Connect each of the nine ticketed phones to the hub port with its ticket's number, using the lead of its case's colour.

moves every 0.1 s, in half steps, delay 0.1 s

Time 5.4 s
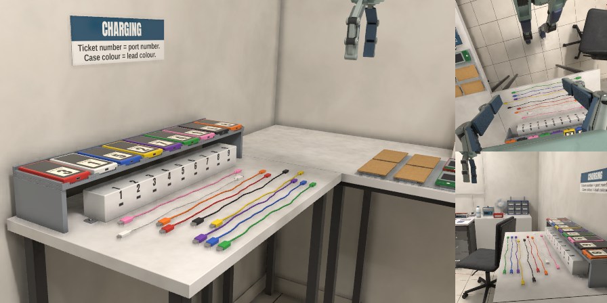C515 R573518521500600499450499413138e620431449

hold
B504498500
B514493500
B527487500
B539482500
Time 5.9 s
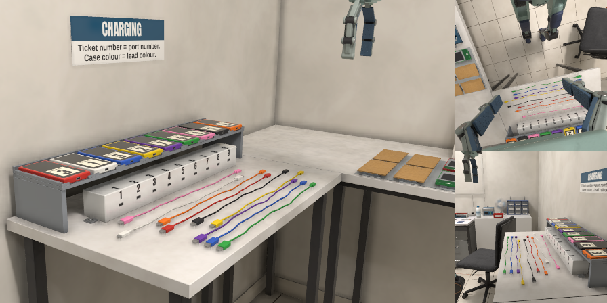C515 R569518527500600500450500413138e616431454

B547478500
B551476500
B552475500
B548477500
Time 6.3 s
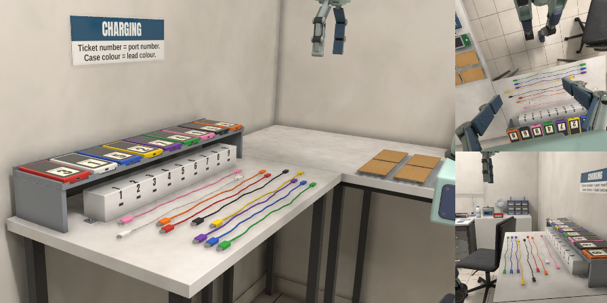C515 R557518544500600499450500413138e606431468

B539482500
B527487500
B514493500
hold
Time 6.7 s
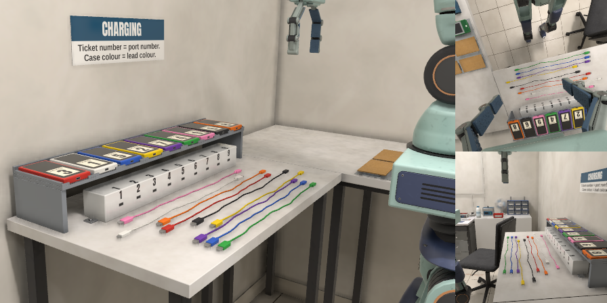C515 R546519559501600499450499413138e594431486

hold
hold
hold
hold
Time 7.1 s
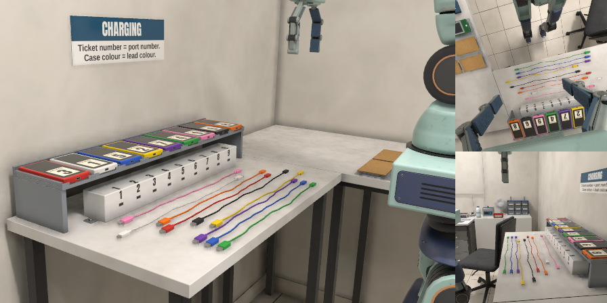C515 R547518558500600499450499413138e594431485

hold
hold
R494510505502514503460
R484522512505530506460
R473534518506536508460
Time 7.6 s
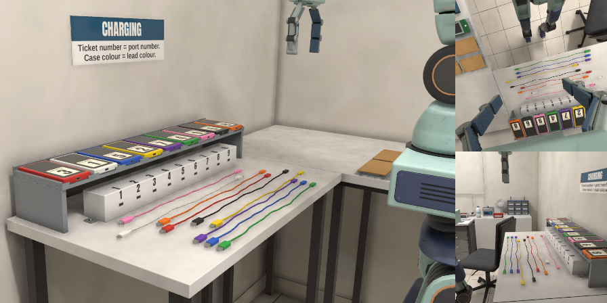C515 R546519559499600500447500415136e594431486

R467544523506536508460
R461554528506534508460
R456558531508534507460
R454560533508534507460
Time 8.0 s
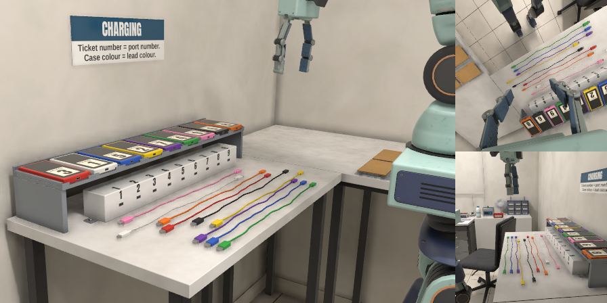C515 R540529564495600505426500433085e589433489

R453560531509534508460
R453560531510536507467
R453560531509536505500
R452560532511534504500
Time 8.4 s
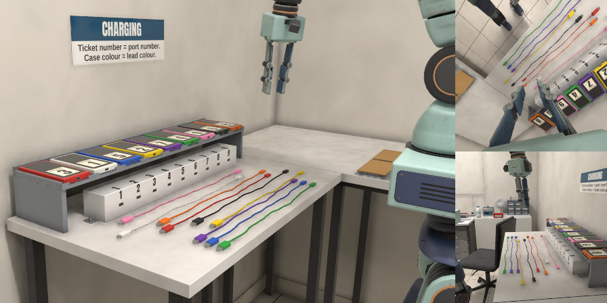C515 R530542571493599513411500455027e579436494

R452560532511534504500
R452560532511534504500
R452560532510534503500
R452562532510534503500
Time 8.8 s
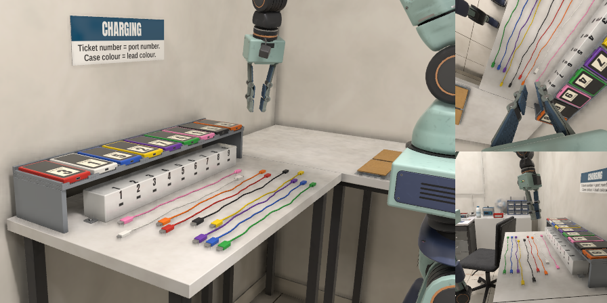C515 R520556578496598522402500481023e565443498

R454562533511534501500
R459564532510534500500
R463568534510536500500
R472570536512536499500
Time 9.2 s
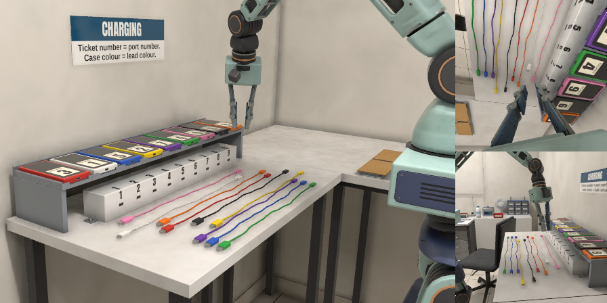C515 R510570585503596529400500507023e548456501

R481570535512534499500
R490566530510534500500
R499560528510534497500
R501546522510534497500
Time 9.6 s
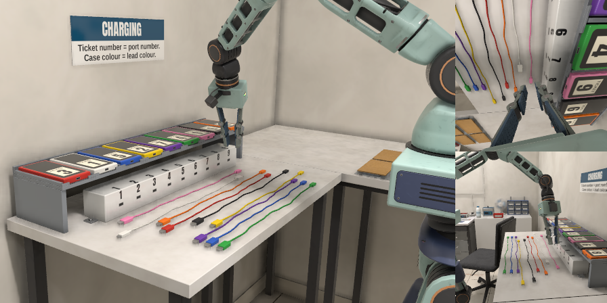C515 R505586593513593534406501534023e534474503

R499532516510532497500
R499516508506520498500
hold
hold
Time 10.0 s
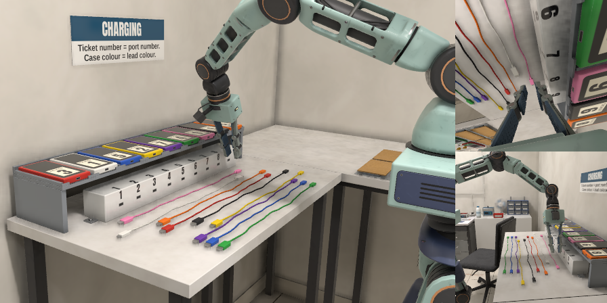C515 R505593596523591536416500554023e527487503

R502500499
hold
hold
R504510505500500500496
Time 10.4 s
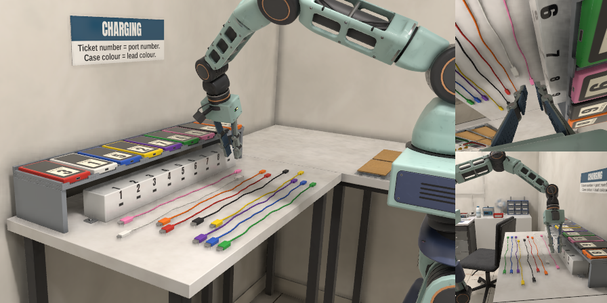C515 R506593596523591536416500554023e527486503

R507522510500502500500
R509536515
R512542519498502501500
R510544520
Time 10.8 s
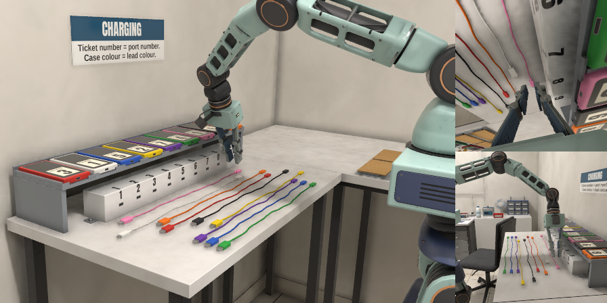C515 R508600599523591535416501555019e527491507

R507538519500500500500
R504530512
R502520509
R501512504
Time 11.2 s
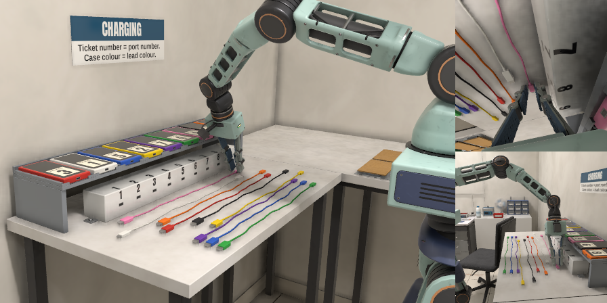C515 R509607602524591535416501555019e527496510

hold
hold
R500502500500500500481
hold
hold
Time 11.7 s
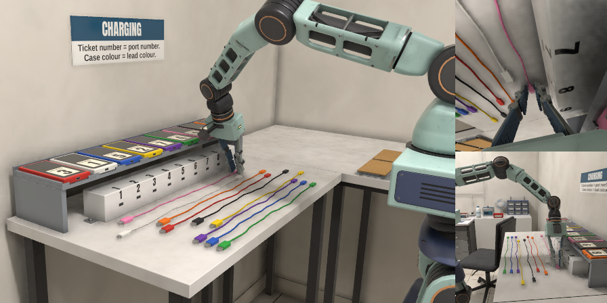C515 R509607602524591534416501555017e527497511

hold
hold
hold
hold
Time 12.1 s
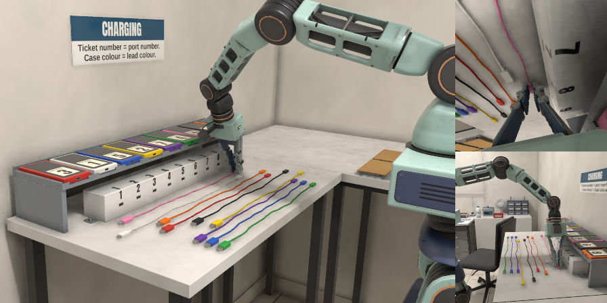C515 R509608602524591535416501555011e526497510

hold
R500490500500494500500
R499478498500488500500
R499474496500478500500
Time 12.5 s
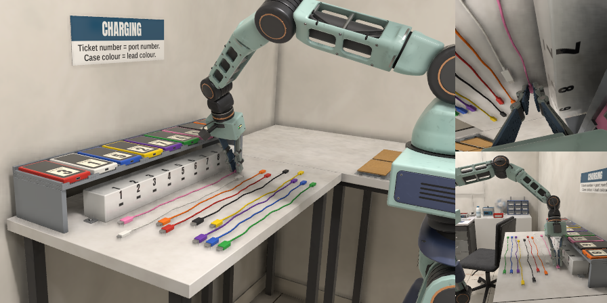C515 R509606602522591535415501552011e527496510

R502478496500468500500
R500478497500464500500
R500474497500466500500
R500472497500466500500
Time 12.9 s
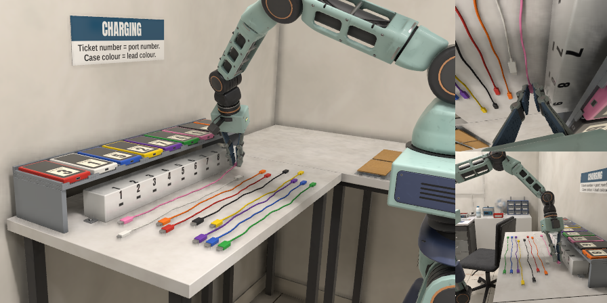C515 R509600601512591540404500528011e531483508

R502470496500464500500
R502470496499464498500
R499470496499466498500
R498470497500466500500
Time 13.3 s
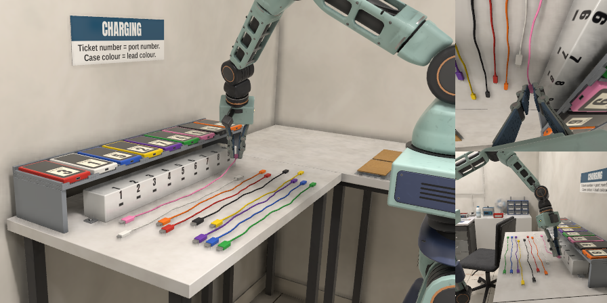C515 R509593600501591542400501501011e538472510

R499470496500464500500
R498468494498464501500
R497468492498466501500
R494472492500466500500
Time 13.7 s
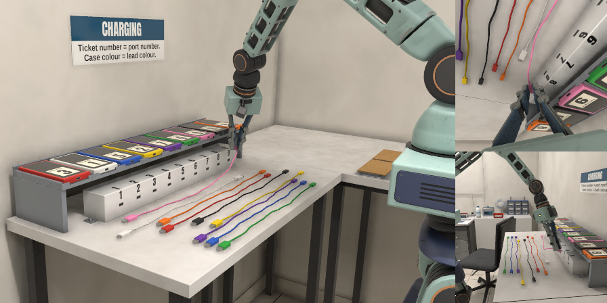C515 R508586599489591540403500474011e549463514

R491474489500464500500
R489478486500464500500
R485482484500464500500
R482488483500464500500
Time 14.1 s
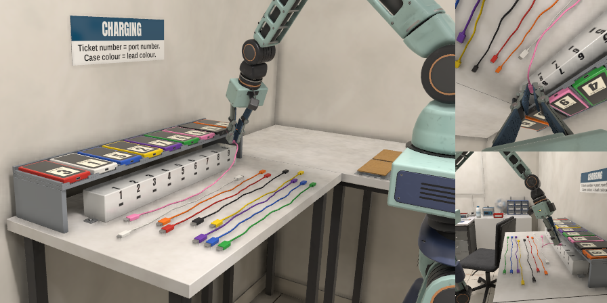C515 R506582596479591536414501449011e559457518

R481492485500464500500
R480494490500464500500
R478496497498466501500
R480498503498466501500
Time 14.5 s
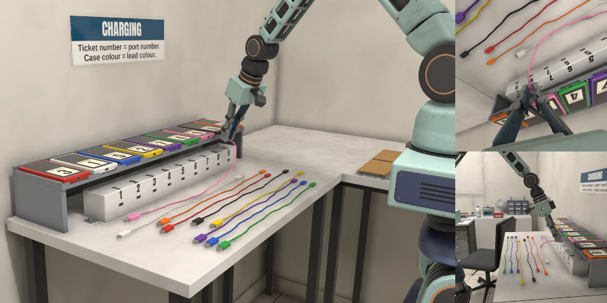C515 R501580594470591529431500427011e567457525

R483500508500466500500
R481500512500474500500
R480500513500482500500
R486500508
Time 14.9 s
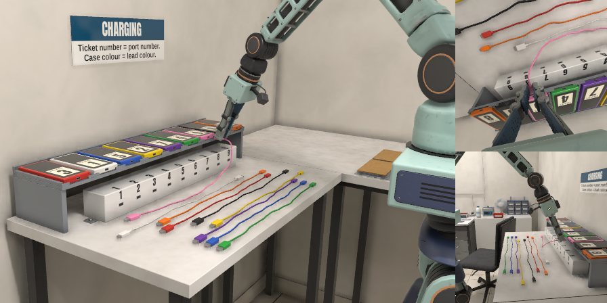C515 R497580596465591523446500416011e572460532

hold
hold
hold
hold
R497502502
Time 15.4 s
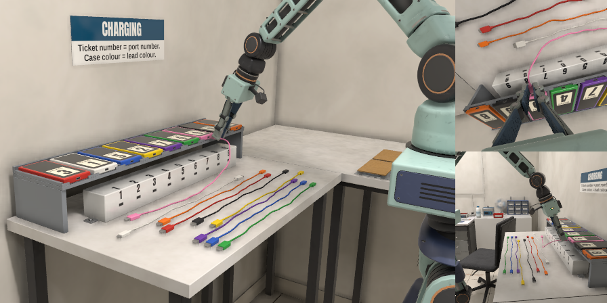C515 R496580596464591522448500415011e572461533

R494506505
R492504506
R492502506
R492500506
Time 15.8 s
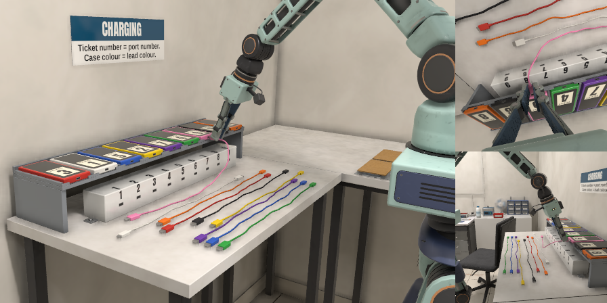C515 R495581597464591522448500415011e571462534

R490500507
R485500509
R479500511
R480500510
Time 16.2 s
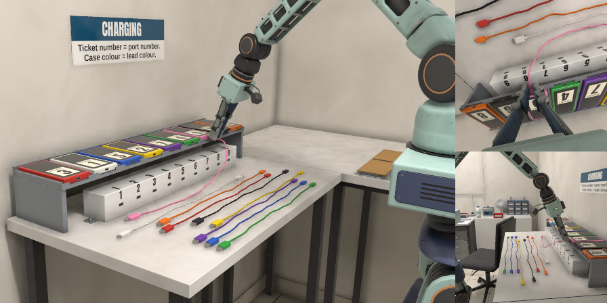C515 R493581599465591522448500415011e570464535

hold
hold
R491500505
R496500501
R499500498
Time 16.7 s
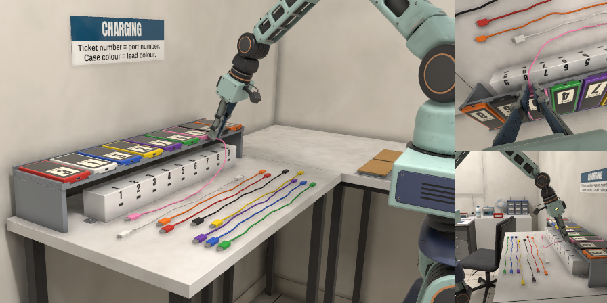C515 R493581599465591521448500415011e569464535

R500500497
hold
R502500499
hold
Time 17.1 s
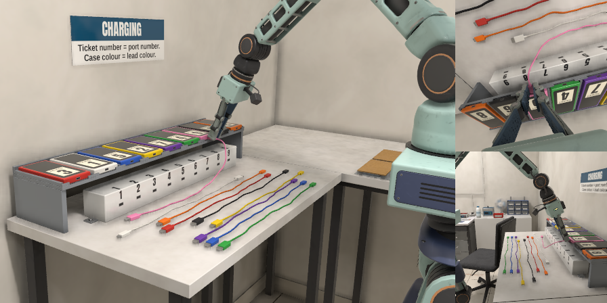C515 R493581599464591522448500415011e569464534

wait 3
R503500498
hold
hold
R502500499500500500512
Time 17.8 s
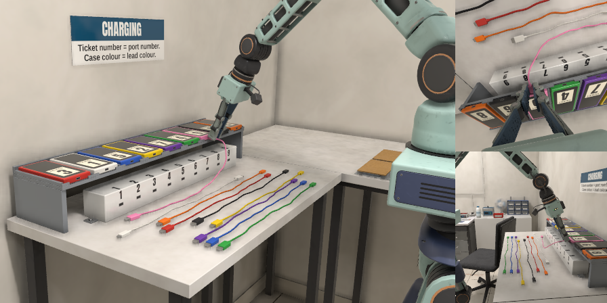C515 R493581599464591522448500415011e570463534

R500498500
R500496500
R502494499
R507484492500498500500
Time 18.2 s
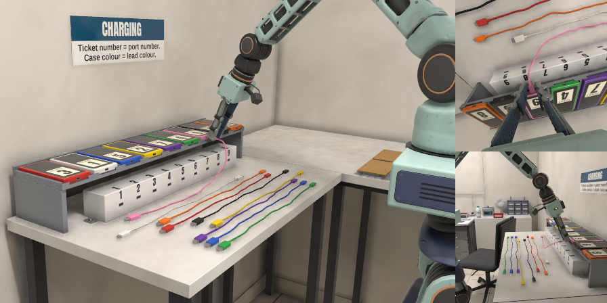C515 R493580598464591522448500415024e570463534

R510472480500494500500
R501470456500482500500
R487478431499470498500
R475488416499464498500
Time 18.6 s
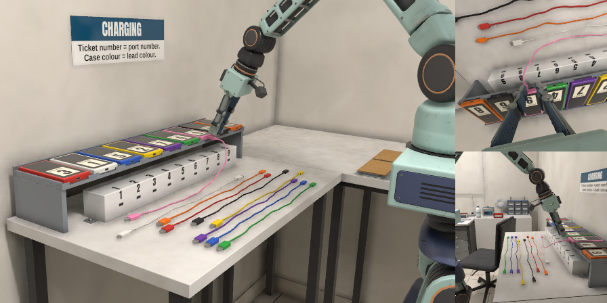C515 R494575591462590519456500410024e574459532

R468496409500464500500
R465502408500464500500
R463504410500462500500
R463506410499462498500
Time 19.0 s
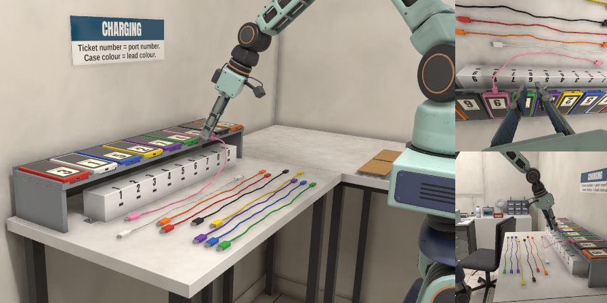C515 R486574571458591508483501401024e576456530

R464504411499464498500
R463504410498464501500
R464504407498464501500
R462504408499464498500
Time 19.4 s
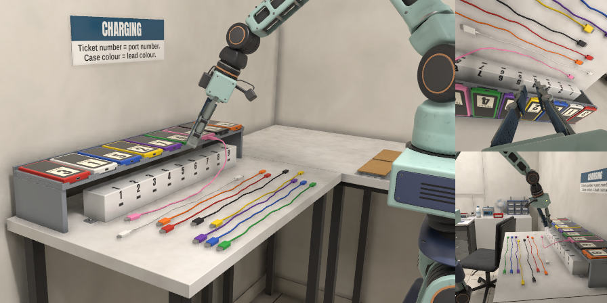C515 R478575551458591496511500401024e574457530

R462504411499464498500
R462508411500462500500
R462512411500462500500
R459526418500464500500
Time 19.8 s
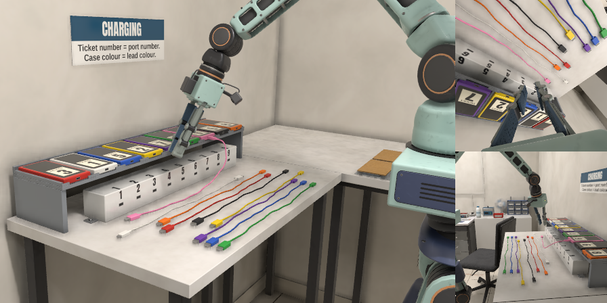C515 R470576531461591484539500408024e568459529

R455542426498464501500
R456558446498464501500
R462566464500464500500
R470558478500464500500
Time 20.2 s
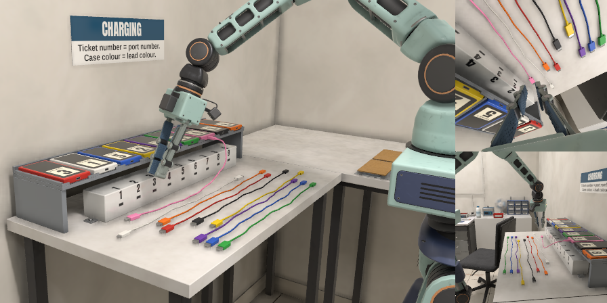C515 R460586517467591474563500422024e557470531

R480542487500468500500
R490522497500480500500
R496506498
hold
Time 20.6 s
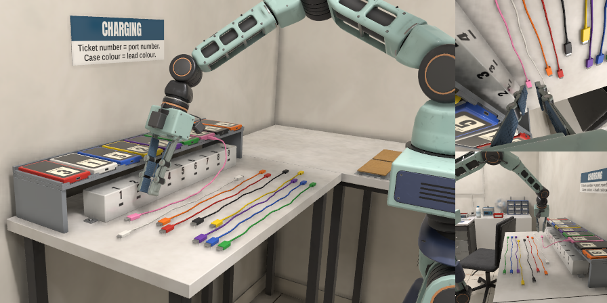C515 R457594514474591467577499436024e550483535

hold
R492514496
R484530492498502501500
R476544486
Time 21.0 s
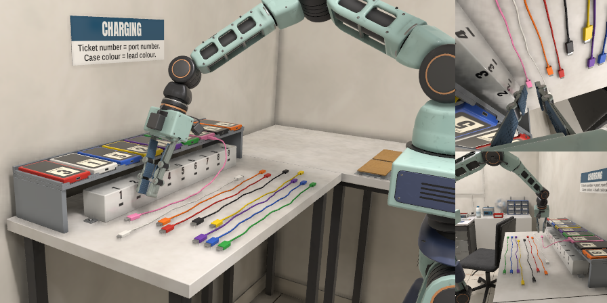C515 R455597513473591467577499436024e548486534

R473550485
R479544486
R487532493
R493514498
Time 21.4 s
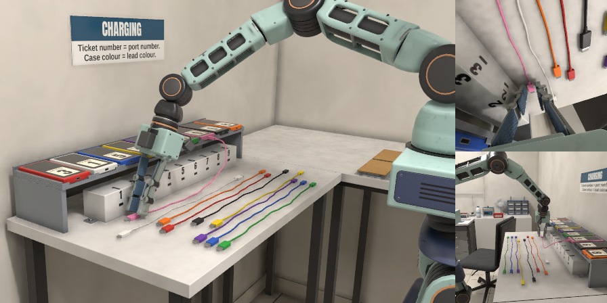C515 R451606511473590467576499435024e543492533

hold
R499502498
hold
R500502500498500501477
hold
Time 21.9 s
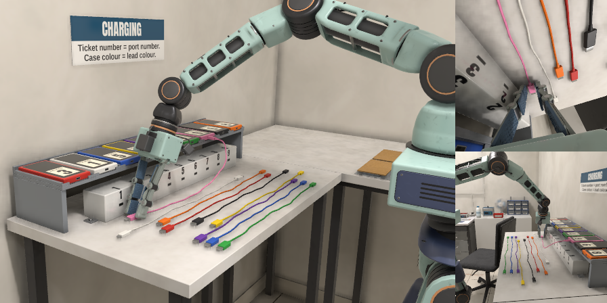C515 R450607510473590467576499435021e542494533

R500500500
hold
R500500500
hold
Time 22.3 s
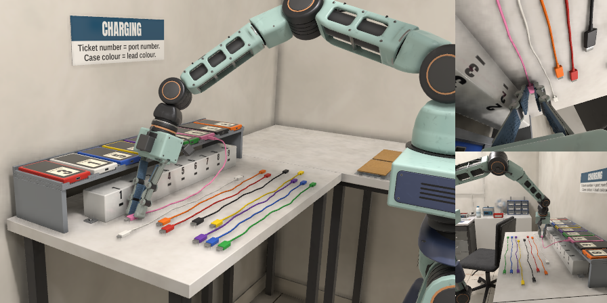C515 R450607510472590467576499435015e542494533

hold
hold
R502480503500504500500
R508458507500510500500
R511430511502516499500
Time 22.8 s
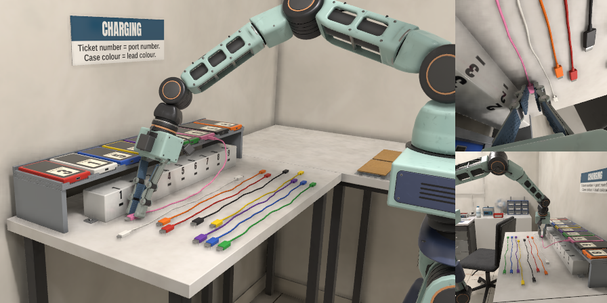C515 R451604511471590467575500433015e544490533

R515414513500522500500
R521404521500526500500
R529406531499526498500
R539422548499526498500
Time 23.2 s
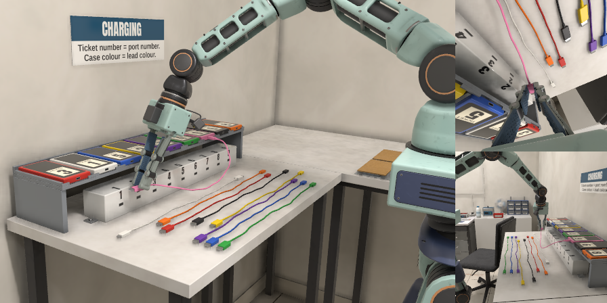C515 R454588514467590473564500423015e551476530

R552442564500526500500
R560466575500526500500
R565486581499526498500
R566498583499526498500
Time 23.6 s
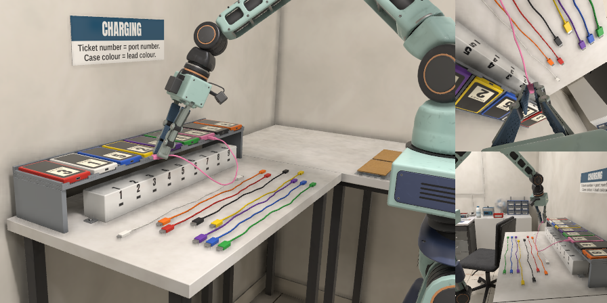C515 R465574527462590480547500412015e564462530

R568500584500526500500
R568500581500526500500
R569500583500526497500
R568500584500528497500
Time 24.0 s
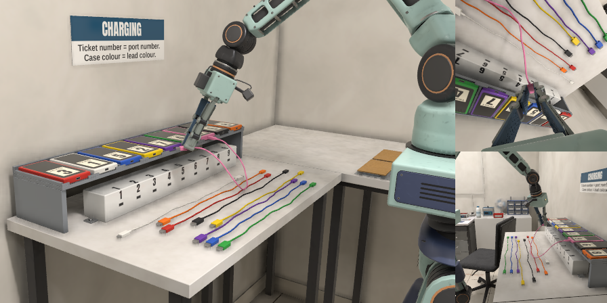C515 R481574548458590489525500403015e579457533

R566500583502528499500
R566500583500526500500
R566500583500526500500
R566500586502528499500
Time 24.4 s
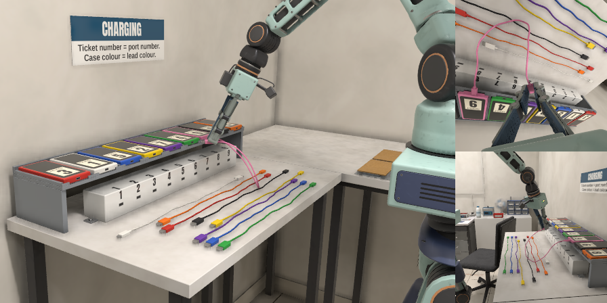C515 R494574564458590496508500400015e585455534

R565500584502528499500
R566500583500526500500
R568502584500526500500
R562512586500528500500
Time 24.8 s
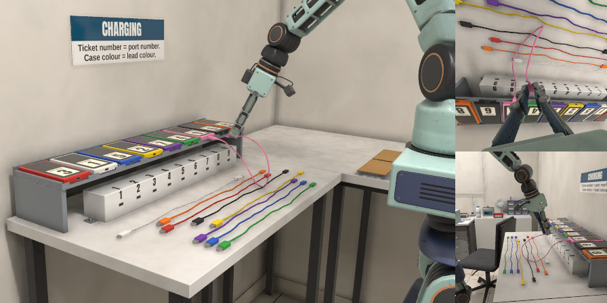C515 R509574582458591505487500401015e593455535

R548526585502528499500
R525554574502528499500
R500576558501528502500
R479586541501526502500
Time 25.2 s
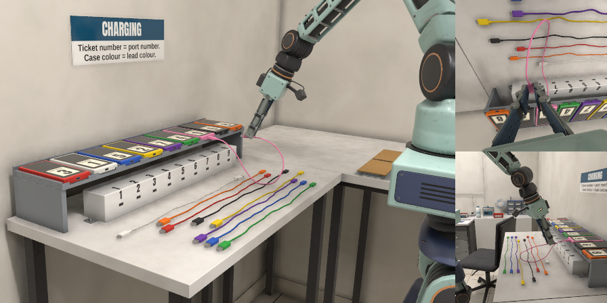C515 R520580600460591514466499406015e594460541

R467584526503524500500
R468568514502520499500
R476548508502514499500
R490524503
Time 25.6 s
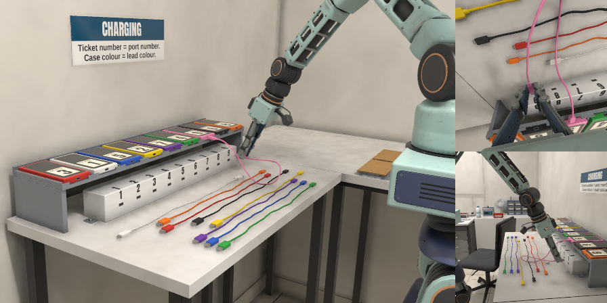C515 R515598607463591521450499413015e582471546

hold
R499500498
hold
hold
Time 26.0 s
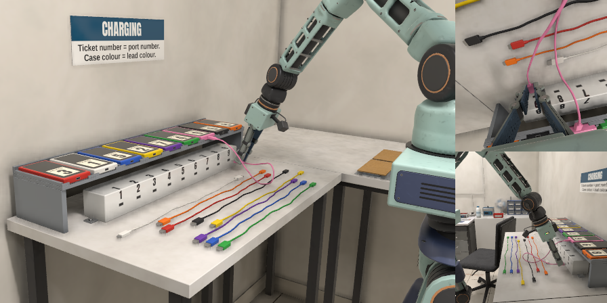C515 R514601608464591522448500415015e579473546

hold
hold
R497500500
hold
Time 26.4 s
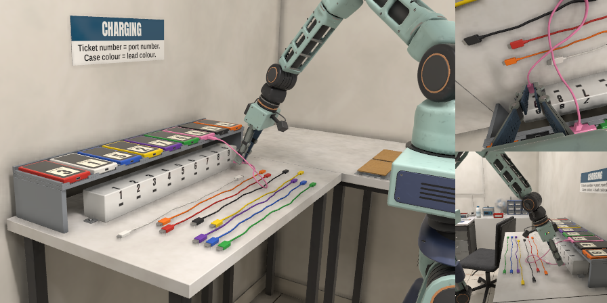C515 R513601608464591522448500415015e579473546

hold
hold
R496500501
R492500503
R489500506
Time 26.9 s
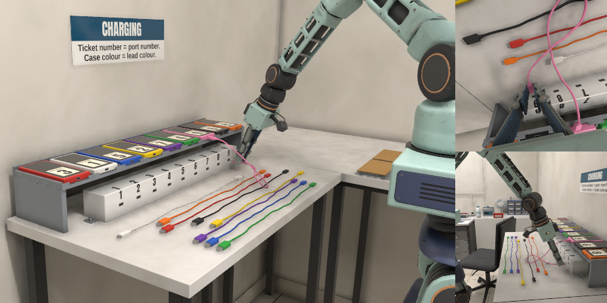C515 R513601608464591522448500415015e578474546

R489498506
R489500506
R489500506
R486500508
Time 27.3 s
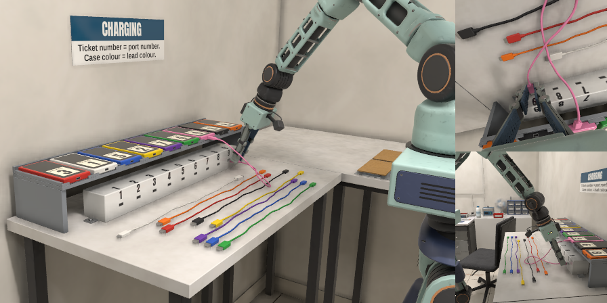C515 R511601609464591522448500415015e577475547

R481500512
R477500513
R472502516
hold
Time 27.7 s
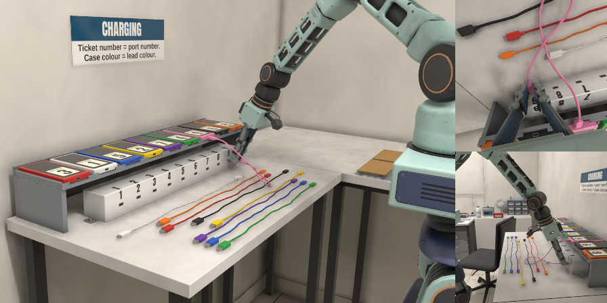C515 R510601610466592521448500415015e575476547

hold
hold
R488500507
R494500502
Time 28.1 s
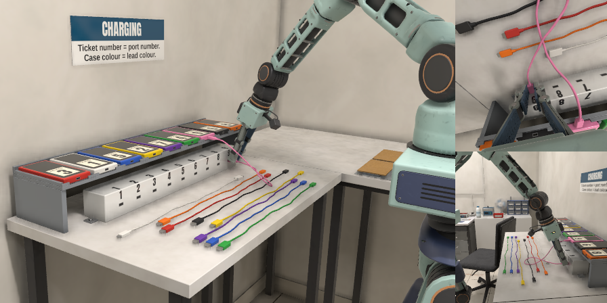C515 R509601610466592521448500415015e574477547

R498500501
R503500498
hold
hold
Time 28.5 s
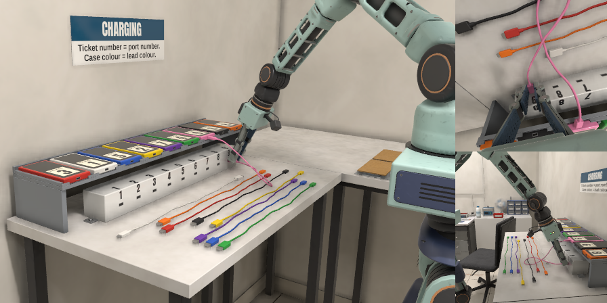C515 R509601610464591522448500415015e576476547

R502498499500500500510
R500498500500500500508
R502496499
R503494498
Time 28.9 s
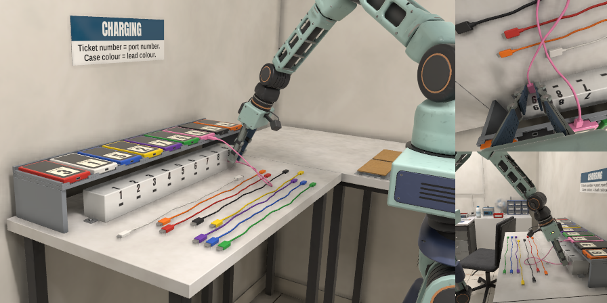C515 R509601610464591522448500415023e576475546

R514484492
R526470485
R542448475500494500500
R554432468500490500500
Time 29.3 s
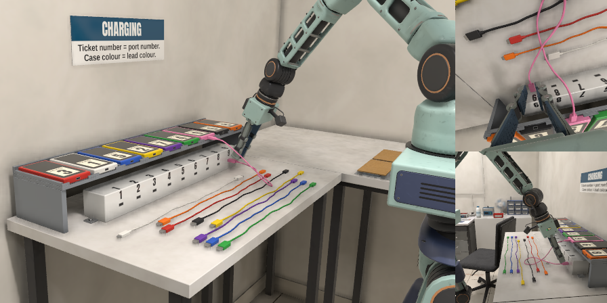C515 R513596607464591522448500415023e579471545

R558422460500482500500
R552422452499472498500
R526436435499468498500
R494454416497468500500
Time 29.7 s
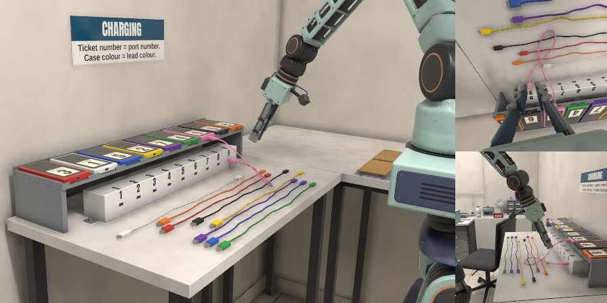C515 R524579598461590517462501407023e594458538

R462476408497468500500
R444494407499468498500
R435502406499468498500
R436502410500468500500
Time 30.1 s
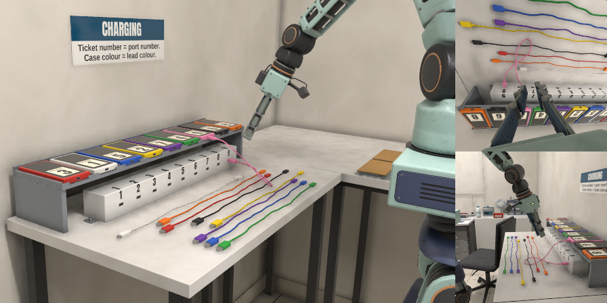C515 R515574578459591507486501401023e597452532

R436502410498468501500
R435504409497468500500
R436502410499470498500
R433502410500470500500
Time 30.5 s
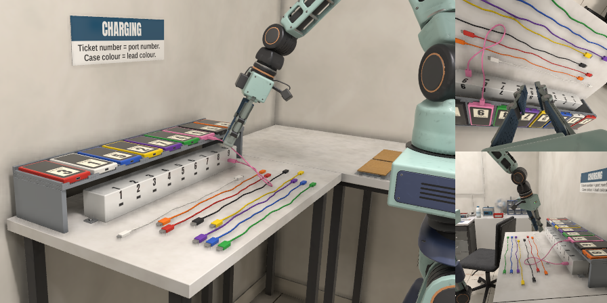C515 R499575556459591495512500401023e588452531

R435502409498468501500
R437502412498468501500
R434500412500470500500
R433500410500470500500
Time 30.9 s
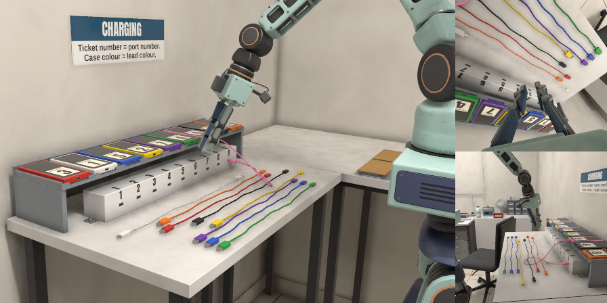C515 R487575538460591486533500406023e581454530

R436502410500470500500
R436502413498470501500
R436502413498470501500
R436504410501470502500
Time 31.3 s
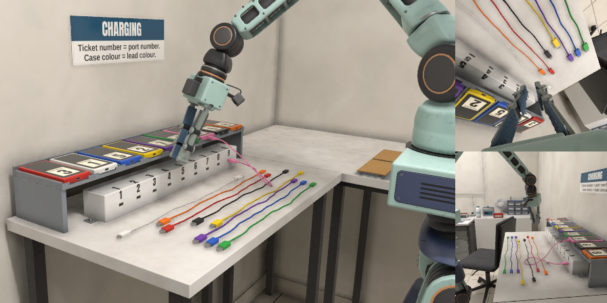C515 R472575519465591477554499416023e569458528

R437516412501470502500
R442532418500470500500
R450556432498470501500
R460570448498470501500
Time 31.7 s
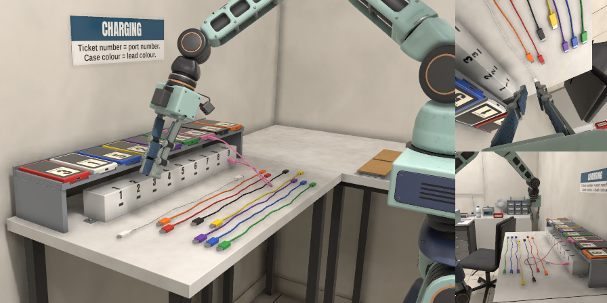C515 R458583498472591469574500433023e550470525

R473564465500470500500e454574513
R484548479501472502500e470560513
R494524492500484503500e488530507
R499506498e497508502
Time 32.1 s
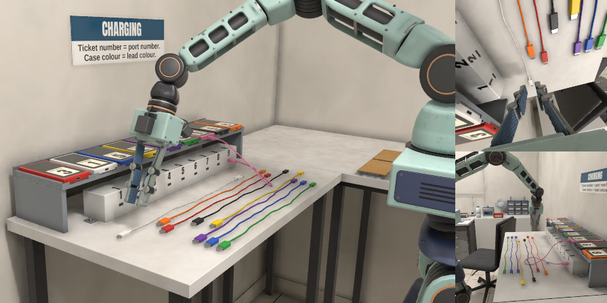C515 R454594493479591464585500448023e543482527

hold
hold
R495516494500502500496
R489532489
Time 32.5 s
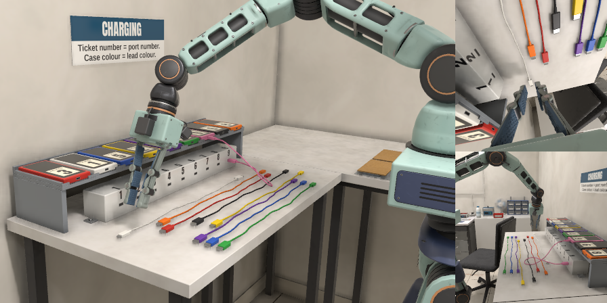C515 R453595492478591464585500448022e542484527

R484546482499500498500
R481550482
R487544483
R493530488
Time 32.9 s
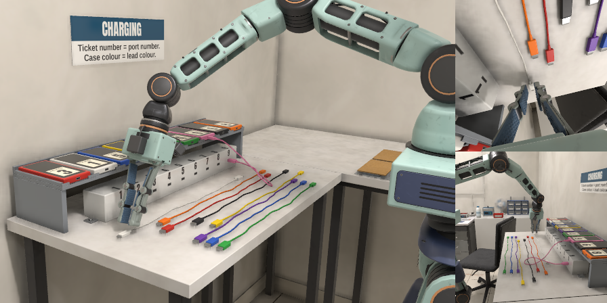C515 R450604489479591463585499448019e538490525

R496516495
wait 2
R500500500
R500500500500500500491
R500500500500500500491
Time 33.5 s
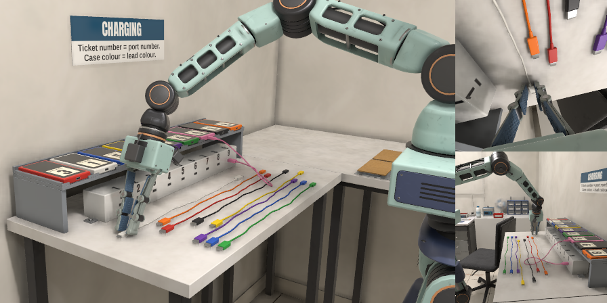C515 R449607488479591463585499448019e536493524

R500500500500500500491
R500500500500500500488
hold
hold
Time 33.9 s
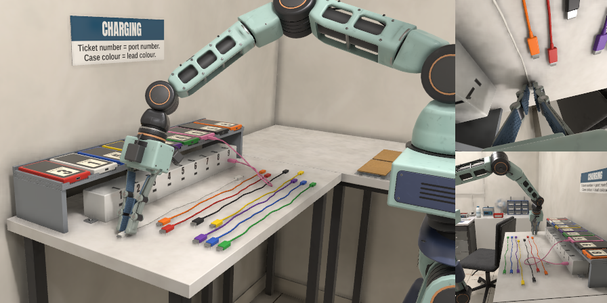C515 R449607488479591463585499448012e536493524

hold
hold
hold
hold
R500480497
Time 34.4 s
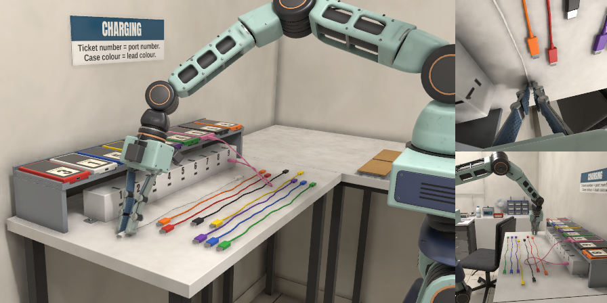C515 R449607488479591463585499448011e536493524

R501456492
R505432481
R507418467500502500500
R507420460500508500500
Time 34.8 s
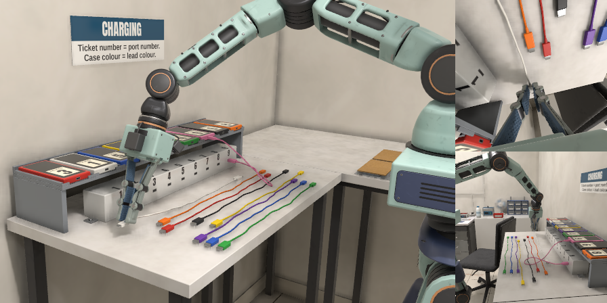C515 R450596485478591464585499447011e539483522

R509430455500514500500
R508446461499524498500
R508456468497534500500
R506462475498536501500
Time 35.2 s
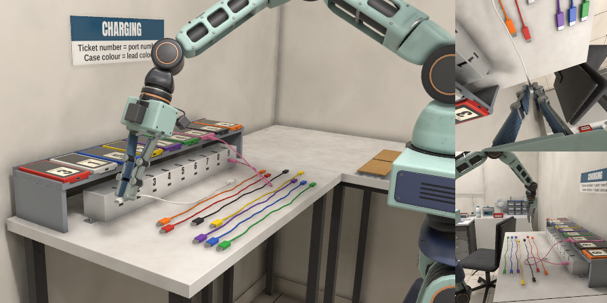C515 R451582476473591467576499435011e543468514

R507462482500536500500
R502466499500538500500
R499474518500538500500
R497488532500536500500
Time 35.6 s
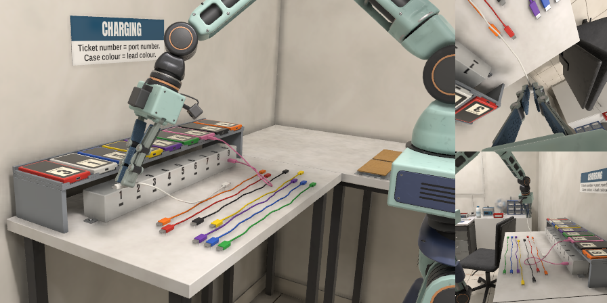C515 R452575474466590475558500418011e547459506

R496502541500536500500
R495508542500538500500
R495510539500538500500
R495510539501538502500
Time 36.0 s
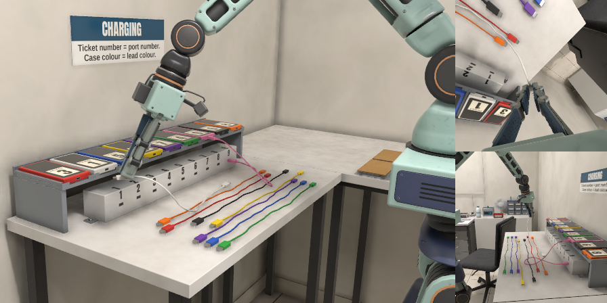C515 R452574482460591485532499405011e548455499

R495512539501538502500
R494512538500538500500
R492510539502536499500
R491510540502536499500
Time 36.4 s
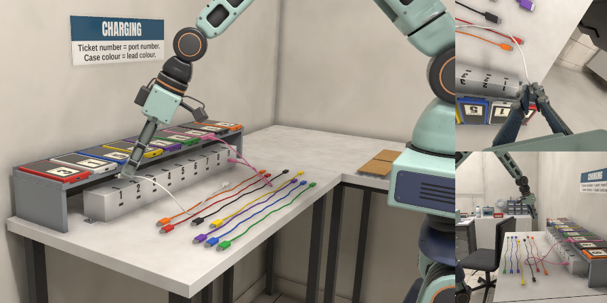C515 R450577492458591499500499400011e546454489

R489510539500538500500
R488512537500540500500
R486510534500538500500
R484506528501536502500
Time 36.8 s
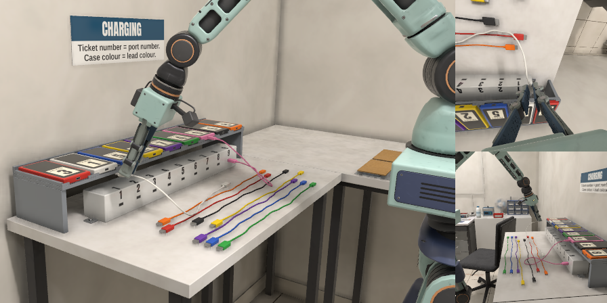C515 R448579500459591510475499403011e542456482

R481504525501536502500
R477502520502528499500
R477502516502518499500
R485502509
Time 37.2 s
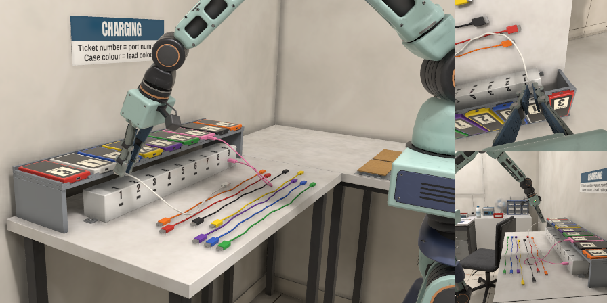C515 R443580506464591521450500414011e536462473

hold
hold
hold
R498500507
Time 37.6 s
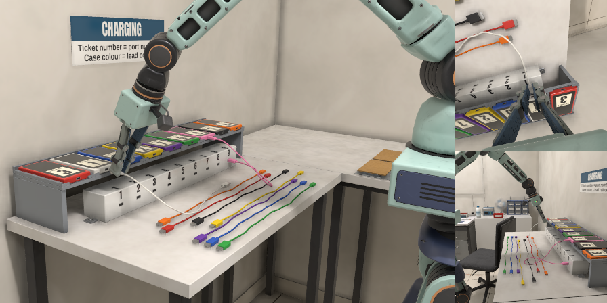C515 R442581506464591522448500415011e536463473

R493500513
R490500513498502501500
R487500510
R489500506500500500500
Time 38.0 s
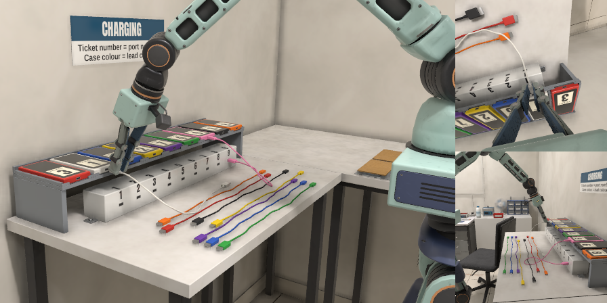C515 R441581509464591522448500415011e535464475

R489500506
R485500509
R480500513
R481500512
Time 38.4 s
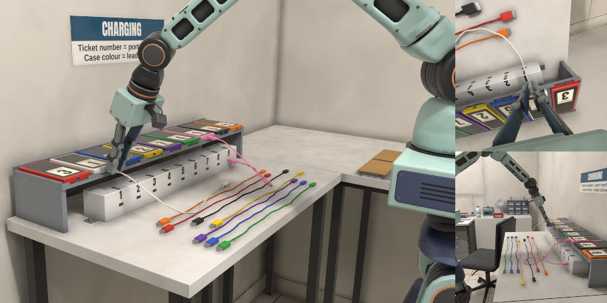C515 R439581510465591522448500415011e534466476

hold
hold
R492500506
R497500502
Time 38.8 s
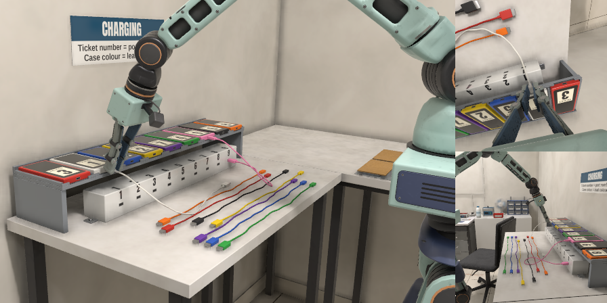C515 R438581510465591521447500415011e533467477

R501500502
R504500499
hold
hold
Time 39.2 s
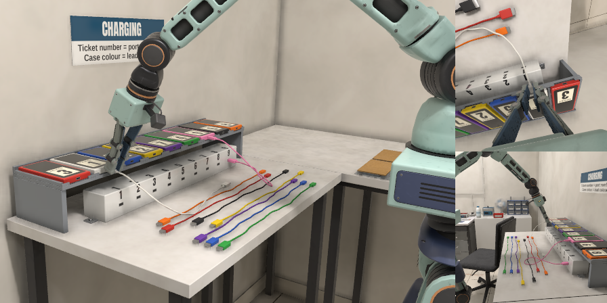C515 R438581510464591522448500415011e534465476

hold
hold
R500500500500500500512
hold
R500498500
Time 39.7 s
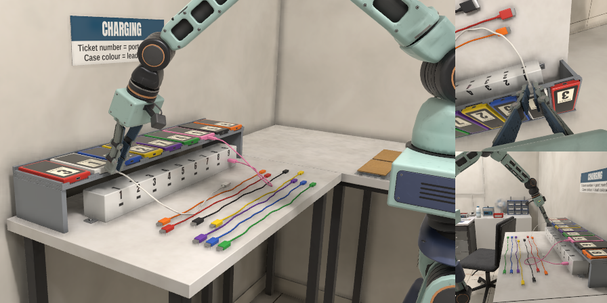C515 R439581510464591522448500415014e534465476

R502492499
R510482497
R523472500500506500500
R539470515500518500500
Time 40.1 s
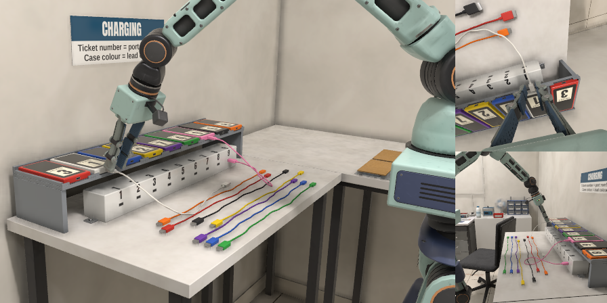C515 R441577510464591523446500416024e536462475

R553478530500532500500
R561490544499538498500
R562496551499538498500
R561502556500538500500
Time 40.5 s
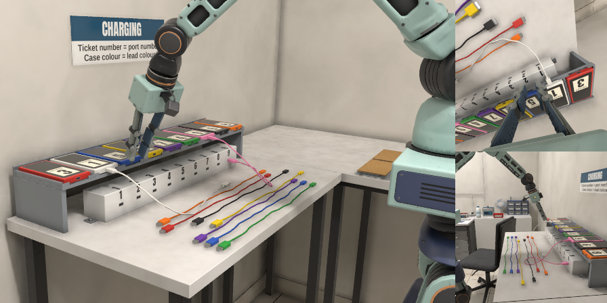C515 R452574517470591530429500430024e540458471

R562502558500538500500
R562504554500538497500
R563504555500538497500
R561506556500538500500
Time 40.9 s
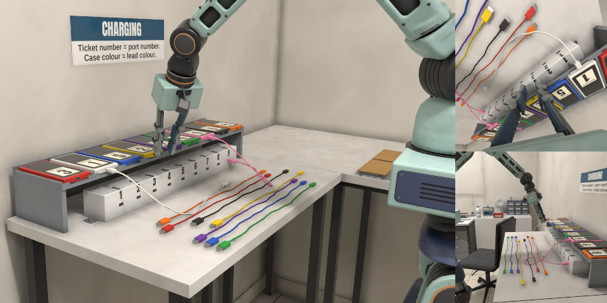C515 R466574529480591537412500453024e542457469

R561504556500538500500
R561504556502538499500
R561504556502538499500
R558508556499538498500
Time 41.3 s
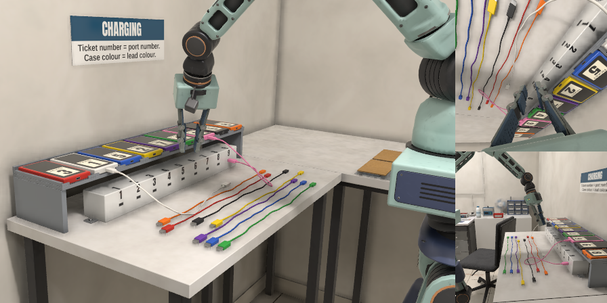C515 R480575542492591542402500481024e541457469

R558516559499538498500
R552528558500538500500
R546540553500538500500
R531550544502538499500
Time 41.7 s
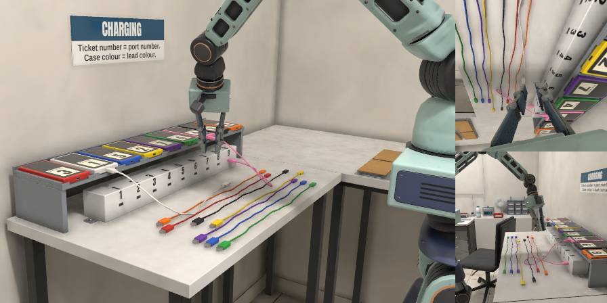C515 R492580554504591542401500510024e538460473

R520554535502538499500
R508546524500536500500
R506534518500534500500
R503516508501522502500
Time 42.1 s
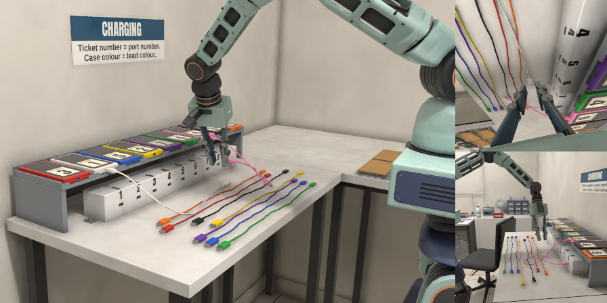C515 R496590561516591539408501538024e529472477

R501504502
hold
R500500500
R500502500
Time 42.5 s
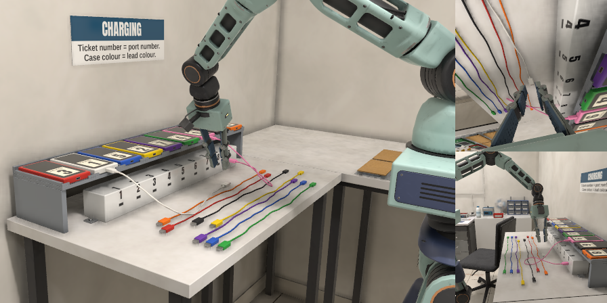C515 R496591562518591538410500544024e527476478

R501512504
R506524511499498498500
R508538517
R510546520
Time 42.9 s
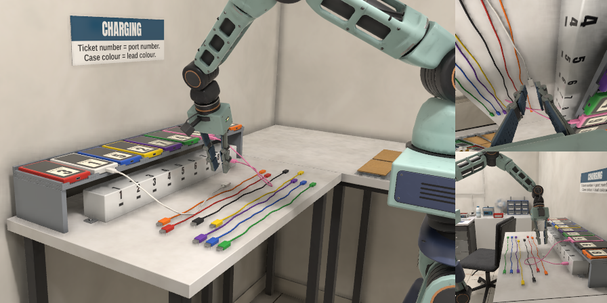C515 R497595564519591538410501543024e526477479

R510548520
R509544518499498498500
R507534515
R503522510500500500500
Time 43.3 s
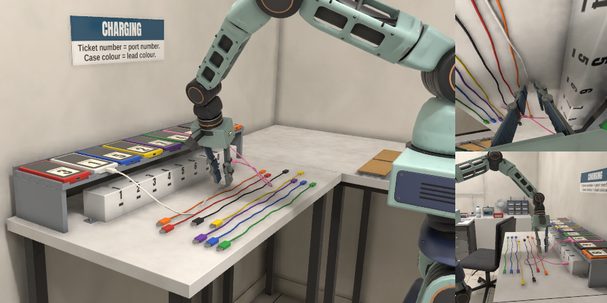C515 R499605568520591537410502543024e524484484

R504512505
hold
hold
hold
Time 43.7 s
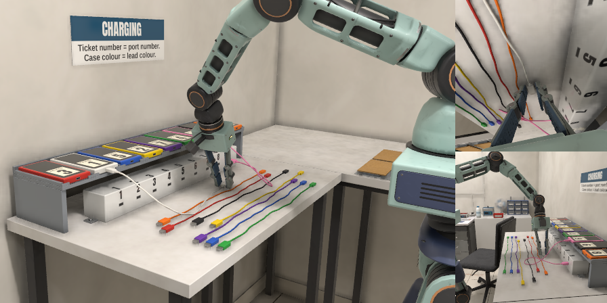C515 R500607569519591537410501543023e523485486

R500502500500500500490
R500502500500500500490
R500502500500500500490
R500502500500500500484
hold
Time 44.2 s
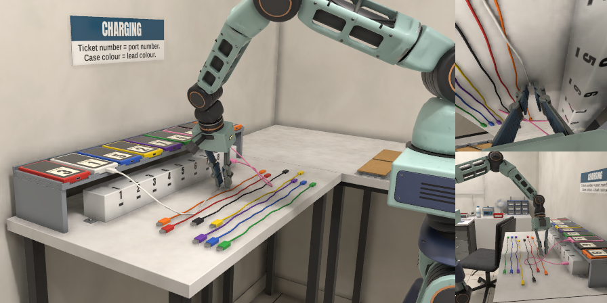C515 R500607569519591538410501543015e523485486

hold
hold
hold
R499482496500494500500
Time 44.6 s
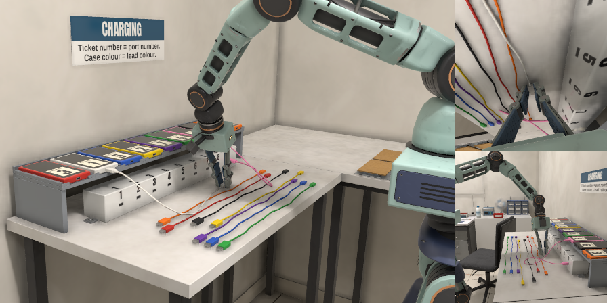C515 R500607569519591537410501543015e523485486

R498460491500488500500
R496432485500478500500
R494414482500470500500
R489406473499466498500
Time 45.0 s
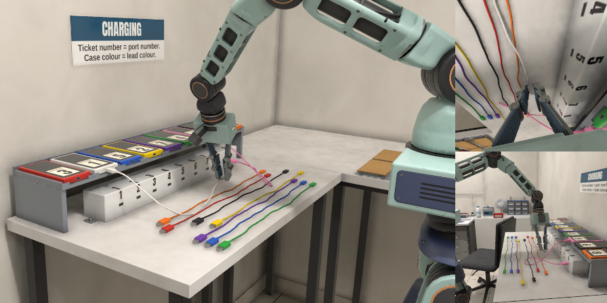C515 R499599567515591539406501534015e527477483

R483408465500466497500
R472420448502466499500
R465438431500466500500
R456464417500466500500
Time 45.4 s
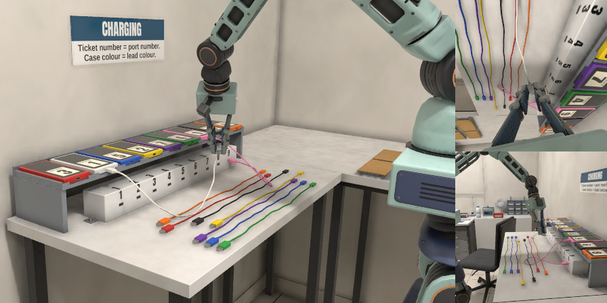C515 R494577557502591542400500504015e540458474

R449484411500466500500
R446496408500464500500
R449500408500464500500
R450500405500464500500
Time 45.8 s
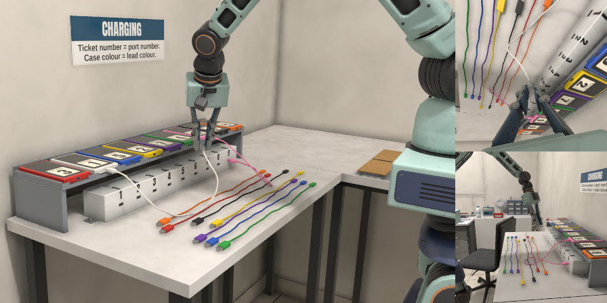C515 R484574540493591542402501481015e544454467

R448500406500464500500
R446500408498464501500
R448502409498464501500
R444512414498464501500
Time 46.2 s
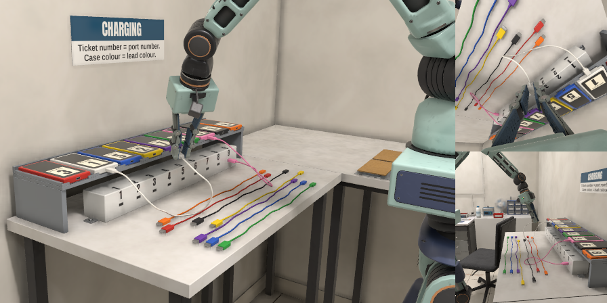C515 R473574519481591538411501455015e546453461

R441530424500464500500
R440556448500464500500
R446578479498466501500
R455586504498464501500
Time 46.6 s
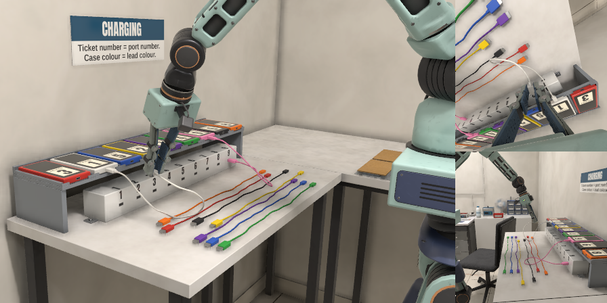C515 R460581503472591532426501432015e542458459

R463584518498466501500
R472566519500474503500
R482546516500484503500
R492524509498492501500
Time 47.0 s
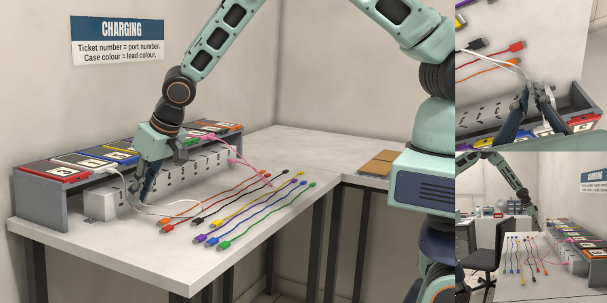C515 R452598505465591524444501417015e532468469

hold
hold
hold
hold
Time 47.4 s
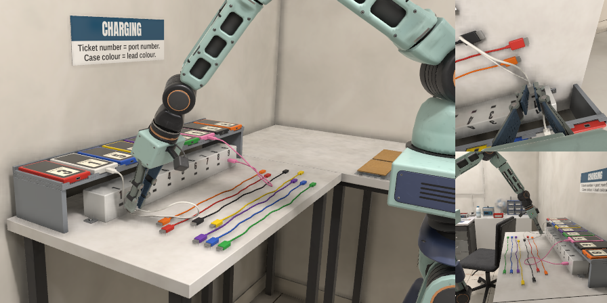C515 R451601506464591522448500415015e531470473

hold
hold
R501502502
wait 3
R496500501
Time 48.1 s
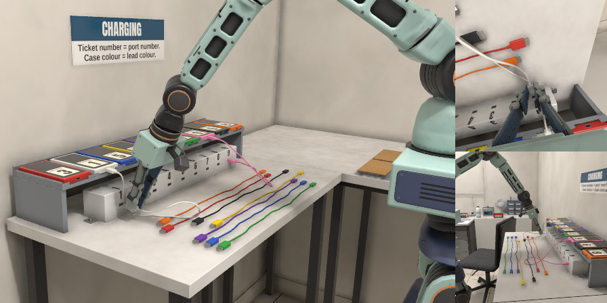C515 R451601506464591522447500415015e531470473

R491500505
R489500506
R489500506
R492500506
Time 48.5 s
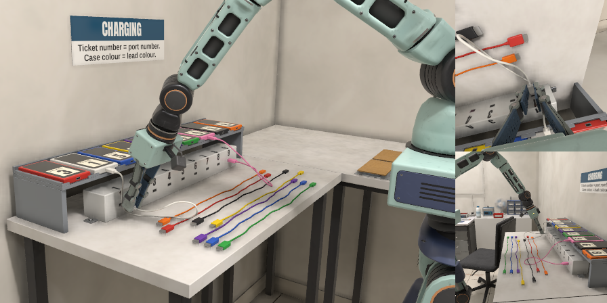C515 R449601507464591522447500415015e530471474

R490500507
R486500508
R481500512
R477500516501500502500
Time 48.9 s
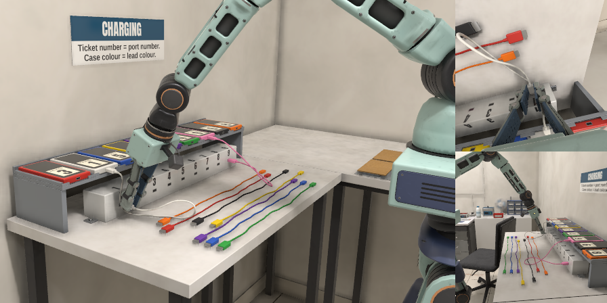C515 R448601508465591522447500415015e530472475

R474500515
R474500515
hold
hold
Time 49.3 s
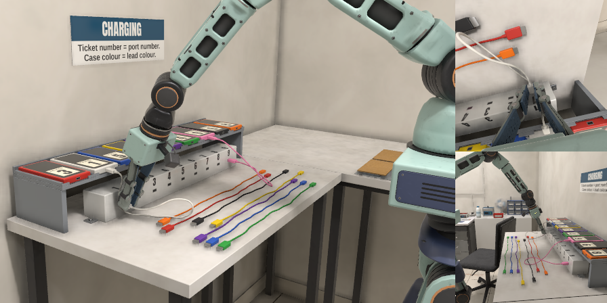C515 R447601508466592521447500415015e529473476

R489500509
R495500504
R500500500
R503500498
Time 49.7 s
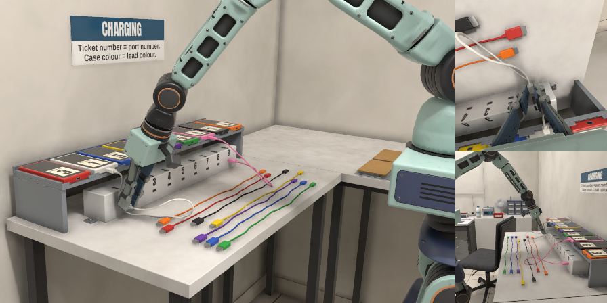C515 R447601508465591522448500415015e529472476

hold
hold
R503500500500500500510
R500498500500500500508
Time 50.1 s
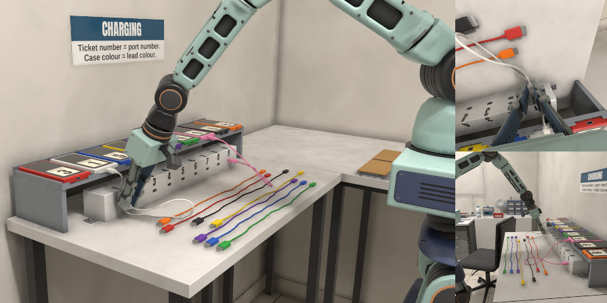C515 R447601508464591522448500415017e529472475

R500496500
R503494498
R514484492
R526470485
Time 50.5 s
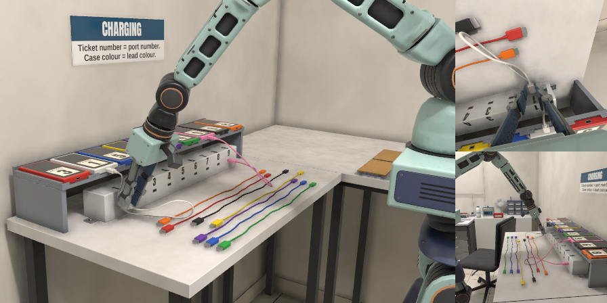C515 R448599508464591522448500415023e531470474

R540450474500506500500
R551432468500512500500
R561420468500520500500
R568422477499528498500
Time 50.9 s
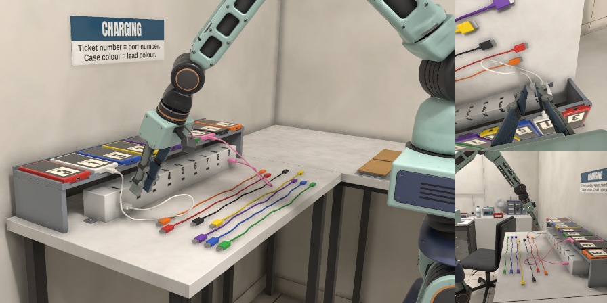C515 R457588502465590524443500418023e538461468

R572436508499534498500
R576452543500536497500
R569476573500534497500
R561494592499534498500
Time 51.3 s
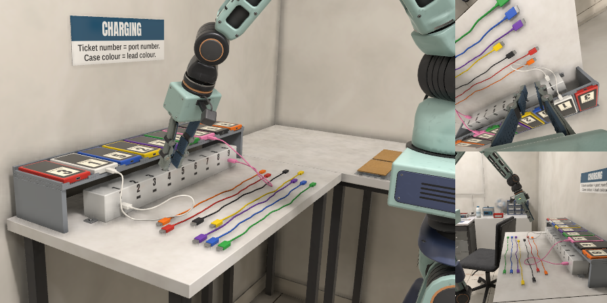C515 R474574509473590533423499437023e552449460

R557502600499536498500
R554502600502534499500
R553504595502534499500
R553504595502534499500
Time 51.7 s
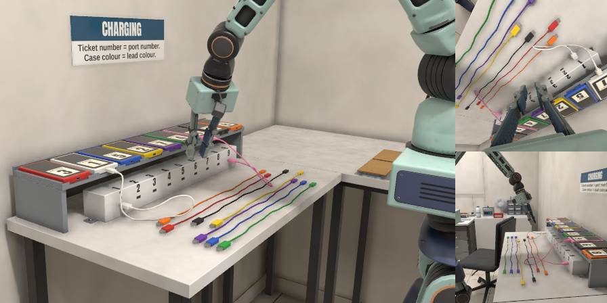C515 R485574528481591538410500456023e551449465

R554502600500534500500
R553500598500532500500
R555500597502534499500e487510545
R552502597502534499500e487512545
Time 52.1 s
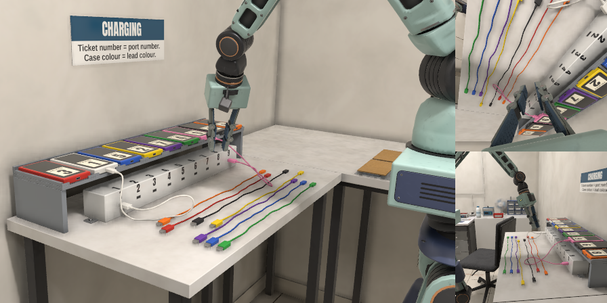C515 R497575549492591541402500480023e549450472

R553502598500532500500e484518545
R552502597500532500500e484520545
R553502595502532499500
R552504594500532500500
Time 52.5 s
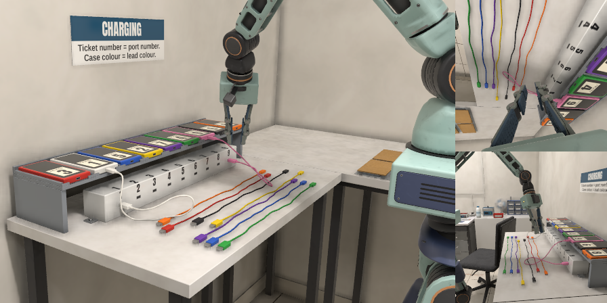C515 R509575571503591542400500506023e546454483

R552518594500534500500
R548534589501532502500
R539556576503532500500
R530568558502532499500
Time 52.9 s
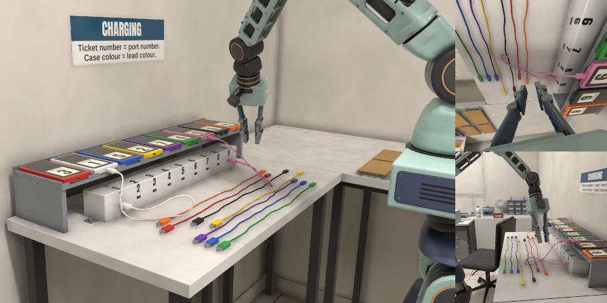C515 R520581590513591540405500530023e541461496

R519564538502532499500
R510548523501530502500
R505526509501518502500
hold
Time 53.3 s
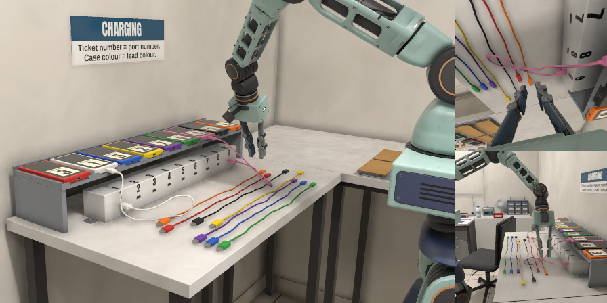C515 R524594598522591536414500552023e533476505

hold
hold
hold
hold
R505514506500500500496
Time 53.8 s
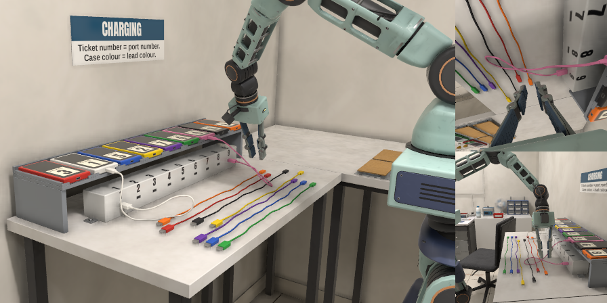C515 R524594598522591536415500552023e533477505

R510532513
R513546520499500498500
R514552522
R511544517
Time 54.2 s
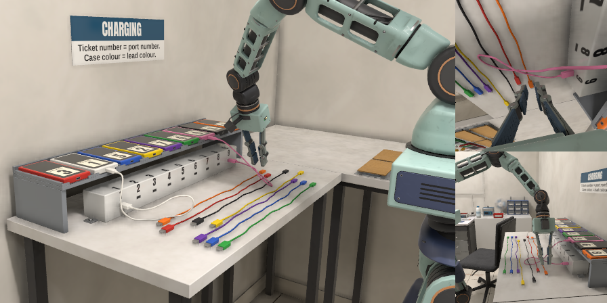C515 R527603602523591535415501552019e532484511

R507532512
R502516506
R501504502
hold
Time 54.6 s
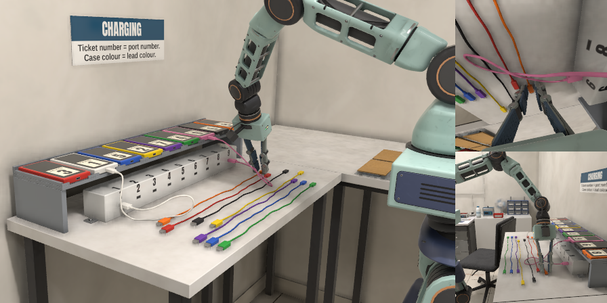C515 R528607603523591535415501552019e531486513

hold
R500500500500500500481
hold
hold
hold
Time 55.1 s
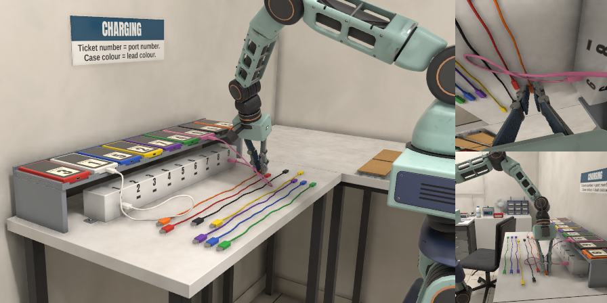C515 R528607603523591535415501552012e532486513

hold
hold
hold
hold
R501486502500494500500
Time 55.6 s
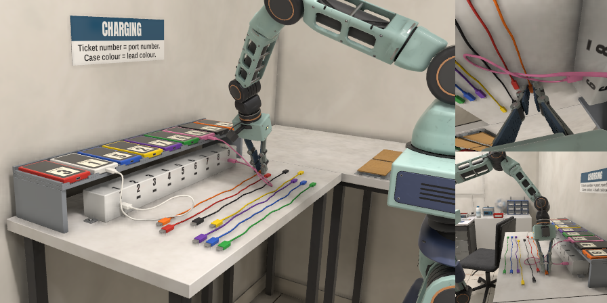C515 R528607603523591536415501552011e532486513

R501472504500486500500
R501466504500476500500
R501466502500466500500
R501460504500462500500
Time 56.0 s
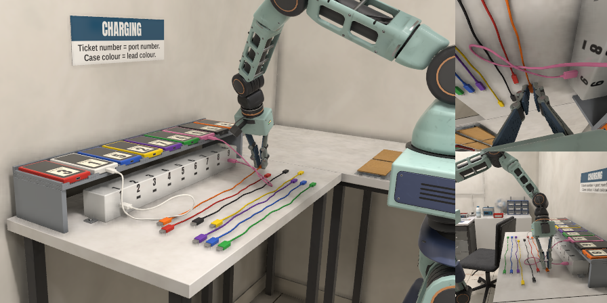C515 R528602604519591538410501543011e534481513

R502454506500462500500
R502452506500462500500
R503452508500462500500
R502452509499464498500
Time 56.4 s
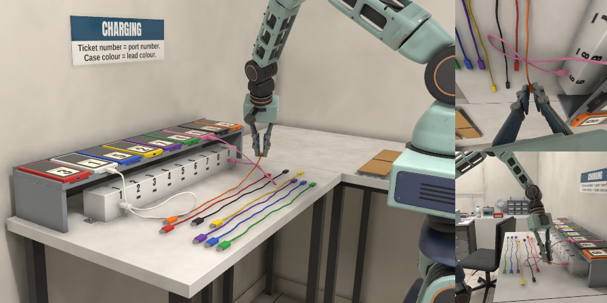C515 R528593605507591542401500515011e544468514

R501452512499464498500
R499452516500462500500
R500456520500462500500
R498460527500462500500
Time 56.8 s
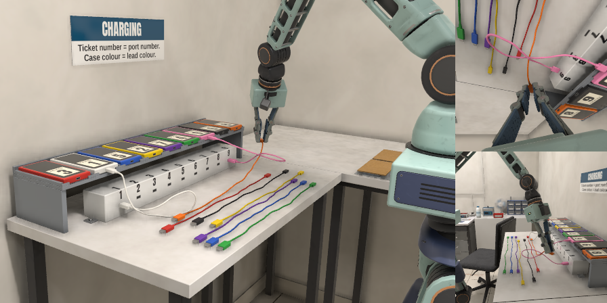C515 R528581608494591542402501483011e561457519

R494464535498462501500
R493474540498462501500
R491486545500462500500
R490496546500462500500
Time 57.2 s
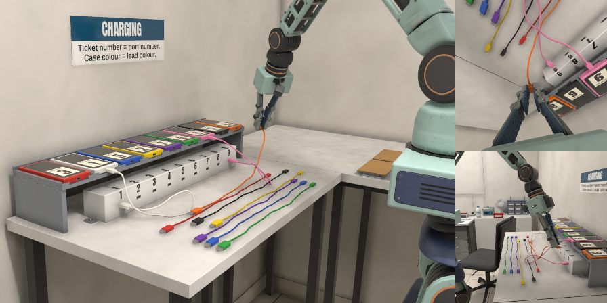C515 R527575615483591538409501458011e572455527

R488502550500462500500
R485508547501462502500
R483514541501462502500
R480516533501462502500
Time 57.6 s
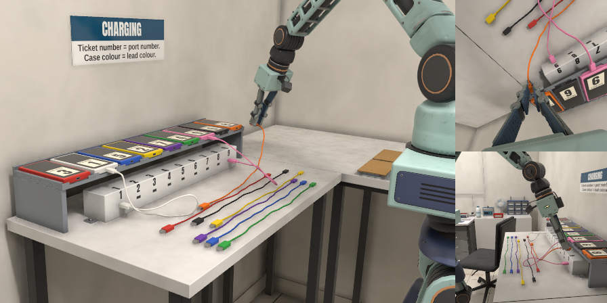C515 R524575625473591531425500434011e581463539

R481518527500464500500
R480520520500474500500
R481522515501482502500
R488514507
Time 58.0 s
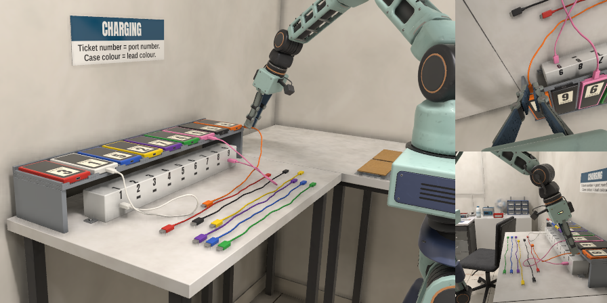C515 R520579631465591523444500417011e586474549

hold
hold
hold
R497500502
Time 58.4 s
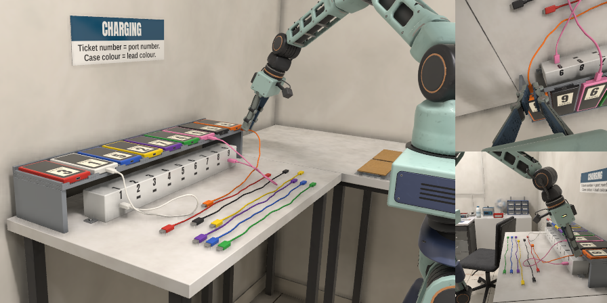C515 R519580632464591522447500415011e586476550

R492502506500498500500
R489502506
R489500506
R489498506
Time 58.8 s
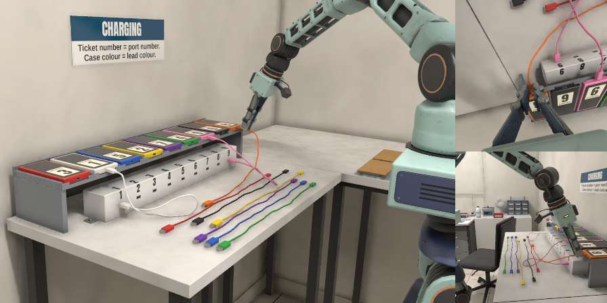C515 R517581633464591522448500415011e585478551

R488500507
R485500509
R480500513
hold
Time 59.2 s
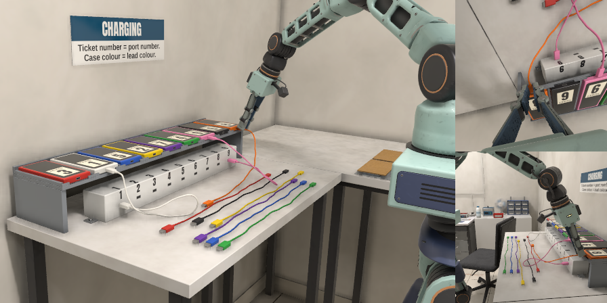C515 R515581634464591521448500415011e583480551

R486500508
hold
hold
R491500505
R496500501
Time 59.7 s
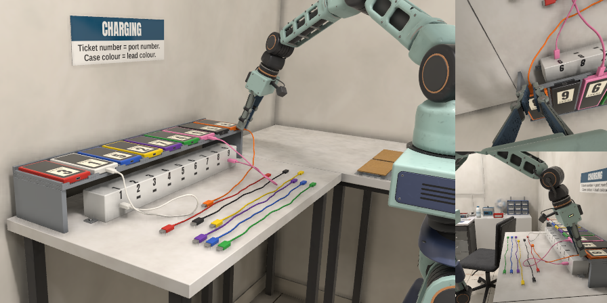C515 R515581635465591521448500415011e582481552

R500500500
R503500498
hold
hold
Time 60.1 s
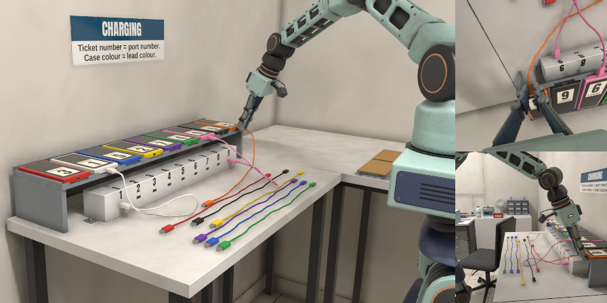C515 R515581634464590522448500415011e583479551

R502500499
hold
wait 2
R500500500500500500512
hold
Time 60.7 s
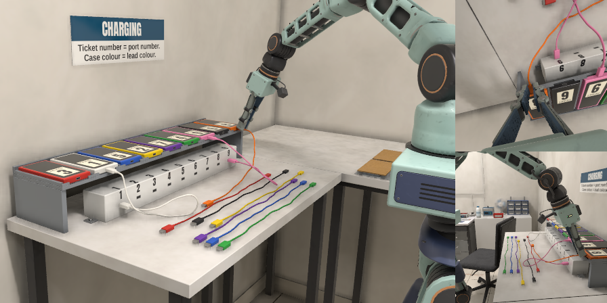C515 R515581634464590522448500415011e583479551

R500498500
R502494499
R507482492
R511472481500496500500
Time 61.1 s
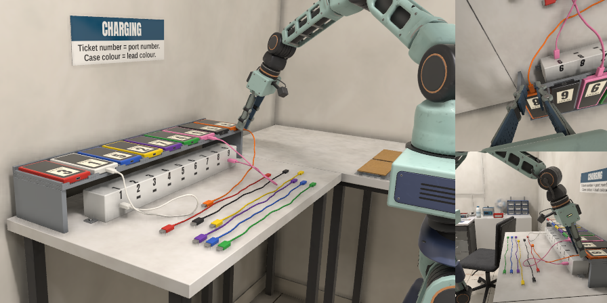C515 R515580634464590522448500415024e584479551

R508470458499482498500
R500478434499468498500
R493488422500464500500
R488496416500464500500
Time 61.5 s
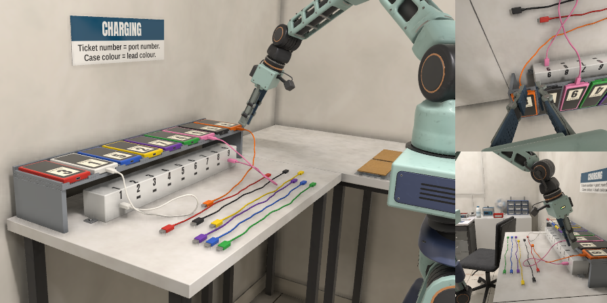C515 R516574623461591516462500407024e588471548

R484502411499462498500e527480492
R484502411499462498500
R483504412499464498500
R481504413497464500500
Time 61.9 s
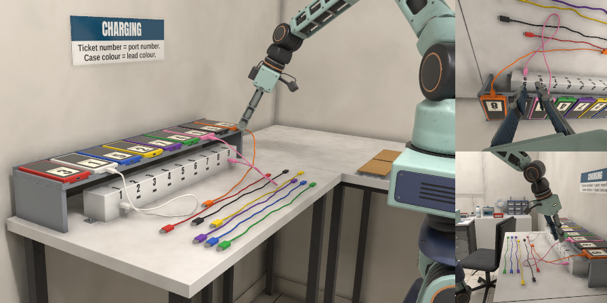C515 R512574602458591504493501400024e595465545

R483504412497462500500
R484504414499462498500
R483504412499464498500
R482504411498464501500
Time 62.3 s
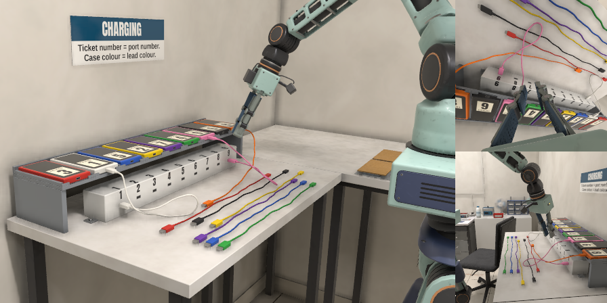C515 R508575582459591492521500402024e596463543

R483504412498462501500
R484504414499462498500
R481508413499464498500
R478512413499464498500
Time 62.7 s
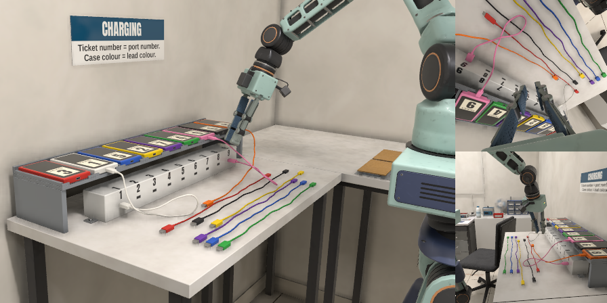C515 R504575563463591481547500412024e595462542

R478524416499462498500
R477536424500462500500
R478550442498464501500
R478556459498464501500
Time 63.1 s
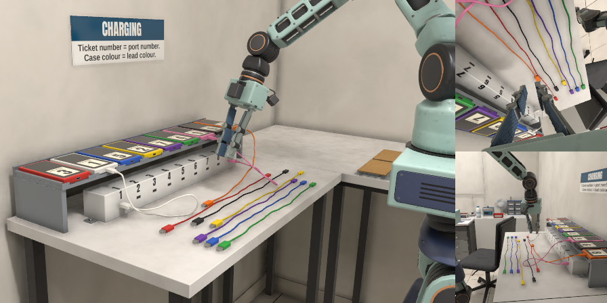C515 R500581547469591472568500427024e590465543

R483550475500464500500
R488536484500466500500
R495518494500480500500
hold
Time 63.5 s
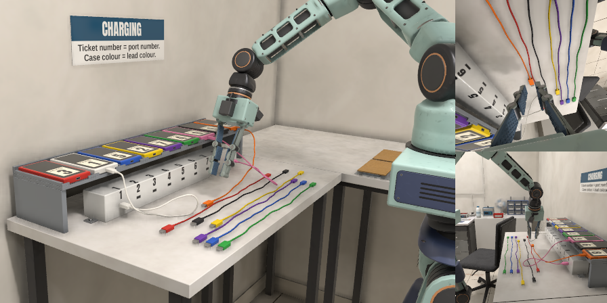C515 R497591542477591464584500446023e582475549

R500500500
hold
R499502498
R495510496
R490522490
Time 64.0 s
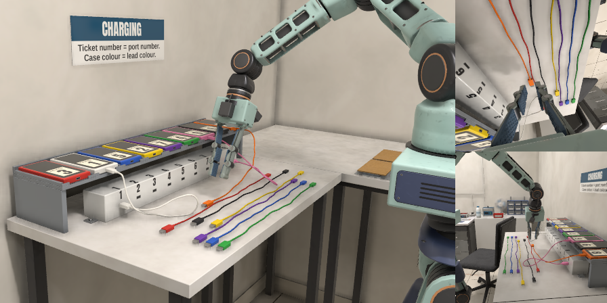C515 R496592542477591464585500447024e581477549

R483534485497500500500
R482544483
R482546483
R485542481
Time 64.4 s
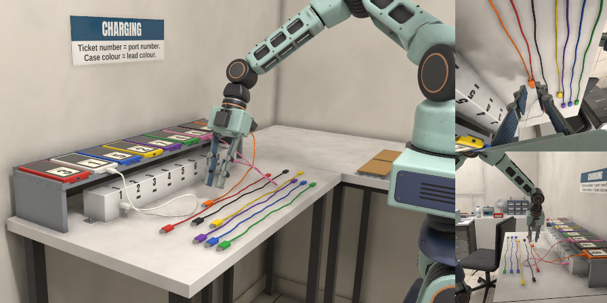C515 R493599539478590463585499447024e577481550

R489532486
R494522492
R498512497
hold
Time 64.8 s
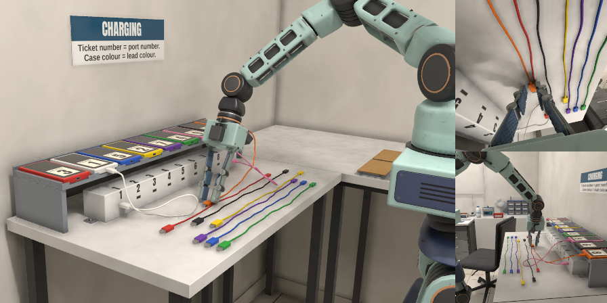C515 R491606536478590463585499447023e573486551

hold
R499504498500500500477
hold
hold
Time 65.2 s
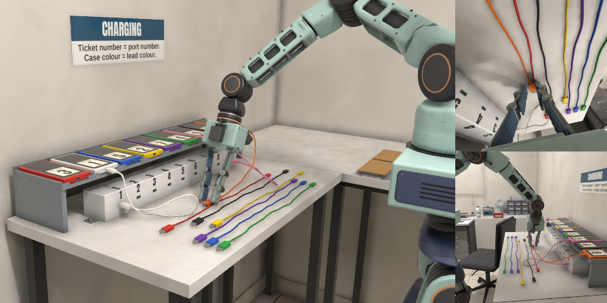C515 R491606536478590463585499447023e573486551

hold
hold
hold
hold
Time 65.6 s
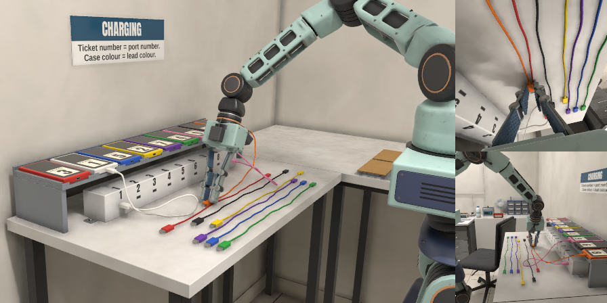C515 R491606536478590463585499447015e573486551

hold
R501486504501506502500
R503464508501514502500
R507438510498526501500
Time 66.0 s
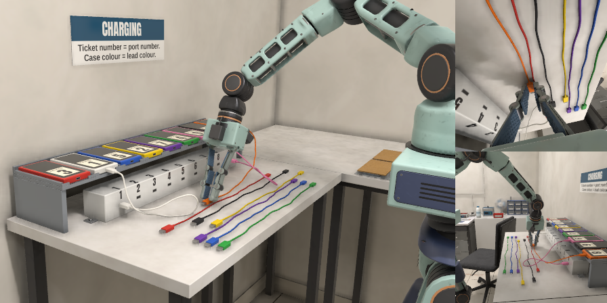C515 R491604537476590464583500444015e573485551

R511422514498534501500
R513416520500536500500
R515416526500536500500
R522424541499538498500
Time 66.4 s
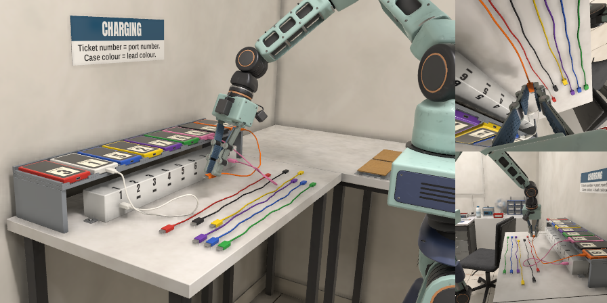C515 R494587540468590472566500425015e582470545

R528438556499538498500
R534456570500536500500
R536476576500536500500
R538490582500538500500
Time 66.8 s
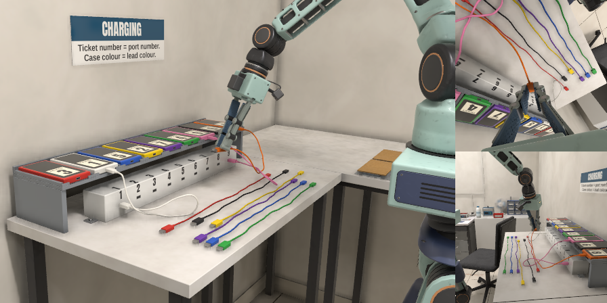C515 R501574556461590483539500408015e592457538

R540498585500538500500
R539500583500536500500
R538500585500538500500
R536500583503538500500
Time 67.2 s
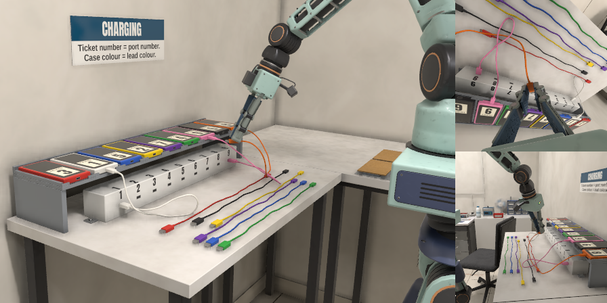C515 R510574575458590495511499401015e597457538

R534506583503538500500
R525520582502538499500
R513538576500538500500
R493560556500538500500
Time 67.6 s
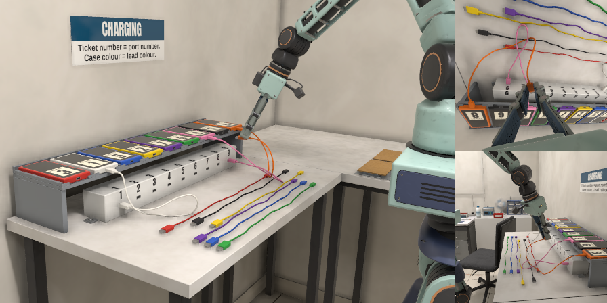C515 R516577590458591506485499401015e596458539

R476576534503538500500
R461580512503538500500
R457572500503536500500
R463556491502528499500
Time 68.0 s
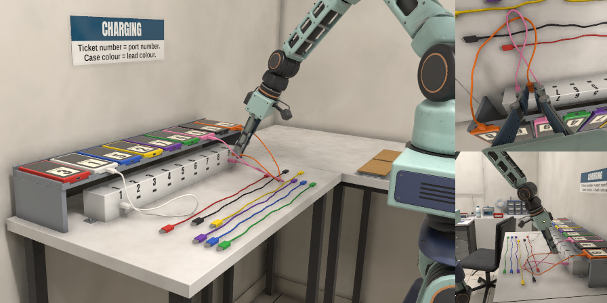C515 R510593597461591517458499409015e584465542

R469538486500518500500
R483518491
R494508495500502500500
hold
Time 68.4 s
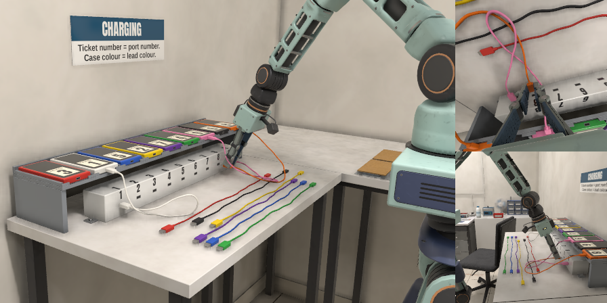C515 R505601595464591522447500415015e571469540

hold
hold
hold
R496498501
R491498505
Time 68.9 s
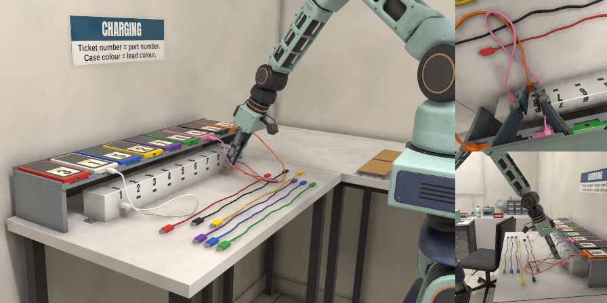C515 R505601595464591522448500415015e571469540

R489500506
R489502506
R489500506
R489500506
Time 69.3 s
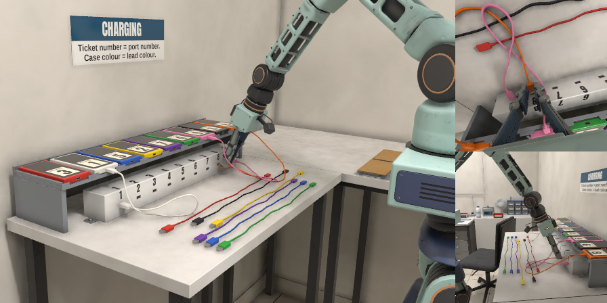C515 R502600596464591522448500415015e570470540

R486500508
R483500511
R477500513
R475500514
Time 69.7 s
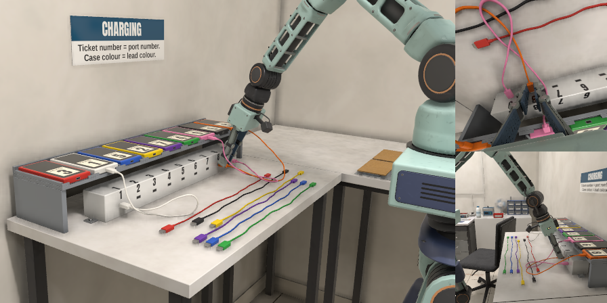C515 R501600597465591521448500415015e568472540

R479500511
hold
hold
R488500507
R494500502
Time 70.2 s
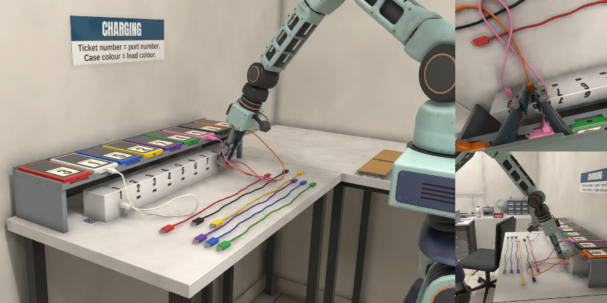C515 R501600598466592521448500415015e567472540

R500500500
R503500498
hold
hold
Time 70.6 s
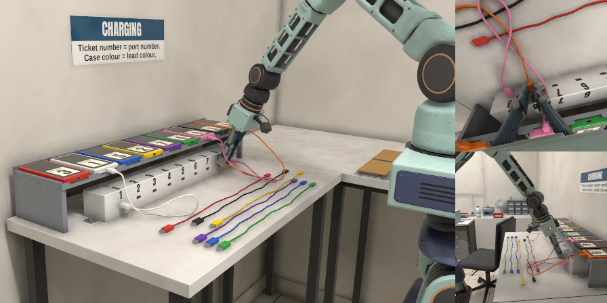C515 R501601598464591522448500415015e569471540

R500500497500500500510
R500498497500500500508
R500496500
R503494500
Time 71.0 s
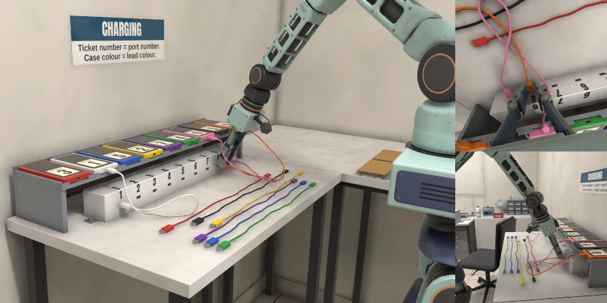C515 R501600597464591522448500415023e569471540

R512486493
R523472484
R539454478500496500500
R551438471500490500500
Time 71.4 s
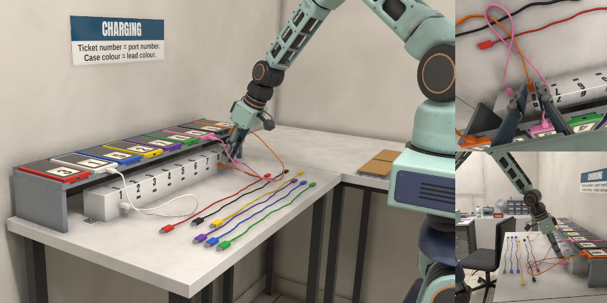C515 R504597596464591522448500415023e571467538

R556428464499480498500
R553426457499470498500
R536436439499464498500
R513450422499462498500
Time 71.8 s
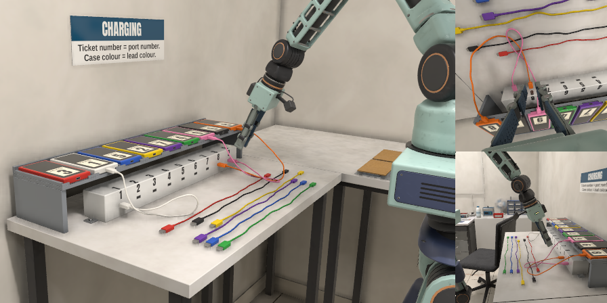C515 R514582588461591517460500408023e587455533

R484472411499462498500
R465490406499462498500
R455502406497464500500
R454504407498464501500
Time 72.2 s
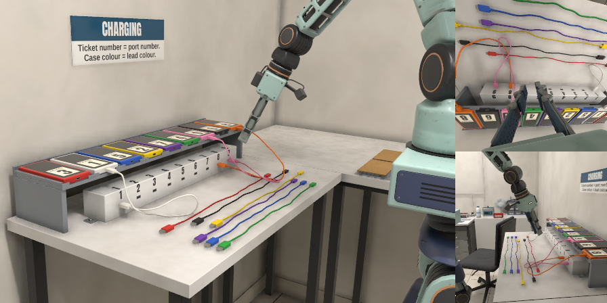C515 R513574569458591506487501401023e594449528

R454504407500462500500
R452502408499462498500
R451504407497464500500
R452504408498464501500
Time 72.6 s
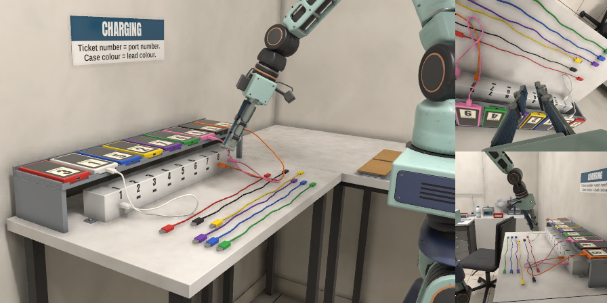C515 R501575546459591492519500402023e588450528

R454502407500464500500
R454502407500464500500
R452504408500464500500
R450506409500464500500
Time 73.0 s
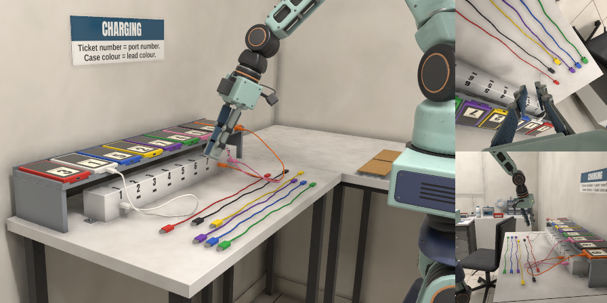C515 R491575528462591483542500409023e582452528

R452520411498464501500
R455538421498464501500
R461556437500464500500
R468566452500466500500
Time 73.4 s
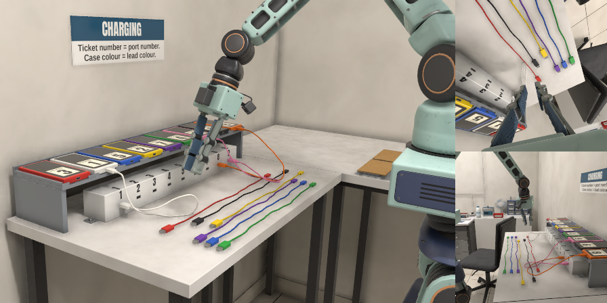C515 R481580509468591472565500424023e570458529

R477560467500466500500
R488544484500468500500
R494524492498480501500
hold
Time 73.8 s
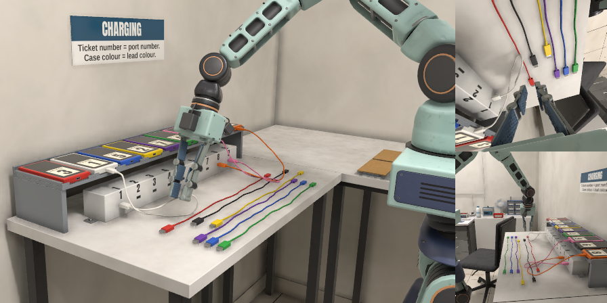C515 R476593501477591465583500444023e558472534

hold
hold
R494514495
R489530489
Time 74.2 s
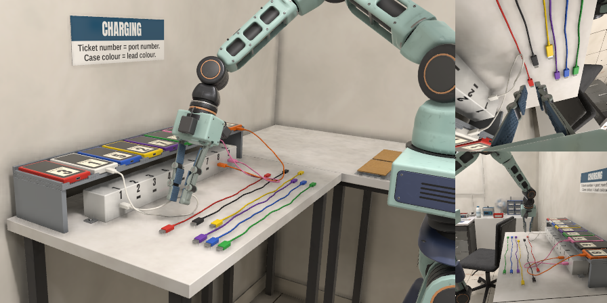C515 R475594501477590464584500446023e558473535

R485544481
R483550478500502500500
R487544483
R491530489
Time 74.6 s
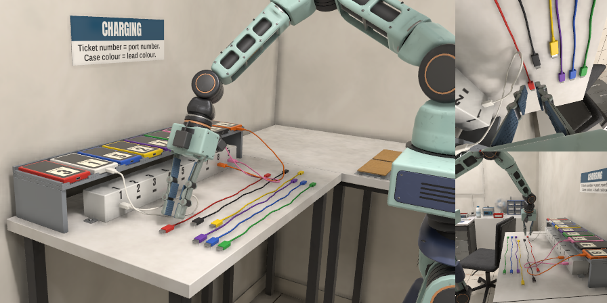C515 R472604497477590464584499445023e550480533

R496514495
R499504498
hold
hold
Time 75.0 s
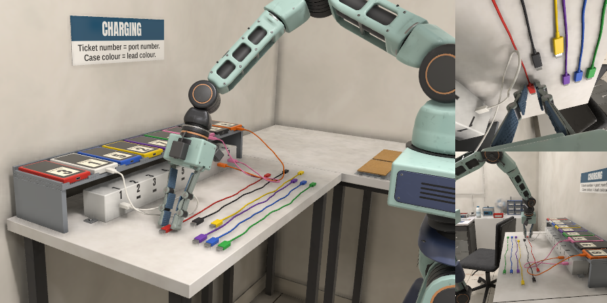C515 R471607496477591464584499445023e549482533

R500500500500500500477
hold
hold
hold
hold
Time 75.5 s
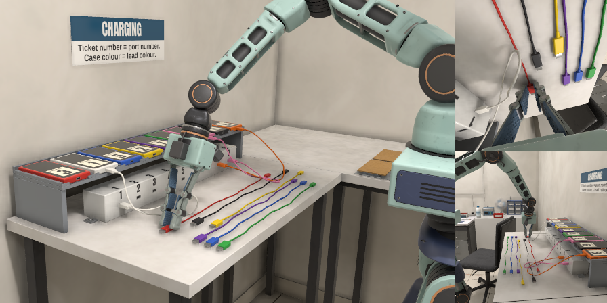C515 R471607496477591464584499445015e549482533

hold
hold
hold
R498482497
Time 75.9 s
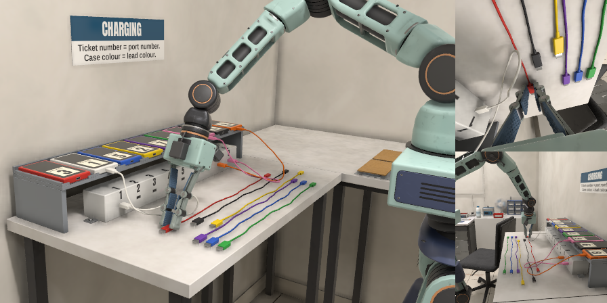C515 R471607496477591464584499445015e549482533

R497460492
R496434488
R495416484
R492406476
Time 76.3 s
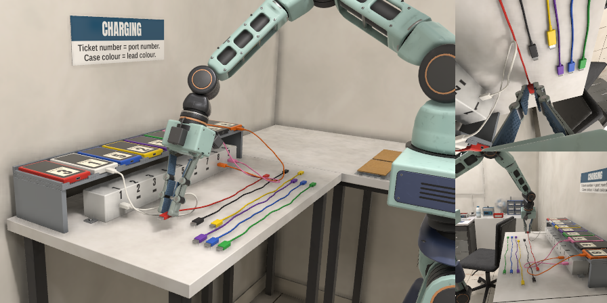C515 R470596494477591464584500445015e551476531

R487408467499502498500
R481424449499510498500
R476442433498522501500
R472466421500530503500
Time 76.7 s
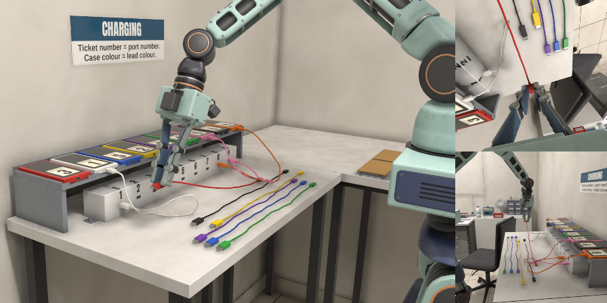C515 R467577485476591465580499440015e555464524

R471484424498534501500
R477494450500536500500
R489496489500536500500
R505496536500536503500
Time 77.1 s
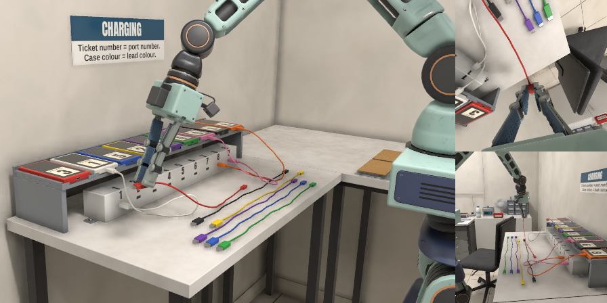C515 R462574472467591473562499422015e552456508

R519498571498536501500
R526500583500536500500
R526500583502534499500
R525500582502536499500
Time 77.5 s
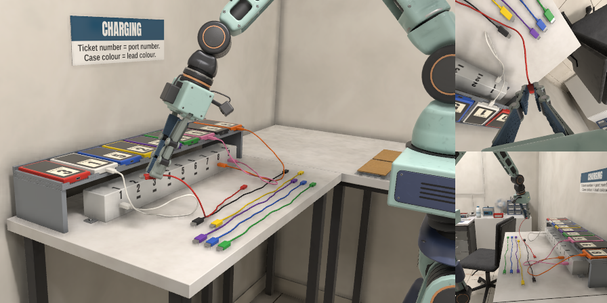C515 R466574489460590485535500406015e558449504

R526500583500536500500
R525500582500536500500
R525500584502536499500
R522504581502536499500
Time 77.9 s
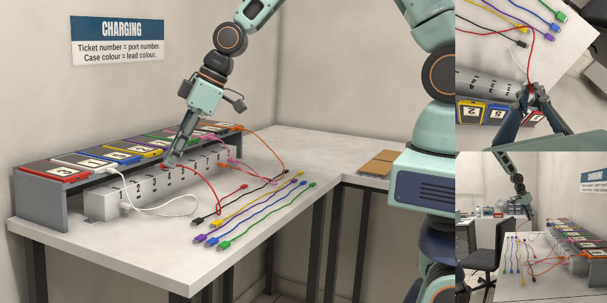C515 R472574507458591496508500400015e563446503

R517512581500536500500
R507528575500536500500
R497546568500536500500
R485560552501536502500
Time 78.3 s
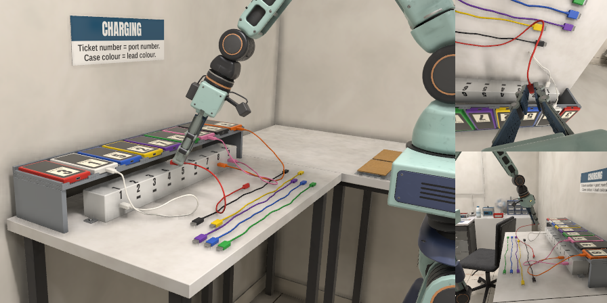C515 R474580524458591507481499402015e559449503

R477572538503536500500
R471572525502536499500
R470568513500536500500
R475556510501528502500
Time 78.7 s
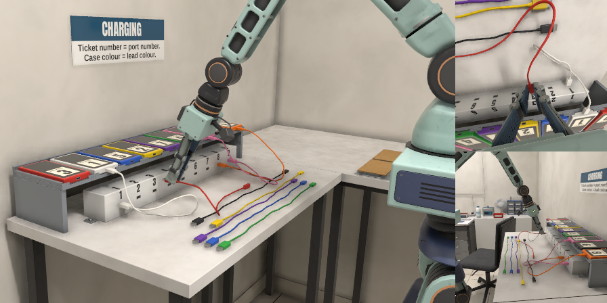C515 R470594531462591517458499409015e546457498

R482542506501518502500
R491522502
hold
R499500498500500500500
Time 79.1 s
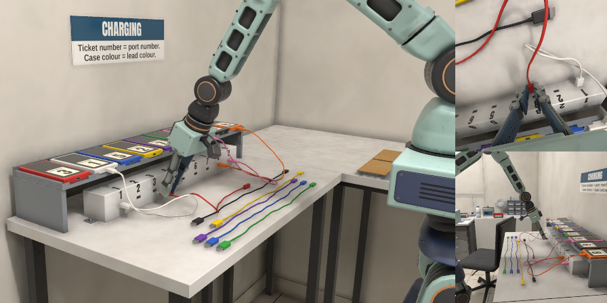C515 R467601532464591522448500415015e537465492

hold
hold
R496500501
R492498503
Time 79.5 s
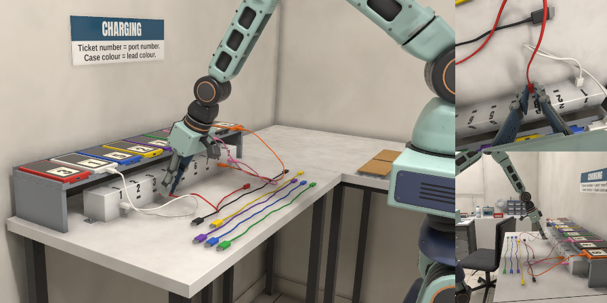C515 R466601532464591522447500415015e536465492

R489500506
R489500506
R489500506
R489500506
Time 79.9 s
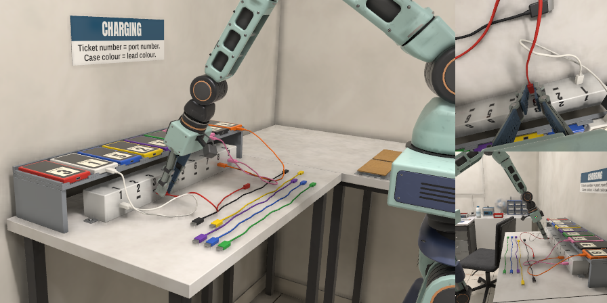C515 R464601533464591522447500415015e536466492

R486500508
R483500511
R477500513
R474500515
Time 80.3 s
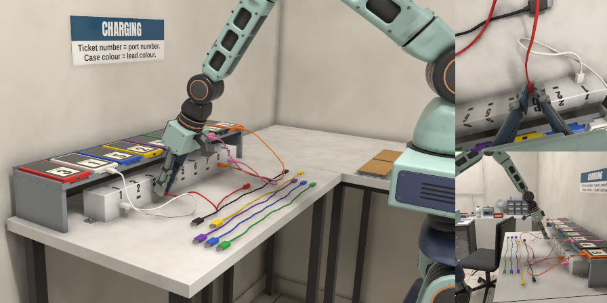C515 R463601534465591521447500415015e535467493

R475500514
hold
R480500513
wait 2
R474500515
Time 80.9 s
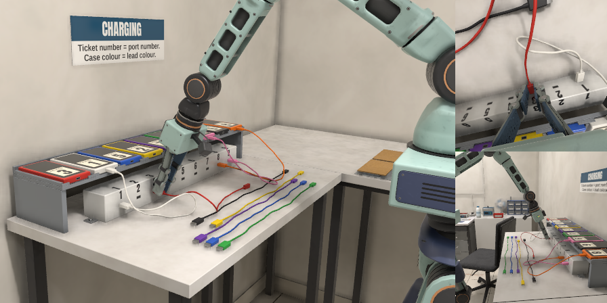C515 R462601534466592521448500415015e535468493

R471500518
hold
R471500518
hold
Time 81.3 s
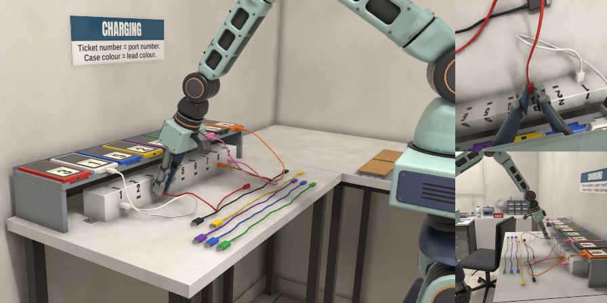C515 R462601534467592520448500415015e534468494

hold
R481500512
R490500507
R498500501
R503500498
hold
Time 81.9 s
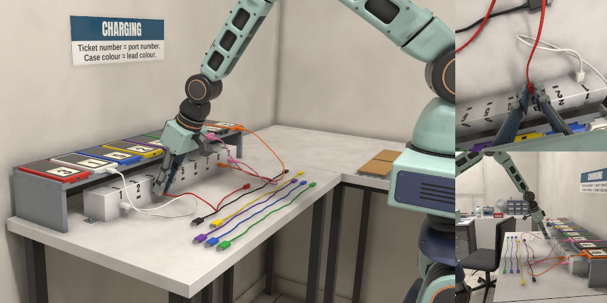C515 R462601534465591521448500415015e535467493

hold
R502498499500500500510
R500498500500500500508
R500496500
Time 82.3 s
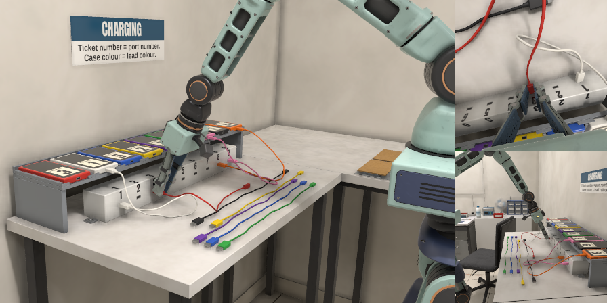C515 R463601534465591522448500415017e535467492

R502494499
R511482494500502500500
R515470491500506500500
R521464491500520500500
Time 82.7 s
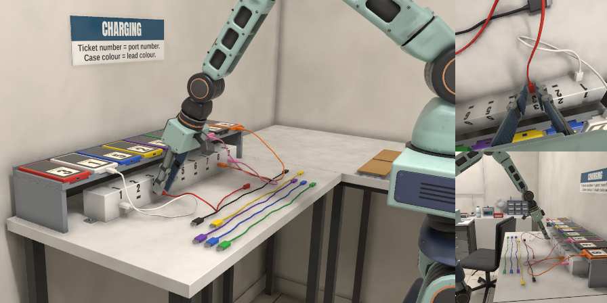C515 R463599533464591522447500415023e536465492

R526464498500532500500
R534468502500538500500
R543472513500540500500
R546480520500538500500
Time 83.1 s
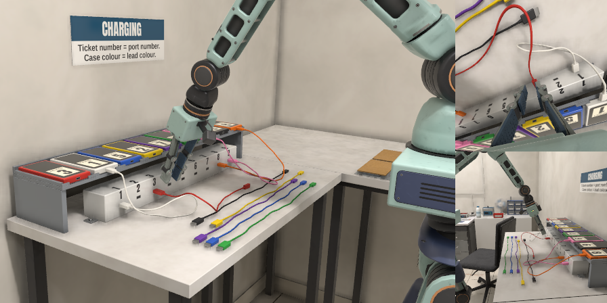C515 R469591533469591529431500428023e538460479

R547488525500538500500
R546496527500538497500
R546500530500538497500
R547500532500540500500
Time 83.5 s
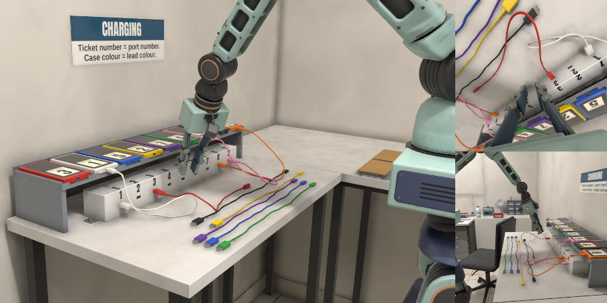C515 R480588538479591537413500451023e539459470

R547502532500540500500
R544502531502538499500
R544502531502538499500
R544502531499538498500
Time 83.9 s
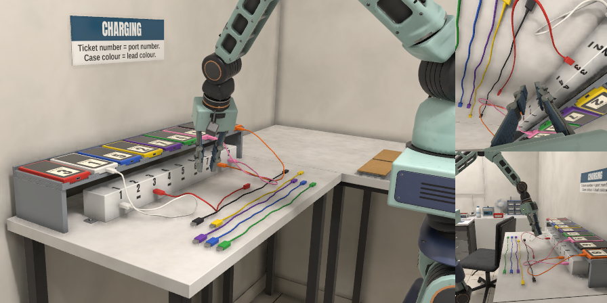C515 R491588545492590542402500483023e536464465

R546502533499538498500
R547504535500538500500
R546504533500538500500
R543506533500538500500
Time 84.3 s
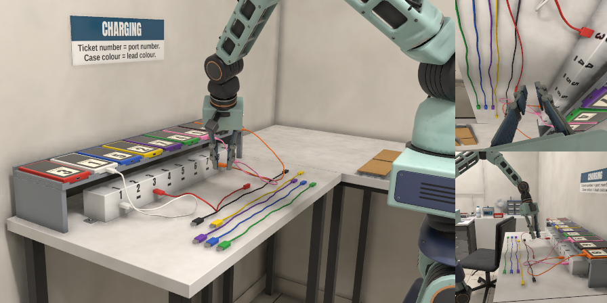C515 R501588553505591542401500512023e533468465

R537510532502538499500
R530514525502538499500
R521516521500538500500
R512516516500538500500
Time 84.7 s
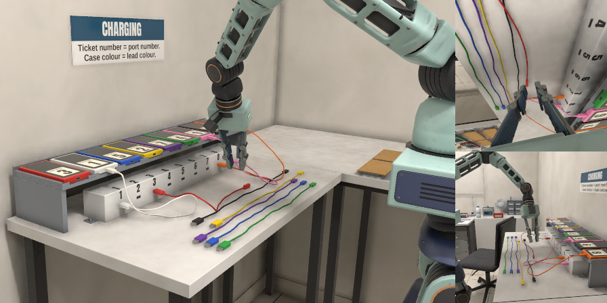C515 R509591559517591539408500540023e528475468

R506516511499536498500
R501510504500522500500
hold
hold
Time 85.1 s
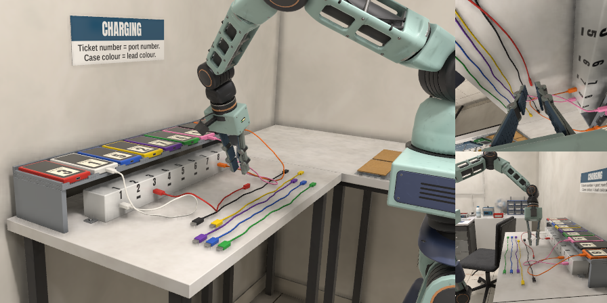C515 R510594561525591534419500559023e524481469

hold
hold
R506514508499498498496
R513528517
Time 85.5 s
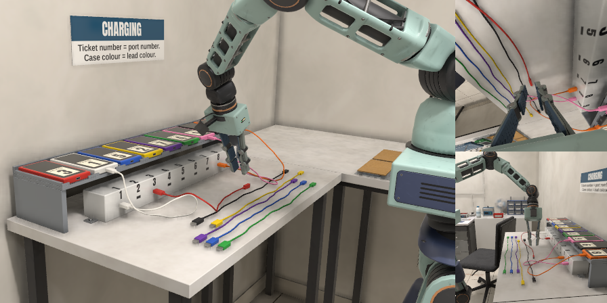C515 R510593561524591534419500558023e524481469

R517542525
R518548524
R513542517
R510530513
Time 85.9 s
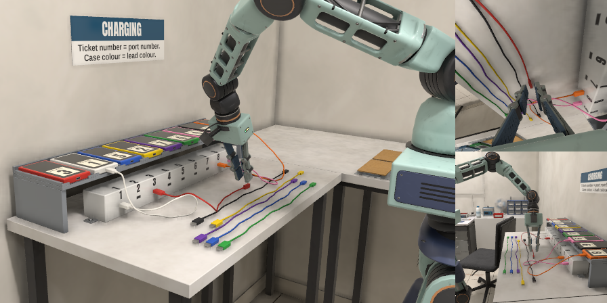C515 R514603566525591534418501558019e522486476

R505516506502500499500
hold
hold
hold
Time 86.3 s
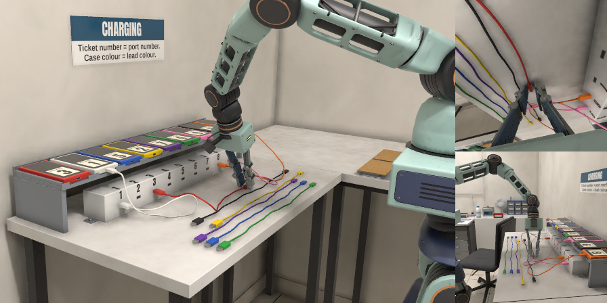C515 R515606567526590535418501558019e521488476

R500500500500500500481
hold
hold
hold
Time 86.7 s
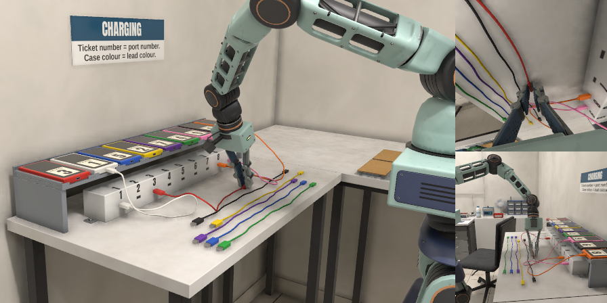C515 R515606567526590535418501558008e521488476

hold
hold
hold
hold
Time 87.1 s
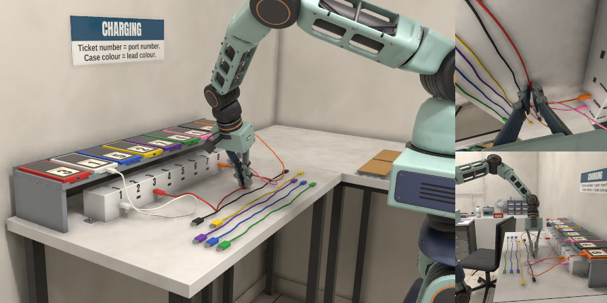C515 R515606567526590535418501558007e521488476

R505486506500498500500
R511470517
R520460535498498501500
R528462552498496501500
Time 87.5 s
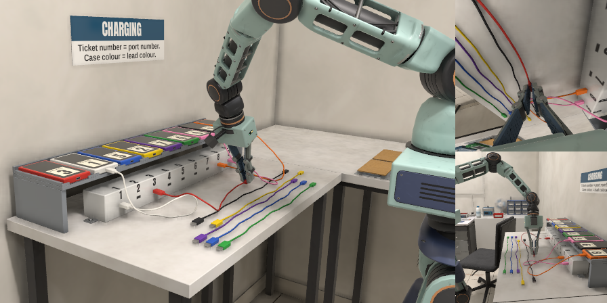C515 R517601571525590535417501556007e523484479

R530480562500494500500
R523502556
R498524517502496499500
R479538476502494499500
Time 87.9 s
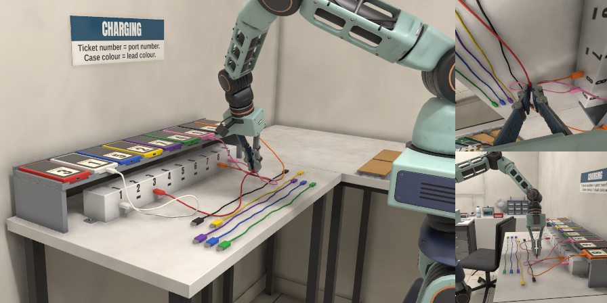C515 R522599581524591535416501554007e525482487

R475534464
R482524473500498500500
R490512487
R498504497
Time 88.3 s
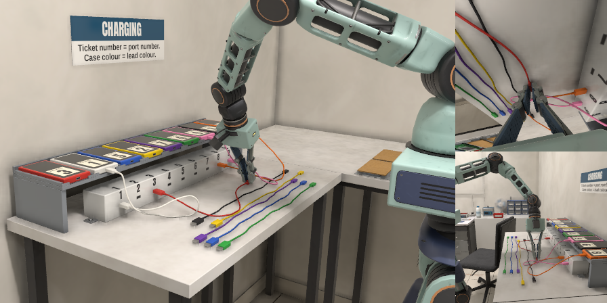C515 R517606575524590536414502552007e522487483

hold
hold
R500500500501500502519
hold
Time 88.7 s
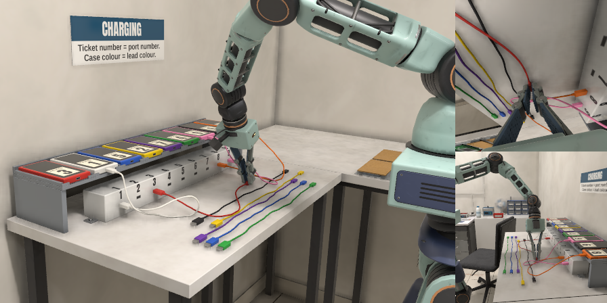C515 R517606575523590536414501552008e522487483

hold
hold
hold
hold
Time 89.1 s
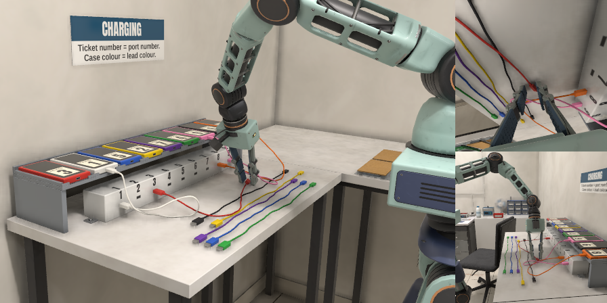C515 R517606575523590536414501552026e522487483

hold
hold
R498492497
R494480492
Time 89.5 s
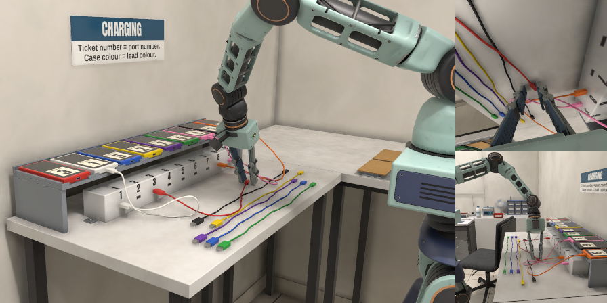C515 R517605574523590536414501552026e522486483

R490466487
R488456484
R488458484
R491470489499500498500
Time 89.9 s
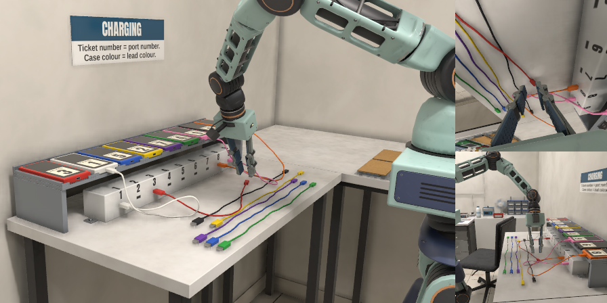C515 R514597571522590537414500552026e524481478

R495484494
R498492497
R500498500
hold
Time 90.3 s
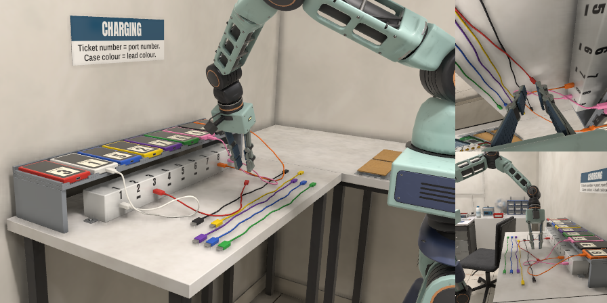C515 R514594570523590536414501552026e525480477

hold
R501510502500486500493
R505520504500472500500
R506526508501468502500
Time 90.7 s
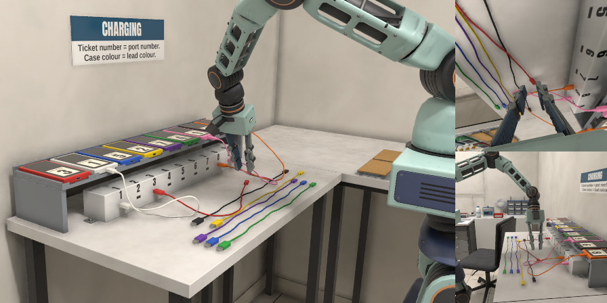C515 R514596571520590538411501545024e525480478

R504532512500470503500
R505536514498472501500
R505534516500476500500
R503528513500486500500
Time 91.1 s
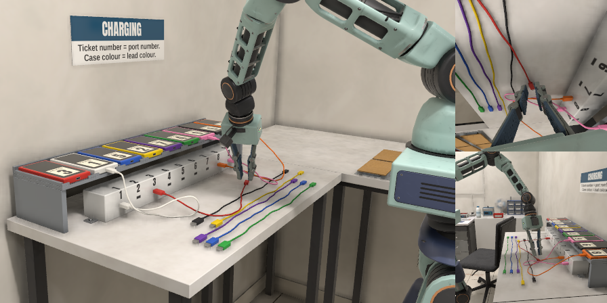C515 R515604574510591541403501522019e527477486

R502522509500496500500
R502512506
R501504502
hold
hold
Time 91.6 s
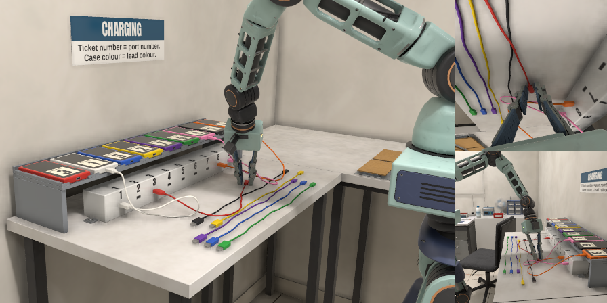C515 R516607575509591541402501521019e527478488

R500504500500500500491
R500504500500500500491
R500504500500500500491
R498502501500500500488
hold
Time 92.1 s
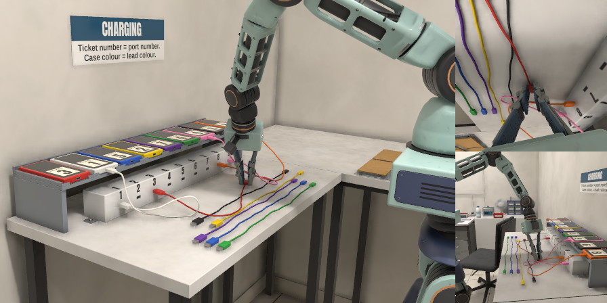C515 R516607575510591541402501521012e527478488

hold
hold
hold
hold
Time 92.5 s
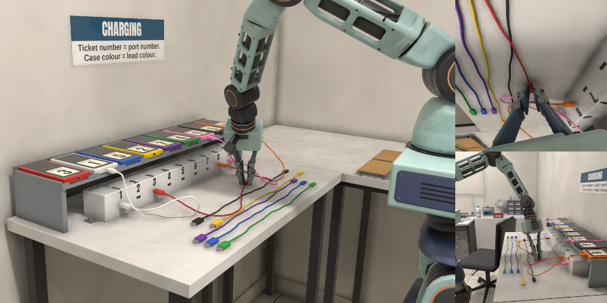C515 R516607575510591541402501520011e527478488

hold
R498482497500496500500
R494460492500492500500
R491434489500484500500
R491416485500478500500
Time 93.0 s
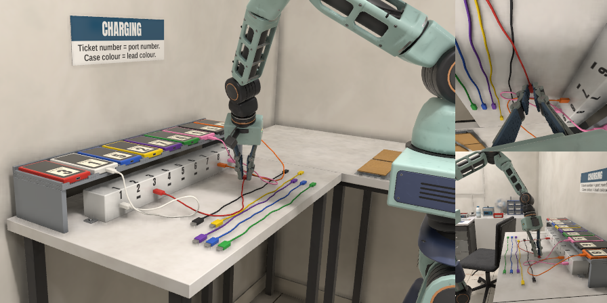C515 R515601574507591542401501516011e529475487

R486406478500476500500
R477408470500476500500
R463422455499476498500
R452440441499476498500
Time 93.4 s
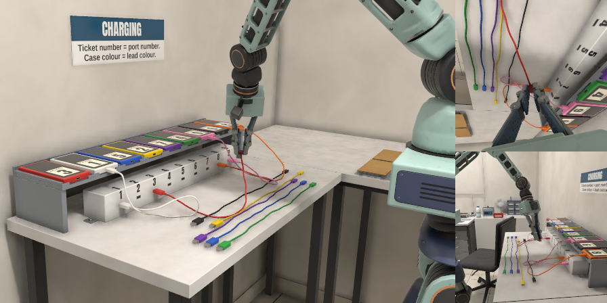C515 R510581568499591542400500497011e540459481

R441464430500476500500
R434484424500476500500
R432496421500476500500
R429500418500476500500
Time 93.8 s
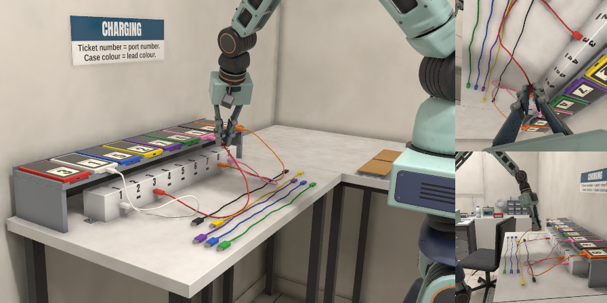C515 R497574553491591541402501478011e545453471

R430500420500476500500
R432502421500474500500
R432502421498474501500
R430500420498474501500
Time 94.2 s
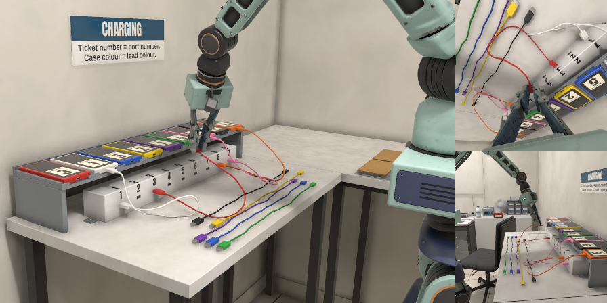C515 R479574533483591539409501458011e545454462

R432498421500474500500
R432500421501474502500
R430500420500474503500
R432498421498476501500e490518477
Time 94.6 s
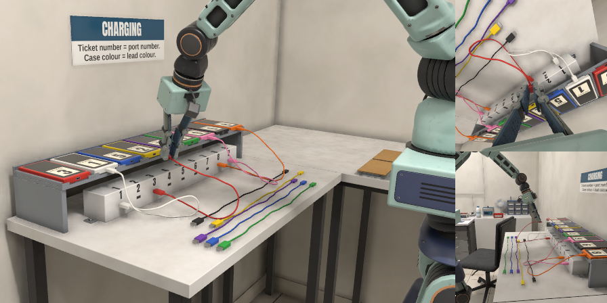C515 R466574517476591535418501443011e544456458

R430498423498476501500e487520480
R429500421500474500500
R431502424500474500500
R427504425500474503500
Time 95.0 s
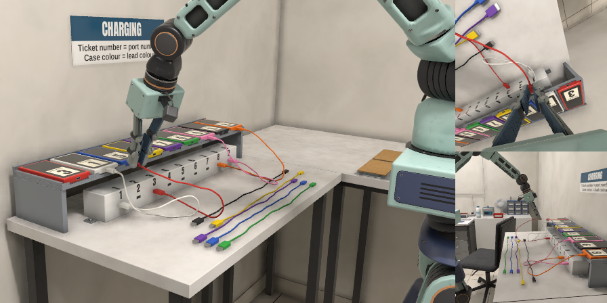C515 R450574500471591530430501428011e541460453

R426512441500476503500
R427522458498476501500
R442528484498480501500
R464526505498488501500
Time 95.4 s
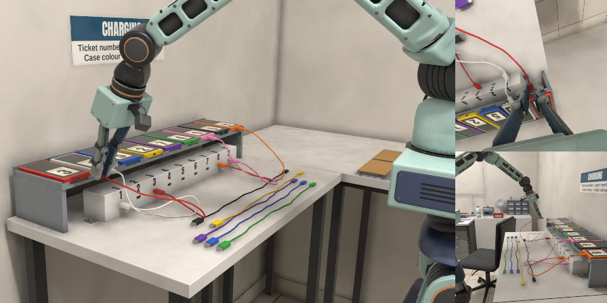C515 R434578488466591524444501417011e535468454

R483516511
hold
R501500502501500502500
hold
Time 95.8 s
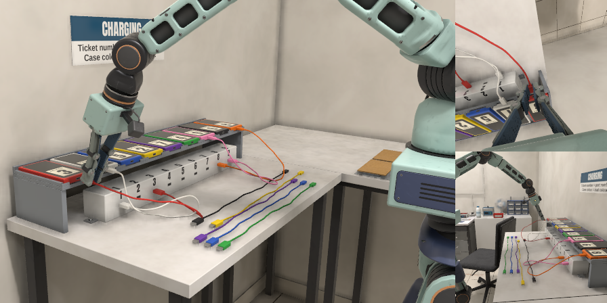C515 R431581490464591522447500415011e531472457

R500500500
R498500501
R495500504
R490498507
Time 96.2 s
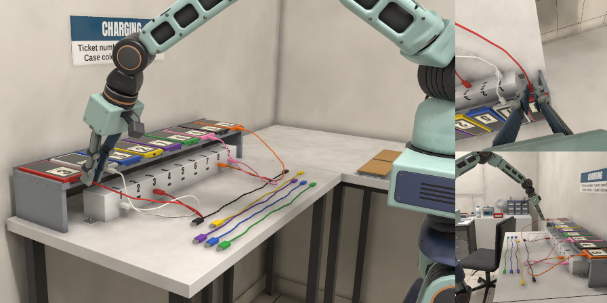C515 R431581490464591522447500415011e531472457

R488498507
R488500507
R489500506
R489500506
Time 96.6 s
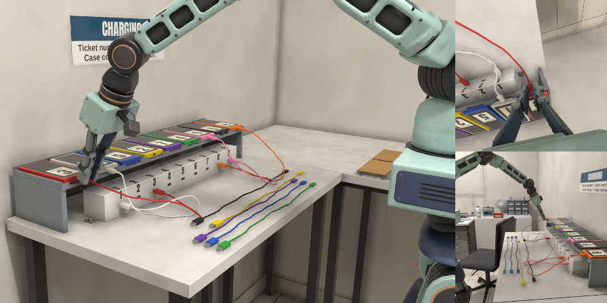C515 R428581491464591522447500415011e529474458

R485500509
R480498513
R481500512
hold
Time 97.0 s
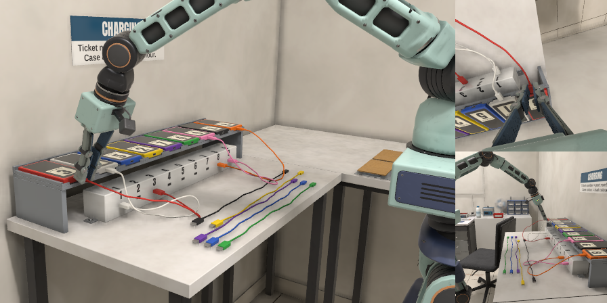C515 R427581492465591522447500415011e528476459

R486500508
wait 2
R492500506
R497500502
R500500500
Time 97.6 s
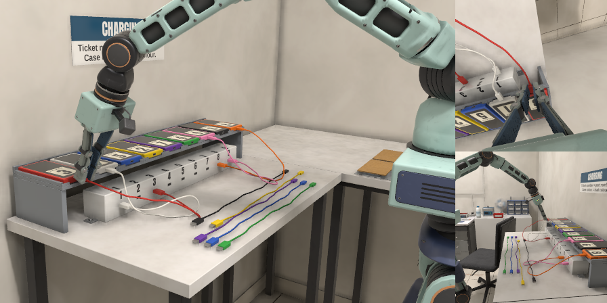C515 R427581492465591522447500415011e528476460

R502500499
hold
hold
hold
R502498499
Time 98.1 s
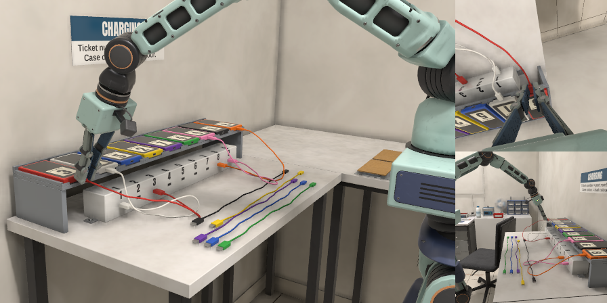C515 R427581492464591522447500415011e529475459

R503498498
hold
hold
R500498500500500500512
hold
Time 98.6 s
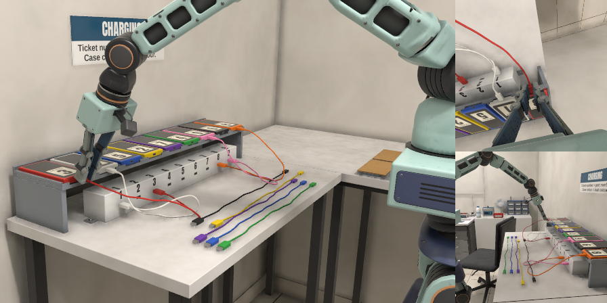C515 R427581492464591522447500415011e529475459

R500496500
R503494498
R510484497
R522474496500496500500
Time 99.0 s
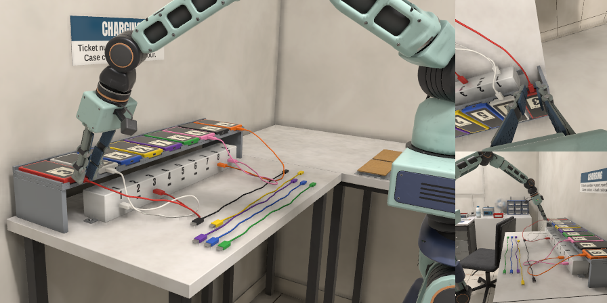C515 R427580492464591522447500415023e529474459

R542472503500484500500
R561478511500470500500
R573486519500466500500
R578494523500464497500
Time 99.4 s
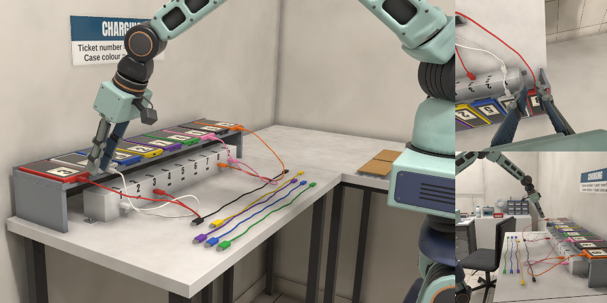C515 R436575492461590518458500409024e537463462

R582500525500464497500
R579502527499464498500
R579504527499464498500
R580504529500464497500
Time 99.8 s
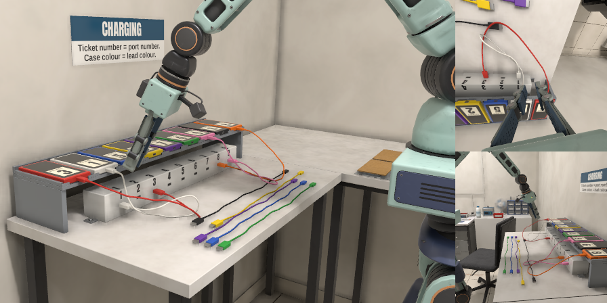C515 R454574498458590507484500401024e548451479

R580504529500464497500
R579504530500464497500
R579506530499464498500
R580506529499464498500
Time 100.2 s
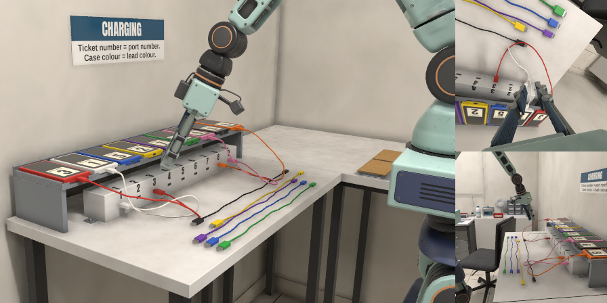C515 R472574503458591496511501401024e560446497

R582504530500464500500
R580506529502464499500
R579510527500464497500
R577518524498464497500
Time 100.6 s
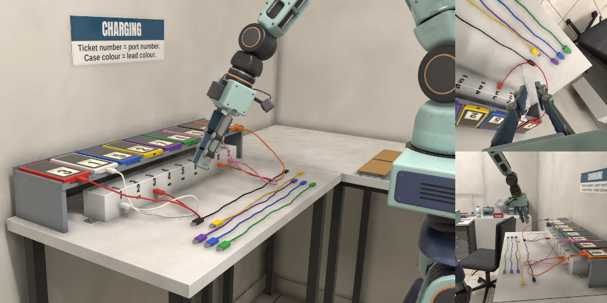C515 R491575510461591483541501409024e578445516

R565534516499464498500
R552552505499464498500
R522562493499464498500
R499560488502466499500
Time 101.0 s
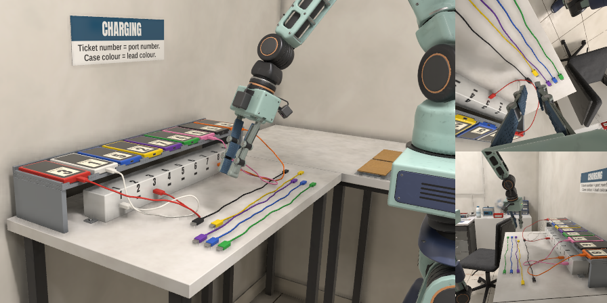C515 R504582512466590474562500421024e582450526

R489548486502466499500
R490532490502468499500
R495516496500480500500
hold
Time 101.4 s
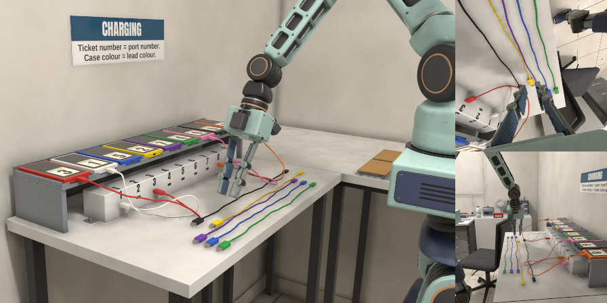C515 R503593510475591466580500440024e575460534

hold
hold
hold
hold
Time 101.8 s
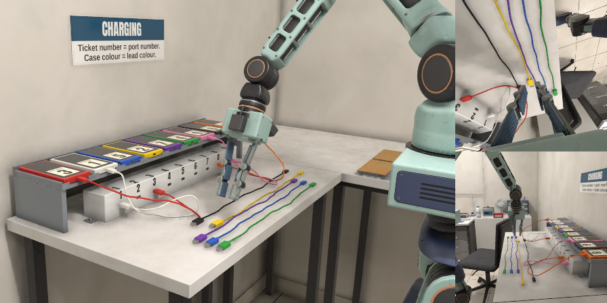C515 R502593509476591465582500442024e575461535

hold
R498500501
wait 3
R495516494
R487532487
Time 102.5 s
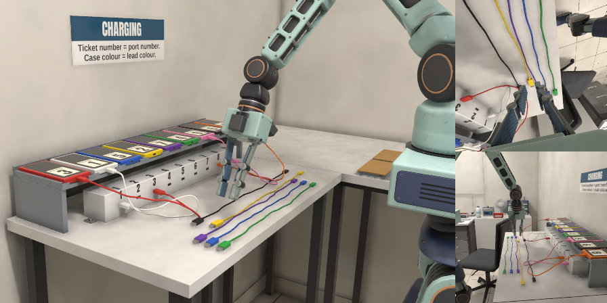C515 R502593510475591465582500442024e574462535

R481546482
R483552481499500498500
R487544483
R491532489
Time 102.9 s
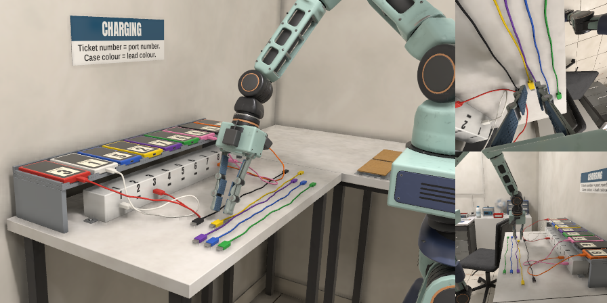C515 R499602506476590465582499443024e567468537

R495514494501500502500
hold
hold
R499506498
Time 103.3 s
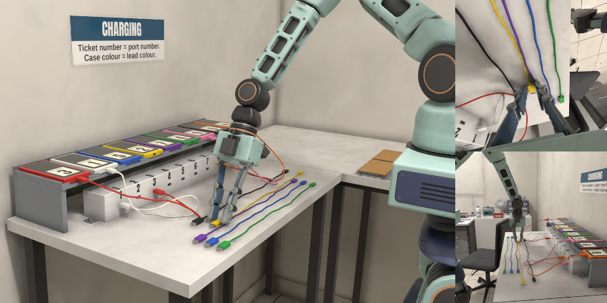C515 R498606505476591465582499443023e565470537

R499506498498500501477
hold
hold
hold
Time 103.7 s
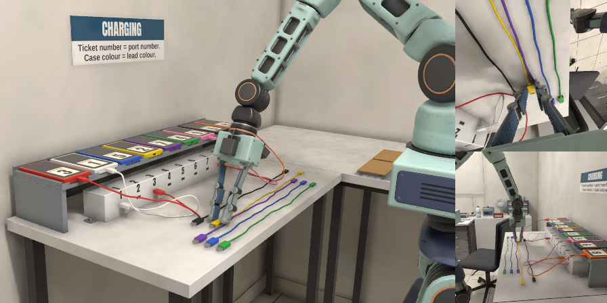C515 R498606504477590464582498443018e565470537

hold
hold
hold
hold
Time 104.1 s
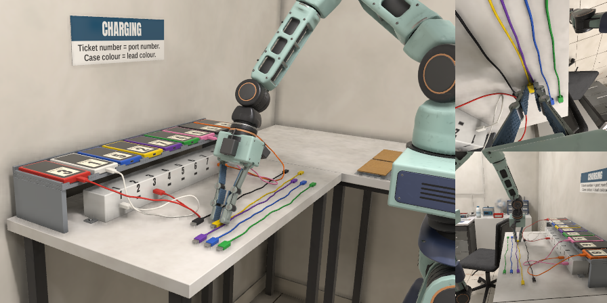C515 R499606504477590464582498443015e565470537

R490486497
R490462493
R491432485
R488408481
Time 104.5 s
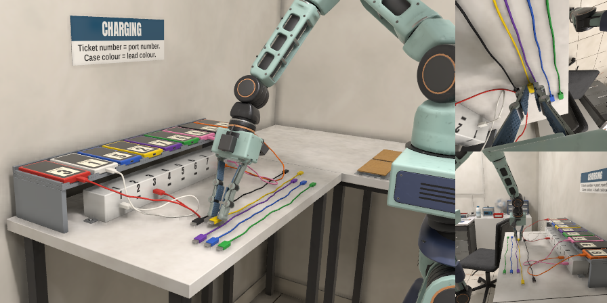C515 R497600503476590464582499443015e567465534

R482402473
R472408461500502500500
R462424444500514500500
R456446430500528500500
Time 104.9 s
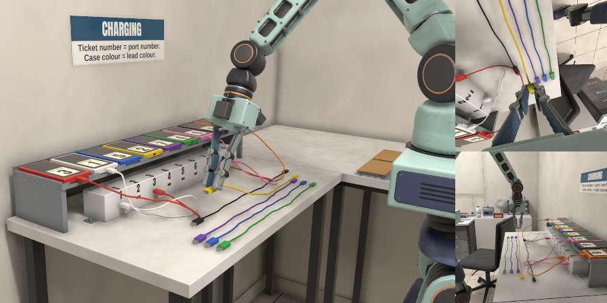C515 R493582498475590465581500442015e571455526

R448470419498534501500
R446488418498536501500
R442494416498538501500
R443496420500538503500
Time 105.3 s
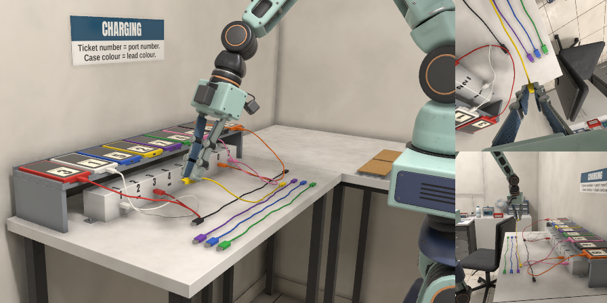C515 R482574481468591472565499424015e565447509

R440498442501540502500
R440498478500540500500
R462496529498538501500
R487498575500538503500
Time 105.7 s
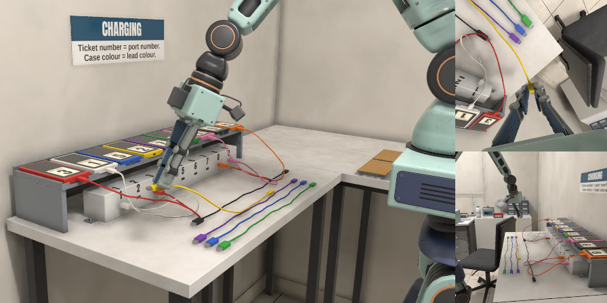C515 R468574470461591484537499407015e556446488

R505498595500538503500
R506500596500538500500
R505502598502538499500
R503506596502538499500
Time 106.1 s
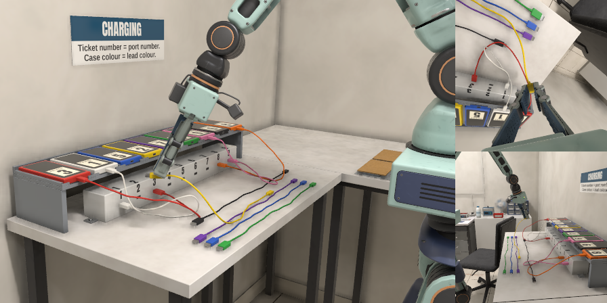C515 R468574491457590496508499400015e558445489

R497516591500538500500
R490534586500538500500
R481556570502538499500
R470570553502538499500
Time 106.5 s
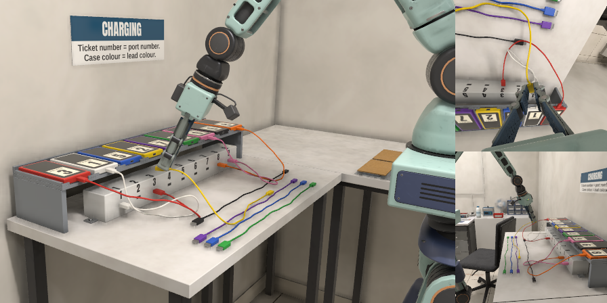C515 R468578509458591506483499401015e554448489

R466580534501538502500
R466578521501538502500
R474564512501530502500
R481546505501518502500
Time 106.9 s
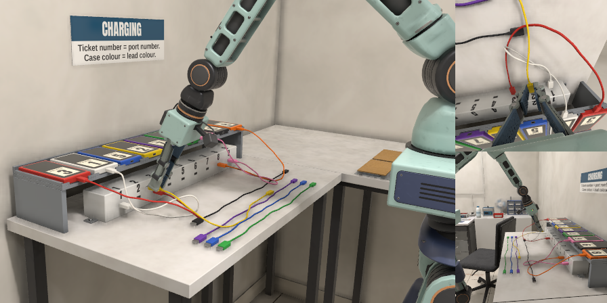C515 R461594518462591518455500411015e538461482

R490524503500508500500
hold
R502500499500500500500
R502500499
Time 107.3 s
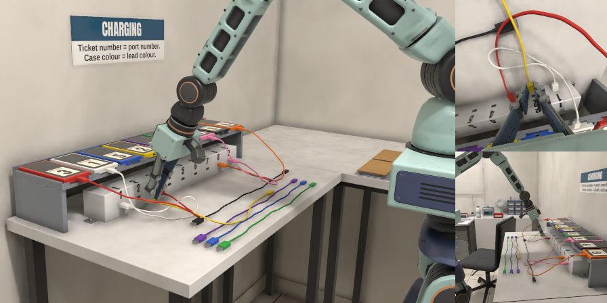C515 R459601519464591522448500415015e533467478

hold
R498500501
R494500502
R491500505
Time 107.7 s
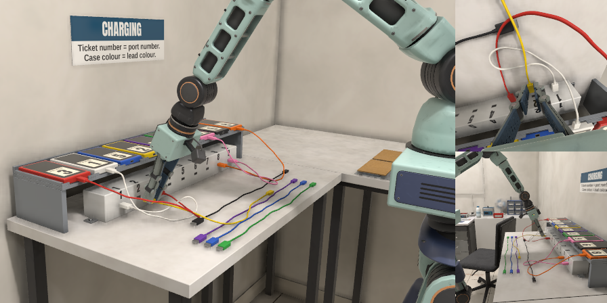C515 R459601519464591522448500415015e533467478

R489500506
R489500506
R492502506
R490500507
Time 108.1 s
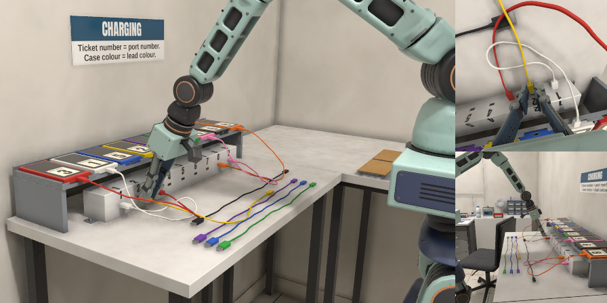C515 R456601520464591522448500415015e532468479

R486500508
R481500512
R480502513
R477502513
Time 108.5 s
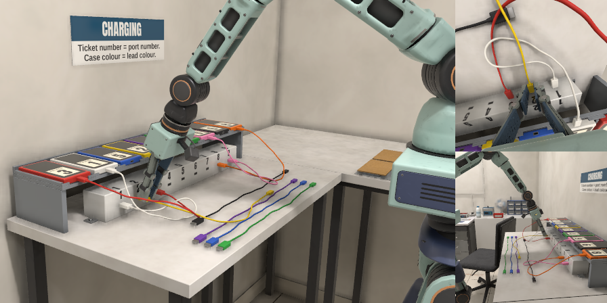C515 R455600521465591522448500415015e531470479

R480500510
hold
hold
R488502507
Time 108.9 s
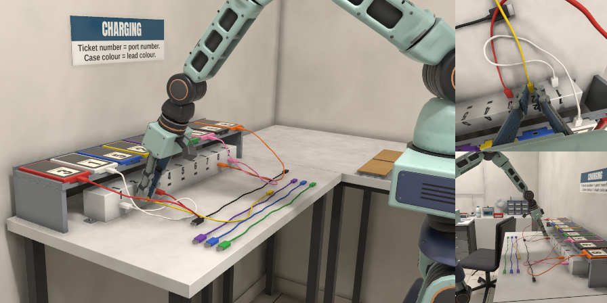C515 R454601521466592521448500415015e531470480

R494502502
R500500500
R503500498
R503500498
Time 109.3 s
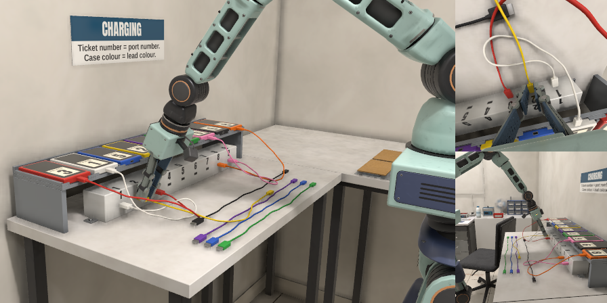C515 R454601521464591522448500415015e531469479

R503500498
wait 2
R502500499500500500510
R502500499500500500508
R502496499
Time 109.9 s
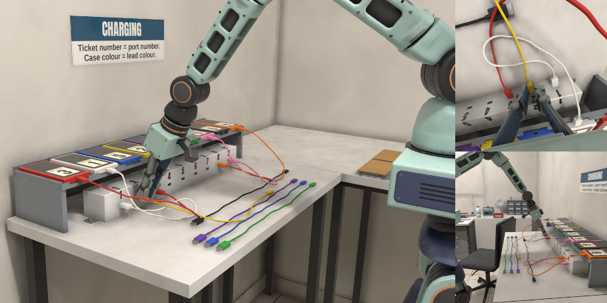C515 R455601521464591522448500415018e531469479

R503494498
R512484493
R525474486
R536456478500504500500
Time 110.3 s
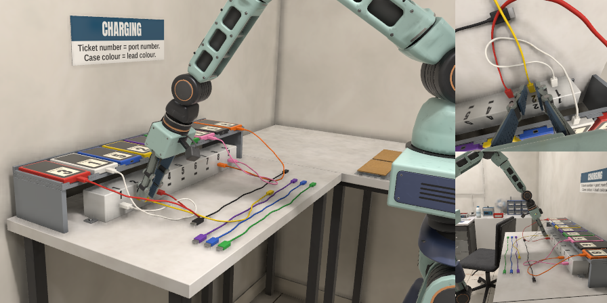C515 R457598520464590522448500415023e534465478

R544442471499510498500
R548436471499522498500
R549440472499532498500e538470402
R551446478499536498500e538478402
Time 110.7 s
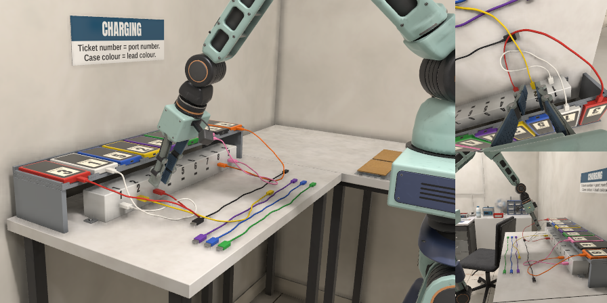C515 R466585514466591526438499421023e543456464

R559450488502538499500e540482418
R566462507502538499500e535488438
R570476522500538497500
R568488533499538498500
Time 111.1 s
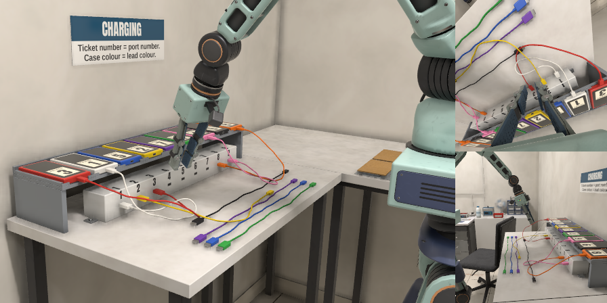C515 R477576513473590533421500438023e550452452

R566498543500538500500
R564502547502536499500
R563504545500536497500
R565504546500538497500
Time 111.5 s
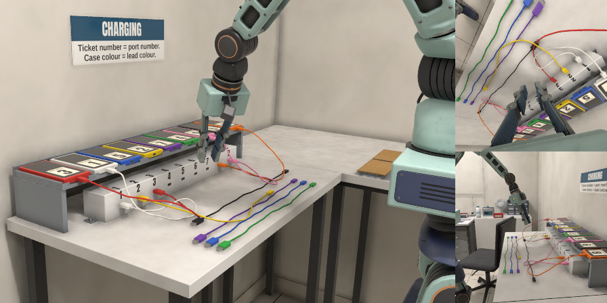C515 R492574521483591539407499462023e552452448

R565504548500538500500
R564504547500536500500
R564504547500536497500
R564508547500536497500
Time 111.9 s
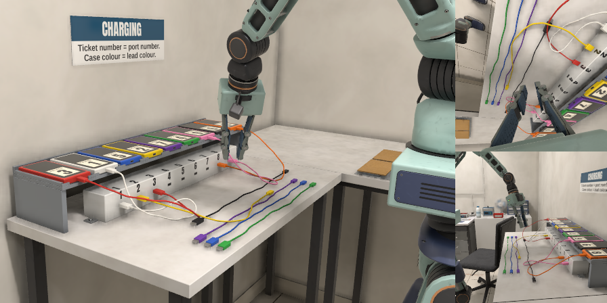C515 R508575533497591542400499493023e549455448

R559514548500536500500
R554528547500536500500
R544540544502536499500
R531548537502536499500
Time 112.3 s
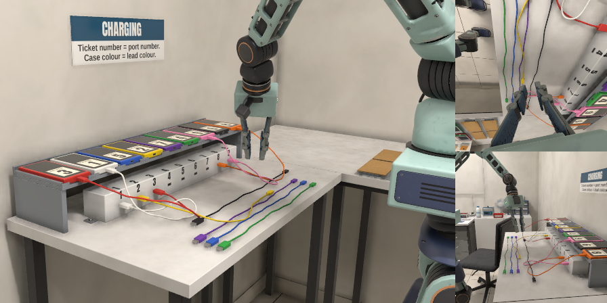C515 R521580543509591541402500521023e541460453

R520550530500536500500
R511542521500536500500
R505530514500532500500
R502516506500520500500
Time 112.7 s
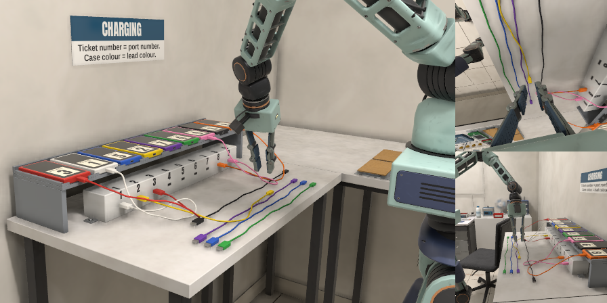C515 R525589549519591538410500544023e533470456

hold
hold
hold
R501510504500500500496
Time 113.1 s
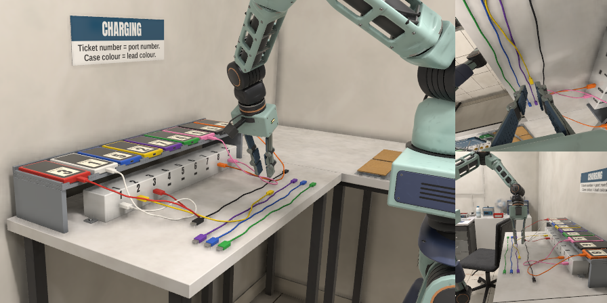C515 R526591549522591536415500552023e530473457

R506524511
R509536515
R511544517500498500500e481526522
R510546520e481528525
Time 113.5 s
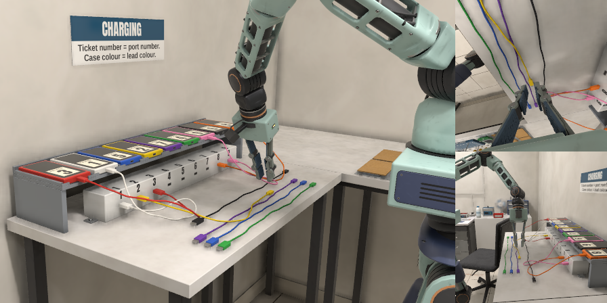C515 R527597552522591536415500552019e527477461

R511544517e484524528
R508534514e488516524
R505520509e492510516
R502510503e498504507
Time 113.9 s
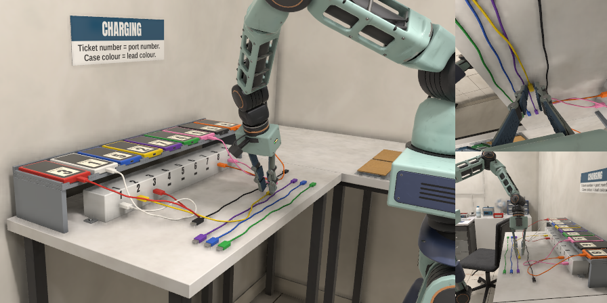C515 R529606555522591536414501552019e524482466

Re500500503
hold
hold
R501504502502500499481
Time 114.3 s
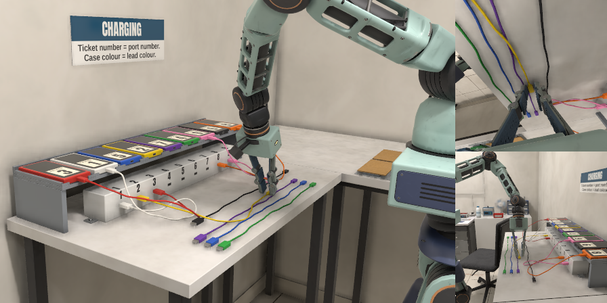C515 R529606555522591536414501552019e524482466

hold
R500504503501500502500
hold
hold
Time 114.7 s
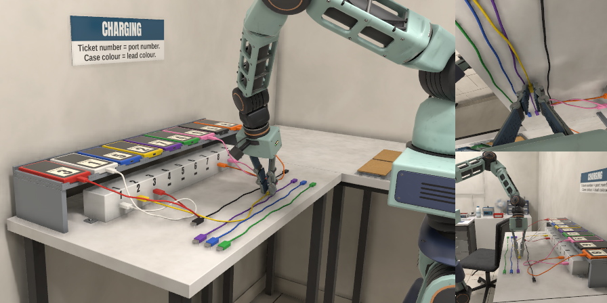C515 R530606555523590536414501552012e524482466

R497504502
hold
hold
R494488502501494502500
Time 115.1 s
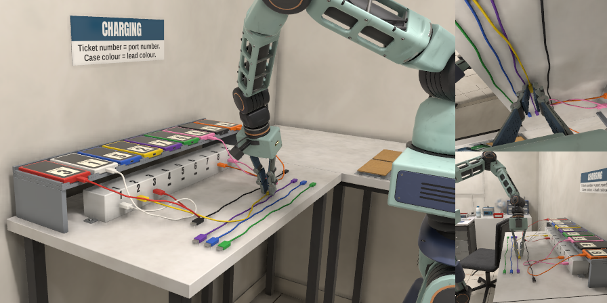C515 R530606555523590536414501552011e524482465

R490468500501486502500
R492450496500476500500
R491440495500466500500
R487432493500462500500
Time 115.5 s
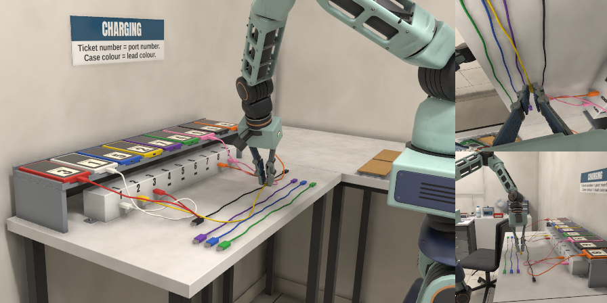C515 R528598555517590539408500539011e528475465

R484428492500462500500
R475428491499464498500
R467436490499464498500
R452446487502462499500
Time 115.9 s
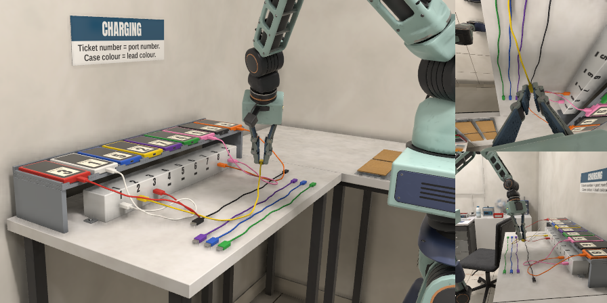C515 R523582553505591542401500511011e540459463

R444458483502464499500
R434472480500464500500
R430486481500462500500
R427494481501462502500
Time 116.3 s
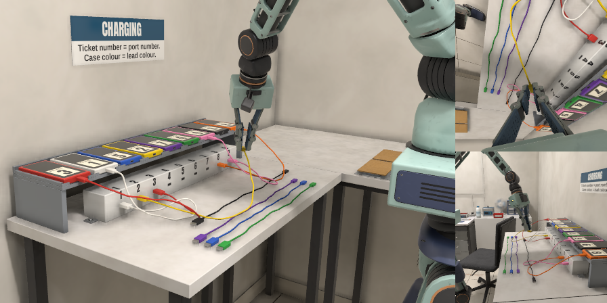C515 R510574549493591542402501483011e548452462

R429498479500462503500
R429498479498462501500
R427498481498462501500
R427500481501462502500
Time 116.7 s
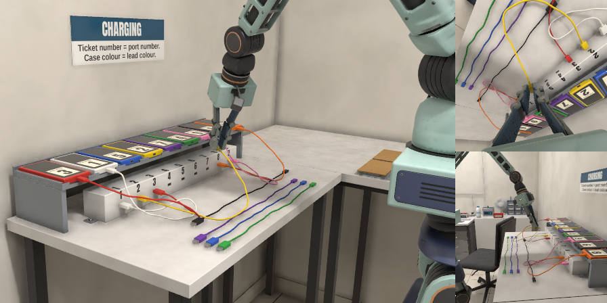C515 R494574545482591538411501455011e549450467

R425500482501462502500
R428502485500462500500
R429506489498462501500
R434512496498462501500
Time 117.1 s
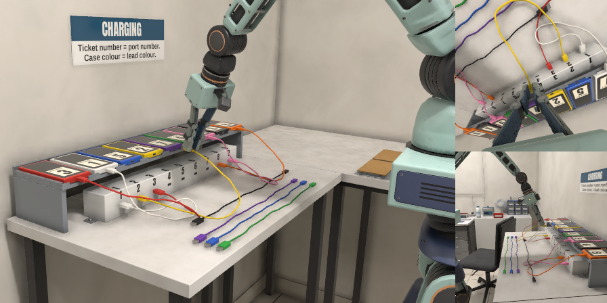C515 R475575541471591530430501429011e547452478

R440516504498464501500
R455520510501472502500
R470522513501482502500
R483514508
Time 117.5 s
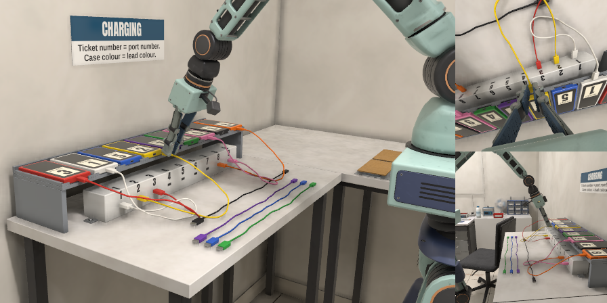C515 R466579542465591524445501416011e545455487

R495504504498498501500
hold
R502500499
hold
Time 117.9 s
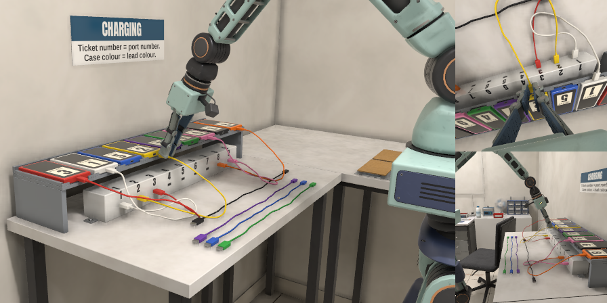C515 R464580543464591522447500415011e544456490

hold
R497500502
R492502506
R489502509
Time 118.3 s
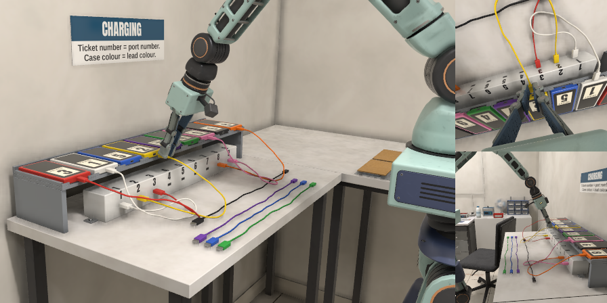C515 R464580543464591522447500415011e544456490

R488500507
R489500506
R489500506
R485500509
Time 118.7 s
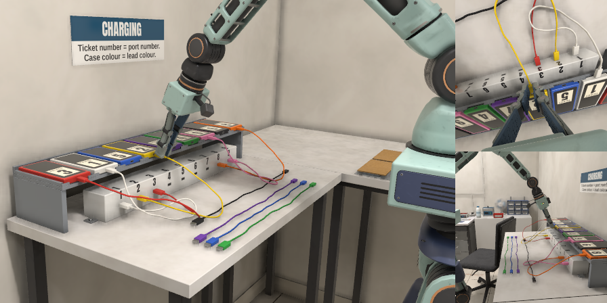C515 R462580545464591522447500415011e542458491

R480500513
R483500511
R486500508
hold
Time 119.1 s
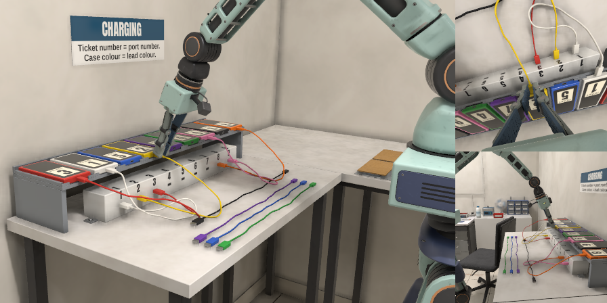C515 R460580545466591521447500415011e541460492

hold
R491500505
R497500502
R500500500502500503500
R503500498
hold
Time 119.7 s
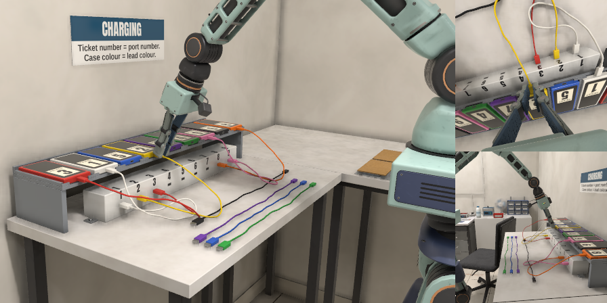C515 R461580545464591522448500415011e542459491

hold
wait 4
R503500498
hold
hold
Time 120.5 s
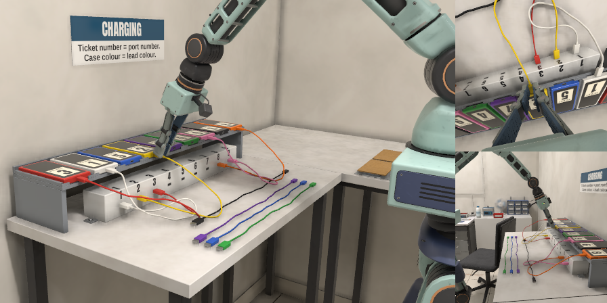C515 R461580545464590523447500415011e542458491

R502500499499500498512
R500498500
R500496500500500500500
R503494500
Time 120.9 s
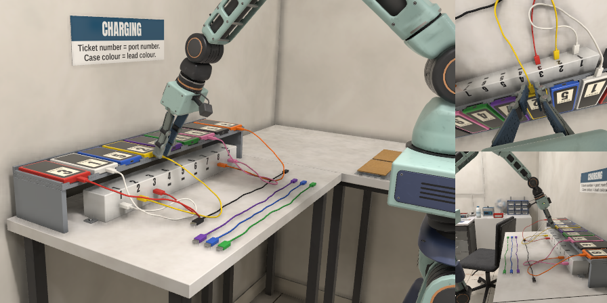C515 R461580545464591522447500415023e542458491

R510484497
R523474497500504500500
R544472511500518500500
R564476527500530500500
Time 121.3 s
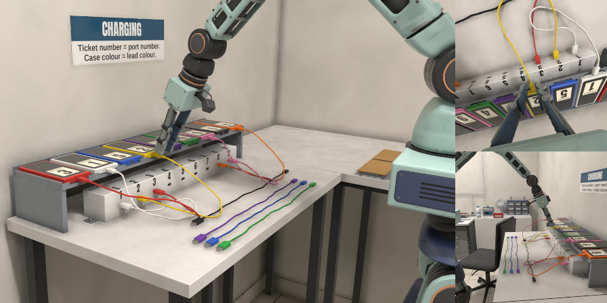C515 R463577545464591523446500416023e544456490

R573488539500536500500
R579498547499538498500
R579502550499538498500
R579502553500536500500
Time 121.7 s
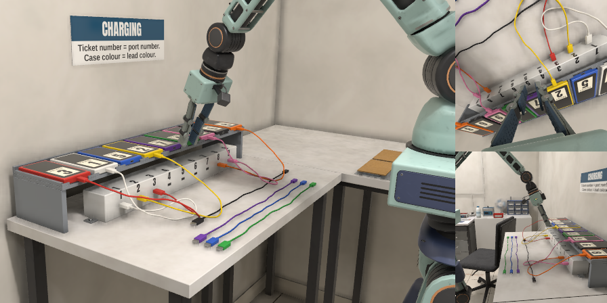C515 R479573553471591531427500432023e548451485

R578504551500536500500
R579506553499536498500
R578506551499538498500
R579506553502538499500
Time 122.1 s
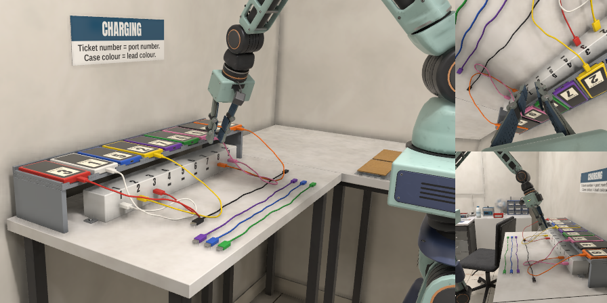C515 R496574564480591537411499454023e549450485

R579504553502536499500
R579504553500536500500
R577504554500538500500e483518508
R577504554500538497500
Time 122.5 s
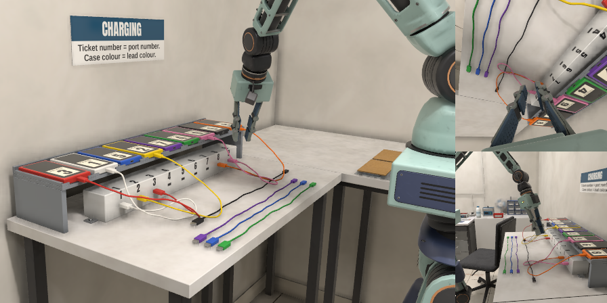C515 R514575576491591541402499481023e548452486

R574508554500536497500
R576514555500536500500
R571528556500536500500
R560542552500536500500
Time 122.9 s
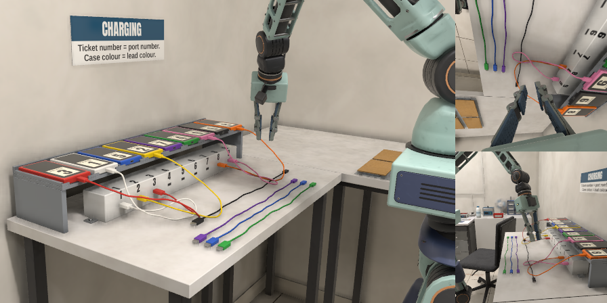C515 R533577589505591542401500513023e543459494

R545556546502538499500
R531562540502538499500
R516554528500536500500
R509540518500532500500
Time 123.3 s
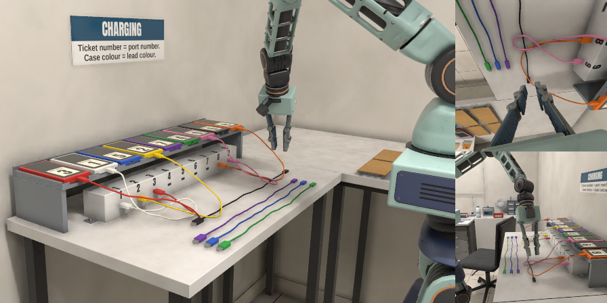C515 R542588598516591539407500537023e535470500

R503520508500520500500
R500506503
R500500500
hold
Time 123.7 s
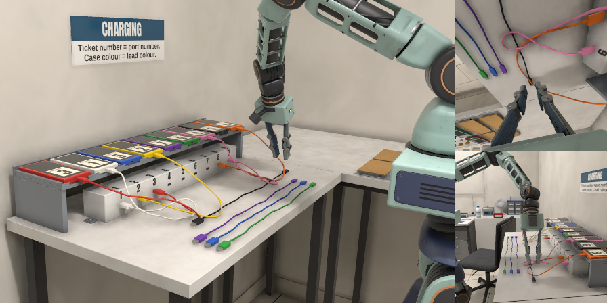C515 R543594600522591536414500552023e531479502

R501500502
R507504512
R515508526502502499500
R521512534
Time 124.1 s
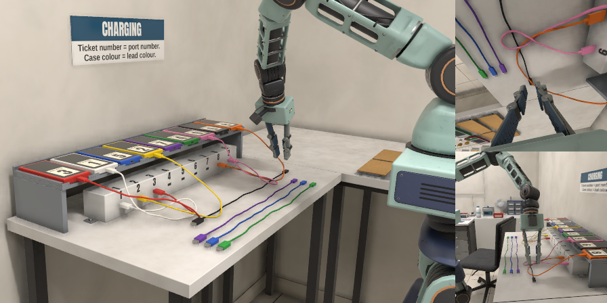C515 R543594601522591536414500551023e531479503

R524514537
R528514539
R525516539500502500500
R519524531
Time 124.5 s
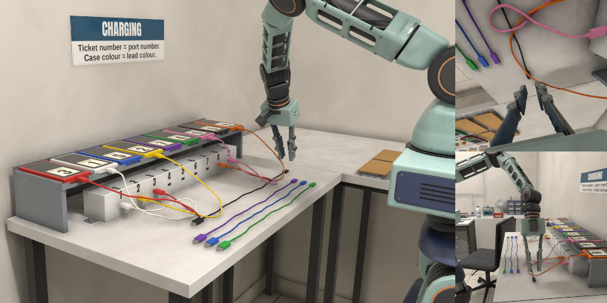C515 R549597609523590536415501552023e533482511

R513534520
R502538506
R491536489
R481522472
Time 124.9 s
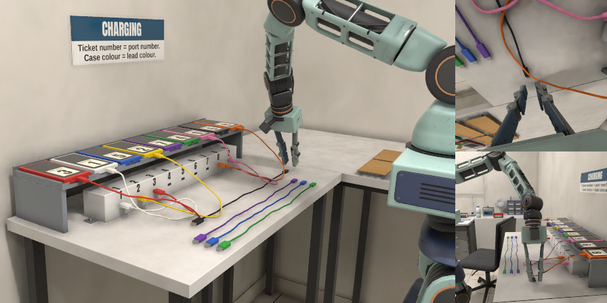C515 R552605613523591535415501553023e533488517

R478508461
R480502465
R483502475
R492502486
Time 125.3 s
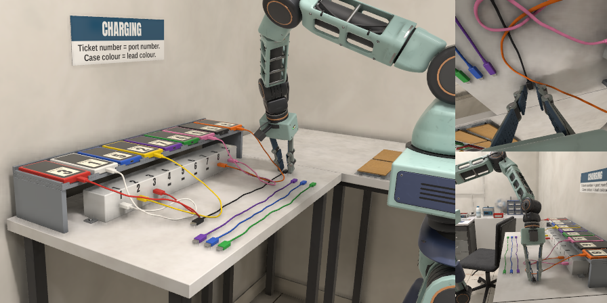C515 R547607606523590536415501553023e530488511

hold
hold
hold
R500502500500502500477
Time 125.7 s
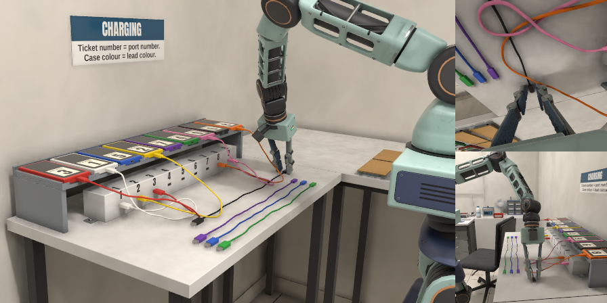C515 R546607605523590536415501553023e530488511

hold
hold
R498500501
hold
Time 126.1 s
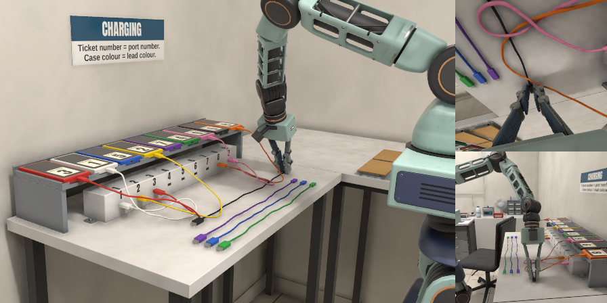C515 R546607605524590536416501554012e530488510

hold
hold
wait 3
R498500501
hold
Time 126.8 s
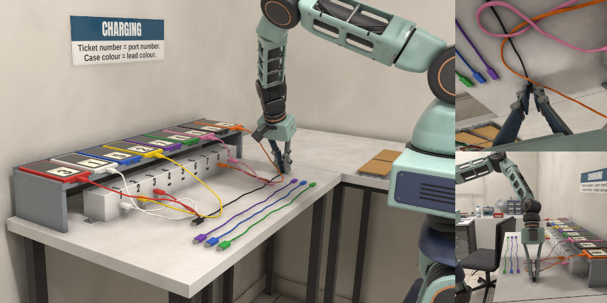C515 R546607605524590536416501554011e530488510

hold
hold
R518494507
R538486513
R561472521e527468525
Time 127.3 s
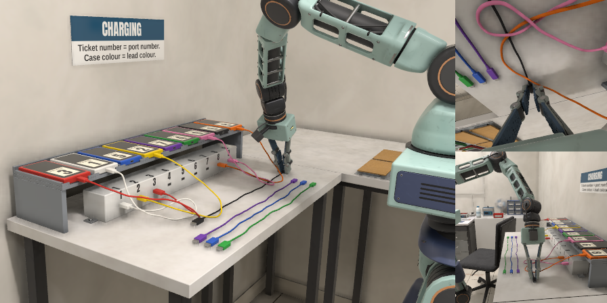C515 R547607606524590536416501554011e530488511

R576460527e538458529
R579448530e544452531
R577438531500498500500e547450525
R568434529500488500500
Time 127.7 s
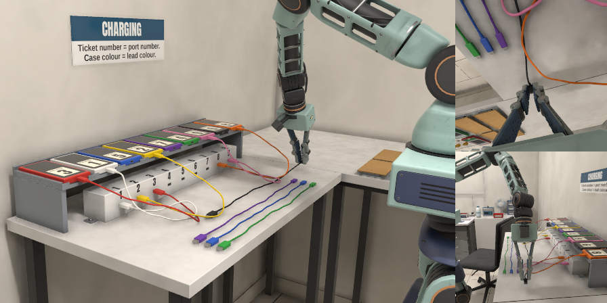C515 R562598611523590536416500554011e538479517

R556436523500476500500
R547434522500468497500
R536432520502464499500
R512434516500464500500
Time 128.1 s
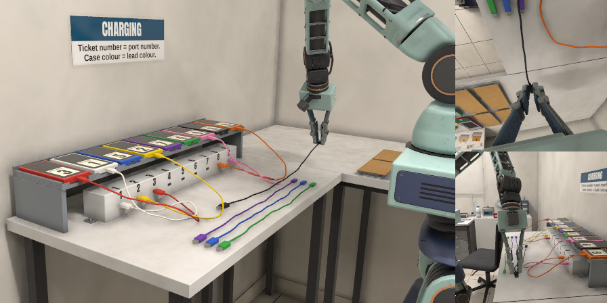C515 R575584617517590539408501539011e553464521

R486438511500464500500
R453460501500464500500
R431484493500462500500
R426498489500464500500
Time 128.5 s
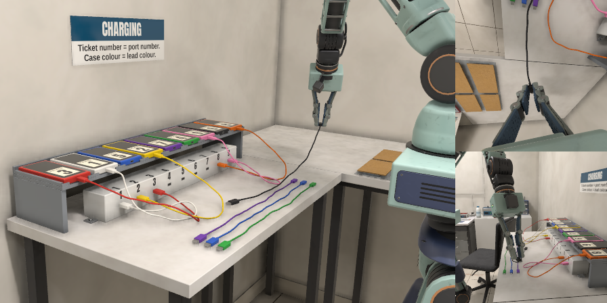C515 R571571619504590543400500509011e566452519

R425502487500464500500
R423504486500462500500
R425504487500462500500
R425504487498462501500
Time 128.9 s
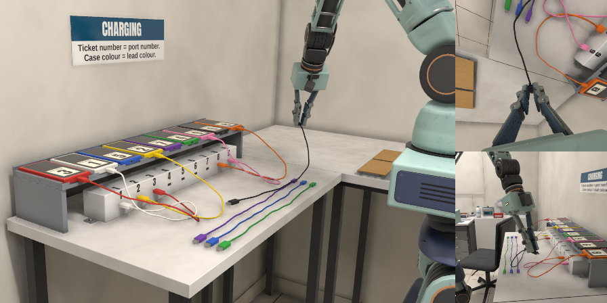C515 R556572616494590542401501484011e568451519

R425502487498464501500
R425502487500464500500
R425504487500464500500
R426506489501464502500
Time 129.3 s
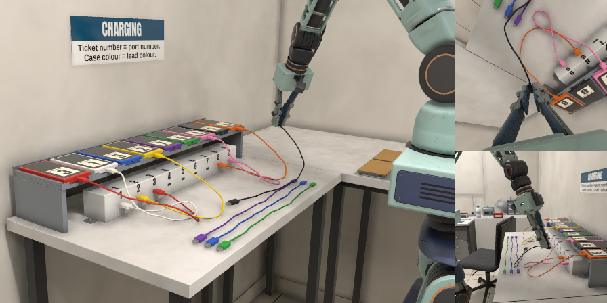C515 R537572613481591538411501454011e570452522

R424506490500462503500
R425508492498462501500
R426512496500464500500
R431518503500464500500
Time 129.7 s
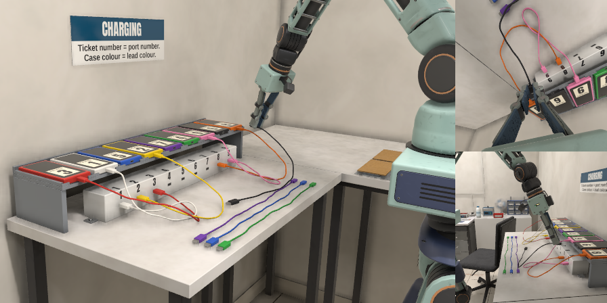C515 R523574612472591531425500434011e571455526

R441522508500464500500
R457524513501472502500
R471524515501484502500
R486514508501492502500
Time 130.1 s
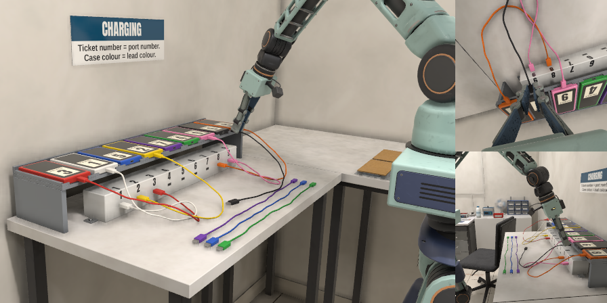C515 R509579614465591523446500416011e570465535

R496504501
hold
hold
R496500505
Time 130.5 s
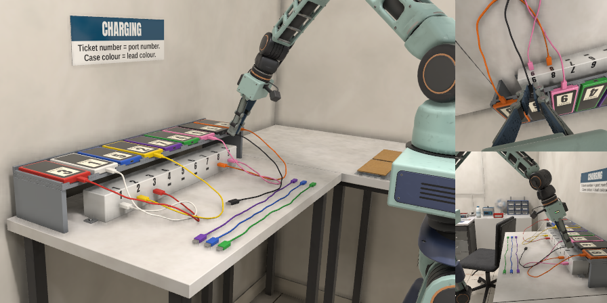C515 R508580614464591523448500415011e570465536

R495502509
R492502509
R490500507
R489500506
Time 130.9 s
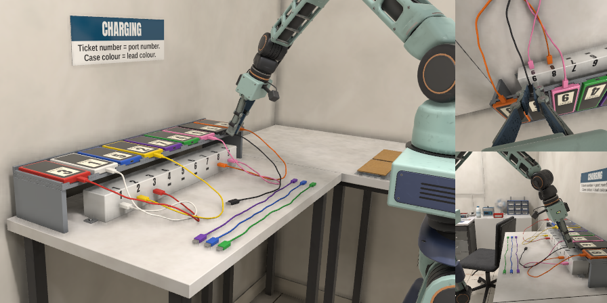C515 R506581616464591522447500415011e568467537

R489500506
R485500509
R479500511
R481500512
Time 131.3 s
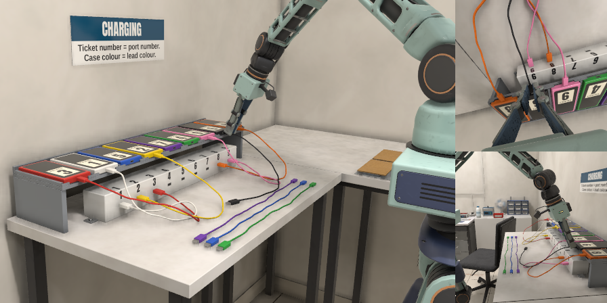C515 R505581616465591522447500415011e567468537

hold
hold
R491500505
R497500502
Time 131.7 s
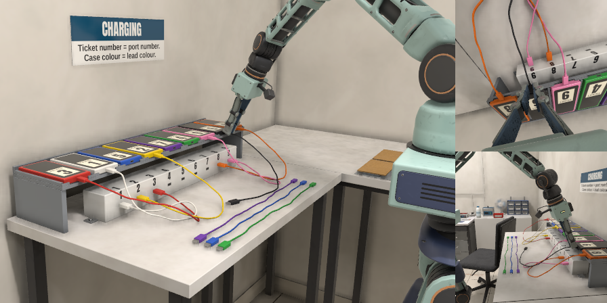C515 R504581617465591521448500415011e566469537

R500500500
R502500499
hold
R502500499
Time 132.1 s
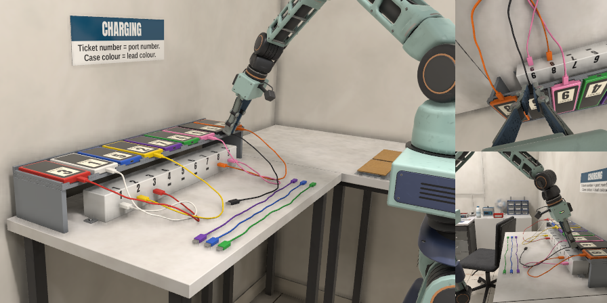C515 R504581617464591523448500415011e567468537

hold
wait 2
R500498500500500500512
hold
hold
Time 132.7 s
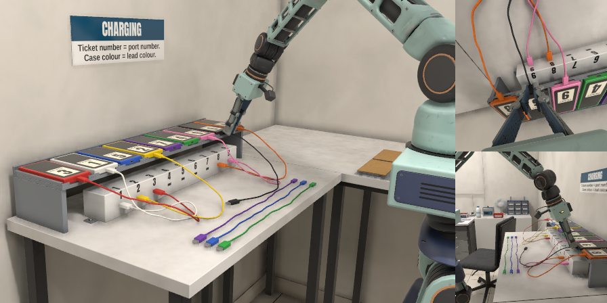C515 R504581617464591523447500415016e568468537

R502494499
R507484492
R515474483500496500500
R521472461500484500500
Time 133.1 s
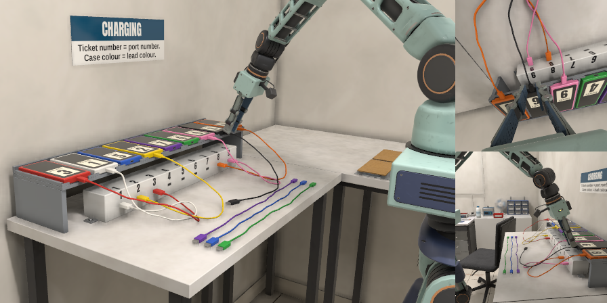C515 R505578616464590523448500415024e568467536

R525476438499472498500
R525486420499466498500
R521496413499464498500
R519502410499464498500
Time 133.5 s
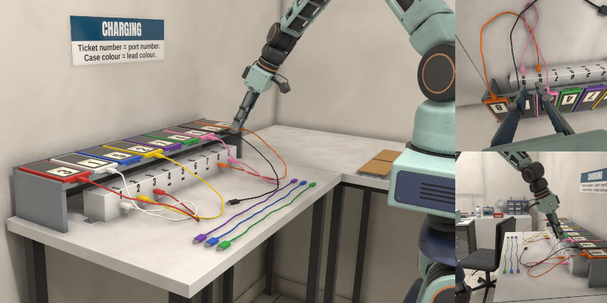C515 R511574599460591513470501405024e579456532

R517504411499464498500e532474483
R519506410497464500500e531476484
R519506410497464500500
R519504410497464500500
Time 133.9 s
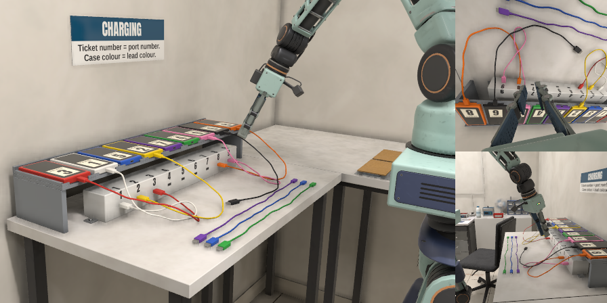C515 R515574579458591502497501400024e586450528

R519504410499464498500
R517506411499464498500
R514510411499466498500
R510522414497466500500
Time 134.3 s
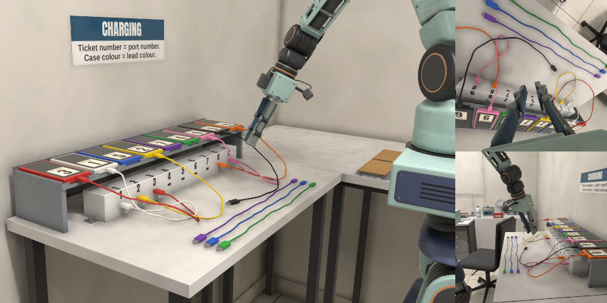C515 R518575559459591491523501403024e591447524

R503534419498464501500
R492550438500464500500
R483560458499466498500
R479554476499466498500
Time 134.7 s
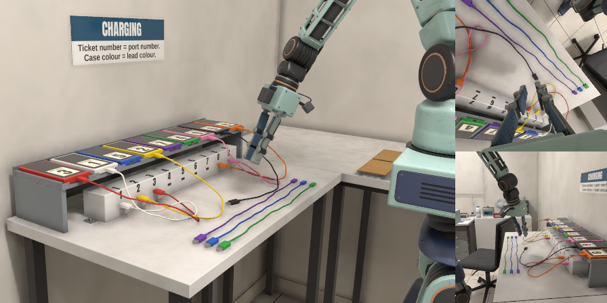C515 R517584545462591481546501411024e590449528

R485538491499468498500
R494518495500480500500
R499506498
hold
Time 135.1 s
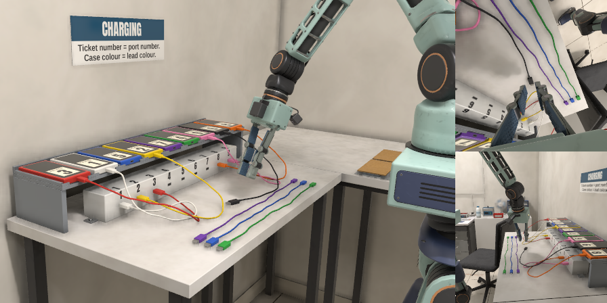C515 R515591543467591474562500421024e585457535

hold
R494510499
R489524496498500501500
R484538492
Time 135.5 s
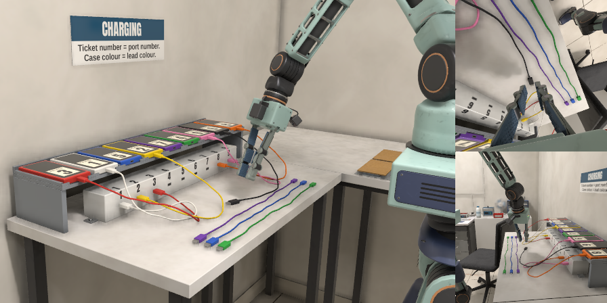C515 R514593542466590474561500421024e584459537

R481546489
R480548487
R481544489500500500500
R487532493
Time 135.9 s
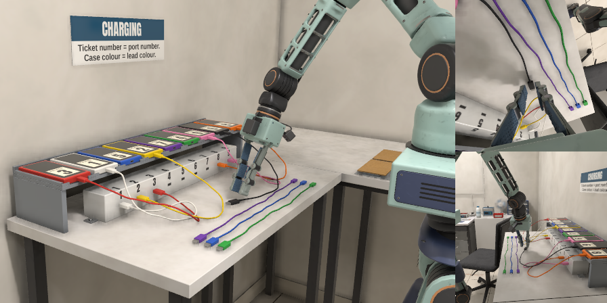C515 R510603540467590473562499421024e580465541

R492522493
R496512495
hold
hold
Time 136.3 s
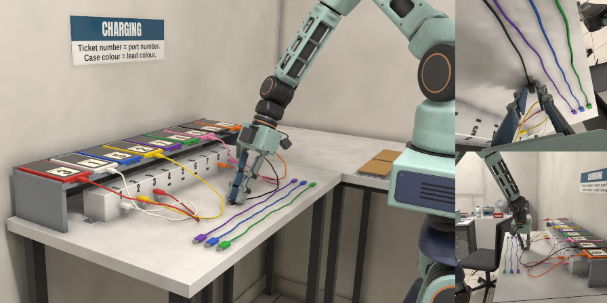C515 R509607539467590473562499421024e577469543

R500502500500500500490
R500502500500500500490
R500502500500500500490
R498500501500500500484
hold
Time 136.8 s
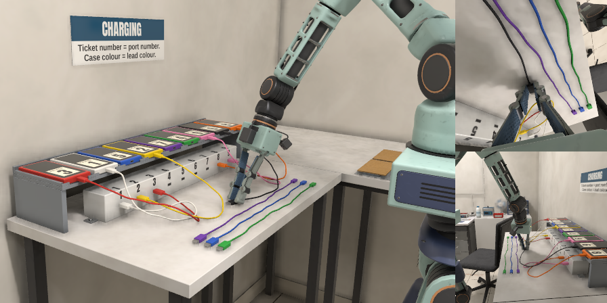C515 R509607539467590473562499421016e577469543

hold
hold
hold
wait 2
R500484503500506500500
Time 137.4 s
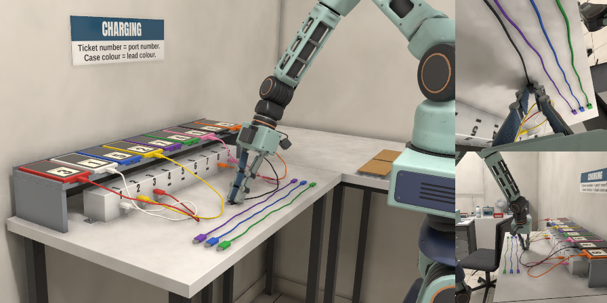C515 R508607539467590473562499421015e577469543

R501464504500514500500
R501448504500522500500
R498436507500532500500
R496428508498536501500
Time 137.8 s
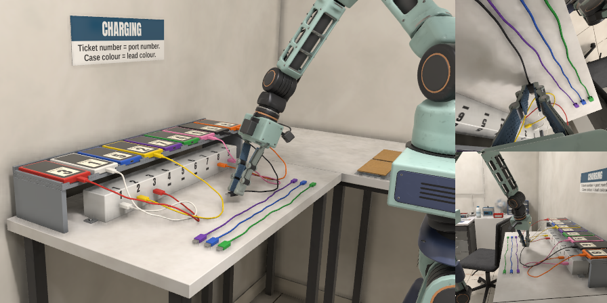C515 R508598540464590478551500414015e581459536

R496424511498536501500
R495424519500536500500
R491428527500536500500
R486442544500536500500
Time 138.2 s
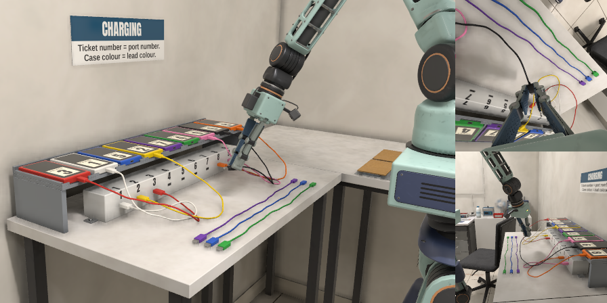C515 R507583543459590488528500404015e584450526

R480460559500536500500
R474486565500534500500
R470510566500536500500
R468534557501536502500
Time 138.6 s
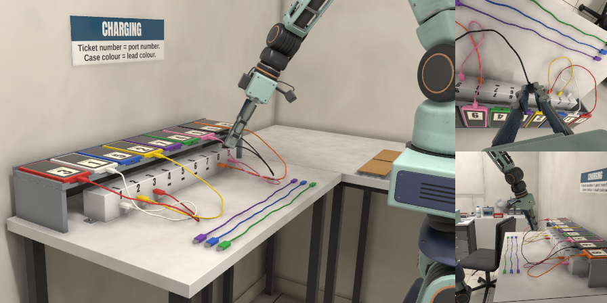C515 R503575557458591500497499400015e579447520

R467552546501536502500
R467564533503536500500
R467568523503536500500
R469566516501538502500
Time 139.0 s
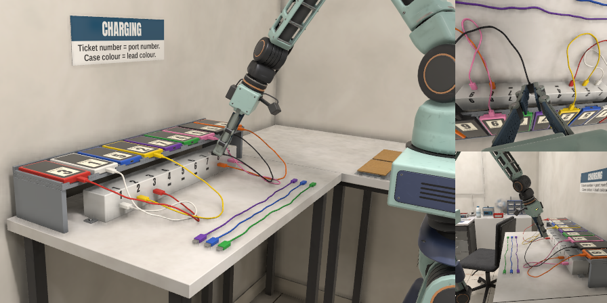C515 R496587566460591512470499405015e566455523

R473560514500536500500
R480552510502526499500
R485538507503516500500
R492520503
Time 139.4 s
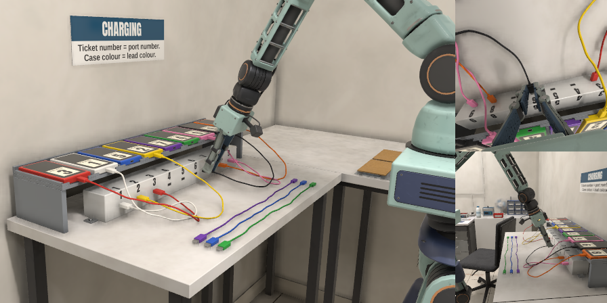C515 R491598569464591521450500413015e556462522

R498506501500502500500
hold
R499500498
hold
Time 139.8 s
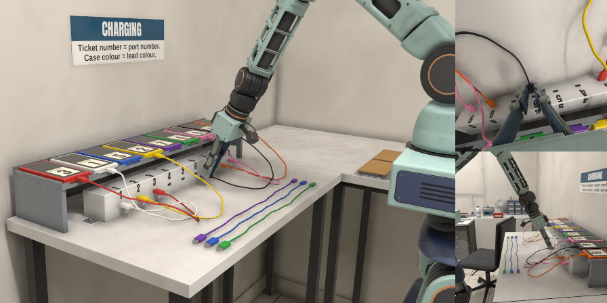C515 R490601569464591523447500415015e553464522

R497500502
R492500506
R489502506
R488500507
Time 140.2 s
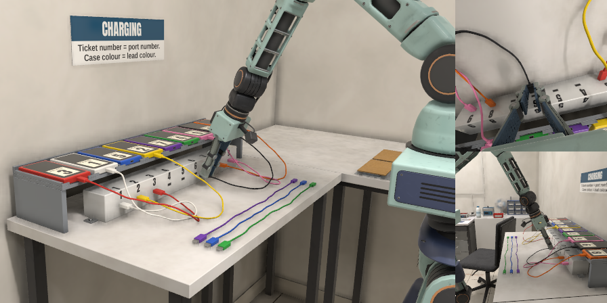C515 R489601570464591522447500415015e552465521

R490500507
R489500506
R486500508
R480500510
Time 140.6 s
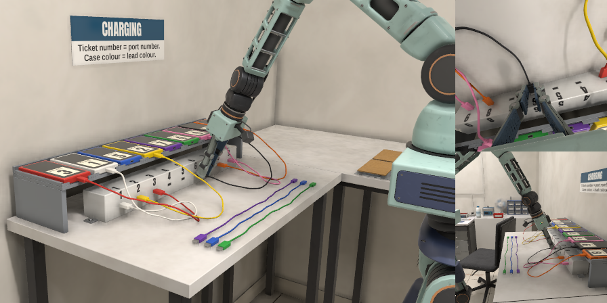C515 R487601571464591522447500415015e551466521

R477500513
R473500514
hold
R480500510
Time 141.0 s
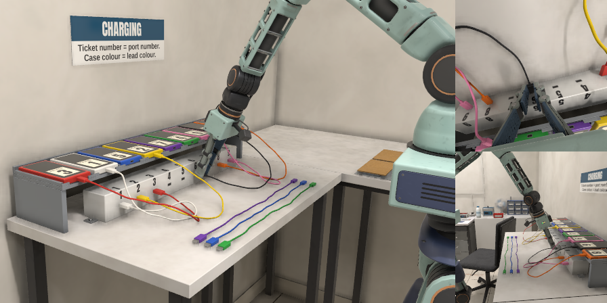C515 R486601572466591521447500415015e549467519

hold
hold
R486500505
R494500502
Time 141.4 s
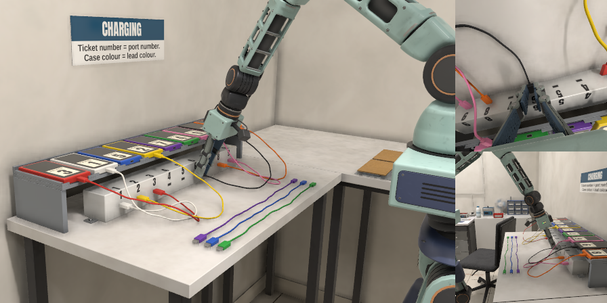C515 R486601572466591522447500415015e548467519

R497500500
R500500497
R500500497
hold
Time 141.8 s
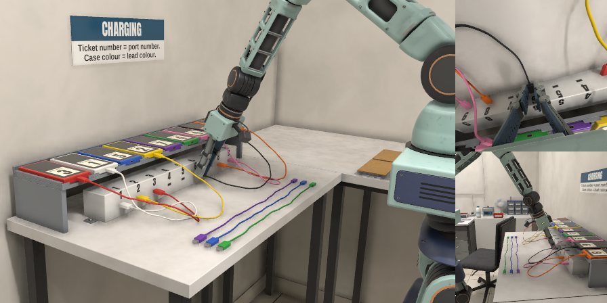C515 R486601572464591523447501415015e550466520

hold
R500500497498500501510
R499498498498500501508
hold
R503494500
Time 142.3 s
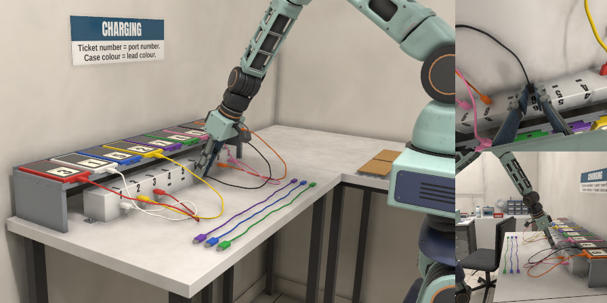C515 R486601572464591522447500415022e550466521

R510482497500498500500
R518464491500494500500
R526442485502482499500e540454487
R534426479502470499500e560444489
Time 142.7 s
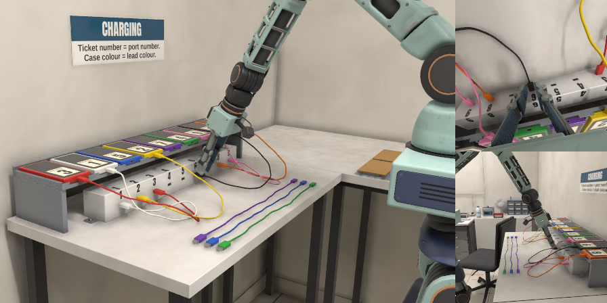C515 R488597571463591521449500414023e553463520

R538420468499464498500
R540424454499462498500
R536440435500462500500
R530460418500462500500
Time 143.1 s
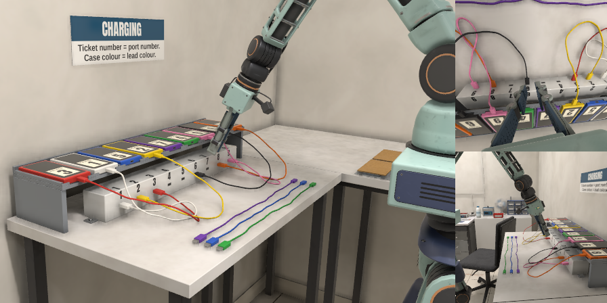C515 R496578562459590511475501403023e572447516

R526482409499462498500
R522496404499462498500
R519502400499462498500
R519504400499462498500
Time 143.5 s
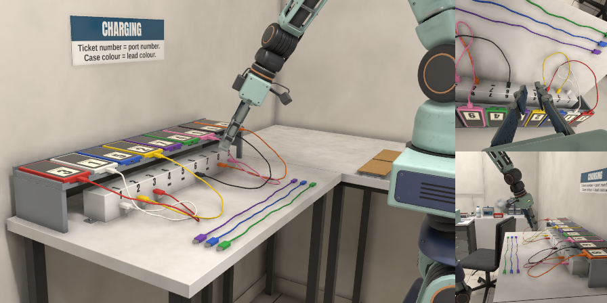C515 R501574544457591501500501400023e579443513

R518506403499462498500
R517504404499464498500
R517504401499462498500
R517504401497462500500
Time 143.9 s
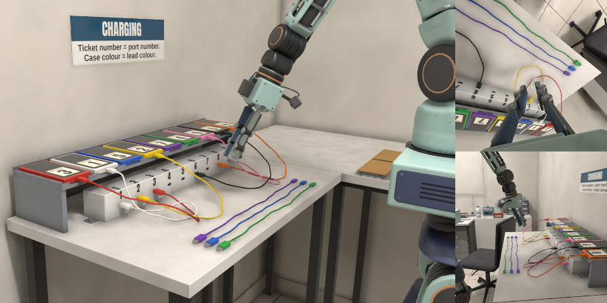C515 R505575522460591489528501404023e583441510

R517506404497464500500
R515510402499464498500
R509522404500462500500
R503536409500462500500
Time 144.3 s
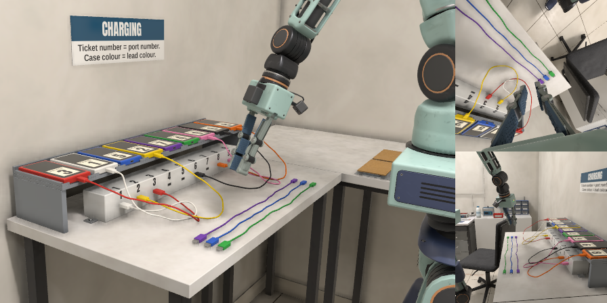C515 R508576501465591478554500416023e583440508

R495552428497462500500
R487564447497464500500
R486558468499464498500
R487542483500466500500
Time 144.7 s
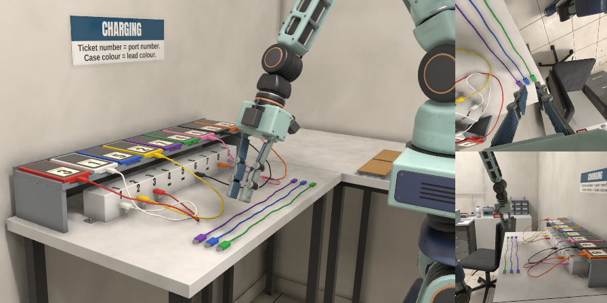C515 R507589483474591467578500437023e568450517

R494522492501478502500e472522506
R499508498
R500500500500500500500
hold
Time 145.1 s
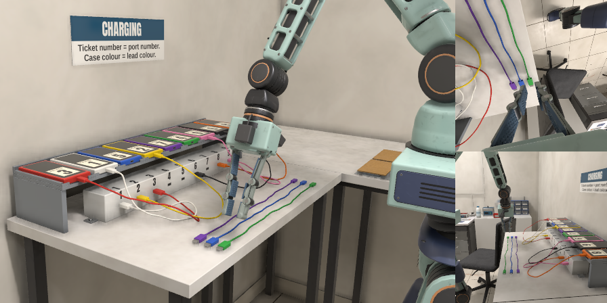C515 R506593481478591464586500449023e564453518

hold
R495514494
R490530487500502500500
R487546483
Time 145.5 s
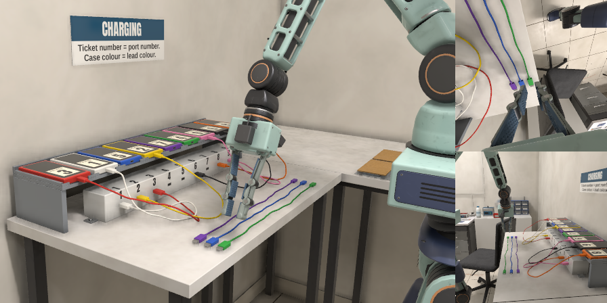C515 R506594481478591464586500448023e563454518

R485552481498502501500
R489544483
R494530489
R496514495
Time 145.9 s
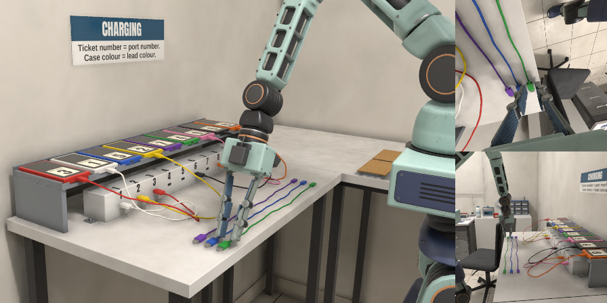C515 R503605477478590463585499447023e554464522

R499504498
hold
hold
R500500500500500500477
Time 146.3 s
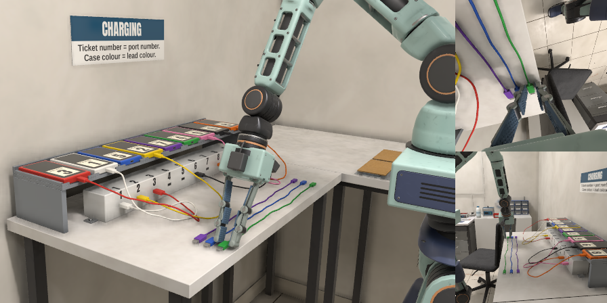C515 R502606477478590464585500447023e553464522

hold
hold
hold
hold
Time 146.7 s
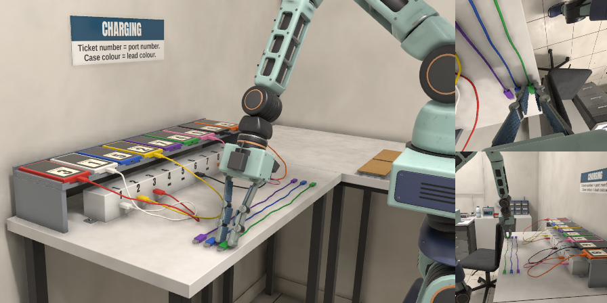C515 R502606477478590464585500447015e553464522

hold
hold
hold
R500480503500506500500
R499458508500514500500
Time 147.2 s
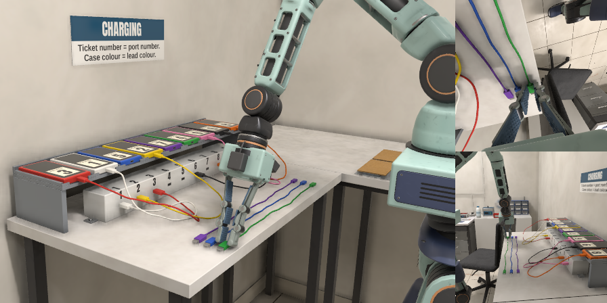C515 R502606477478590464585500447015e553464522

R500436513500524500500
R498422517500534500500
R496412524500538500500
R493412533499538498500
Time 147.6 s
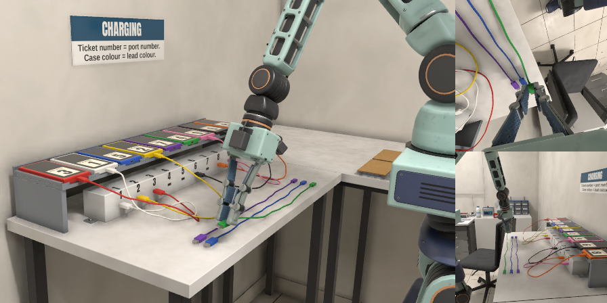C515 R502593480471590469574500433015e563453516

R489424551499536498500
R484440568500536500500
R481460583498538501500
R478480593500538500500
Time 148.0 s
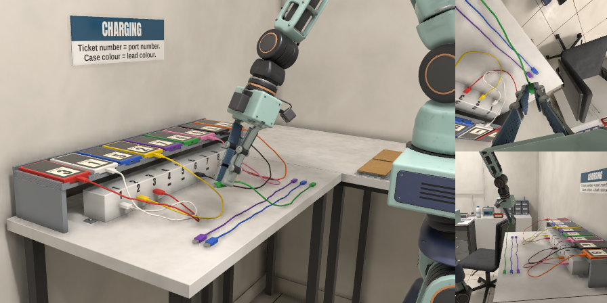C515 R500576490464591478552500415015e576440504

R478494596500538500500
R478498596501538502500e489504499
R479498594501538502500e483506498
R478498593503538500500e480508500
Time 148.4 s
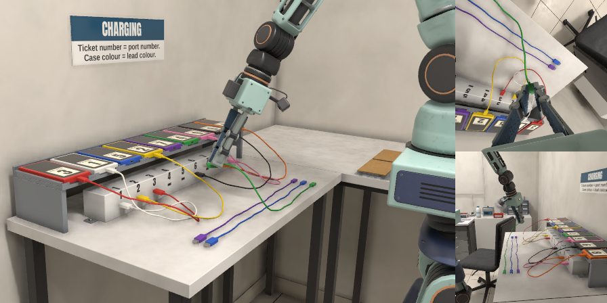C515 R495574511459590488525499403015e576440504

R476502594502538499500e476512501
R474506594500538500500e467516503
R470518586501538502500e458522507
R467534578503538500500
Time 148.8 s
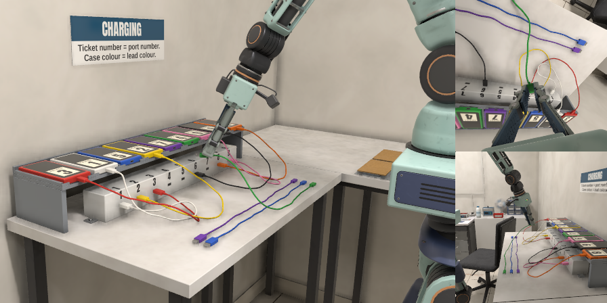C515 R490574532458591500497499400015e571443505

R464558558503538500500
R460576536501538502500
R458582515501538502500
R458578502500536500500
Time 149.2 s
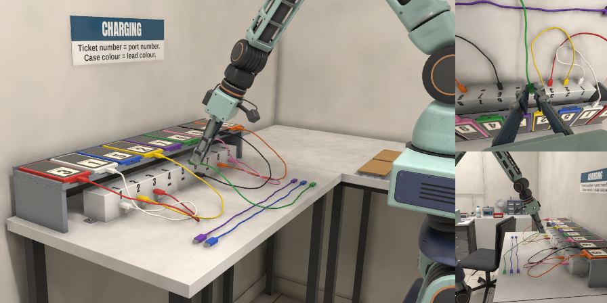C515 R483586546460591513468500405015e556452507

R463560491500528500500
R472540486501518502500
R484520489501510502500
hold
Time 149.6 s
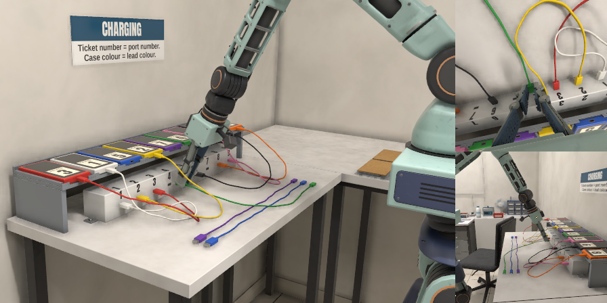C515 R475600545464591522448500414015e541463501

hold
hold
R498500501
R494502502
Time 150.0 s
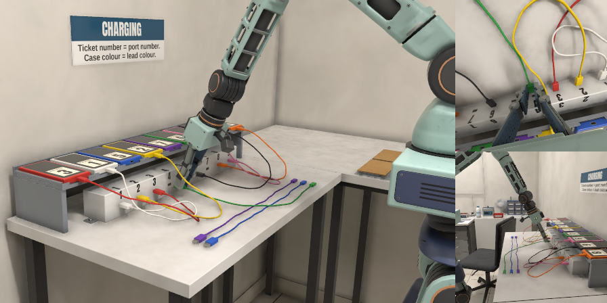C515 R474601544464591522447500415015e540464500

R491502505
R489500506
R491500505
R491500505
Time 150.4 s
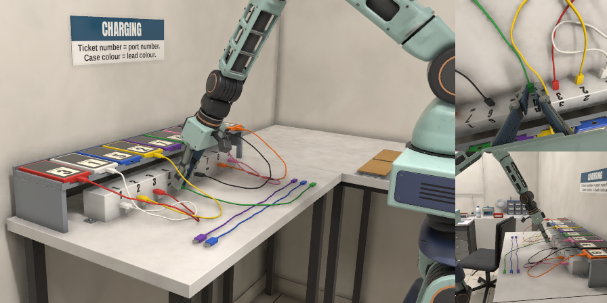C515 R472601546464591522447500415015e539465499

R488500507
R483500511
R480500513
R477500516
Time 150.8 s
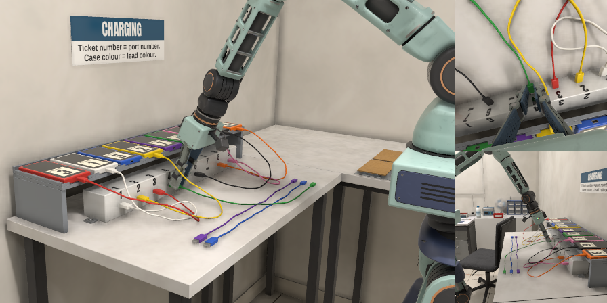C515 R471601546465591522447500415015e538466499

R478500514
R483500511
hold
hold
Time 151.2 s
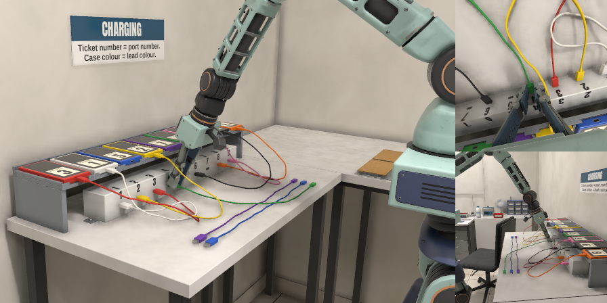C515 R470601547465591521447500415015e537467498

R490500507
R497500502
R500500500
R504500499
R506500498
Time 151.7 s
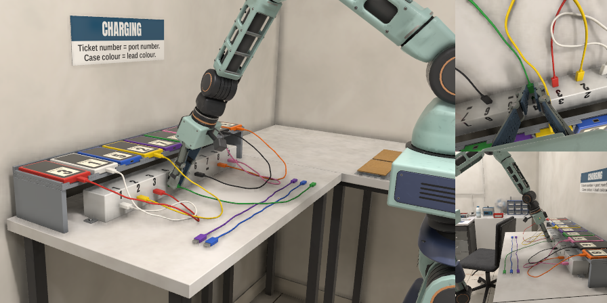C515 R470601547464591522447500415015e538466499

hold
hold
R504500499499500498510
R503500500499500498508
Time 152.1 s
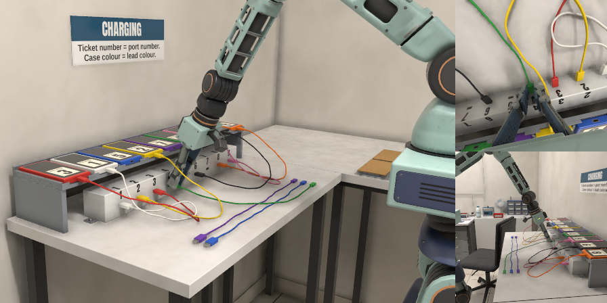C515 R470601547464590522447500415015e538466500

R502498499
R502494496
R513484490
R525474486
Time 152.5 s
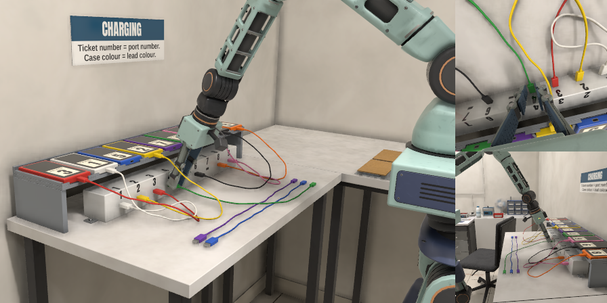C515 R471600547464591522447500415023e538465499

R536454478500502500500
R546440472500508500500
R553434467500520500500
R557434469499532498500
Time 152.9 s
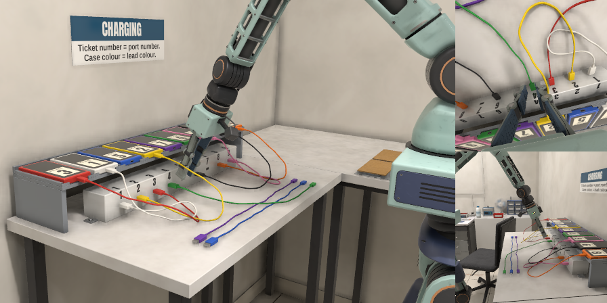C515 R480589541465590524443500418023e547453489

R563440477499536498500
R571450488499536498500
R580464506499538498500
R583480519500538497500
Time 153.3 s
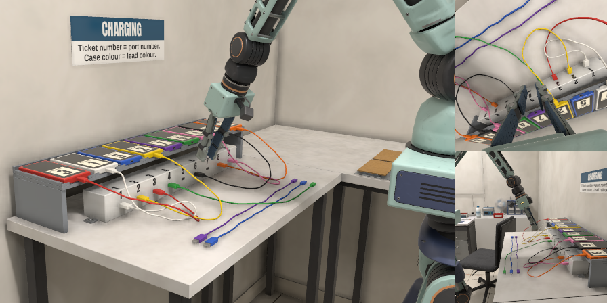C515 R494576537472591532424499435023e554446470

R585494528500538497500e505500461
R585502535500538500500e499504473
R586504540500538500500e495506484
R583504539500536497500e493506490
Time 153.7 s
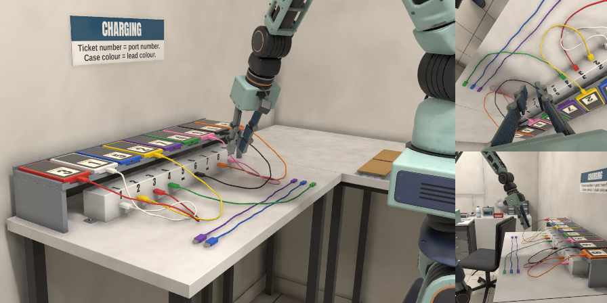C515 R510574542480591537411499455023e556445465

R582504538500536497500e490508493
R582504538502536499500e488510497
R584504536502536499500e484510502
R584504536499536498500e482512506
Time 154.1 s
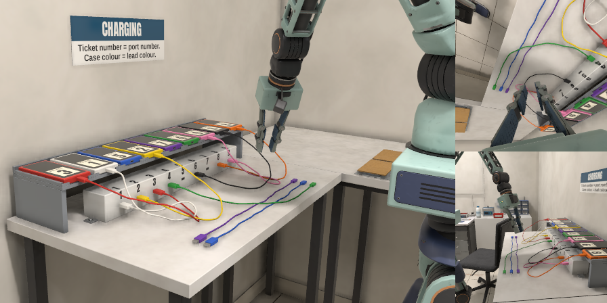C515 R529575551492591542402499481023e555446465

R581508539499536498500
R580512542502536499500
R574526544502536499500
R564542544500536500500
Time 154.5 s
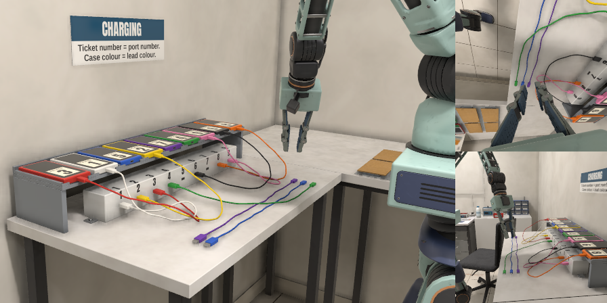C515 R549577560505591542401500512023e549450472

R543556540499536498500
R527562532499536498500
R514552525502534499500
R508538517502532499500
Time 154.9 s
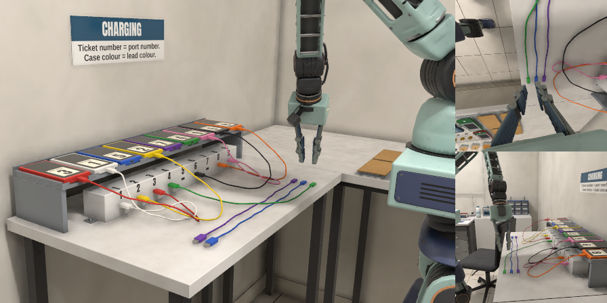C515 R558588568515591539407500536023e540459481

R503518508500520500500
hold
R500500500501500502500
R500500500
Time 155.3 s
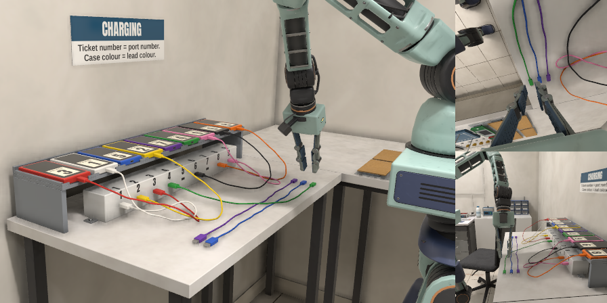C515 R559593570522591536413501550023e532469481

hold
R501502502500500500496
R503514508
R507530512
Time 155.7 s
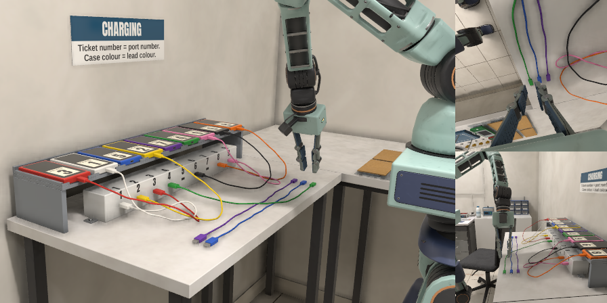C515 R559593570521591537413500550023e532468481

R510542520499500498500
R513548523
R509544518
R505530514
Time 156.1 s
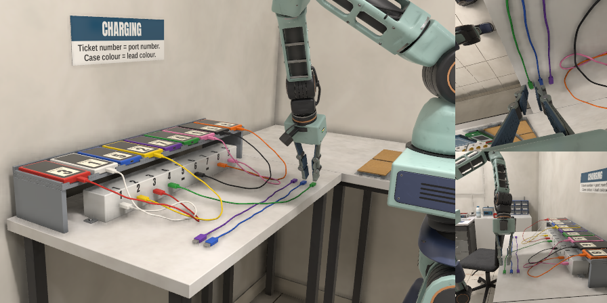C515 R562603574522591536414501550019e531473494

R504514505
hold
R500500500
hold
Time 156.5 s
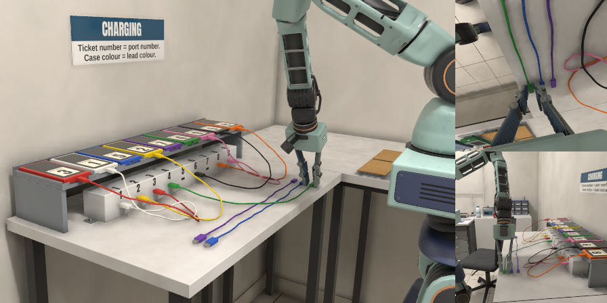C515 R562606575522591536413501550019e532473496

R500500500502500499481
hold
hold
hold
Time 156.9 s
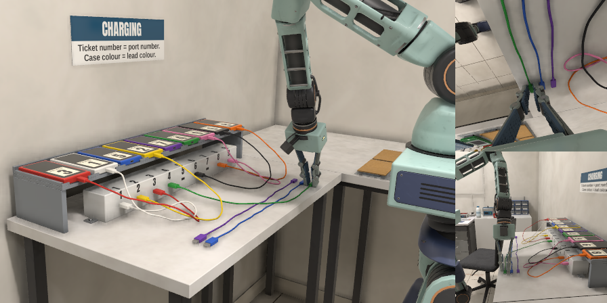C515 R562606575522590537413501550012e531474496

hold
hold
hold
hold
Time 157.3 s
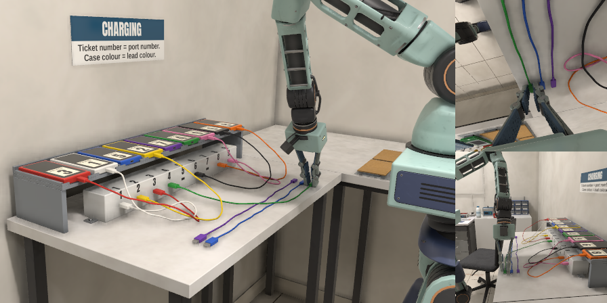C515 R562606575522590537413501550011e531474496

R497482500500494500500
R493464500500486500500
R490446497498476501500
R488434497500468500500
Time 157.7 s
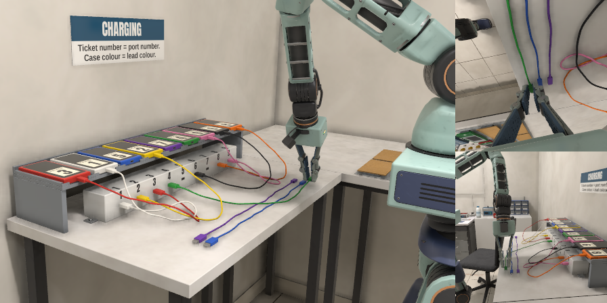C515 R561601575520590538410501543011e534470495

R484424499500464500500
R477420500500464500500
R466426498500464500500e548448461
R454436495500462500500e538462463
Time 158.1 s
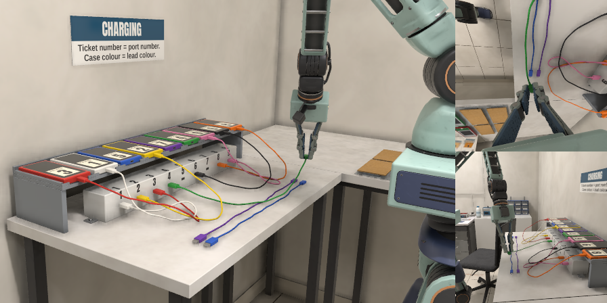C515 R557584575508590542402500517011e548453490

R438450498500462500500e528472474
R426466499500464500500e521482489
R419482500500464500500e517490502
R416492499500462500500e514494515
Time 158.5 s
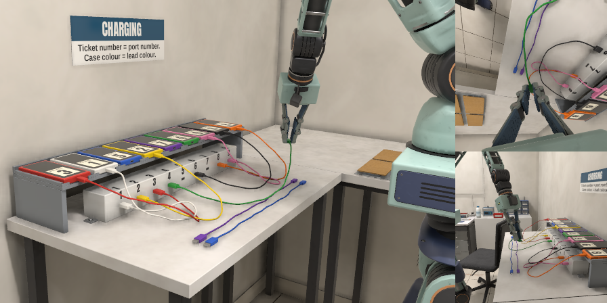C515 R540574574495591542401501485011e555446485

R419496500501462502500e511496521
R416498499501462502500e511498527
R416498499501462502500e508500529
R414498500500462503500e503504530
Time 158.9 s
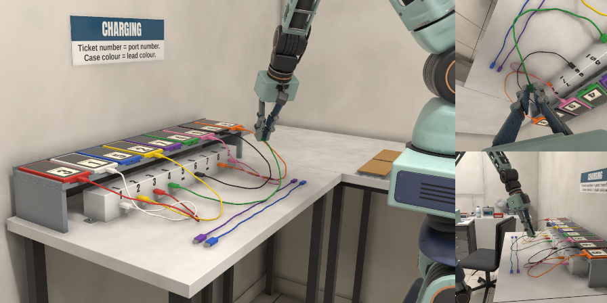C515 R524574574485591539408501461011e556446488

R416498499498464501500e501508534
R417498501500464500500e498510534
R416502502501462502500e495516536
R418506505501462502500
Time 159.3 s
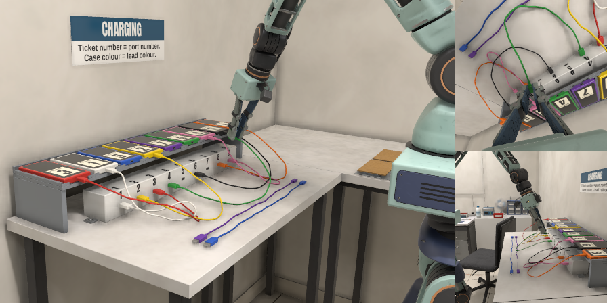C515 R505574575474591533422501437011e555448494

R425512510498462501500
R434518516498464501500
R451524518501472502500
R467524516501482502500
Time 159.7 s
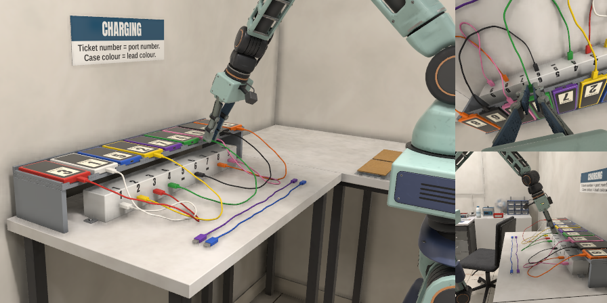C515 R488578578466591523444500417011e551456506

R483514508
hold
hold
hold
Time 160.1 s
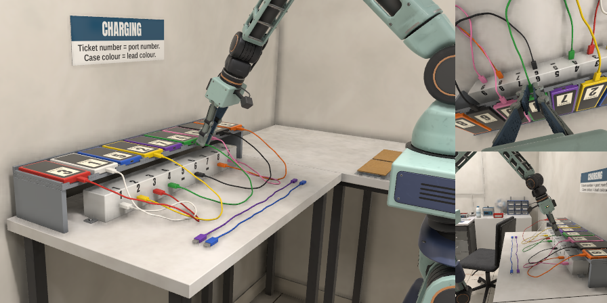C515 R486580578464591522447500415011e551458509

R501500502500500500500
R496502505
R493502508
R490502507
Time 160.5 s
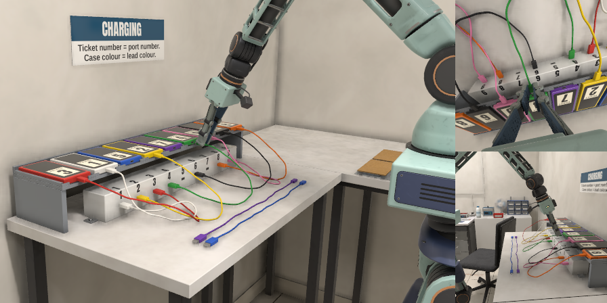C515 R486580579464591522447500415011e551458509

R488498507
R489500506
R489500506
R485500509
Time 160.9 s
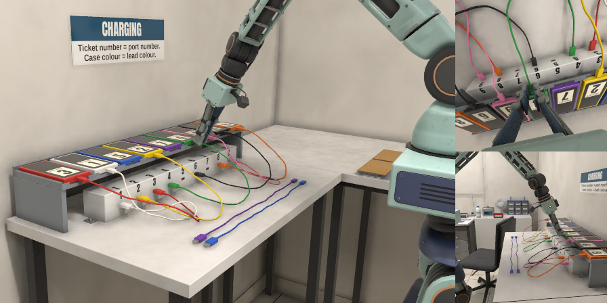C515 R483580581464591522447500415011e549460510

R479500511
R483500511
R488500507
hold
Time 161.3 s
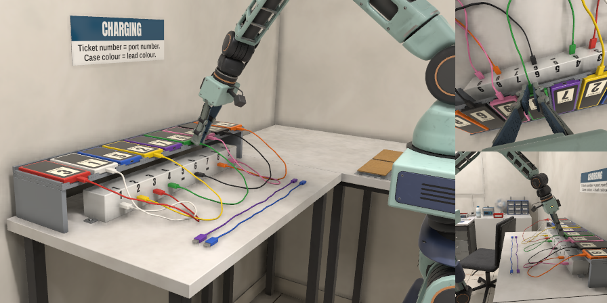C515 R482580581465591521447500415011e547462510

hold
R494500505
R497500502
R500500500
R503500498
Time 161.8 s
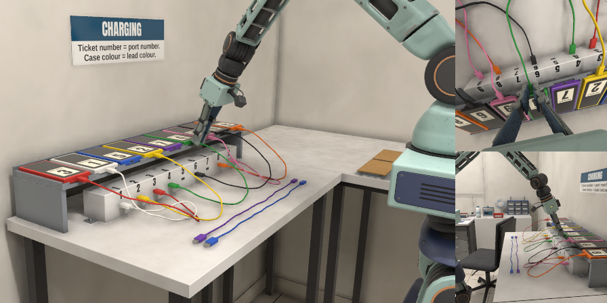C515 R482580581465591522447500415011e548461510

hold
hold
hold
R501500502500500500512
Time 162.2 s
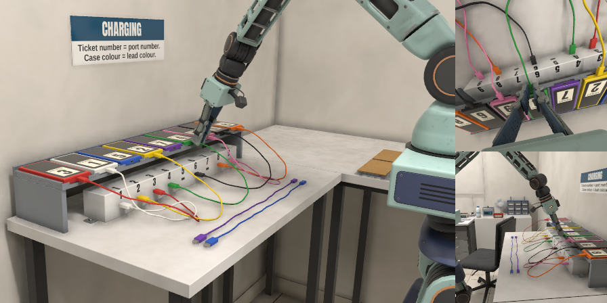C515 R482580581464591522447500415011e548461510

hold
R500496500
R500492497
R508482491500498500500
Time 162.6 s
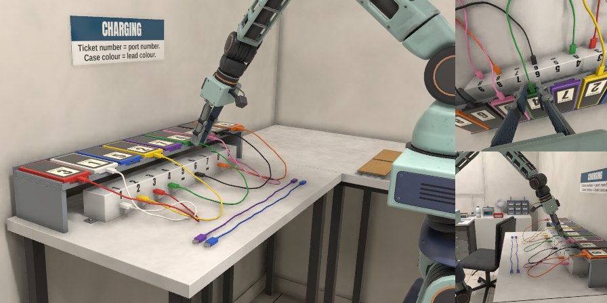C515 R482580581464591522447500415023e549460510

R517474482500494500500
R523472457500482500500
R524478433500470500500
R526486419500464500500
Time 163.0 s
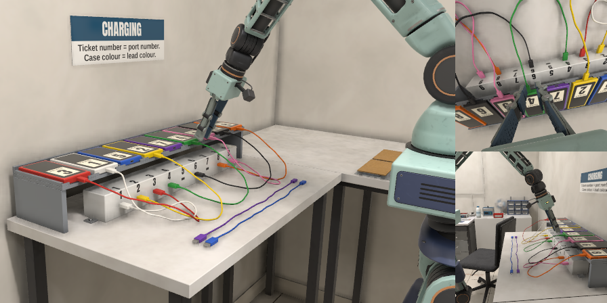C515 R486575574462590519456500410023e554455508

R522496414499462498500
R522502410499462498500
R520504409499462498500e531476491
R522504410499462498500e527480489
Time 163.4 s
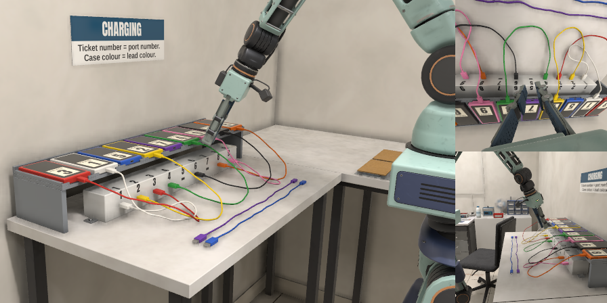C515 R491574555458591508483500401024e564447507

R519506410499462498500e527484492
R519504410500462500500e525484493
R520504411500462500500
R520504409499462498500
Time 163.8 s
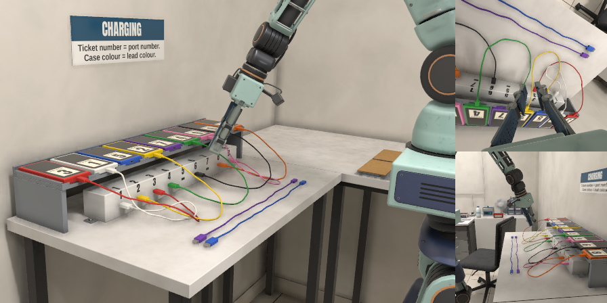C515 R495574535458591496512501401024e570443505

R519504410499464498500
R520504409499462498500
R519504410499462498500
R517508411499464498500
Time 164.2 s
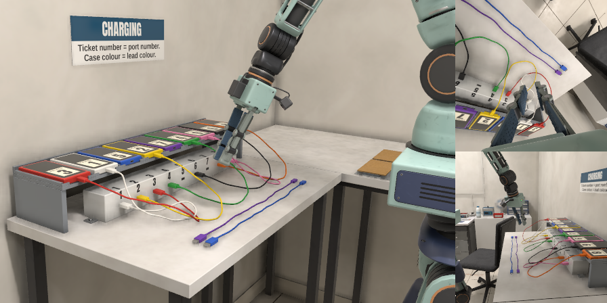C515 R500575512462591483542501409024e574440501

R514514411497462500500
R510526414498462501500
R503542422500464500500
R494556436499462498500
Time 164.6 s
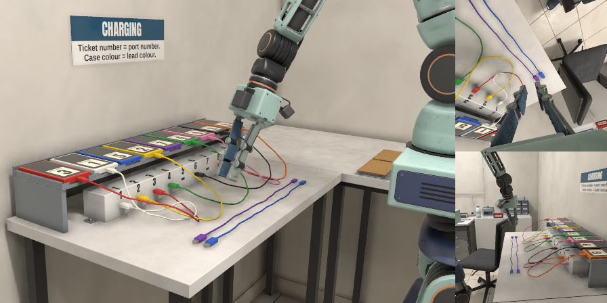C515 R502581493468591473566501425024e571442503

R487562454499462498500
R486554473500464500500
R488540484500466500500
R494520492500478500500
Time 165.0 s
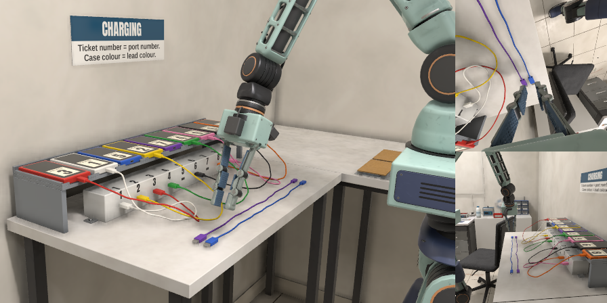C515 R499592486478591465584500446024e559451509

R499506498
hold
hold
R495516494
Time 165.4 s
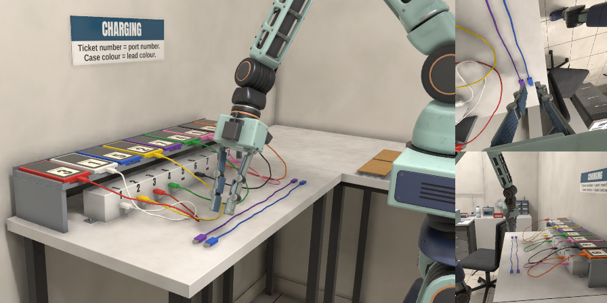C515 R499593486479591464586500449024e558452510

R491532489498502501500
R488546484497504500500e469536516
R487552483e464540515
R490546480
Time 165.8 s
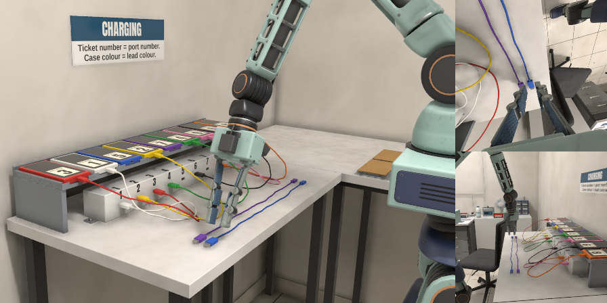C515 R497601483478590463585499447024e554457512

R492532486
R496514495
R499504498
hold
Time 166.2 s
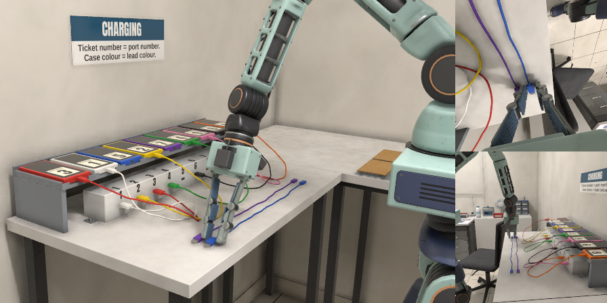C515 R496607481478590463585499447024e549463515

hold
R500500500500500500477
hold
hold
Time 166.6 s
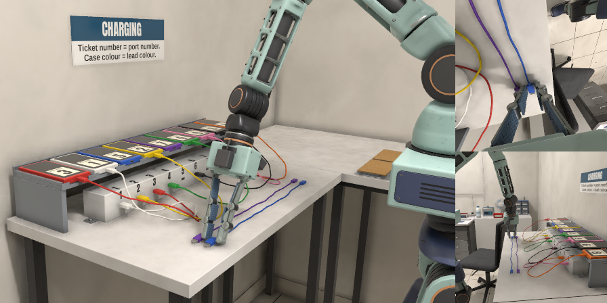C515 R496607481478590463585499447019e549463515

hold
hold
hold
hold
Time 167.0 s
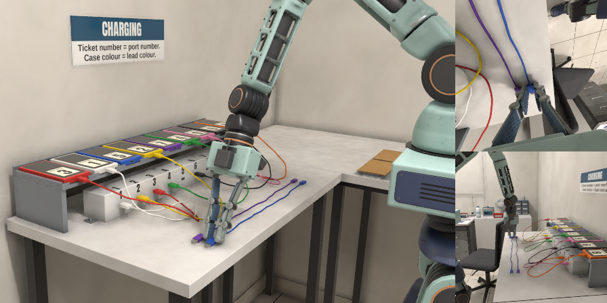C515 R496607481478590463585499447015e549463515

hold
R501480504500506500500
R502458509500516500500
R503436513500526500500
R502420516500532500500
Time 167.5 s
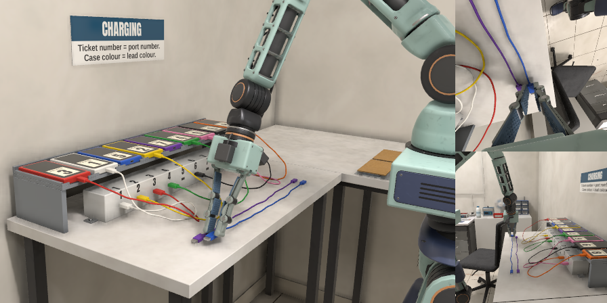C515 R496602482476590465582499442015e552459513

R501410524500536500500
R501412534500538500500
R498424552500538500500
R498440570500536500500
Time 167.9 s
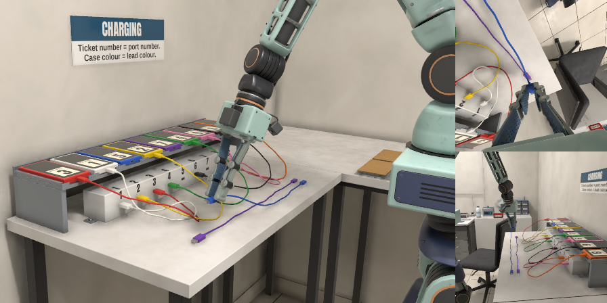C515 R496583487467591473563500423015e566444503

R496462584497536500500
R494480593500538500500
R493492596500538500500e501500502
R495498598500538500500
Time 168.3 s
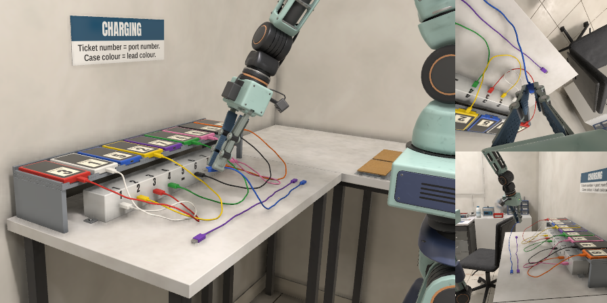C515 R496574505461590483539499408015e573440498

R496500596503538500500
R495500598503538500500
R493500596500536500500
R492504597500538500500
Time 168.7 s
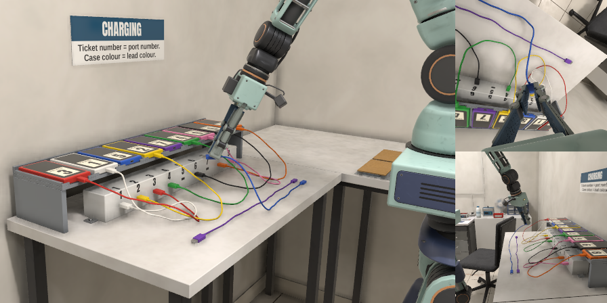C515 R495574527458591495511500401015e571441501

R487520591502538499500
R480534581503538500500
R473554569501538502500
R466570554501538502500
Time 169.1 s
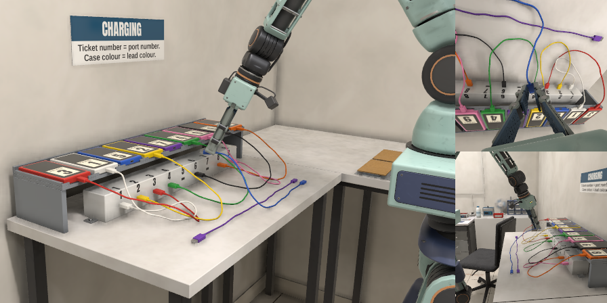C515 R492578547459591507482499402015e565446505

R464580535501538502500
R466580521501536502500
R471566512503528500500
R478546507500520500500
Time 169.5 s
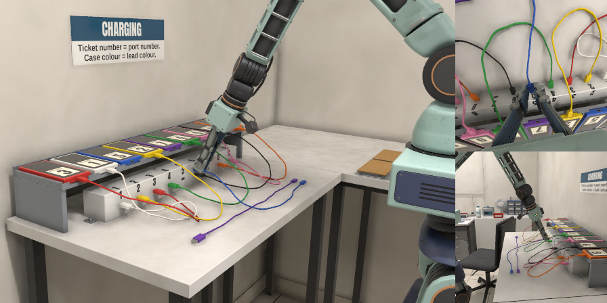C515 R484596556463591519453500412015e548461510

R490524503500510500500
hold
hold
R499500498500500500500
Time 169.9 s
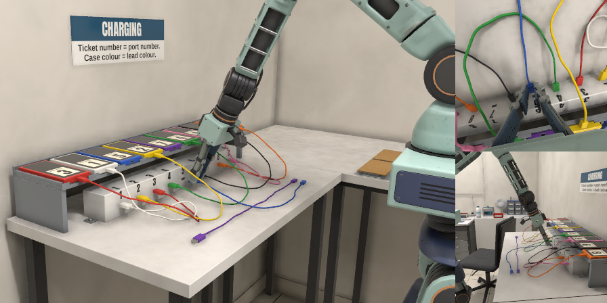C515 R482601557464591522447500415015e546463510

hold
hold
R496500501
R491500502
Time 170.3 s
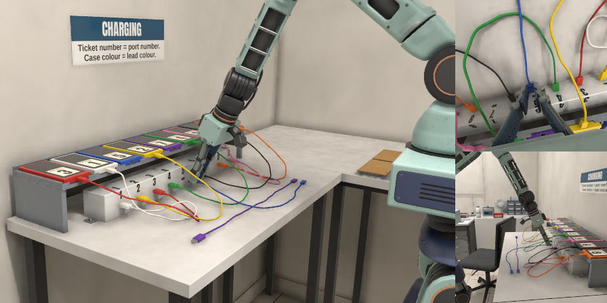C515 R482601557464591522447500415015e545463510

R490500503
R489500506
R491500505
R489500506
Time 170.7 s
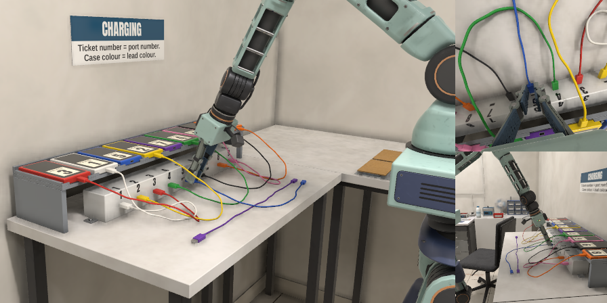C515 R480601558464591522447500415015e543464508

R488498507
R483500511
R479500511
R477500513
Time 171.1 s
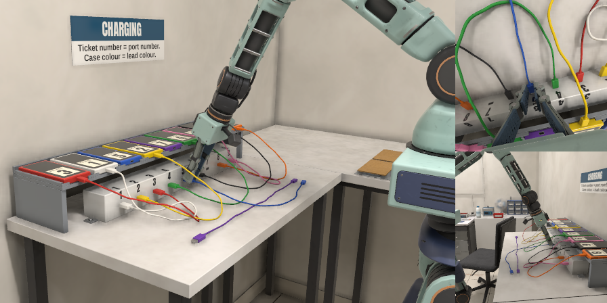C515 R479601559465591522448500415015e541466506

R482500509
hold
hold
R489500506
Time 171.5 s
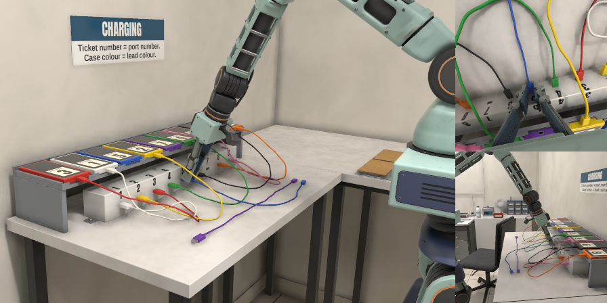C515 R478601560465591522448500415015e540467505

R494500502
R499500498
R503498498
hold
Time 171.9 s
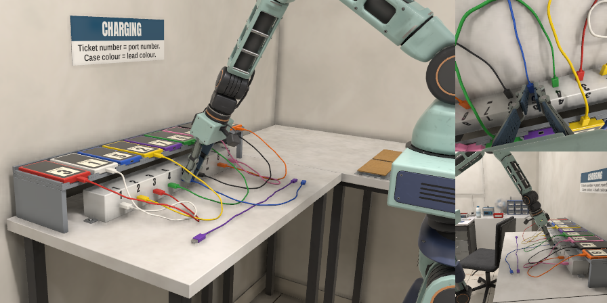C515 R478601559465591523447501415015e541466506

R503498498
hold
hold
R502498499500500500510
R502498499500500500508
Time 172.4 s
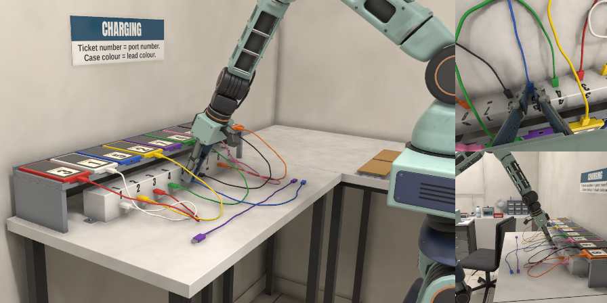C515 R478601559464591523447500415015e542466507

R502496499
R503494498
R511484491
R523470484
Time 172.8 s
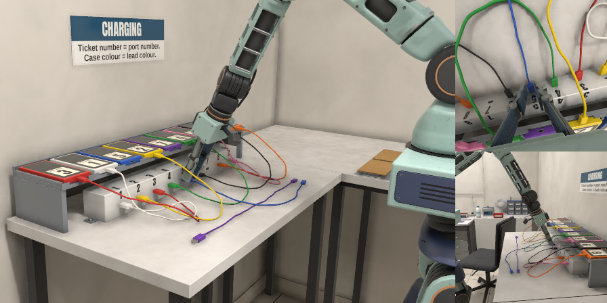C515 R479599558464591523447500415023e543464506

R540450477500506500500
R552436470498512501500e532442437
R556430464497524500500e525444408
R558432468499534498500e518454390
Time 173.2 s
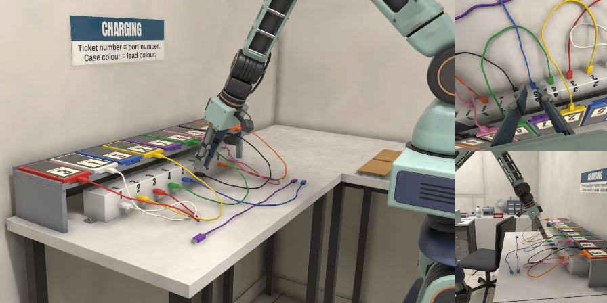C515 R488588553465590525442500419023e549455500

R567442479499538498500e517466394
R578454490499540498500
R586472507499540498500
R587486518499540498500
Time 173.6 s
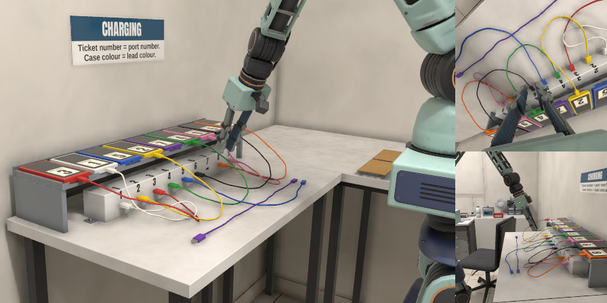C515 R503575549473591533422499438023e554446479

R590498529500540497500
R588504533500538497500
R588506533500538500500
R588504533500540500500
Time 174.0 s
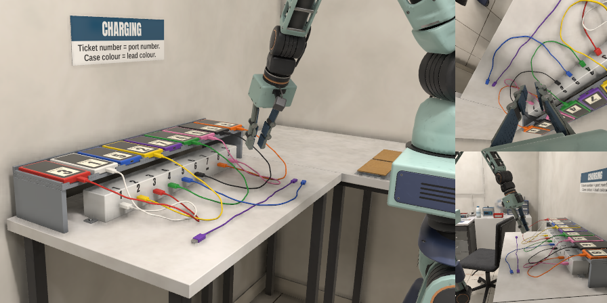C515 R525575556485591540406499467023e556444474

R588504533500540497500
R586508532500538497500
R582518538500538500500
R577530541500538500500e460530531
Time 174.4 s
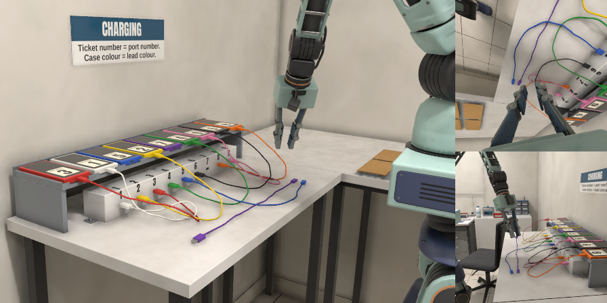C515 R545576564498591542400499496023e553447476

R555546541500538497500e440550534
R534558537500538497500e431564535
R519556528499538498500
R506540518500536500500
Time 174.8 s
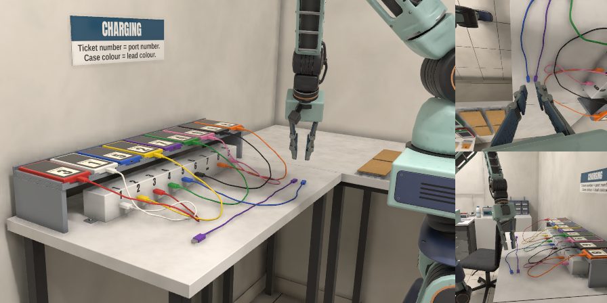C515 R554586571509591541402500522023e543455482

R499520508500522500500
hold
hold
hold
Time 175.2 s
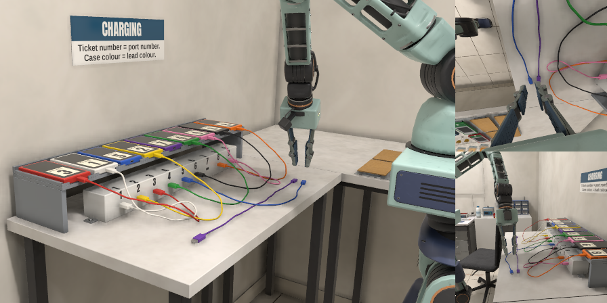C515 R554590573515591539406500535023e533466481

R502512503502500499496
R506526511
R508538517
R507546519
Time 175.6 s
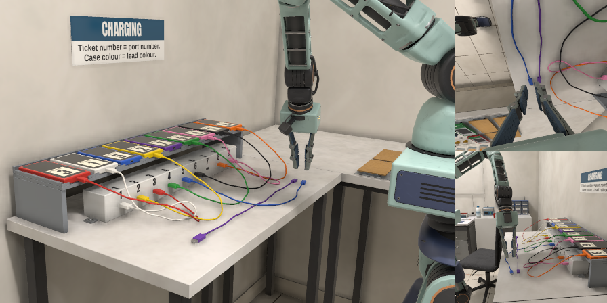C515 R555595575515590540406501535019e533468486

R507548519502500499500
R507542519
R505532514
R503522510
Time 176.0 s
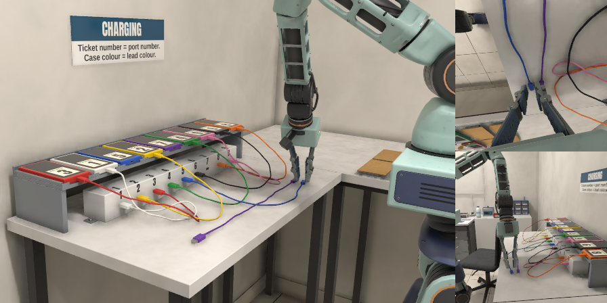C515 R557604578516590540406501535019e533471495

R501512504
hold
hold
R500500500501500502481
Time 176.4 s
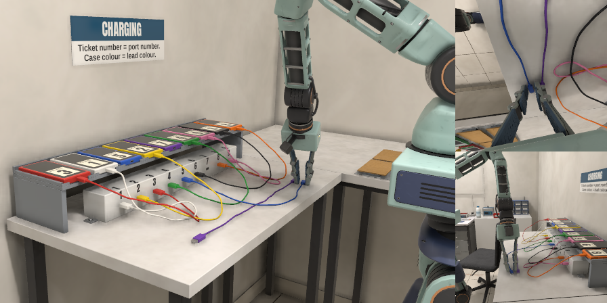C515 R557606579516590540406501535019e534471500

hold
hold
hold
hold
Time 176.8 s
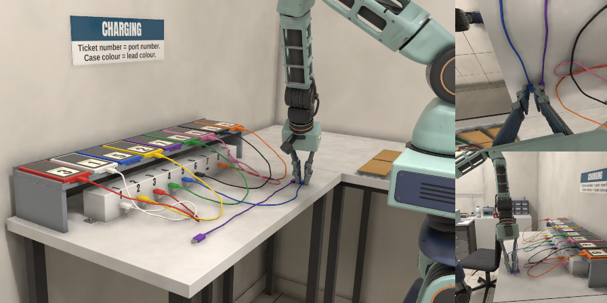C515 R557606579516590541406500535012e536470501

hold
hold
hold
R496480498500496500500
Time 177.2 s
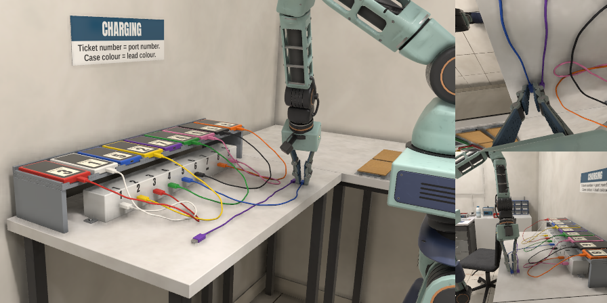C515 R557606579515590541406500535011e536470501

R494456495500488500500e505476464
R490430490500480500500e520454454
R483412488500474500500e537438446
R475404481499472498500e537442431
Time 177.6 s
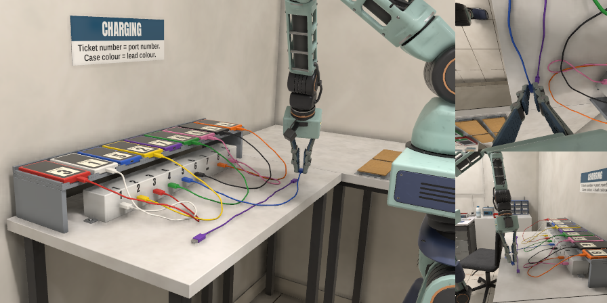C515 R554595578510590542403500524011e539464495

R464408472499470498500e533452422
R443426463499470498500e522468417
R427448455500470500500e515482425
R412470449502470499500e508490435
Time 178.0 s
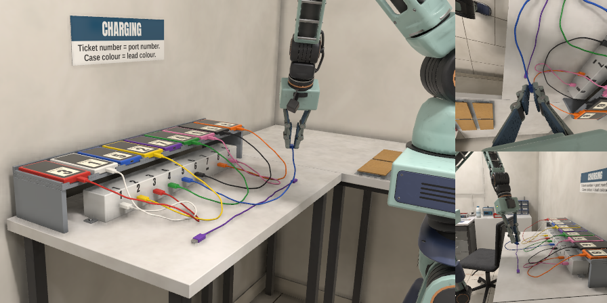C515 R542575570499590543400500498011e547451475

R406488444500470500500e507496450
R406498444500470500500e503500462
R406500444500470500500e504500469
R406500444498470501500e503500475
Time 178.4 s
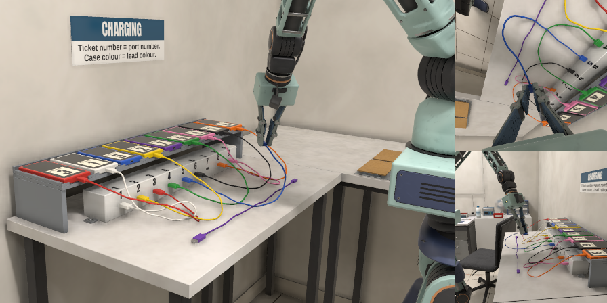C515 R524574559492590542402501478011e548451467

R406500444498468501500e503502478
R406500444498468501500
R406500444498470501500
R406498444501470502500
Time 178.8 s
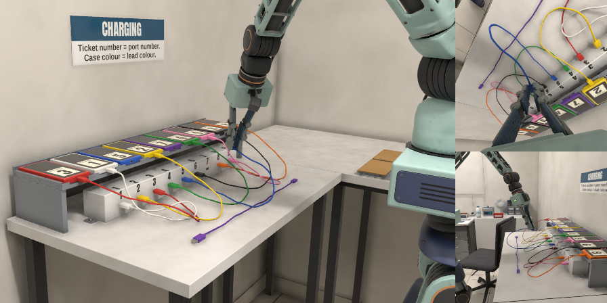C515 R500574545481591538411501454011e547453460

R406498444501468502500
R407498445498468501500
R407500448498470501500e485516494
R404500448498470501500
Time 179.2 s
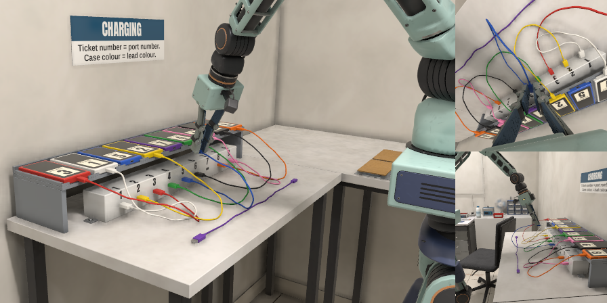C515 R482574535474591533423501436011e546455458

R404502448501470502500
R407510461501470502500
R412520474500472503500
R432526494498476501500
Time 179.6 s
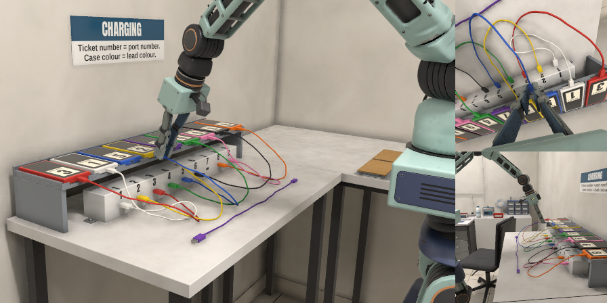C515 R459577524466591525441501419011e538462459

R459526509498484501500
R481514512
R495504506
hold
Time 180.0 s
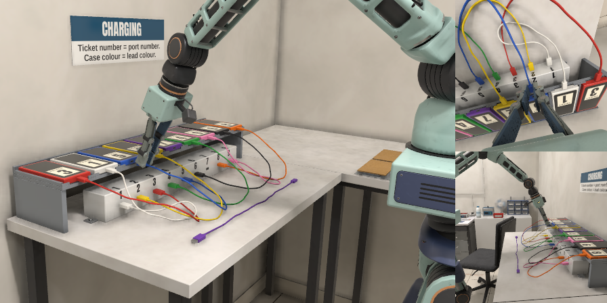C515 R453580526464591522447500415011e535466464

hold
hold
R495500504
R492498506
R489500509
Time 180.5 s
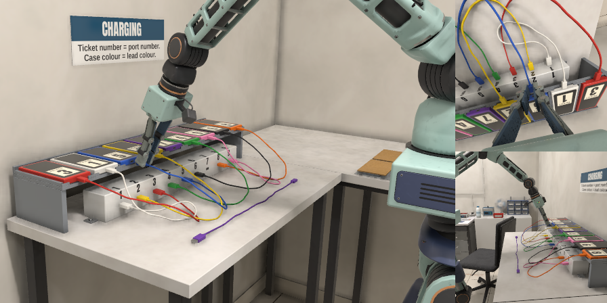C515 R452580526464591522447500415011e534466464

R489500509
R489500506
R489500506
R485500509
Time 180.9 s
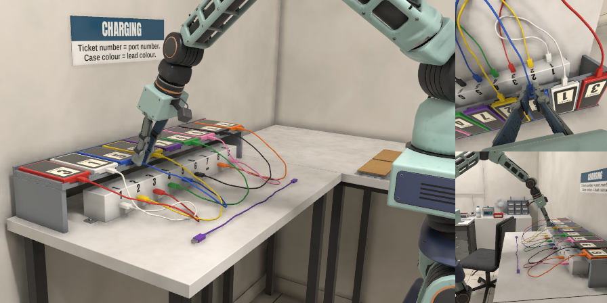C515 R450580527465591522447500415011e533468465

R480500513501498502500
R483500511
hold
hold
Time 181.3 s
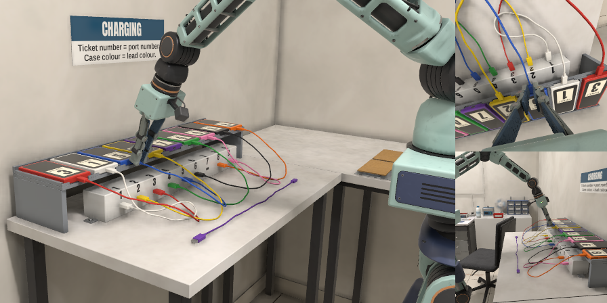C515 R449580528465591521448500415011e532469466

R492500506
R497500502
R500500500e503498490
R504500499e501498489
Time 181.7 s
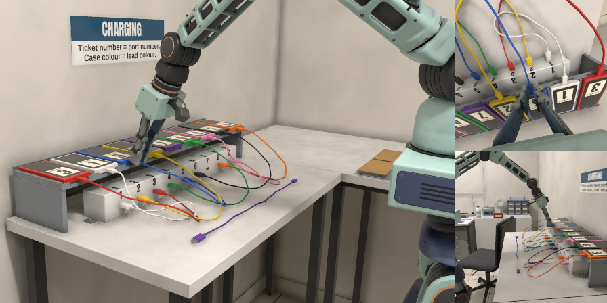C515 R449580528464591522448500415011e532468466

Re501498494
hold
hold
hold
R502498499
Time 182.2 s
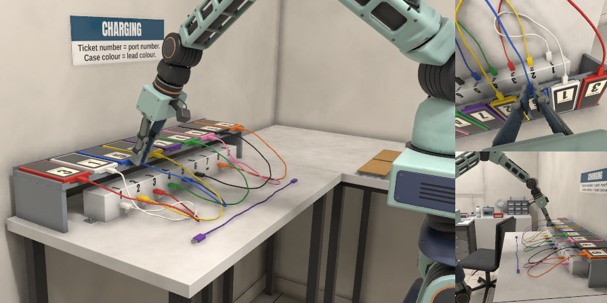C515 R449580528464590522448500415011e532468465

R502498496
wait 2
R500498497499500498512
hold
R500496500
R503494500
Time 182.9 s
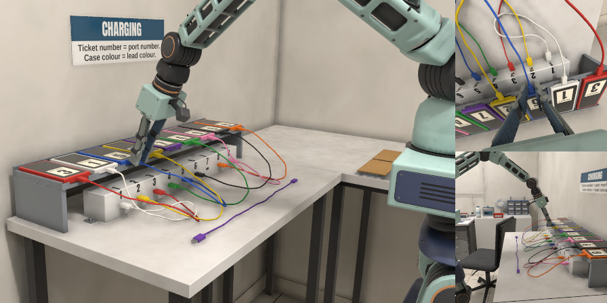C515 R449580528464591522448500415023e532468464

R512484499500502500500
R525472496500506500500
R550470509500518500500
R573478522500530500500
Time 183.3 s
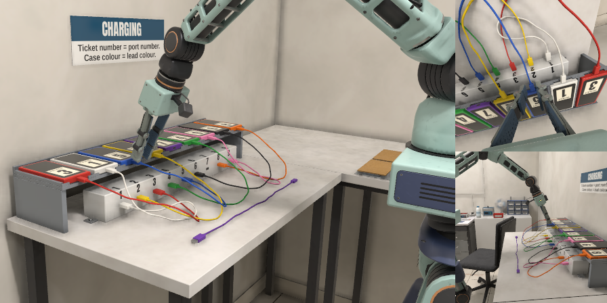C515 R453576528465591523444500417024e536464462

R585488535500536500500
R592498540500538500500
R593504545499538498500
R591504546499536498500
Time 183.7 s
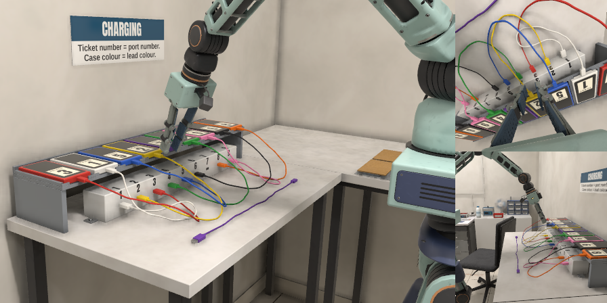C515 R470573534471590531426500432024e540460458

R591506546500536497500e503502485
R591506546502538499500e498506484
R590504544500538500500e495506491
R591504546499538498500e495506496
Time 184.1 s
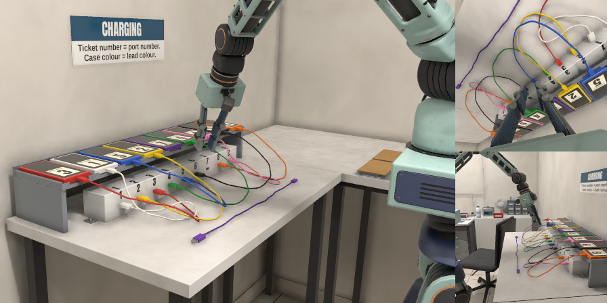C515 R490574544481590538411500455024e542458456

R589506547500536497500
R589506547500538497500
R592504548499538498500
R592504548500538500500
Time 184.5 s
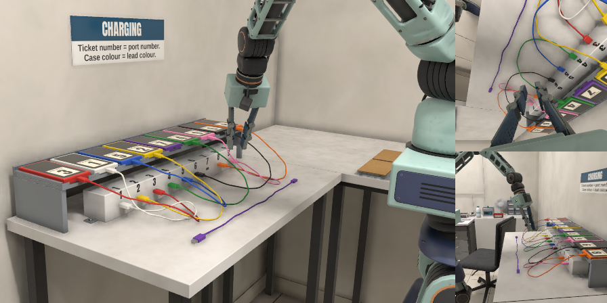C515 R513575556494591542401500486024e541459459

R589504547502536499500
R589508547500536497500e474524522
R585520548499538498500
R576534550500538500500
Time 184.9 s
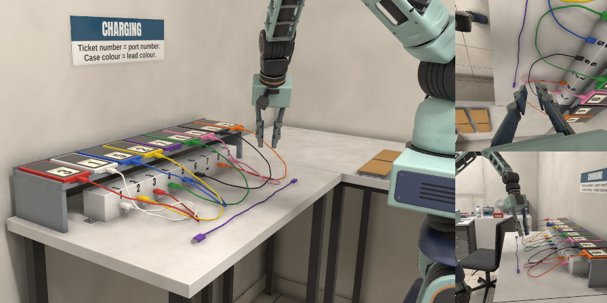C515 R531576565504591542401500511024e538462463

R559554548502538499500
R540564542502536499500
R523558530500536500500
R513544520500534500500
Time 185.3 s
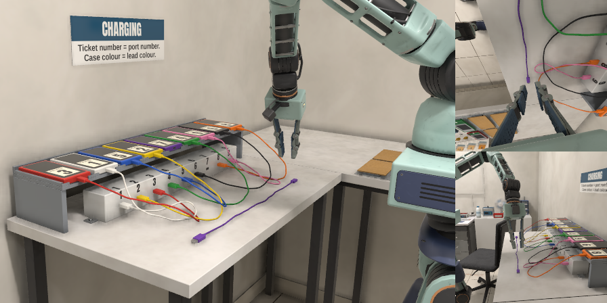C515 R544586575516591539408500538024e529473474

R506524511502520499500
hold
hold
hold
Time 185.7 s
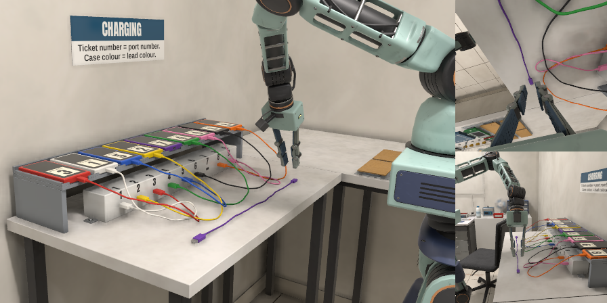C515 R546593578523590536415500553024e523483477

hold
hold
R497500500
hold
R498500501
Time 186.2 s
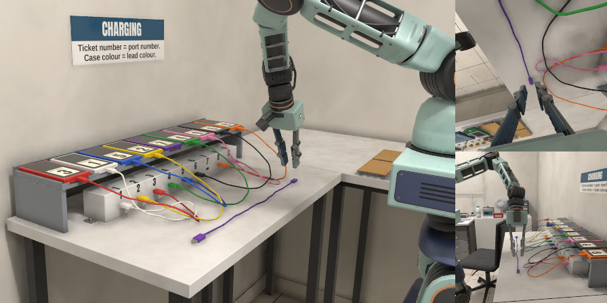C515 R546593578522590536415500553024e524482477

hold
hold
hold
R504516505500500500496
R509532511
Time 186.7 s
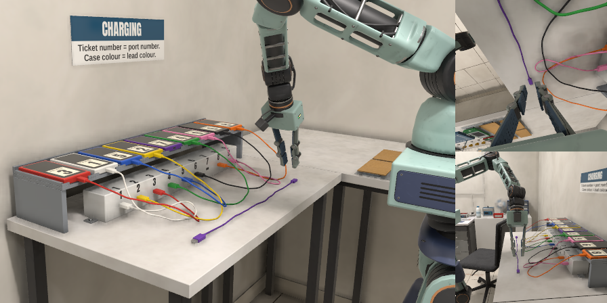C515 R546593578523590536415500553024e524483477

R513546517e492526532
R515554519
R511546517
R508532514
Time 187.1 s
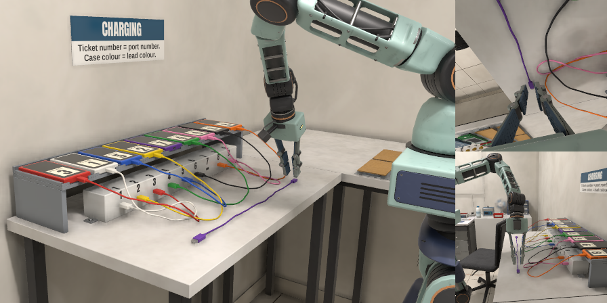C515 R549603581523590536415501553020e522489485

R503516508
hold
hold
R500500500500500500481
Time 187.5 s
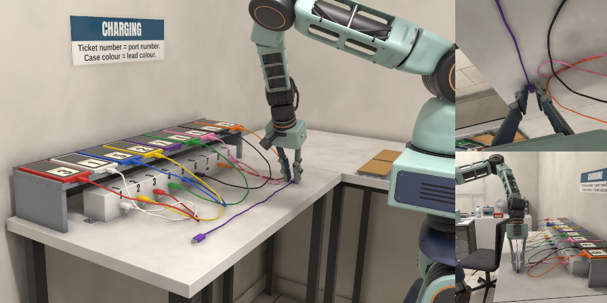C515 R550606583523590536415500553020e522490487

hold
hold
hold
hold
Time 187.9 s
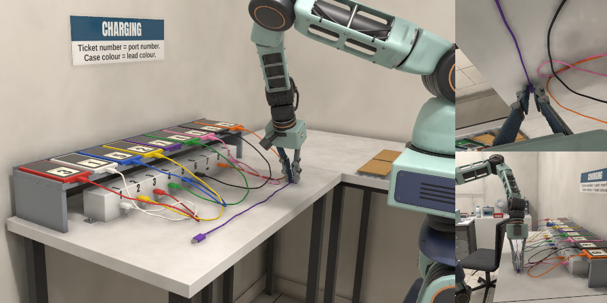C515 R550606583523590536415500553012e522490487

hold
hold
hold
R496484498500494500500
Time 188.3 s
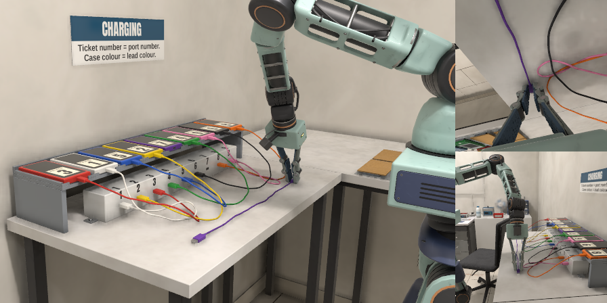C515 R550606583523590536415500553011e522489487

R492462496500486500500
R490442493500474500500
R490430493500466500500
R485422491500464500500
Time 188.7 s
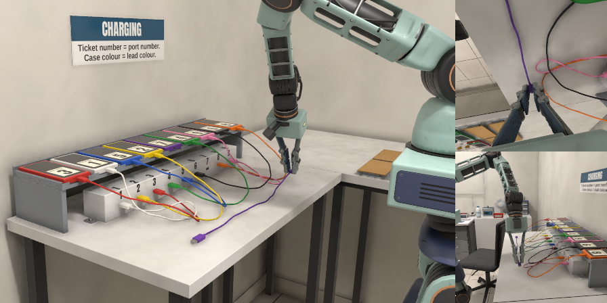C515 R548595582516590540407500536011e528475485

R479420489499462498500e549422475
R465426484499462498500e544436469
R453436481500462500500e541446468
R442452477500464500500e536458472
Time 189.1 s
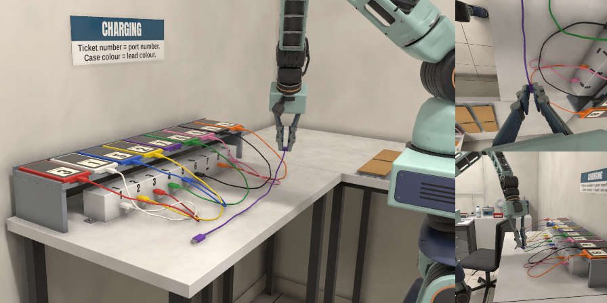C515 R541580579505591542401500511011e537462481

R429468474500464500500e530468480
R422484471500464500500e523478487
R420494468500462500500e519482495
R421498470500462500500e517484502
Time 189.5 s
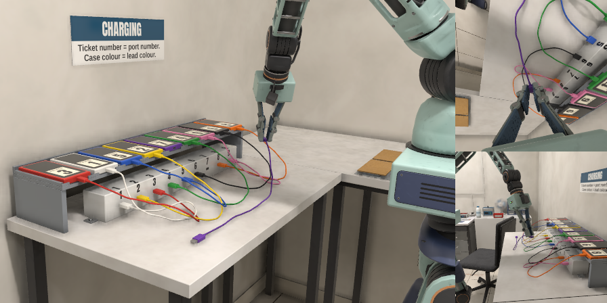C515 R526574573494591542401501483011e543455476

R418498470500462503500e515486509
R420500471500462503500e513488513
R420500471500462500500e511492517
R420498471500462500500e508496517
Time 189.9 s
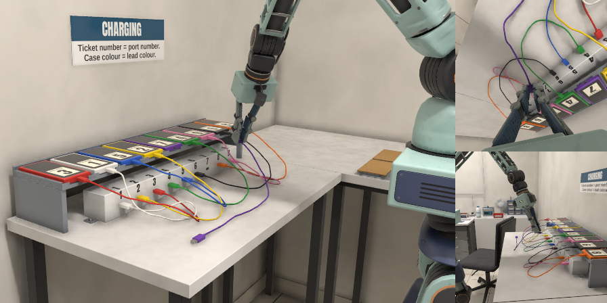C515 R508574566482591538410501456011e546453477

R418498472500462503500e503498518
R418500472500462503500e498502524
R419506477500462500500
R423514486500462500500
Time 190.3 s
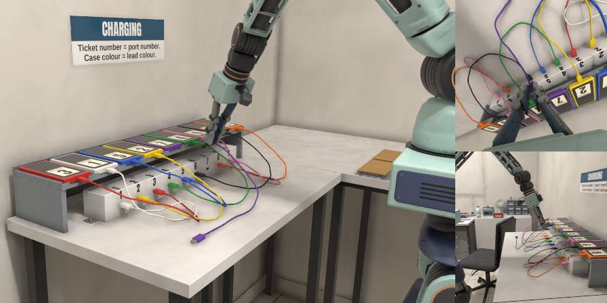C515 R488575560471591530429501429011e545454481

R431520495500464503500
R448524508500472503500
R468522514498482501500
R485514509498490501500
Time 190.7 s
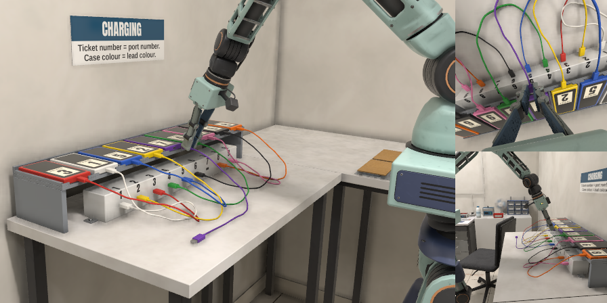C515 R476579560465591523445500416011e542457489

hold
hold
hold
hold
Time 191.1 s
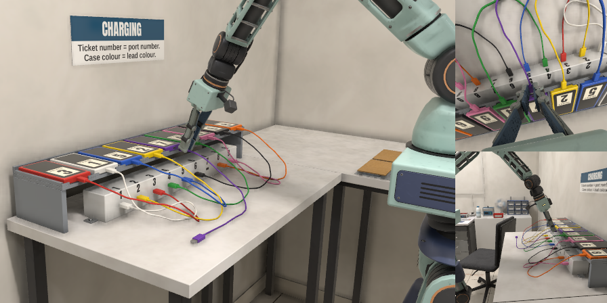C515 R475580561464591522447499415011e542459492

hold
R495502504
R492502509
R489502511502500499500
R489500509
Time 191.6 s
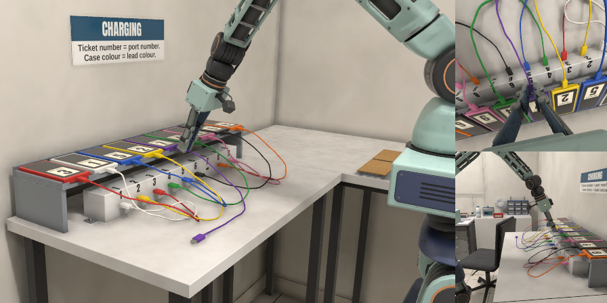C515 R474581562464591522447500415011e541460492

R488500504
R488500504
R485498509
R478500514
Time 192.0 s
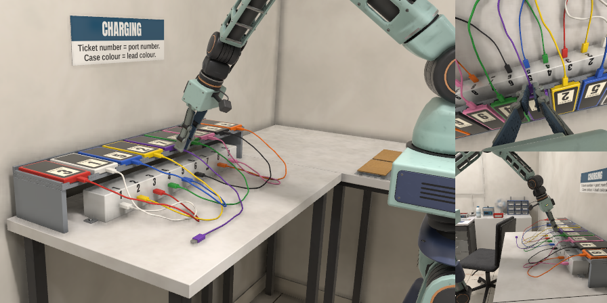C515 R472581563465591522447500415011e539462492

R481498512
hold
hold
R491500505
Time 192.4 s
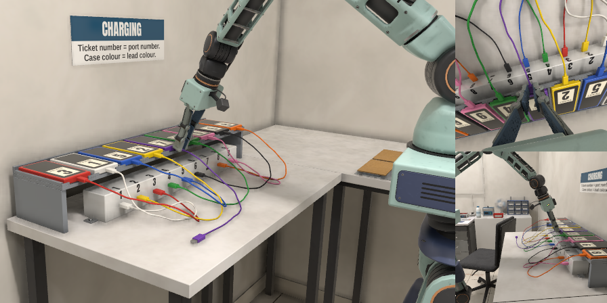C515 R471581564466592521448500415011e538463492

R497500502
R500498500
R503498498
hold
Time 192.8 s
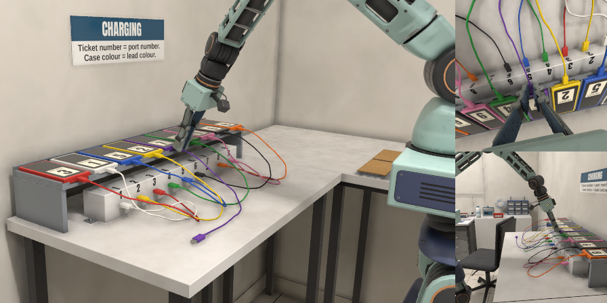C515 R471581564465591522448500415011e539462493

hold
hold
R500498500500500500512
hold
R500496500
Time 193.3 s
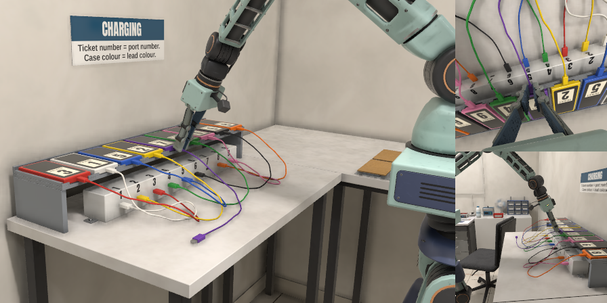C515 R471580564465591522448500415014e539462493

R502494499
R510484493
R518474484500494500500
R523474467500482500500e535464496
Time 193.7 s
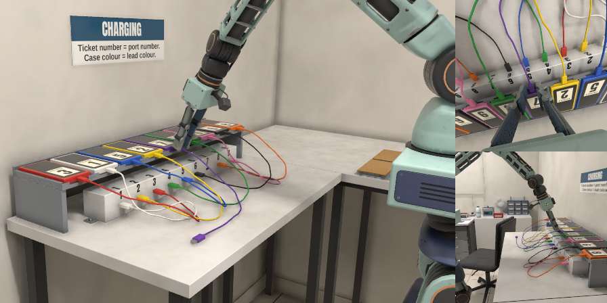C515 R472579563464591522448500415024e540460492

R526478452500470500500e545460503
R530486437500464500500e549460505
R530494431500462500500e546464507
R528500428500462500500
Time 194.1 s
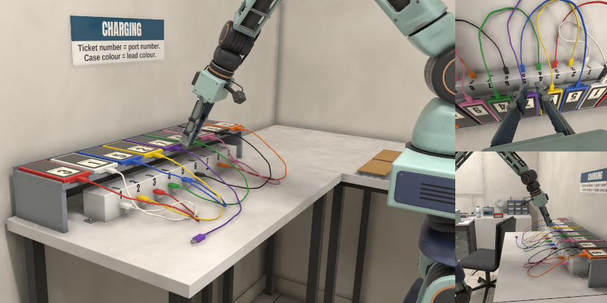C515 R478574553460591515465501406024e550452492

R526504429499462498500
R525504428499464498500
R527504426499464498500
R527504426499462498500
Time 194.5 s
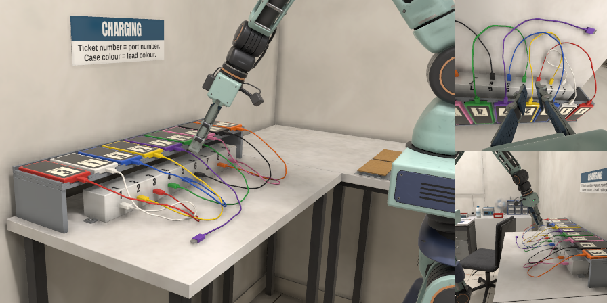C515 R484574537458591504493501400023e558446493

R527504426499462498500
R525504428500464500500
R525504428500464500500
R525504428499462498500
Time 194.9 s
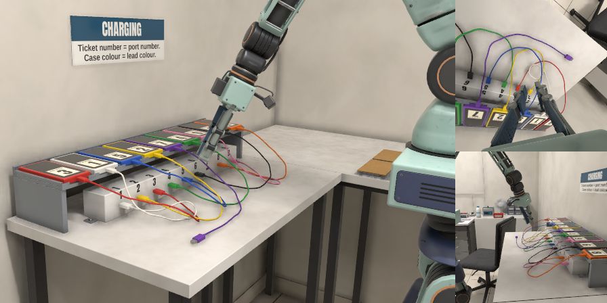C515 R489575520459591492521501402024e564442493

R523508429499462498500
R519516430499464498500
R516524429499464498500e487506500
R507536437498464501500e472516506
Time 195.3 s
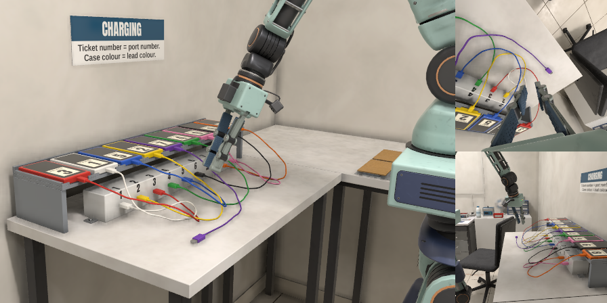C515 R494576504463591480548500412024e566441493

R500548444498462501500e459526516
R494554459499462498500e453536524
R488552471500464500500e451540525
R488542484500464500500
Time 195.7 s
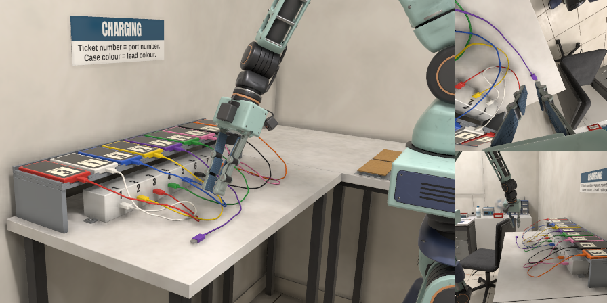C515 R495586492470591470571500429024e558447496

R490528490500466500500
R496516495500480500500
R499504498500494500500
R500498500
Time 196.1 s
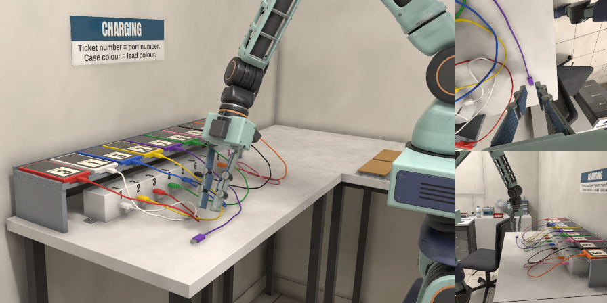C515 R493593490478591464585500447024e550453499

hold
R500502500
R498512497
R494522495
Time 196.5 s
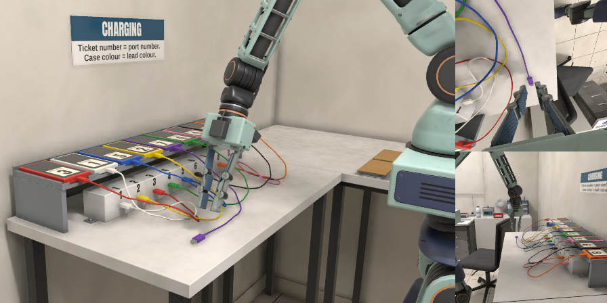C515 R492593489478591464585500447024e550453499

R490534490500502500500
R487540487
R489542486
R490538487
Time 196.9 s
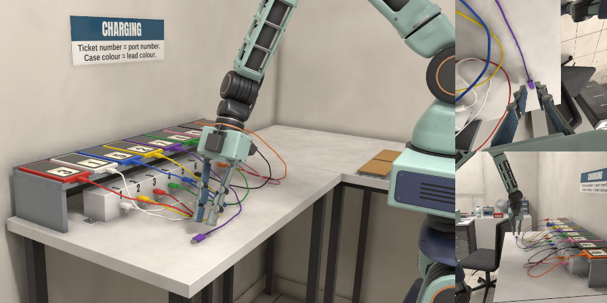C515 R490601487478591464585500447024e546458501

R491528489
R494520492
R498510497
hold
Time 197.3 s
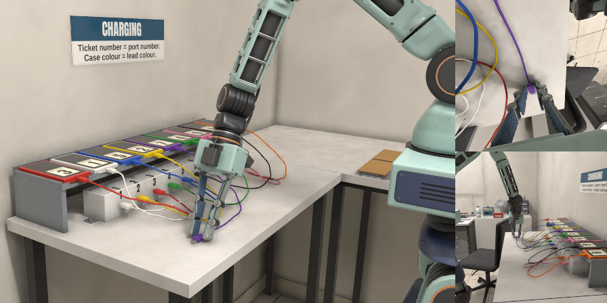C515 R489607485478591464585500447024e542463503

hold
R500504500500500500477
hold
hold
hold
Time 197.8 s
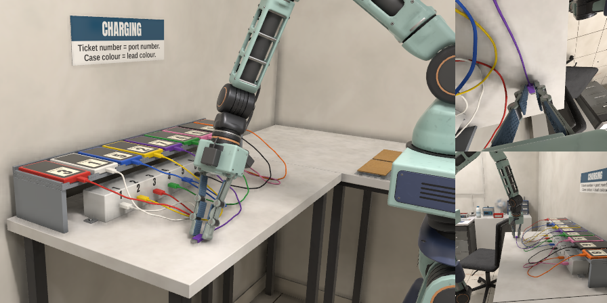C515 R489607485478591464585499447016e542463503

hold
hold
hold
hold
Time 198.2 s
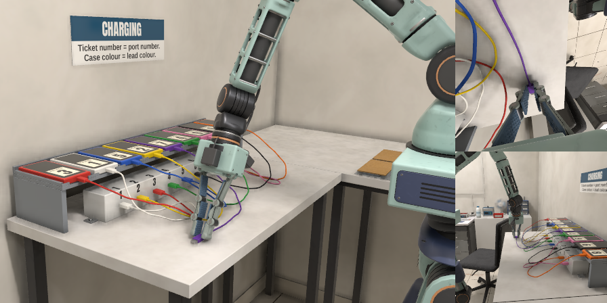C515 R489607485478591464585499447015e542463503

R499482506500506500500
R500458510500514500500
R505430514500524500500
R508412517500530500500e557432456
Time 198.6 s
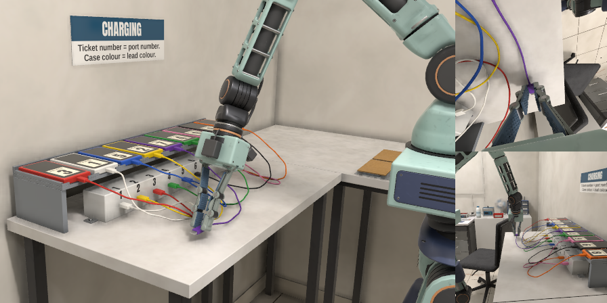C515 R489601486475591466580500441015e545460502

R511406527500532500500
R509404538499534498500
R515422562499534498500
R520442581499532498500
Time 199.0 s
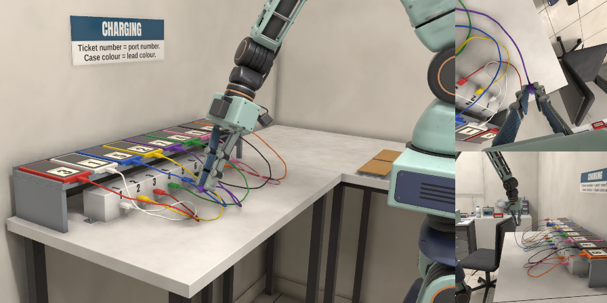C515 R491580494467591473563500422015e559445493

R522466597500534500500
R522486604500534500500
R522496607500534500500
R522500607500536500500
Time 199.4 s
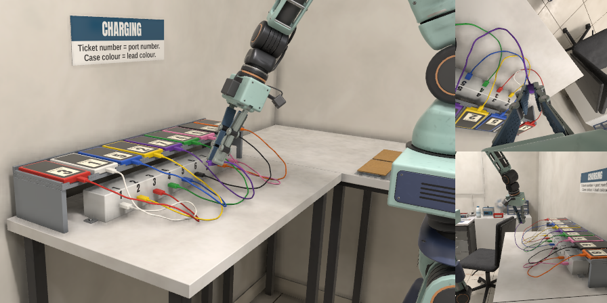C515 R496574515462591482541499409015e568441494

R522500607502536499500e498506517
R521500605502534499500e495508516
R521500605503534500500e494510522
R523500608501536502500
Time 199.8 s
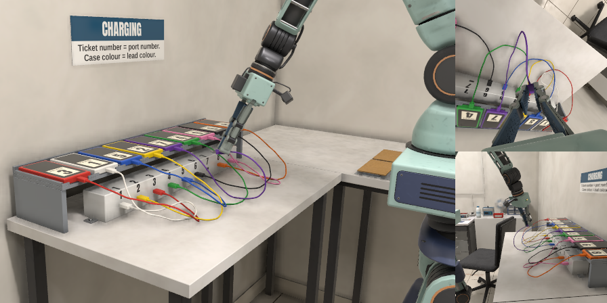C515 R502574542458591495512500401015e567443500

R521500605500536500500
R519504604500536500500
R515512605503534500500
R507528601503534500500
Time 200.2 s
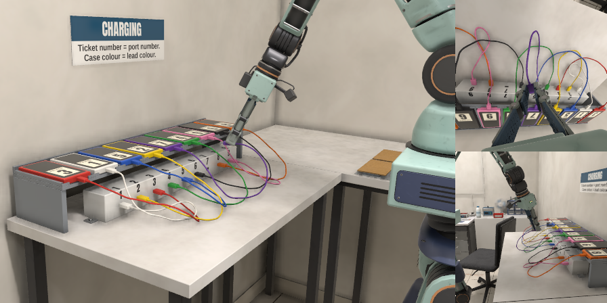C515 R506574562458591504488499401015e566445505

R491552583500536500500
R476574564500534500500
R467586543503534500500e446560532
R465584527503534500500
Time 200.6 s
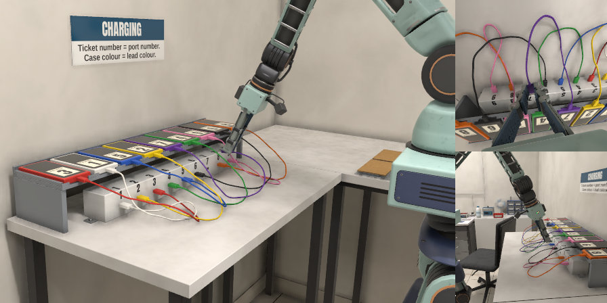C515 R504587579461591515463499407015e558455515

R468568514503526500500
R476548508501516502500
R488526501501508502500
hold
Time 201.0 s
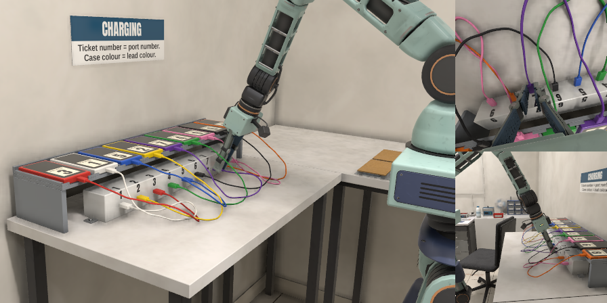C515 R498601582464591522447500415015e549467519

R499500498500500500500
hold
hold
R497500502
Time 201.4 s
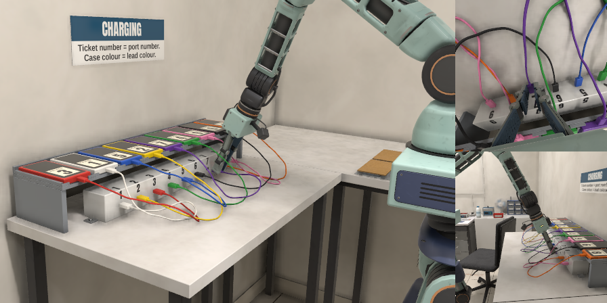C515 R498601582464591522447500415015e549467519

R494500505
R489500506
R489500506
R489500506
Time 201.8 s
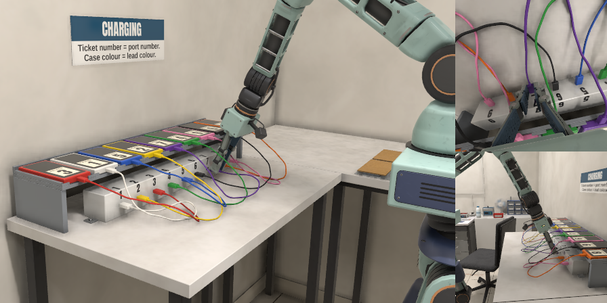C515 R496601583464591522447500415015e547468519

R489500506
R488500507
R483500511
R477500513
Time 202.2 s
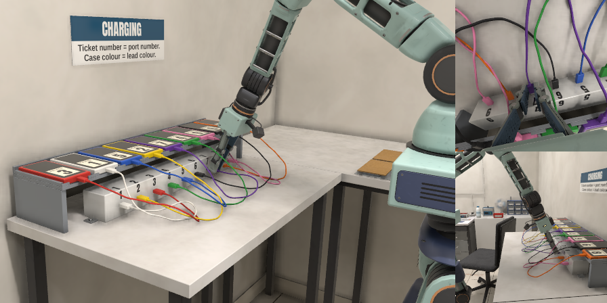C515 R495601584465591522448500415015e545470518

R475500514
R479500511
R480500510
hold
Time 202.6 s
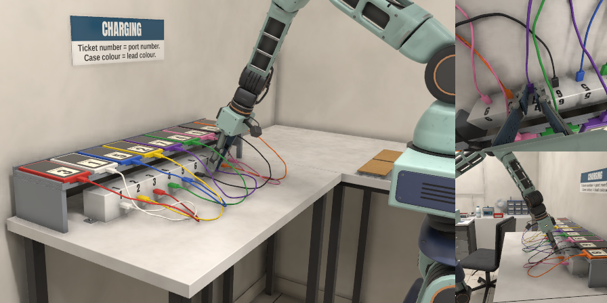C515 R494601585465591521448500415015e544471517

hold
R488500507
R494500502
R497500500
R500500497
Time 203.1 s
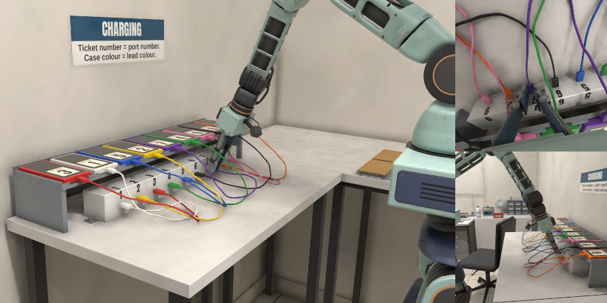C515 R494601585465591522448500415015e544470517

R500500497
hold
hold
R502500499500500500511
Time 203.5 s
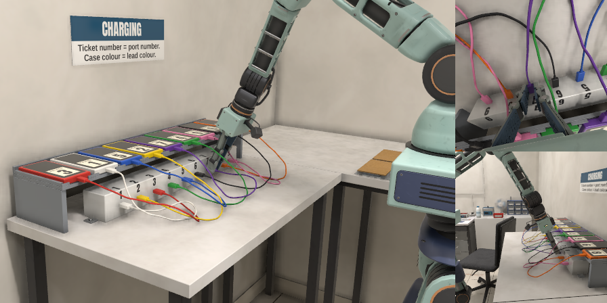C515 R494601585464591523447500415015e545469518

R500500500
R502498499
R503494498
R512486493
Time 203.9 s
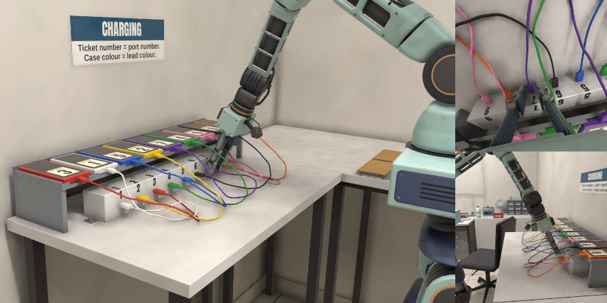C515 R494601585464591523448500415026e546469518

R521474489
R534456482
R545442473e533444464
R552432470
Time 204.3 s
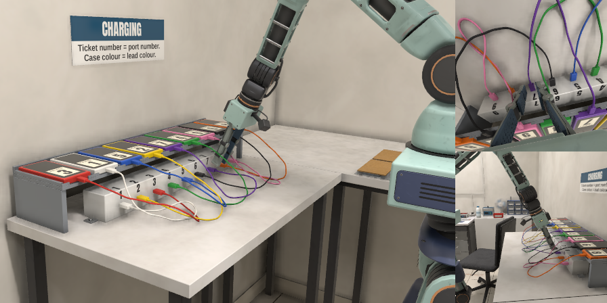C515 R499593581464590523447500415026e550463516

R553426467
R551422468
R548420471
R545418473
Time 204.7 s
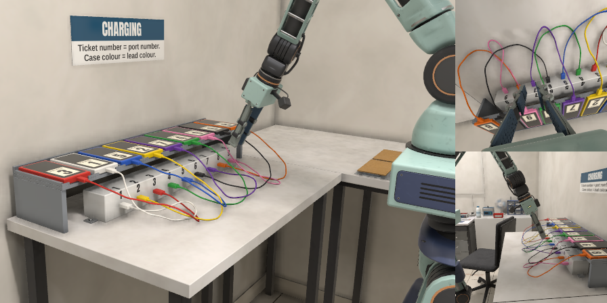C515 R511576574464590523447501415026e560449506

R542416475
R536418478
R529424482
R523440487
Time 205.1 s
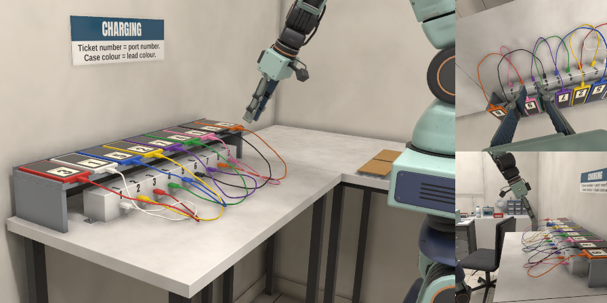C515 R519558569464590523448501415026e573438493

R517458492497500500500
R508478497
R500494500499500498500
hold
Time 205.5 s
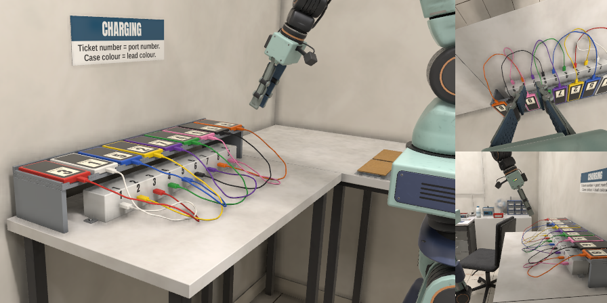C515 R522550568464590522448500415026e580435488

hold
hold
hold
hold
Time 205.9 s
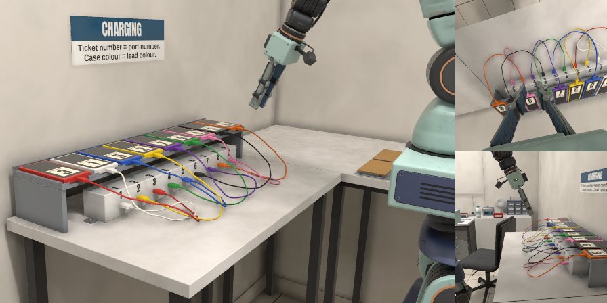C515 R522550568464591522447500415026e580435488

hold
hold
hold
hold
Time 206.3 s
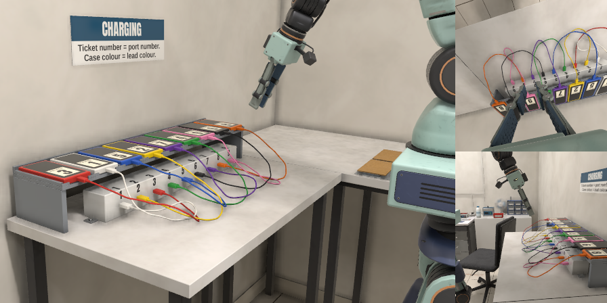C515 R522550568464591522447500415026e580435488

done
